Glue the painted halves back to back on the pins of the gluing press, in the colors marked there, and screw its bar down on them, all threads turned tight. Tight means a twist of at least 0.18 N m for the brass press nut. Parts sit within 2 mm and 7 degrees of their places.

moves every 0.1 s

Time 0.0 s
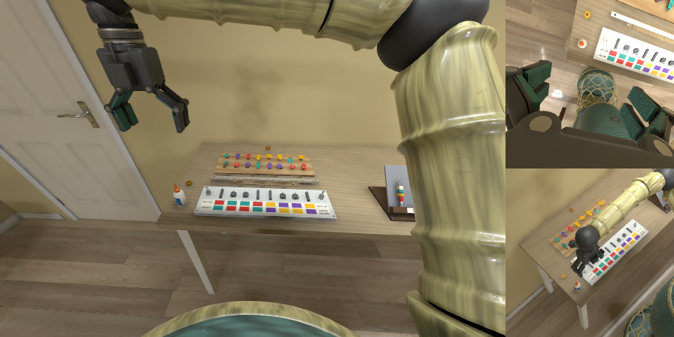C538 R447537339500600500600500494112e565494331

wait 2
R499500501
R499500503501501501500
R498501505503502502500
R498501506504502502500
R497501508504502503500
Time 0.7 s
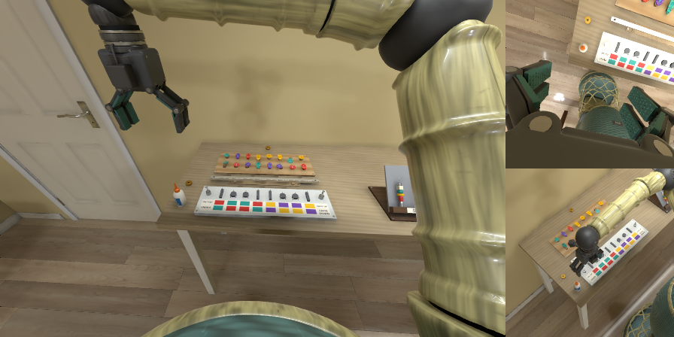C538 R446537341498600504600503491112e566494331

R496501511505503504500e504502501
R496501513506504504500e504502501
R495500514507504505500e505501500
R494499515508504506500e506500500
R494499517509504507500e506500500
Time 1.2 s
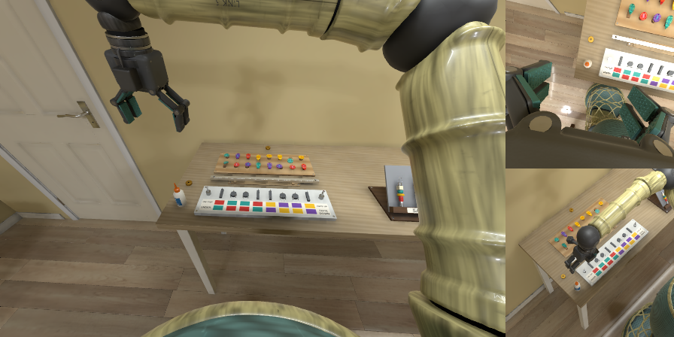C538 R444538348490598516598513485112e568495331

R494498519510504507500e507501499
R493496520511505508500e507501499
R492494521511505510500e508500499
R492492522512504510500e509500499
R492491522512503511500e509501499
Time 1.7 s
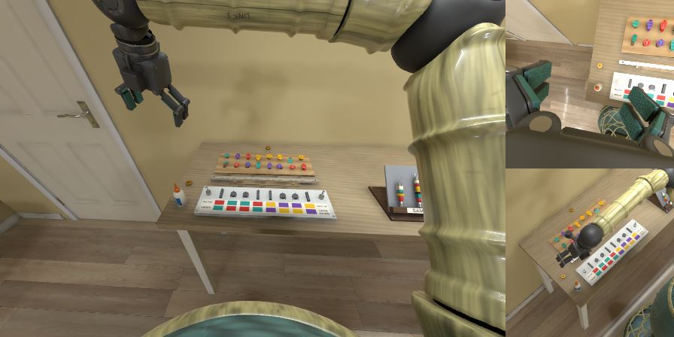C538 R440535360477590536593531481112e572495331

R491489522513503512500e510501499
R491486521513502512500e510501499
R491484520513501513500e511501499
R490482519514501514500e511501499
R490479518514500515500e511501499
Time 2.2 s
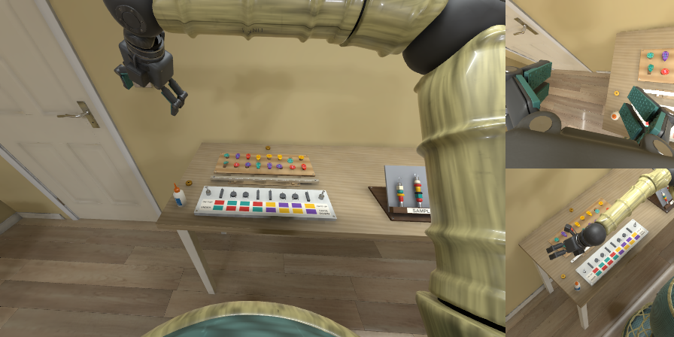C538 R435527371460571557583555489112e577496330

R490477515514498515500e512502498
R490476511514496514500e513502498
R491474507514495514500e513502498
R490473503514494515500e513502498
R490474499514492514500e514503499
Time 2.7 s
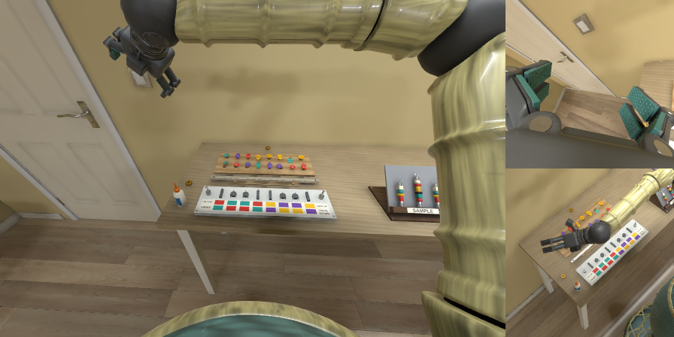C538 R430514377440541569565575511112e583496329

R491474495513490513500e514503499
R492476491512489513500e514504499
R493478487512488512500e514505499
R494481484511487511500e514506500
R495484482509485510500e514508501
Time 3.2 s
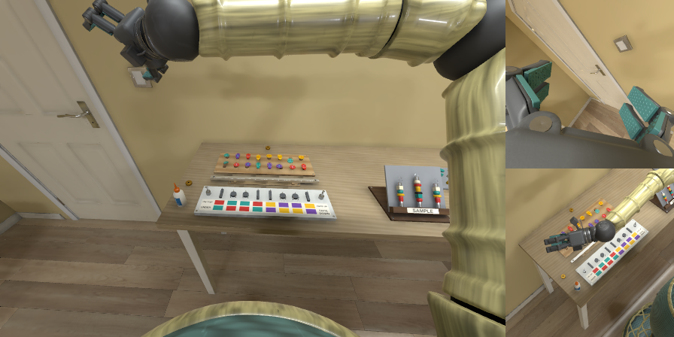C538 R425501371421510560541582540112e590498328

R497489480508484508500e515510502
R499494480507484507500e514512503
R500499481505484505500e513513505
R501505482504484503500e513514505
R503511482503484502500e513515505
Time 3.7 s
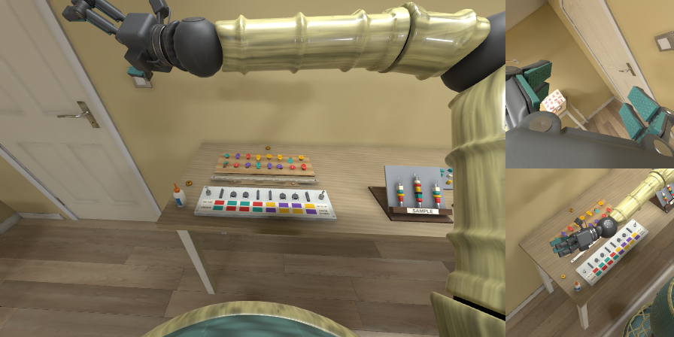C538 R425499361406495534517579559112e598503329

R505516483502484499500e513516505
R507521484501485496500e513517506
R509526485501486494500e513517505
R511531487501487492500e513516504
R513535489501488490500e512515503
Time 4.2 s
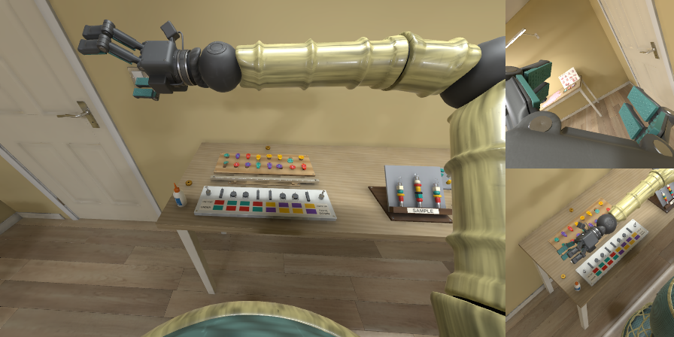C538 R429511352400502508507577564112e605511331

R514541492500489488500e512516504
R517544496500492486500e512516503
R519545499501494485500e512515502
R521547502501496483500e511514502
R522547506501497483500e511514502
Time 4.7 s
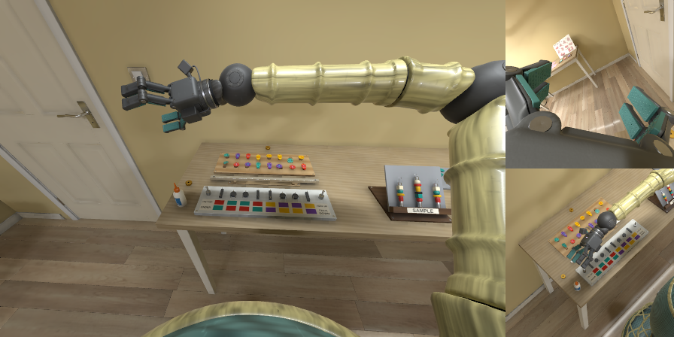C538 R439535350404528495517573566112e612520333

R524549510501499482500e510513501
R526548513501502482500e510512500
R529546516502505481500e510512500
R530545519502506482500e509512500
R531543522502507482500e509511500
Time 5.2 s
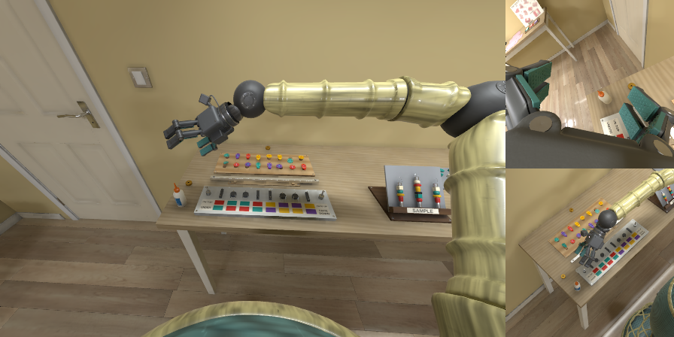C538 R454562357418557500543562566112e618528333

R532540524503509483500e507511500
R533537526504511484500e508510499
R533533527504512485500e508510499
R534530527505513485500e507509499
R534527527505513486500e507508499
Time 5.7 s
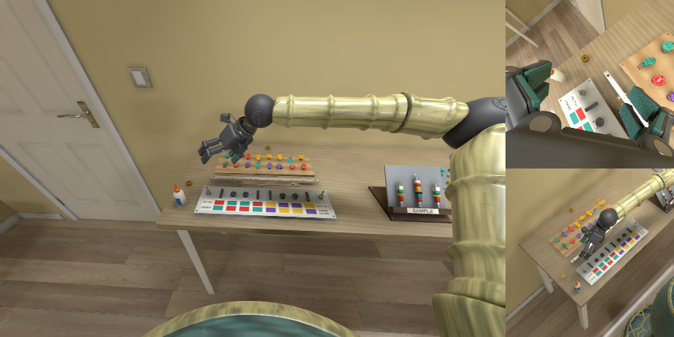C538 R473582372440578519571541557112e623535333

R533523527506514488500e507509499
R533519527506514489500e508508498
R533516526506514490500e506507498
R532513524507514491500e506507498
R530511522507514492500e505507499
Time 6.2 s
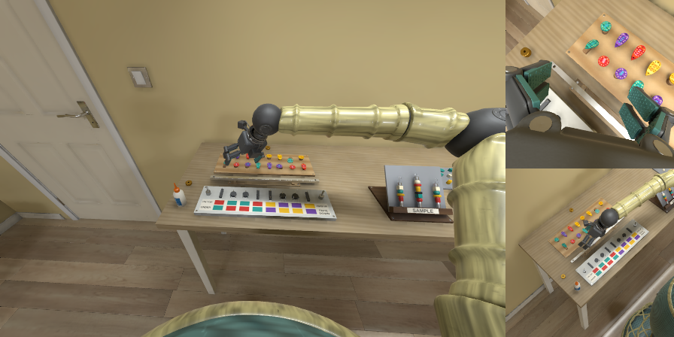C538 R491592386464584540590520539112e628540332

R529509521507514493500e505507499
R528507520507513494500e505507499
R526505518507512495500e506506498
R525503516507512495500e504506499
R523502514507511496500e503506499
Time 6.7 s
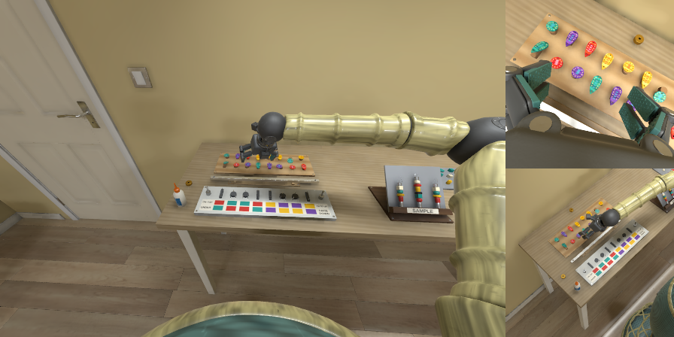C538 R507596397485581557598507517112e631545331

R520500512506510497500e503505499
R518500511506509497500e503503499
R516499510506508498500e503504499
R514499508505507498500e503503499
R513499507504506498500e501504500
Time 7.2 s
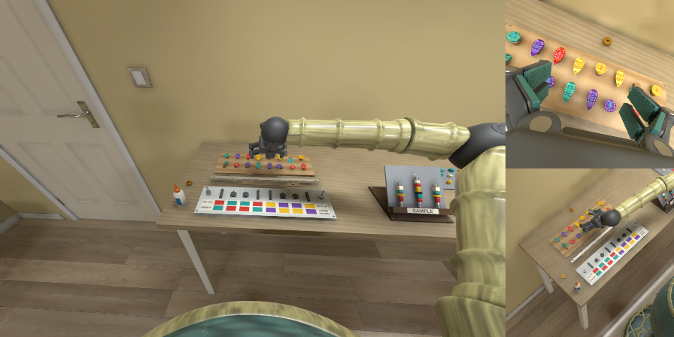C538 R517596402498575567600502501112e633547330

R510499506504505499500e500503500
R508499504503505499500e501502500
R506499503502503499500
R504499502502502499500
hold
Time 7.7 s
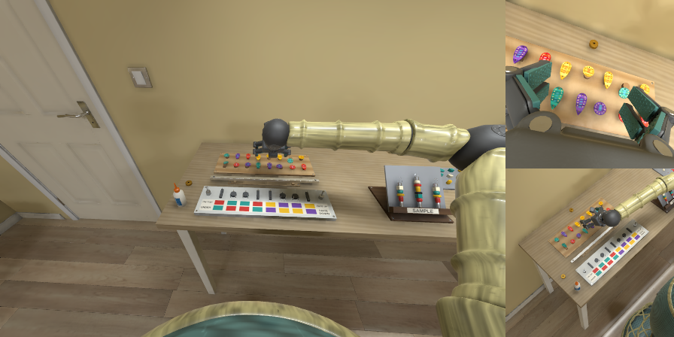C538 R522596405505571570600500494112e633548330

hold
hold
hold
R499507500500500500460
R499514500500500501460
R499517500500500501460
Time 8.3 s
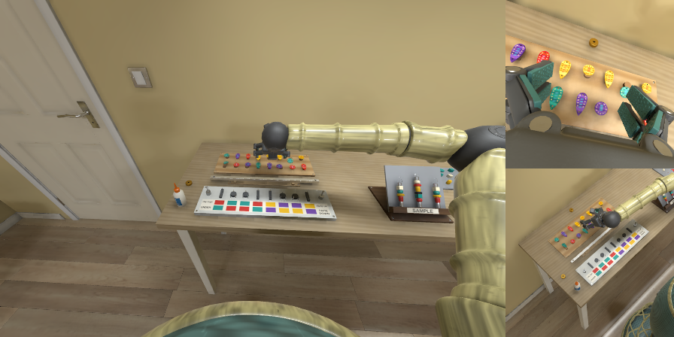C538 R522599405504571571600500493101e633549330

R500514500500500500460e500509502
R499507500500500500460e499507502
R499502500500500500469
hold
R500500499
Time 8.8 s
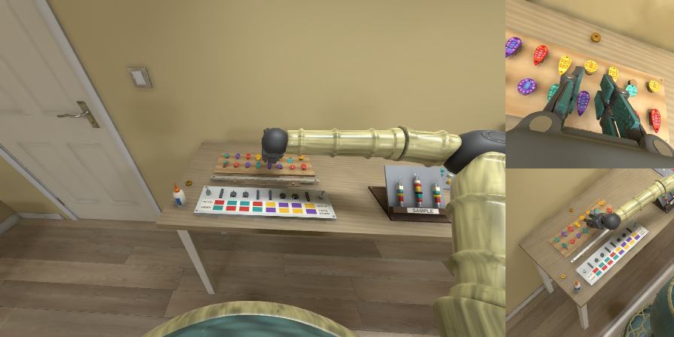C538 R522603405504571571600501493030e633552331

hold
hold
R499503500
R499506500
R499509500
R499510499
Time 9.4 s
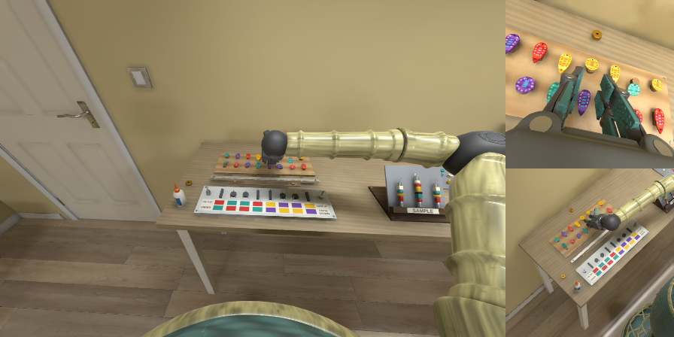C538 R521605405504571571600501493030e633553331

R499509499
R499506500
R499503500
hold
R500500500500500500487
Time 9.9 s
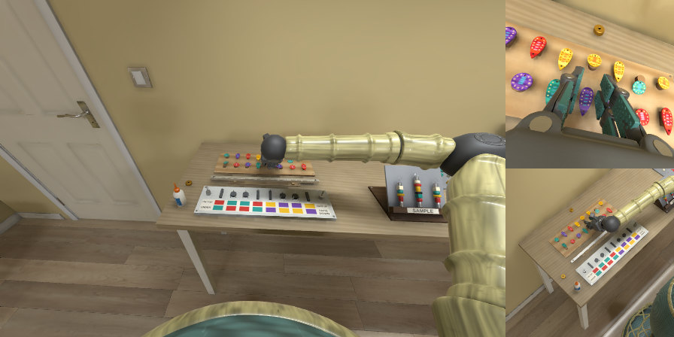C538 R521608405504571571600500493030e633554331

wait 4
R499500500500500500494
hold
hold
hold
R500498499499500500500
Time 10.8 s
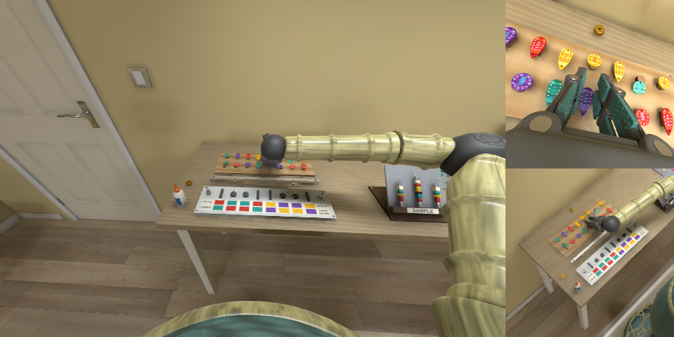C538 R521608405504571570600501493021e633554331

R500495499496500500500
R500496497489500501500e499497500
R500498496482500501500e498496501
R500499495476500501500e494496504
R499499493472500501500e490498507
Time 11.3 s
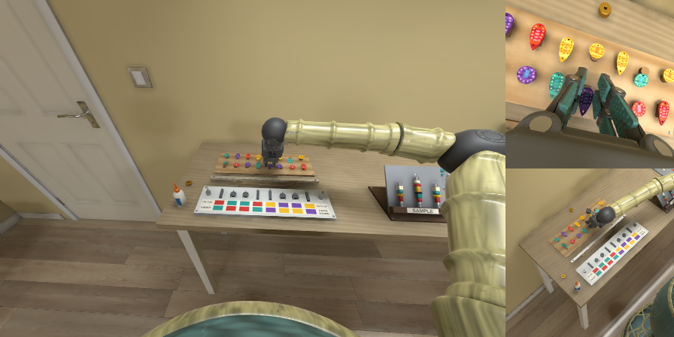C538 R521607403503589546600500493021e631552332

R499500492470500502500e487500509
R499500492470500502500e486502510
R499500494475499501500e486504510
R499502496481499501500e488506509
R499506499489500500500
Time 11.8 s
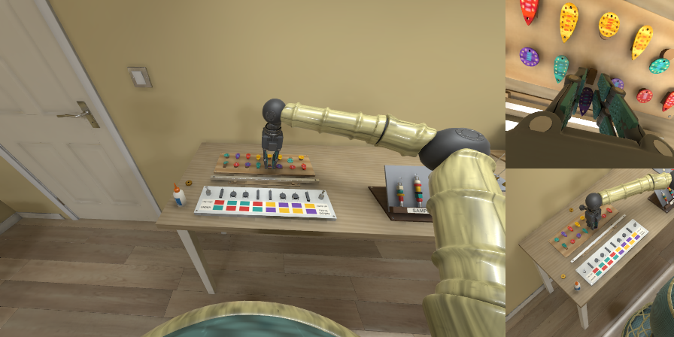C538 R521608400499600503600501494021e625554337

R501508501495501500500
R500505503
R500500504500500500500
R500497504
R500497505
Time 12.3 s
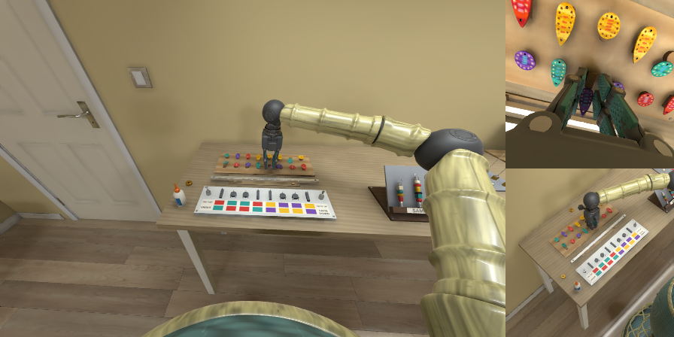C538 R521609401499600500600501493022e623555338

R500497507
R500499508
R500501508
R501501507
R501502507e498504502
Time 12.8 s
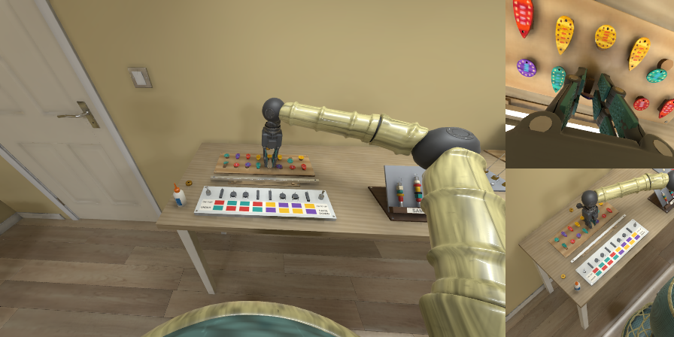C538 R521609404499600500600501493022e622554339

R501503507
R500505506
R500505505
R500505503
R500505502
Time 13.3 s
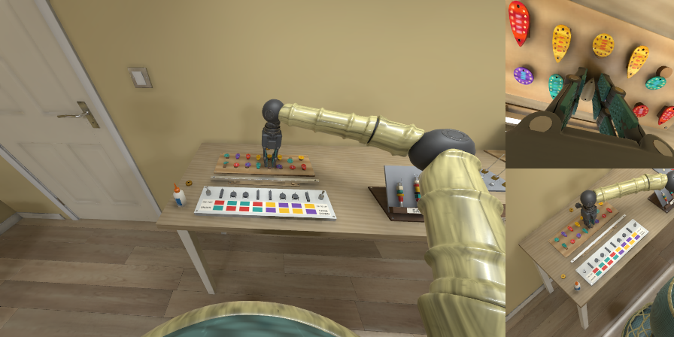C538 R521611407499600500600501493022e621556340

R500504501
R500502500
R500495500
R501486499500498500500e500495499
R503475493500488500500e504492496
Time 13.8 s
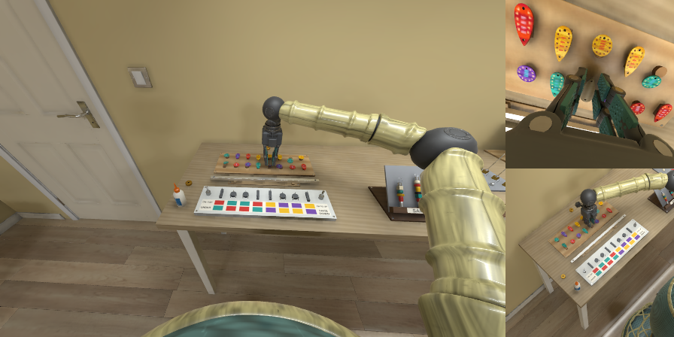C538 R522607406499600500600501497021e621554339

R507472486500476500500e509491493
R510481479500465500500e515496490
R513493475500457500500e518503489
R514498473500452500500e521506487
R514499471499452500500e522507486
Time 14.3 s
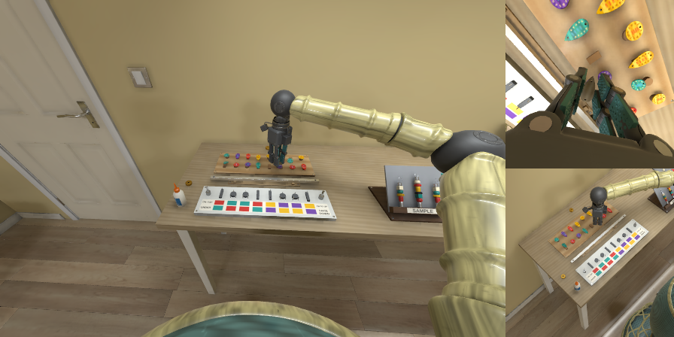C538 R528600394499600501575500566021e630554333

R514500471499452499500e521507486
R515500471500452499500e521507485
R515500471500452500500e521506484
R516499471499452500500e522507483
R516500471499452499500e520509484
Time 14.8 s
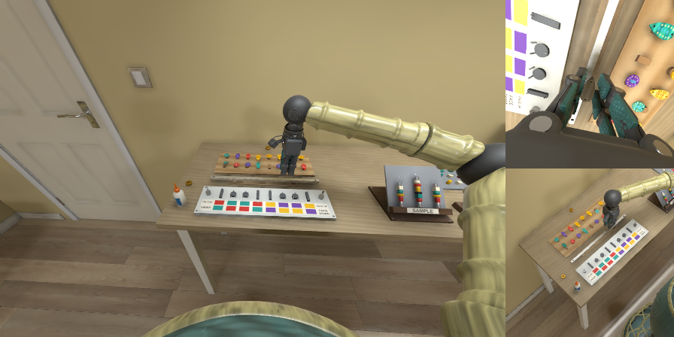C538 R536600377499600501494499600021e641557325

R517501470499452499500e521507482
R517500470499452500500e521508481
R518499471499452500500e519507481
R518500472499452500500e519506480
R518501472499452500500e519507479
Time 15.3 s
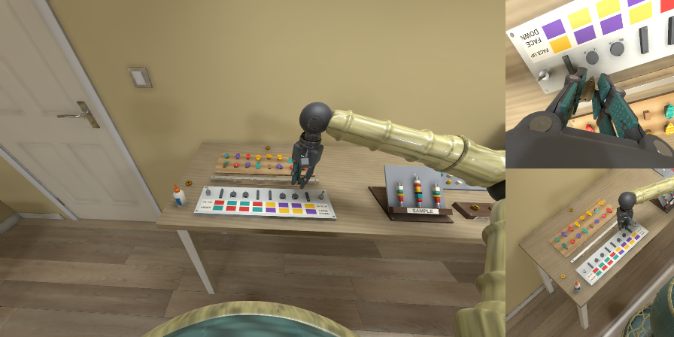C538 R546600361499600500417499556021e653561314

R517504473500455500500e519511479
R515508477500461500500e516510481
R511513485499473499500e511508487
R505515493499485499500e507508493
R501510498
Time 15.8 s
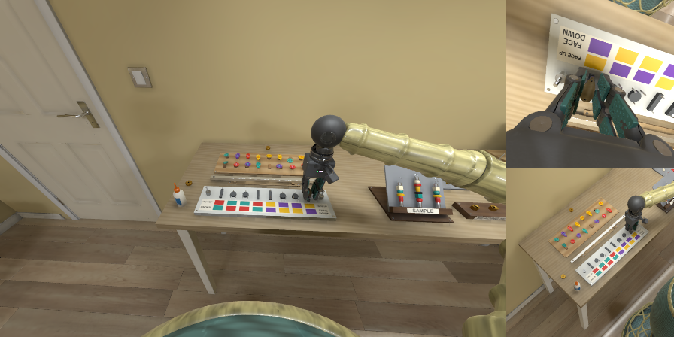C538 R552606352500600500400500506021e660566305

R500503499500499500500
hold
hold
R499501501
R499503501
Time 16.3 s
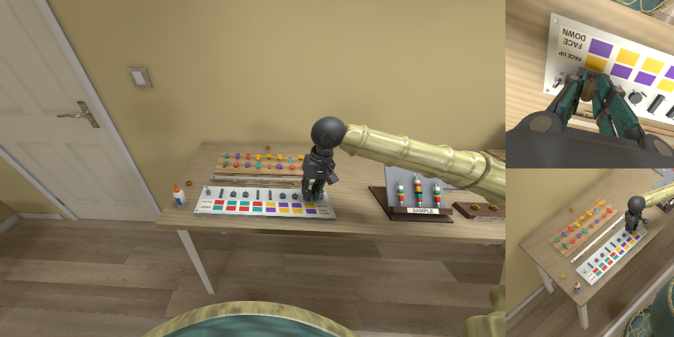C538 R552606352500600500400500506021e660566305

R499505501
R499506500
R499506500
R500506500
hold
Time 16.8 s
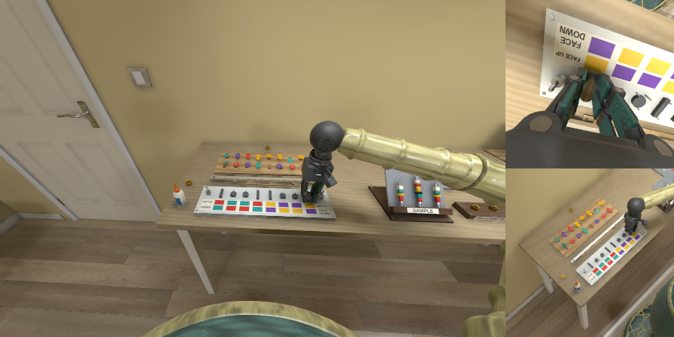C538 R552609353500600500400500506021e660568305

hold
R500501499500501499510
R500501500500501499506
R499501500500500500500
hold
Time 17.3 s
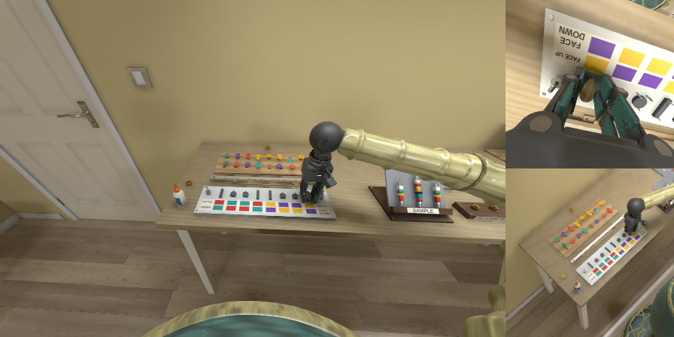C538 R552610353500600501400500507027e660567305

R500498500
R500491500
R499482501500503500500e498494502
R498477508500516500500e496491505
R497477516500530500513e492489509
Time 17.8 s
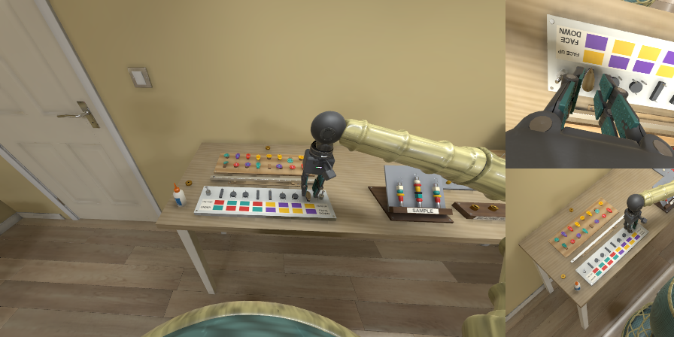C538 R552602355500600501403500524027e660565306

R497486523500541500500e490490511
R497495528500548500500e489492512
R498499530500551500500e489494512
R498500531501552500500e490494511
R499500532501552499500e490494511
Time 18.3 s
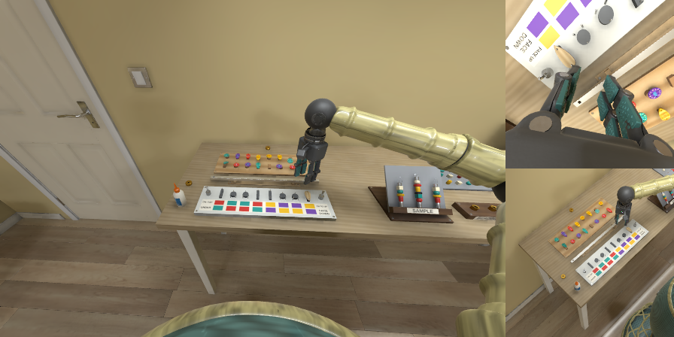C538 R551600371500600500461500592040e654561312

R501499532501551500500e489495511
R503499532501551500500e491495509
R504500533501552500500e491495509
R505500532501552500500e490494509
R506500532501551500500e491495508
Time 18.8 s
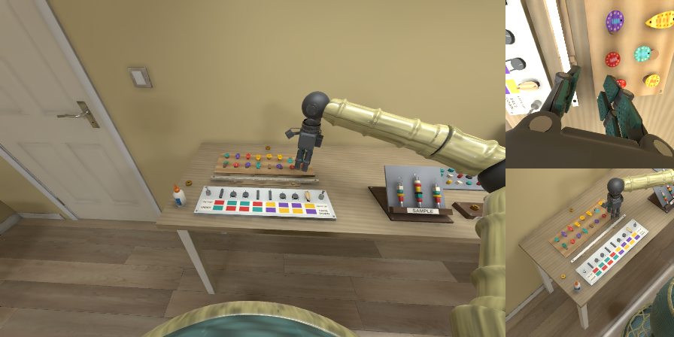C538 R553599389500600500555500584040e649558318

R508499531501551500500e491495508
R509499530501551500500e492495507
R510499529502551500500e494496505
R510499528505549500500e496496503
R509498527514541501500e503498497
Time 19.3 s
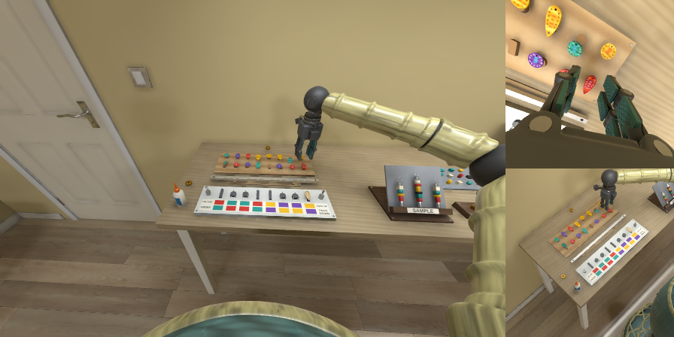C538 R559599405501600505600499505040e645555321

R507497525523529500500e510498490
R505497522530516499500e515500485
R503497520534505497500e517505483
R502500517534500496500e517509483
R501505514531499496500e514511486
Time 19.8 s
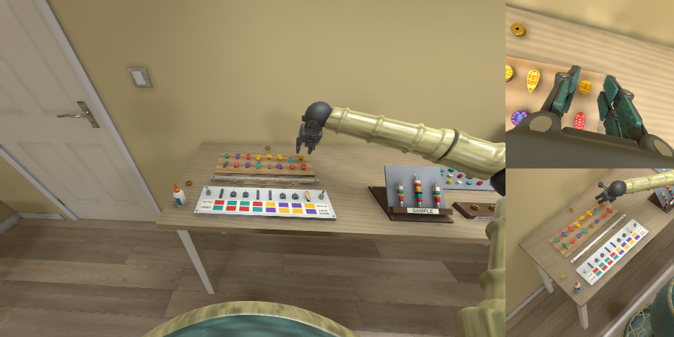C538 R562598417509582557599501483040e652557314

R500510509523499497500e510514491
R499513504513499498500
R499509501506499499500
hold
R499500499
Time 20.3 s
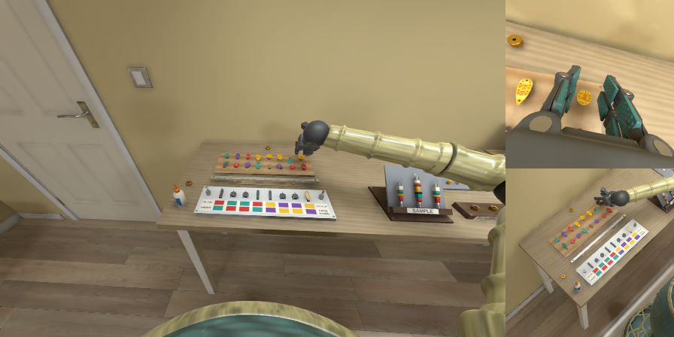C538 R562603419510570570599501484040e655561312

hold
hold
hold
R500503500
R500506500
R499509500
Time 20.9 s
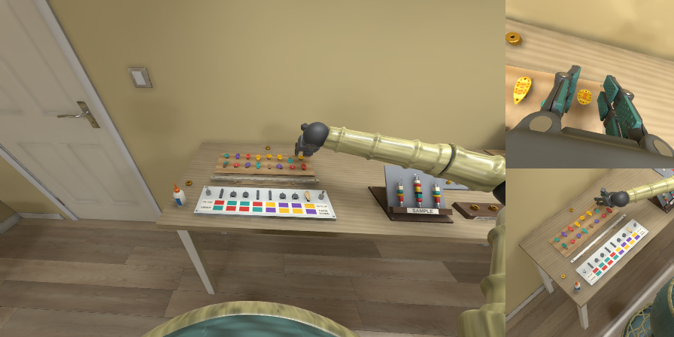C538 R562605419510571570599501484040e655562312

R499510499
R499509499
R499506500
hold
hold
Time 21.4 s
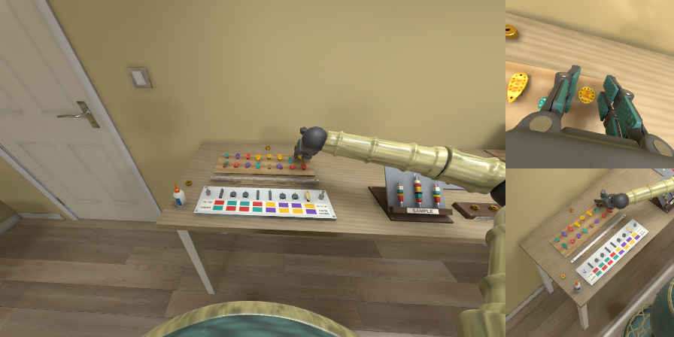C538 R561608419510571570599501485040e655563312

R500500500500500500482
hold
hold
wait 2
R499500499500500499494
hold
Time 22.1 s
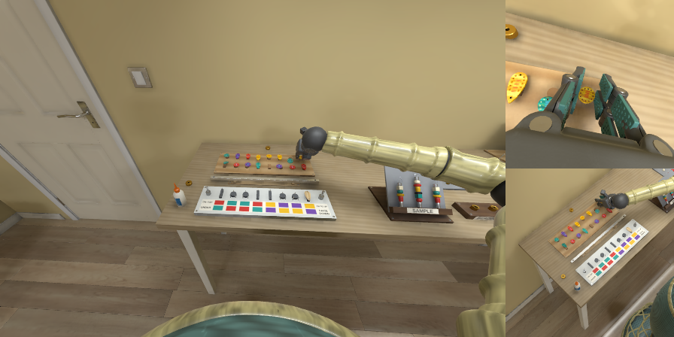C538 R561608419511570570599500485027e655563312

R499500500500500500500
hold
R500499500
R500497500498500500500
R500495499496500500500
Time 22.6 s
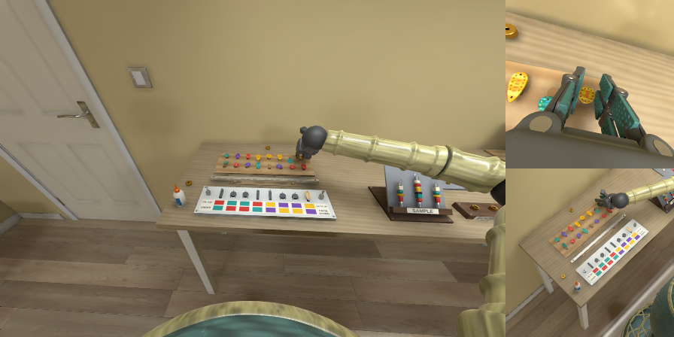C538 R561608419511572569599500485027e654563312

R499496498489499501500e496495504
R499498497481498501500e492492508
R500499496475498502500
R500499495471497502500e483489516
R499499495469497503500e480495520
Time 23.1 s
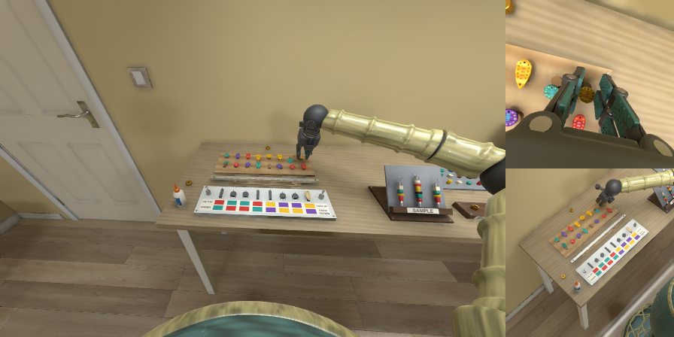C538 R561607417505594534599499489027e649558317

R498500495470497503500e479499521
R499502496476497503500
R499503497483498502500
R500505499490499501500
R500508502495500500500
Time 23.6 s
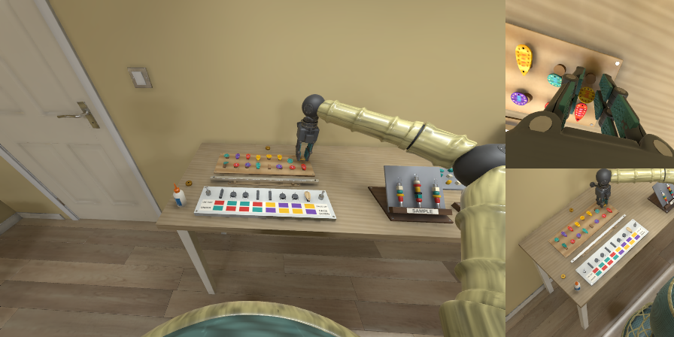C538 R561609415500600501600500493027e641558325

R500505504
R500501504500500500500
R500498505
R500497506
R500498508
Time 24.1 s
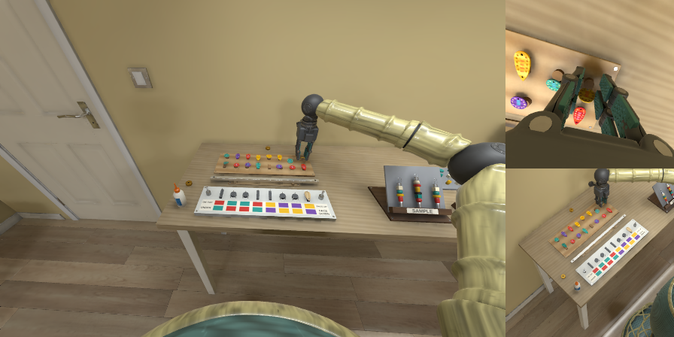C538 R561609418500600500600500493028e639558327

R500500508
R500501507e497504503
R500503506
R500504506
R500505505
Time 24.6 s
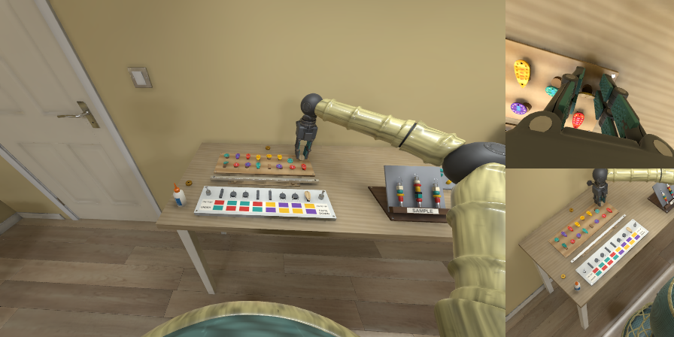C538 R561610421500600500600500493027e637559329

R500506503
R500506502
R500505501
R500503500
R500494500
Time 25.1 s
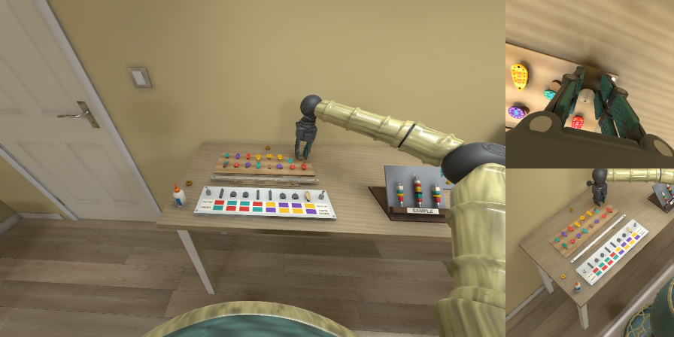C538 R562611422500600500600500493027e637559329

R499485498501497500500
R495475491500488500500e502492497
R491472483500477500500e503492496
R487481475500465500500e506495494
R484492467500456499500e508499493
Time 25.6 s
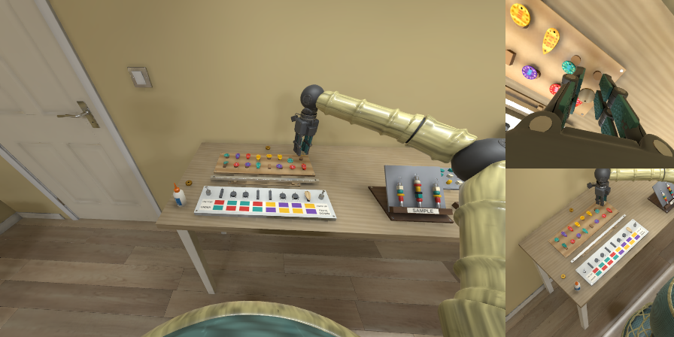C538 R557600413500600501594500535027e639555327

R484498464499453499500e509503493
R484499463499452500500e509504493
R484500462499453500500e510504492
R485500461499452500500e509502492
R486500460499452500500e509503492
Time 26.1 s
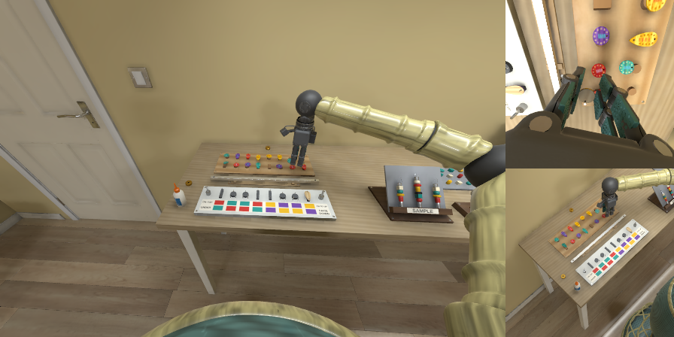C538 R548600392500600501530499595027e644557322

R488500459499452500500e509505492
R490500459499452500500e509505492
R490500460499452500500e508505493
R491501461499452500500e508505493
R493501461499452500500e507505493
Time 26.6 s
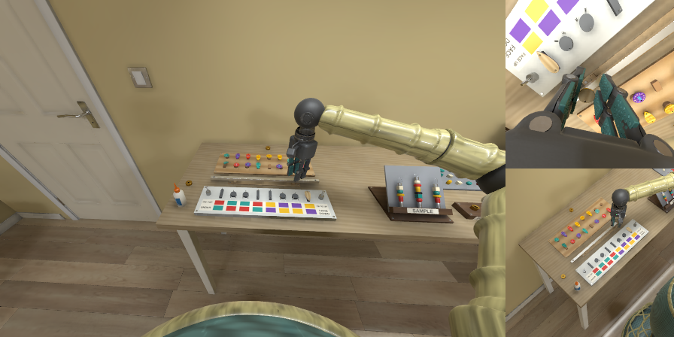C538 R543600370500600501443499582027e649559318

R494500462499452500500e507504493
R494501463499453500500e506505494
R495504466499455499500e505508496
R496509470499460499500e504509497
R497514480499473500500
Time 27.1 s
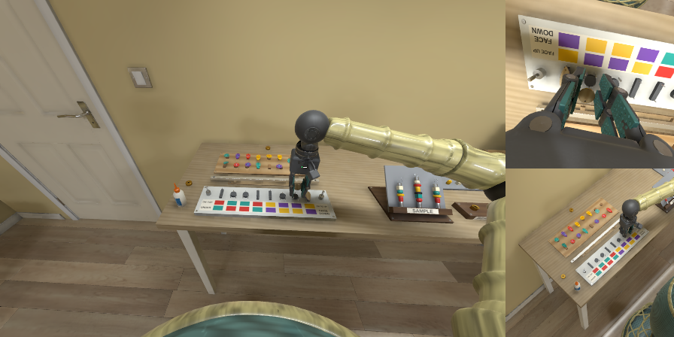C538 R540603352501600501401500514027e652563315

R498515490499486500500
R499510497499495500500
hold
R500500500
hold
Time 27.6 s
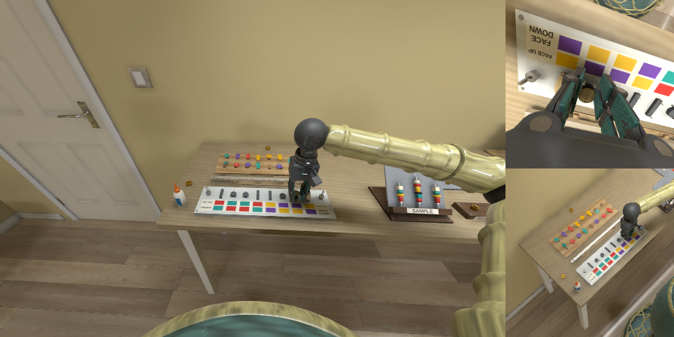C538 R540606351500600500400500507027e653564314

hold
R499501499500501500500
R499502499
R499504499500501500500
R500506499
R500507500
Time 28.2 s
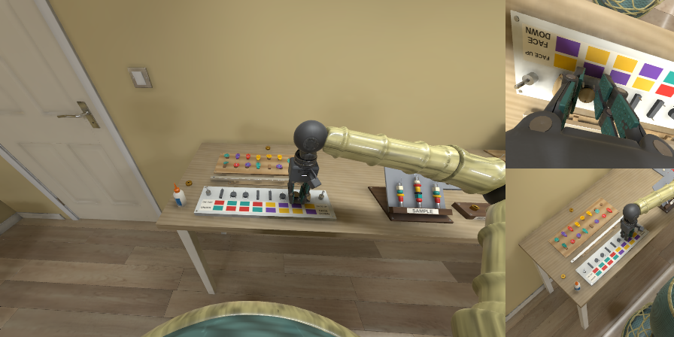C538 R540608350500600500400500508027e653565314

R500507500
hold
hold
hold
R499501500499500500510
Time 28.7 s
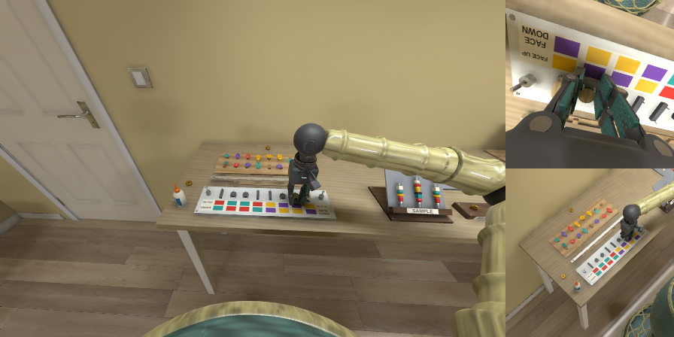C538 R540610350500600500400500508028e653566314

R499501500499500500506
hold
hold
R500494500
R500486500500501500500e500497500
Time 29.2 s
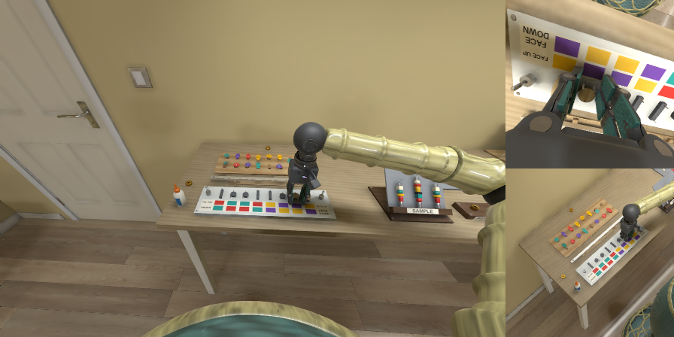C538 R540608350500600500400500509033e653565314

R497479506501509500500e497492503
R492477515503522500500e492487508
R487481524504535501507e487485512
R485490531504544502500e483488515
R485498535505549502500e483492516
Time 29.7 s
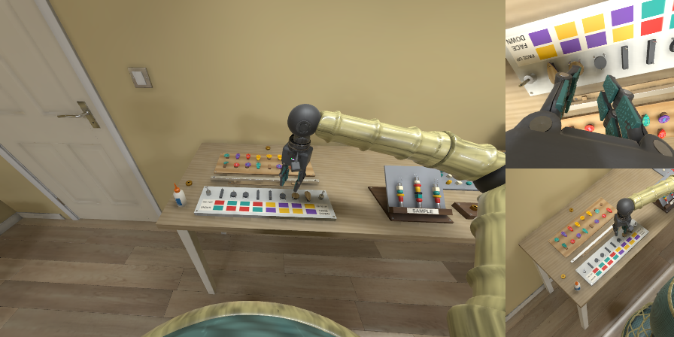C538 R535599362500600505421496562040e648559319

R486500538505551503500e482494516
R486500538505551504500e483495515
R487500539506550505500e484497514
R489500539506550506500e484497513
R491499539506550507500e486496511
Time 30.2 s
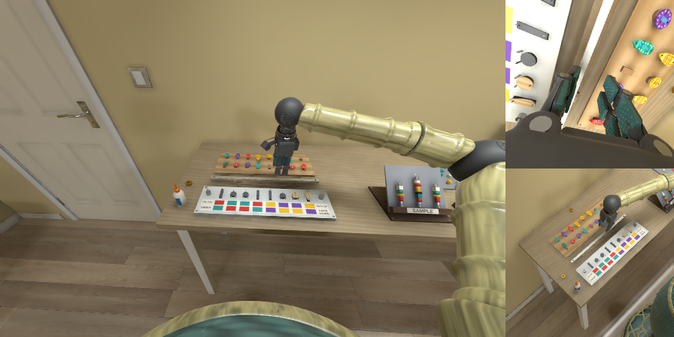C538 R529599384500599514507486599040e638557328

R492499539506550508500e486499511
R493499539506550509500e486501511
R494499539507549510500e488500509
R495498538508547511500e491501507
R495498538512544513500e494503505
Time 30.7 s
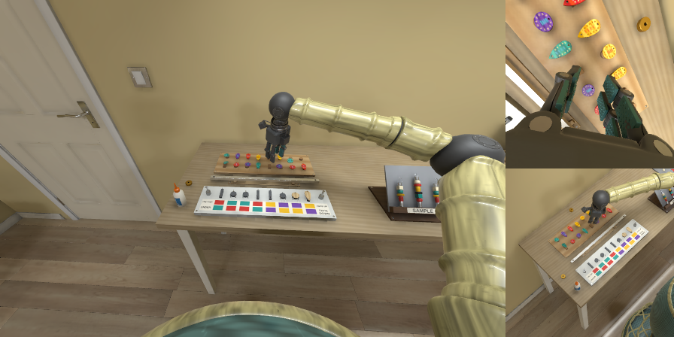C538 R526598405500596526585486551040e631556333

R494498538519539514500e497505503
R494500535523532514500e499510502
R493503532526525514500e503514500
R494508525523517511500e503516500
R496513514515509507500e502515500
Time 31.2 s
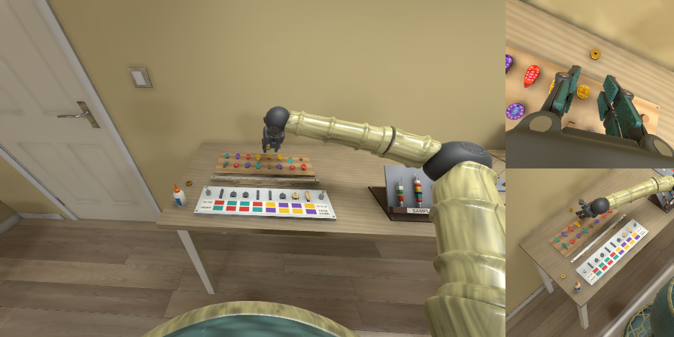C538 R523600422500579561600499502040e630561335

R498513506508504503500e502513500
R500507502503501501500
hold
hold
hold
R499502499502500500500
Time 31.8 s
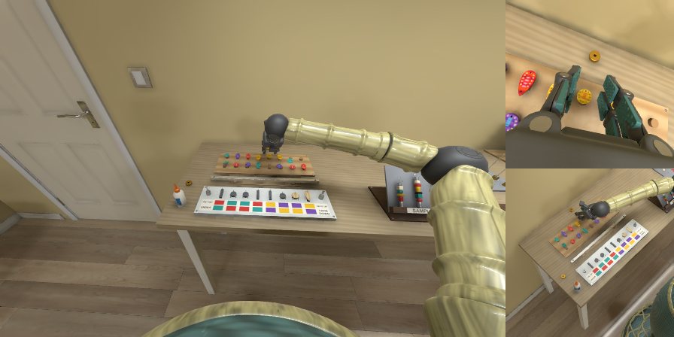C538 R523603423500576564600501500040e631565335

R499504498504500500500
R499507499506499500500
R499509499506499500500
R499510499504500500500
R500508499
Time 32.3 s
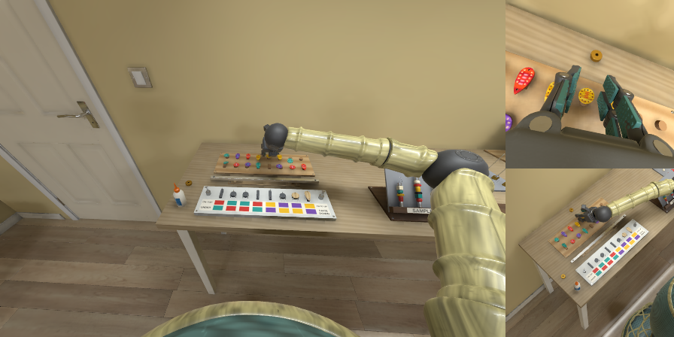C538 R522607422499571571600501500040e632568334

R500505499
R500501500
hold
R500499500500500500483
R500500500
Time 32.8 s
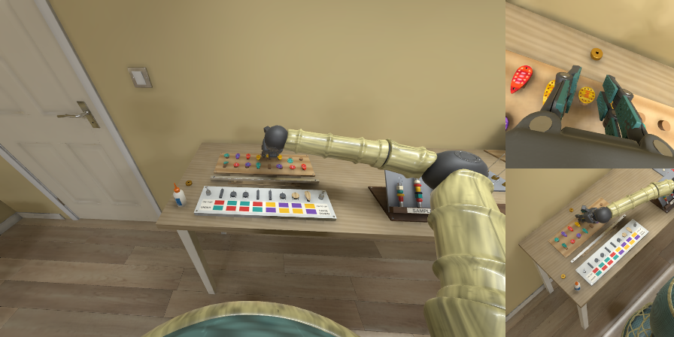C538 R522608422499570571600501500032e632568334

hold
hold
hold
R499500500500500500494
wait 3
R500498499498500500500
R500496499495500500500
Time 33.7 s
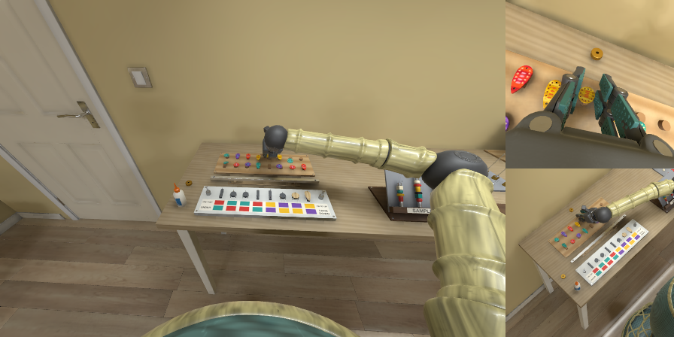C538 R522608422499571570600501500027e632568334

R500496498489501500500e494496504
R500498496482501500500e489494507
R499499495475502501500e484491510
R499498494471502501500e479492513
R499499493469502500500e477495514
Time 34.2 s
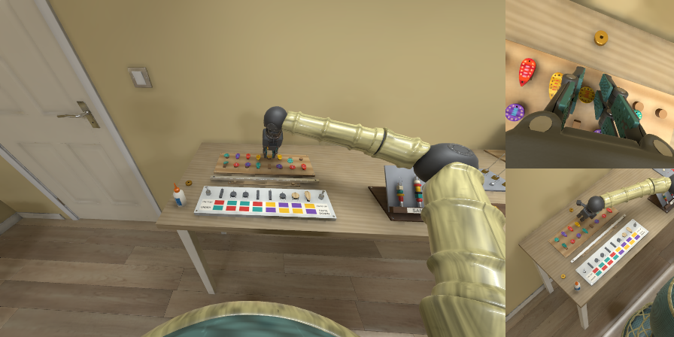C538 R522607420500592540600502497027e626564338

R499500493470502500500e475499515
R499502495476502500500
R499503497483502500500
R500505499490501499500
R500507502495501499500
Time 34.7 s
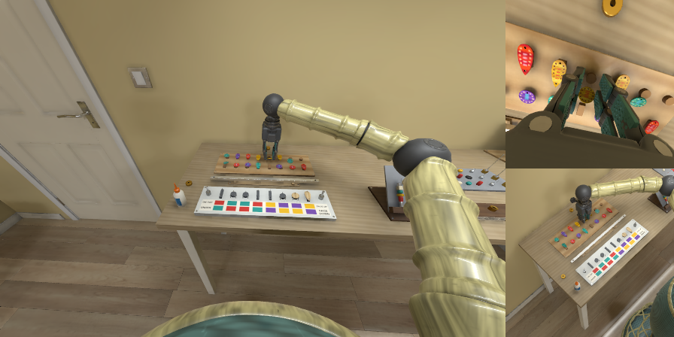C538 R522609418500600502600500494027e616564344

R500505503
R500501504
R500498505
R500497506
R500498508e496502502
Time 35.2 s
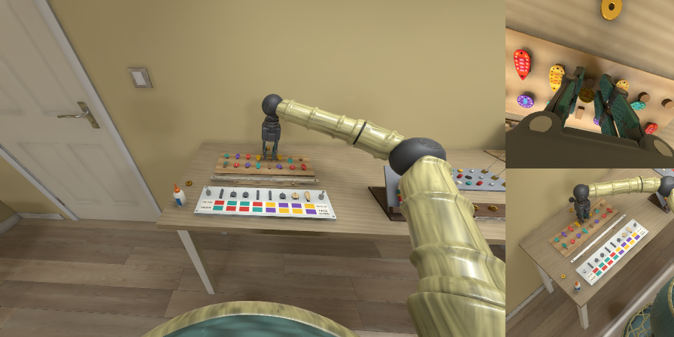C538 R522609420500600499600500493028e614564345

R500500509
R501502508
R501502506
R500503506
R500505506
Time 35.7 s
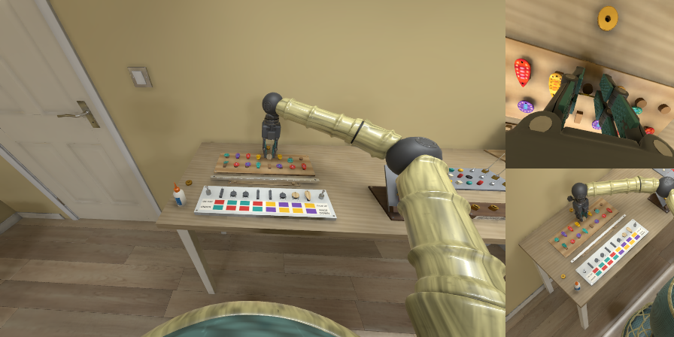C538 R522609423500600499600500493028e612564346

R500506504
R500506502
hold
R500502500
R500495500
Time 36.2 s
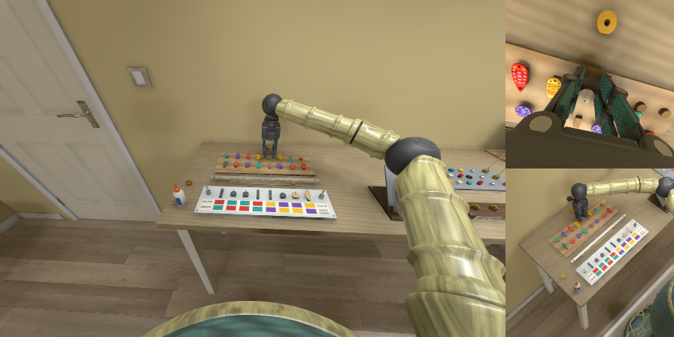C538 R523610424500600500600500493027e612564346

R500486498501497500500e503496498
R499475491500488500500e503494498
R498473482500477500500e505490497
R497481474500465500500e512492493
R497491467499456500500e515500492
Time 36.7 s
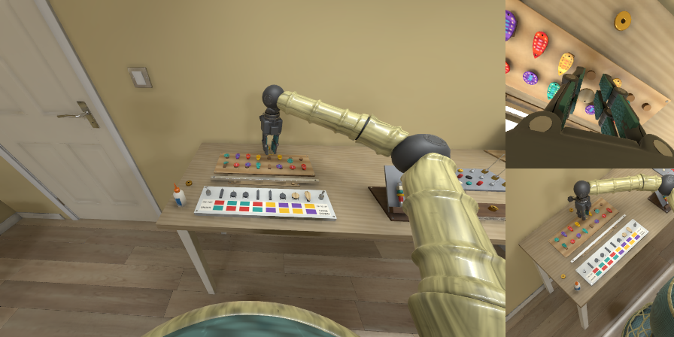C538 R522601417500600501596500527027e615561344

R498498464499453500500e517503491
R498500462499453500500
R499500460499452500500e518488488
R500499460499452500500e517488488
R502499460499452500500e517498489
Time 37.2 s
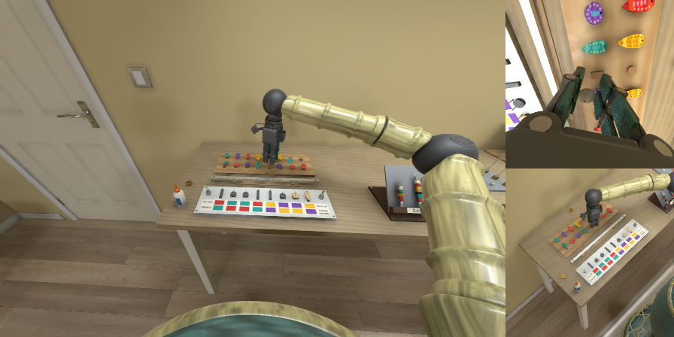C538 R521600396500600501539499592027e625558338

R503501459499452500500e516504490
R504501458499452500500e518507489
R505500459499452500500e517506489
R506500460499452500500e516506489
R508500460499452500500e515507489
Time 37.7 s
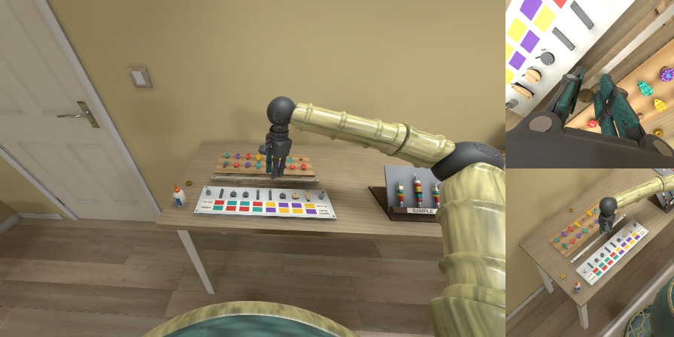C538 R523600374499600501450499587027e634561332

R509500460500452499500e517508488
R510500462500452500500
R509505466499455500500e516492485
R508509470499461499500
R506513480499474499500
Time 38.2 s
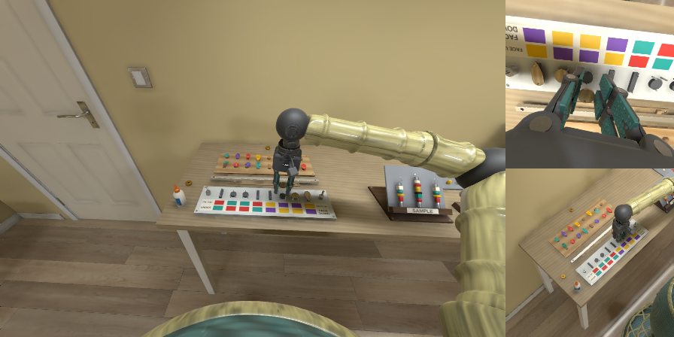C538 R528602354500600501402499519027e643561324

R503515490499486500500
R501510497499494500500
R500503499
hold
hold
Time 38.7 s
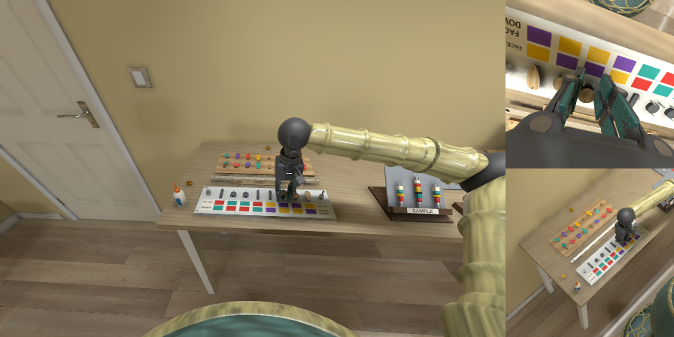C538 R529606351500600500400500506027e644563323

R500501500
R499502499499501501500
R499504499
R499506500
R500507500
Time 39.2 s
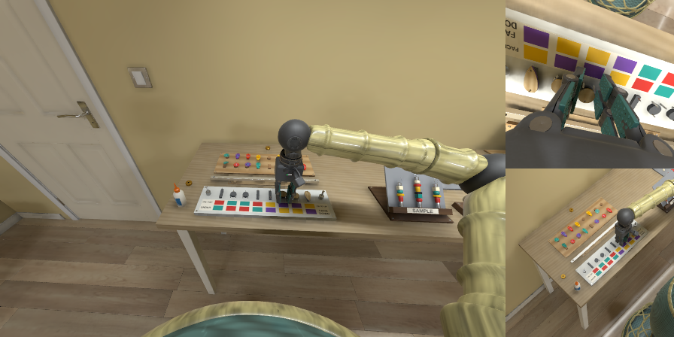C538 R529608351499600499400499507027e644563323

R500506500
R500504500
Re499505501
hold
hold
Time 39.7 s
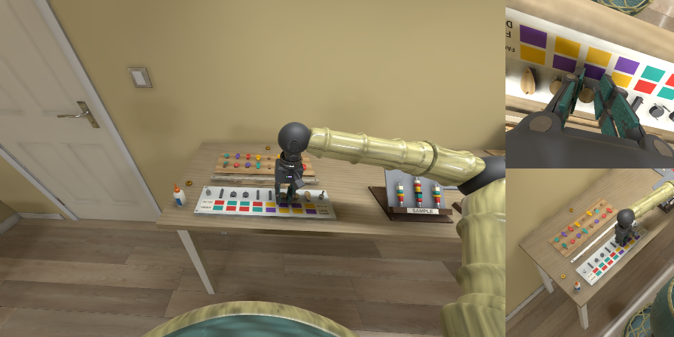C538 R529609351499600500400499507027e645565323

R499501500499500499510
R499501500499500499506
R499501500500500500500
hold
R500498500
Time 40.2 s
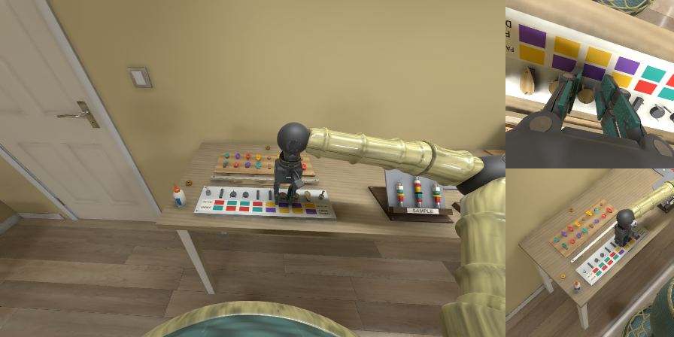C538 R529610351499600499400500507033e644565323

R500491500
R498483501500503500500
R492478508501513500500e491486506
R484478517503525500500e484485512
R478486526504536500500e477485517
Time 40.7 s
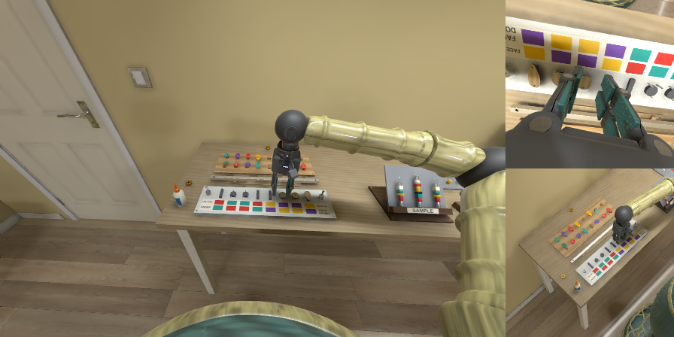C538 R525601355499600501404499527033e641559326

R474494532505544501500e474487519
R473499534505547502500e474491519
R474501535506548503500e473492518
R475501536506548504500e475492516
R476499537506548505500e475492515
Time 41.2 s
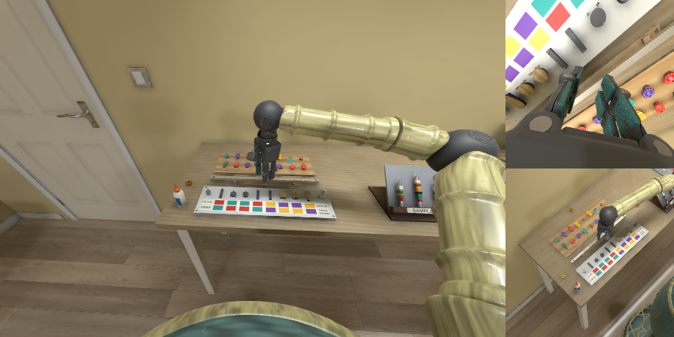C538 R512599374500599510459491591033e626553336

R477499538506547506500e475493514
R478500537506547507500e476496513
R480499537507547508500e477498512
R481499537507547509500e476499512
R482499536506546510500e477499511
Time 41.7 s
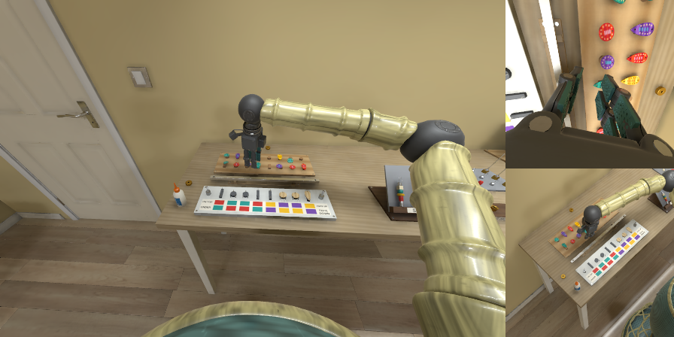C538 R500598394501598520547482587033e612551343

R483499536507546511500e479500510
R483499536511544512500e480501509
R482499534515540512500e481501508
R481498533520534512500e485500506
R480498532525528512500e486503506
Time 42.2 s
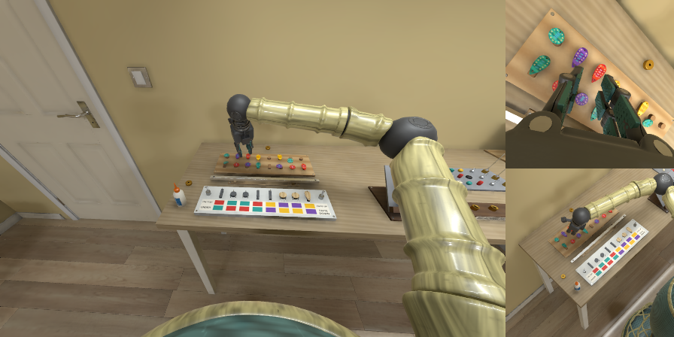C538 R491598414502591541596487524033e602551348

R481502529526521512500
R482507525525516511500
R488512516518510508500
R493514508511504504500e498514503
R498510503505501501500
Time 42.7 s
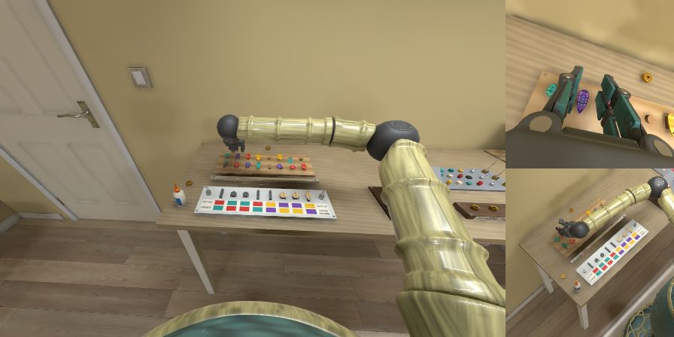C538 R484602425504572570600500495033e596556351

hold
hold
hold
R500503500
R500506500500501501500
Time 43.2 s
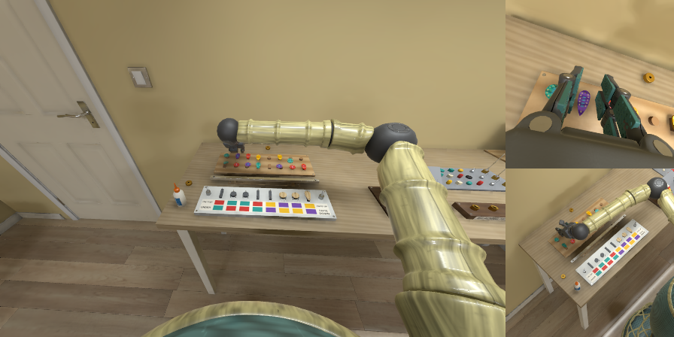C538 R484603425504571571600500494033e596557351

R499509500
R499510500
R499509499
R500506499
R500503500
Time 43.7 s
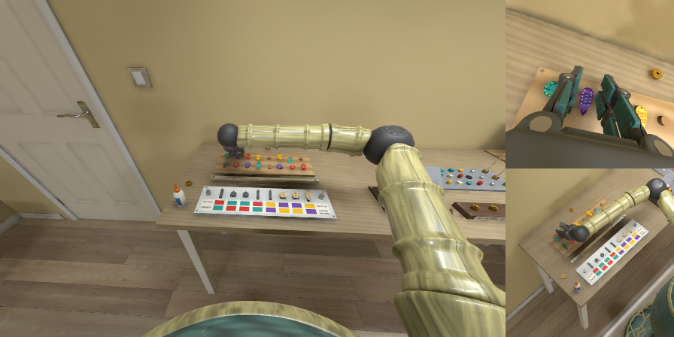C538 R483608425504571571600501494033e596559352

hold
hold
R500500499500500500484
hold
R500501500
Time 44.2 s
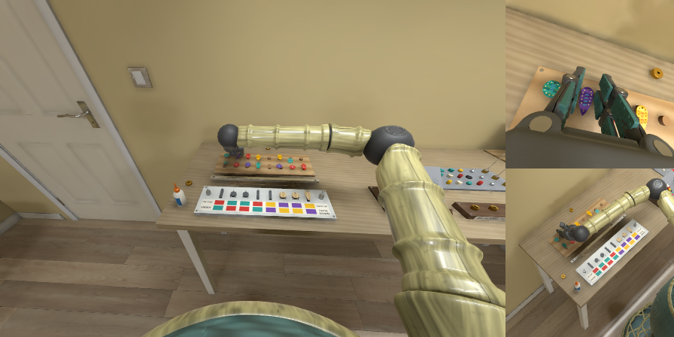C538 R483608425504571571600501494021e596559352

hold
hold
R500501500500500500494
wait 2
R500498500499500500500
R500496499496500500500e500500500
R499496497489500500500e497500501
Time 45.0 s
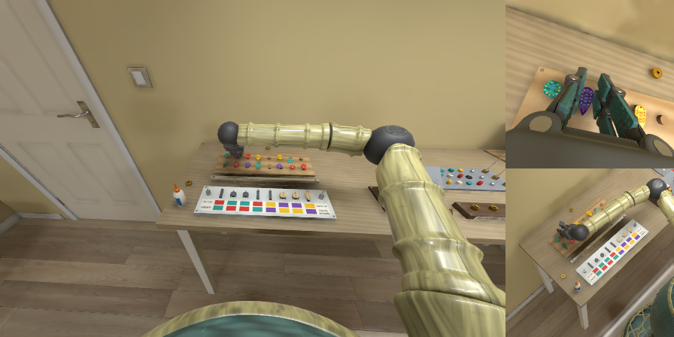C538 R483607425504574567600501494021e596559352

R499498496482500501500e494500502
R500498495476500501500e491501503
R500499493472500501500e488504504
R499500492470500502500e485507505
R499501492471500502500e482509506
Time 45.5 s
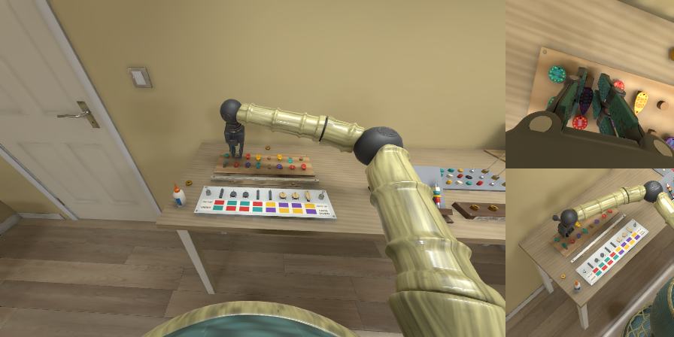C538 R483607421501597525600501493021e591560353

R500501494475500501500e481509506
R499502496481500501500
R499505499489500500500
R500507501
R501504503499500500500
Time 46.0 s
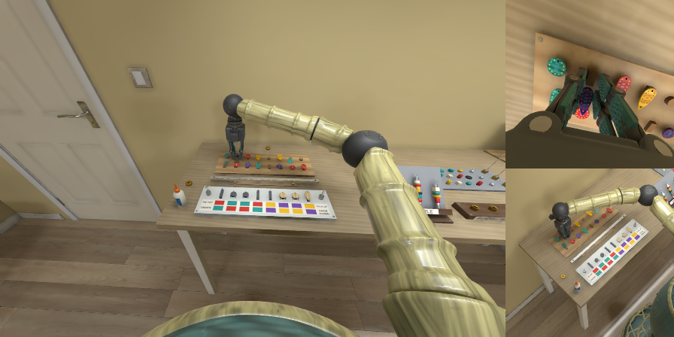C538 R483610420500600501600501493021e584564355

R501500504
R500498505
R499498505
R500498507
R500499508
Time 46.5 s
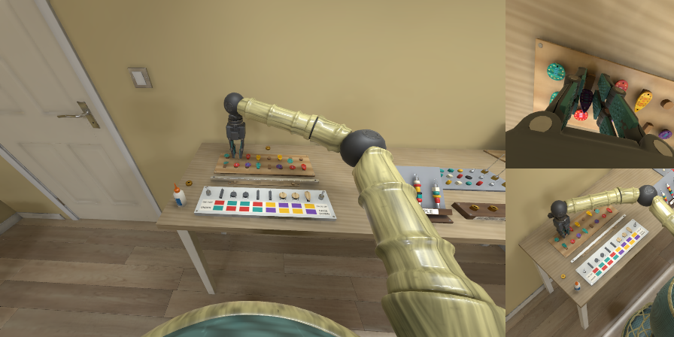C538 R484609423499600499600501493022e582564356

R500500508
R500501507e497504501
R500502507
R500503507
R500505506
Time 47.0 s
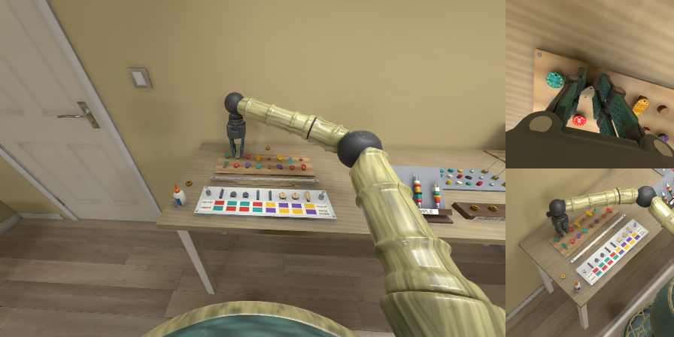C538 R484610426499600500600501493022e580565356

R500506505
R500506503
R500504501
R500504500
R500503500
R501495500
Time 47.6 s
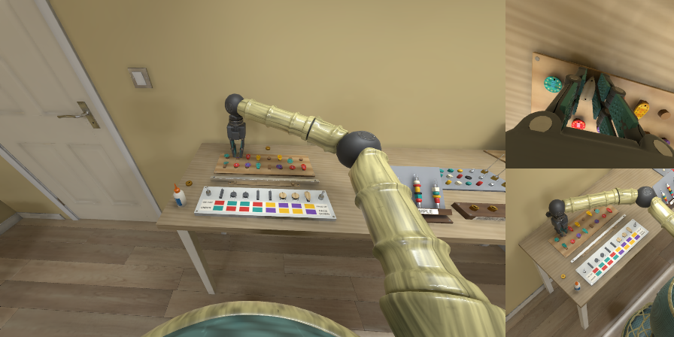C538 R484611427499600500600501493021e580565356

R501486498501498500500e502493499
R504475491500488500500e506490498
R507471482500476500500e512489497
R511480472500465500500e523492494
R515493465500456499500e529501493
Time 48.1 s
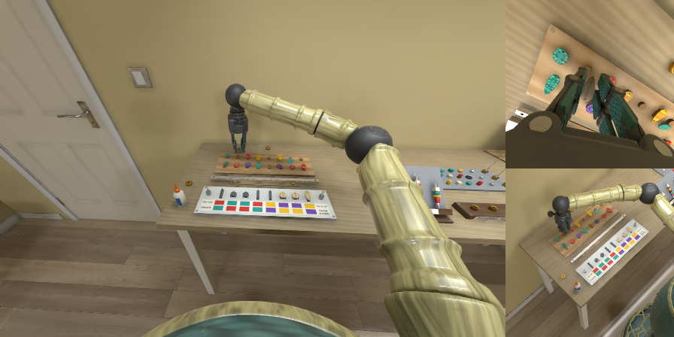C538 R487600420499600501597501526021e586560355

R517498463499453499500e531505492
R516499462499452500500e530499491
R516500461499452500500e531487488
R517500461499452499500e531489487
R518500461499451499500e530500488
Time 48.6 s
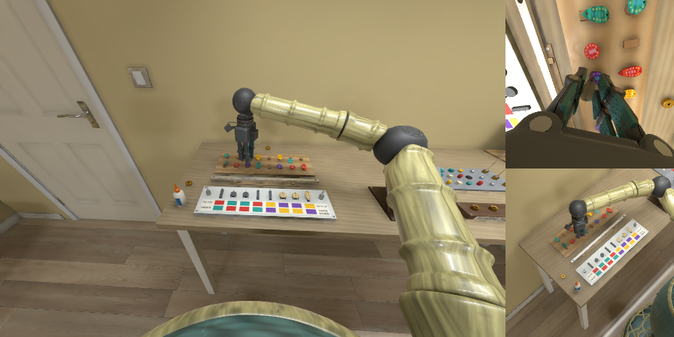C538 R495599399499600502539499592021e604557349

R518501461499452500500e527505489
R519501460499452500500e528507488
R519500460499452500500e526508488
R519500461499451499500e525508488
R519501461500451499500e526496485
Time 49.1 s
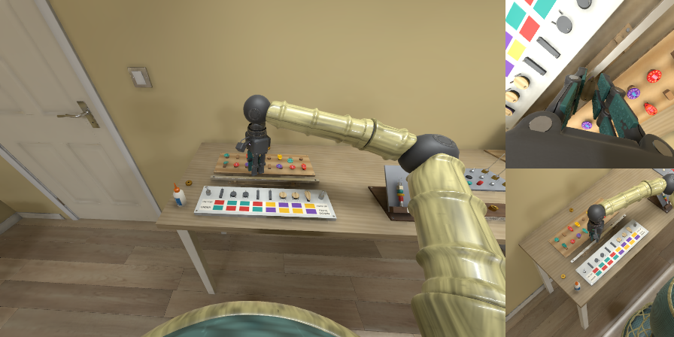C538 R505599377499600501451499587021e619561342

R520500461500452500500e526487482
R520500461499453500500e525495483
R520505464499455499500e524506485
R518510470499460499500e521510487
R512514479499472500500e514512491
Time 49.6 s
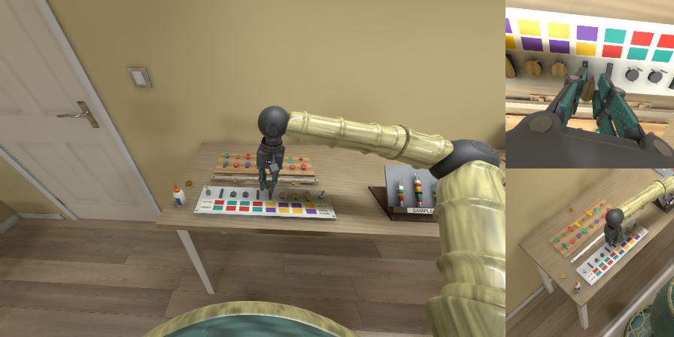C538 R516601358499600501402499520021e632560333

R506515489499485500500e507513496
R501510496
hold
R500500499500500500500
R500500500
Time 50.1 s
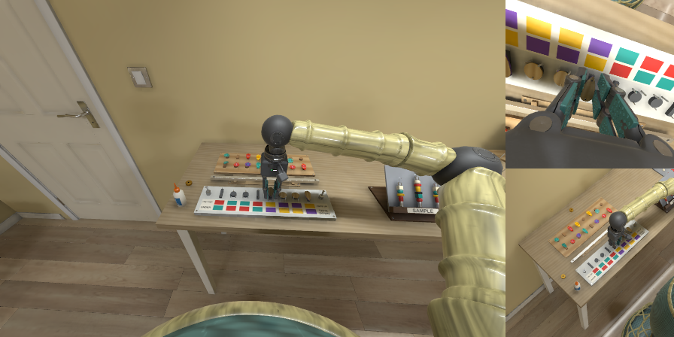C538 R518606355499600500400499507021e635564332

hold
R499501500500499499500
R499502500
R499504500
R500506500
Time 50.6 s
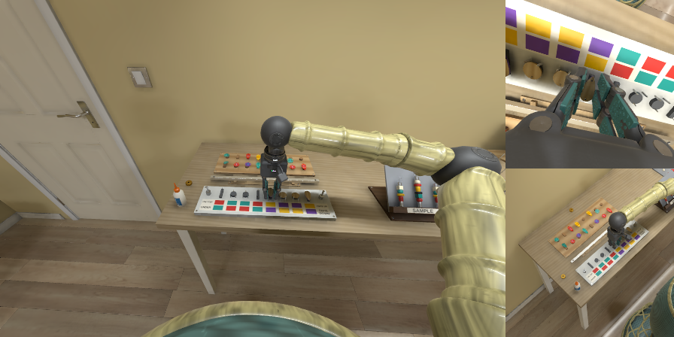C538 R517607355500600500400500506021e634564332

R500507500
R500506500
R499504499
hold
hold
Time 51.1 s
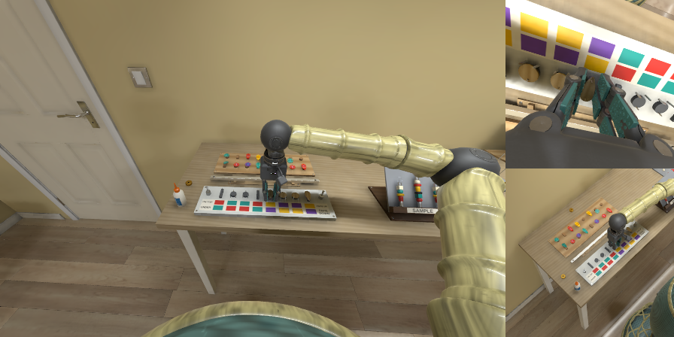C538 R517609355500600501400500506021e634565332

R500501500
R500501500500500500510
R500501500500500500506
hold
hold
R499498500
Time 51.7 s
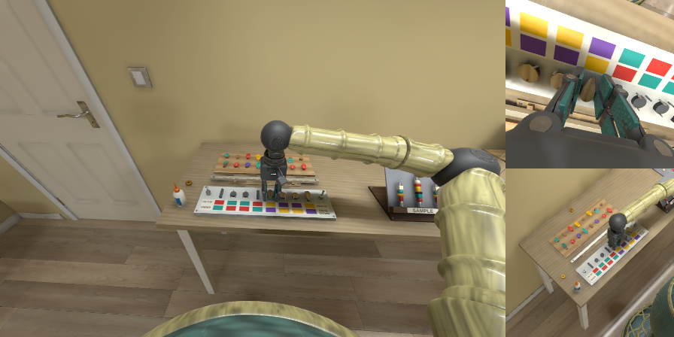C538 R517609355500600501400500506027e634565332

R499491500
R499482502500503500500e497492501
R496478507502516500500e494489503
R492480514503530500507e490484505
R489487520504542501500e488483506
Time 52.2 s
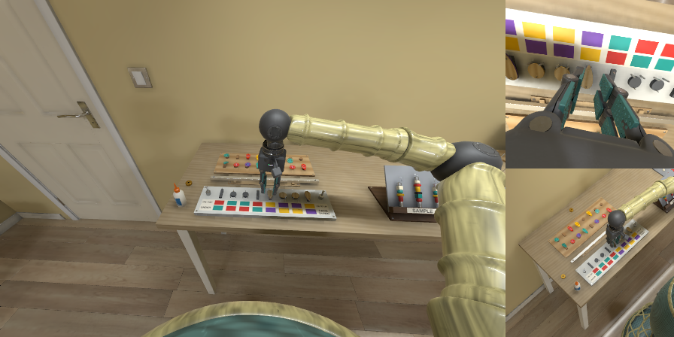C538 R516601358500600503404499529028e632559333

R489495523505548502500e489488506
R490499526505551503500e488493507
R490499528505552504500e488493507
R491499528505551505500e489494506
R493499528506551506500e490494505
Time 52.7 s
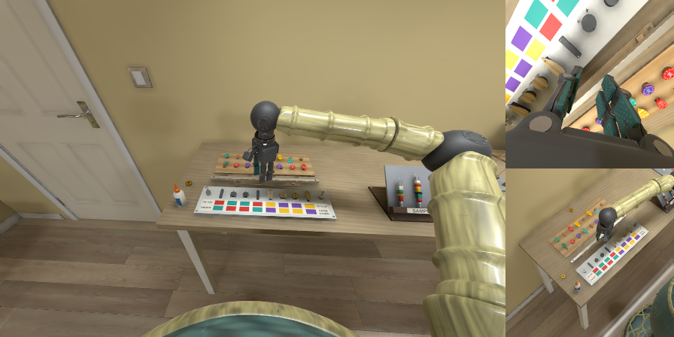C538 R510599372501599511469490594034e625555337

R495499528506551507500e492495504
R496499528506550507500e492496504
R497499528506550508500e493499504
R498498528506550510500e494499503
R499498527508550511500e497499502
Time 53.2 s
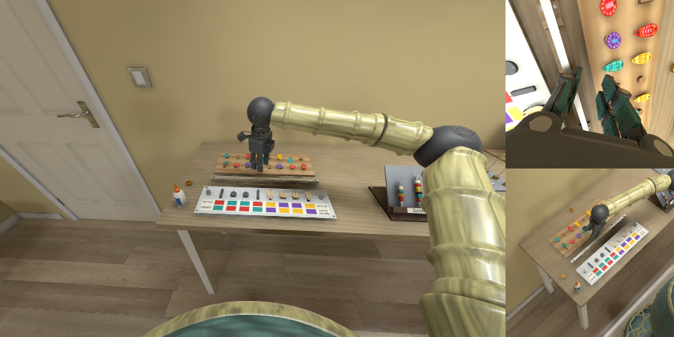C538 R509599388501598520561483578034e621553339

R500498526510548512500e499501501
R500498526515543513500e501503500
R500498525521538514500e502504499
R498500522525530513500e503505499
R498504519526523512500e504509499
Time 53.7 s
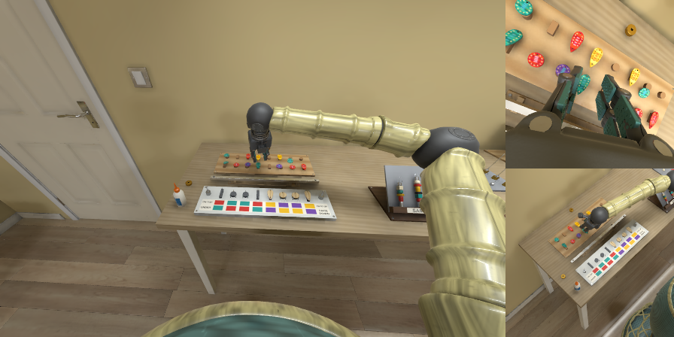C538 R509598402503587549599492509034e621554339

R498511513519514509500e503512500
R499515506511507505500e502513501
R500510502
R500503500
hold
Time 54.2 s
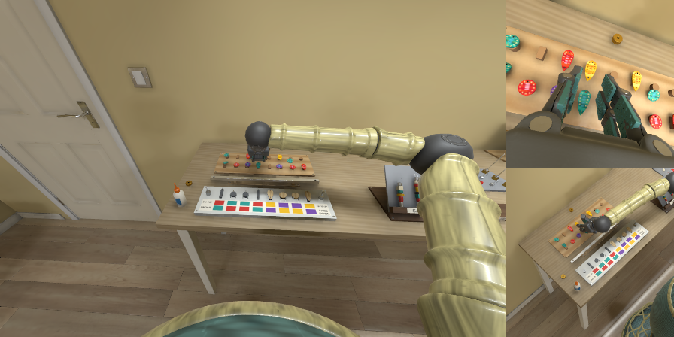C538 R508603406504577564600501494034e622559339

hold
R499502499502500500500
R499505499505500500500
R500508499506500500500
R500510499506500499500
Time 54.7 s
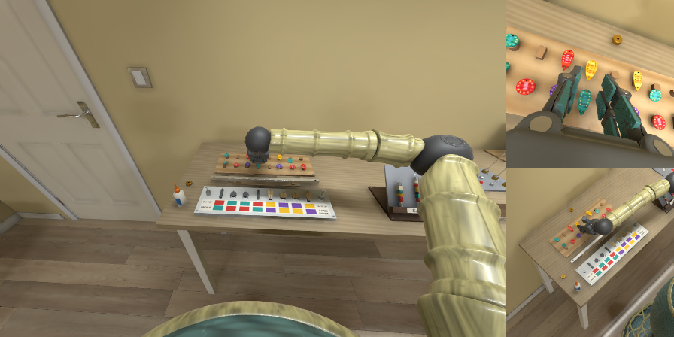C538 R508605406504573569600501494034e623560339

R499509499
R499508499501500500500
R500505499
hold
hold
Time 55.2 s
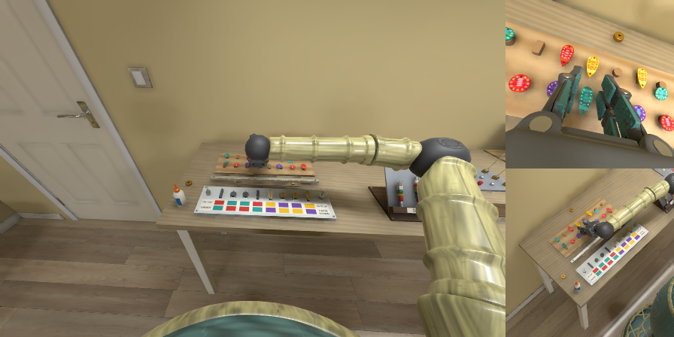C538 R508608405504571571600501494034e623562339

R499499500500500500482
hold
hold
R500500500
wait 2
R499498500499500500494
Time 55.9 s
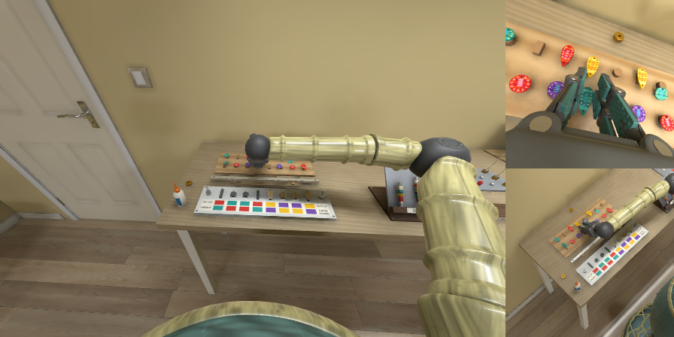C538 R508608405504571571600501494021e623561340

R499496499496500500500
R499496497489500500500e498497501
R500498495482500501500e496500502
R500499495476500501500e495499503
R500499493471500501500e491498505
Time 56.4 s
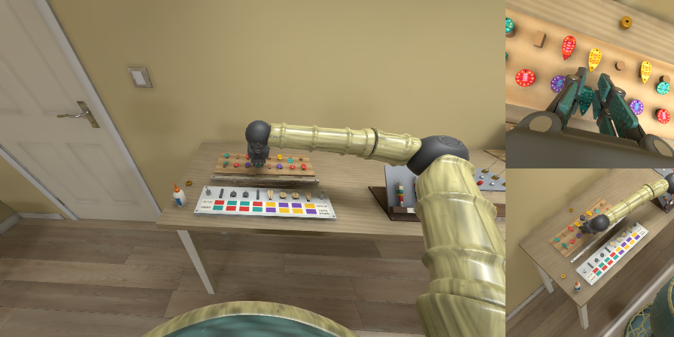C538 R508607404503586551600500493021e621560340

R499499492470500502500e488501507
R499500492471500502500e487506508
R499502494476500501500
R499503496481500501500
R500505499489500500500
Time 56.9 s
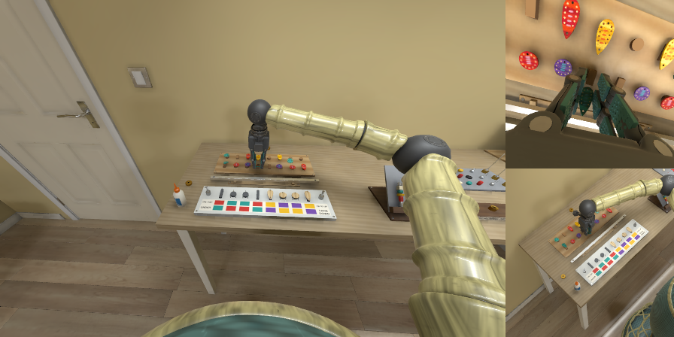C538 R508608400500600505600501493021e614562344

R501507502495500500500
R501505503
R500501504
R499498504e498501501
R500497505e498501501
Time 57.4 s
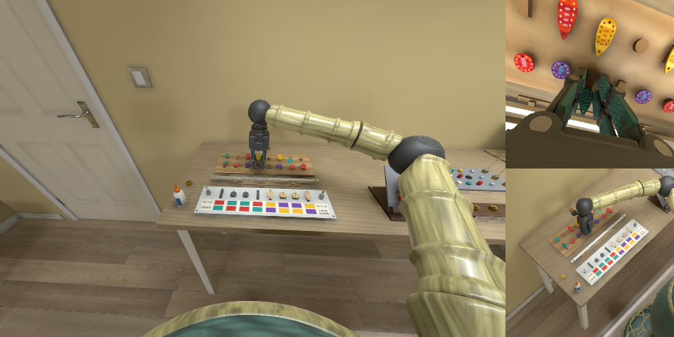C538 R508609402499600500600501493022e613563345

R500498507e498501501
R500499508
R500500508
R500501508
R500502508
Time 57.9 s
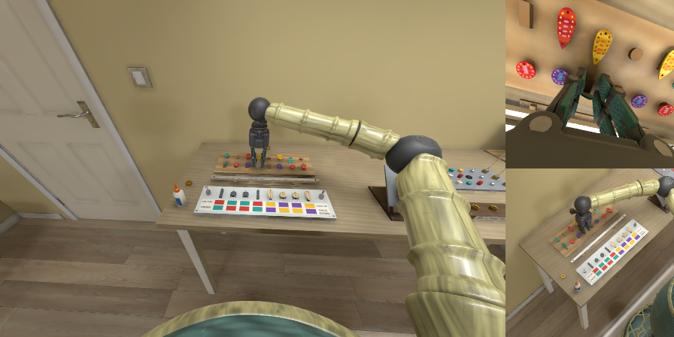C538 R508609405499600500600501493022e612563346

R500503507
R500504505
R500505504
R500505503
R500505502
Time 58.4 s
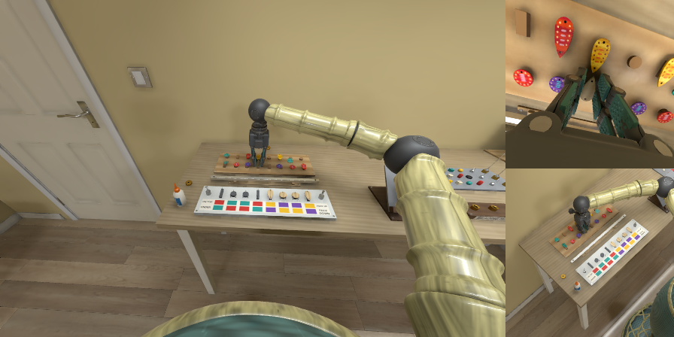C538 R508610407499600500600501493022e611563346

hold
hold
R500495500e500500500
R500486499501498500500e500498500
R499476494500488500500
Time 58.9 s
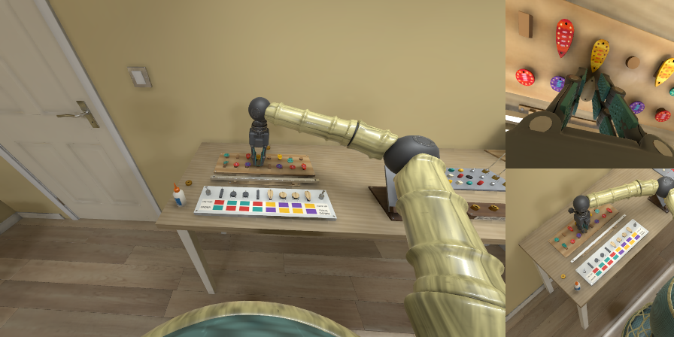C538 R508608407499600501600501495021e611563346

R498472487500477500500
R497480480500465500500e504492497
R497491475500456499500e506500497
R497498474500453499500e505504498
R496499473499452500500e507503497
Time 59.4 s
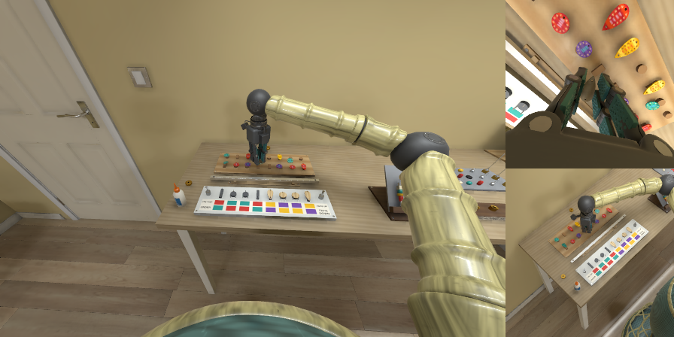C538 R507600396500600501581499559021e613560344

R497500472499452500500e507490495
R498500472499453500500
R498499471500452500500e508495495
R498500471500451500500e507505497
R499500472499453500500e505506498
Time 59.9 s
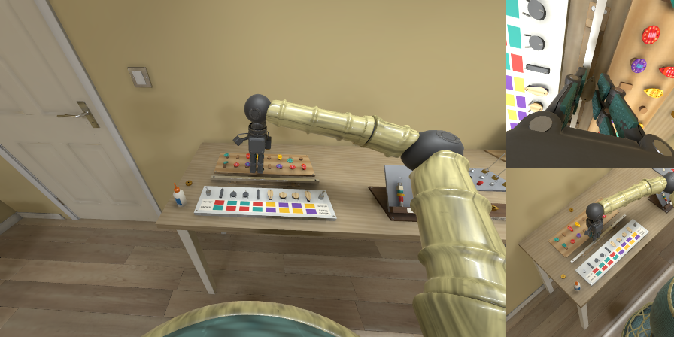C538 R505600381499600501503499600021e618558342

R500500472499452499500e505506498
R500500472500452500500e507507497
R500501472499452500500e505507498
R500500472499452500500e505506498
R500500473500452500500e506503497
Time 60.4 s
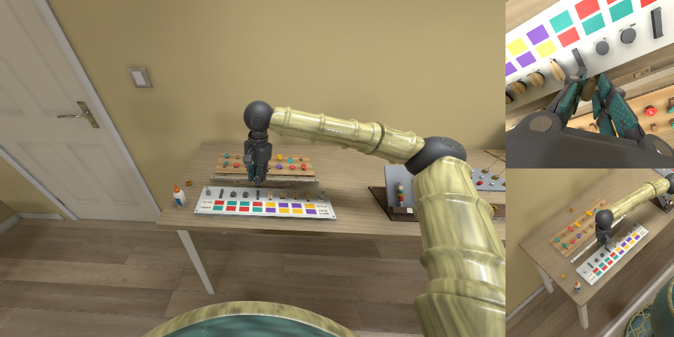C538 R505600365499600501423499563021e621562340

R501505475500455499500e507491495
R502509478500461499500
R501512485499473500500
R500515492499486500500
R500510497499494500500
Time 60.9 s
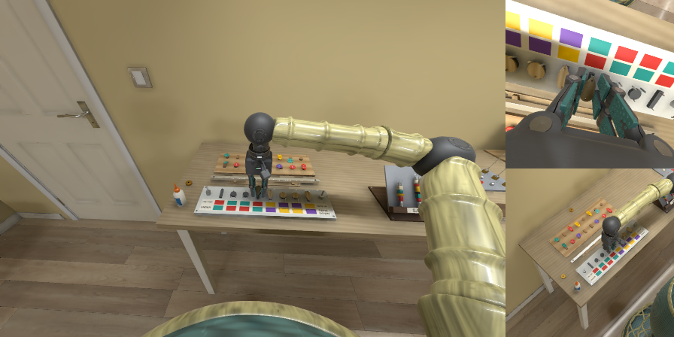C538 R506605355500600501400500508021e624561339

hold
hold
R500500501
hold
hold
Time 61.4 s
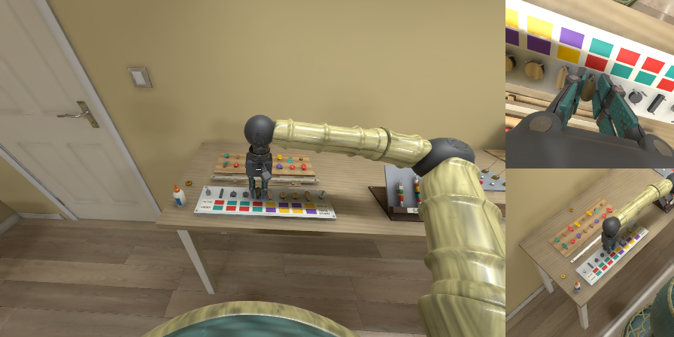C538 R506606355500600500400500506021e624561339

R499501500501499499500
R499503500501498499500
R499505500
R500506500e499507501
R500507500
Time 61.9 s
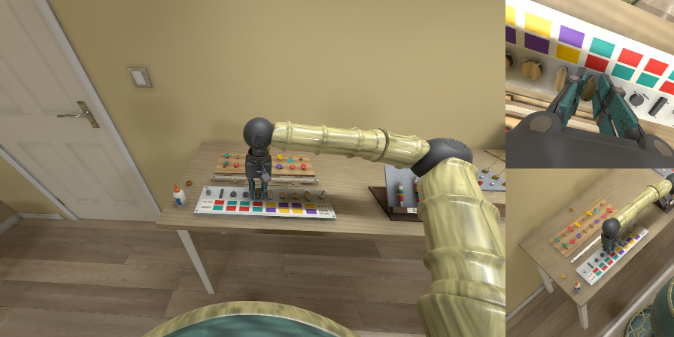C538 R506608356501600501400501504021e623562339

R500506500
R500503500
hold
hold
R499502500500500500510
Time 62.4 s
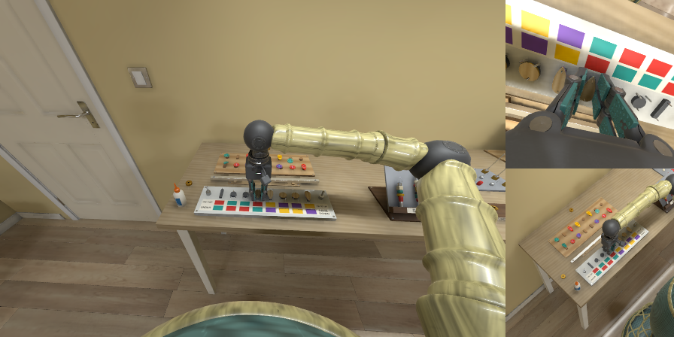C538 R506609356500600501400500504021e624563339

R499502500500500500506
hold
hold
R500494499
R500486500500501500500
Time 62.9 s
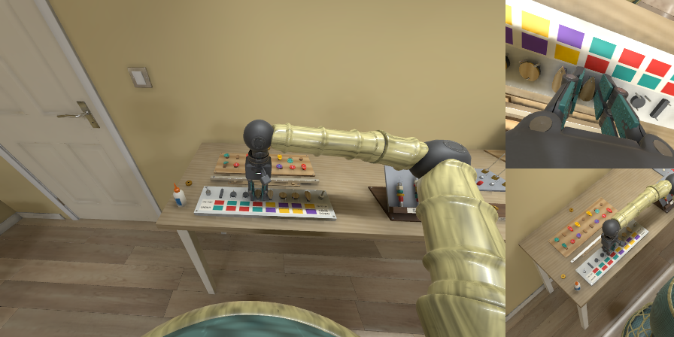C538 R506608355500600501400500505027e623563339

R502480504501509500500e501488498
R505477509503522501500e503487496
R509482514504534502513e508487493
R512491519505543503500e512490491
R514497522505548504500e512495491
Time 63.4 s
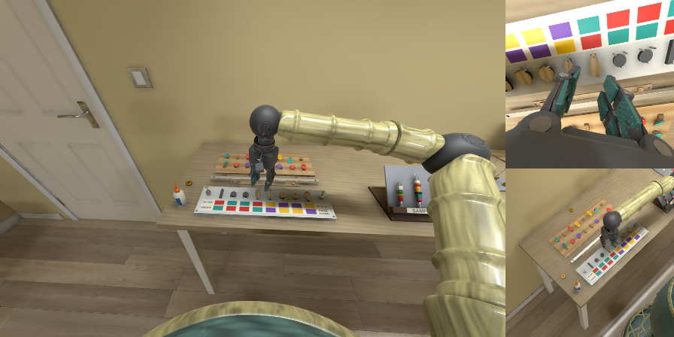C538 R510600363499600508419495558040e627557336

R515499524505550505500e512496491
R516500525505550506500e512498491
R516499526505549507500e512498491
R517499526505550508500e512500491
R520498526505550509500e513502490
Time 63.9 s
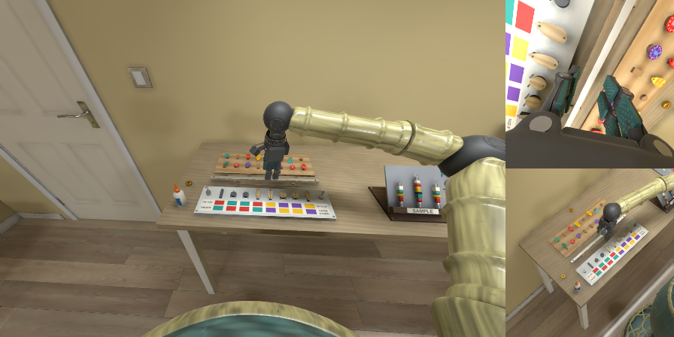C538 R520599377498598517501483598040e633555331

R521498525505549510500e514502489
R522498525505548511500e514503489
R523498525506547512500e517504487
R525498525508546514500e518505485
R527498523513542516500e524511480
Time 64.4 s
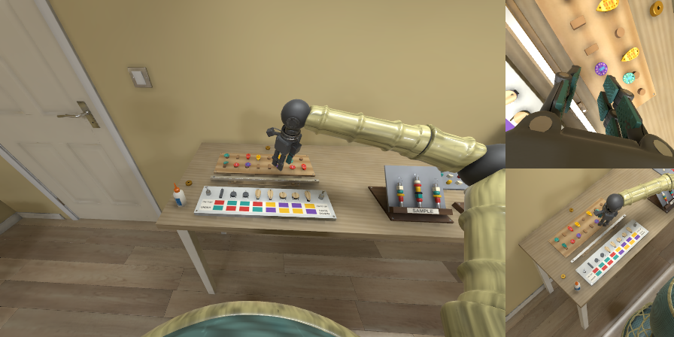C538 R533598391496595532581484557040e642558324

R528497521519535517500e529514474
R527499519523528518500e531519470
R524503516525521517500e532524468
R519509512521515514500e524524474
R511513506513508509500e515520483
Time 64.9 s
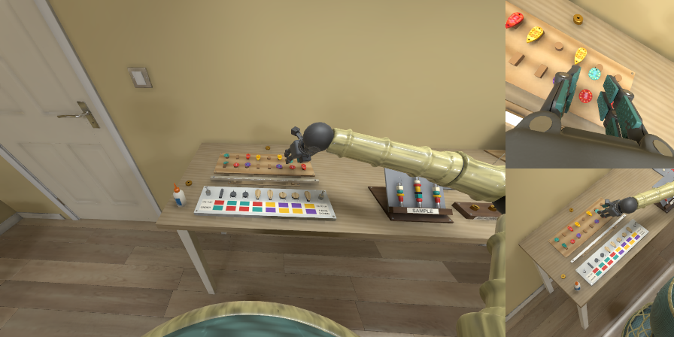C538 R546600399492573567599499513040e657568310

R504512502507503504500
R501506500
hold
R499500500
hold
hold
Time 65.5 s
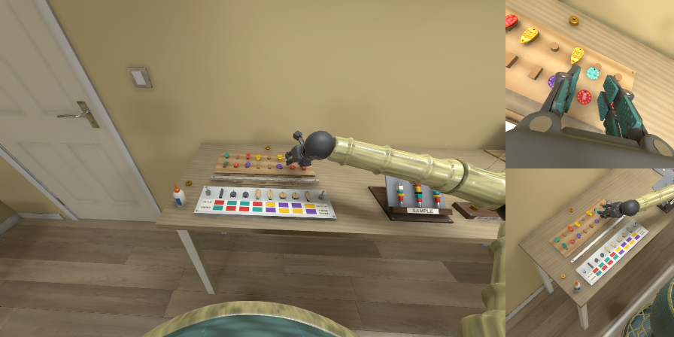C538 R547603400491571570599500512040e659571307

R499503500
R499506500
R499509500500499500500
R499510500
R499509500
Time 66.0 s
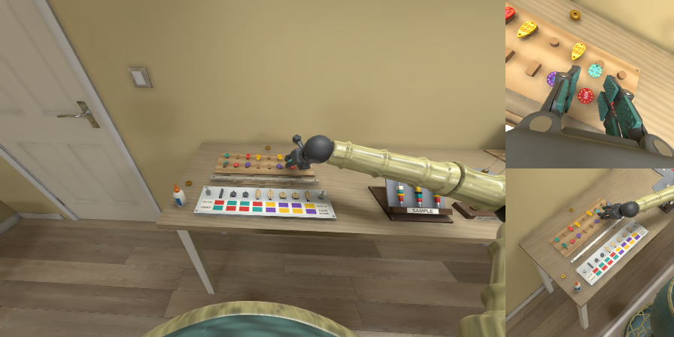C538 R547607400491571570599500513040e659573307

R499507500
hold
hold
R500500500500500500482
hold
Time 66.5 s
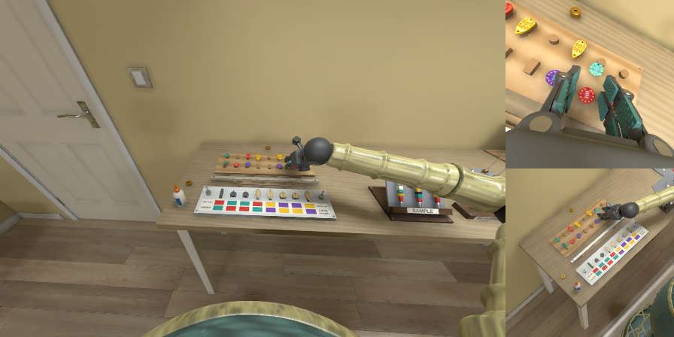C538 R547608400491571570599500513036e659573307

hold
hold
hold
R499500499500500500494
hold
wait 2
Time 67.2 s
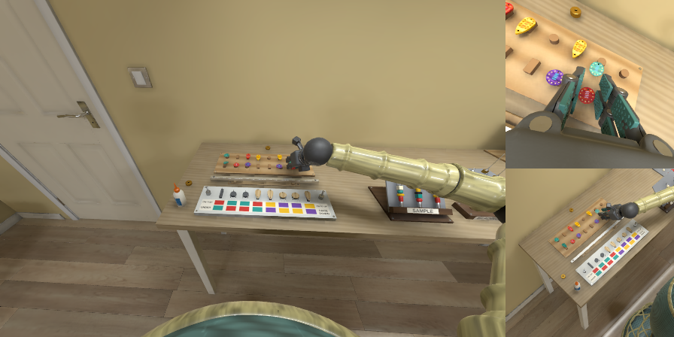C538 R547608400491571570599500513027e659574307

R500498500498500500500
R500495500496501500500
R499495500489502500500
R499498499481504500500e488490515
R500499498474505500500
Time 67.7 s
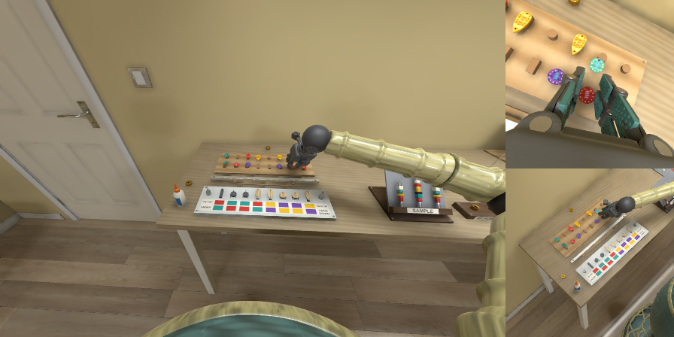C538 R547607399493584554600503508027e657570311

R500499497471506499500e477489525
R500498497470507498500
R499500497470507497500
R500501498475506497500e477494522
R500502499482505498500
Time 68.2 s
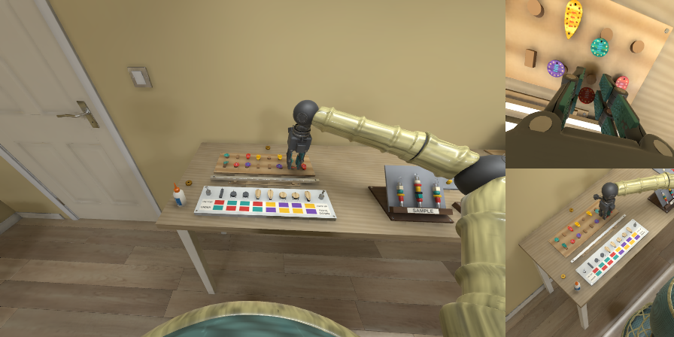C538 R547607398499600507600502495027e644565323

R500506500490503499500
R500507502496501499500
R500505503
R500501504
R500498505
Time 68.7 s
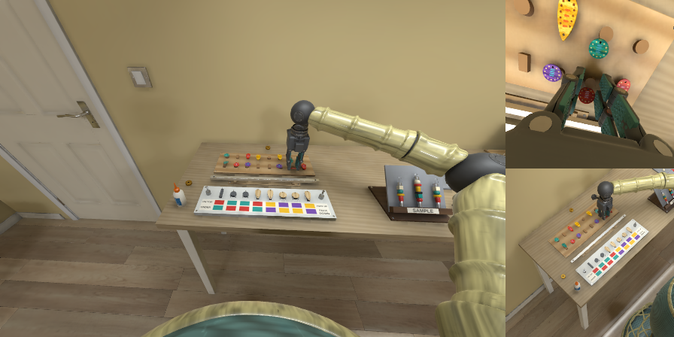C538 R547609400500600500600500493027e641565326

R500497506
R500497508
R500499508e497503503
R500502508
R500504507
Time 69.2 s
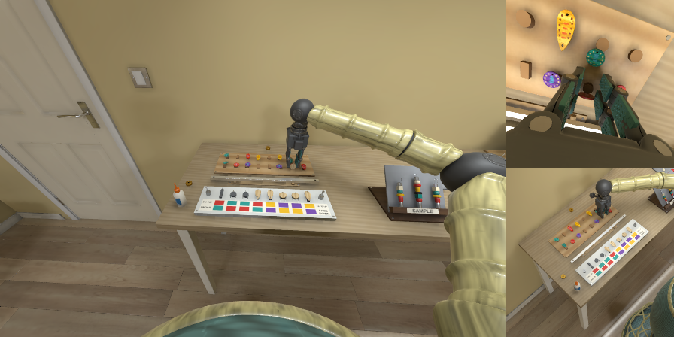C538 R547609403500600500600500493027e639566328

R500504505
R500505504
R500506503
R500506502
R500505501
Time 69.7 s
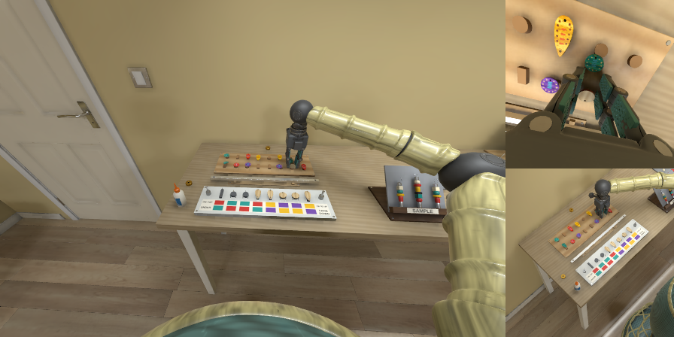C538 R547611404500600500600500493027e639566328

R500503500
R500495499
R498485498500498500500
R491475494500488500500e495490503
R482472489500477500500e493493505
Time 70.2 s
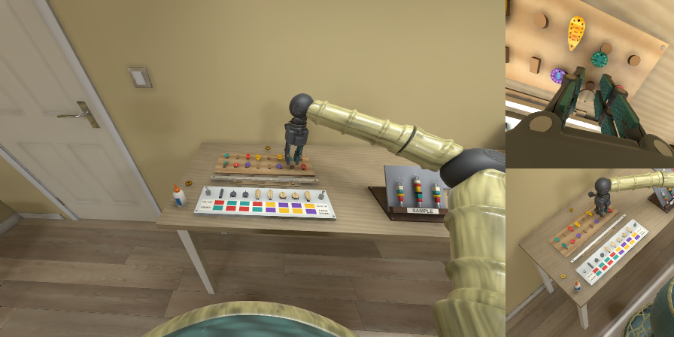C538 R545603403499600501600501506027e638563329

R474481482500465499500e489495508
R468492477500456499500e488497509
R466498474500453500500e488499509
R467499473499453500500e487502510
R468500472499452500500e487504510
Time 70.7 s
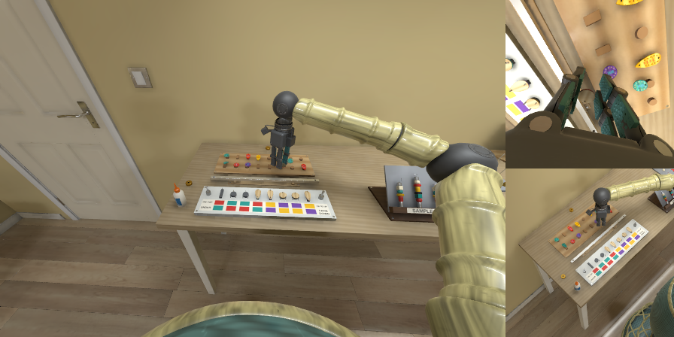C538 R527600390500600501562499578027e632562333

R469501472500452500500e487502509
R470500471500452500500e487503509
R471499470499452500500e485503510
R472500470499452500500e485504510
R473501471499453500500e485505510
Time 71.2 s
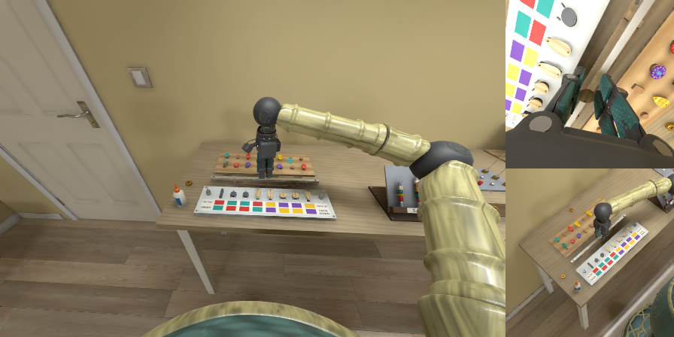C538 R511600374500600501476499597027e625564338

R475500471499453500500e486503509
R476500471500452500500e485504509
R478500472500452500500e485507509
R478501473499453500500e483501509
R480504476499456500500e488486505
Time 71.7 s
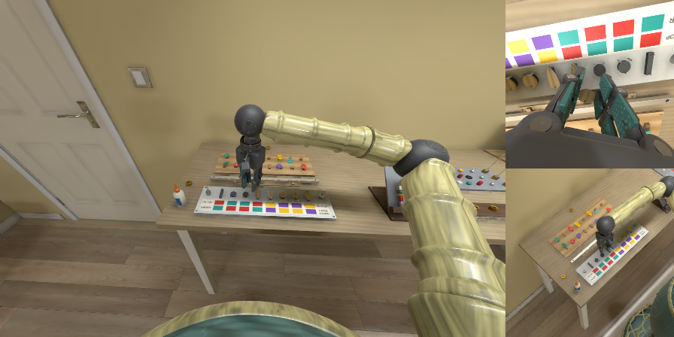C538 R498600358500600501409500541027e616565343

R482508479500460500500e488490505
R489513486500473500500
R495516494499486500500
R498510498
R499503499500499500500
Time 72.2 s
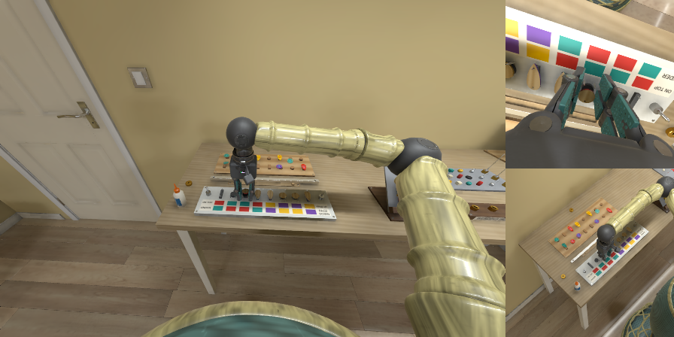C538 R494606353500600500400500507027e612565345

hold
hold
R500501499504500501500
R499503498507500501500
R500505498505500500500
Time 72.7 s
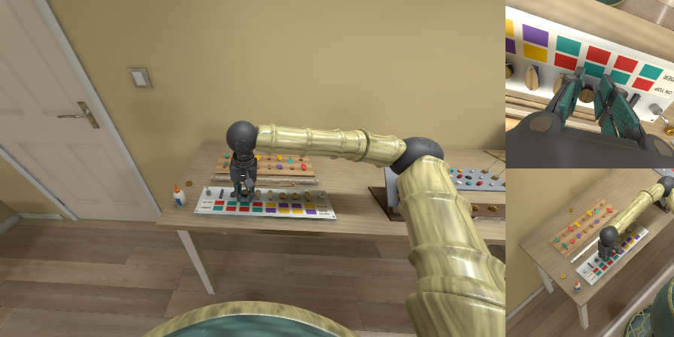C538 R494608353499600507400499507027e613564345

R500507500502500500500e501506500
R500508501
R500506500
R499503500
hold
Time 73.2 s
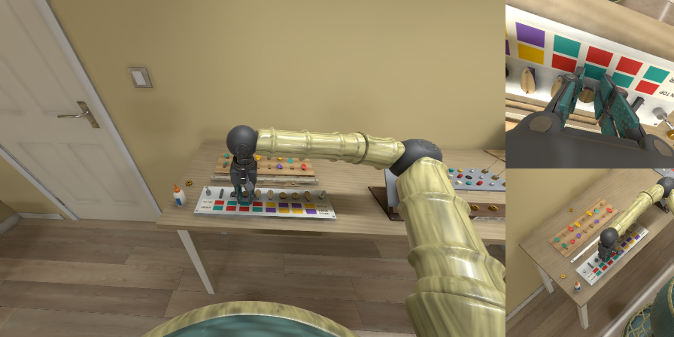C538 R494610353500600508400499507027e613566345

hold
R500501500500500500510
R500501500500500500506
hold
hold
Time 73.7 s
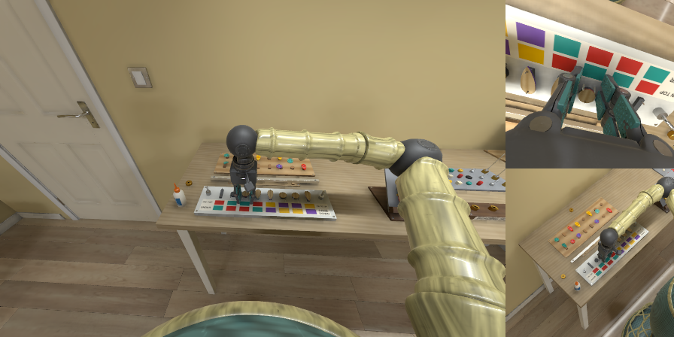C538 R494610353500600507400499507033e613565345

R499496500
R499487500500501501500
R497479504501509501500e498488500
R494476510503523502500e492486502
R490481517504536503510e490485503
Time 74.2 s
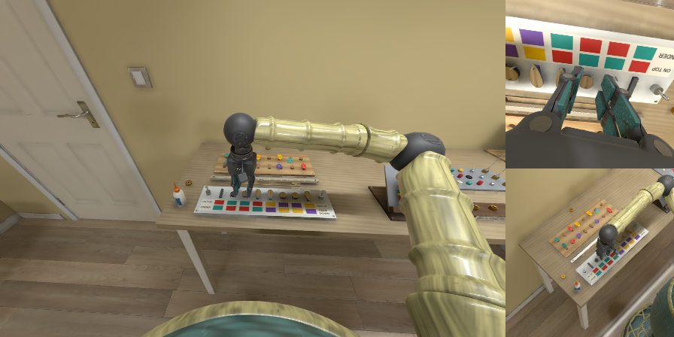C538 R492601356499599510405496530033e612561345

R488490523504546505500e488488504
R488497526505550506500e487494505
R489499528505551507500e488493504
R490500528505550508500e488496504
R491499529506551509500e490497504
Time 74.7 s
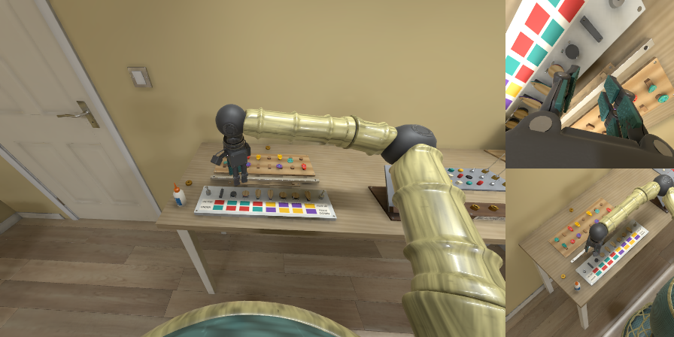C538 R487599371500598518469483594043e605556348

R492499529506551510500e490499504
R494499529506551511500e492500503
R496498528506549512500e495501502
R497497528506549513500e495501502
R497498528507550514500e494504503
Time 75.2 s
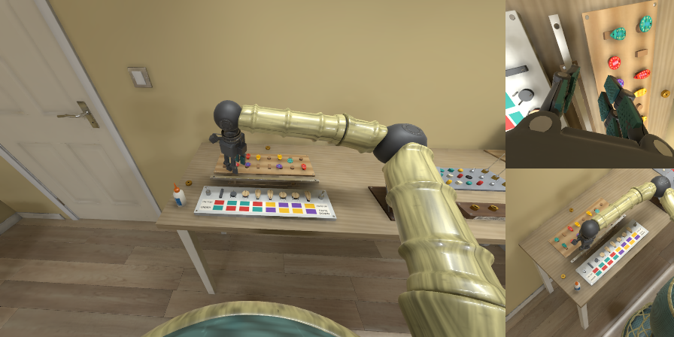C538 R484598387501596528562477575043e601556349

R498499527509549515500e497505502
R499498526513544516500e499505501
R499498525518539516500e499506501
R498500523523532515500e499506501
R496503522527525514500e500507501
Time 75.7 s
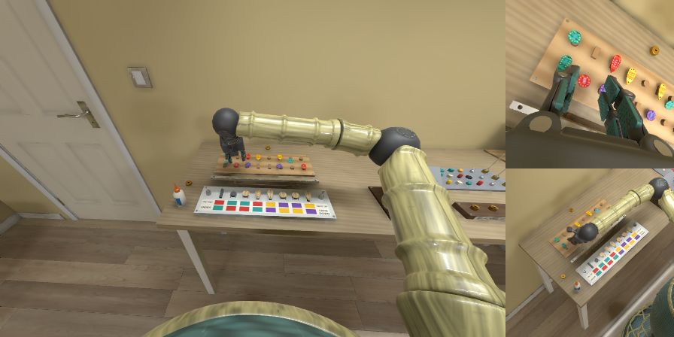C538 R484598401504583555599491507043e599559350

R497507516524517511500e498512502
R498513509516510507500e499514502
R499514504508504504500
R500507501503501501500
R500501499501500500500
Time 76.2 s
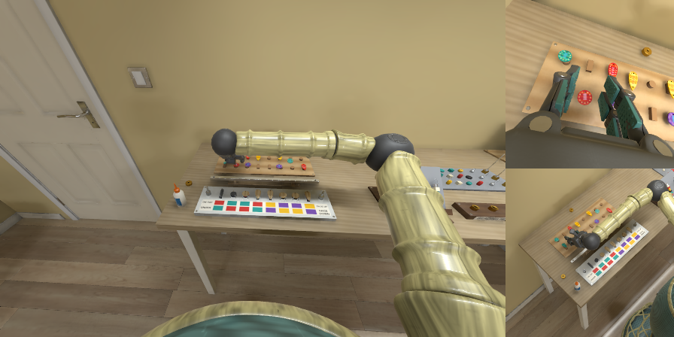C538 R483603405505571571600501492043e599564351

hold
hold
R500502500500498500500
R499504500500495500500
R499507500500494500500
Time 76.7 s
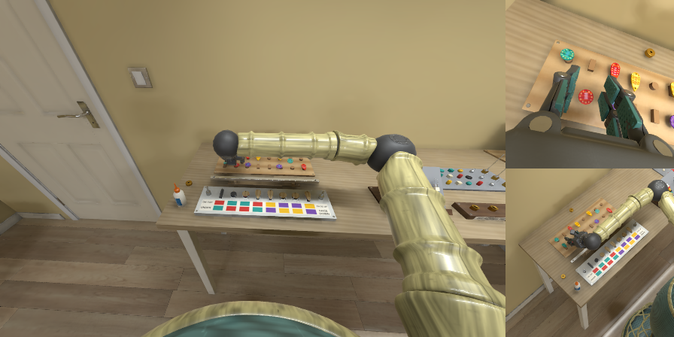C538 R483604405502570571600501497043e600565351

R499509500500494500500
R499510500500496500500
R500509500500498500500
R500506500
hold
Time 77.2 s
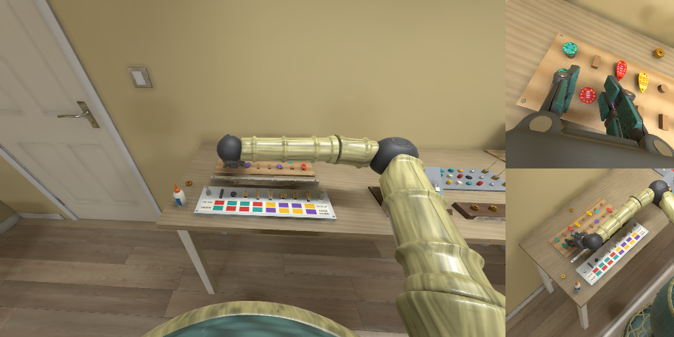C538 R482609405498570571600501502043e602567350

hold
R500499500500500500480
R500500500
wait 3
R500500500500500500494
hold
hold
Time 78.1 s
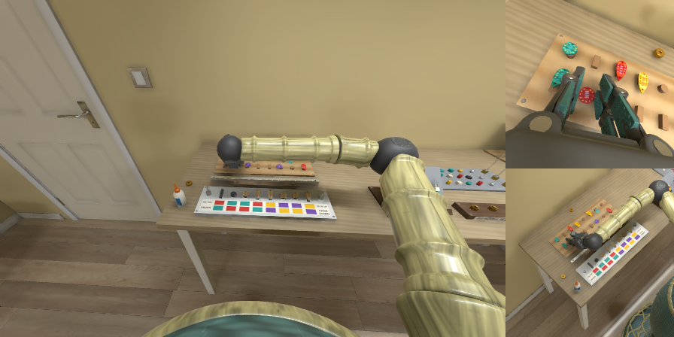C538 R483608405498570571600501502027e602567350

R499498499498500500500
R499496499495500500500e500500500
R499496498489501500500e498500501
R500498498481502501500e495500502
R499498497475503501500e489500504
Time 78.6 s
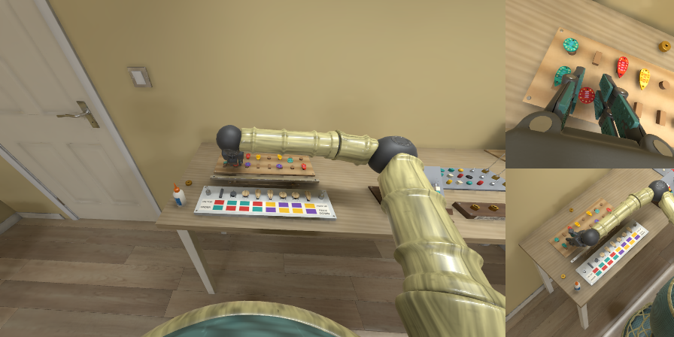C538 R482607404498581558600502500027e601566350

R498500496471503500500
R499500496469503500500e483504506
R499499495471503500500e483510506
R499501496476502500500e482508506
R499504498483501500500e489497503
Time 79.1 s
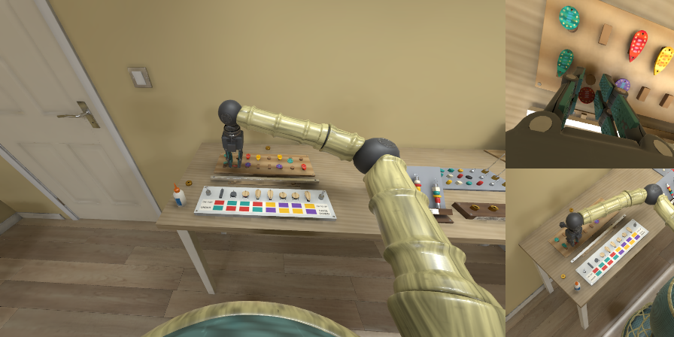C538 R482607402499600510600502494027e592569353

R500507500491501499500e494490501
R500506502496501500500e498491500
R500504504e499495500
R500501505500500500500e497499501
R500498505
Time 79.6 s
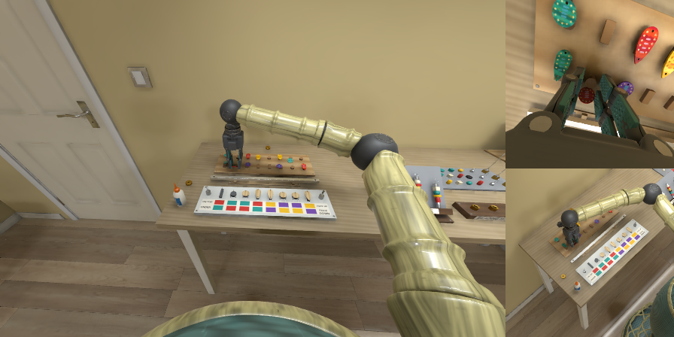C538 R482610404499600500600501493027e590566354

R500497506
R501497508
R501500508
R501502508
R500503507501500500505
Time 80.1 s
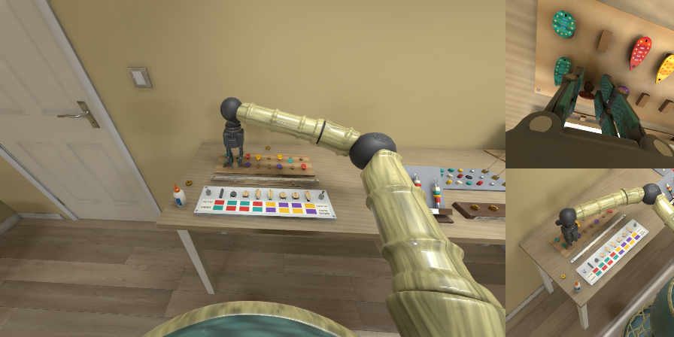C538 R482609407499600500600501493028e589565354

R500504506501500500504
R500505505
R500506504
R500506502e501505500
R500505501e501505500
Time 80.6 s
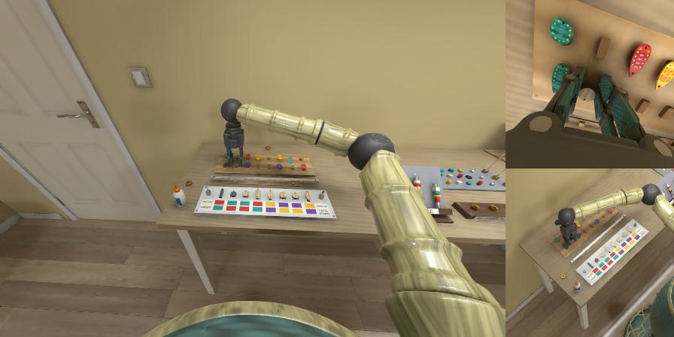C538 R482611408499600500600501493027e589566355

R500502500e501504500
R500495500
R500485499501498500500
R499475493500487500500e500488499
R497473487500475499500e499488499
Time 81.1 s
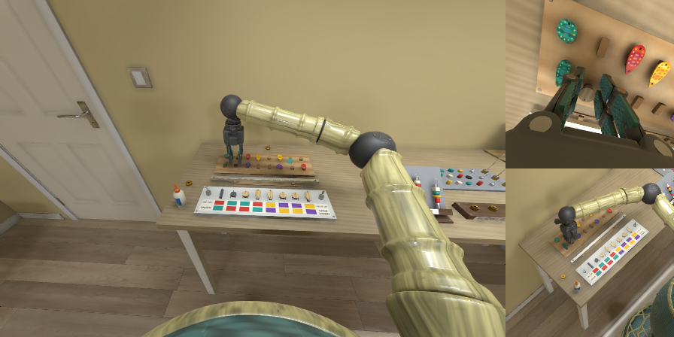C538 R482605407499600500600501502027e589564354

R495482481500463499500
R494491476500455500500e504482497
R494498472500451500500e506488497
R495499471500451500500e506497498
R496501471499451500500e505504499
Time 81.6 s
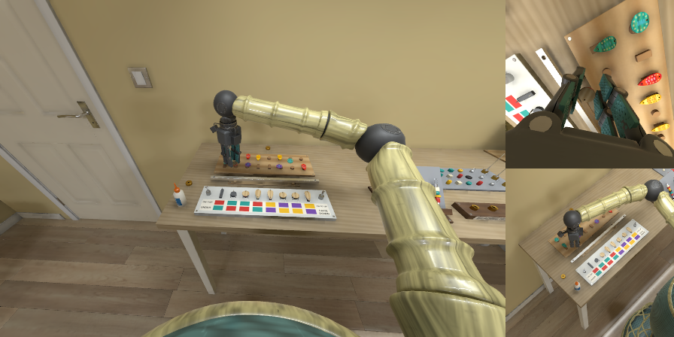C538 R479600394499600501566500575027e591558353

R497500470499451500500e506506499
R499499469500451500500e506506499
R500499469500451499500e506505499
R501500469499451499500e508488496
R502500469499451500500e509485495
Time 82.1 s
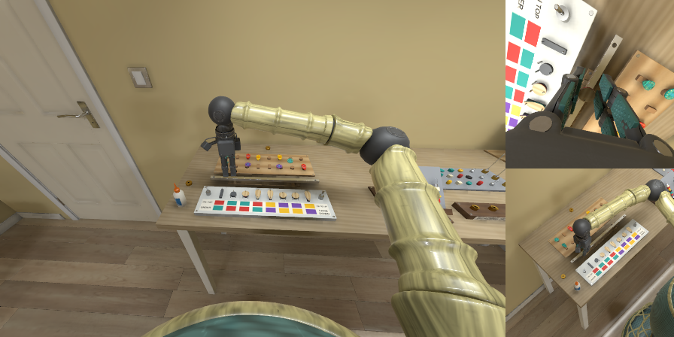C538 R478600377500600501479499598027e594558352

R504499469500451500500e510495496
R505500470500451500500e509506498
R506500472499451500500e509508498
R507501472499451499500e506510499
R507504475500454499500e507511499
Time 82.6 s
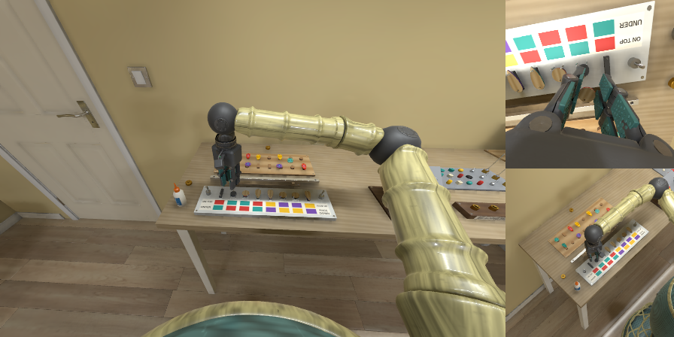C538 R481600361499600501409499541027e599559350

R506508479500459500500e507512499
R504514486499472500500
R502515492499485500500
R501510497500494500500
hold
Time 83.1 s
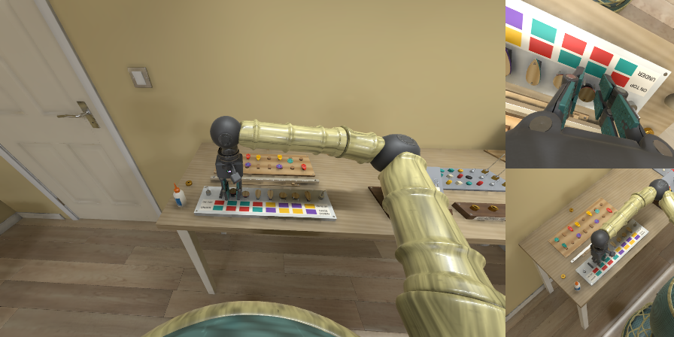C538 R483606354499600501400499496027e602564350

R500500500
hold
hold
R500500501498499500500
R499501501496498500500
R499505501
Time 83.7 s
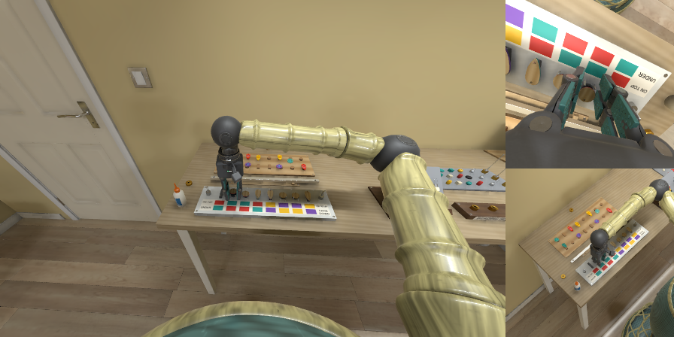C538 R483606354499600498400499495027e602565350

R500507501e498508501
R500507500
R500506500500500500500
R500504500
hold
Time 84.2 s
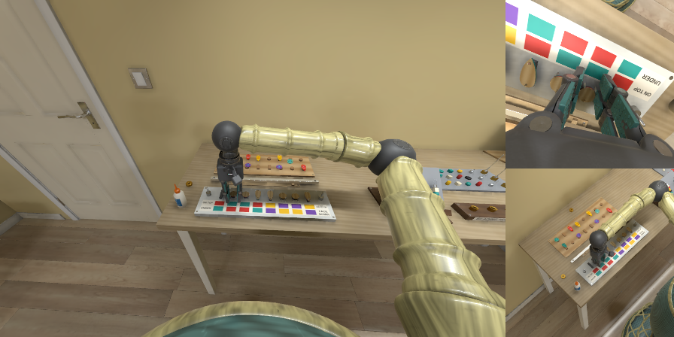C538 R483610355499600497400499494027e602568350

hold
R500502500500500500510
R500502500500500500506
hold
hold
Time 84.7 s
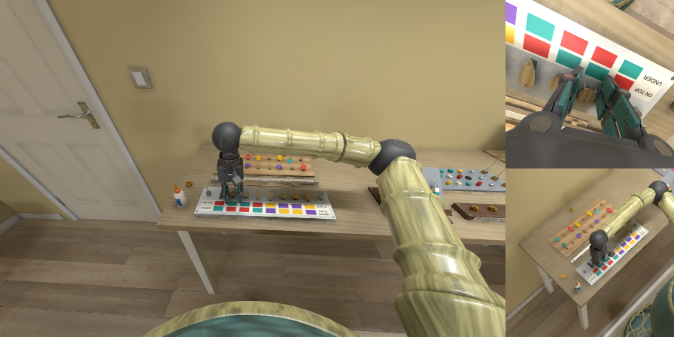C538 R483611354499600497400499494033e602569350

R499494500
R499485500500501500500
R497479504501509499500e497485500
R493476511503521499500e492481501
R489482519504534499500e489481502
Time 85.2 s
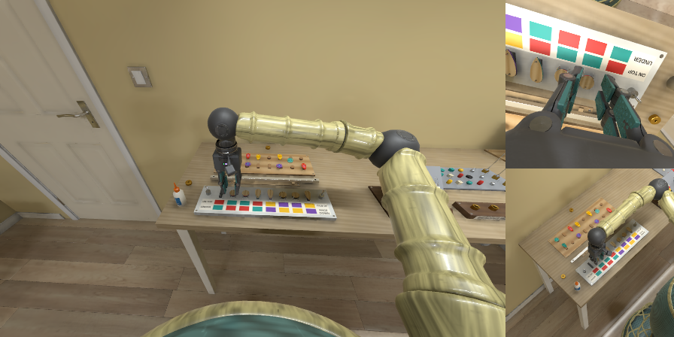C538 R481600358500600500401500517033e600562350

R487490525506544500500e486484503
R487499528507548501500e487489503
R487500531508549503500e488487502
R488500532508549504500e487489502
R489500532508549505500e488491502
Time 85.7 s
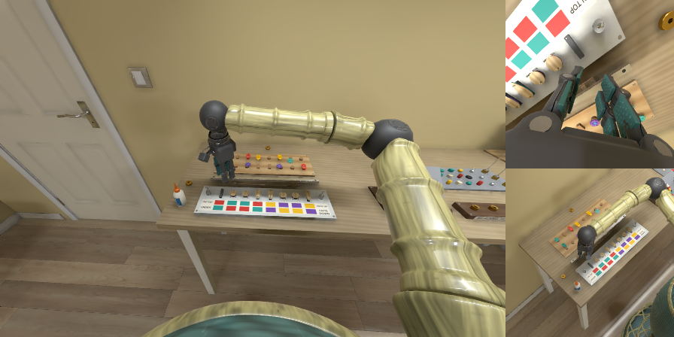C538 R475599374501599512454490588033e593554352

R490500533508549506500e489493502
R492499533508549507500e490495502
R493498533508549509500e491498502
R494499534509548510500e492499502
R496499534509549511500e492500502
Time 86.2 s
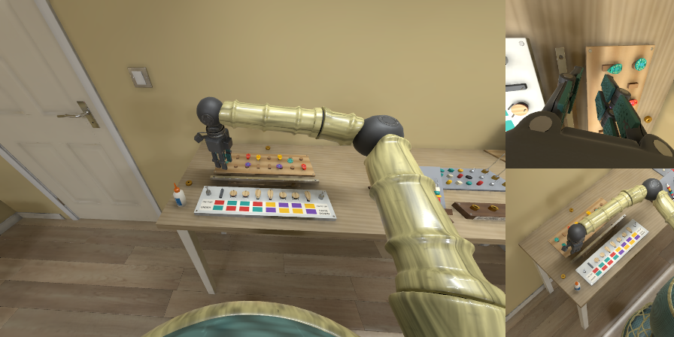C538 R471599393503597524544477587033e586552353

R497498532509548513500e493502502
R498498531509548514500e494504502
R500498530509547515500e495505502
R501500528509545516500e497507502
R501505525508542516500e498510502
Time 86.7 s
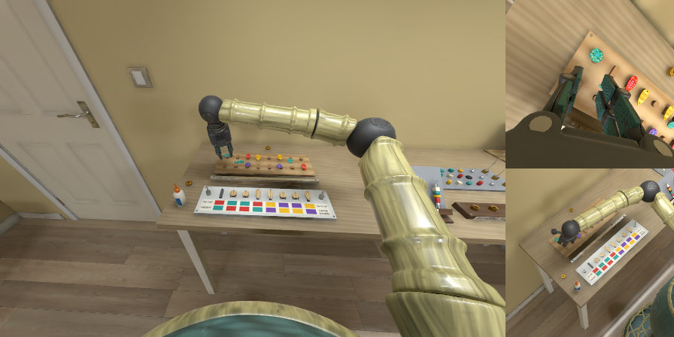C538 R471598409504593536598490516033e583554354

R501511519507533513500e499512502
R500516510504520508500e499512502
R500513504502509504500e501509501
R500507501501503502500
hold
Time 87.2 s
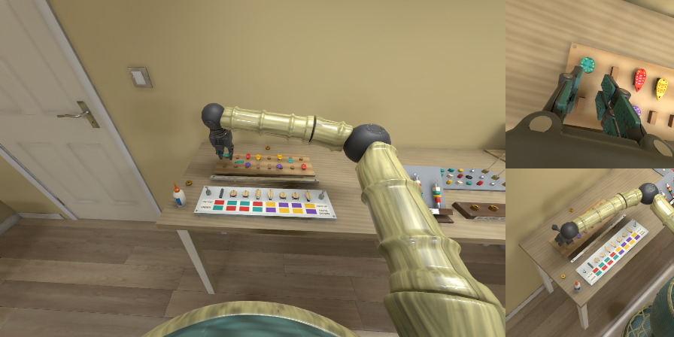C538 R471604414504592540599501488033e583559355

hold
hold
hold
R500493500
R501487500499499499500
R505485501495496499500
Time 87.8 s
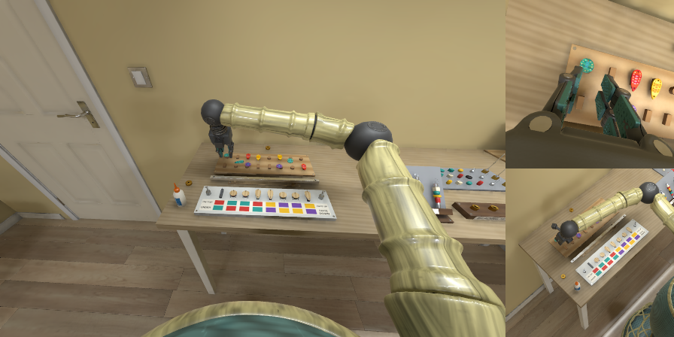C538 R471601414504592539600500490033e583557355

R511487504490492498519e504499499
R520493507483487497500e507506499
R525501507478484497500e505509500
R524510507479484499500e504514501
R519518505483486500500e503516501
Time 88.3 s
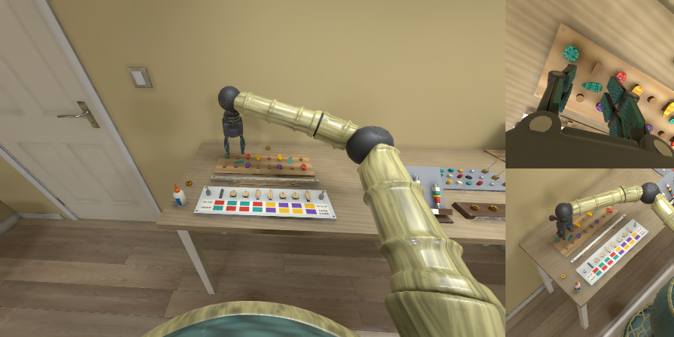C538 R483601417500600507599499516052e585560355

R511519503489491500500e501515501
R504516501
R500508500
R500503500500500500500
R500500500
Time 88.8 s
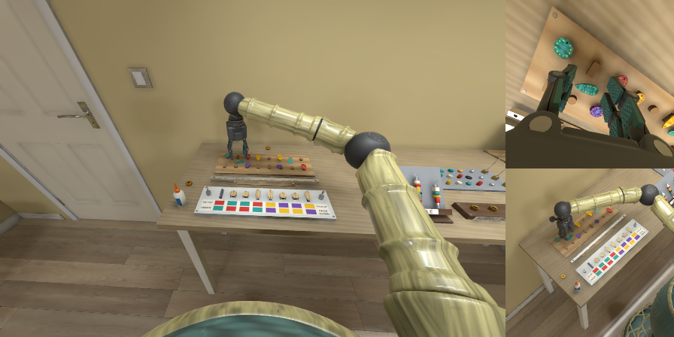C538 R485607417500600500598500522052e586565355

hold
hold
R500503500
R500506500
R500509499
R499510499
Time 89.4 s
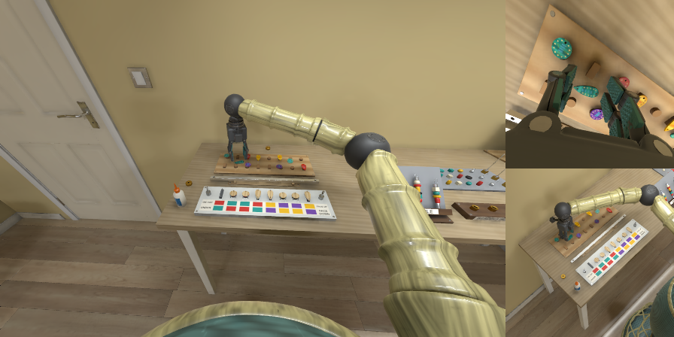C538 R485609417500600500598500522052e586566355

R499510500
R500508500e501508500
hold
hold
hold
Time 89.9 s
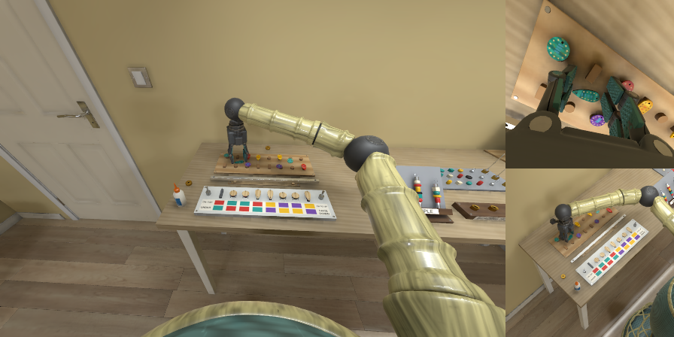C538 R485612417500600500598500522052e586568355

R499500500500499500490
hold
hold
R500500499
hold
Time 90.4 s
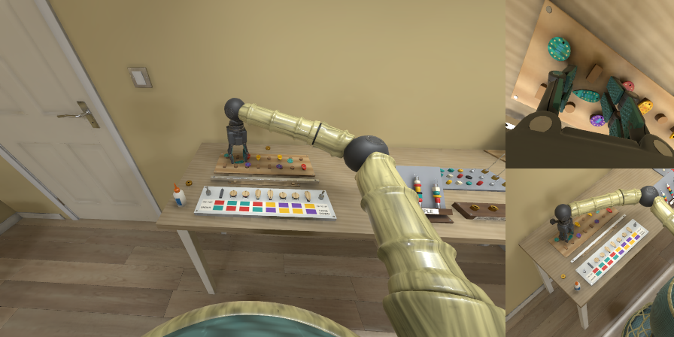C538 R485612417500600500597500523048e586568355

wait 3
R500500500500500500494
hold
hold
R500491500
R498481499500498500500
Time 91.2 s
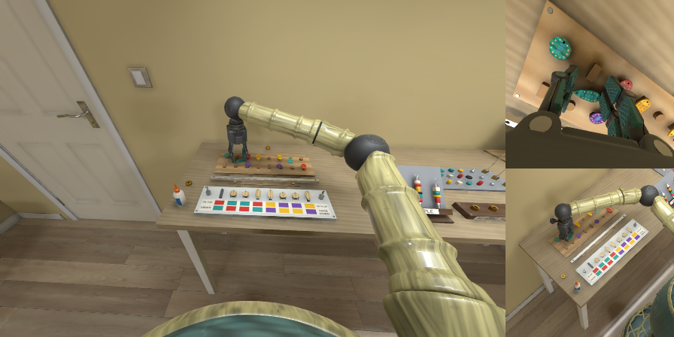C538 R485610417500600500597500523047e586567355

R492471497500489500500e492487501
R486469494500477500500e487487502
R478478490500464500500e485480501
R474489486500455499500e482479501
R473497484500451499500e481487502
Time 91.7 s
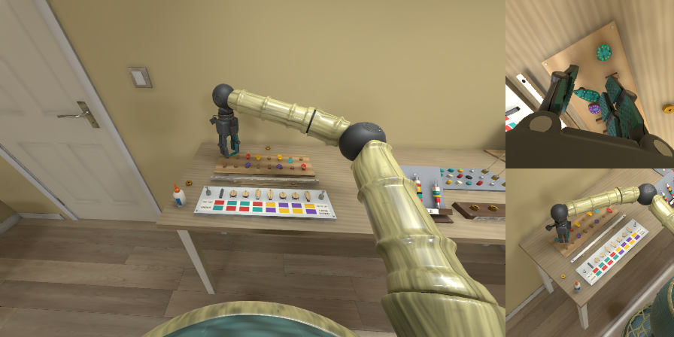C538 R474599412500600500567499575047e579558356

R474502484500451500500e483499503
R477511485500456501500e488509503
R482519487500463501500e492514503
R489523492499477500500e495513502
R495520497500490500500e499510501
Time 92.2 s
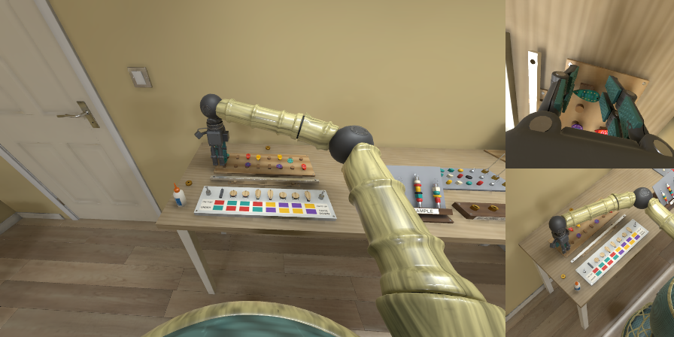C538 R465607406500600500508500600047e573561357

R499514499e501510501
R500507499500499500500e502506500
Re500501500
R499500500
hold
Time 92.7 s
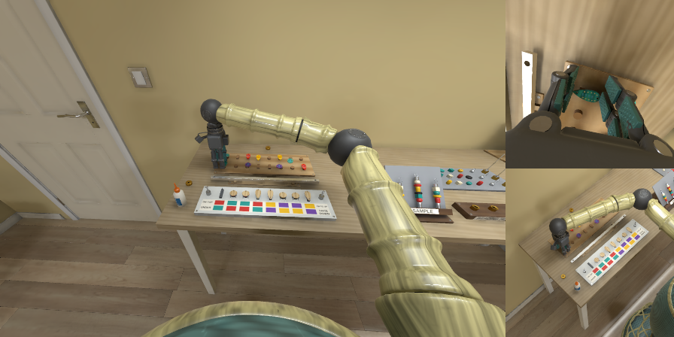C538 R464610406500600500506500600047e573564357

hold
R500500500500500500510
R500500500500500500506
hold
hold
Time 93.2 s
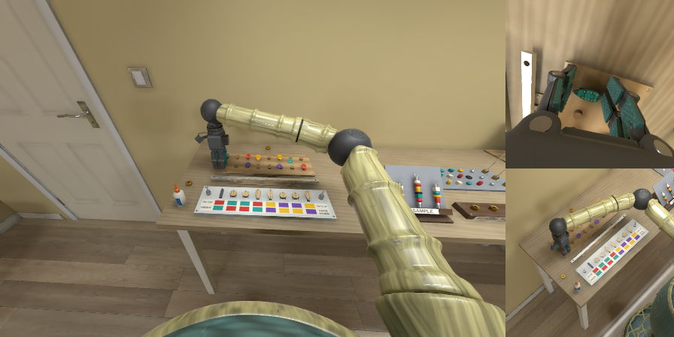C538 R464610406500600500506500600053e573564357

R500498500
R500492500501502500500
R500487500502504500481
R500489501506513501500e506491498
R501495503511523501500e508493498
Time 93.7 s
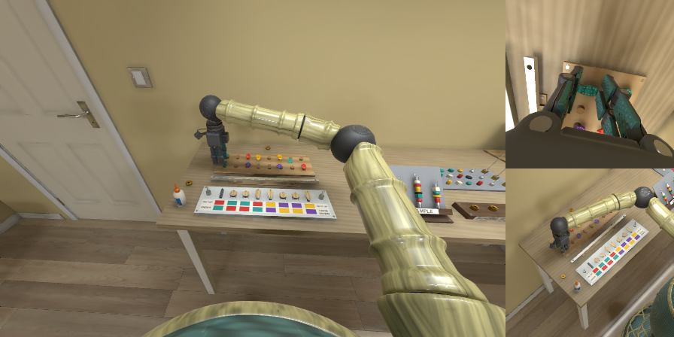C538 R465606406500600507521493598034e574560357

R502498504516532503500e512492497
R502497504520538506500e514488496
R503496503521539509500e515491496
R504496503521539513500e513495497
R505497503521538516500e512502498
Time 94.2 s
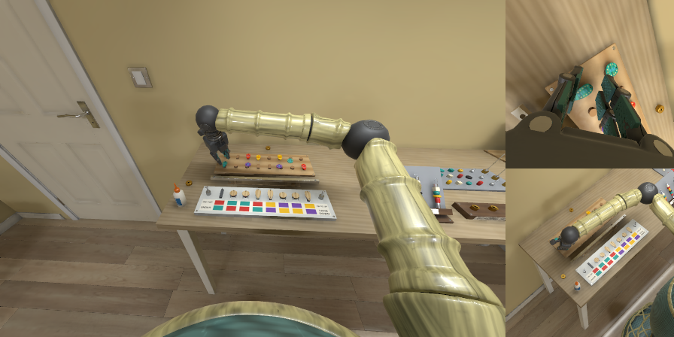C538 R467604409502590543581473553034e581556355

R505496502521536519500e510507499
R504497500521534521500e510509499
R504498499519530521500e507513500
R504499499515522517500e506513500
R503499500509513511500e504508500
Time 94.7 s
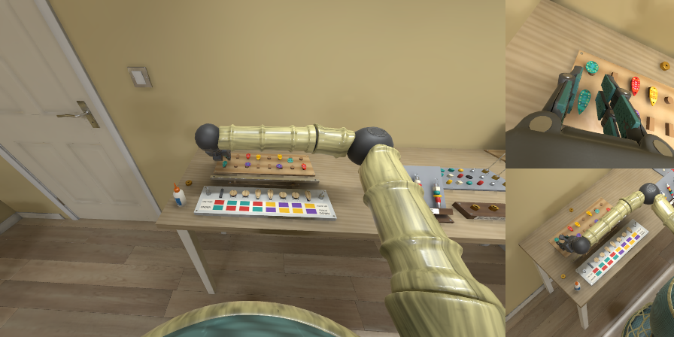C538 R469602408503572569600498498034e585561355

R501500499504507506500
hold
hold
hold
R500503500
R500506500
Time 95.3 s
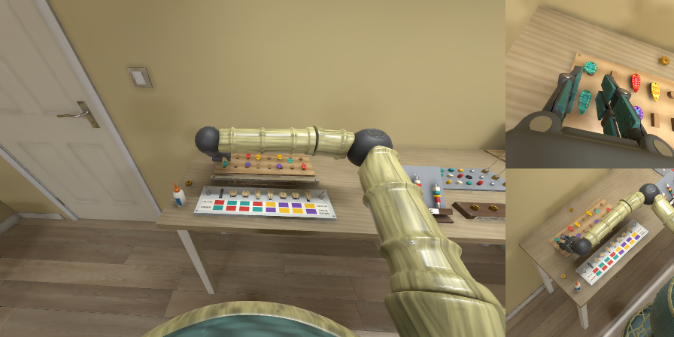C538 R469603408504571571600501494034e586563355

R500509500500501499500
R501510500
R500509500e499508501
R500506500
R500503500
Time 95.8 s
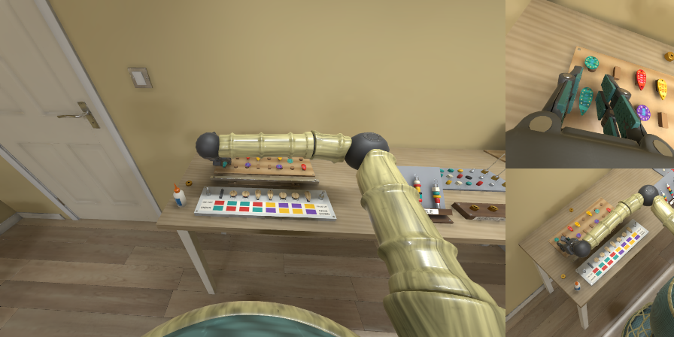C538 R469608409505571571600500493034e585566355

hold
hold
R500500500500500500483
hold
hold
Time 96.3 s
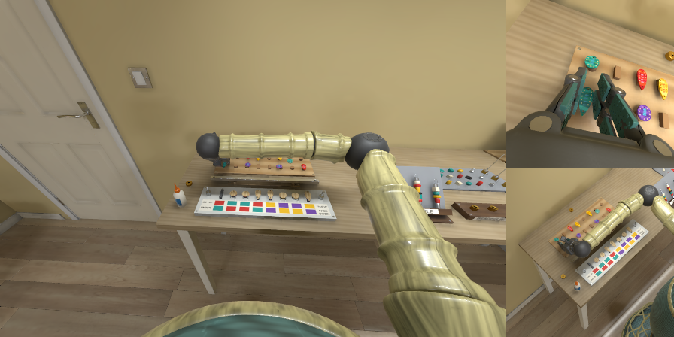C538 R469609409505571571600500493021e585566355

hold
hold
R500500500500500500494
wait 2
R500498499499500500500
R499495499496500501500
R499495497489500501500
R500498495482500501500e496503501
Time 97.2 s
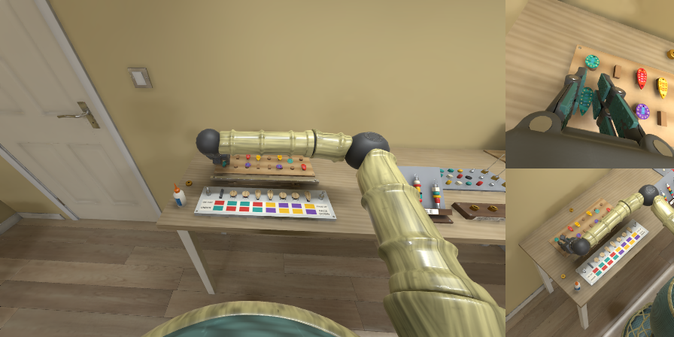C538 R469607408504576565600501493021e585565355

R500499493476500501500e496505501
R500500492472500501500e492507502
R499499492470500502500e489511503
R499500492470500502500
R500502493476499501500e490501502
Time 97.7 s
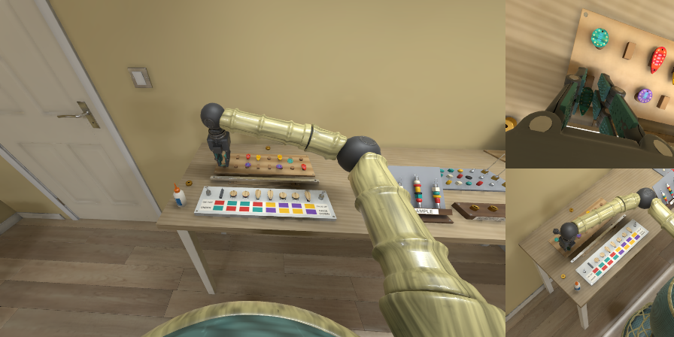C538 R469607404501598519600500493021e581569356

R500503495482499501500e492491501
R500504499489500501500
R500506502495500500500
R500505503
R500501503
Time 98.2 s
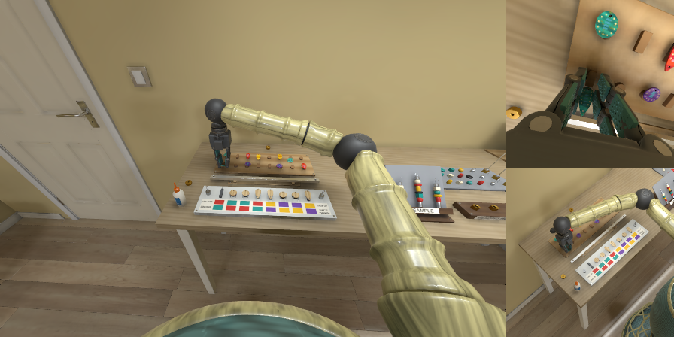C538 R469609403500600500600500494021e578567357

R500498504
R500497505
R500498507
R500499508
R501500508
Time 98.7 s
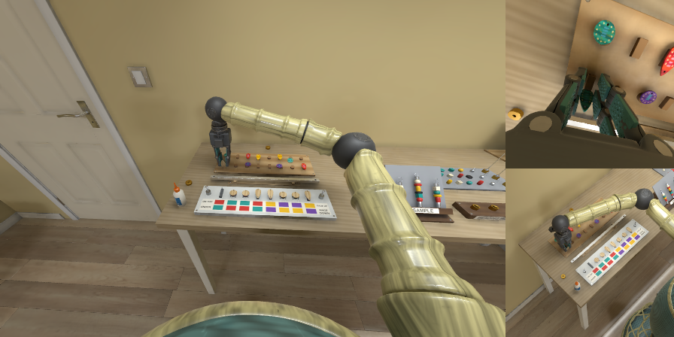C538 R469608406500600500600500494022e577566357

R501501508
R501502508
R501503507e498506501
R501504506e498505501
R500506505
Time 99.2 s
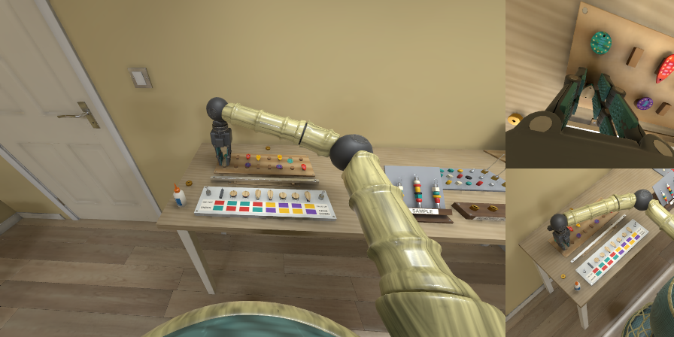C538 R469609409500600500600500494022e576568357

R500506503
R500505502
R500504501
R500502500
R500495500
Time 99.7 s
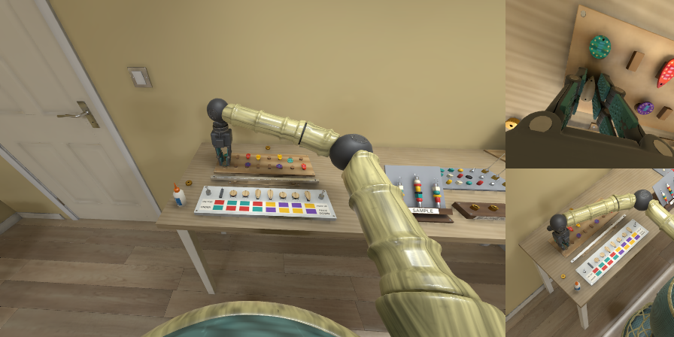C538 R469611410500600500600500494021e576568357

R500486499500498500500e501493499
R500475493500489500500e501486499
R499472487500477500500e504473497
R499481480500465500500e506476497
R499491475499456500500e507492498
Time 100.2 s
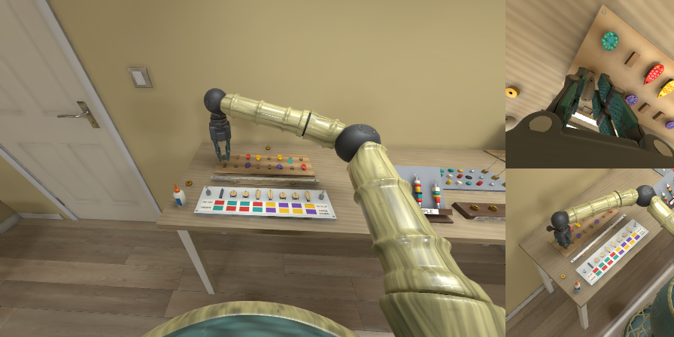C538 R469600405500600501597500526021e578559356

R499498474499453500500e507502499
R499499473499452500500e508504499
R499499472500452500500
R500500471500452500500e510485496
R501501471499453500500e507488497
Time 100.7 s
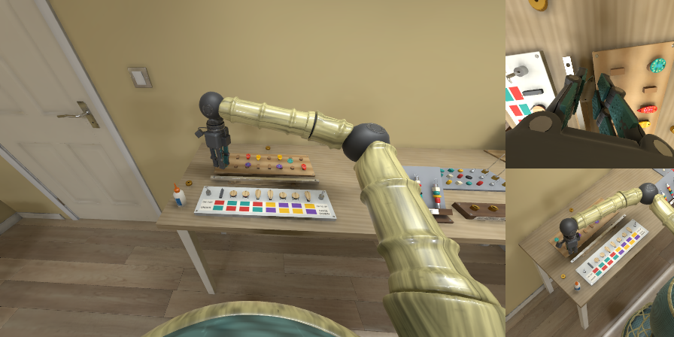C538 R469600389500600501539499592021e582557355

R501499471499452499500e508499498
R501500472499452500500e507505499
R502500472499452500500e505508500
R502500472499452500500e505508500
R502500472499452499500
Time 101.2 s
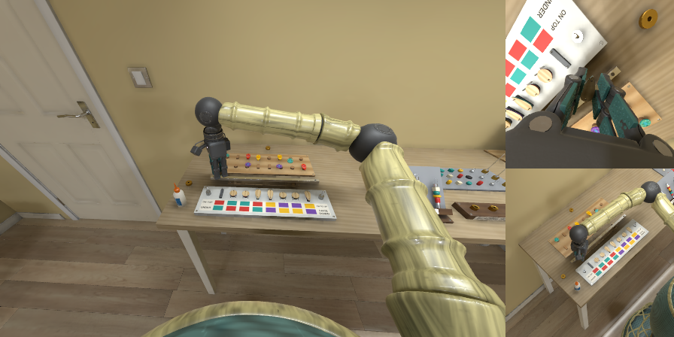C538 R469600374500600501450499587021e586559354

R503500472499453499500e508485496
R504500473500453500500e509488496
R504504475499456500500e507504499
R503509478499461500500e503513501
R502513485499473500500
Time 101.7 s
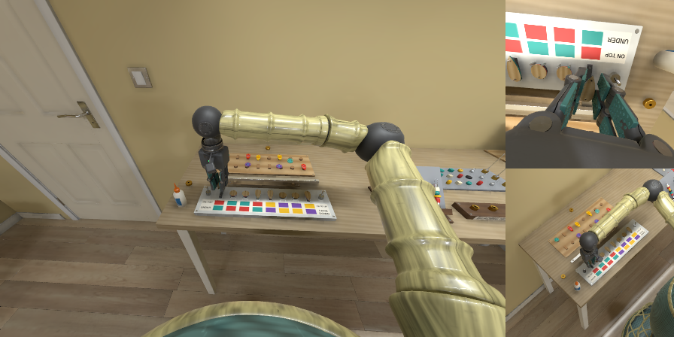C538 R471602359500600501402500520021e590558353

R501515492499486500500
R500510497500495500500
hold
R500499500500500500500
hold
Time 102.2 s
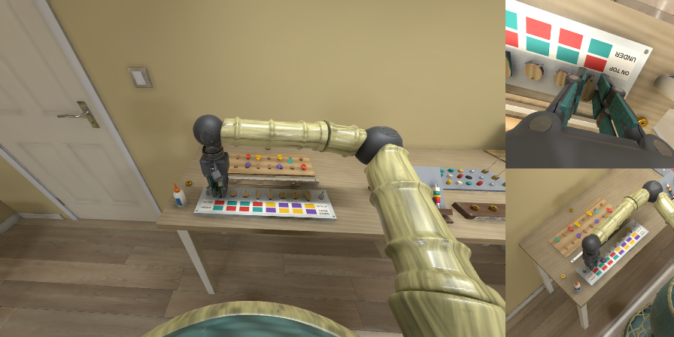C538 R471606357500600500400500507021e590560353

hold
R499501500
R499502500
R500505500500501500500
R500507500
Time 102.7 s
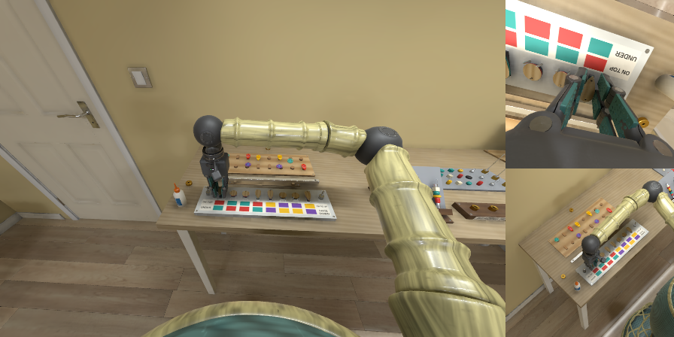C538 R471607357500600500400500508021e590560353

R500507500e500509501
R500506500e499509501
R500504500e502502500
hold
hold
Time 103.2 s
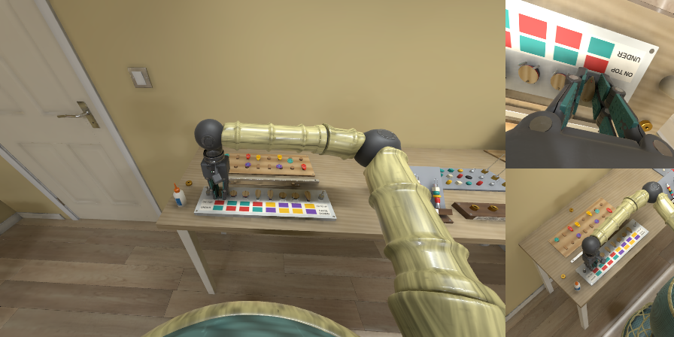C538 R471609358500600500400500508021e590562354

R499501500500500500510
R499501500500500500506
hold
hold
R500498499
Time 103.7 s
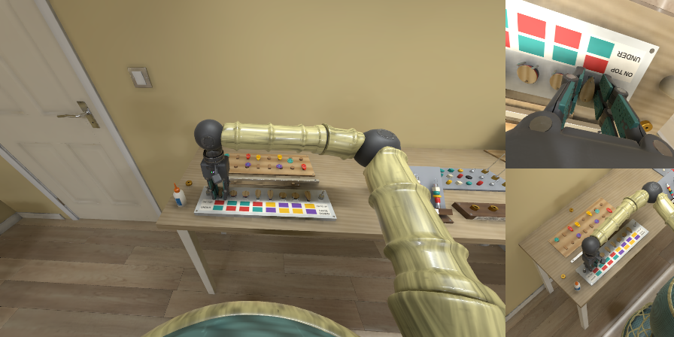C538 R471610358500600500400500508027e590562354

R500490500
R500479500e500490499
R497462498502499501500e497480498
R493450496507498502535e493470497
R484455491516496503500e489463496
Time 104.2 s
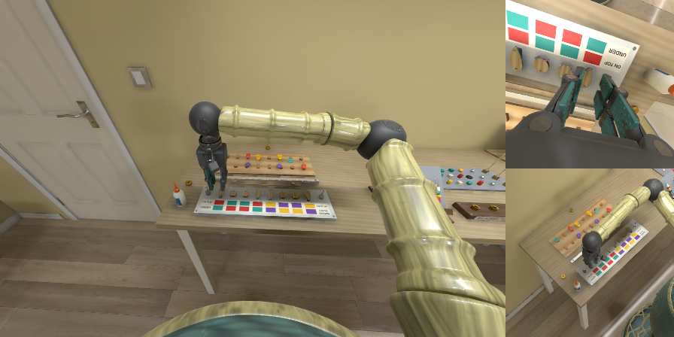C538 R470594357498600505400498507032e589553353

R475470487525494504500e483462496
R469486485531493504500e476468498
R467496483534493504500e469471499
R467501482535493504500e462471498
R467501482535493503500e453469496
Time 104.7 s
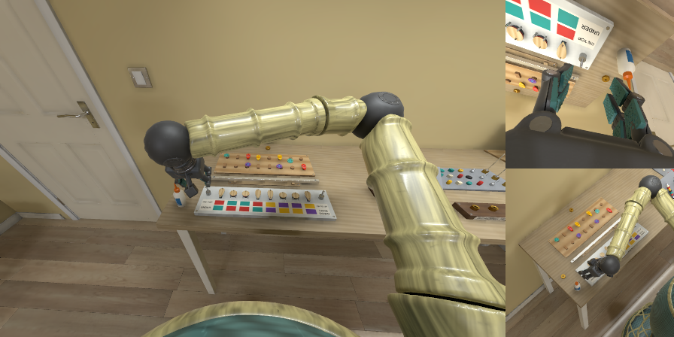C538 R454586349489581557401492491062e574535351

R467504483535494502500e443471495
R467509483533495501500
R473522486527496501500e433464484
R482533490519498501500e435460476
R492532495510499500500e455478484
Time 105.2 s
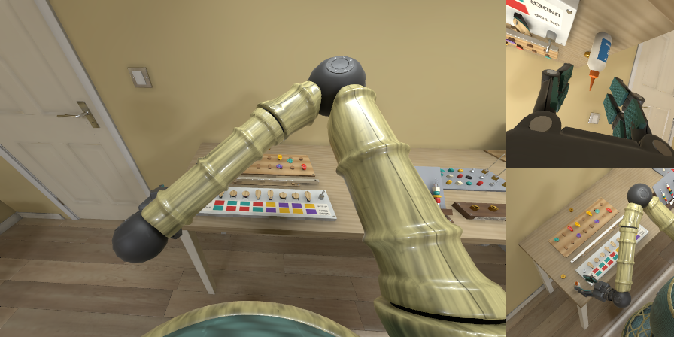C538 R439595341481540590402498480062e540517345

R498525499504500499500e477500497
R501514501e491506502
Re499502501
R500500499
hold
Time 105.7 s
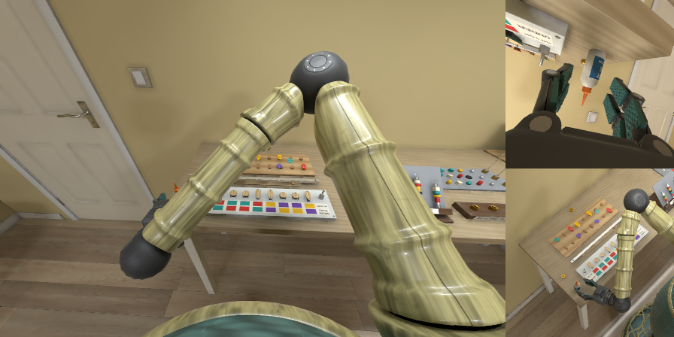C538 R438601341482537591402500480062e534517344

R500501501
R499503503
R499506505
R498510510499499501500
R497512514
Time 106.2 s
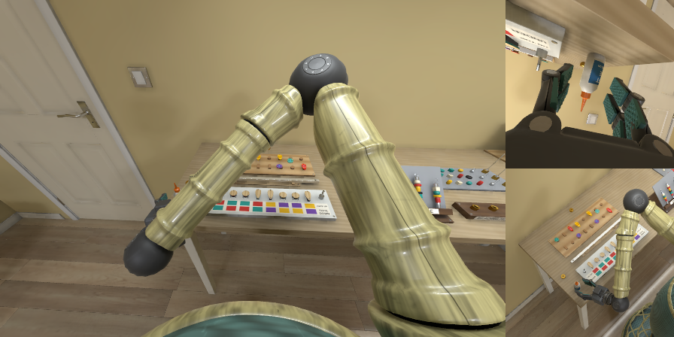C538 R438604343481537591402499480062e534518344

R497510515e502508504
R497509514e502508504
R497507512500500500500e501506503
R498505509e501504502
hold
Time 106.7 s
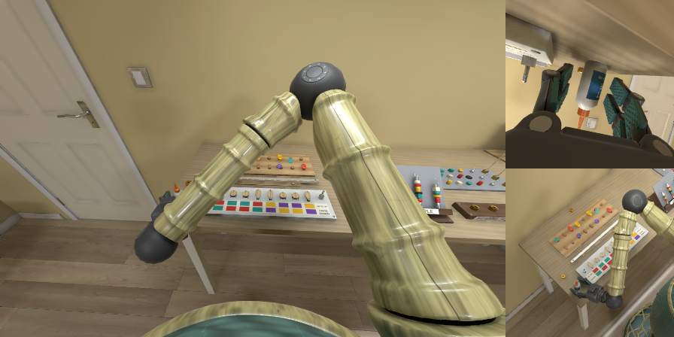C538 R436609350481538591402499480062e535522346

R500501501
R500500500500500500466
hold
hold
hold
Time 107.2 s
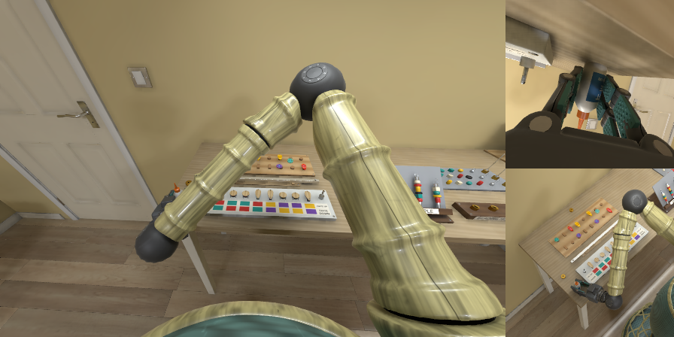C538 R436609351481538591402499480033e535522346

hold
hold
R500490500500500500493
R500479500500500501504e509489496
R502466500499502504500e518486497
R504458502497505510500e525489498
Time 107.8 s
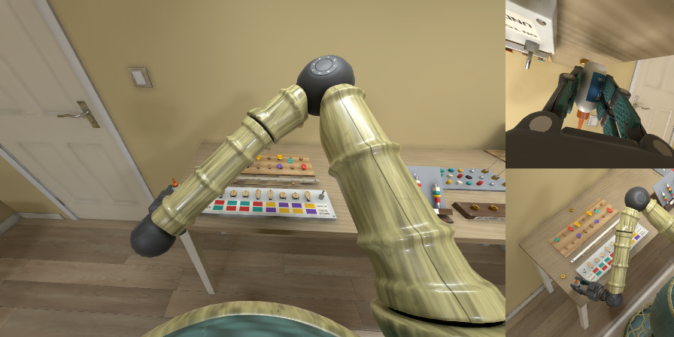C538 R436601351481538591402496481033e539518345

R509463504494512522500e530504505
R514475506491518533500e526507505
R516488508490522539500e523517509
R515496507490523541500e523535516
R516500507491525542500e522550520
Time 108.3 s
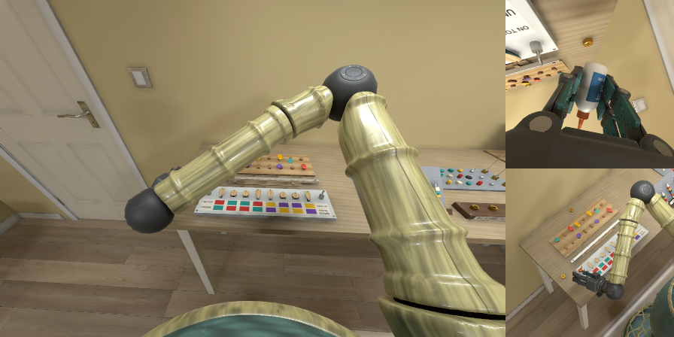C538 R443588354487543589422440517033e554526350

R517500508492525542500e520554518
R516500507493525541500e519556516
R516500506494526541500e515555513
R516501507494527540500e512555510
R516500507495527540500e510556507
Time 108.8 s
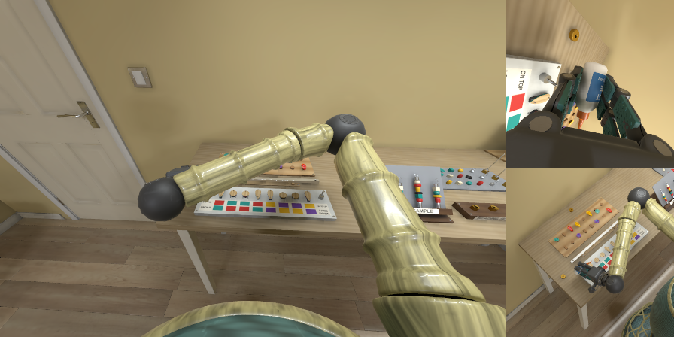C538 R453588358494548587502413548033e564556357

R516500507496528540500e509542504
R517501506497529540500e510516501
R516500506498529540500e513495499
R516500506498529540500e514489498
R517500506498529539500e512487497
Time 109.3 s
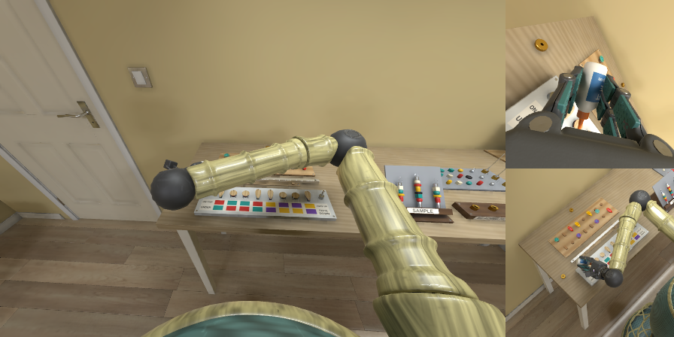C538 R462589361503552585582450528033e571564358

R517500507500530539500e513485497
R517500507500531536500e510479496
R517500507499531531500e507470495
R517499507499531521500e498452492
R518499507498530511500e490443489
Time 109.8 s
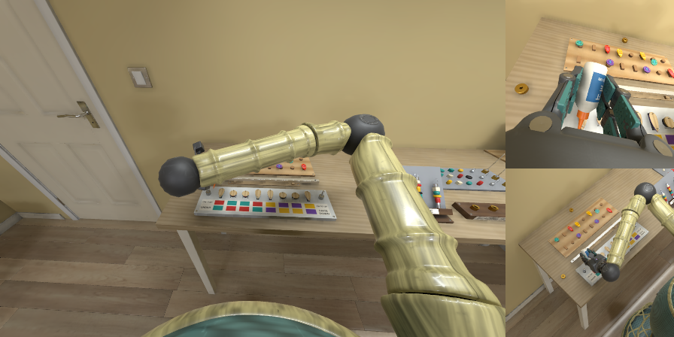C538 R472589365518557580596507473033e575549355

R518499507497530503500e481436485
R517501507497528496500e471436482
R516507506499526493500e466447483
R513515505500522493500e465464486
R509520504500515495500e470476490
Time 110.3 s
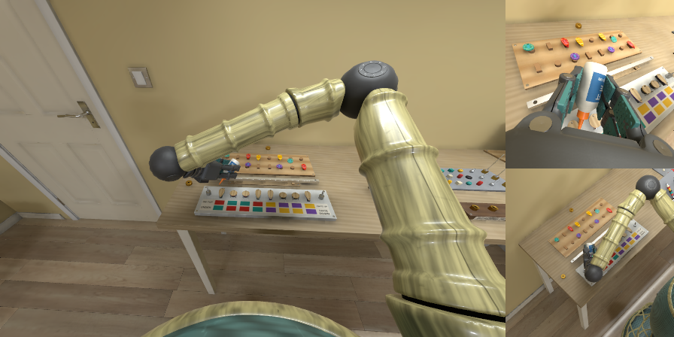C538 R481593369557556560571502429033e560519347

R504520501500507497500e479484493
R501512499e489492496
R500505500e497497498
hold
hold
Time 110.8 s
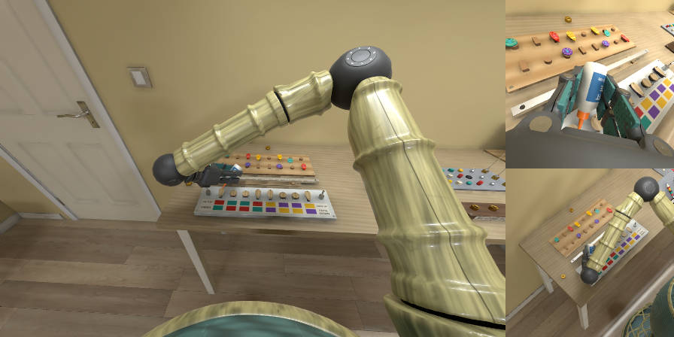C538 R482598369563555556566500425033e554515344

R499503499e497497499
R499507499e493494497
R499508500e492492496
R500507500500500501500e493492495
hold
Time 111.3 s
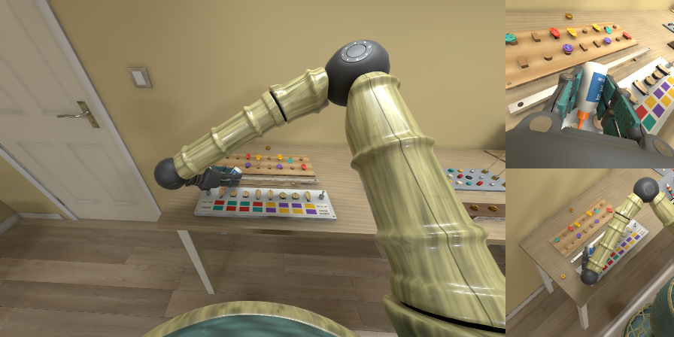C538 R482602369562555556566501425033e551512343

hold
hold
hold
R501495499e498492495
R504491499e498483490
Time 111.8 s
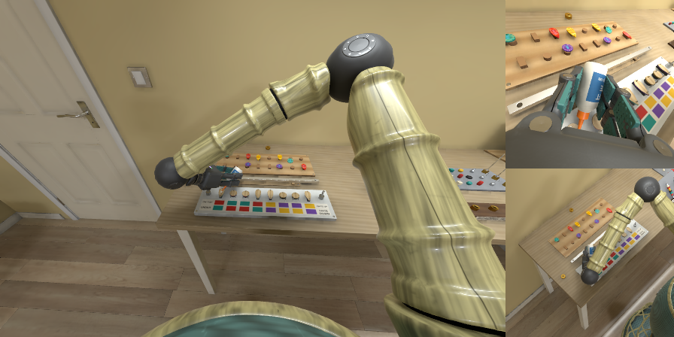C538 R483601369562555556566501425033e550510342

R512492498e501476485
R520496496e506473483
R524499496e506473482
R522502497e503475482
R513506498e496484487
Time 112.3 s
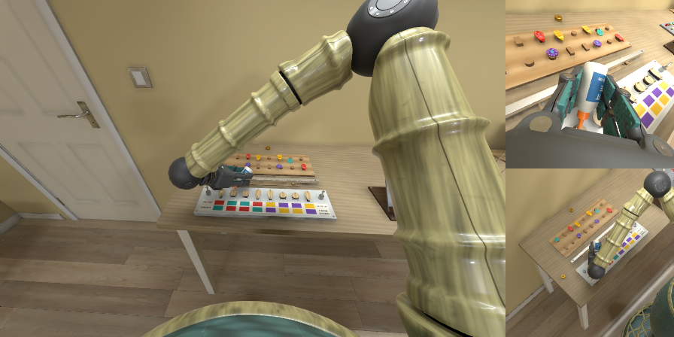C538 R493600368562555556567501425033e552496333

R505508498e492492493
R501505499e494496497
hold
hold
hold
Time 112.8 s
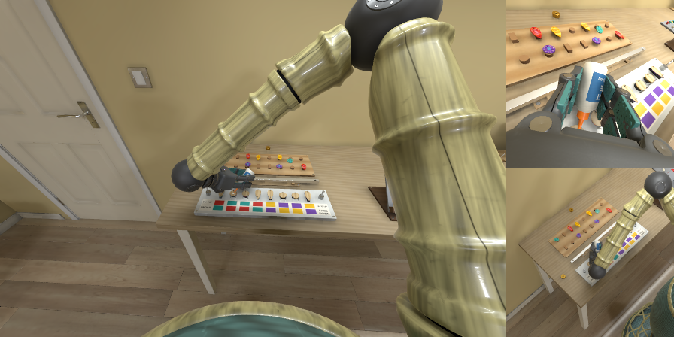C538 R494602367562555556567501425033e550494331

R501495500
R504491500
R512492499
R521496499e519496497
R524500499e521498498
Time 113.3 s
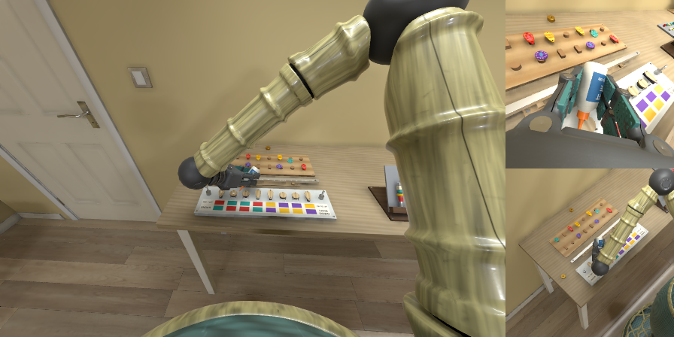C538 R500599367562555556567501425033e555492329

R522502499e518499498
R513505499e508502501
R505508500e501504503
Re497504503
hold
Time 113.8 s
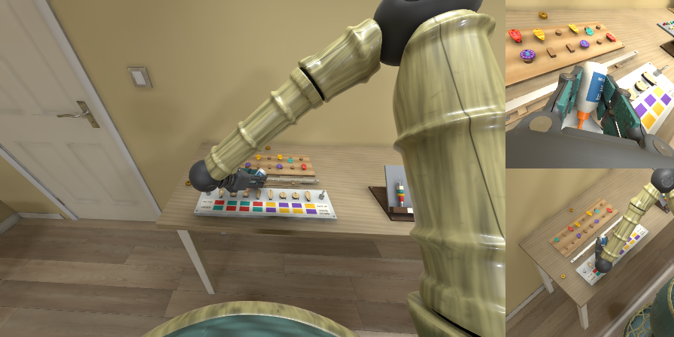C538 R505602367562555556566501425033e560492329

R500500499
hold
hold
hold
R501495500
R503491500
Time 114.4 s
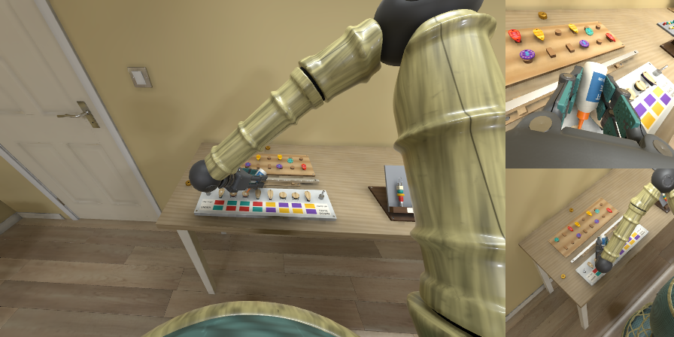C538 R505601367562555556567501425033e560492329

R512492500
R521496501e519496495
R524499501501500499500e521499497
R522502501
R513506501
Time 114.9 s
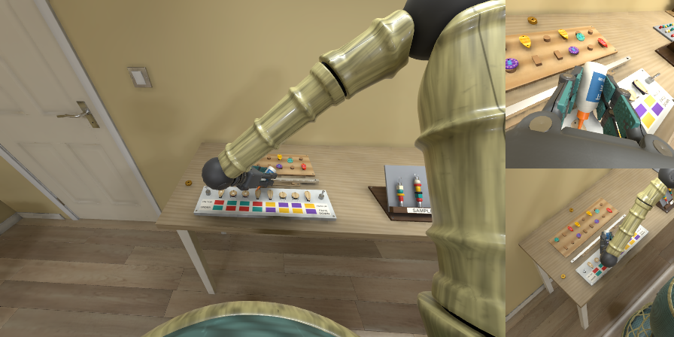C538 R515600367562554556567501426033e569490326

R504507500
R501506500
R500502500
hold
hold
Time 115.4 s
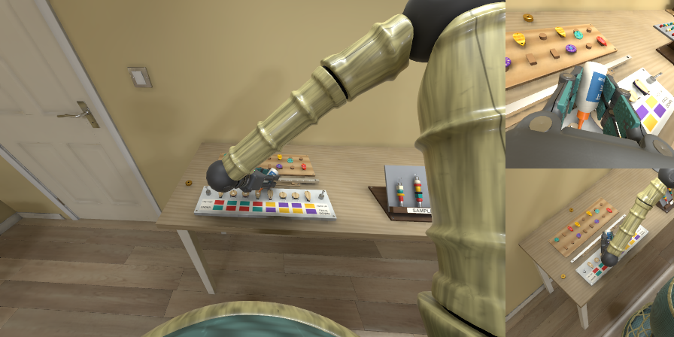C538 R516602367562554556567501425033e569491327

R501495500
R504491499
R513492498e515496495
R521496499e520498495
R524500500e520498494
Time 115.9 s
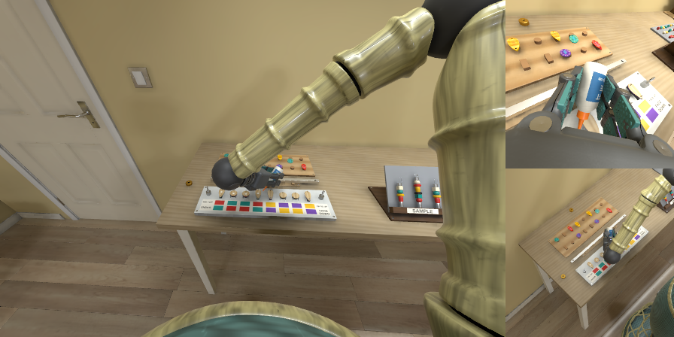C538 R522600367562554556567501425033e575489325

R521502499501501499500e516500496
R512505498
R505508499
R501505500
hold
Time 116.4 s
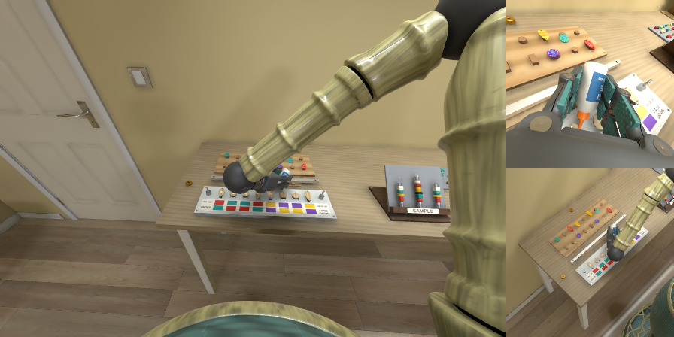C538 R528602366563553556566501425033e579490324

hold
R500495500
R503491500
R512492497
R521496496e521497491
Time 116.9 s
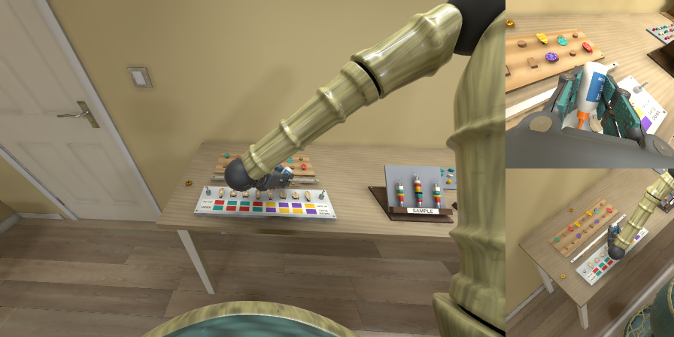C538 R530599366563553556566501425033e582488322

R524500496e523500493
R522503497e519501495
R513506498e509502499
R505508499e501504503
Re498503503
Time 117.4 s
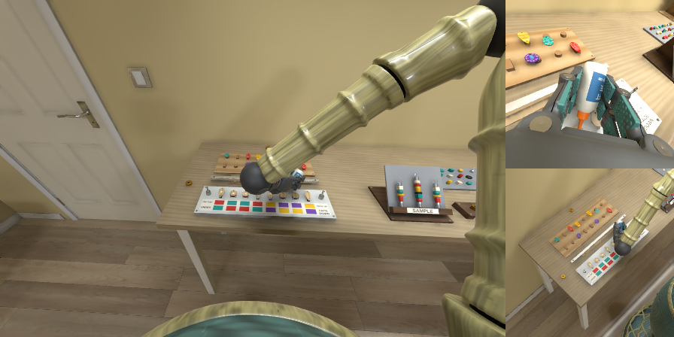C538 R539602365563553556566501425033e589489320

hold
R499500499
hold
hold
R500500500
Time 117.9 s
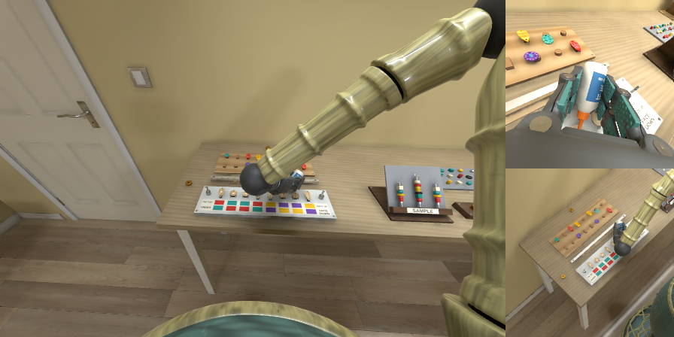C538 R539602364563553556566501425033e589489321

R501497500
R502493500
R507491499
R517493499e517497490
R523498499501500499500e522499491
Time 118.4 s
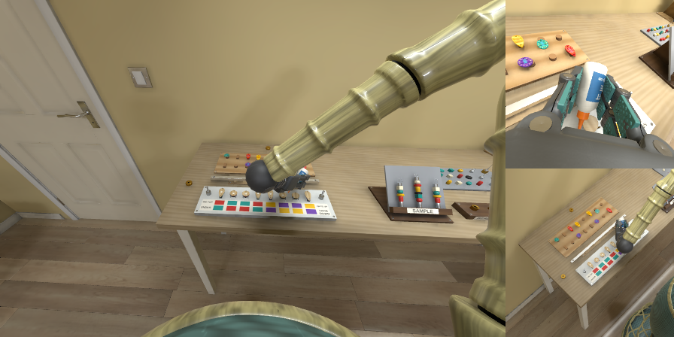C538 R545599364563553557566501425033e594487317

R524501499e521502492
R518504499
R508507499
R502507500
R500504500
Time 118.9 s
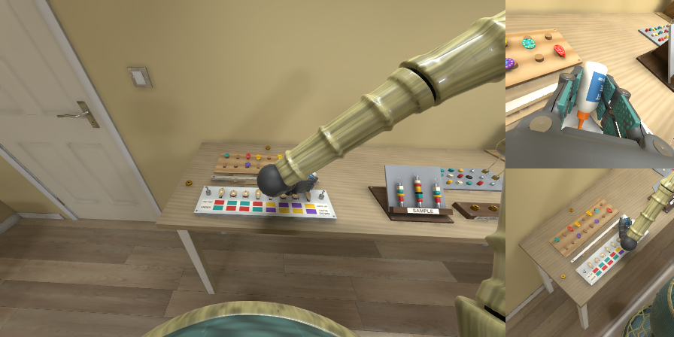C538 R551602364564552557566501425033e599489316

hold
hold
hold
R501495500
R504491500
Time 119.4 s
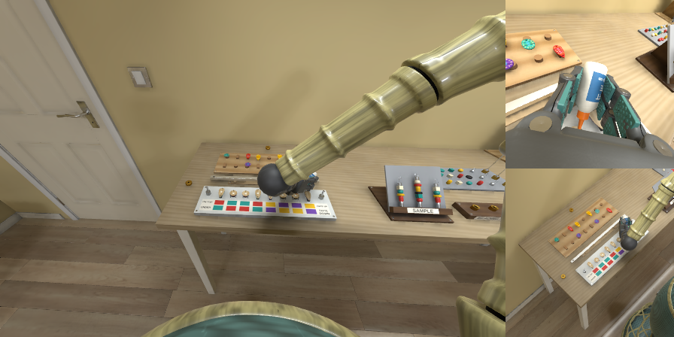C538 R551601364564552557566501425033e600488315

R512492501
R521496502e523500488
R524500502e526503489
R522503501
R513506500500500500500
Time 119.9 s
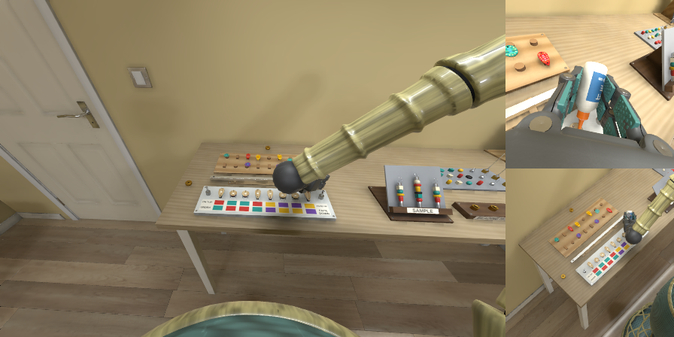C538 R562600365563552557566501425033e610488310

R504508500
R501505500
R500502500
R500500500500500500500
hold
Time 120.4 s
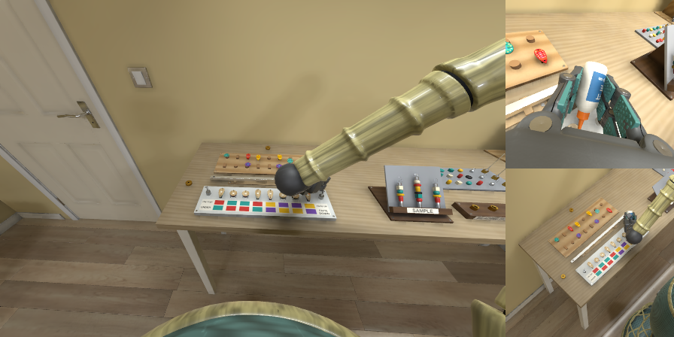C538 R563602365563553557566501425033e611490310

R499498500
R499490500
R498481499499499499500
R491472498493494494500e497483483
R482469498486489487500e486478484
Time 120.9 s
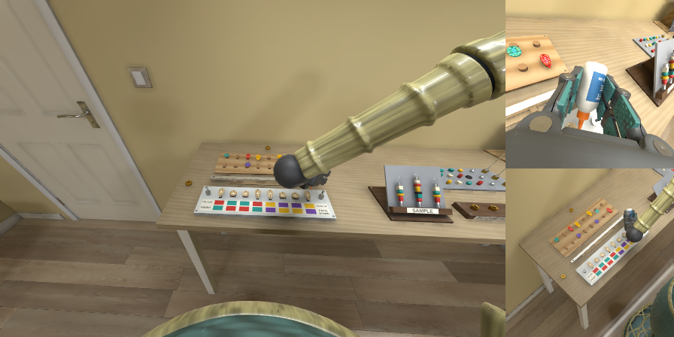C538 R560593364563553557571491430033e610485305

R472477497478482480500e469477492
R463489496472477474500e457480502
R461497496470475472500e452484508
R461500496469475472500e454488508
R462500496469474472500e457491507
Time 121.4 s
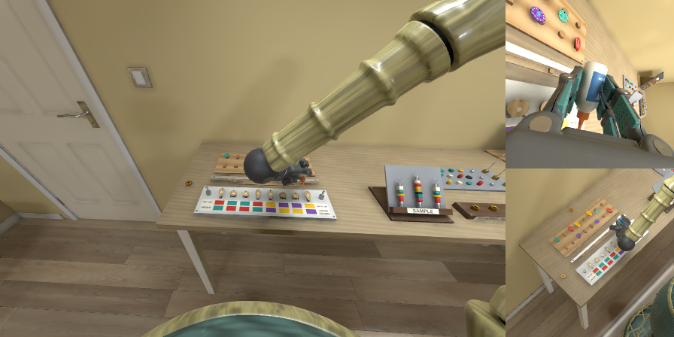C538 R540589362564552557570430486033e589475306

R461500495468474472500e459494506
R461500496469475472500e460496506
R461500496469474473500e462498506
R461500496468474472500e464499507
R461500495468474472500e465502507
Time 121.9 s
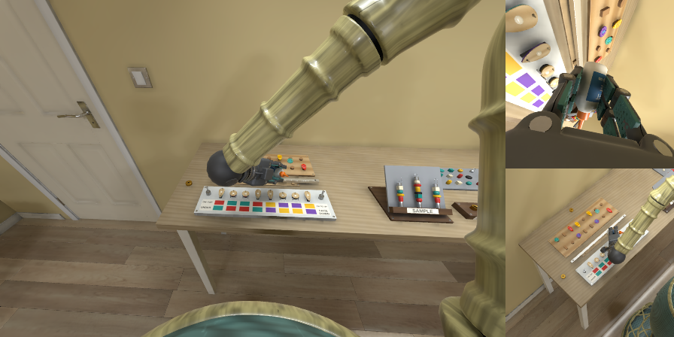C538 R519589360563553556515420558033e567473310

R461501496469474472500e467504507
R462500496470474472500e469505507
R462500495469474472500e470506507
R461500495469474472500e471507507
R461500496469474472500e472508508
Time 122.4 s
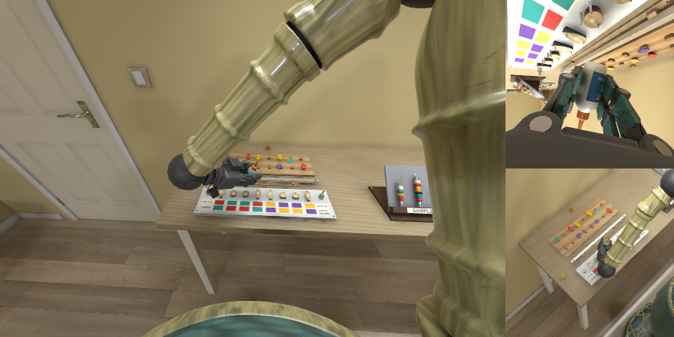C538 R497589357563553557448474582033e549476314

R462500496469474472500e473509508
R462500495469474472500e473510508
R462501495469474472500e473512507
R461500496469474473500e474512507
R460500496471474475500e477512507
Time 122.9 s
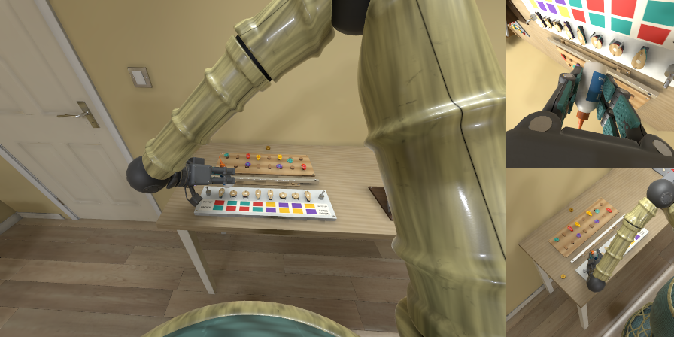C538 R476589355563553557422549540033e534482318

R458500495480473484500e485509505
R456500495488473496500e495505503
R460499495499477510500e507500502
R464500495507482521500e515498502
R467500496511484526500e517498502
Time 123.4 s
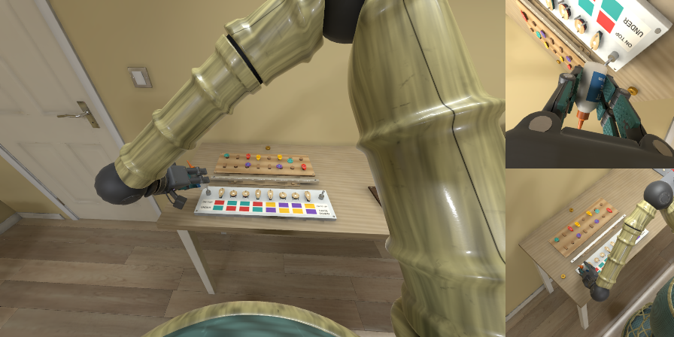C538 R454589353530560574410544501033e532484320

R466500496513484527500e514501504
R466503496513485527500e508505507
R468509496513485526500e500510510
R475521497511488522500e490518515
R482533497508491516500e482525518
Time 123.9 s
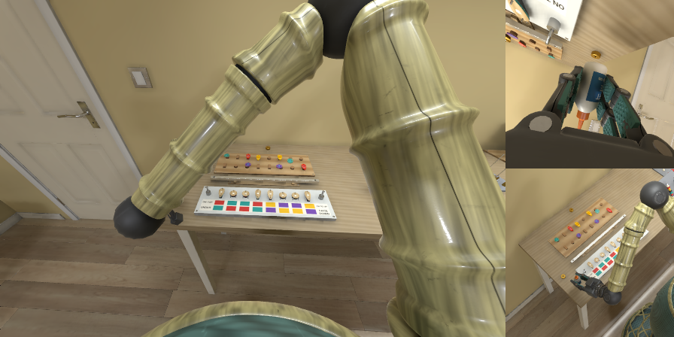C538 R438595351487544589402504483033e533489324

R490537498505495509500e480525516
R496533498502498504500e482522512
R500523499
R501514500
R500508499
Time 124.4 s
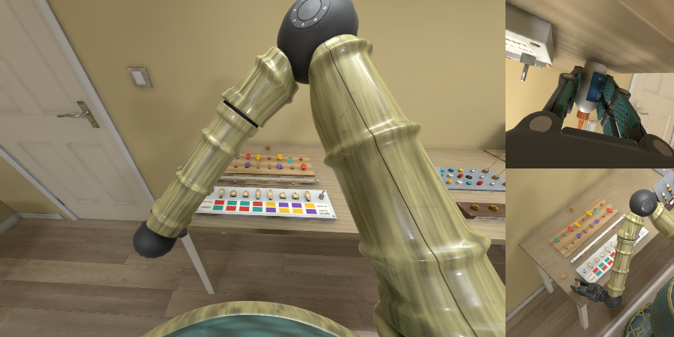C538 R436608351481541589402499480033e524499330

R500505499
R500503500
hold
hold
R500501500500500500525
hold
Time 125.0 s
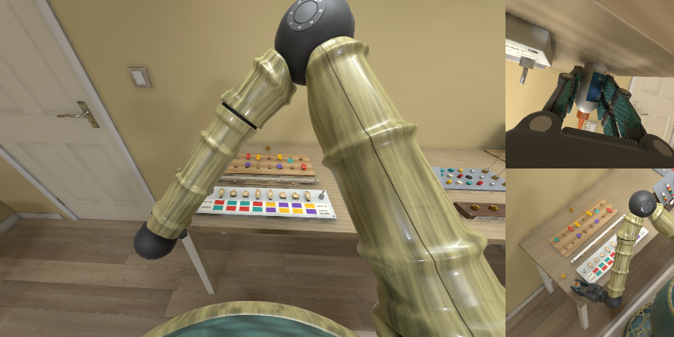C538 R436609351481541589402499480041e523499330

hold
hold
hold
hold
R501496497
R503490490
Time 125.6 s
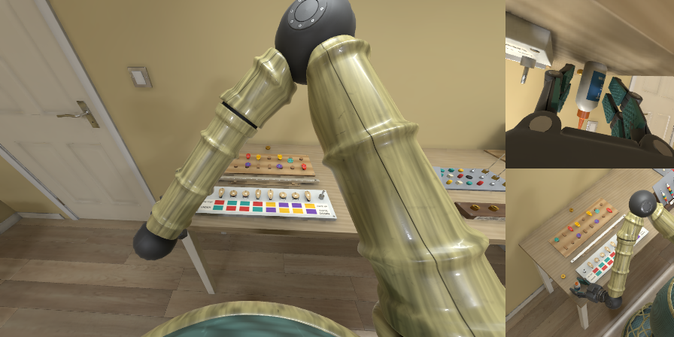C538 R436608350481541589402499480058e524499330

R504480483e509487493
R504469479e514481490
R505459484499501502500e523476487
R504450494497502504500e534475488
R507456508493506511476e546488499
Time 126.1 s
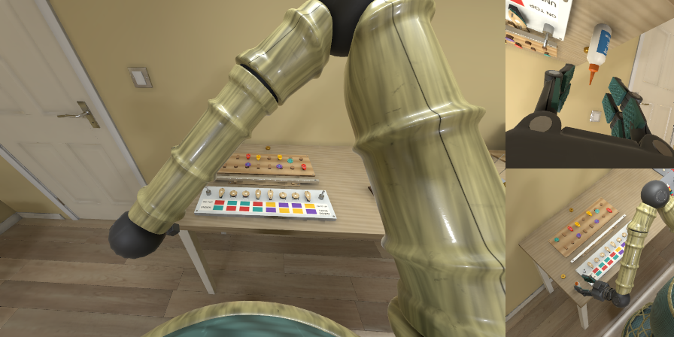C538 R438588343481543588402493482058e534489324

R513471521486512521500e557508515
R517487530481518529500e560527528
R519498534479522532500e557538531
R520504535479525532500e554544530
R521505536479527530500e549544525
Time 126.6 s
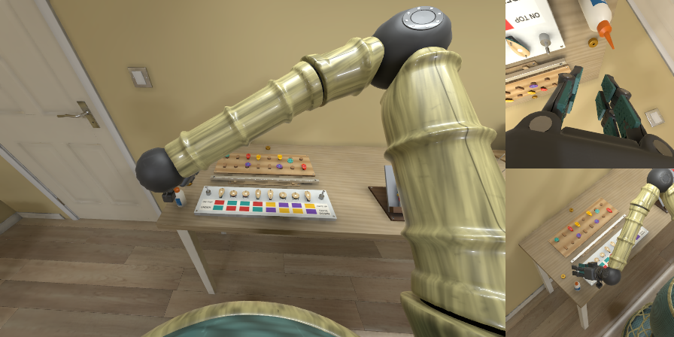C538 R448583359484564576423444531034e565502337

R522505538479529529500e544542520
R522505539480531527500e540540516
R523505539480533525500e534537512
R524505541480535524500e530535509
R525506541481536522500e525531507
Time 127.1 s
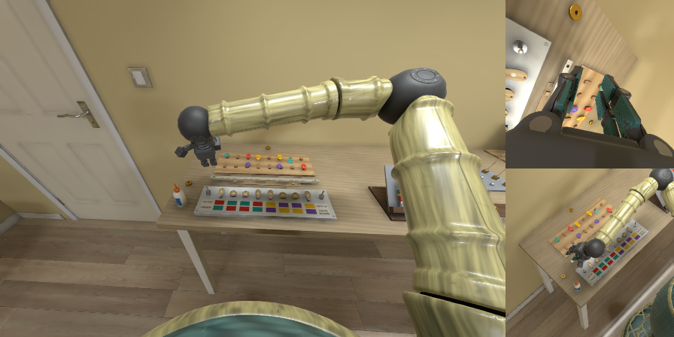C538 R462586382489583555492444583034e586524345

R526507542482537519500e520528506
R527507542482538517500e516526505
R527508542483539515500e511524505
R528510542483540513500e508520504
R529511542483542511500e504517504
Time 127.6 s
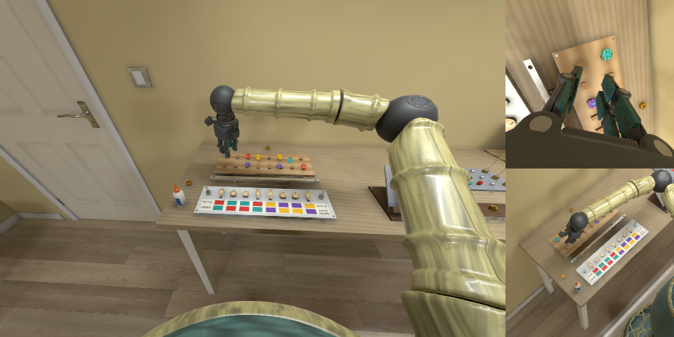C538 R478591405494595530567482572034e594538348

R530511541484542508500e499515505
R531511540485542506500e496513505
R530514537486542503500e493512505
R529517534487540501500e490512506
R523519527490532500500e490511506
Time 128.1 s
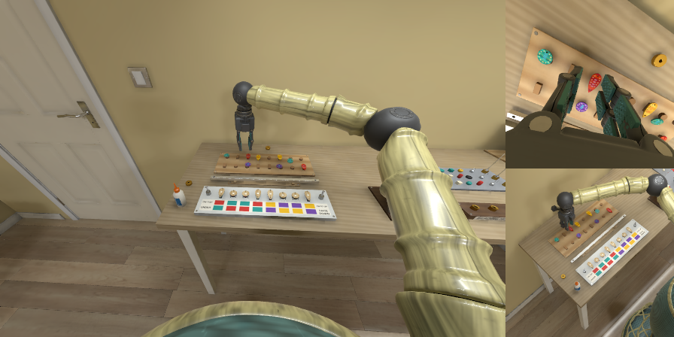C538 R494599425499600504600501506034e591546351

R514519517494519499500e494511504
R506515507498509499500
R501507501
hold
hold
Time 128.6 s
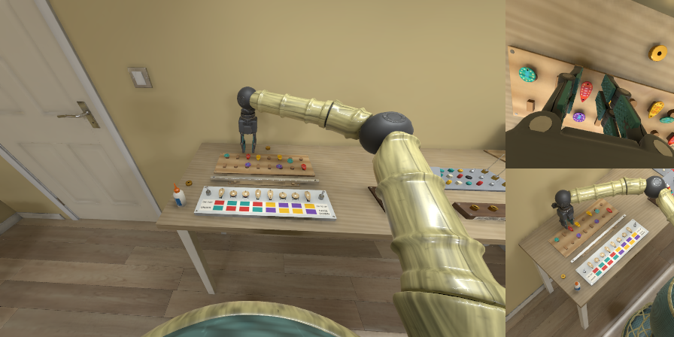C538 R497605428500600501600500493034e590549352

hold
hold
R499503500
R499506500
R499509500499500500500
R500510500
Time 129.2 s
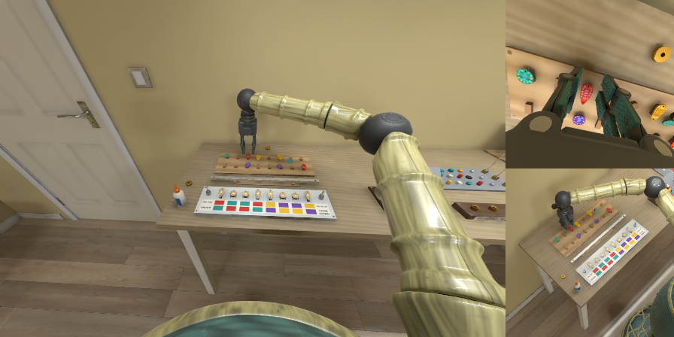C538 R497607428500600500600500493034e589550352

R500509500
R500507500
hold
hold
R500500500500500500483
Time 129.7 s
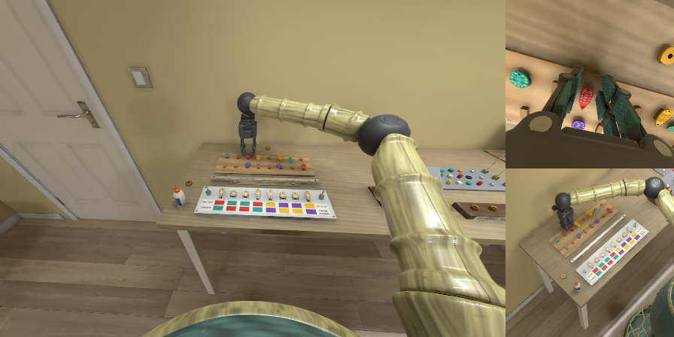C538 R497610428500600500600500493034e589551352

hold
R500501500
hold
hold
R499501500500500500494
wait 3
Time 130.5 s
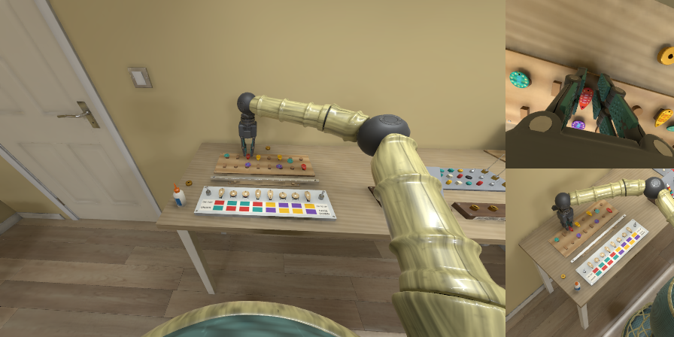C538 R497610428500600500600500493021e589551352

R500491499e500499500
R499482496e502494498
R494475484e504487496
R488474469e506484495
R482482454e509486494
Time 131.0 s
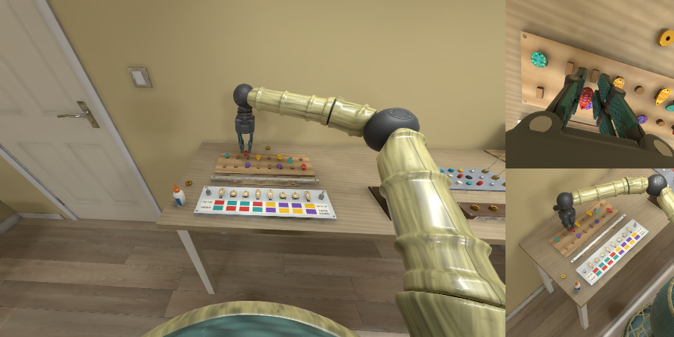C538 R493600419500600501600500493021e591546351

R478493443e509490495
R477498439e507492496
R476499438e503493497
R475500437e499493498
R476501438e496492499
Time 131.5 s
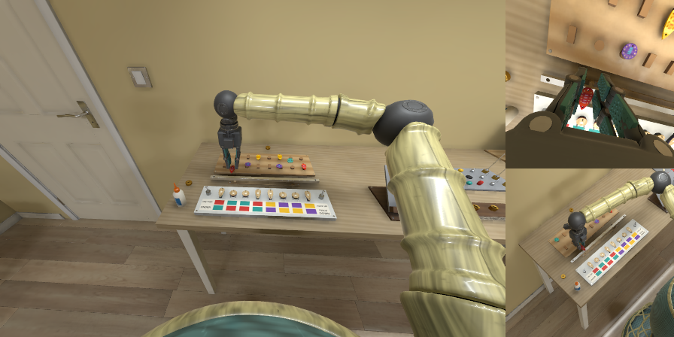C538 R480598386500600501600500493021e594541348

R477504442e493495501
R480509448e492498502
R487515465e493503503
R493516482e496507503
R497510494
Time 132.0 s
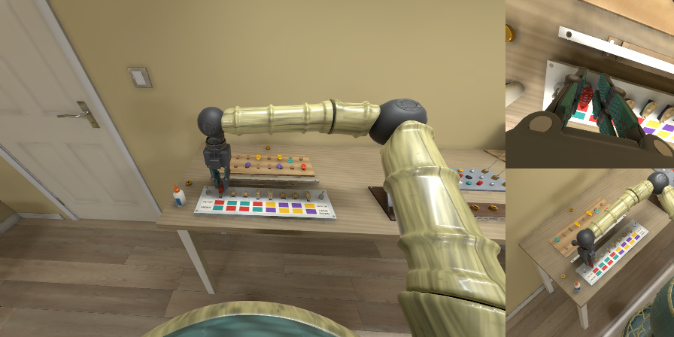C538 R472604366500600500600500493021e591540349

R499503499
hold
hold
R500502500499499500500
R500503500498499500500
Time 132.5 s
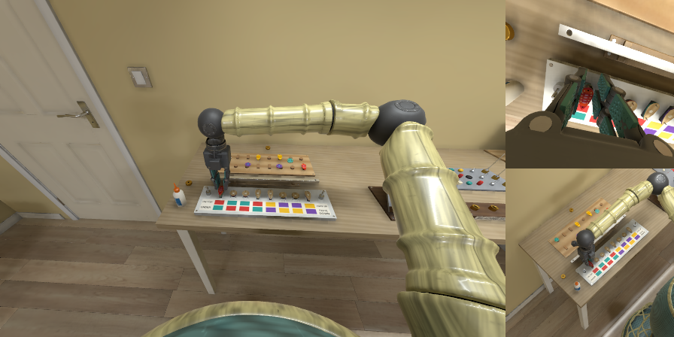C538 R472605366499600499600501494021e590541350

R500504500
R500505500
R499506499
R499505500
R500503500
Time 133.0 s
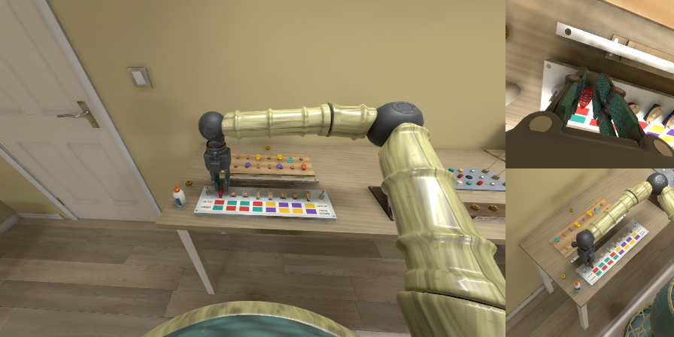C538 R472607366499600498600500494021e590542350

hold
hold
R500501500500500500510
R500501500500500500506
hold
R500494500e501500500
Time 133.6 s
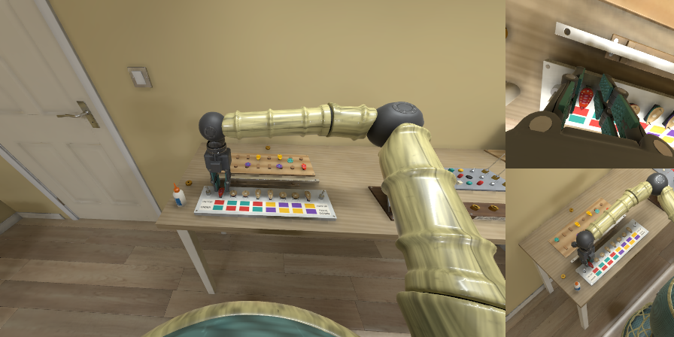C538 R472608366499600498600501494028e590542350

R499486502e501496499
R499481513e498494499
R499481527500501500513e495495500
R498486543500502500500e490497502
R497493555501503500500e485501504
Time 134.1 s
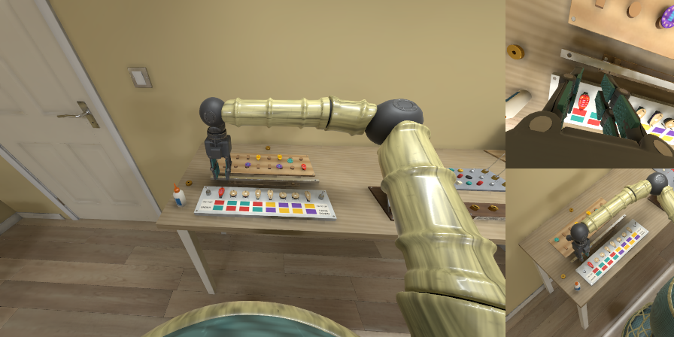C538 R472600378499600498600501493039e588541350

R497498561501503500500e481505506
R497500563501503500500e477506507
R497500562502504500500e475506507
R497501562502504499500e472506506
R498504559502503500500e472508506
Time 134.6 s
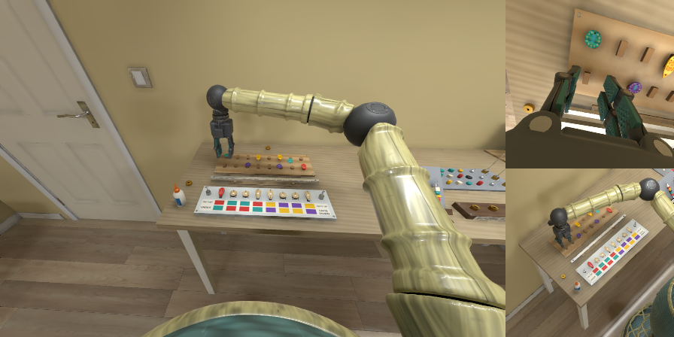C538 R471599411500600498599500486041e575544354

R498508553502502500500e472510506
R499512537502502500500e479510505
R499514520e488510504
R499510508
R500504502
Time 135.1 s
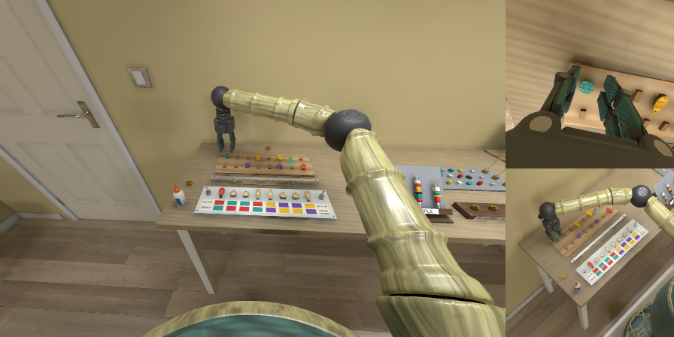C538 R470604429499600499599500484041e566549356

hold
hold
R499503500
R499506500
R499509500500499500500
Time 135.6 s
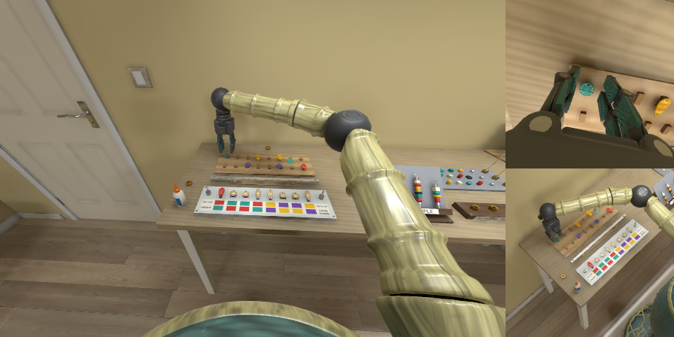C538 R470606429499600500599501484041e566550356

R499510499
R499509499
R500507500
R500504500
hold
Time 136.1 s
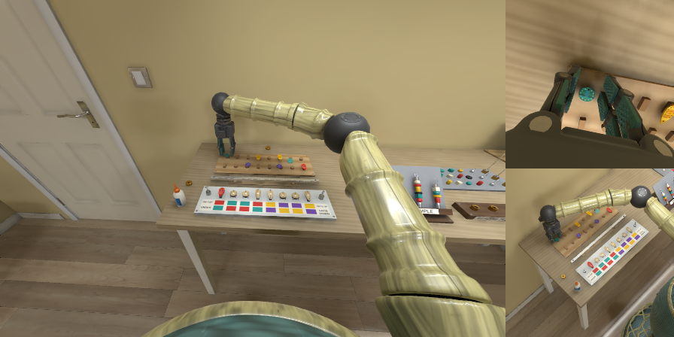C538 R470610429499600500599501484041e566551356

hold
R500500500500500500482
hold
hold
hold
hold
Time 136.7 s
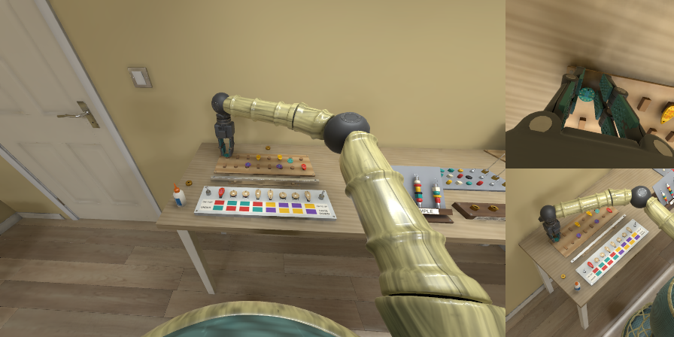C538 R470610429499600500599501484027e566551356

R500500500500500499494
hold
hold
R499491499
R500481496e504492497
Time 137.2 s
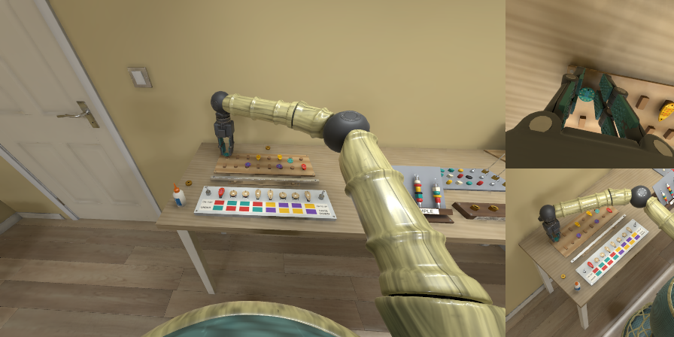C538 R470608428500600500599500484027e565550356

R503475482500499500500e514489496
R508476467500498500500e526485494
R512482451500498500500e537486492
R513491440499498500500e542489490
R514498435499498500500e539491490
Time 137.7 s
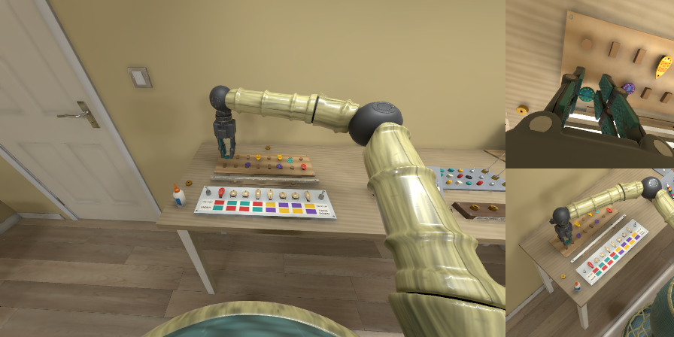C538 R475599405500600502599500488027e580543353

R514500434499498500500e538493489
R514500434498497500500e534494489
R514500435498497500500e529495490
R513504439e525497491
R512509446499498500500e519500493
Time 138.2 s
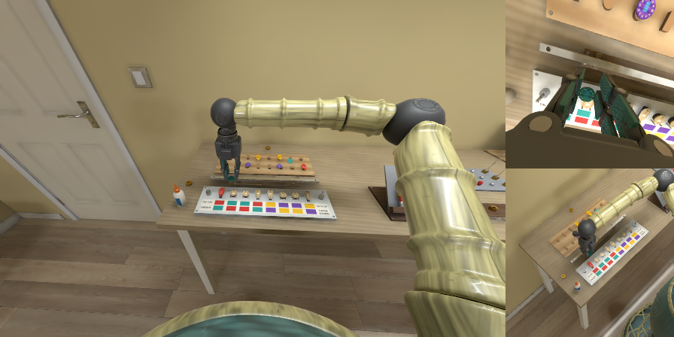C538 R482600370499600502600501492027e598539347

R508514463
R504515481
R501511493
hold
hold
hold
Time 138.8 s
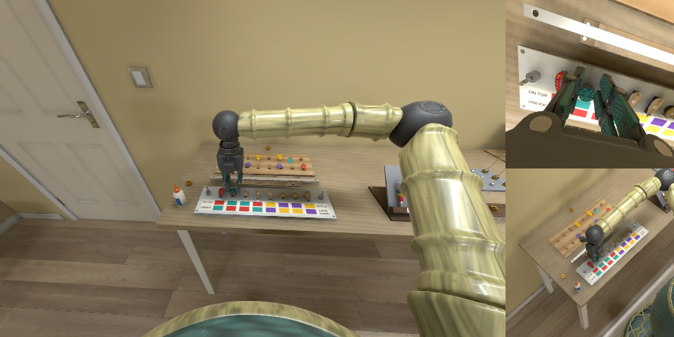C538 R483605363499600501600501493027e602541346

R500501500
R500503499
R500504499
R500505500
R499506500
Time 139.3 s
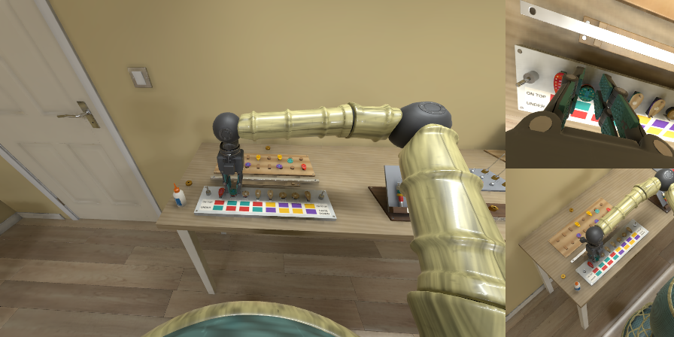C538 R483607363499600501600501493027e602541346

R499505500e500507502
R500503500e501505501
hold
hold
R500502500501499500510
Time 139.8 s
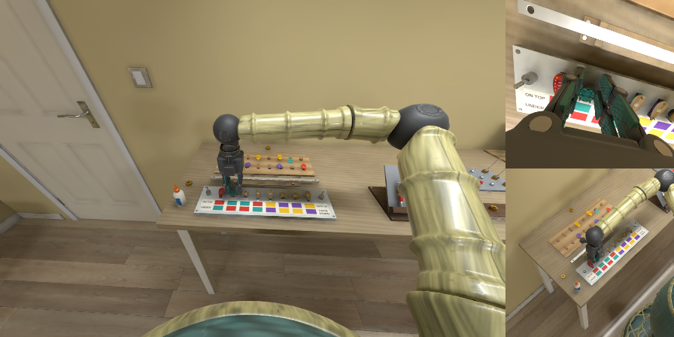C538 R483608363499600500600501493027e602542346

R500502500501499500506
R500502500500500500500
hold
R500494500
R501486501
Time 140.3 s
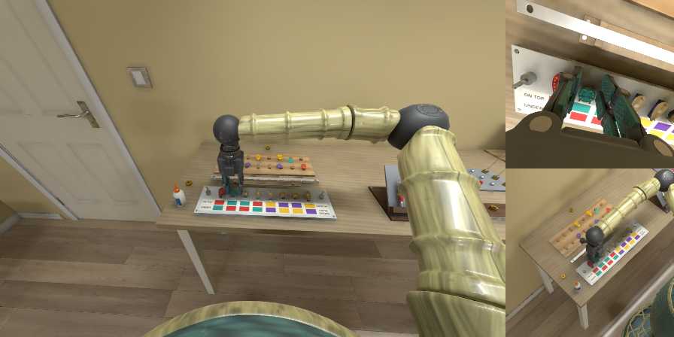C538 R483607362499600501600501493033e602542346

R509480508502500500500e508491494
R521479518504501499500e518494491
R535483529505501499507e528494486
R545491538506501499500e534498483
R549496542508502499500e536502482
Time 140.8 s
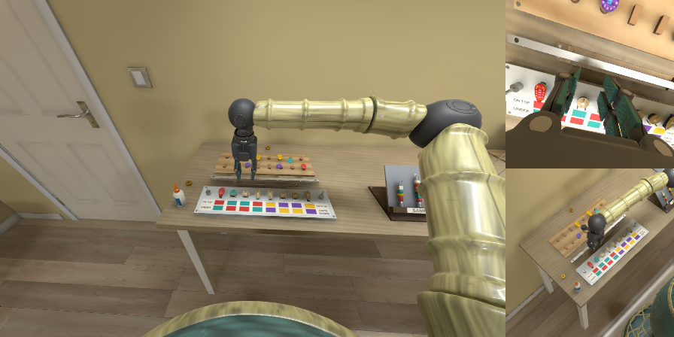C538 R498598374500600508600500492040e613539340

R551498544508502499500e535504482
R551498543508502499500e533505482
R550500543509502499500e530506482
R551500544509501499500e528506482
R551499544509501499500e526507483
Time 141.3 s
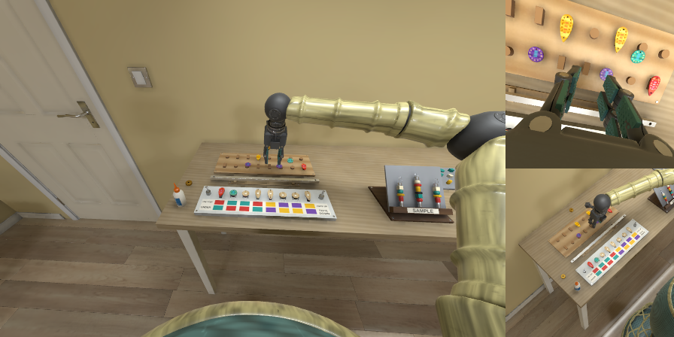C538 R526598398502597523599500489040e631542330

R548501541508502499500e523508485
R544507538508502499500e518509488
R534512530507501499500e514510491
R520516517e508510496
R508513508502500499500e504508499
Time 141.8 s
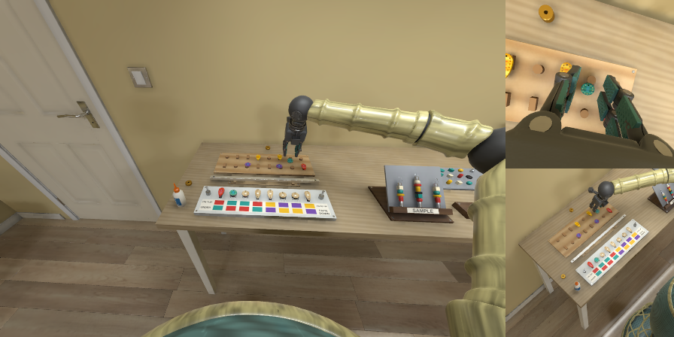C538 R547602415504594534599501487040e640547324

R501507502
hold
hold
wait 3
R499499500
hold
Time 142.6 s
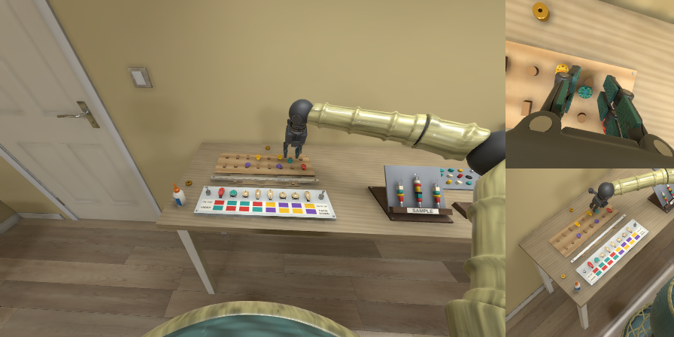C538 R547604416505594534599500487040e640548324

hold
hold
R499503500499502500500
R499506500497503501500
R499509501496504501500
R500510501497504501500
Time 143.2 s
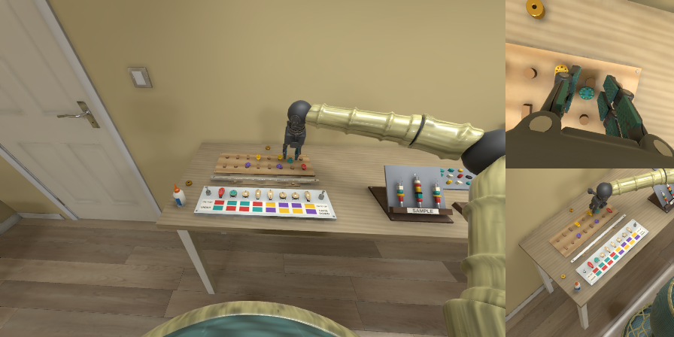C538 R547607416505595530598501482040e639548325

R500509500
R500507500
R500504500
hold
R500500500500500500483
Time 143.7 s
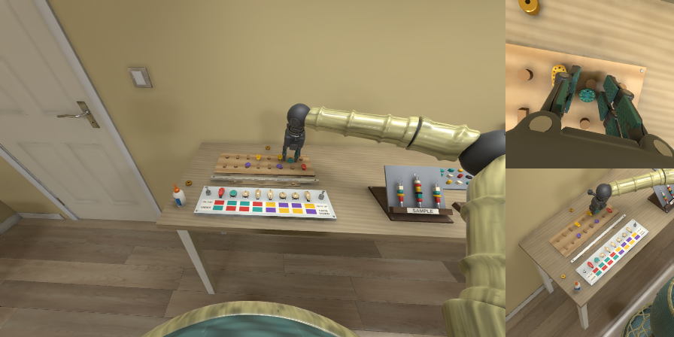C538 R547610416505595530598501481039e638549326

hold
hold
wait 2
R500500500500500500494
hold
hold
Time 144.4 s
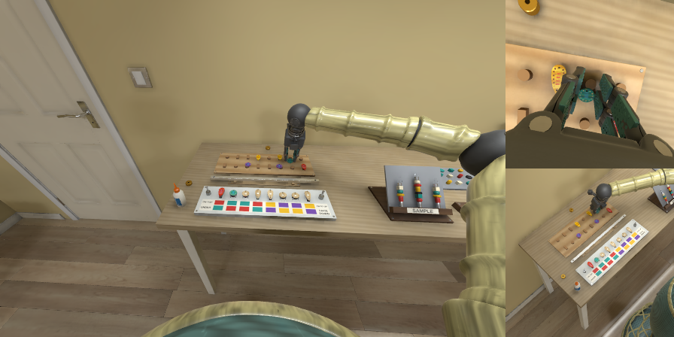C538 R547610417505595530598501481027e638549326

hold
R499492499
R497483498499500500500e498494500
R490474490498500500500e496491501
R481472480497501501500e494487501
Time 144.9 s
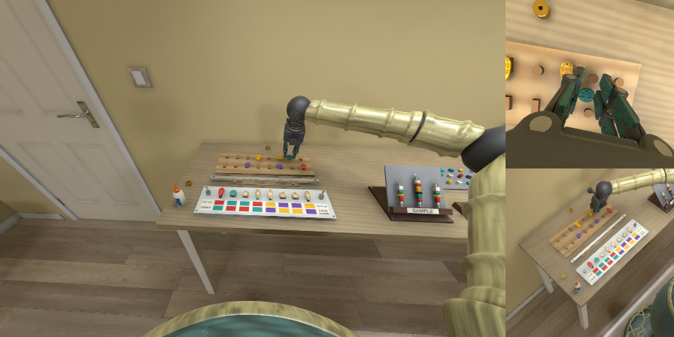C538 R544602413504596528598501481027e638547326

R470480468496501502500e492488503
R461491459494501502500e490492506
R458497455493501502500e486493509
R457500454492502503500e485495510
R457501454492502503500e484496511
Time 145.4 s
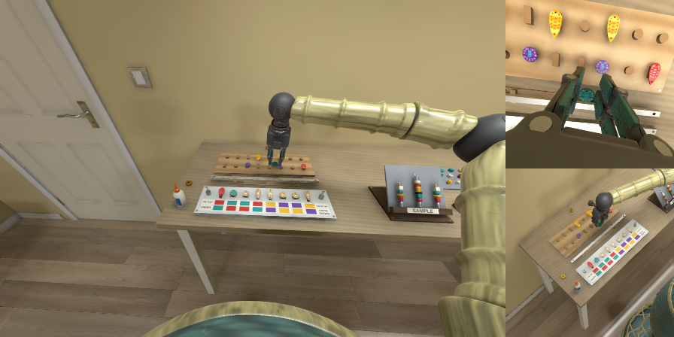C538 R523598391500599517597503478027e632542329

R456502453492501503500e481497513
R456502454493501503500e480497513
R457503455493501503500e478499514
R460506457493501503500e478501514
R465511463493501503500e480503513
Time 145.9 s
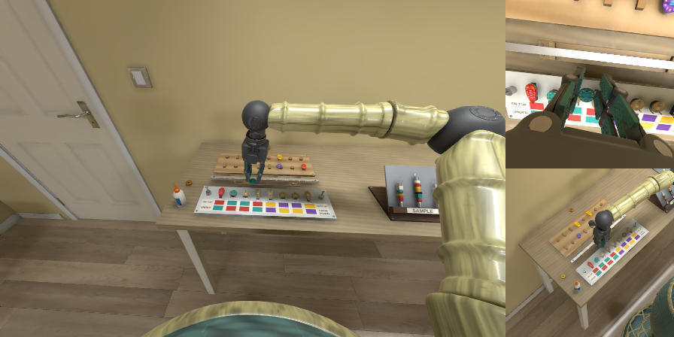C538 R501600367496600505597505475027e620540336

R476514475495501502500e486506510
R488515487
R496510495499500501500
hold
R499500500
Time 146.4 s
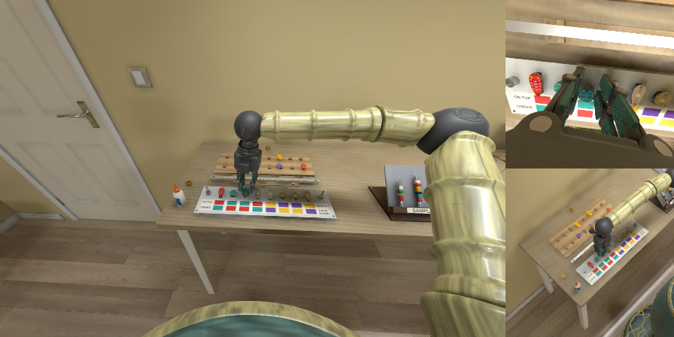C538 R496605362494600502596506474027e616542339

hold
hold
R500502501497501499500
R500504501495501499500
R499506501496500499500
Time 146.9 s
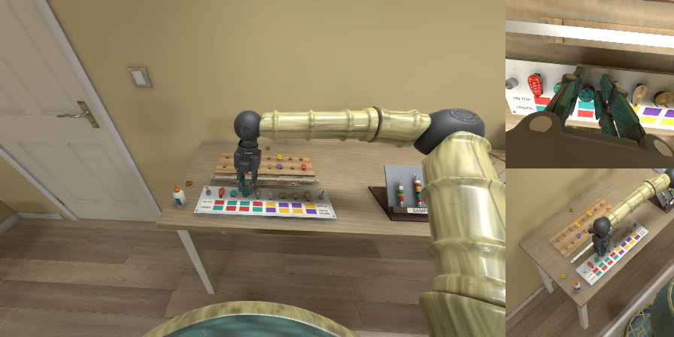C538 R496606362495600497596504473027e616543340

R499506500
R500505499
R500505500
R500503500
hold
hold
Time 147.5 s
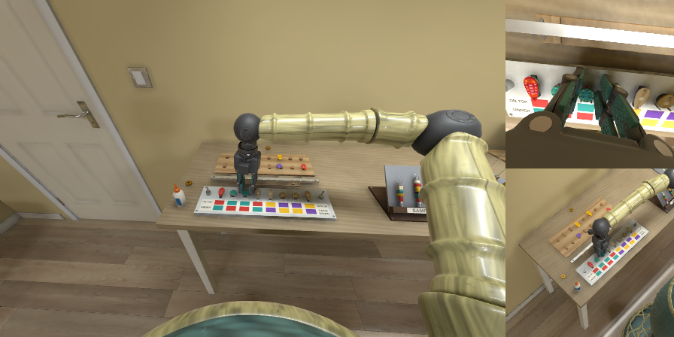C538 R496608362496600496596503474027e615544340

R500502500500500500510
R500502500500500500506
hold
hold
R500495500e501501500
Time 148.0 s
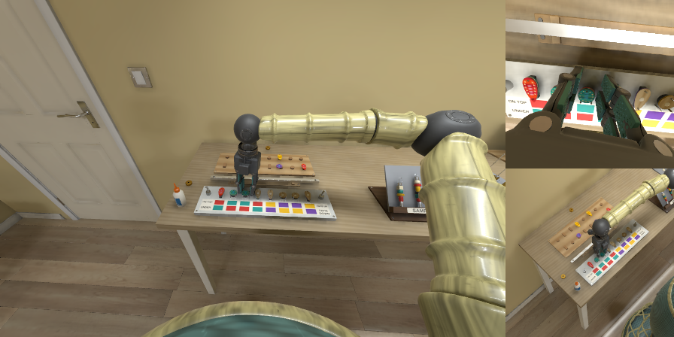C538 R496608362496600496596503474033e615544340

R500487501e501497499
R507482505e506494495
R519480513501498500500e515494490
R533483523501497500500e523498486
R545491531500496499500e529502483
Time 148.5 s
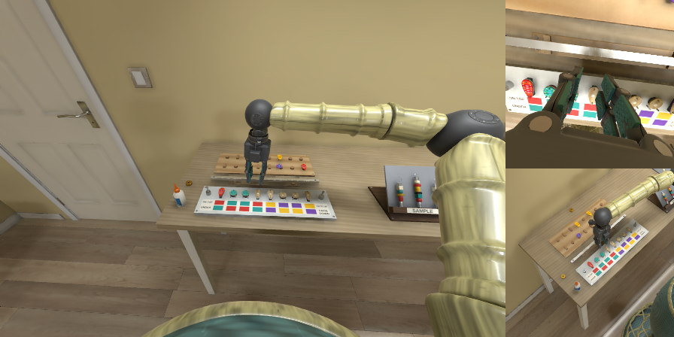C538 R506599370496600497597504477033e621542336

R550497535501496499500e529508483
R552499536501496499500e528509483
R552500535501495499500e526508483
R551500535501495498500e523507484
R551500536502496498500e519506486
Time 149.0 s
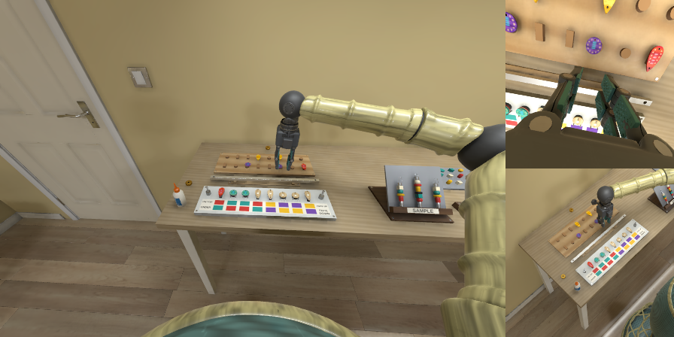C538 R535599389498600498599502485033e636547327

R551499536502496499500e517505487
R549501534501496499500e515507489
R545506532501496498500e511508492
R535511526502497498500e509509494
R520514515501498499500e505507497
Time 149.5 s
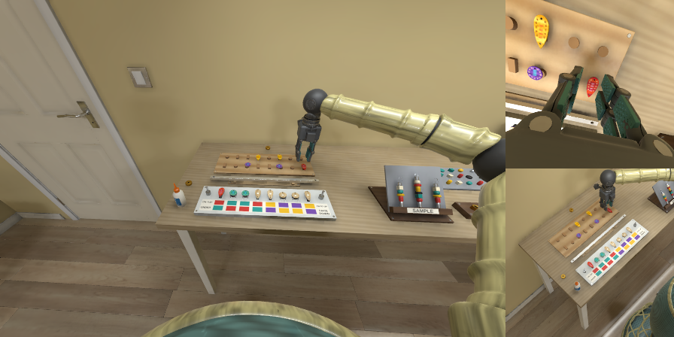C538 R559602405499600500600501492033e644551321

R509511506
R502505502
hold
hold
R499503500501499500500
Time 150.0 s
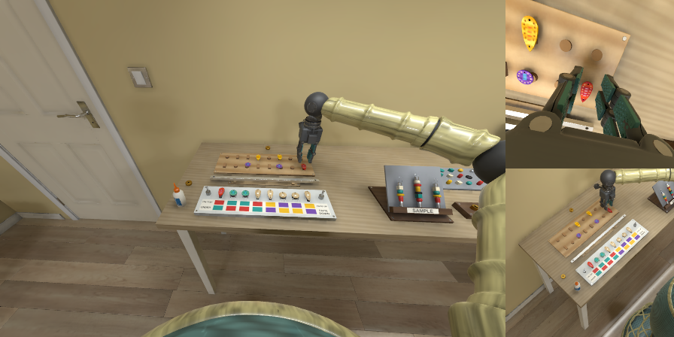C538 R560605406499600500600501493033e644552321

R499506500
R499508500
R499509500
R499509499
R499507499
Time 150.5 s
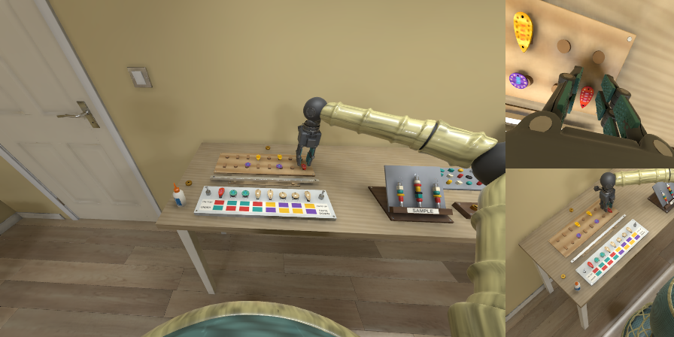C538 R560609406499600500600501493033e645553321

R499504500
hold
hold
R500499499500500499483
hold
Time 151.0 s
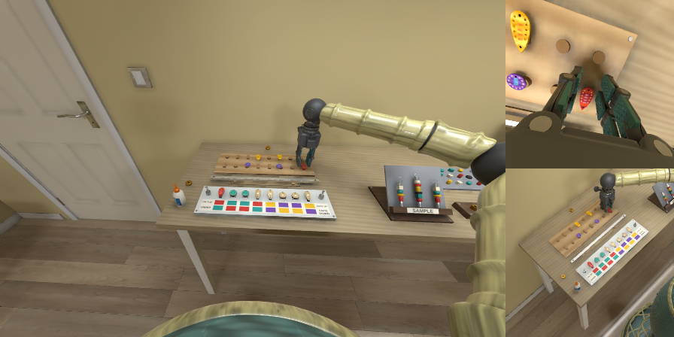C538 R560610406500600500600500493027e644553321

R499500500500500500500
hold
hold
R500500500500500500494
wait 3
R499491499e500500500
R496481497e499496500
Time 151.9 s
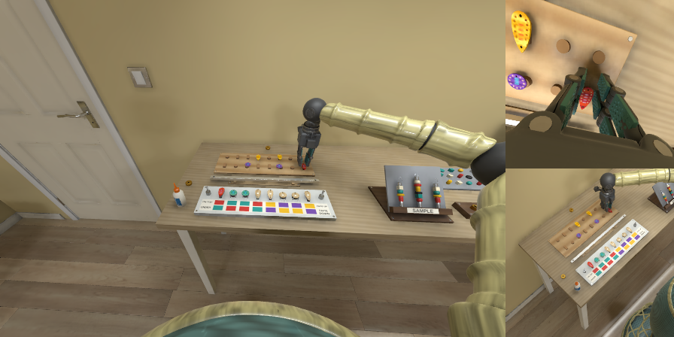C538 R560608406500600500600500493021e644553321

R485475488e497491501
R472475478
R460483469
R451493461e487491509
R447499458e484494512
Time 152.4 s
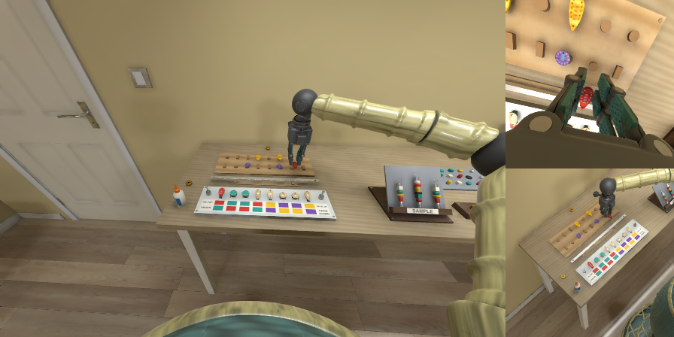C538 R543599393500600501600500493021e640548323

R447500458e482495514
R446499458e478492516
R448501458e474491517
R451505461e474494517
R456509465e474497517
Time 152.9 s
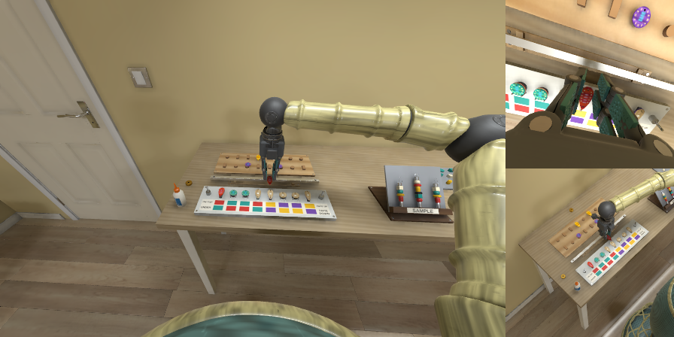C538 R515599371500600501600500493021e628543332

R470513477e482502513
R484515488
R494511495
hold
hold
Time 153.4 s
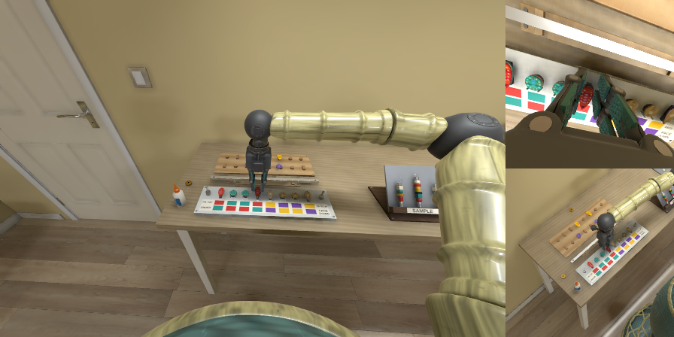C538 R506605364500600500600500493021e622544336

hold
hold
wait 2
R501500500
hold
hold
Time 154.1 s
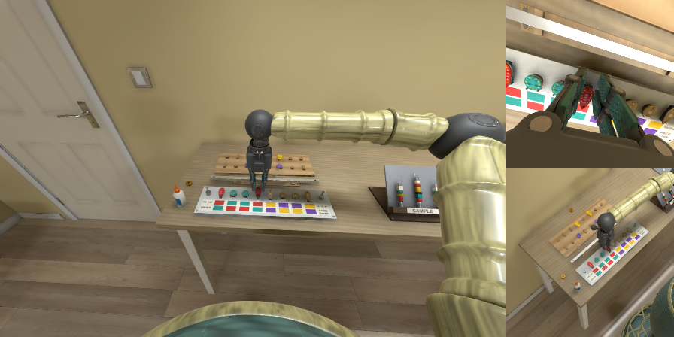C538 R506605364500600500600500493021e623544336

hold
R499501500501500501500
R499502500501501501500
R500504500
R500505500
R500505500
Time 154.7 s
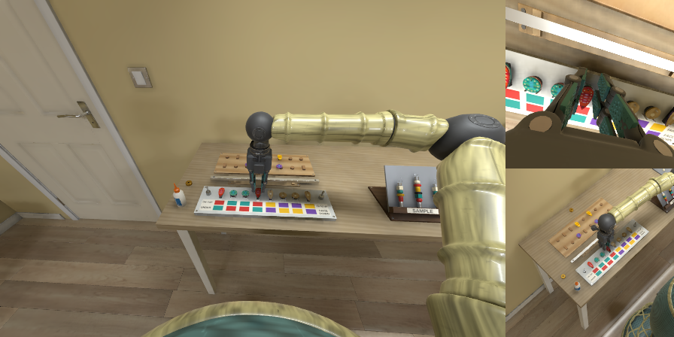C538 R506607364499600501600501492021e623545336

R500505500
hold
hold
R499502499500500500510
R499502499500500500506
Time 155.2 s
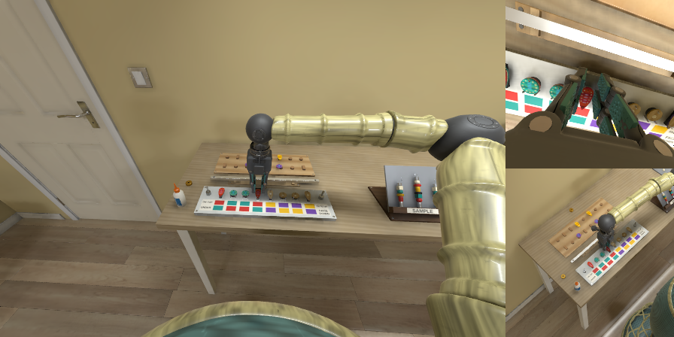C538 R506608364499600501600501492024e623545336

R500501500
hold
R500498500
R499492500e500500500
R499485503
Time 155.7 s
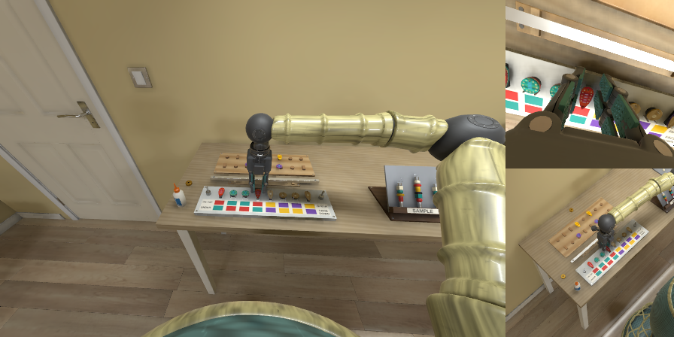C538 R506607364499600501600501492028e623545336

R500481515
R501481530500500500507e494494502
R501487545e490500506
R502494556500501500500e486503509
R502499562e482506512
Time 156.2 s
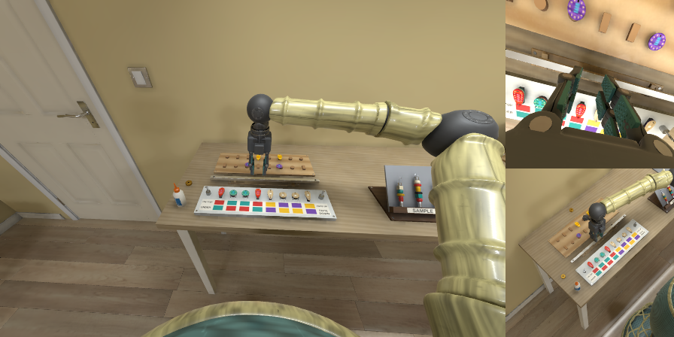C538 R507599383499600500600502492035e619543338

R502500562e479505513
R502500562501501499500e475504514
R502501561e474505514
R501506557e475507513
R502509550501500500500e476507512
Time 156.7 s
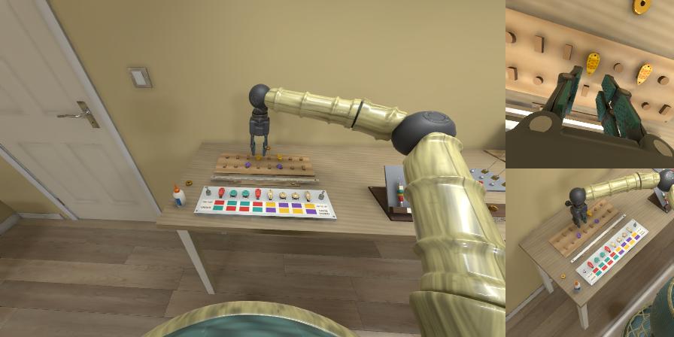C538 R509600416499600500600501491035e606547346

R501512533e483508509
R500513517501500499500e491507505
R500509506
R500503501
hold
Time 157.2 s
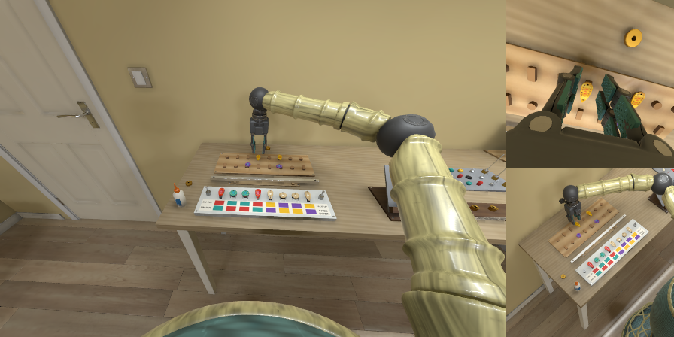C538 R509605425500600500600500491035e601550348

hold
R499503500
R499506500
R499509500
R500509500
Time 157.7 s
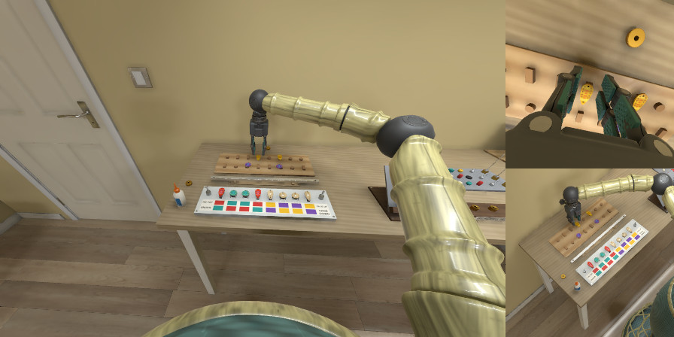C538 R509607425500600500600500491035e601550348

R500508500
R500506500
R500504500
hold
hold
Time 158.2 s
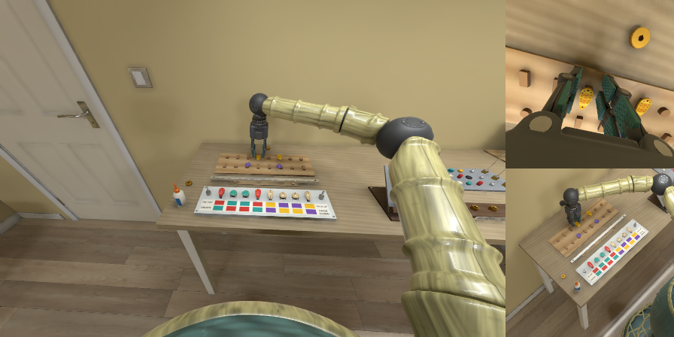C538 R509610426500600500600500491035e601551349

R499500499500501500482
hold
R500500500
hold
hold
R500500500500500500494
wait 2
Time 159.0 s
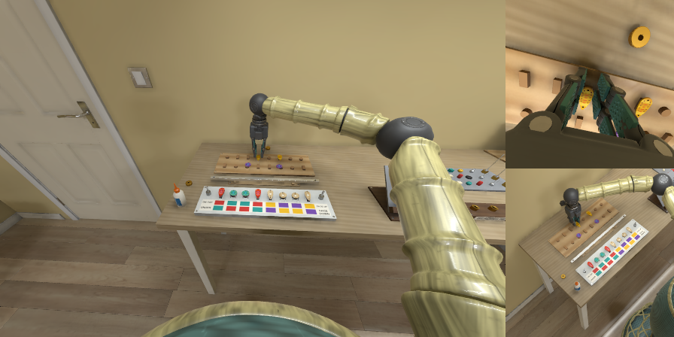C538 R509610426500600500599500490021e601551349

R499491499e501500499
R500482496e502495498
R502476485e509489494
R504475471500499500500e519486489
R507483455e530488484
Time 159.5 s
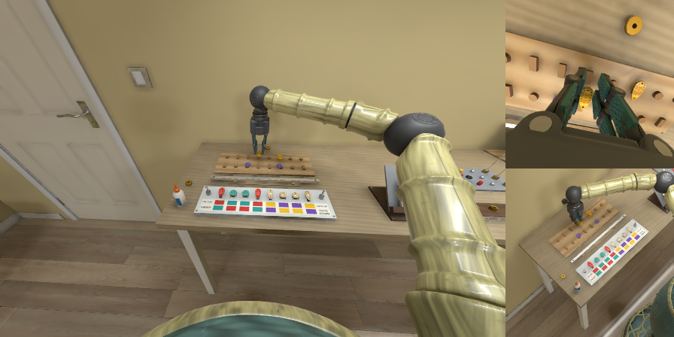C538 R510601419500600501600500491021e605547346

R509491443e535492482
R510497438499499500500e535495481
R509500436e533497481
R509500436e530496481
R509501437498499500500e527497482
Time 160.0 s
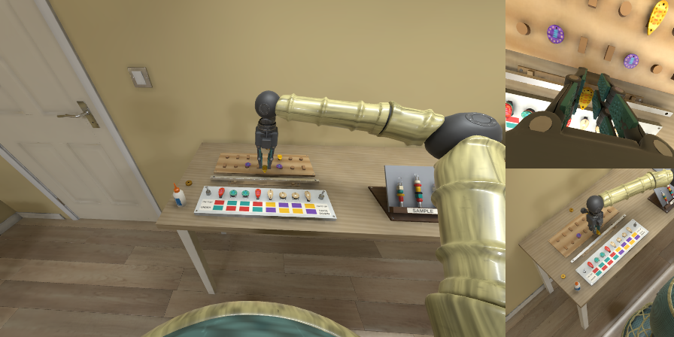C538 R515599386500600502600500492021e623544335

R508505442e524500484
R507510450e520503487
R505514466e513505492
R503515482e507507497
R501510494
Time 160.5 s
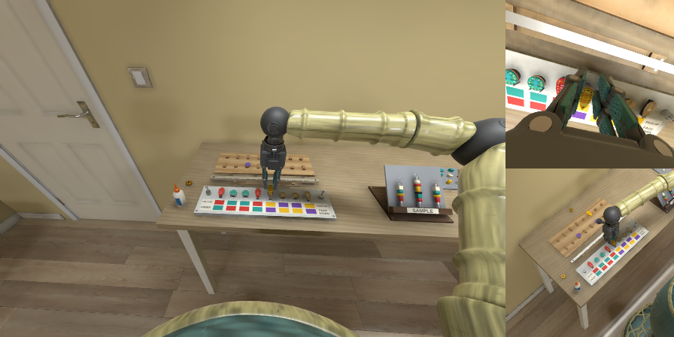C538 R518604364500600500600500493021e632545330

hold
hold
hold
R499501499501500500500
R500503499502501501500
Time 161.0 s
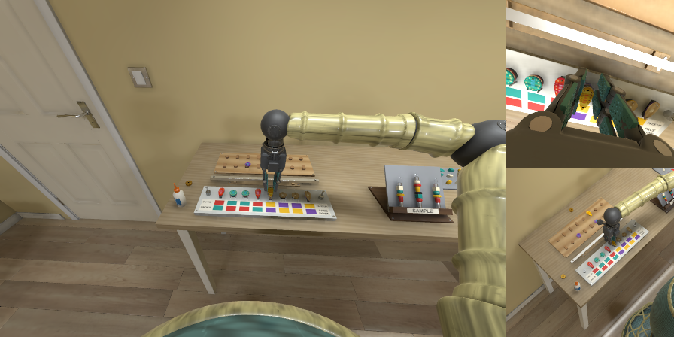C538 R518605363500600500600500493021e633546329

R500504499
R500505500
R499506500
R499505500
R500503500
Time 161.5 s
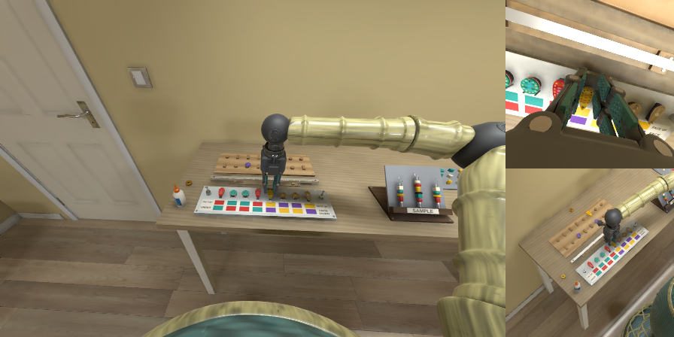C538 R518608363499600502600501492021e633546329

hold
hold
R500502500500500500510
R500502500500500500506
hold
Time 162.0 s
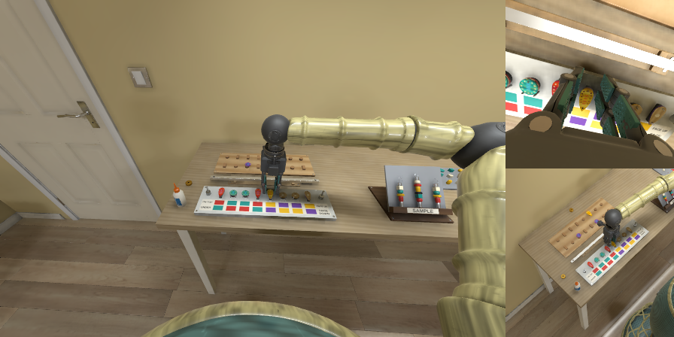C538 R518608363499600501600501492028e633547329

hold
R499495500
R499487501e498496500
R495481508e494494503
R489480522e484492509
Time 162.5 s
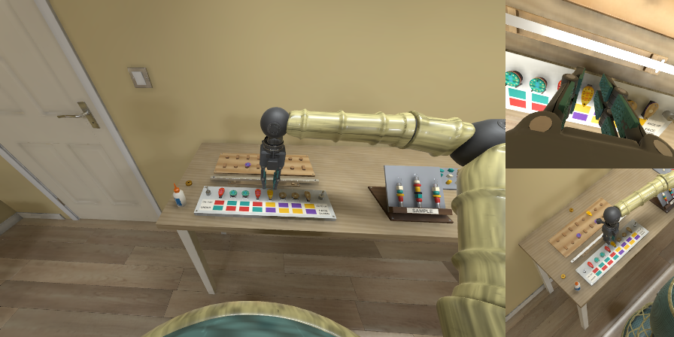C538 R516602366499600502600501492028e632545330

R482484537500501500515e475493515
R476492549e466496521
R473497555500501499500e460500525
R472500557500501499500e457502525
R473503555500501500500e458503522
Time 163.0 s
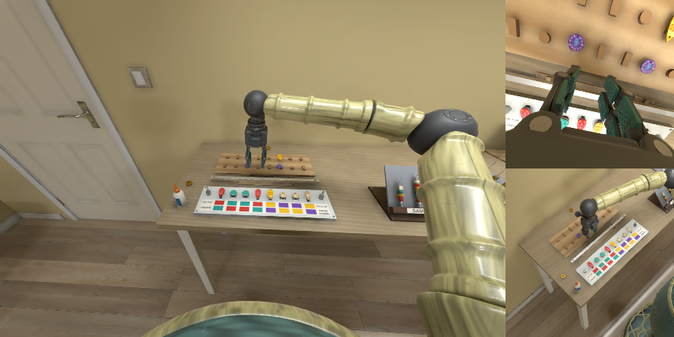C538 R503599394500600500600500490043e614544341

R475506552e460506520
R480510540501501500500e469508515
R488515524e482509509
R495512511
R499505503
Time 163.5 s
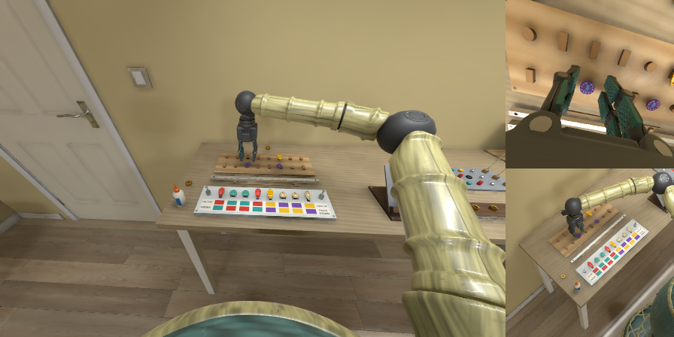C538 R496604409500600500599500489043e599547348

hold
hold
hold
R500503500500500500497
R500506500
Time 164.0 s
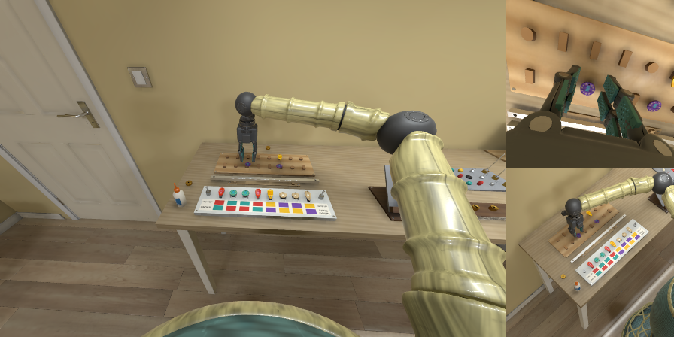C538 R496605409500600500599500489040e599547348

R500509500
R500510500
R500509500
R500507500
hold
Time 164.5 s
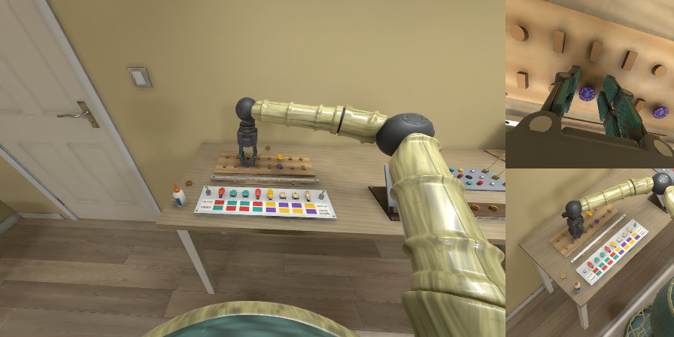C538 R496610409500600500599500489040e600549348

R500501500
R500500500500500500483
Re500504501
hold
hold
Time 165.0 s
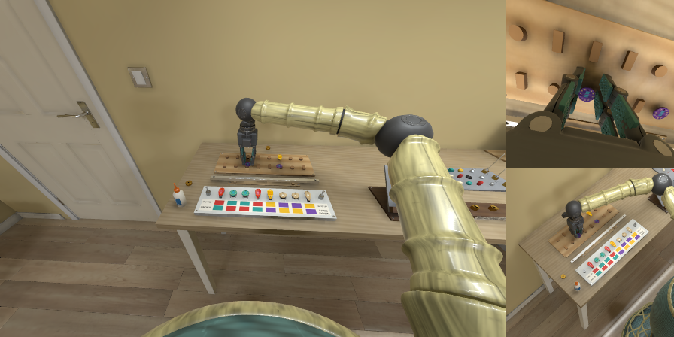C538 R496610409500600500599500489027e600550349

hold
R499500500500500500494
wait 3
R500492499
R502484497
R507477489e511488493
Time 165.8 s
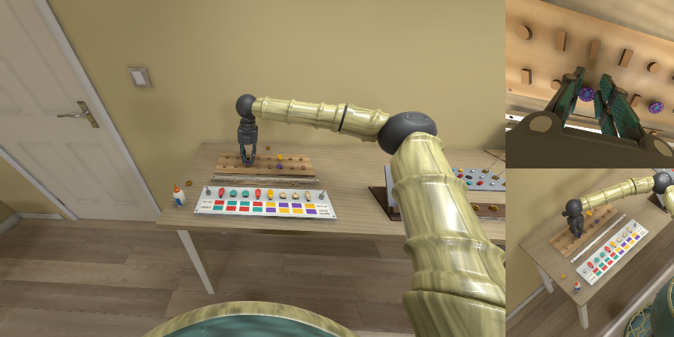C538 R497605408500600500599500489027e600548348

R514476478e521489489
R524482465500499500500e533492484
R531490455e542495479
R534496450499498500500e545497476
R534499449e544498474
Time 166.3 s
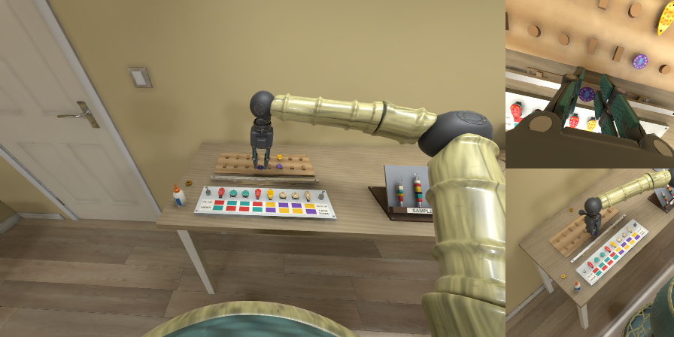C538 R512599386499600502600501491027e619544338

R535500449498498499500e543501473
R534502450e542503472
R531506454499499500500e537504473
R526511460499499500500e531506476
R518514473e521508484
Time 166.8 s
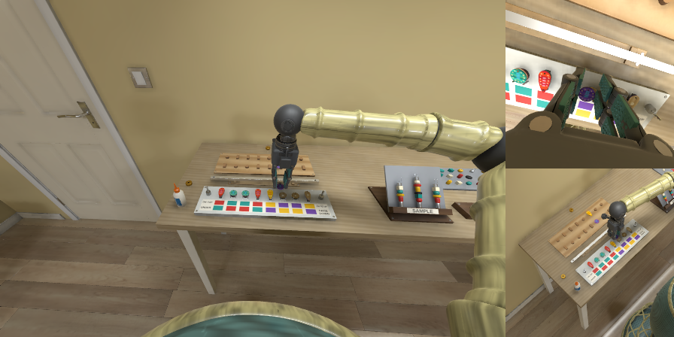C538 R528602362499600501600501493027e640545323

R509514487
R503509496
R500503499
hold
hold
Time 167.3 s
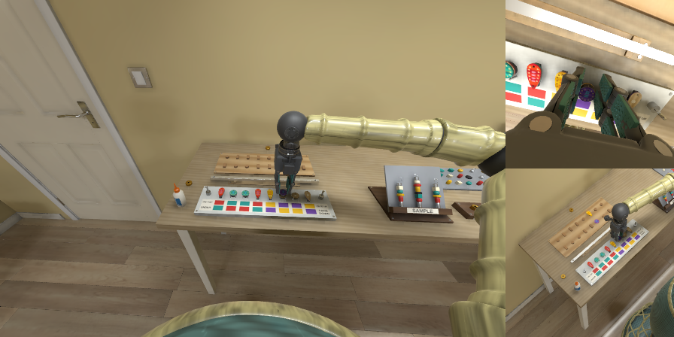C538 R529605360499600500600501493027e643547321

R499502499
R500503499501499500500
R500504499
R500505500501500500500
R499506500
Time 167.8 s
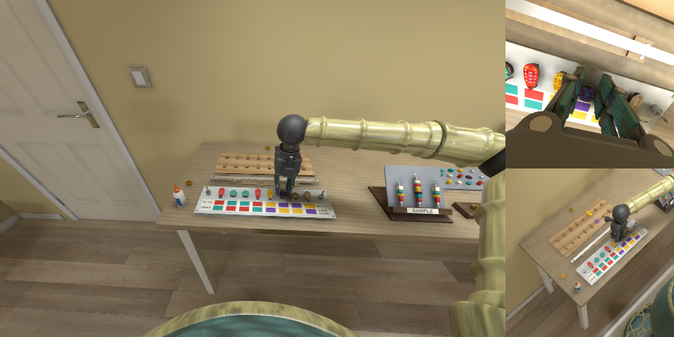C538 R529607360500600502600501494027e643548321

R499505500
R500503500
R500502500
hold
hold
R500502500500500500510
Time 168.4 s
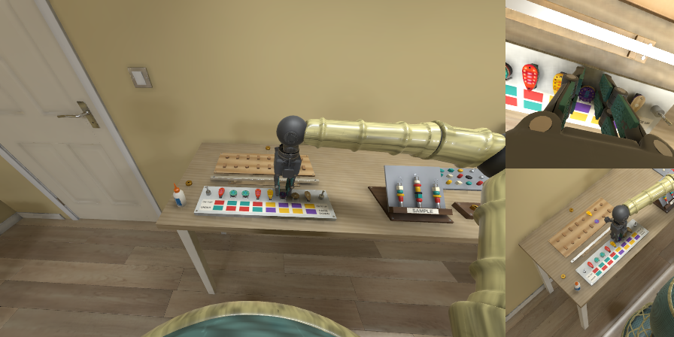C538 R529608360500600502600501494027e643548322

R500502500500500500506
hold
hold
R500495500
R500488501e500497499
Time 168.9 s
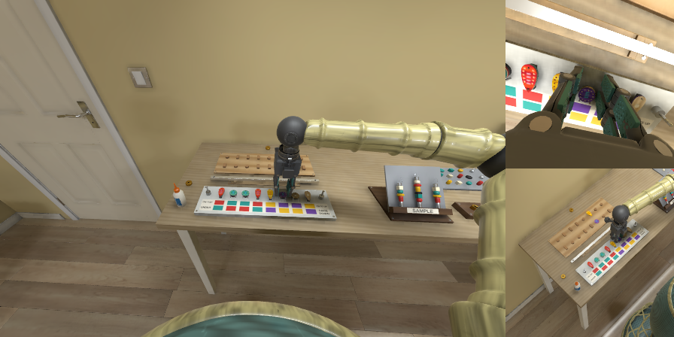C538 R529608360500600502600501494033e643548321

R500483508e499495500
R501481519e495495503
R502483534500500500517e492495506
R503490549e487499511
R504496558499500500500e484501514
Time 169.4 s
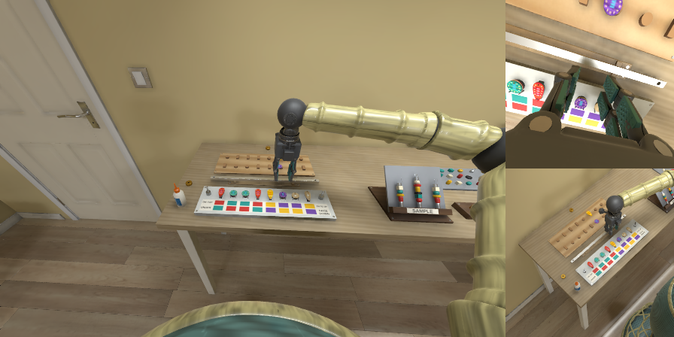C538 R530599374499600501600501494049e639546324

R505500560e482504516
R505503557e482505516
R504507551e483507515
R503510539
R502514523
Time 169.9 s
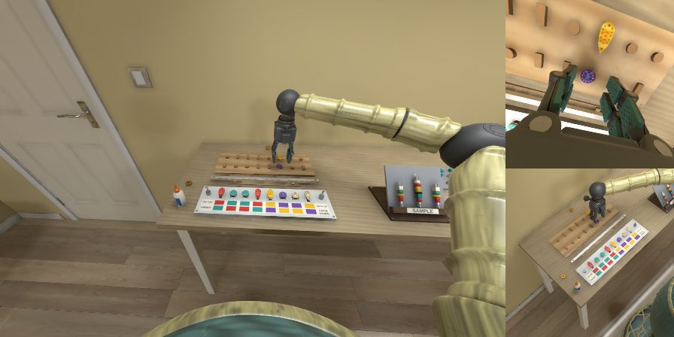C538 R533602403499600500600501494050e630549332

R500511510
hold
hold
R500500500
hold
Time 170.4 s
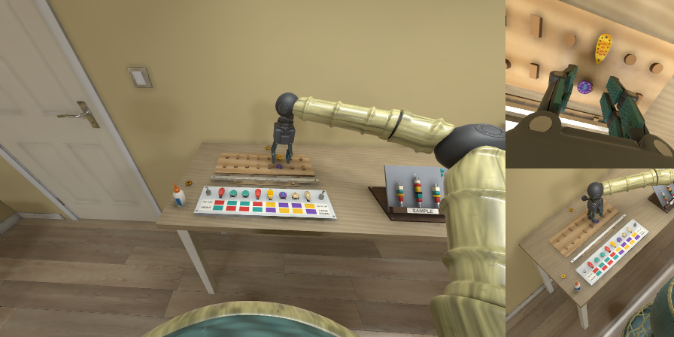C538 R533605405500600501600500494050e629549333

R500501500
R500504499
R500507499
R499510500e501508501
R499510500
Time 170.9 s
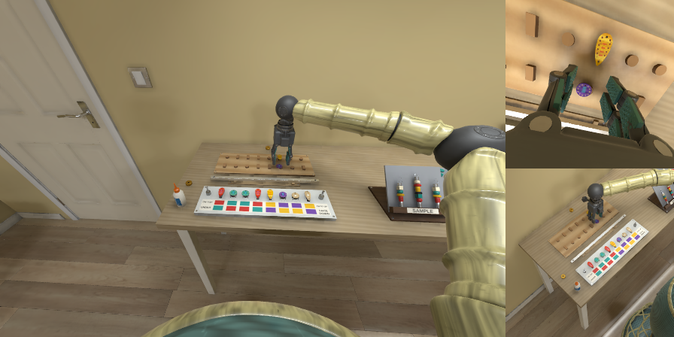C538 R534607405499600501600501494050e629551333

R500508500
R500504500
hold
hold
R499500500500500500473
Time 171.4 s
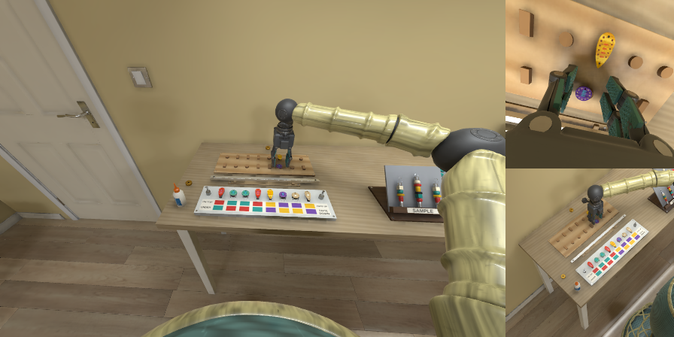C538 R534610405500600501600501494050e629552333

hold
R500500500
hold
hold
hold
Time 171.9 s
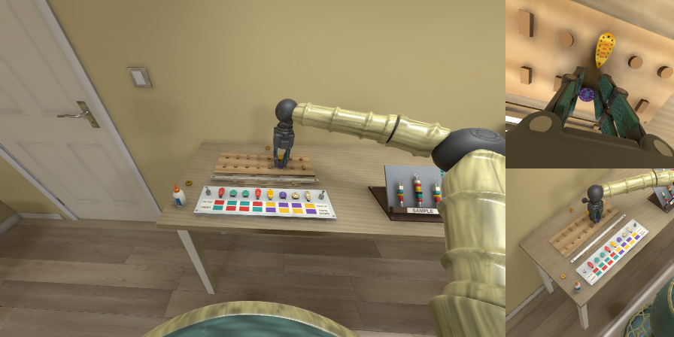C538 R534610405499600501600501494027e629552333

R499500499500500500494
hold
R500500500
hold
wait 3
R500492499
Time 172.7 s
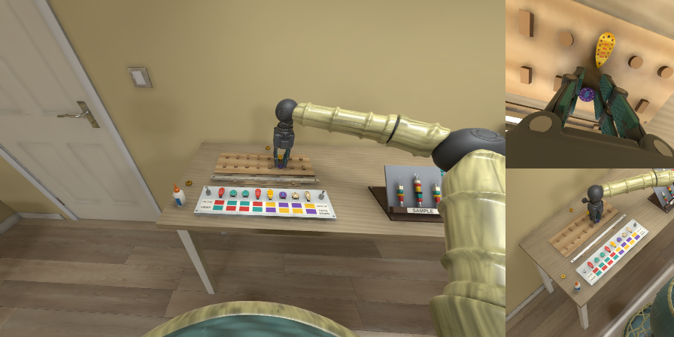C538 R534610405499600500600501494027e630552333

R500484497
R501477486e505489494
R504476473e513490488
R507481457e522493481
R510490445e528496476
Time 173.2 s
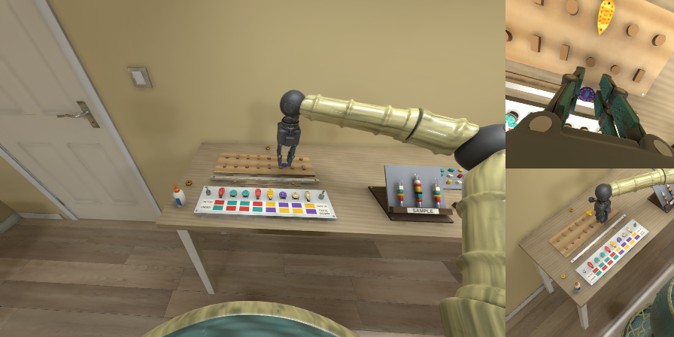C538 R536599391499600502600501494027e635547328

R510497440e528498475
R510500439e528499474
R509506444e524503477
R508510452e520506481
R505513469
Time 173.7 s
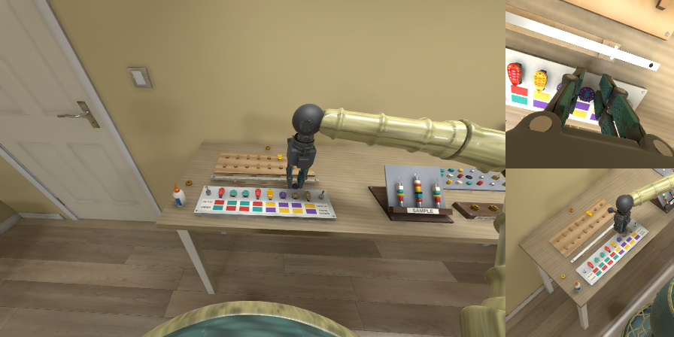C538 R540602362499600502600501494027e649548314

R502514484
R500510494
hold
R500500500500501500500
hold
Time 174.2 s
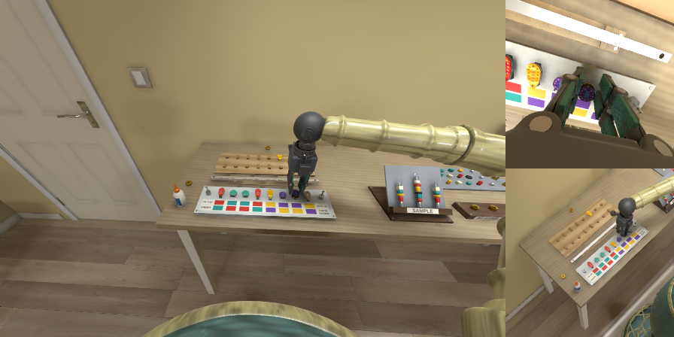C538 R541605359499600501600501493027e651549313

hold
R499501500501500500500
R499502499502500500500
R500504499
R500506500
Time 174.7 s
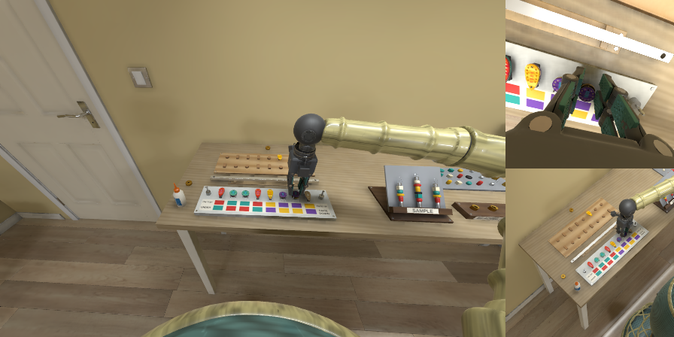C538 R541606359499600502600501493027e652549313

R500506500
R499505500
hold
hold
R500502500500500500510
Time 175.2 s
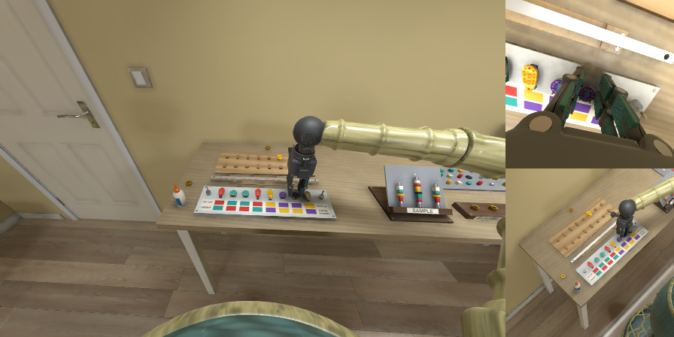C538 R541608359499600502600501493027e652550313

R500502500500500500506
hold
hold
R499497500
R499491501
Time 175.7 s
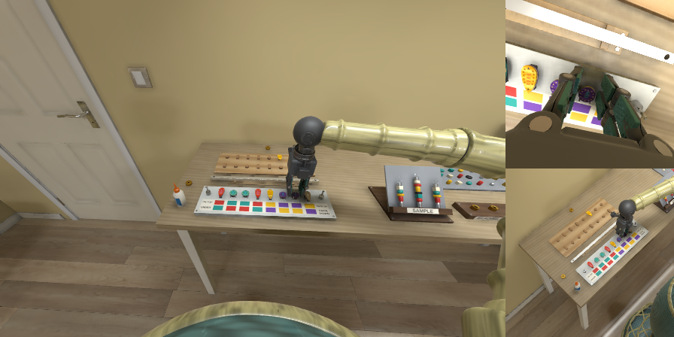C538 R541607359499600502600501493033e652550313

R499484504e498496501
R498480517e493495506
R497481534e487494512
R495487551e482495518
R494495560e475498524
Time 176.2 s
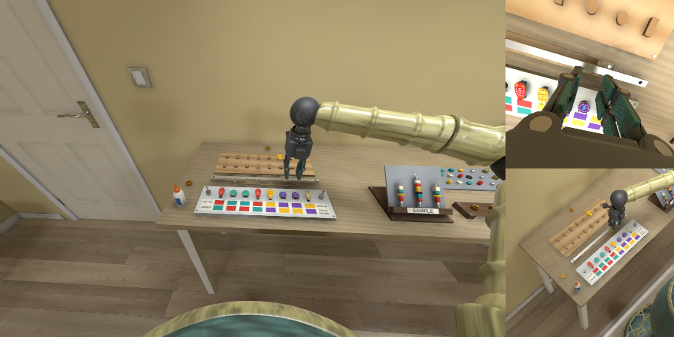C538 R539599376499600502600501493033e646547318

R494499565500500500500e473501526
R494500566500500500500e470502527
R494500566e467500527
R494501564e466501526
R494505560501500499500e466505525
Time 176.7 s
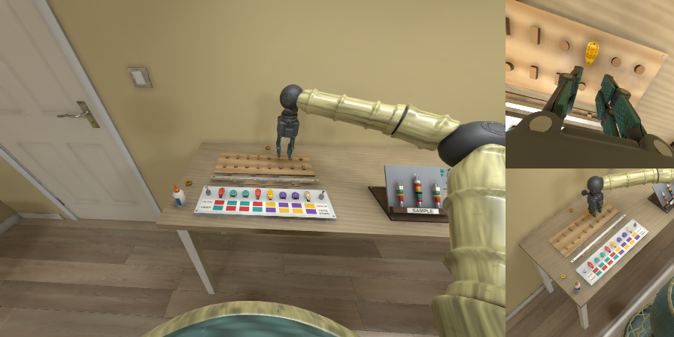C538 R537599412499600500600501493033e630547332

R495509553e468508523
R497513538501501500500
R498514520
R500509507
hold
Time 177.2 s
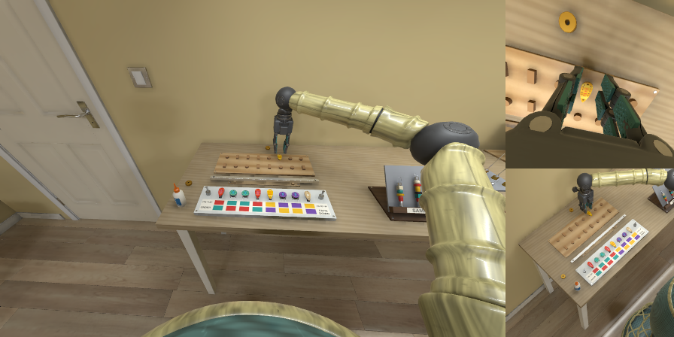C538 R536605426499600500600501492033e619551340

hold
hold
R499503499500499500500
R499506500
R499509500
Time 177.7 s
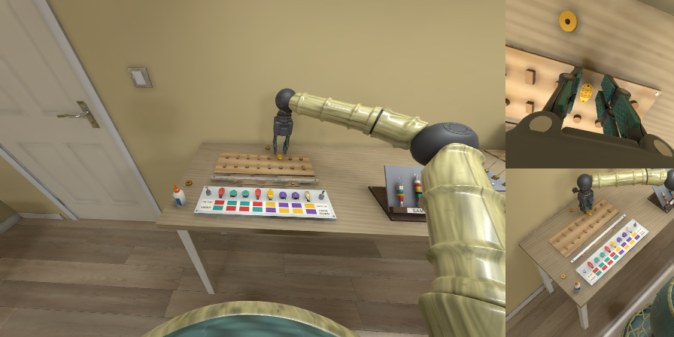C538 R536606426499600500600501493033e619551340

R499510500
R500509500
R500507500
hold
hold
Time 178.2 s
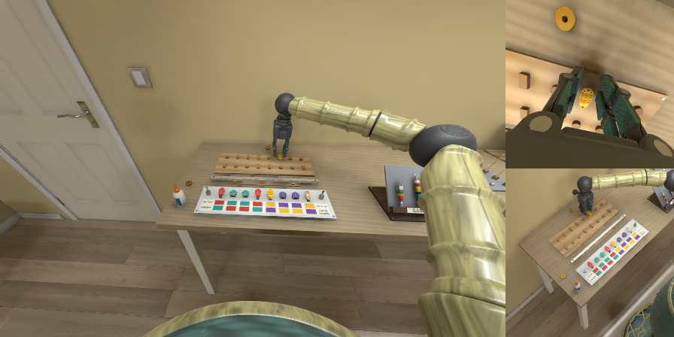C538 R536610426499600500600501493033e619553340

R500500499500500499484
Re499502501
R499500500500500500500
hold
hold
R500500500500500500494
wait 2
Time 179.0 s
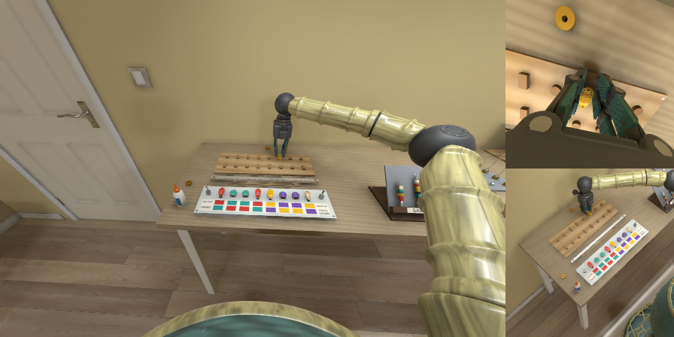C538 R536610426500600500600500493021e619553340

R500491499
R500481496
R504475483e511491492
R508476468e523491484
R514484452e534492476
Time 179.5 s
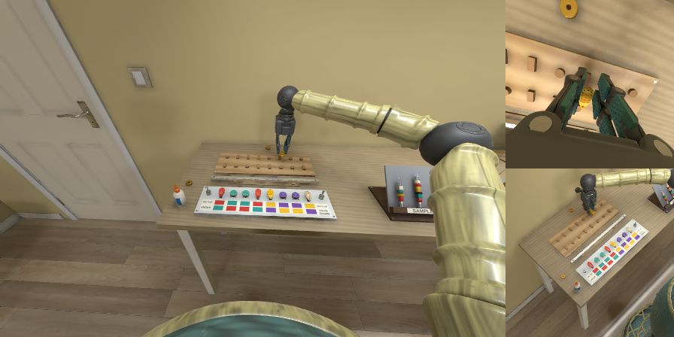C538 R537601418500600501600500493021e625549336

R516492441e540497471
R517497436e541499468
R518499435e539500467
R517500435e537501466
R517501436e534502466
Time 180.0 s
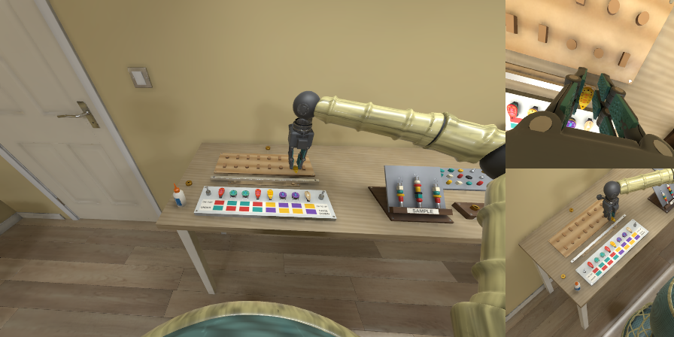C538 R546599385500600502600500493021e646548318

R516504440e531504467
R514509448e526506471
R509514464e517507481
R504515481e509507491
R501510493
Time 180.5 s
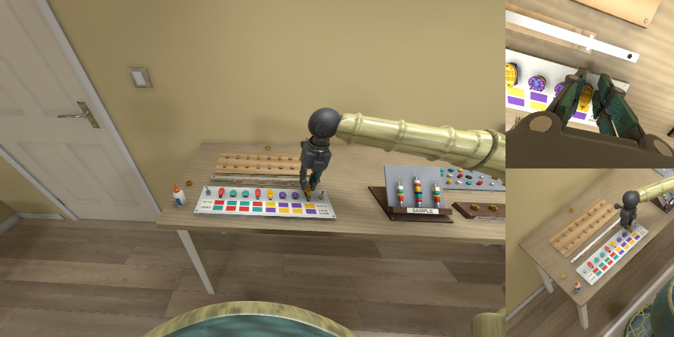C538 R552604362500600501600501493021e658551306

hold
hold
hold
R500501500501499500500
R500502499
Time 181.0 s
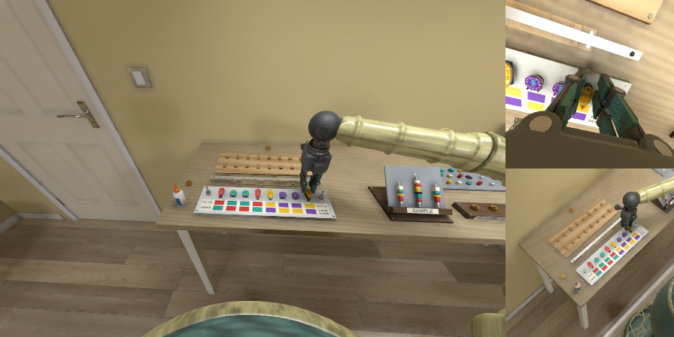C538 R552605361500600501600500494021e658552305

R500504499501500501500
R500506500
R499506500
R499505500
hold
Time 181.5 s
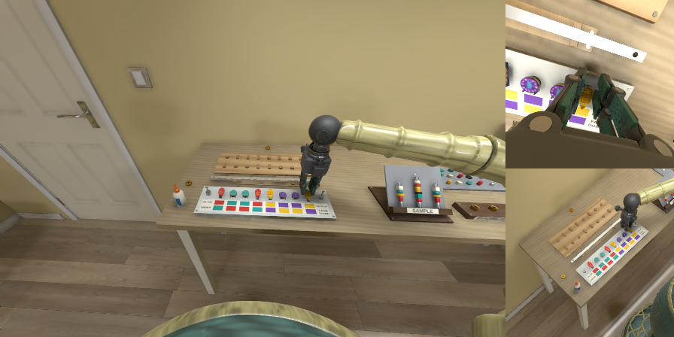C538 R552608361499600502600501494022e659553305

hold
R500502500500500500510
R500502499500500500506
hold
R499500500
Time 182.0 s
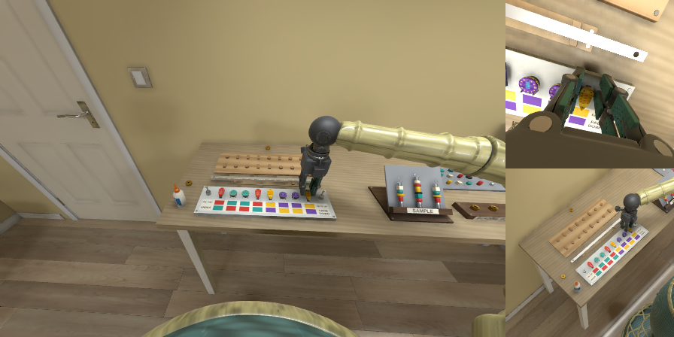C538 R552609361499600502600501494028e659553304

R499494500
R499487500
R494481502500493499500e496495505
R485479507500483499500
R474483512500472499500
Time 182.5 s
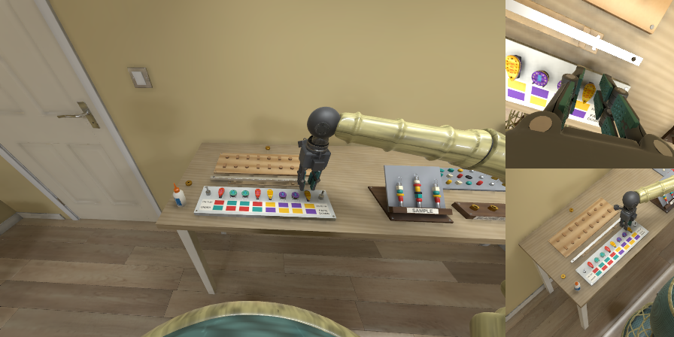C538 R549601362499600502600501506028e656550307

R466490515500463499500e473495530
R462496517500457499500e469501534
R461500518500455500500e468502533
R461500518500456500500e467501531
R461499518500456500500e466503530
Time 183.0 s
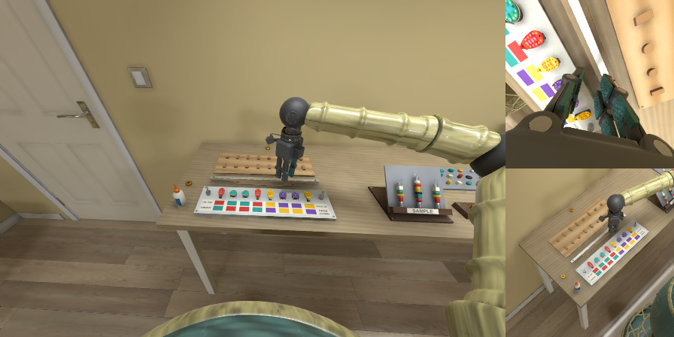C538 R530599372500600501566500575028e640549325

R462502517500457500500e468505527
R465507516501460500500e468508525
R473511512501469500500e475509519
R484513507500481500500e486508511
R493511503500491500500
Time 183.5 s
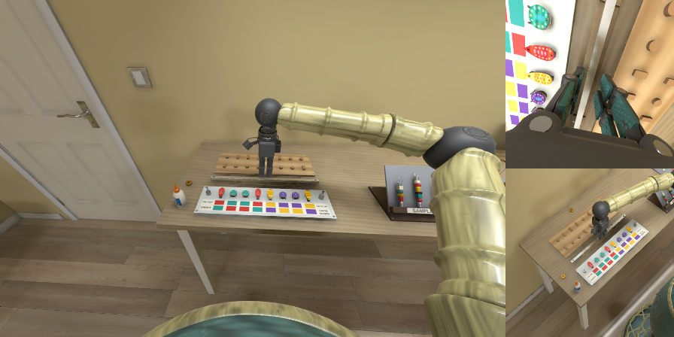C538 R514603379500600500509500600028e625553336

hold
R500501499
hold
hold
R500504500
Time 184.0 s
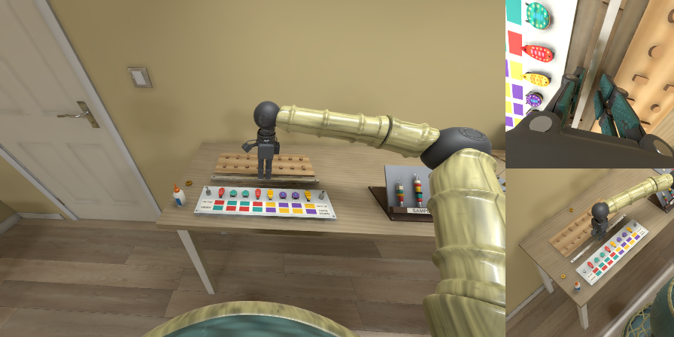C538 R513604379500600501506499600028e625553337

R500507500
R500510499
R499511499
R499509500e503507500
R500506500e503508500
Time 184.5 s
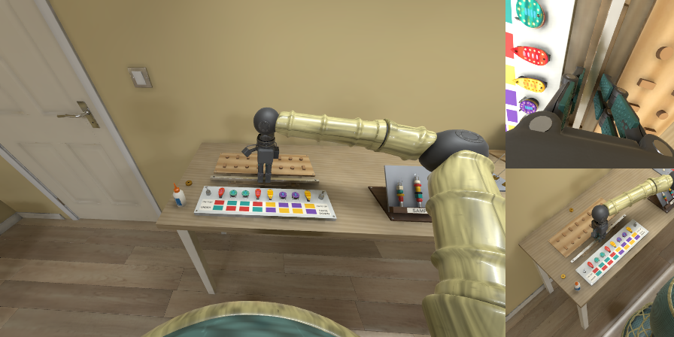C538 R513609379500600501506499600028e625555337

R500504500e502505500
Re500499500
hold
R500499500501500500480
R500500500
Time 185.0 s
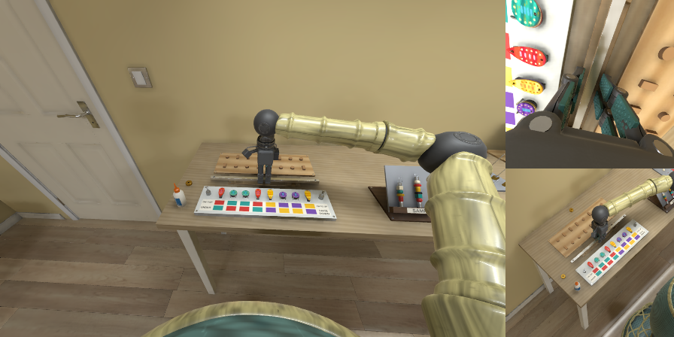C538 R513610379500600501506499600027e625556337

hold
hold
hold
hold
R500493500
R500484499e500494499
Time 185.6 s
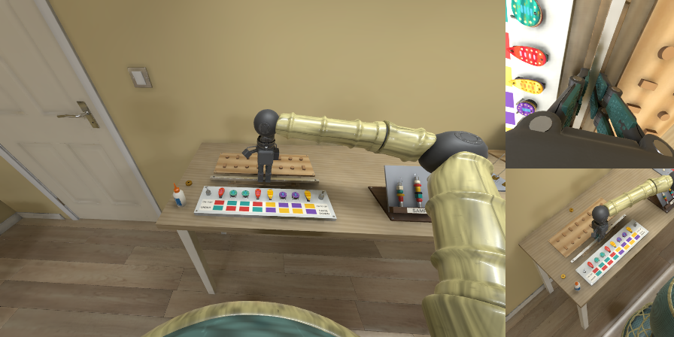C538 R513609379500600501506499600014e625555337

R499472494e500489498
R499465487e501484496
R498471476e504484494
R498484465499500500500e507489493
R498494461e507494494
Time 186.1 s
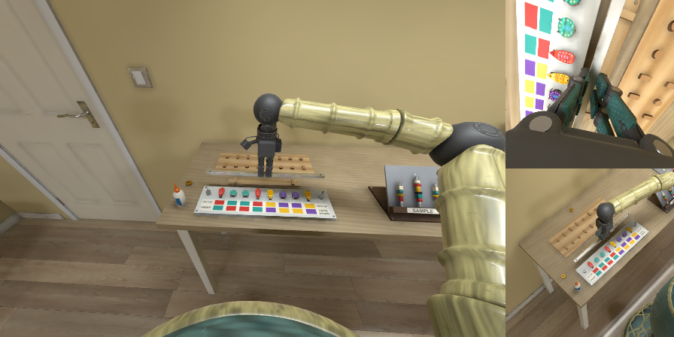C538 R513596369500600502507498600014e627549334

R498499462e506497495
R498504472e504499497
R498507483e503502499
R499505493
hold
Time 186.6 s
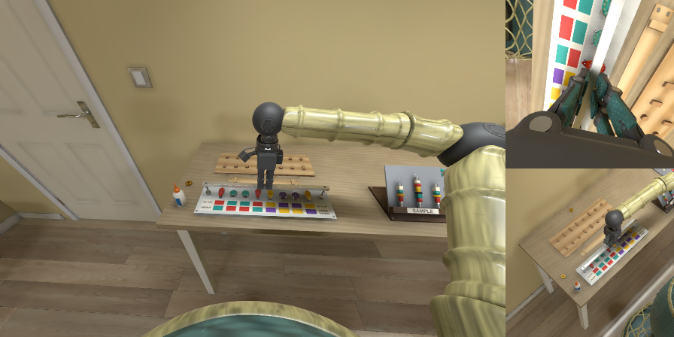C538 R512598356500600501507499600014e629548333

hold
R500501500
R500503500
R500506499
R499508499
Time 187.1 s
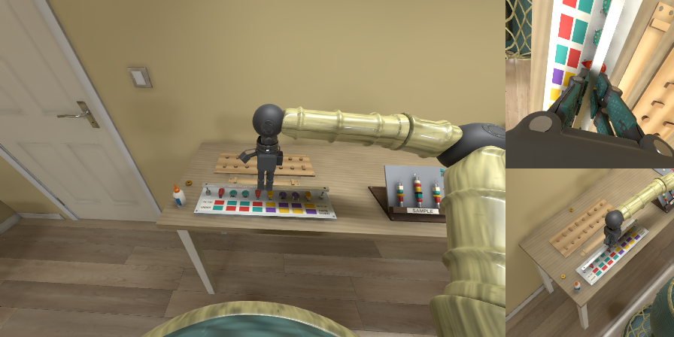C538 R512599356500600501507499600014e629549333

R499509500500499500500
R500508500
R500505500
R500502500500501500500
R499501499e500504501
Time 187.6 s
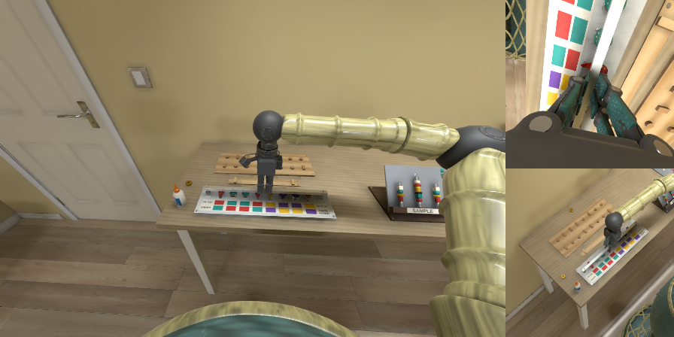C538 R512603357499600501507499600014e629550333

R499502499500501500500
R500503500
R500504500499500500500
R500504500
R499503500500500500500
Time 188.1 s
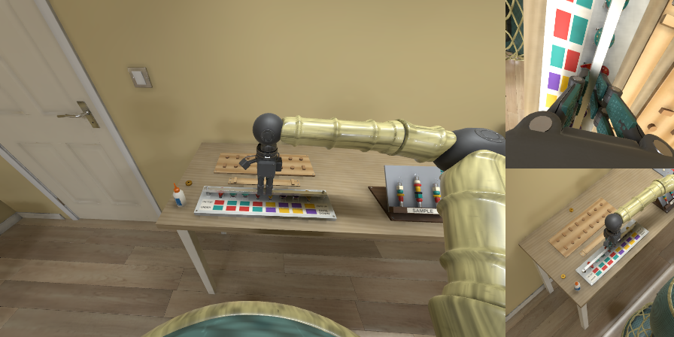C538 R512605356499600500507500600014e629552334

hold
hold
R500500500
hold
R500500500500500501510
hold
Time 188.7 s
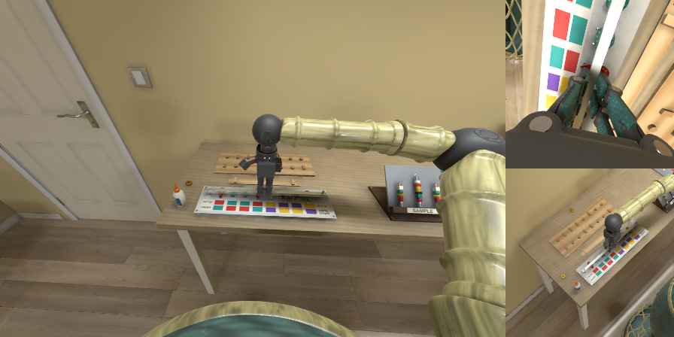C538 R512606356500600500507500600019e629552334

hold
hold
R499499499
R500493499
R498486500500499500500
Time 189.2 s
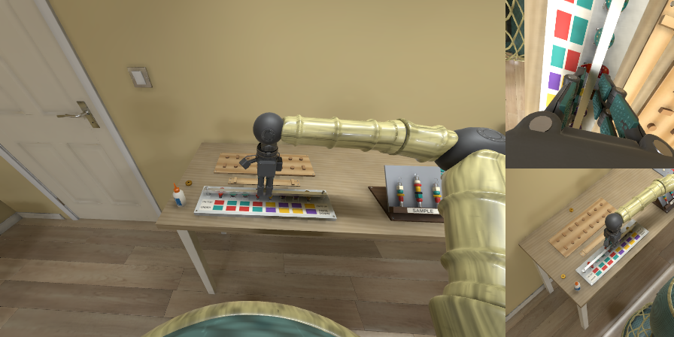C538 R512604356499600500507500600024e630552333

R489482503500495499500e490492506
R477483506500490499516e477494514
R461490510500483500500e465496521
R449495513500476500500e452499527
R444498514500474500500e446500527
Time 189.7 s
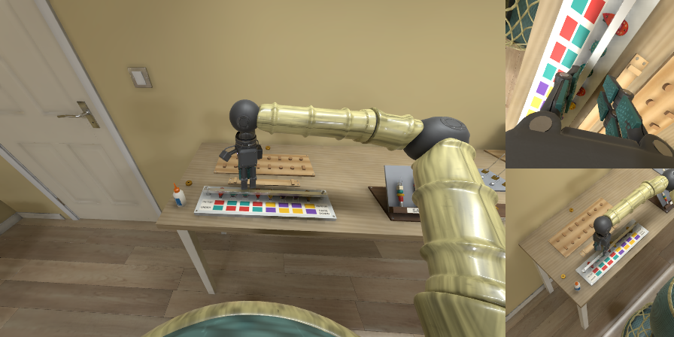C538 R493597362500600500476500597040e614549342

R442499515501473500500e445503525
R442500515501473500500e444503522
R442500515501473500500e443504519
R442501515500473501500e445503515
R441501515500473501500e442505513
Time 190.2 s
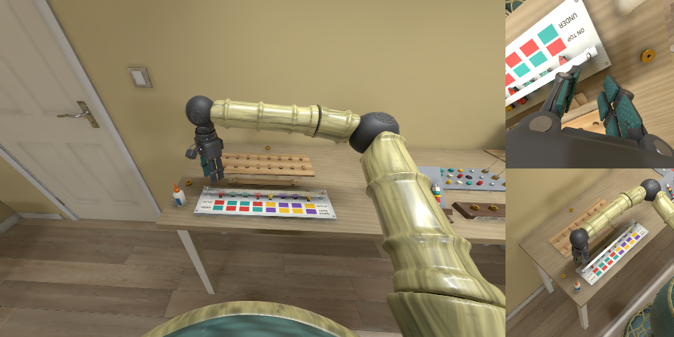C538 R462597370500600499432501573040e583550354

R442501515501473501500e443506510
R444503514501473501500e443506507
R452510512501477500500e452508504
R462518510501483501500e462512503
R478521506501489501500e480512502
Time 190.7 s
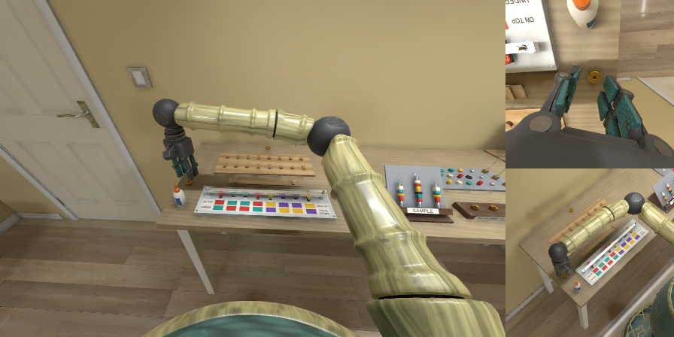C538 R436603377500600499408500539040e555554357

R492518503e494508501
R498510501501499501500e499506501
hold
R500501500
hold
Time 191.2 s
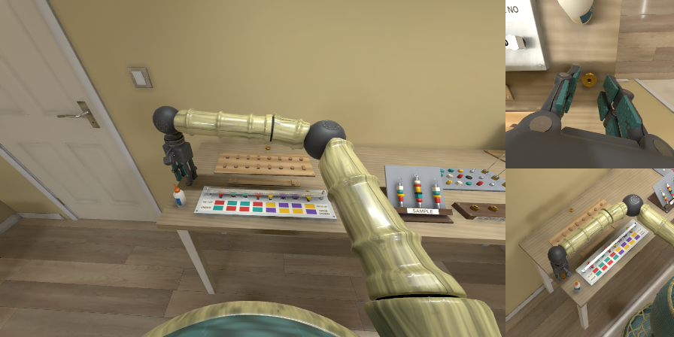C538 R435607377500600500407500537040e553557358

hold
hold
R500503500
R500507500
R500511500
R500512500
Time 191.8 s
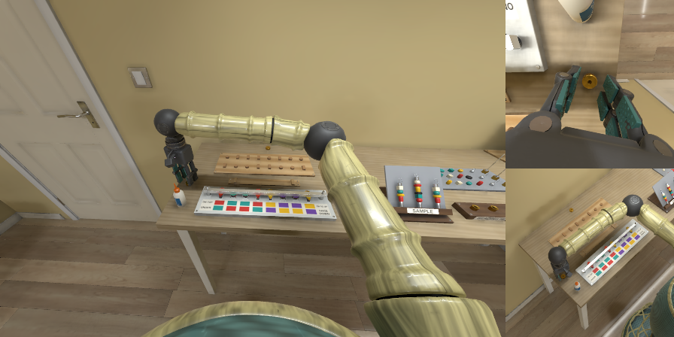C538 R435610378500600500407500537040e553558358

R500510500
R500507500
R500504499e499506501
Re501503500
R500500500
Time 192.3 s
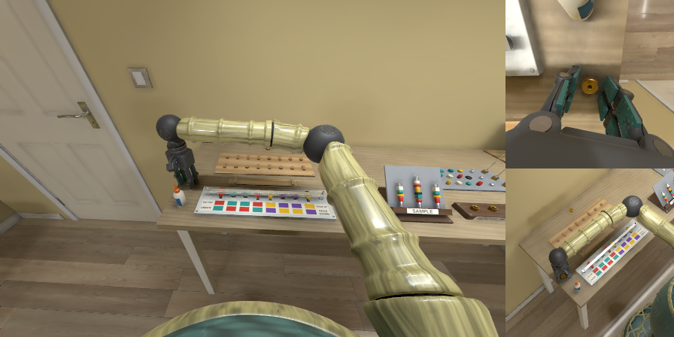C538 R435613377499600500407499537040e553560358

R500500500500500500478
hold
hold
hold
hold
hold
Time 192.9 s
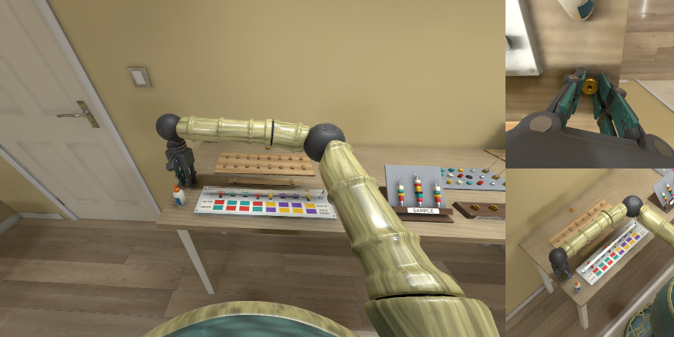C538 R435613377499600500407499537023e553560358

R500492500500500500494
R501483500e501491499
R503469497500496500500e503485498
R508461494500490500500e505483498
R517465487500479499500e516487498
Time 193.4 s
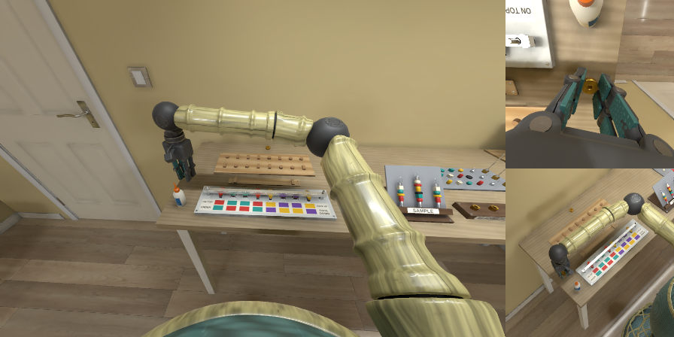C538 R437601376499600500405499530023e555554357

R526475481500468500500e527491498
R532487478500461500500e532501499
R535496476499458499500e534507499
R534503476499458499500e533508498
R530506479499463499500e532494495
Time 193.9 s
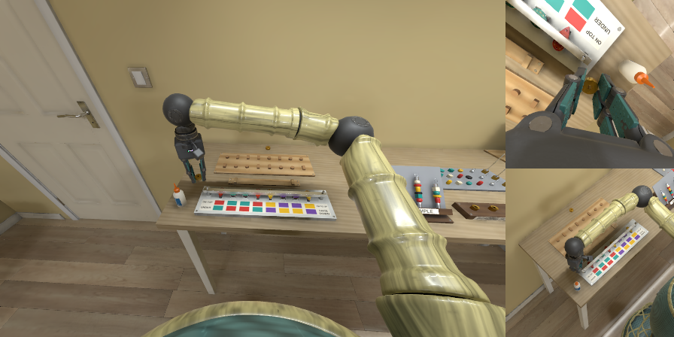C538 R453595364499600501408500461023e572554356

R521508485499474499500e523489495
R511509491499485500500
R504509497499493500500
hold
hold
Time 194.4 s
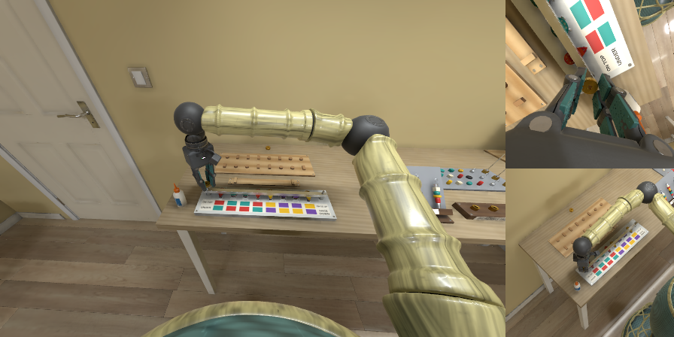C538 R459599360499600500422500438023e578553355

hold
R500500499
R500501499
R500504499
R500507500
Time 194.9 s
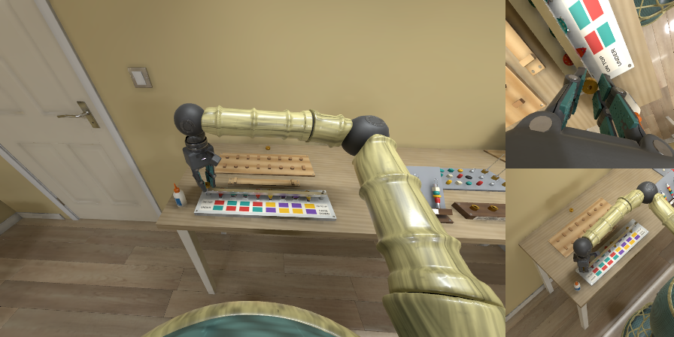C538 R459600360499600500422500438023e579553355

R500507500
R500506500
R500504500
hold
hold
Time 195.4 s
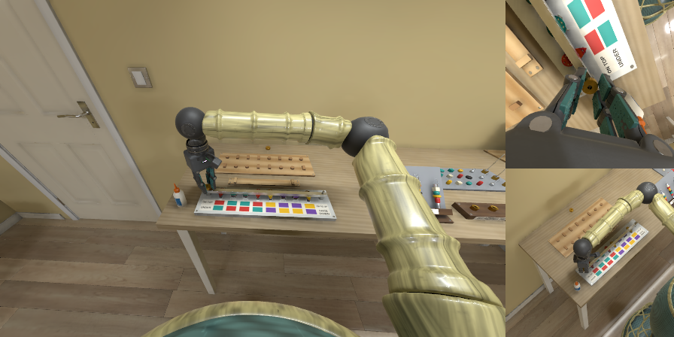C538 R459602360499600500422500438023e579554355

R500501499501511500500e499500500
R500501499501523500500
R500501500500536500500e499494499
R500501500500546500500e498493499
R500501500500550500500
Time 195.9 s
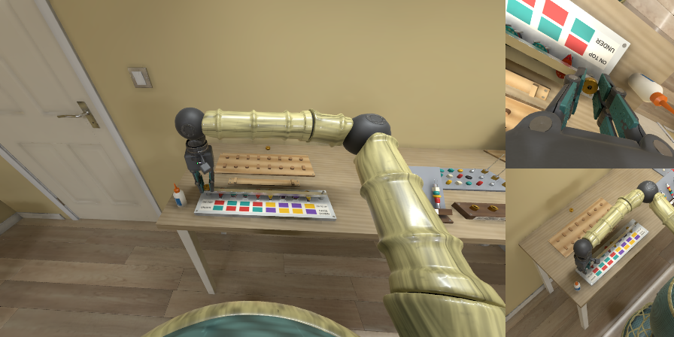C538 R459602360499600501400499493023e579552355

R500501500500550500500e501487497
R500501500500551500500e499491498
R500501500500551500500e500490498
R500501500500551500500e500487497
R500501500500550500500e499488497
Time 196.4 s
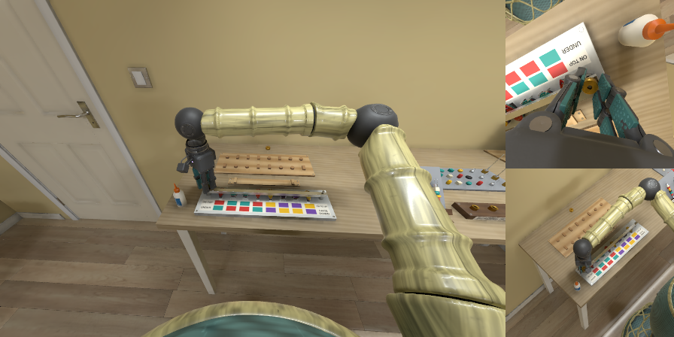C538 R459602360500600500437499578023e579544353

R500501500500551500500
R500501500500551500500e500485496
R500501500500551500500e499489497
R500501501500551500500
R500501501500552500500e499483495
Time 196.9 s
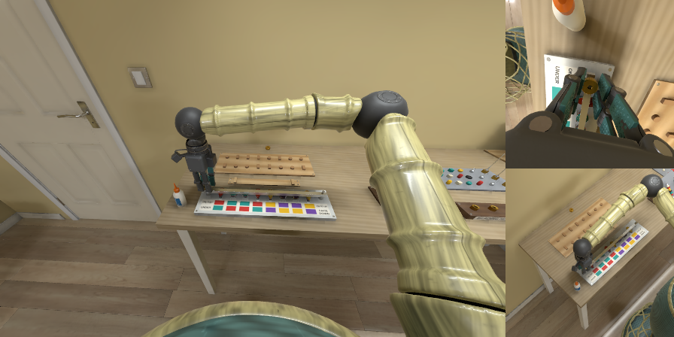C538 R459602360499600500529500596023e578536351

R500501501500553500500e499484495
R500501501500553500500e498483494
R500501501500553500500e497482494
R500501501500552500500e497481493
R500501501500552500500e496480493
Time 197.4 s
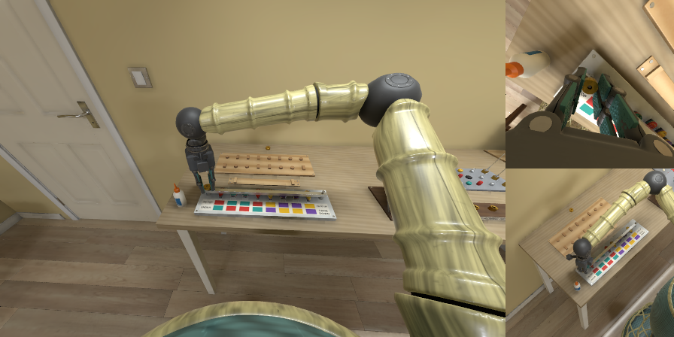C538 R459602360499600500596501528023e577527348

R500501501500553499500e495479492
R500501501500554499500e494478491
R500500501500553499500e494478490
R500500501501552499500e493476489
R500500501501552499500e492475488
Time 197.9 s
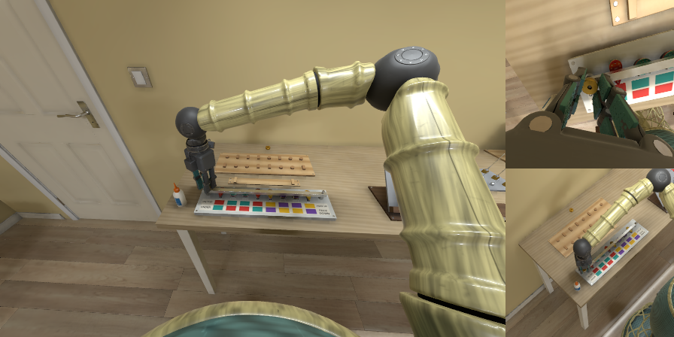C538 R459602360499600500575501434023e574515343

R500500501500548500500
R500500500500537500500e493481491
R500500500501523499500
R500500500501511499500
hold
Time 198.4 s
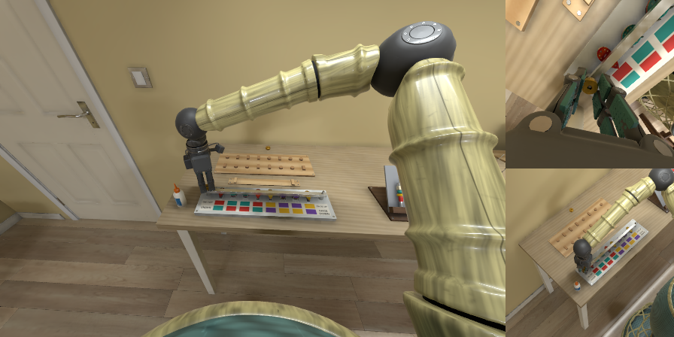C538 R459602360499600500535501406023e571507339

R500500501500500500500
hold
hold
R500500501500500500512
hold
R500500500
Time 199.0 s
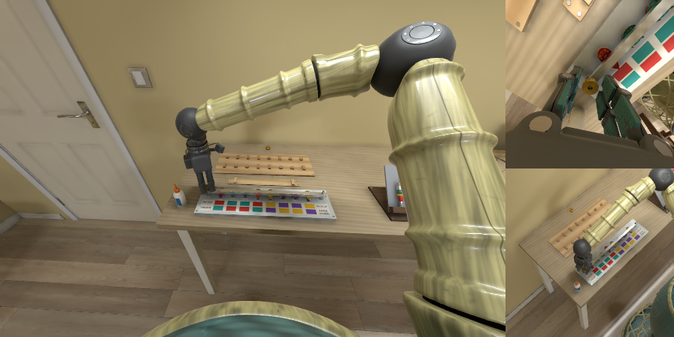C538 R459602360499600500535500406035e571507339

hold
R500497500
R500491500e503499499
R502488503500497500500e506500499
R507490510500491500500e510504501
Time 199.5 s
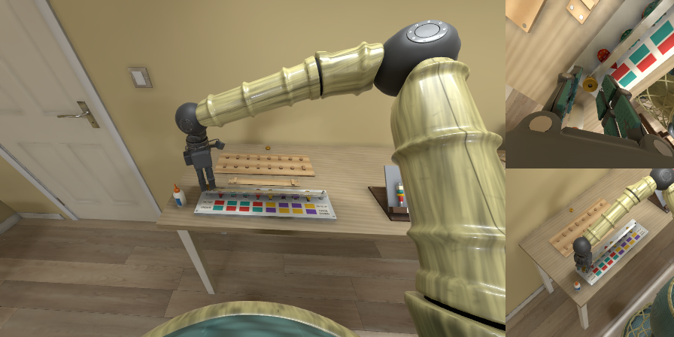C538 R460598361499600500538501408035e572506338

R515494521500482500505e517512504
R525498534500472500500e525522508
R531500543500465500500e529528509
R534500547500461500500e529529509
R534500547500460500500e526528507
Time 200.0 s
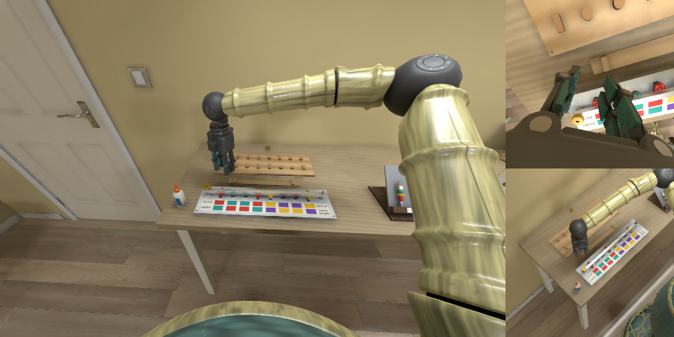C538 R476597382499600500584501445040e586518342

R534500547501460500500e522525506
R533501546501461499500e519524505
R533500546501461499500e516522504
R532501546501461500500e513521504
R533499546501461500500e510519504
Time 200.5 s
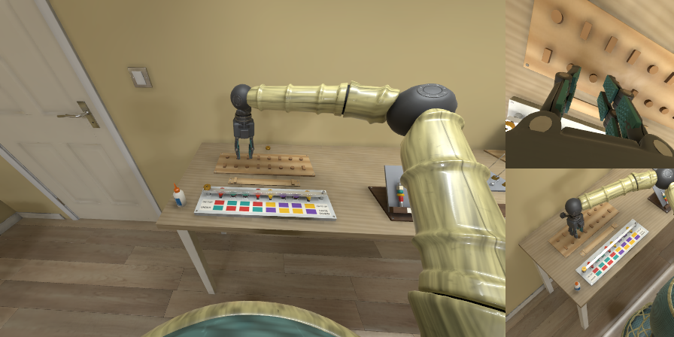C538 R494598407499600500599501517040e596531345

R533500546501461499500e507518504
R531500545501462499500e504521505
R530500544501463500500e502522506
R531500544500463500500e499519506
R531499544501463500500e496514506
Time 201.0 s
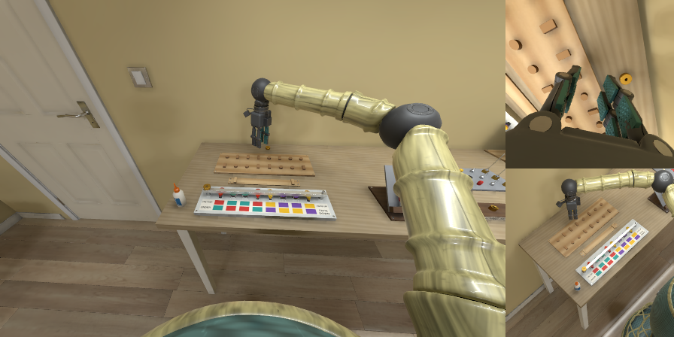C538 R513598432499600499564501577040e598543347

R528506541501465499500e494514505
R525514537501468499500e492515506
R517520526501478500500e495515505
R507520513501489500500e498512503
R501514504
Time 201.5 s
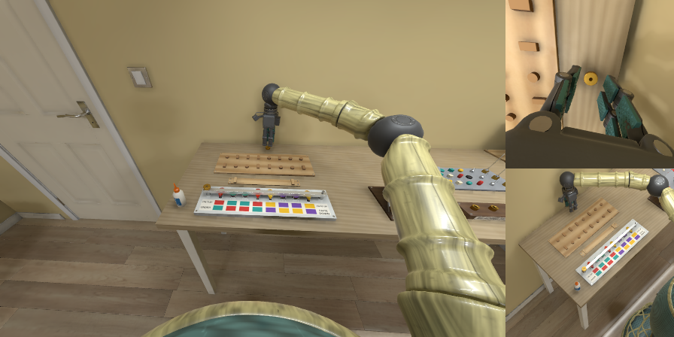C538 R523606445499600499527501596040e595551350

hold
hold
R500500499501500500500
hold
hold
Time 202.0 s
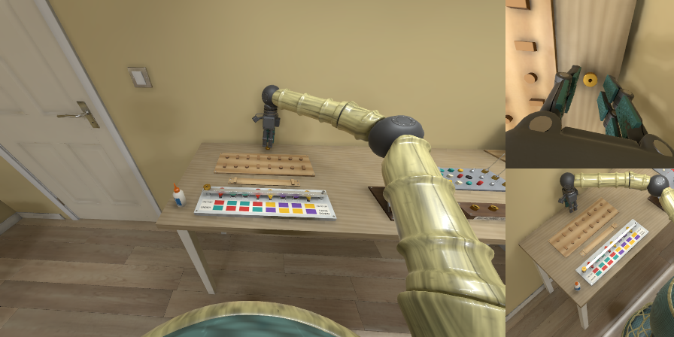C538 R523607445500600501527500596040e596551350

R499502500
R499505501
R500509501
R500512500
R500512499
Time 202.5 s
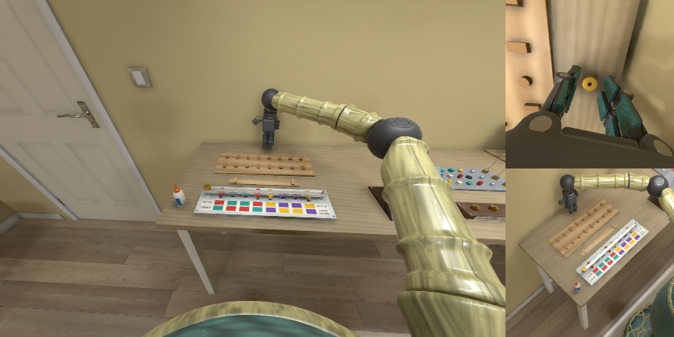C538 R523611446500600500527500596040e596552350

R500510500
R500505500
R500501500
hold
R500500500500500500478
hold
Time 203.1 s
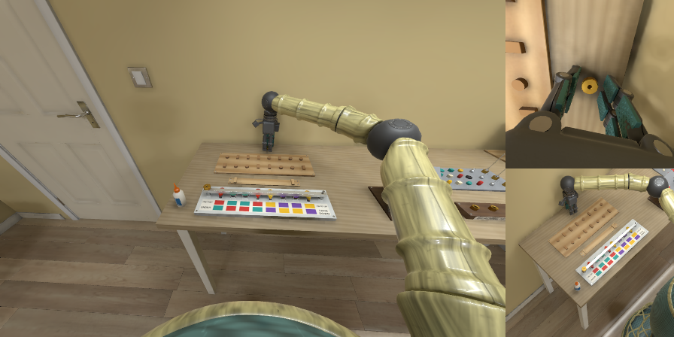C538 R523613446500600501527500596039e596553351

hold
hold
hold
R499499500500500499494
hold
hold
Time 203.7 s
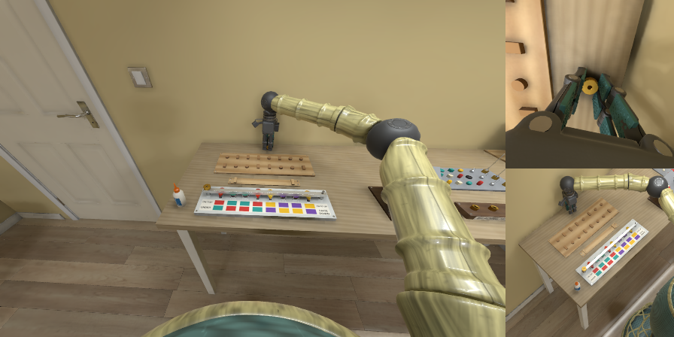C538 R523613446501600500527499596023e596553351

hold
R500492500e502499498
R500481499500499500500e501494498
R502468494500496500500e504486496
R506460487500491500500e512482492
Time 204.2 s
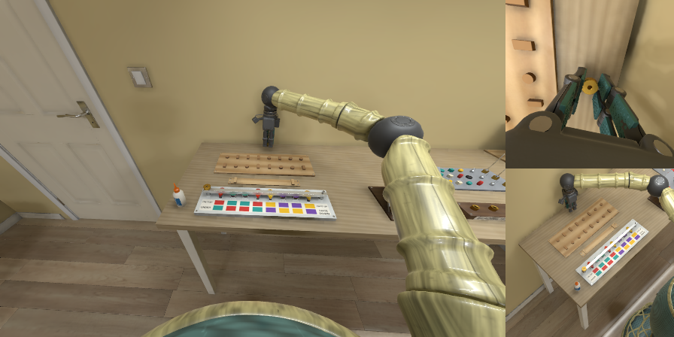C538 R523606445500600501525499597023e597550350

R512464474500481500500e526484487
R518476461499472500500e538488482
R522489453499466500500e547496478
R523497450499463500500e549502476
R523501449499462500500e546503475
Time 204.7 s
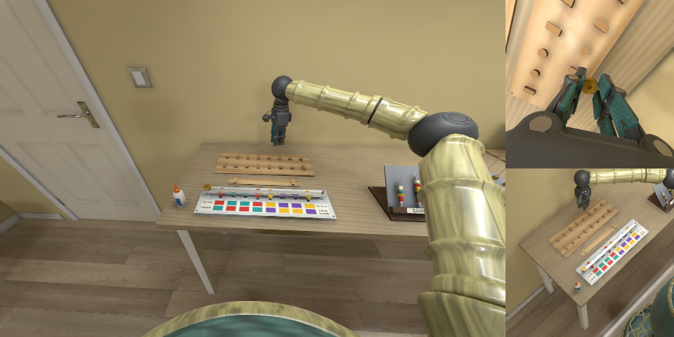C538 R533595424500600502473498596023e618546339

R524501448498462500500e544506474
R524500448498462500500e542507473
R523500449499461500500e540508472
R523500448499461500500e538506470
R523501448498462499500e537508469
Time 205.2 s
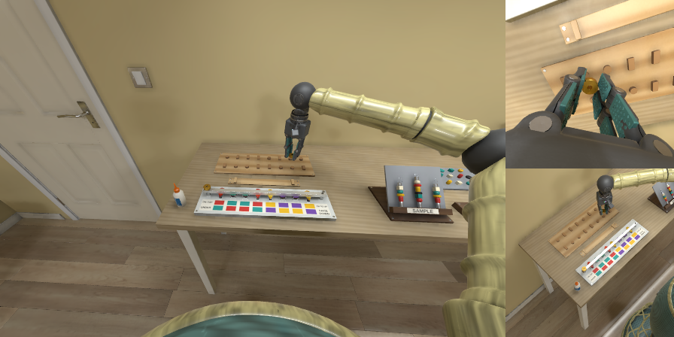C538 R545595396499600502416498554023e641548323

R523500449498462499500e534508469
R523500449499461500500e533508467
R524500448499461500500e532508465
R523500449498462499500e531509465
R522503451498464499500e527510466
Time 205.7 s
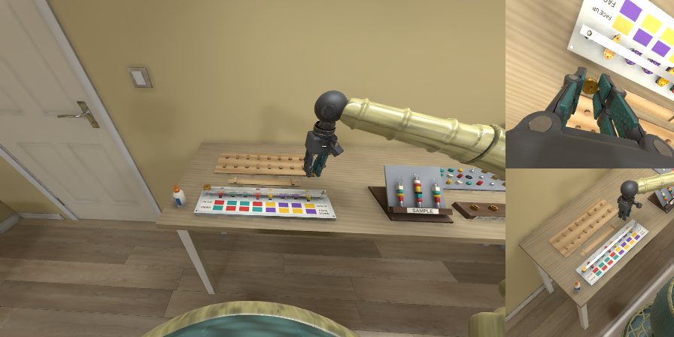C538 R558594368500600502401500484023e659553305

R519505456498467500500e524511468
R514509469499476500500
R507511483499487500500
R502508493
hold
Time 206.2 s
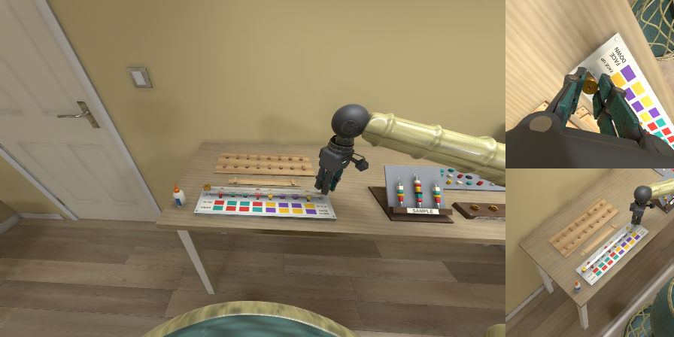C538 R564599353499600501414500450023e667557293

hold
hold
R499501500500499500500
R499503500
R500505500500500499500
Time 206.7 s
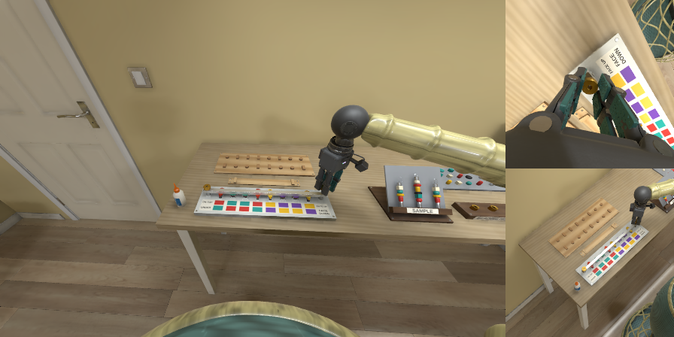C538 R564599353499600501414500449023e667557294

R500507500
R499507500
R500507500
hold
R500501500
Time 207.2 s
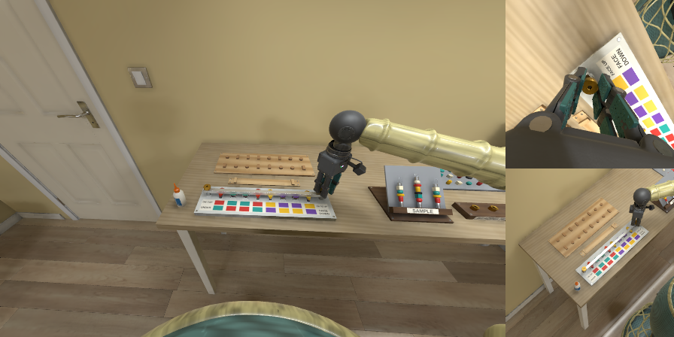C538 R564602353500600501414500449023e667558294

hold
hold
R500501500500512500500
R500501500500525500500e501500499
R500501500500537500500
R500501500500547500500e501500499
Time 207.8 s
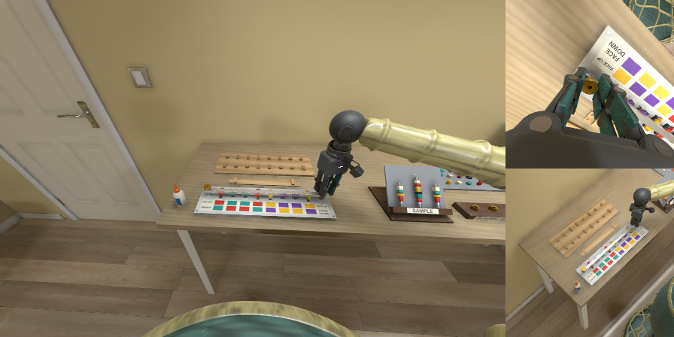C538 R564602353500600500402500480023e667557294

R500501500500551500500
R500501500500551500500
R500501500501551500500e501497498
R500501500501551500500
R500501500500551500500e500496499
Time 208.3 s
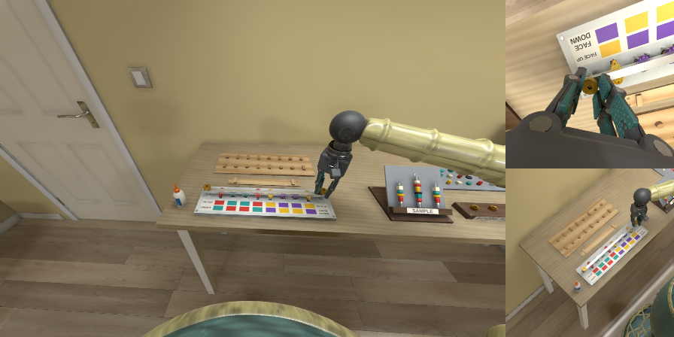C538 R564602353500600501428499570023e667555293

R500501500500551500500
R500501500500551500500e500497499
R500501500500551500500
R500501500500551500500e500497499
R500501500500551500500
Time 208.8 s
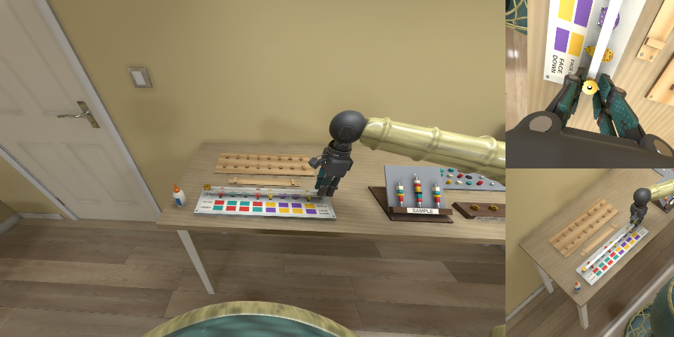C538 R564602353500600500516500599023e667553292

R500501500500550500500e500497499
R500501500500551500500
R500501500500551500500e500494498
R500501500500551500500e499495499
R500501500500551500500
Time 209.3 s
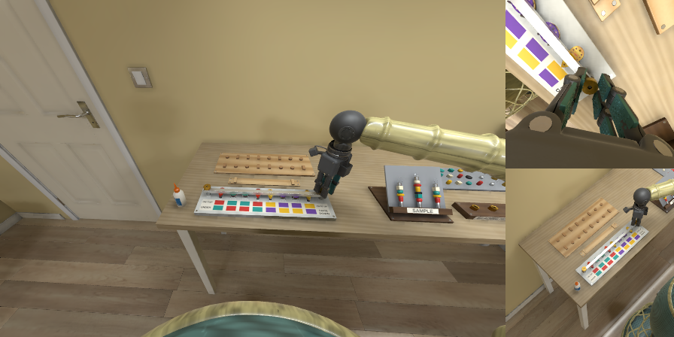C538 R564602353499600500590500543023e667550292

R500501500500550500500e499496499
R500501500500551500500
R500500500500551500500e498495500
R500500500500551500500
R500500500500551500500e499495499
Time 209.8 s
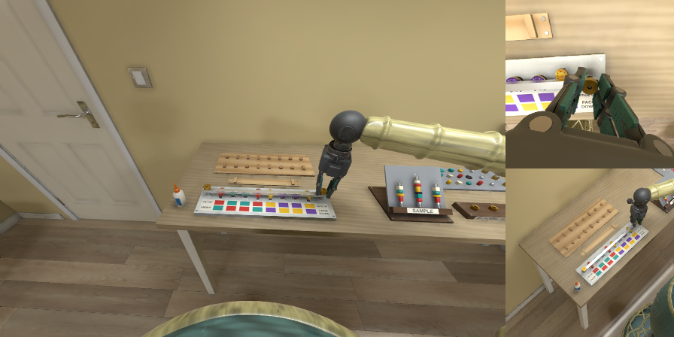C538 R564602353499600500587501451023e666547291

R500500500500551499500
R500500500500550500500e498496500
R500500500500550500500
R500500500500544500500e499495499
R500500500500535499500
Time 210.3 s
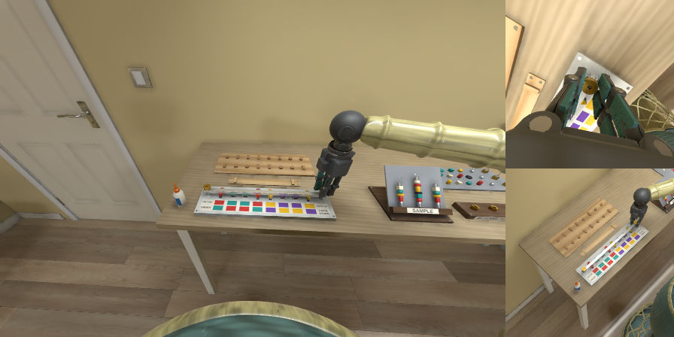C538 R564602353499600500513501401023e666544290

R500500500500521500500
R500500500500508500500
hold
hold
R500500500500500500510
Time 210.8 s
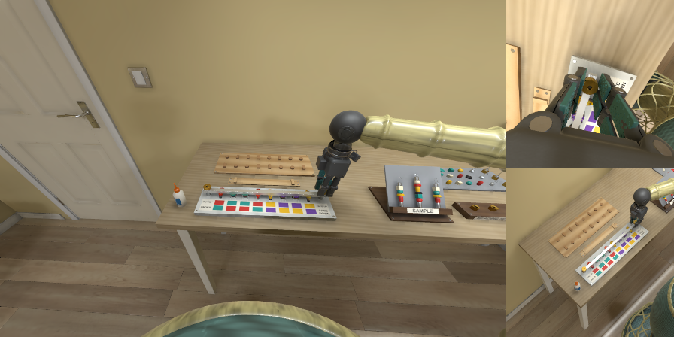C538 R564602353499600500494500400023e666543290

hold
hold
hold
R499500500500496499500e500505503
R499500500500487499500e500505503
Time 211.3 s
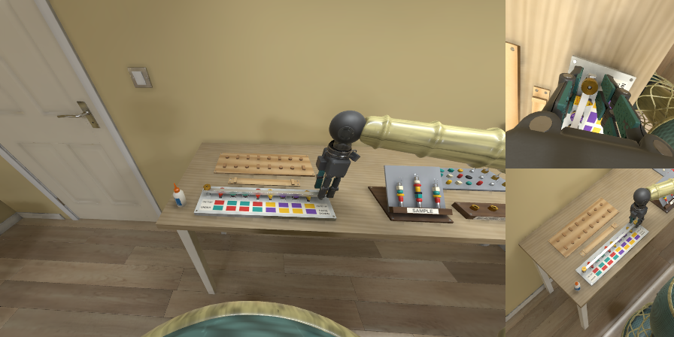C538 R564603353500600500499500400033e666544290

R500500500500476500500
R500499500500463500500
R499499500500454500500e502507501
R499500500500450500500
R500501500499450500500
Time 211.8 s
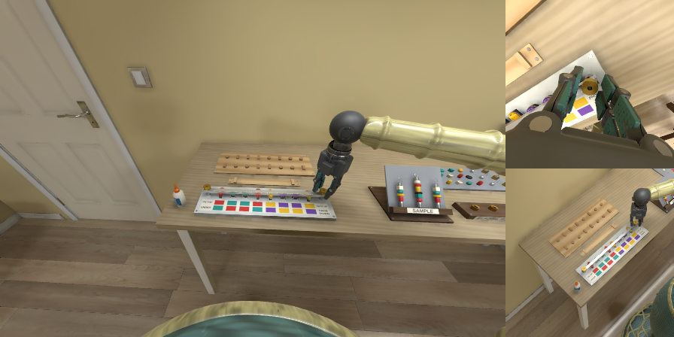C538 R564603353500600500569501428033e666546291

R500500499500450500500e501507501
R499499500500450500500
R499500500500450500500
R499500500500450500500e500506502
R499500499500450500500
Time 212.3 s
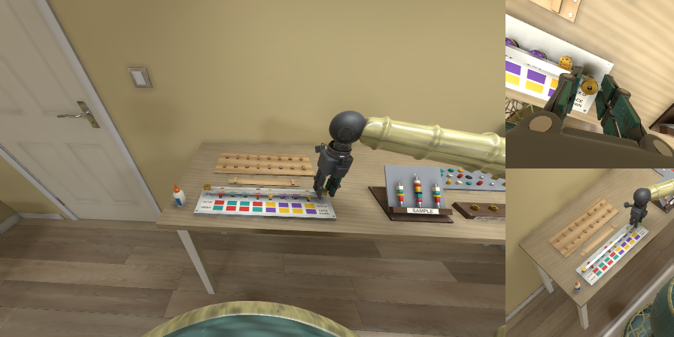C538 R564603353500600500599500515033e667549291

R500500500500450500500e501506501
R500500500500450500500
R500500500500451500500e500505501
R500499500500451500500
R500500500500450500500e500507502
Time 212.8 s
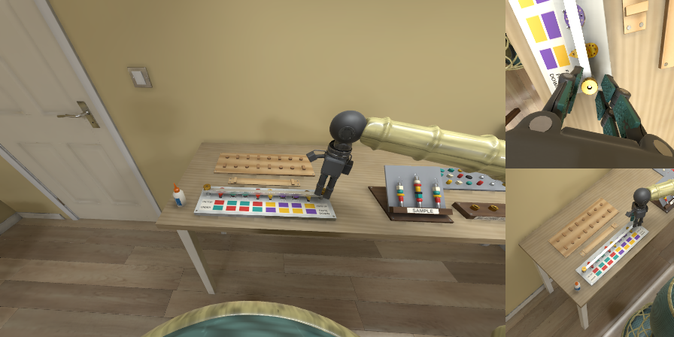C538 R564602353499600500546500589033e667551292

R499500500500450500500
R499500500500450500500e499504502
R499500500500450500500
R500500500501450500500e500507501
R500499500501450500500
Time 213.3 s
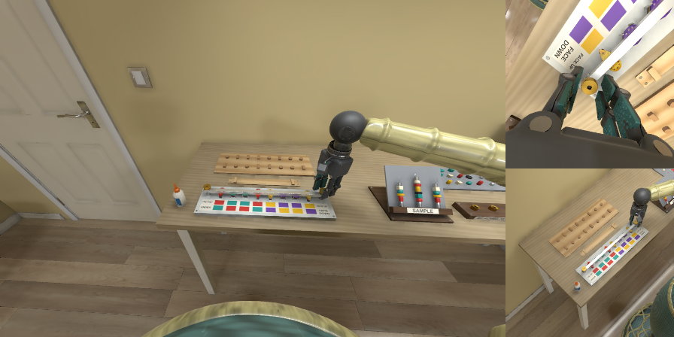C538 R564603354499600501454499589033e667554292

R500500500500450500500e499505502
R499500500500450500500
R499500500500450500500e499505502
R499499499500450499500
R500500500500450499500e500506502
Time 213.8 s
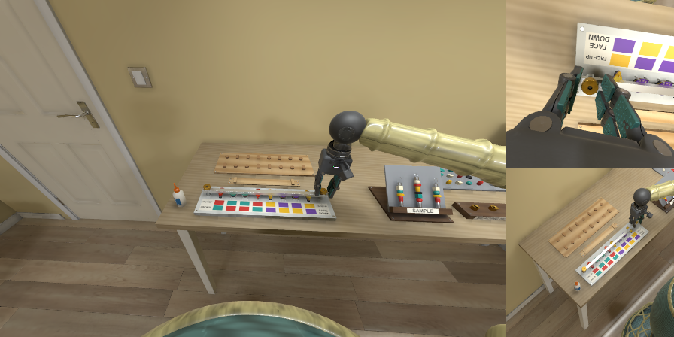C538 R564602353500600501401500514033e667556293

R500500500500450500500
R500500500500451500500e500506501
R499499500500459500500
R499500500500469500485
R499500500500482500500
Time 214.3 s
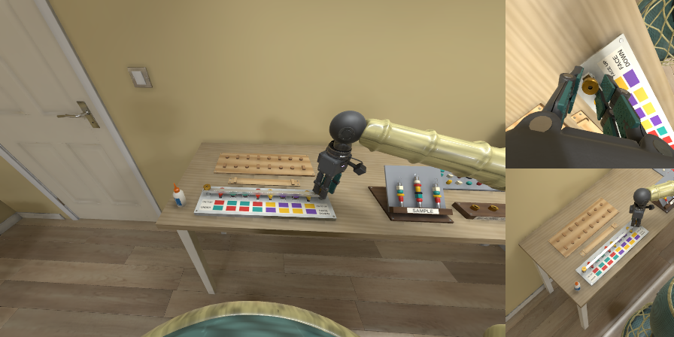C538 R564603354500600501418500443027e667559293

hold
hold
hold
R500499500500509500494
R500499500500520500500e500500500
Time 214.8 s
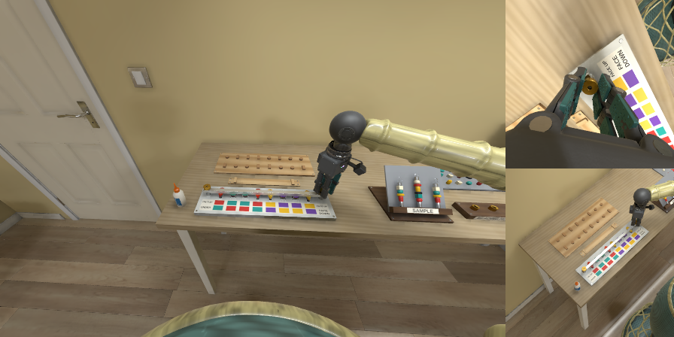C538 R564603353500600501414500449023e667558293

R500499500500533500500
R500499500500543500500e500496499
R500499500500548500500
R500499500500550500500e500497499
R500499500500551500500
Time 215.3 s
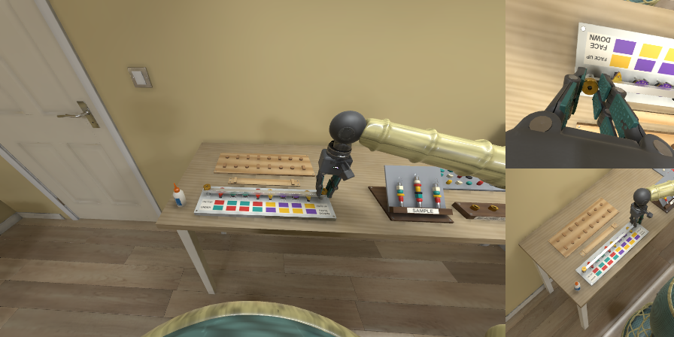C538 R564603353500600500405500530023e667557293

R500499500500551500500e500496499
R500499500500550500500
R500499500500550500500e500496499
R500499500500550500500
R500500500500550500500e500497499
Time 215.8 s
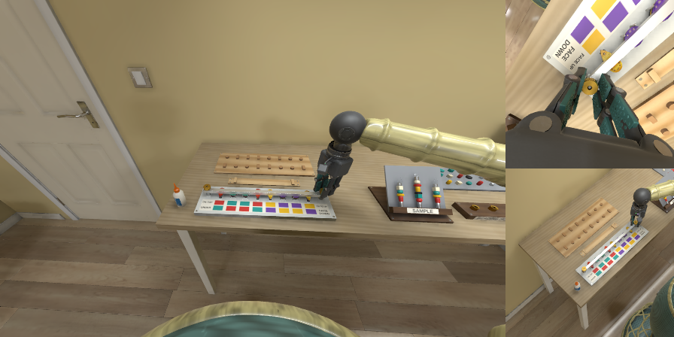C538 R564603353499600500469500595023e667554292

R500500500500550500500
R500500500500550500500e499495499
R500500500500550499500
R500500500500550499500e499495500
R500500500500550500500
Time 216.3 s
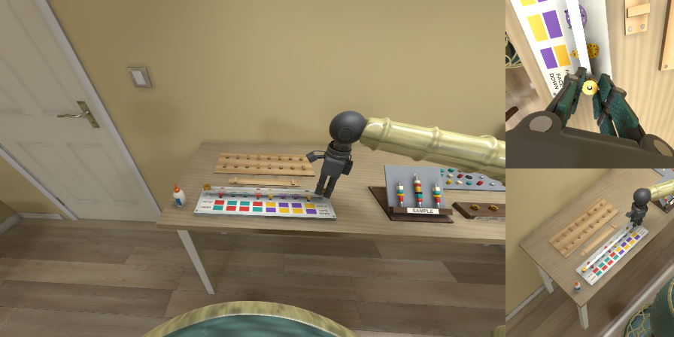C538 R564603353500600500559500580023e667552292

R500500500500550500500e500496499
R500500500500550499500
R500500500500550500500e498496500
R500499500500550500500
R500499500500550500500e499495499
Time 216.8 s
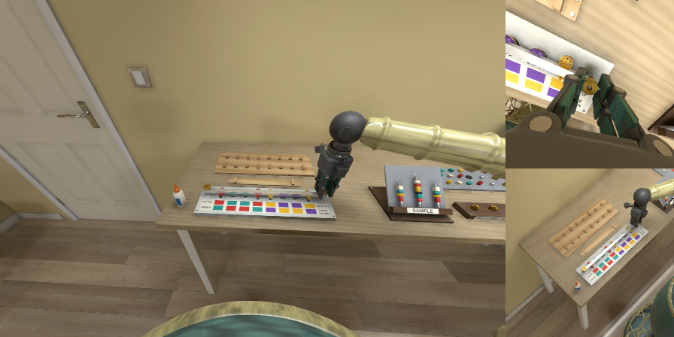C538 R564603353499600500600501498023e667549291

R500499500500551499500
R500499500500550500500e499495499
R500499500500550500500
R500499500500551500500e499495499
R500499500500550500500
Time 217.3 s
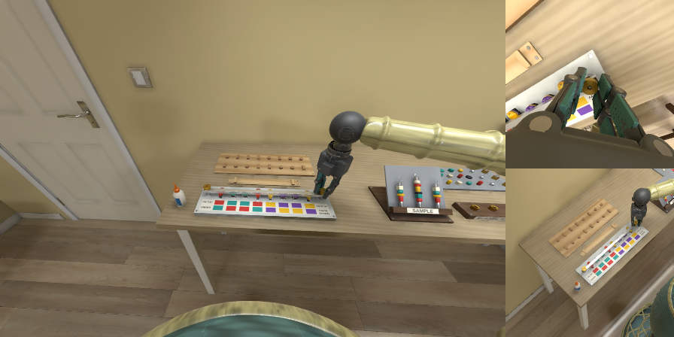C538 R564603353499600500556501417023e666546291

R500499500500549499500e500495499
R500499500500545499500
R500499500500535500500
R500499500500524500500e499498500
hold
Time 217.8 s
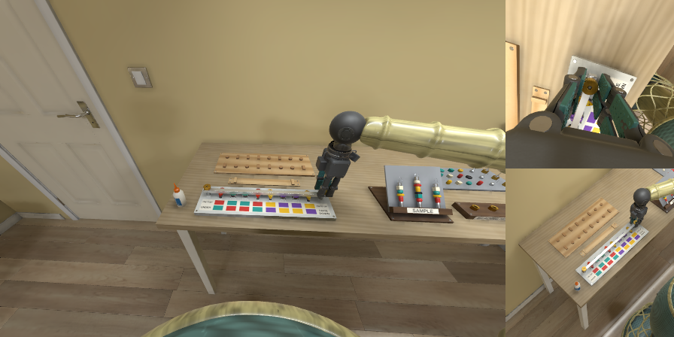C538 R564603353499600500495500400023e666544290

R500499500500502500500
hold
hold
R500499500500500499510
hold
hold
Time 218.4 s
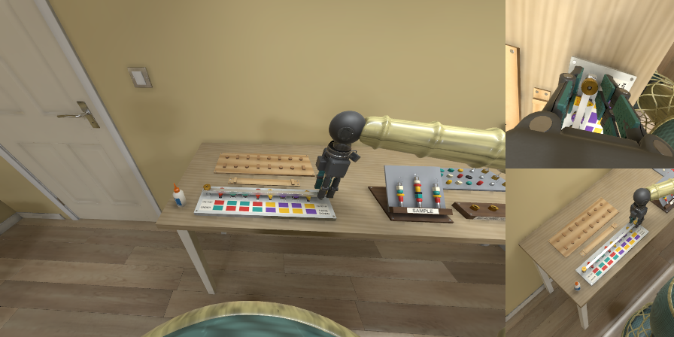C538 R564603353500600500494500400033e666544290

hold
R499500500500495500500
R499500500500485500500
R499500500500473500500e501505501
R500500500500461500500
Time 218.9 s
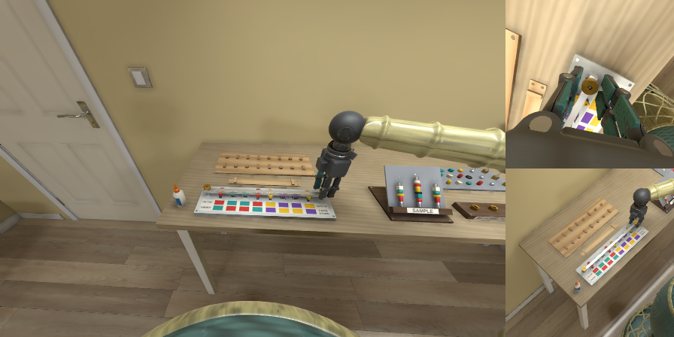C538 R564603354500600500516500401033e666544291

R500500500500453500500e502506500
R500500499500450500500
R499500499499449500500e501507502
R499500500499450500500
R500500500500450500500e501506501
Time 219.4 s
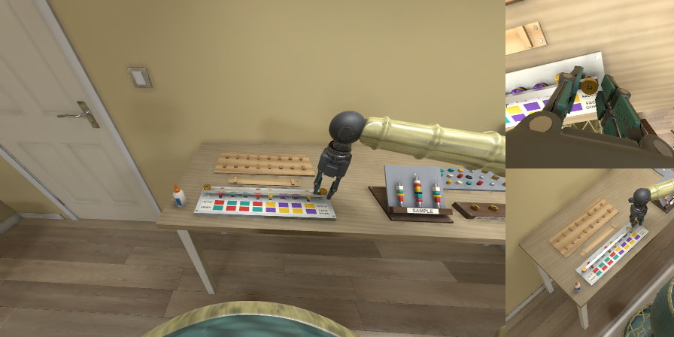C538 R564603353500600500589500454033e666547291

R500499500500450500500
R499500500500450500500e501505501
R499500500500450500500
R500500500500450500500e501507501
R500499500500450500500
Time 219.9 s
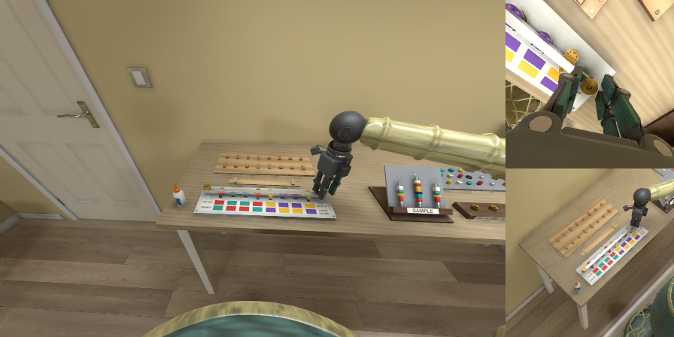C538 R564603353500600500589500546033e667550292

R500500500500450500500e501507501
R499500500500450500500
R499500500500450500500
R499499500500451500500e501505501
R499499500500450500500
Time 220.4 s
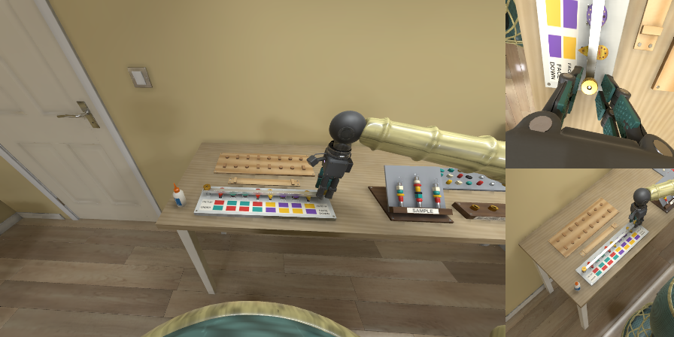C538 R564603354499600500515500599033e667553292

R500500500500450500500e501507501
R500500500501450500500
R500500500500450500500
R499500499500450500500e499505502
R499500500500450500500
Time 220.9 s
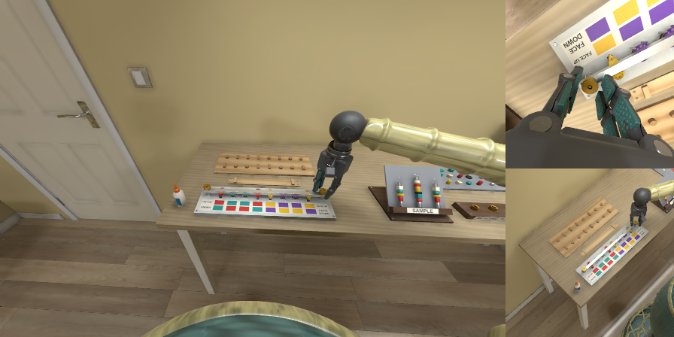C538 R564603354499600500428499569033e667555293

R500500500500450500500e500505501
R500499500500450500500
R499500500500450500500e500507502
R499500500500450499500
R500500500500452499500
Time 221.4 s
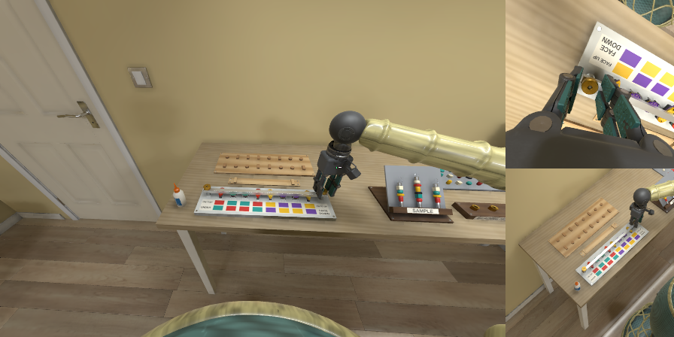C538 R564603354500600500402500482033e667558294

R500499499500461500500e500503500
R499500499500472500485
R499500500500485500500
hold
hold
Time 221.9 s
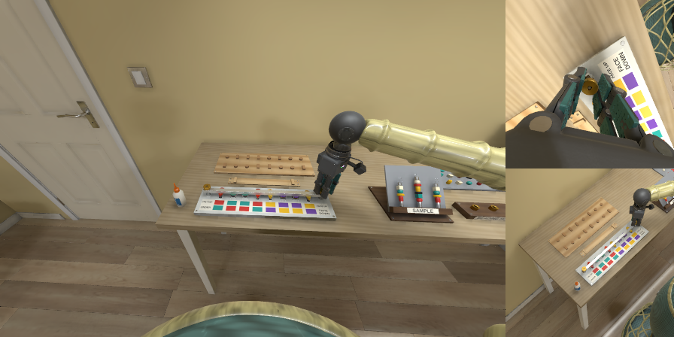C538 R564603353500600500419500441023e667559294

R500499500500502500500
R500499500500510500493
R500499500500522500504e500500500
R500499500500535500500
R500499501501545500500e500497499
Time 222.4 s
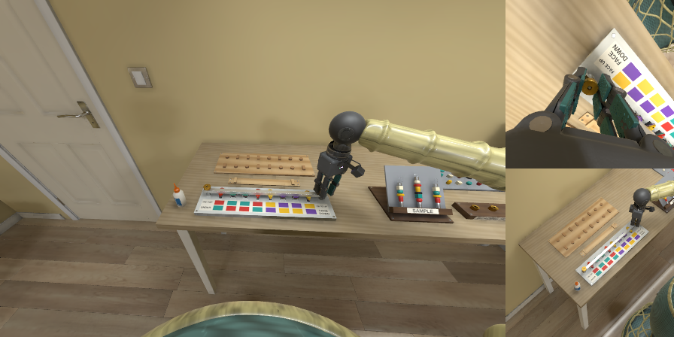C538 R564603353500600500405500469023e667558294

R500499501501549500500
R500499501500550500500e501495498
R500499500500551500500
R500499500501551500500e500498499
R500499500501550500500
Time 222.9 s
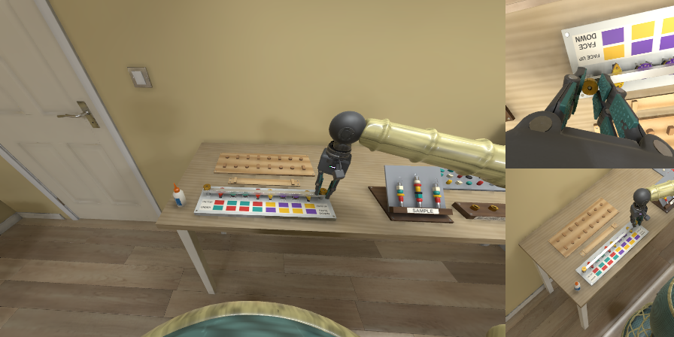C538 R564603353500600501420499559023e667556293

R500499501500550500500
R500499500500550500500e500496499
R500499500500550500500
R500499500500550500500e499494499
R500499500500550500500
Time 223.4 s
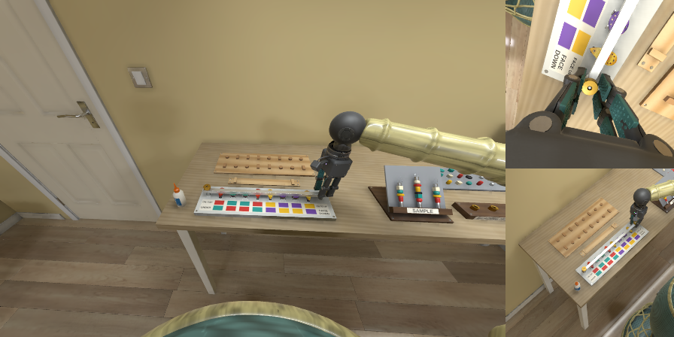C538 R564603353499600500501500600023e667553292

R500499500500550500500e499495499
R500499500500550499500
R500499500500550499500e500497500
R500499500500551500500
R500499500500550500500e499494499
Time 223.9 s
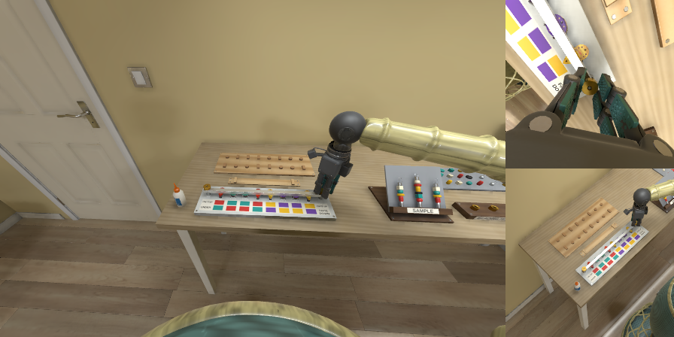C538 R564603353499600500582500557023e667551292

R500499500500550500500
R500499500500550500500e499495499
R500499500500550500500
R500499500500550500500e498495500
R500499500500550500500
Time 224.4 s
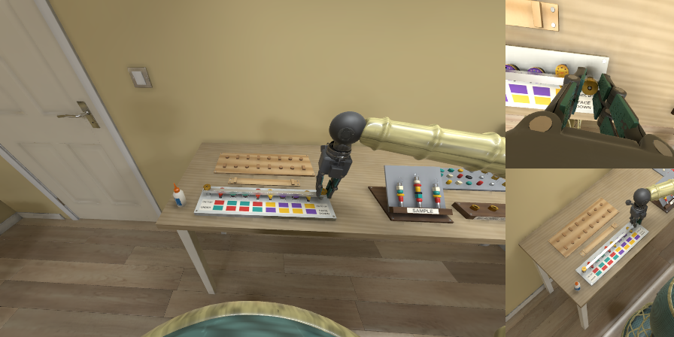C538 R564603353499600501594501466023e666548291

R500499500500550500500e499495499
R500499500500550500500
R500499500500550500500e499495499
R500499500500550500500
R500499500500543500500e499495499
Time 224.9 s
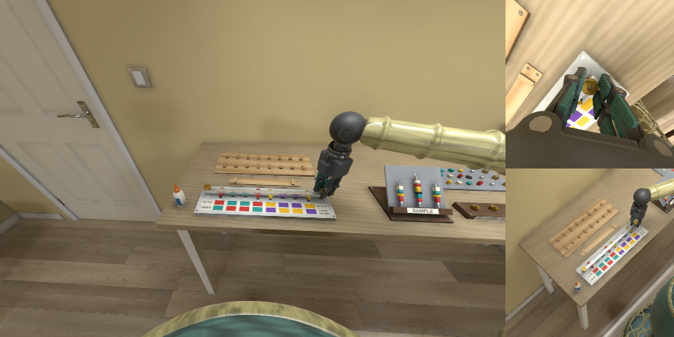C538 R564603353499600500528501404023e666545290

R500499500500534500500
R500499500500521500500
hold
hold
R499499500500500499510
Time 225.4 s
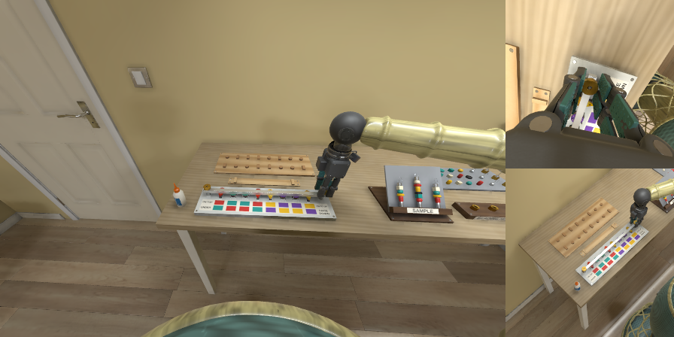C538 R564603353499600501494500400023e666543290

hold
R500499500500500500500
R500500500
hold
R499500500500493500500e499503502
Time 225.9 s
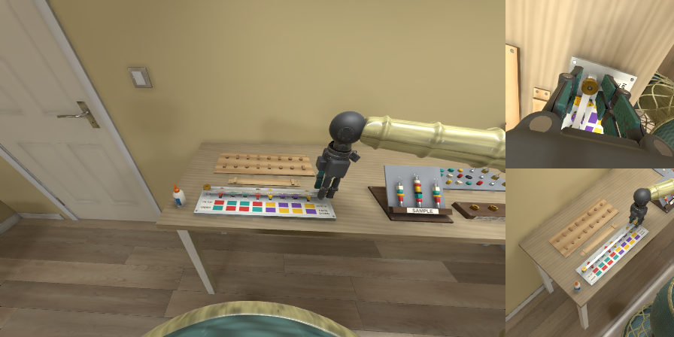C538 R564603354499600501494501400033e666543290

R499500500500483500500
R500500500500471500500e501505501
R500500500500459500500
R499500499500452500500e500507502
R499500499500450500500
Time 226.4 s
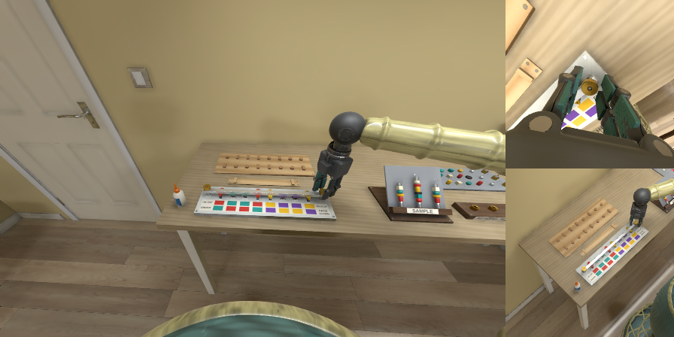C538 R564603353499600501553501415033e666546291

R500500500500450500500e499505502
R500499500500450500500e500506502
R499499500500450500500
R499500500500450500500e500505502
R500500500500450499500
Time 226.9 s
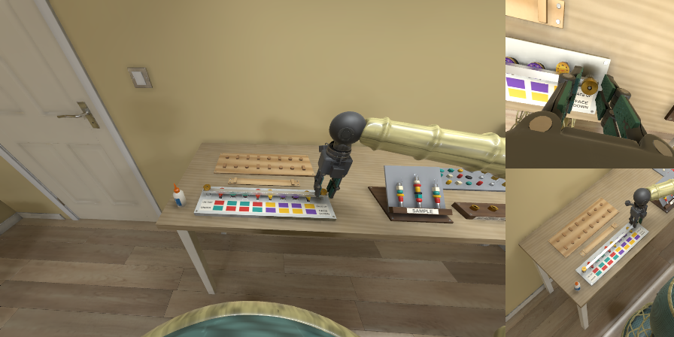C538 R564603354499600500600501494033e667549291

R500500500500450500500e500505501
R499500500500450500500e501507501
R500500500500450500500
R500499500500450500500e501506501
R499499499500451500500
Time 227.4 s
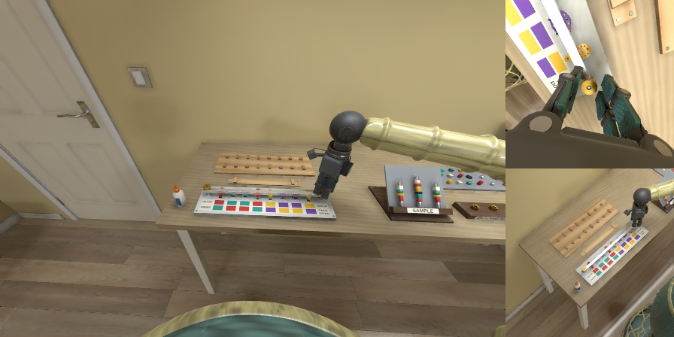C538 R564603354499600500563500578033e667552292

R499501500500450500500e500505502
R499500500500450500500
R500500500500450500500e500505501
R500500500501450500500
R500500500501450500500e501506500
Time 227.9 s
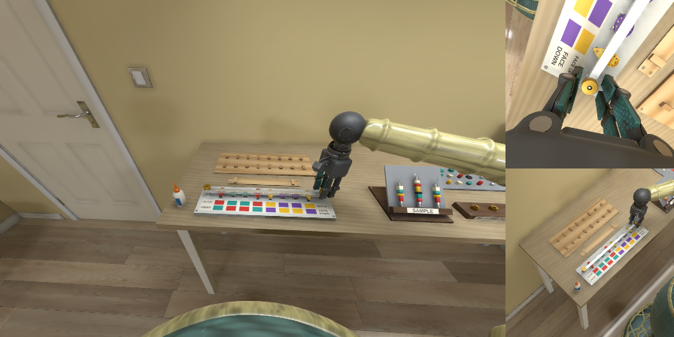C538 R564603354499600501473499596033e667554292

R499499500500450500500
R499500500500450499500e500505502
R499500500500450499500
R500499499500450500500e500506501
R500499500500450500500
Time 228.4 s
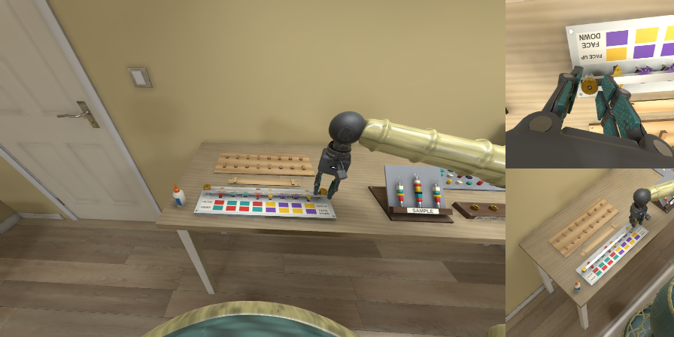C538 R564603354500600501406499534033e667557293

R500500500500450500500e500506501
R499500500500450500500
R500500500500453500500
R500500500500462499500e499503502
R499500499500474499485
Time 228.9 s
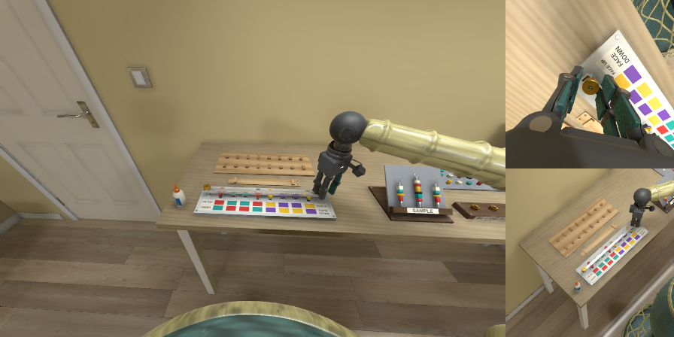C538 R564603354500600501413500450033e667558294

R499500500500487500500
hold
hold
R500499500500504500500
R500499500500513500494
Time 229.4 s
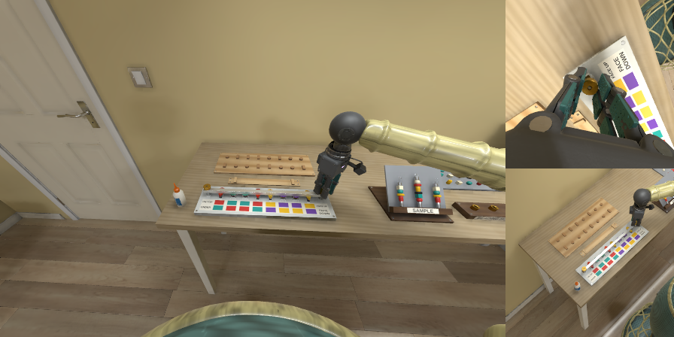C538 R564603353500600501418500442023e667559294

R500499500500525500500e500499500
R500499500500538500500
R500499500500546500500e500496499
R500499500500549500500
R500499500500550500500e500496499
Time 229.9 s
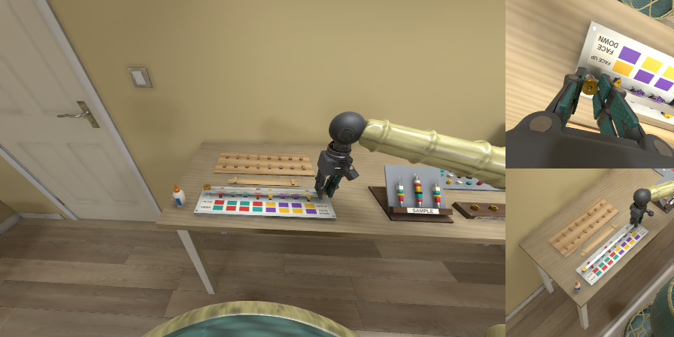C538 R564603353500600501400500509023e667557293

R500499500500551500500
R500499500500551500500e500496499
R500499500500550500500
R500499500500550500500e500497499
R500499500501550500500
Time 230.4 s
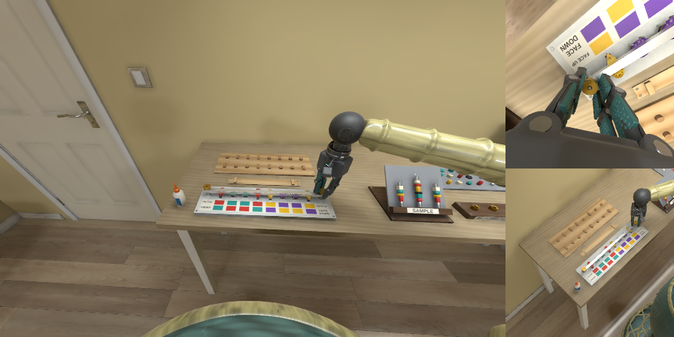C538 R564603353500600500451500587023e667555293

R500499500501550500500e499495499
R500499500500550500500
R500499500500549500500e500496499
R500499500500550500500
R500499500500550500500e500497499
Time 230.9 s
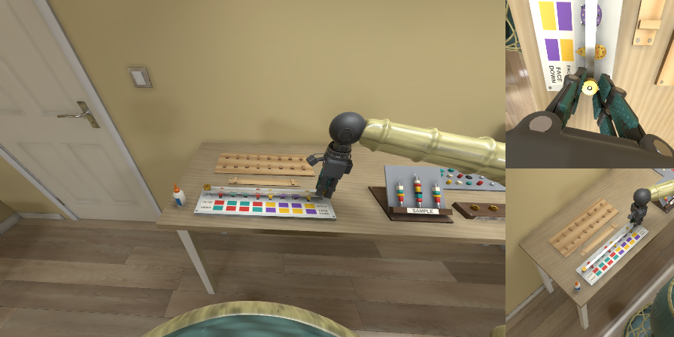C538 R564603353499600500542500591023e667552292

R500499500500550500500
R500499500500550500500e499495499
R500499500500550500500
R500499500500550500500e498495500
R500499500500550500500
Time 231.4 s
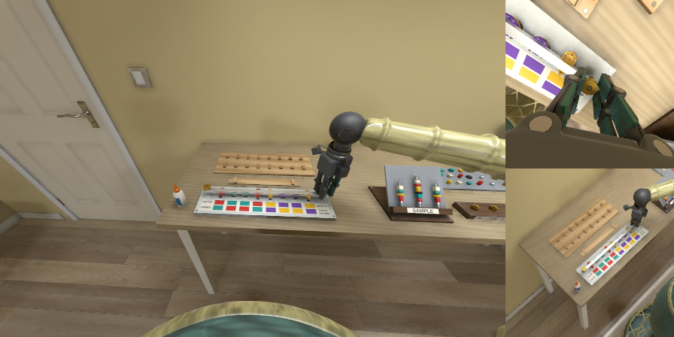C538 R564603353499600501598500519023e667550291

R500499500500550500500e498495500
R500499500500550500500
R500499500500550500500e498495500
R500499500500550500500
R500499500500550500500e499495499
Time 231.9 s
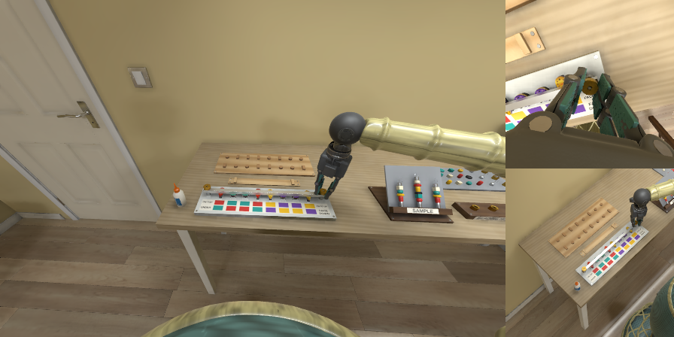C538 R564603353499600501573501431023e666547291

R500499500500550500500
R500499500500550500500e499495499
R500499500500542500500
R500499500500530500500
R500499500500518499500
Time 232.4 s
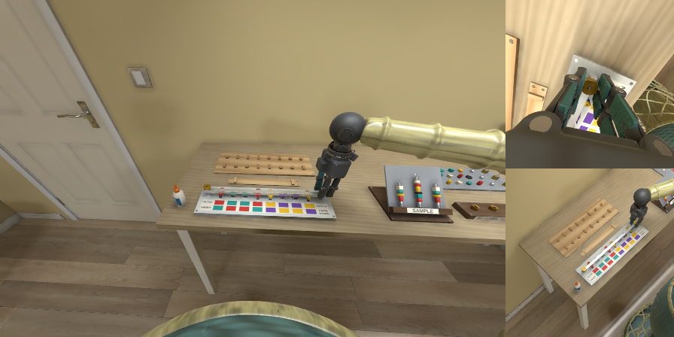C538 R564603353499600501500501400023e666544290

hold
hold
R500499500500500500510
hold
hold
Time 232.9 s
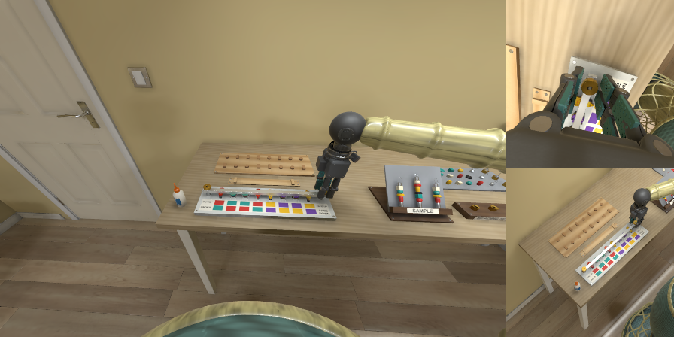C538 R564603353499600501494500400033e666543290

hold
R499500500500499500500
R499500500500491500500e500505502
R500500500500480500500
R500500500500467500500
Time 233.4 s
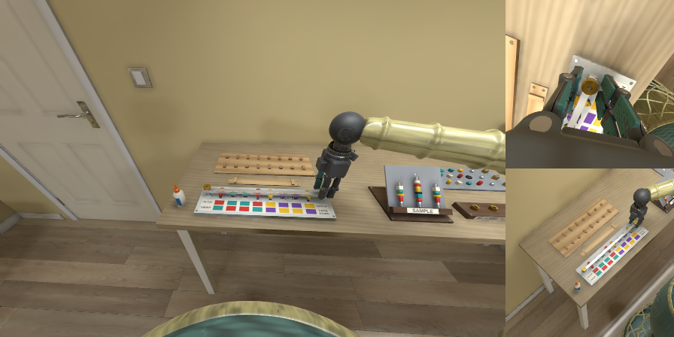C538 R564603353499600500509501400033e666545290

R499500499500456500500e500506502
R499499500500452500500
R500500500500450500500e500507502
R500500500500450500500
R499500499500450500500e499504502
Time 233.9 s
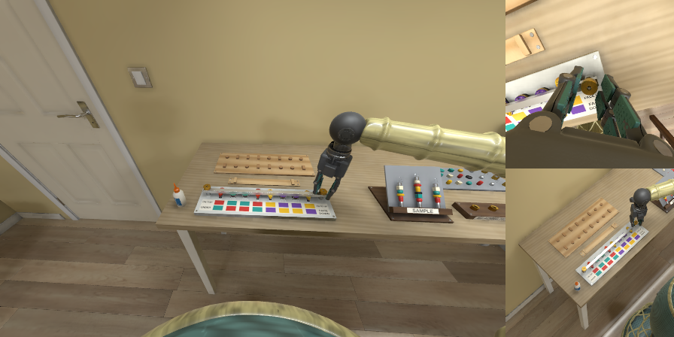C538 R564603353499600500583501445033e666548291

R499499500500450500500
R500500500500449500500e500507502
R500500500500449500500
R500500500500450500500e500506502
R499499500500450499500
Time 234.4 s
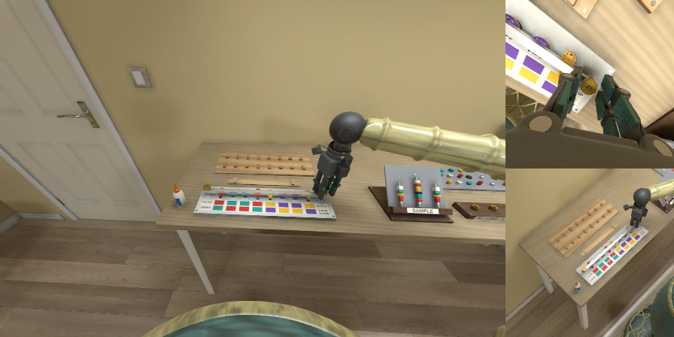C538 R564603353499600500593501536033e667550291

R499500500500450500500e500506502
R499500500500450500500
R500500500500450500500e502506500
R500499500501449500500
R499500500500450500500e501505501
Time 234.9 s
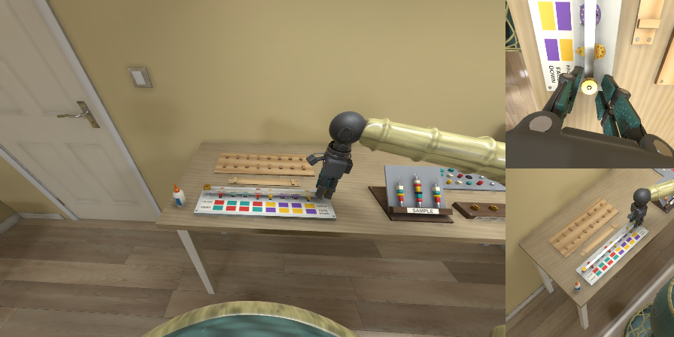C538 R564603354500600501524499597033e667553292

R499500500500450500500
R500500500500449500500e500506501
R500499499500449500500
R500500499500450500500e500506501
R499500500500450500500
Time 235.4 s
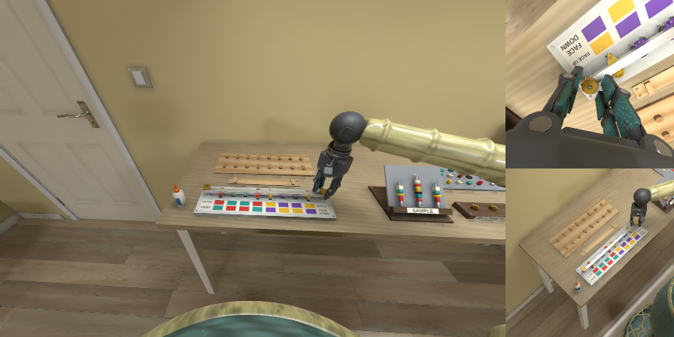C538 R564603353500600500434499575033e667555293

R499500500500449500500e499504502
R499499500500449500500
R500500500500450500500e500505501
R500500500500450500500
R500500500500449500500e499506502
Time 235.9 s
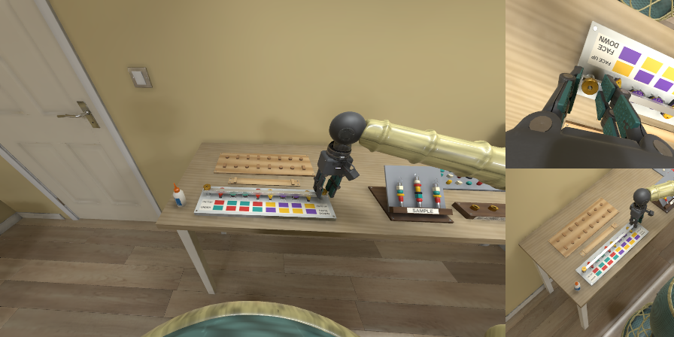C538 R564603353499600500401499489033e667558293

R499499500500455500500
R499500500500465500500
R499500500500477500480
R500500499500489500500
hold
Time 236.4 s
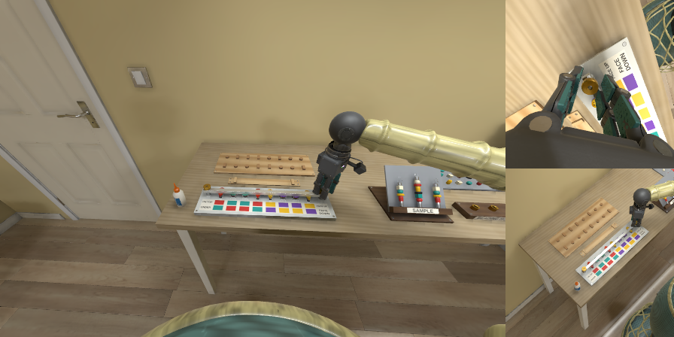C538 R564603353500600500422500437033e667558293

hold
hold
hold
hold
hold
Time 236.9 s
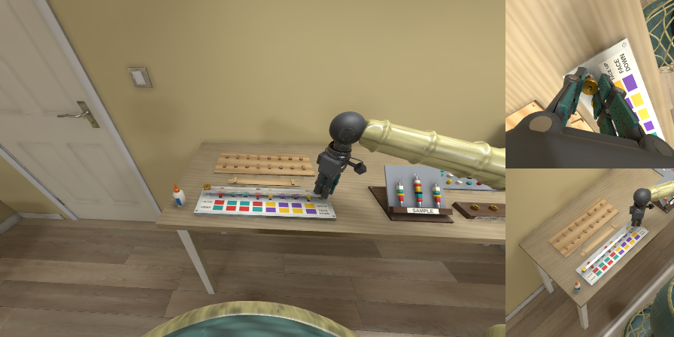C538 R564603353499600500422500437023e667558293

R500500501500506499500e501503501
R500500501500517500500
R500500501501530500500
R500500501501542500500e500498499
R500500501500549500500
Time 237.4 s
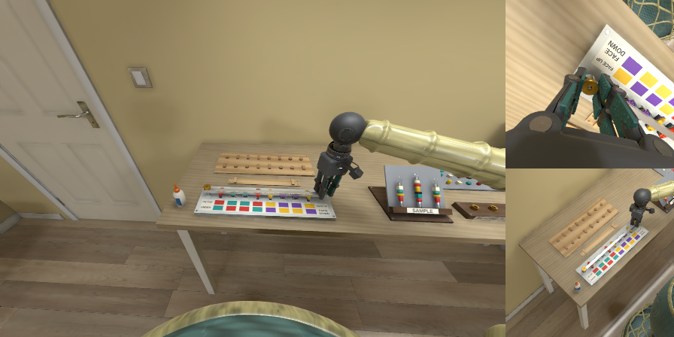C538 R564603353499600500401499484023e667558293

R500500501500551500500e500496499
R500500501500552500500
R500500501500552500500e500496499
R500500501500552500500
R500500501500552499500e500496500
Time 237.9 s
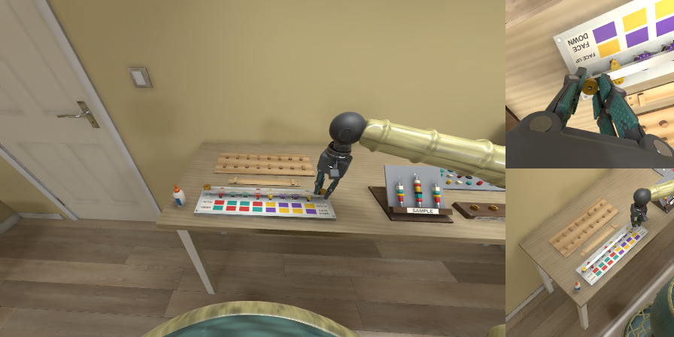C538 R564603353499600500431499573023e667556293

R500500501500552499500
R500500500500552500500e499495499
R500500500500552500500
R500500500500552500500e500497499
R500500500500551499500
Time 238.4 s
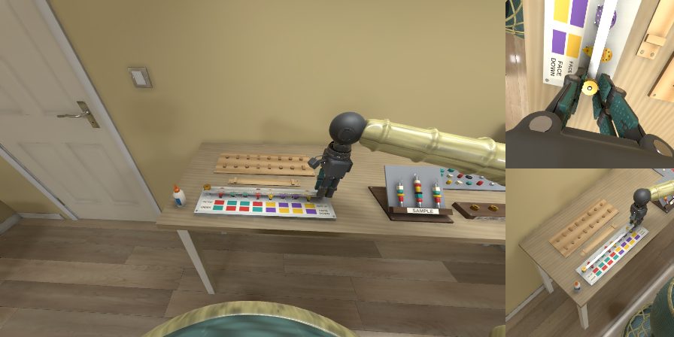C538 R564603353499600500522500598023e667553292

R500500500500551499500e500497500
R500500500500552500500
R500500500500552500500
R500500500500551500500e499495499
R500500500500551500500
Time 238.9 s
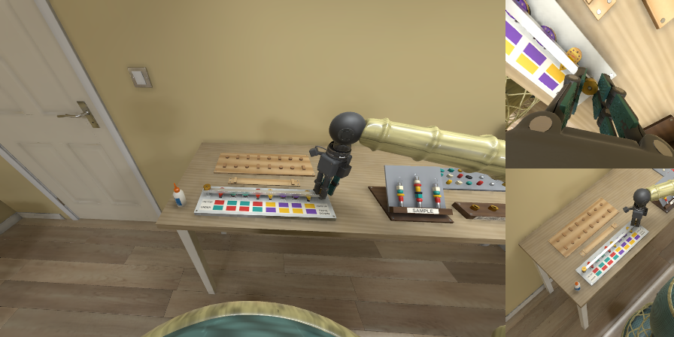C538 R564603353499600500593500537023e667550292

R500500500500551500500e499497500
R500500500500551500500
R500500500500551500500e499494499
R500499500500549499500
R500499500500546500500e498496500
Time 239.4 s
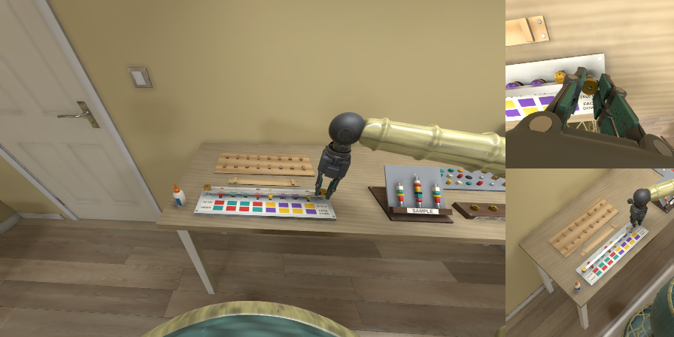C538 R564604353500600500585500447024e666548291

R500499500500542500500
R500500500500540500500
R500500500500539500500e498496500
R500499500500539500500
R500499500500536500500e499497500
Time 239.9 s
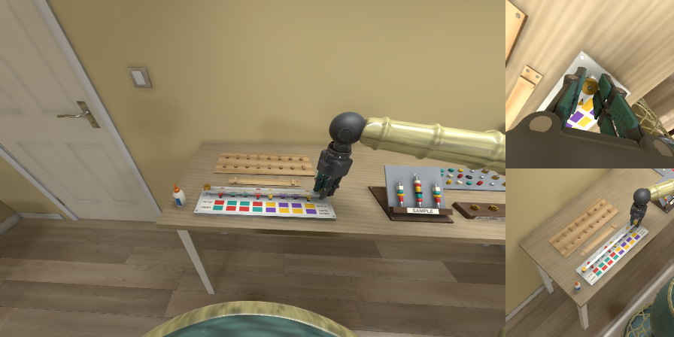C538 R564603353499600500527500404023e666545290

R500499500500530499500
R499500500500520499500
R499500500500511500500
R500500500500506500500
R500500500500505500500
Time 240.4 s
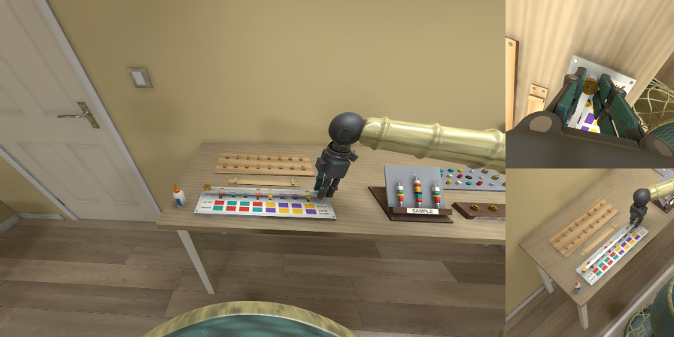C538 R564604353500600500501500400023e666544290

hold
hold
R500500500500501500512
hold
hold
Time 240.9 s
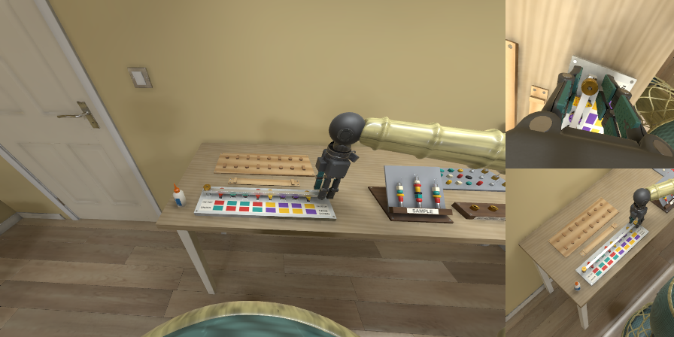C538 R564604353499600500499500400035e666544290

R499499500
R499497500
R499490500
R497484500500496500500e498496501
R489483500500485500500e495496507
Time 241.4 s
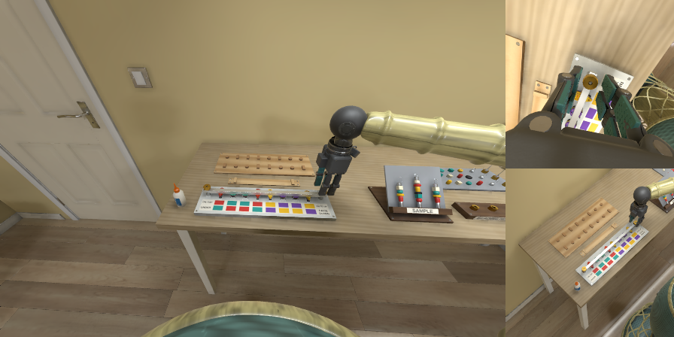C538 R563599354499600500504500400035e665542290

R481487500500473500500e489495515
R472492502500460500500e485494522
R466497502500452500500e481496528
R464499501500449500500e479498529
R465499501500449500500e479499528
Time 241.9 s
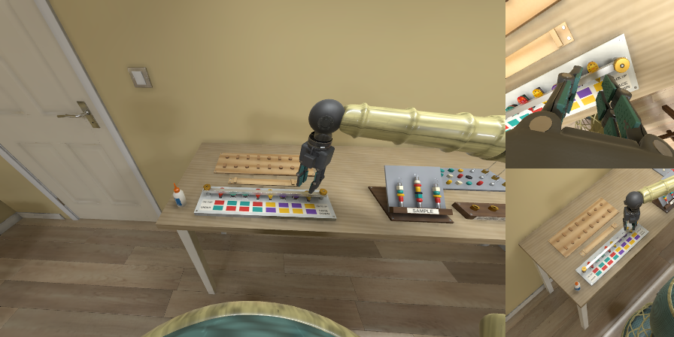C538 R547595354500600500576500435035e657540303

R465499502500448500500e477500529
R466499502500449500500e477501528
R465500501500449500500e476504528
R465499501500448501500e475504527
R465499502500448501500e474504526
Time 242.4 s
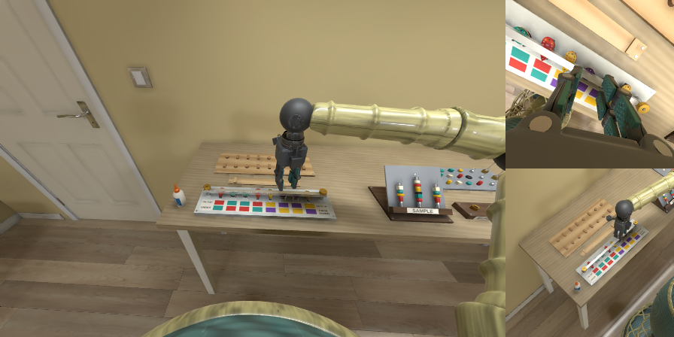C538 R528595356500600500596500528035e643541319

R465499502500449500500e473505526
R466500501500449500500e472506525
R465500501500448500500e472507525
R465499502500449501500e471508524
R466499502500449501500e471508522
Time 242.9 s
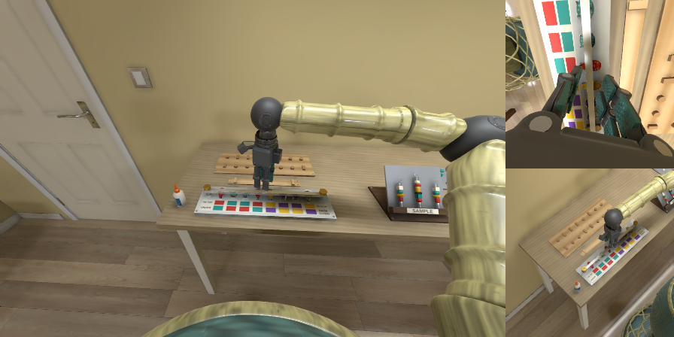C538 R509595357500600500531500595035e628544333

R466499501500448500500e470507521
R465499501500449500500e468509521
R465499501500449500500e468510520
R466499502501449501500e468510518
R466499502501448501500e468510517
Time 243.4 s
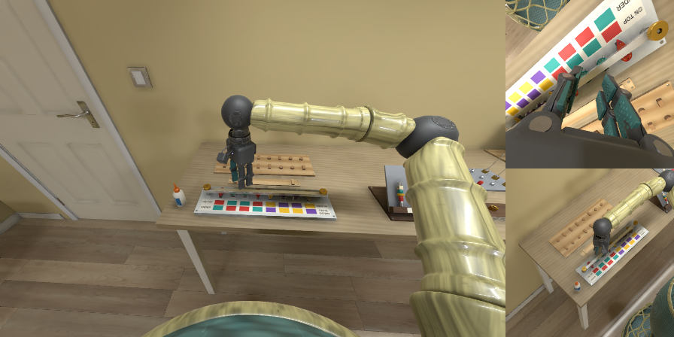C538 R490594358499600500438499579035e610549344

R465500502500449500500e467508516
R465500502500449500500e465508515
R465499501500448500500e465510514
R466498501501449500500e467509512
R466500501500449500500e467499509
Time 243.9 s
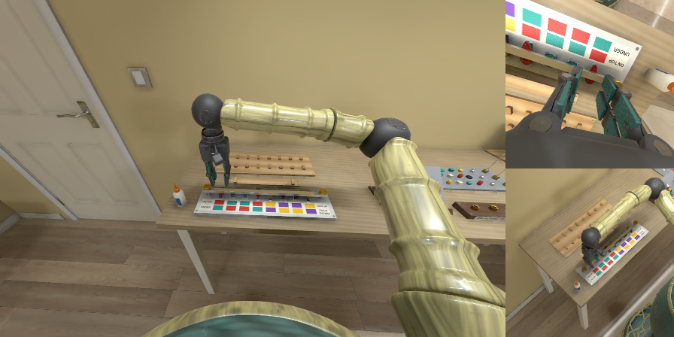C538 R471593359500600500400500493035e591553352

R466502501500450500500e469489506
R470504501500456501500e473494505
R480508501500469501500e483504504
R490511501501483500500e491508503
R496506501501493500500
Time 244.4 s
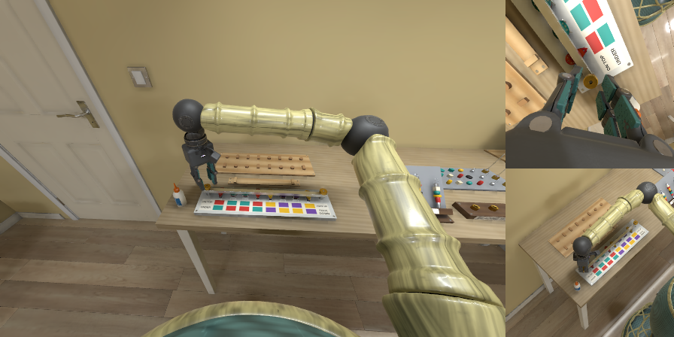C538 R459597360500600501422501438035e578553355

hold
R500500499
hold
hold
R500502500500495500500
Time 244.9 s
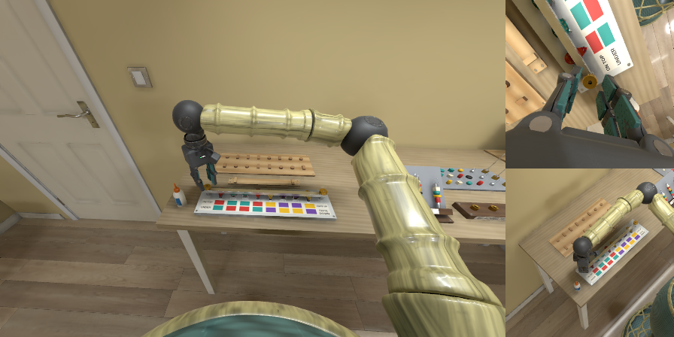C538 R459597360500600501422500437035e578553355

R500504500500489500500
R500506500500486500500e502507501
R499506500500484500500e499511502
R499506500500484500500
R500506500500485500500
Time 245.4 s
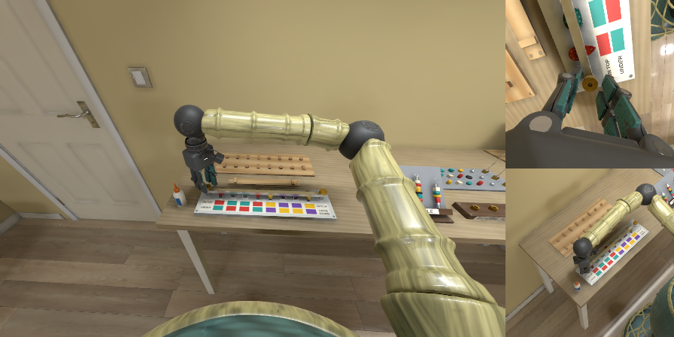C538 R459601360500600501443500418035e578557356

R500506499500486500500
R500505499499487500483
R500503500499492500500e500507501
hold
hold
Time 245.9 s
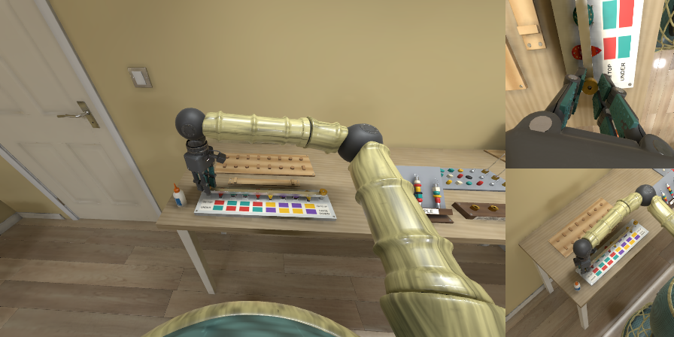C538 R459603360500600500456500410023e578559356

R500500500501502500500
R500500500501511500494
R500500500500522500500e502495499
R500500500500535500500e501494499
R500500500500545500500e501493499
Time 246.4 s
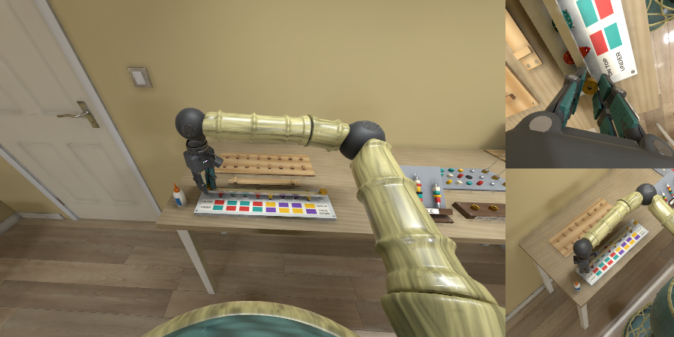C538 R459602360499600500423500436023e578557356

R500500500500550500500e500492499
R500500500500550500500e501489498
R500500500500550500500e501489498
R500500500500551500500e501490498
R500500500500551500500e501490498
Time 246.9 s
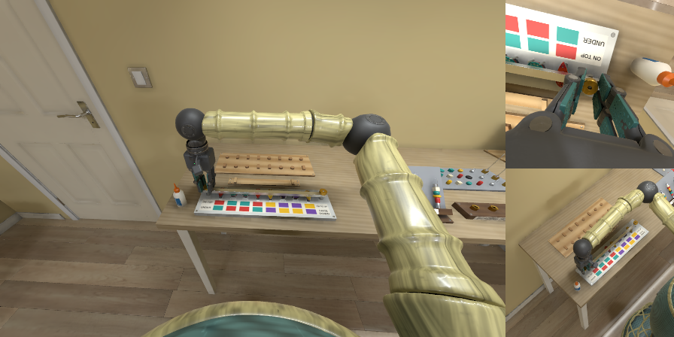C538 R459602360499600500403499525023e579552355

R500500500500551500500e500490498
R500500500500551500500e501487497
R500501500500551500500e500487497
R500501500500551500500e500487497
R500501500500550500500e500487497
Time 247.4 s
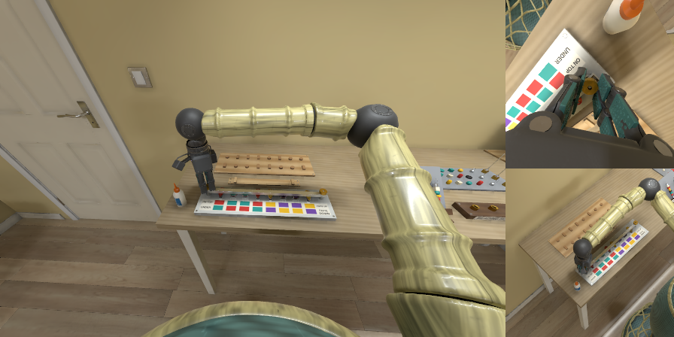C538 R459602360499600500466500594023e579545353

R500501500500550500500e499487497
R500501500500551500500e499488497
R500501500500551500500e499486496
R500501500500551500500e498485496
R500501500500551500500e498485496
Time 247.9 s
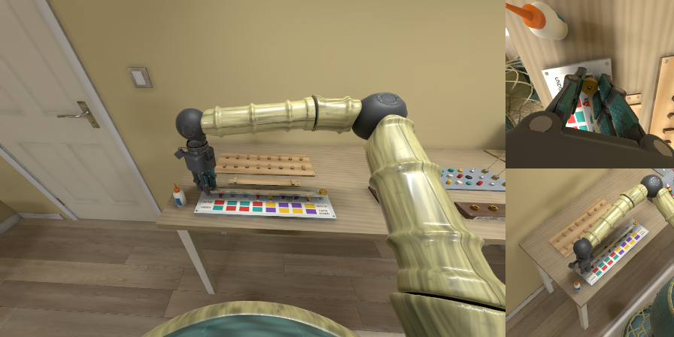C538 R459603360499600500558500582023e579538351

R500501500500551500500e497484495
R500501500500552499500e497482494
R500501500500553500500e496482494
R500501500500553500500e497482494
R500501501500553500500e495480493
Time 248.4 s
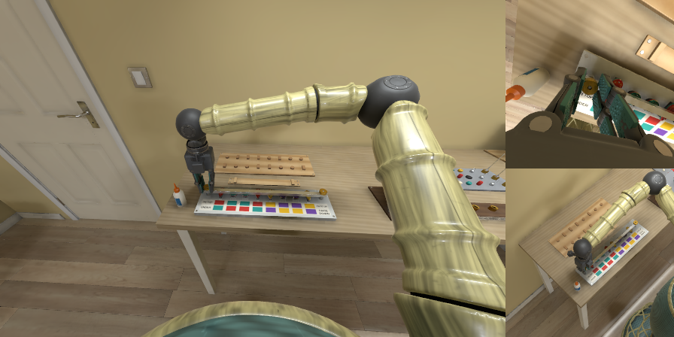C538 R459603360499600500600501496023e577528348

R500501501500553500500e495480492
R500501501500553500500e494479492
R500501501500553500500e493478491
R500500500500551499500e493479491
R500500500500542499500
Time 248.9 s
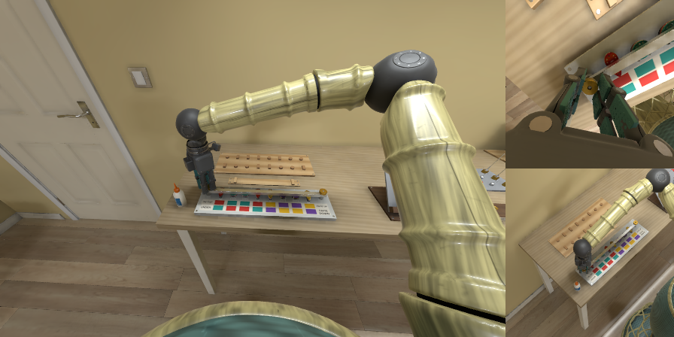C538 R459602360499600500553501415023e575516344

R500500500500530500500e495486493
R500500500500516500500
hold
hold
R500500500500500500510
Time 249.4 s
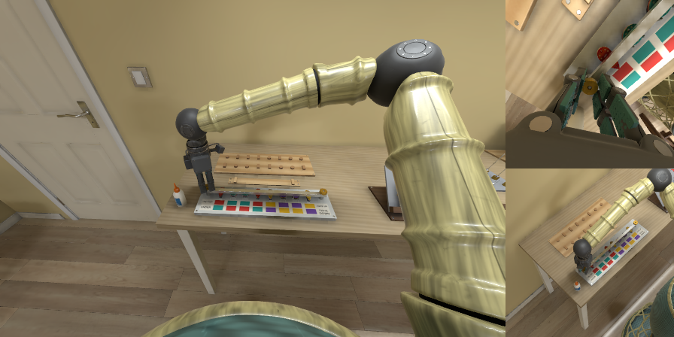C538 R459602360499600500535500406023e573512342

hold
hold
hold
R499500500500498500500
R500500500500489500500
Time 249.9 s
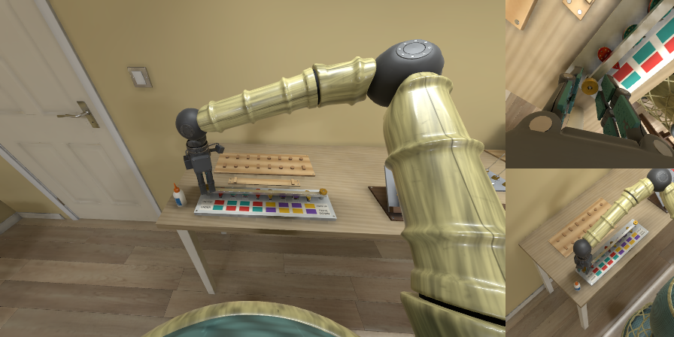C538 R459602360499600500538500407033e573512342

R500500500500477500500e503511506
R500500500500463500500e505518509
R500501500500453500500e506522510
R500501500500449500500e506524510
R500500500500447500500e505522509
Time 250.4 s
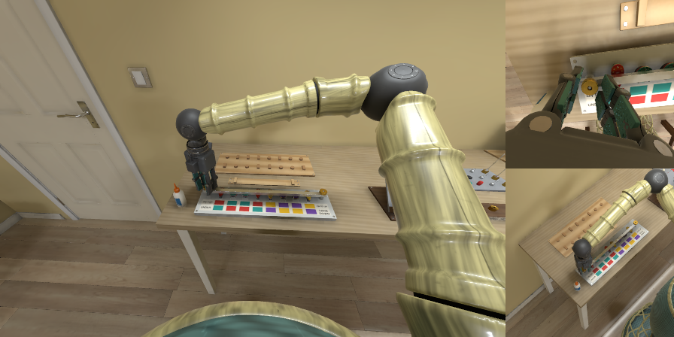C538 R459603360499600500593501462033e576522346

R500500500500447500500e504520508
R499500500500447500500e503519507
R499500500501447500500e502520507
R500500499500447500500e502518506
R500500499500447500500e501518506
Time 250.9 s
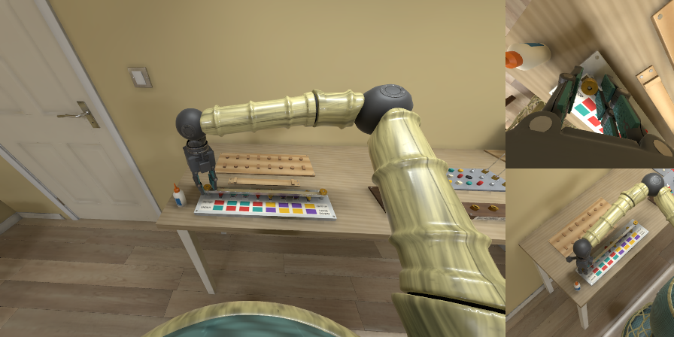C538 R459603360499600500581501558033e578533350

R500500500500449500500e501517505
R500501500500449500500e501517505
R500500499500449500500e501514504
R500500499501450500500e500514504
R500500500501450500500e499515504
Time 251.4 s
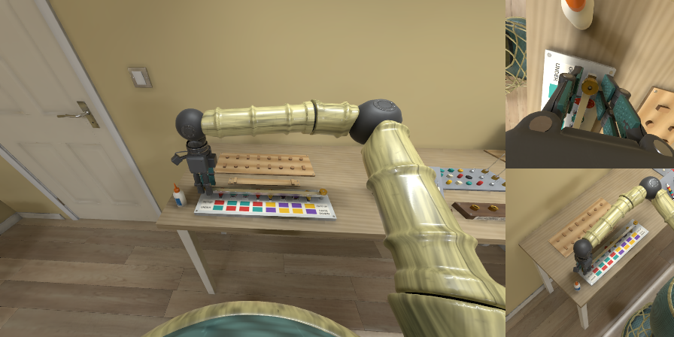C538 R459603360499600501498499600033e579542353

R500500500500449500500e501513503
R500500500500449500500e500513503
R500500500500450500500e499513503
R500500500500450500500e498513503
R500500500500450500500e498513503
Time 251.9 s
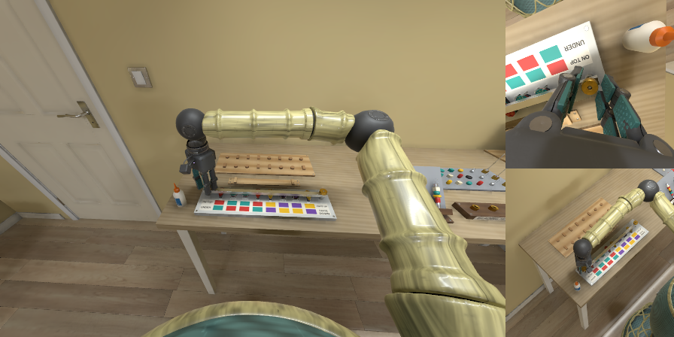C538 R459603360499600500417499556033e579549354

R500500500500449500500e500510502
R499500500501449500500e499510502
R499499499501450500500e499511502
R500500499500450500500e498511502
R500500500500449499500e499511502
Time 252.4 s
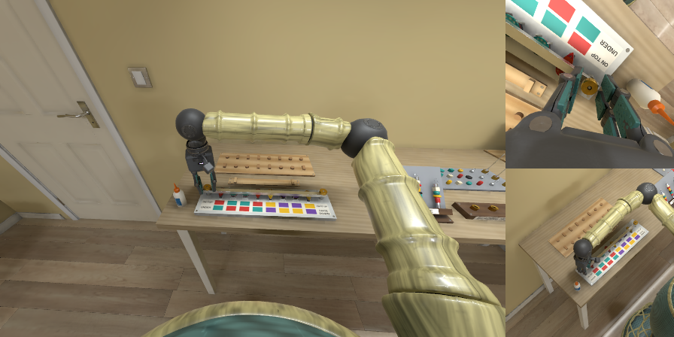C538 R459603360499600500407499464033e579555355

R500500500500449500500
R500500500500451500500e499508501
R500499500500460500500
R500500500500472500485e499506501
R499500500500485500500
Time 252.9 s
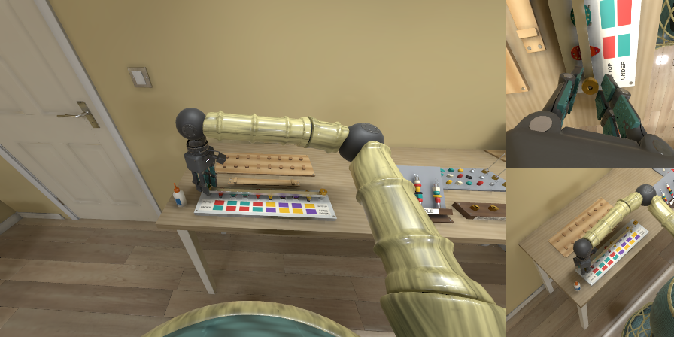C538 R459603360499600500454500411028e579559356

R499501499500495500500
R500500500
R500500500500502500500
R500500500500511500494
R500500500500522500500e499498500
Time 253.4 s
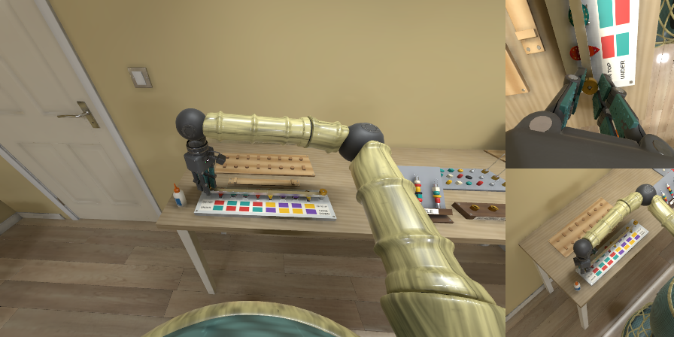C538 R459603360499600500446500416023e578559356

R500500500500536500500e501495499
R500500500500546500500e499493499
R500500500500550500500
R500500500500550500500e501488498
R500501500500550500500e500491498
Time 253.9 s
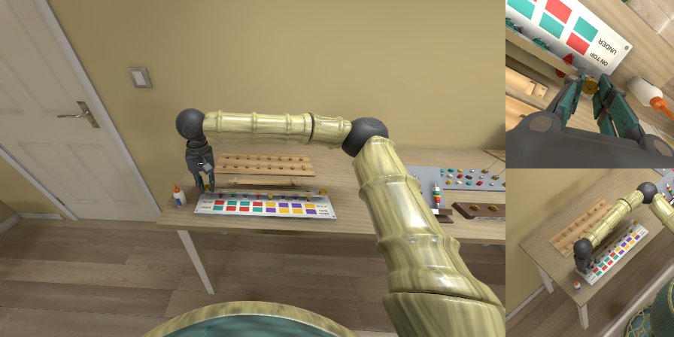C538 R459603360499600500401499487023e579554355

R500501500500551500500e501491498
R500501500500551500500e501490498
R500501500500550500500e501489498
R500501500500551500500e500489498
R500501500500551500500e500489498
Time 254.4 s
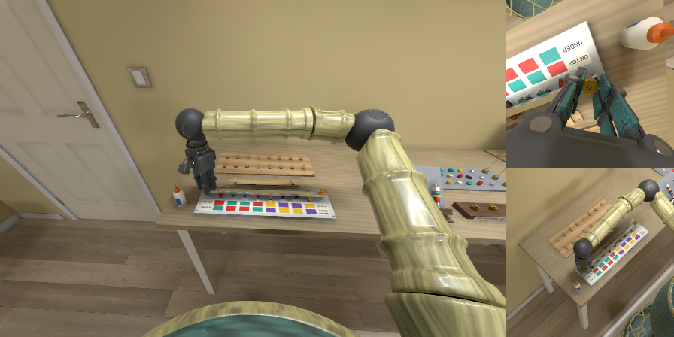C538 R459603360499600501433499575023e579548354

R500501500500551500500e500490498
R500501500500551500500
R500501500500551500500e500485496
R500501500500551500500e499489497
R500501500500550500500e499488497
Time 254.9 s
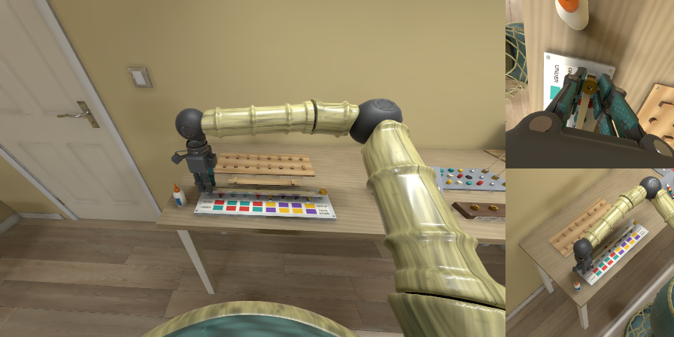C538 R459603360499600500523500597023e579541352

R500501500500550500500e499485496
R500501500500551500500e498486496
R500501500500552500500
R500501500500552500500e498481494
R500501500500553500500e497484495
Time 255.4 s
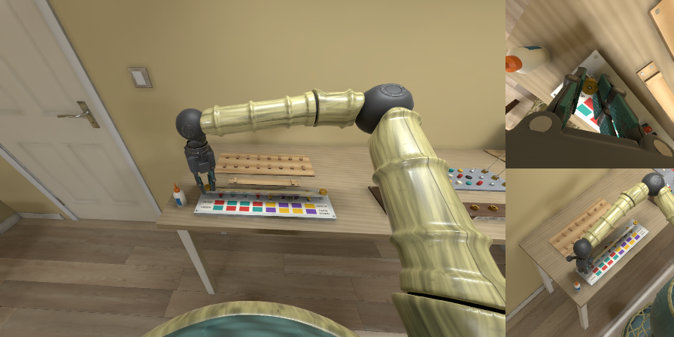C538 R459603360499600500594501535023e578532350

R500501500500553500500e497483494
R500501500500553500500e496481493
R500501501500553500500e495481493
R500501501500553500500e495479492
R500501501500552500500e494479491
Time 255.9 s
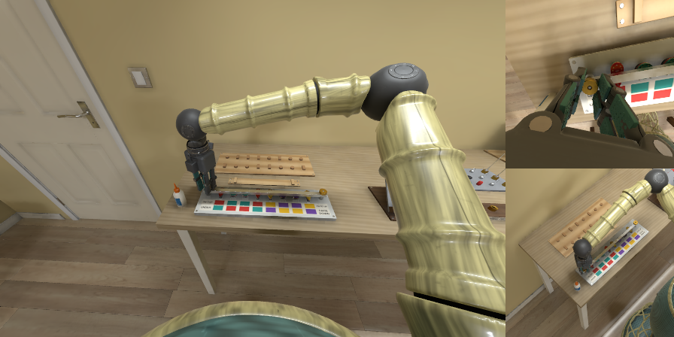C538 R459603360499600500580501440023e576522346

R500501501500551499500e493479491
R500501500500542499500
R500500500500530500500e495486494
R500500500500515500500
hold
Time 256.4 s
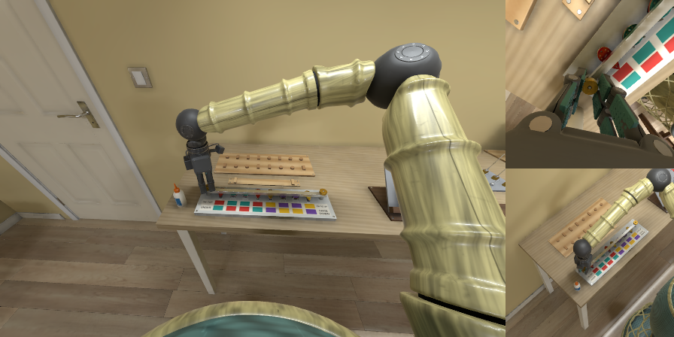C538 R459603360499600500535500406023e574514342

hold
R500500500500500500510
hold
hold
hold
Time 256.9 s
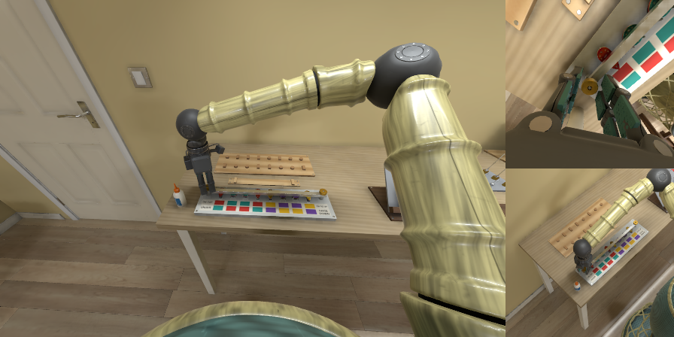C538 R459603360499600500535500406033e574514342

R500500500500498500500
R500500500500489500500
R500500500500478500500e503511505
R499500500500464500500e505518508
R500500500500453500500e505523510
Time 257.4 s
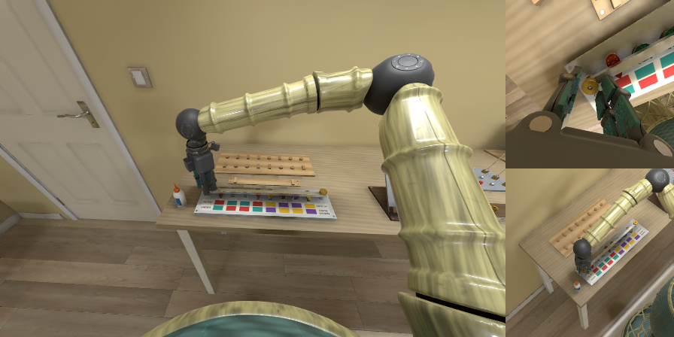C538 R459603360499600500571501429033e575518344

R500500500500448500500e505522509
R500500500500447500500e504520508
R500500500500447500500e504520508
R500501500500447500500e503521508
R499501500500447500500e502519507
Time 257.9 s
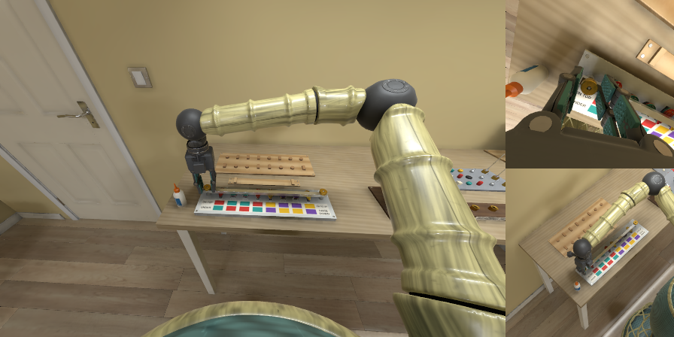C538 R459603360499600500598501522033e578530349

R499500499500448500500e502518506
R500500499500448500500e502517505
R500500500500448500500e502517505
R500500500501449500500e501516505
R500500500501450500500e501514504
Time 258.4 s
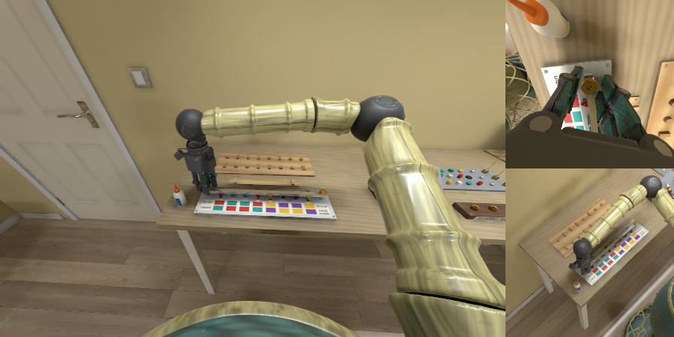C538 R459603360499600500536500593033e579539352

R500501499500450500500e499515504
R500500499500449500500e501513503
R500500500500449500500e500513503
R500500500500449500500e500513503
R500500500500449500500e499513503
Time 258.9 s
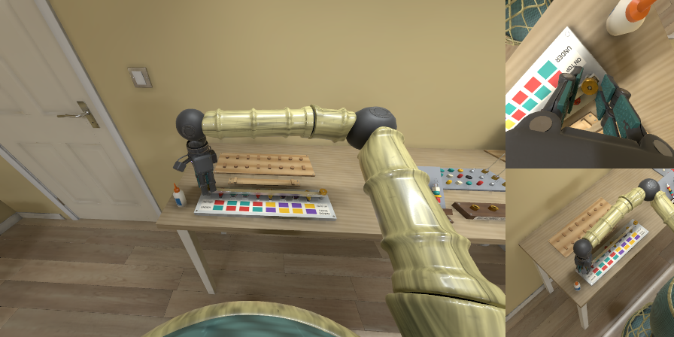C538 R459603360499600500444499583033e579547354

R500500500500450500500e498513503
R499500500500450500500e498513503
R499500500500449500500e500510502
R500500500501449500500e498511502
R500500499501449500500
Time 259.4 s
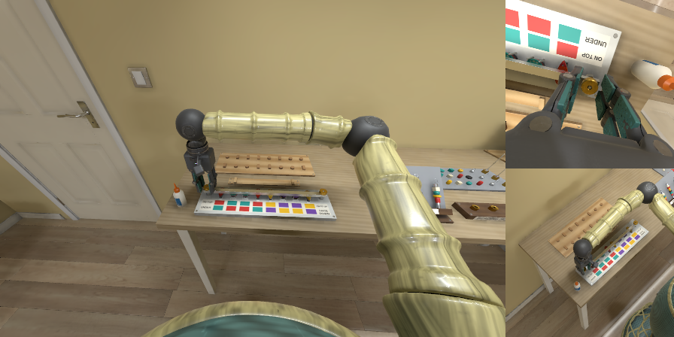C538 R459603360499600501400499501033e579553355

R500500499500449500500e498511502
R500499500500449500500e499512502
R500500500500450500500e499509501
R500500500500452500500e498507501
R499500500500460500500e499507501
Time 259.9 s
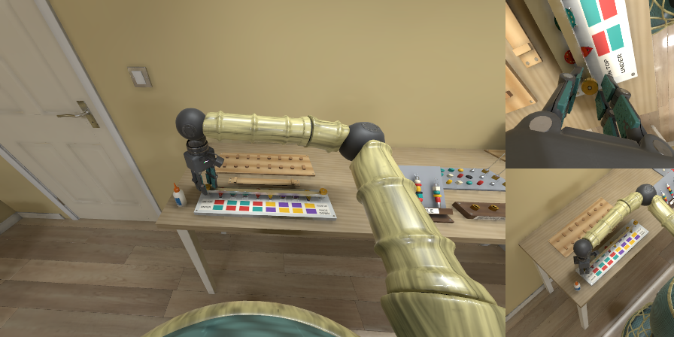C538 R459603360499600500439500421033e579558356

R500500500500471500485
R500500499500485499500e498504501
hold
R499500500500499500500
R500500500500502500500
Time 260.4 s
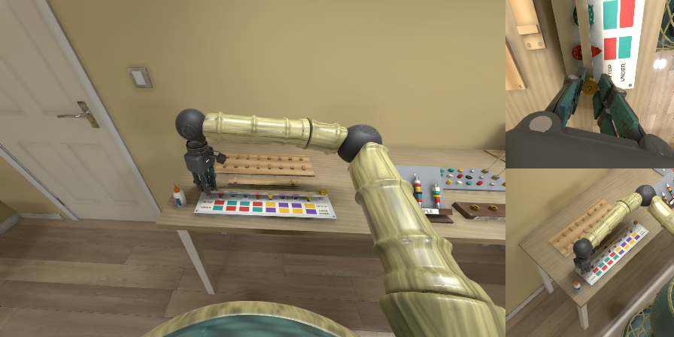C538 R459603360500600500456500410023e578560356

R500500500500511500493
R500500500500522500504e502495499
R500500500500536500500e501494499
R500500500500546500500e501493499
R500500500500550500500e500493499
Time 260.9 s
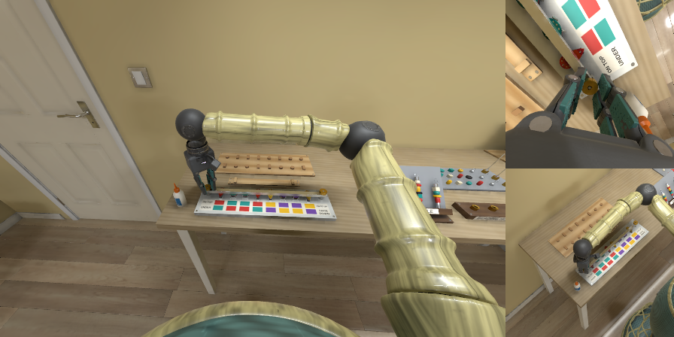C538 R459603360500600500413500451023e578557356

R500500500501550500500e502490498
R500500500501550500500e501489498
R500500500500551500500e502489498
R500500500500551500500e501489498
R500500500500551500500e500489498
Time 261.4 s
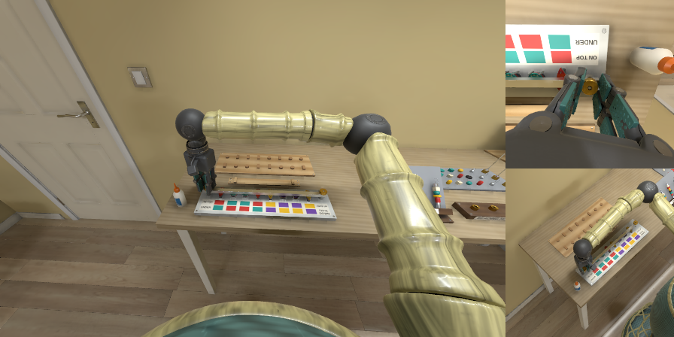C538 R459603360499600500410499543023e579551355

R500501500500551500500e500489498
R500501500500551500500e499489498
R500501500500551500500e500487497
R500501500500551500500e500487497
R500501500500550500500e500488497
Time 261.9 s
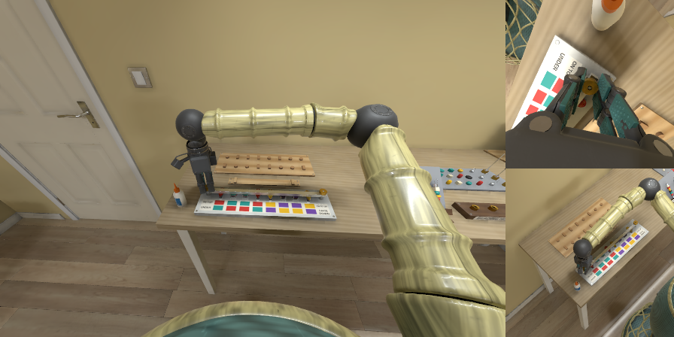C538 R459603360499600500485500599023e579545353

R500501500500550500500e499487497
R500501500500551500500e499485496
R500501500500551500500e499486496
R500501500500551500500e499486496
R500501500500551500500e498485496
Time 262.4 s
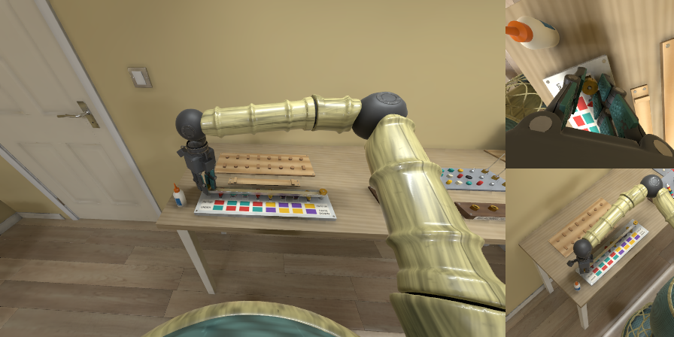C538 R459603360499600500572500569023e578537351

R500501500500552500500e498484495
R500501500500553500500e497482494
R500501500500553500500e497482494
R500501500500553500500e496482494
R500501500500552500500e496480493
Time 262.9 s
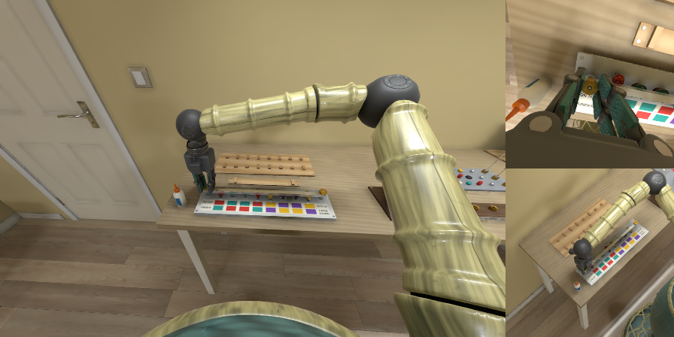C538 R459603360499600500597501476023e577527348

R500500500500553500500e495479492
R500500500500553500500e494479491
R500500500500551500500e493479491
R500500500500541500500
R500500500500529499500e495488495
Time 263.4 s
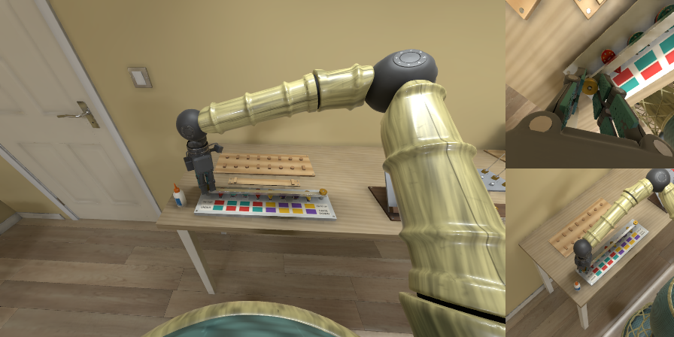C538 R459603360499600500543501410023e575516344

R500500500500516499500
hold
hold
R500500500500499500510
hold
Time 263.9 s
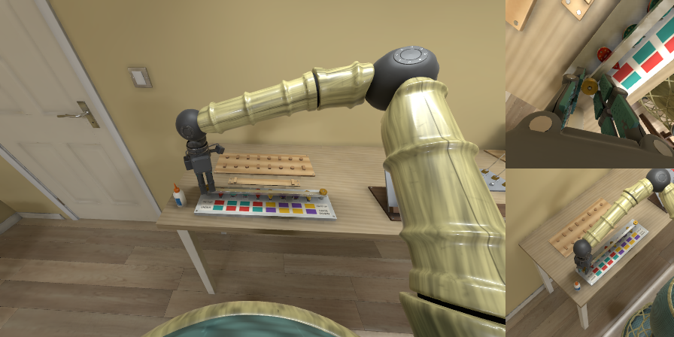C538 R459603360499600500535500406032e574515343

R499500500500500500500
R499500500
R500500500500498500500
R500500500500489500500
R500500500500477500500e503510505
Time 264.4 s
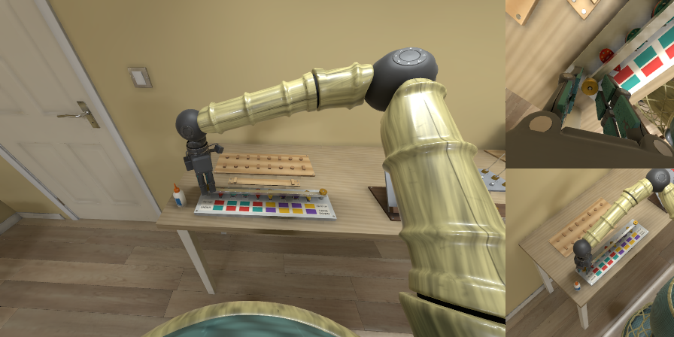C538 R459603360499600500546501411033e574515343

R500500500500463500500e505518508
R500500500500452500500e506521509
R500500500500448500500e505522509
R500500500500448500500e504521508
R500501500500449500500e503520507
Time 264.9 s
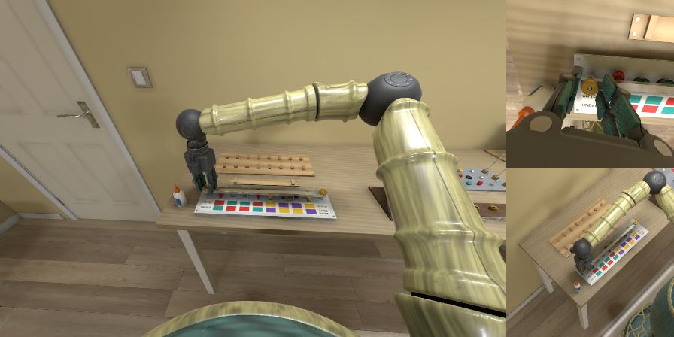C538 R459603360499600500598501482033e577526348

R500500500500448500500e503519507
R499500499500448500500e502517506
R499500499500449500500e500518506
R500501499500449500500e500519506
R500500500500448500500e501516505
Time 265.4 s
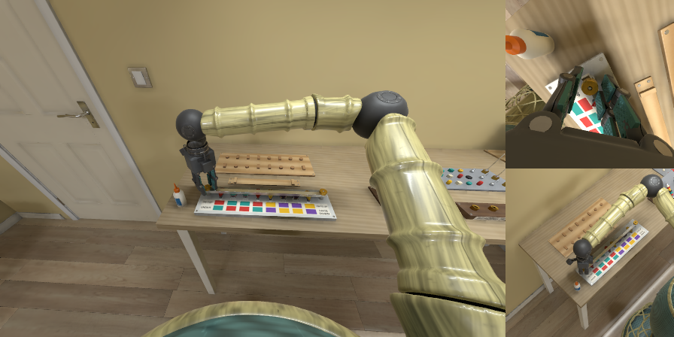C538 R459603360499600500570501571033e578536351

R500500500500448500500e501515504
R500500500500448500500e501515504
R500500500501449500500e501515504
R500500500501449500500e501512503
R500500499500449500500e500513503
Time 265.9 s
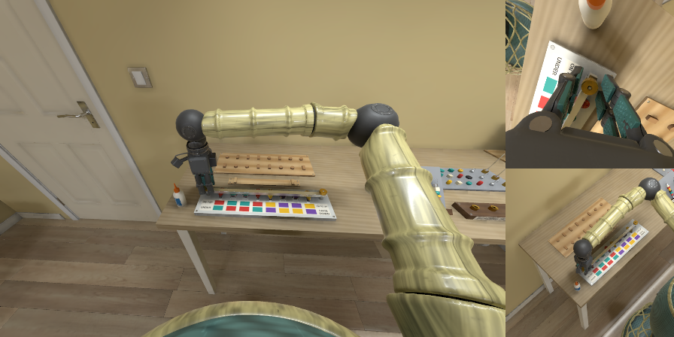C538 R459603360499600501479499598033e579544353

R500500500500448500500e500514503
R500500500500448500500e499513503
R500500500500448499500e499513503
R499500500500449500500e500510502
R499500499500449500500e499511502
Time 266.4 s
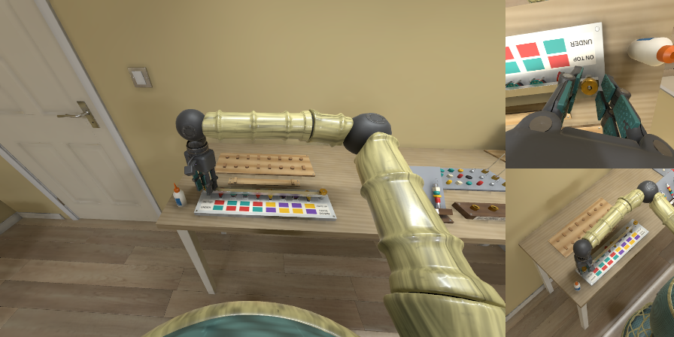C538 R459603360499600500407499538033e579551355

R500499500500448500500e499511502
R500500500500448500500e499511502
R500500500500449500500e499511502
R500500500500449500500e498511502
R500500500500448500500e500508501
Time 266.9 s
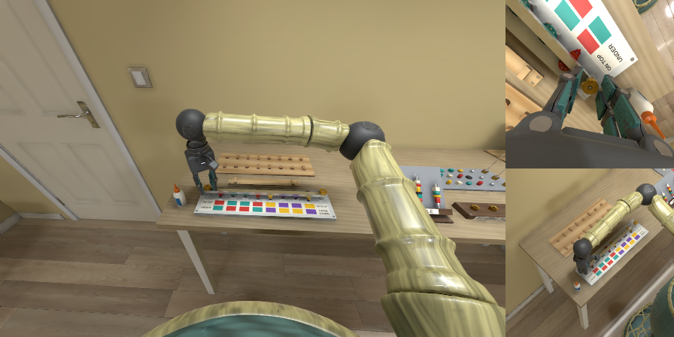C538 R459603360499600500417500444033e578557356

R500500499500449500500e499508501
R500500499500456500500
R499500500500467500479e499505501
R499500500500480500500
R500500500500492500500
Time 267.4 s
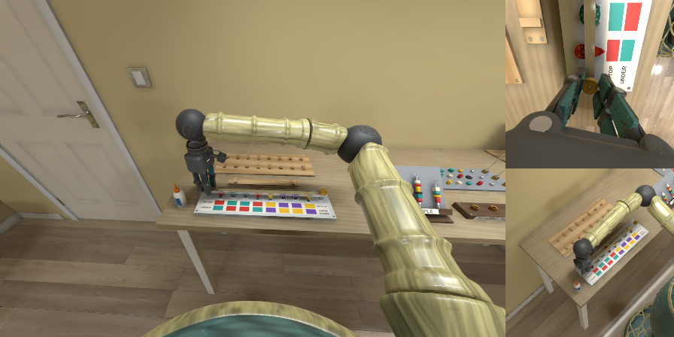C538 R459603360499600500466500406023e578560356

hold
R500500500
R500500500500508500500
R500500500500519500500e499499500
R500500500500532500500e499498500
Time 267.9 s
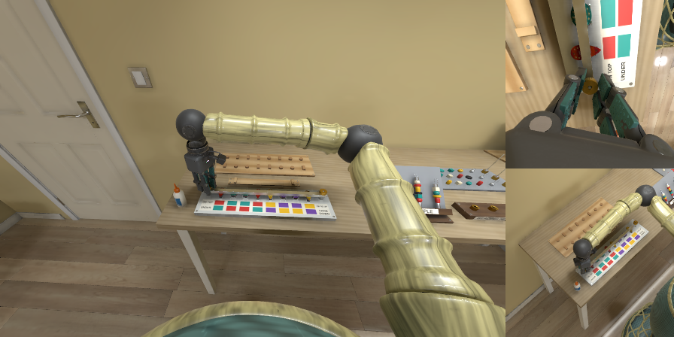C538 R459603360499600500448500415023e578560356

R500500500500543500500e501493499
R500500500500549500500e502490498
R500500500500550500500e502490498
R500500500500550500500e499492499
R500500500500550500500e499492499
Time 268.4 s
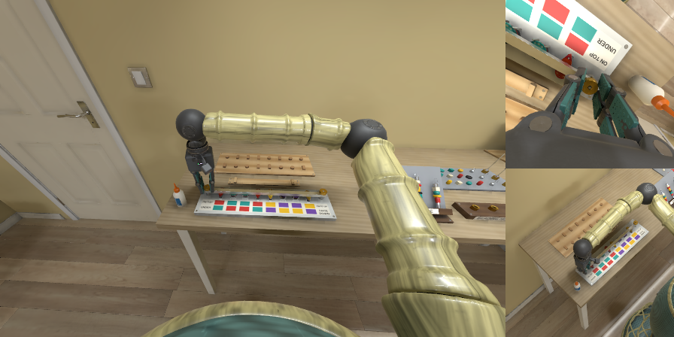C538 R459603360499600500400499490023e579556355

R500500500500551500500e500489498
R500501500500551500500e499489498
R500501500500550500500e500489498
R500501499500551500500e499489498
R500501499500550500500e499490498
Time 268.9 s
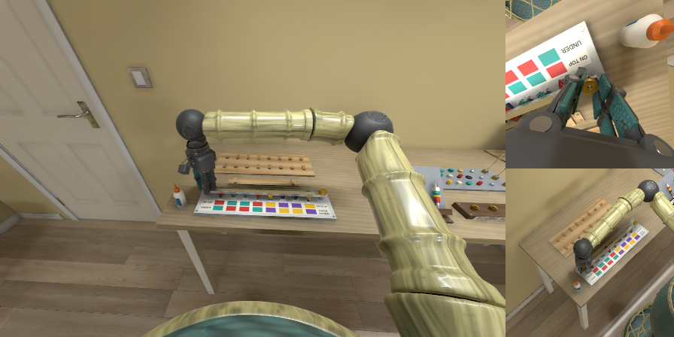C538 R459603360499600500435499576023e579550354

R500501500500550500500e500487497
R500501500500550500500e499487497
R500501500500551500500e499488497
R500501500500551500500e499487497
R500501500500551500500e498487497
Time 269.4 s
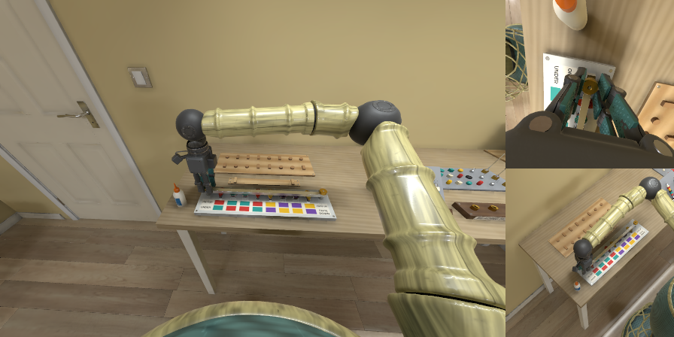C538 R459603360499600500525500597023e579542353

R499501500500550500500e497487497
R499501500500551500500e498485496
R499501500500552500500e499483495
R500501501500552500500e498483495
R500501501500553500500e498484495
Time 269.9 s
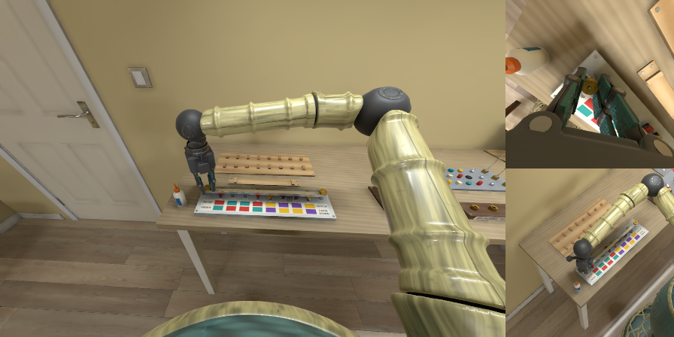C538 R459603360499600500594501534023e578534350

R500501501500552500500
R500500500500546500500e497483494
R500500500500540500500e497487495
R500500500500538500500e497487495
R500499500500537500500e497486495
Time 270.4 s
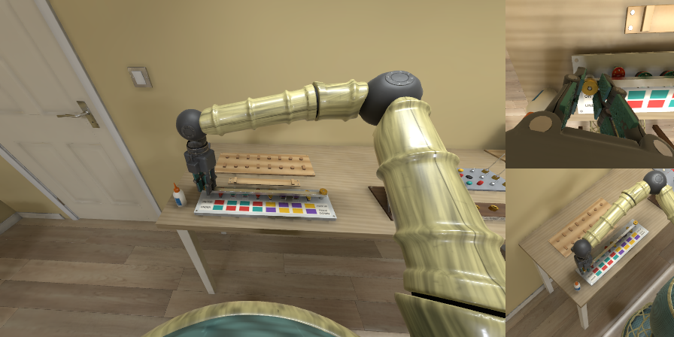C538 R459603360499600500590501455024e577526347

R500499500500537500500e496484494
R500499500500537500500e496484494
R500499500501532499500
R500499500501526499500e496489495
R500499500500517500500
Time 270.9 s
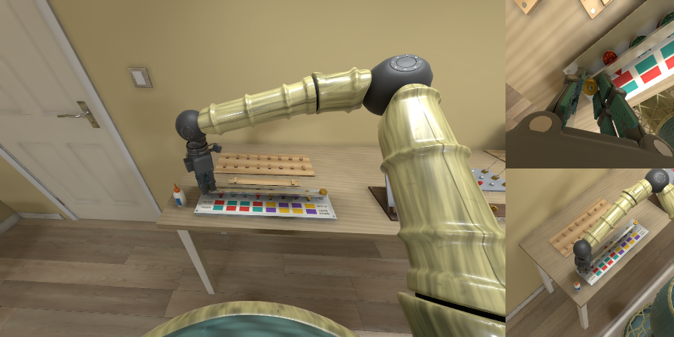C538 R459603360500600501551501414023e575518345

R500499501500508501500
R500499500500504500500
R500499500500504500500
hold
hold
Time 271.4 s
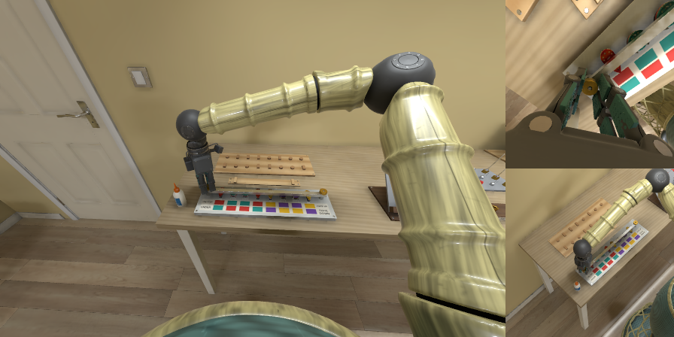C538 R459603360499600500545500411023e575517344

R500499500500501500512
hold
hold
hold
R500499500
R500491500
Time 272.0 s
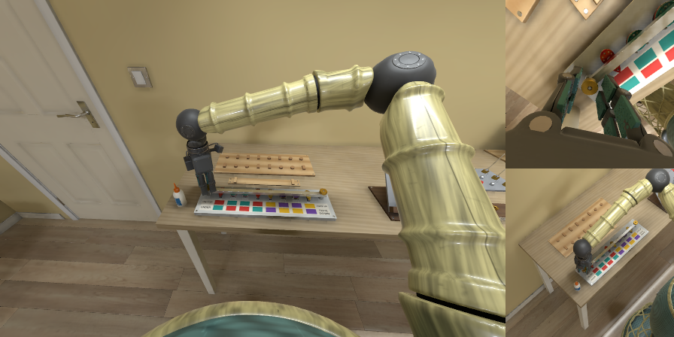C538 R459602360499600500544500410035e575517344

R500480499500500500540e502492496
R502465495500500500540e506485491
R506452490500500500540e510478486
R509444486500500500540e513475483
R509443484500500500535e512475482
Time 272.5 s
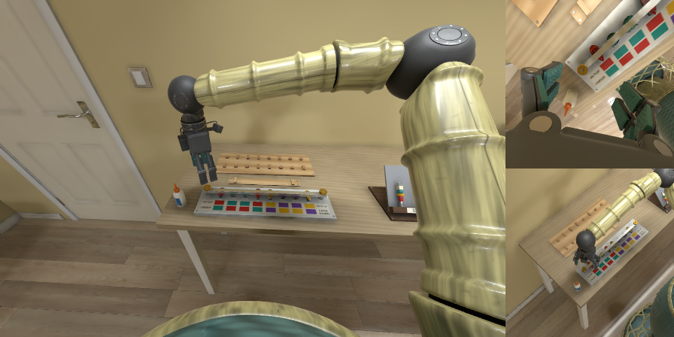C538 R462579355499600500545501410101e579508338

R507455487e509480485
R505471492e505488491
R502487497
R501496499
hold
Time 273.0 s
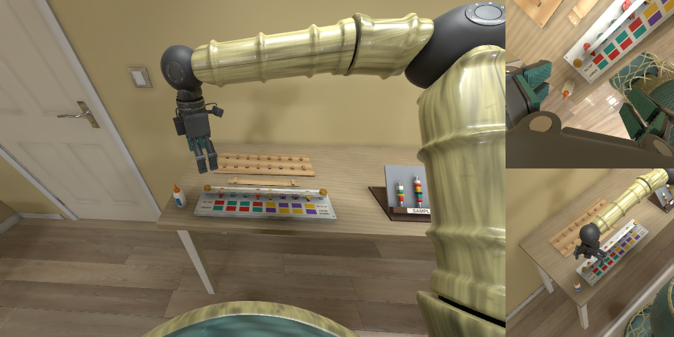C538 R464568352499600500544501410112e582502333

hold
hold
hold
hold
hold
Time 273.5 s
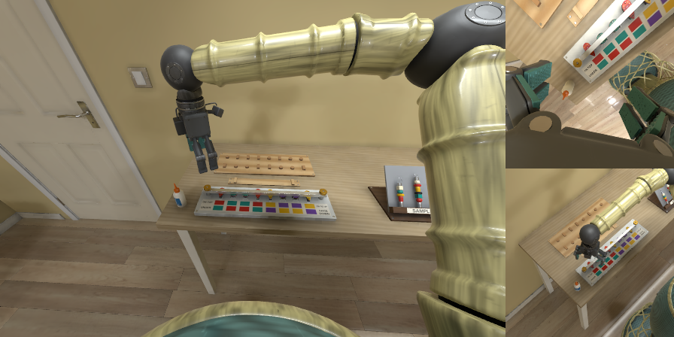C538 R464568352499600500544501410112e582502333

hold
hold
hold
hold
hold
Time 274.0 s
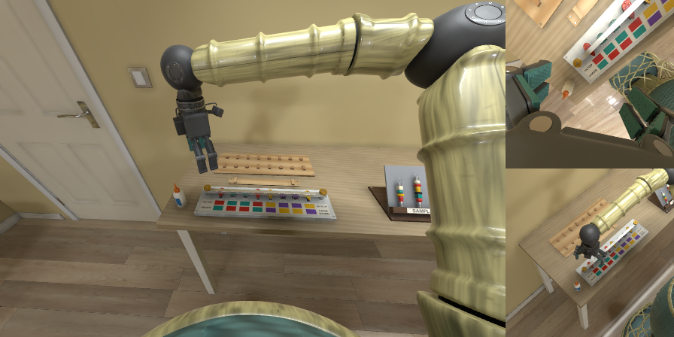C538 R464568352499600500544501410112e582502333

done
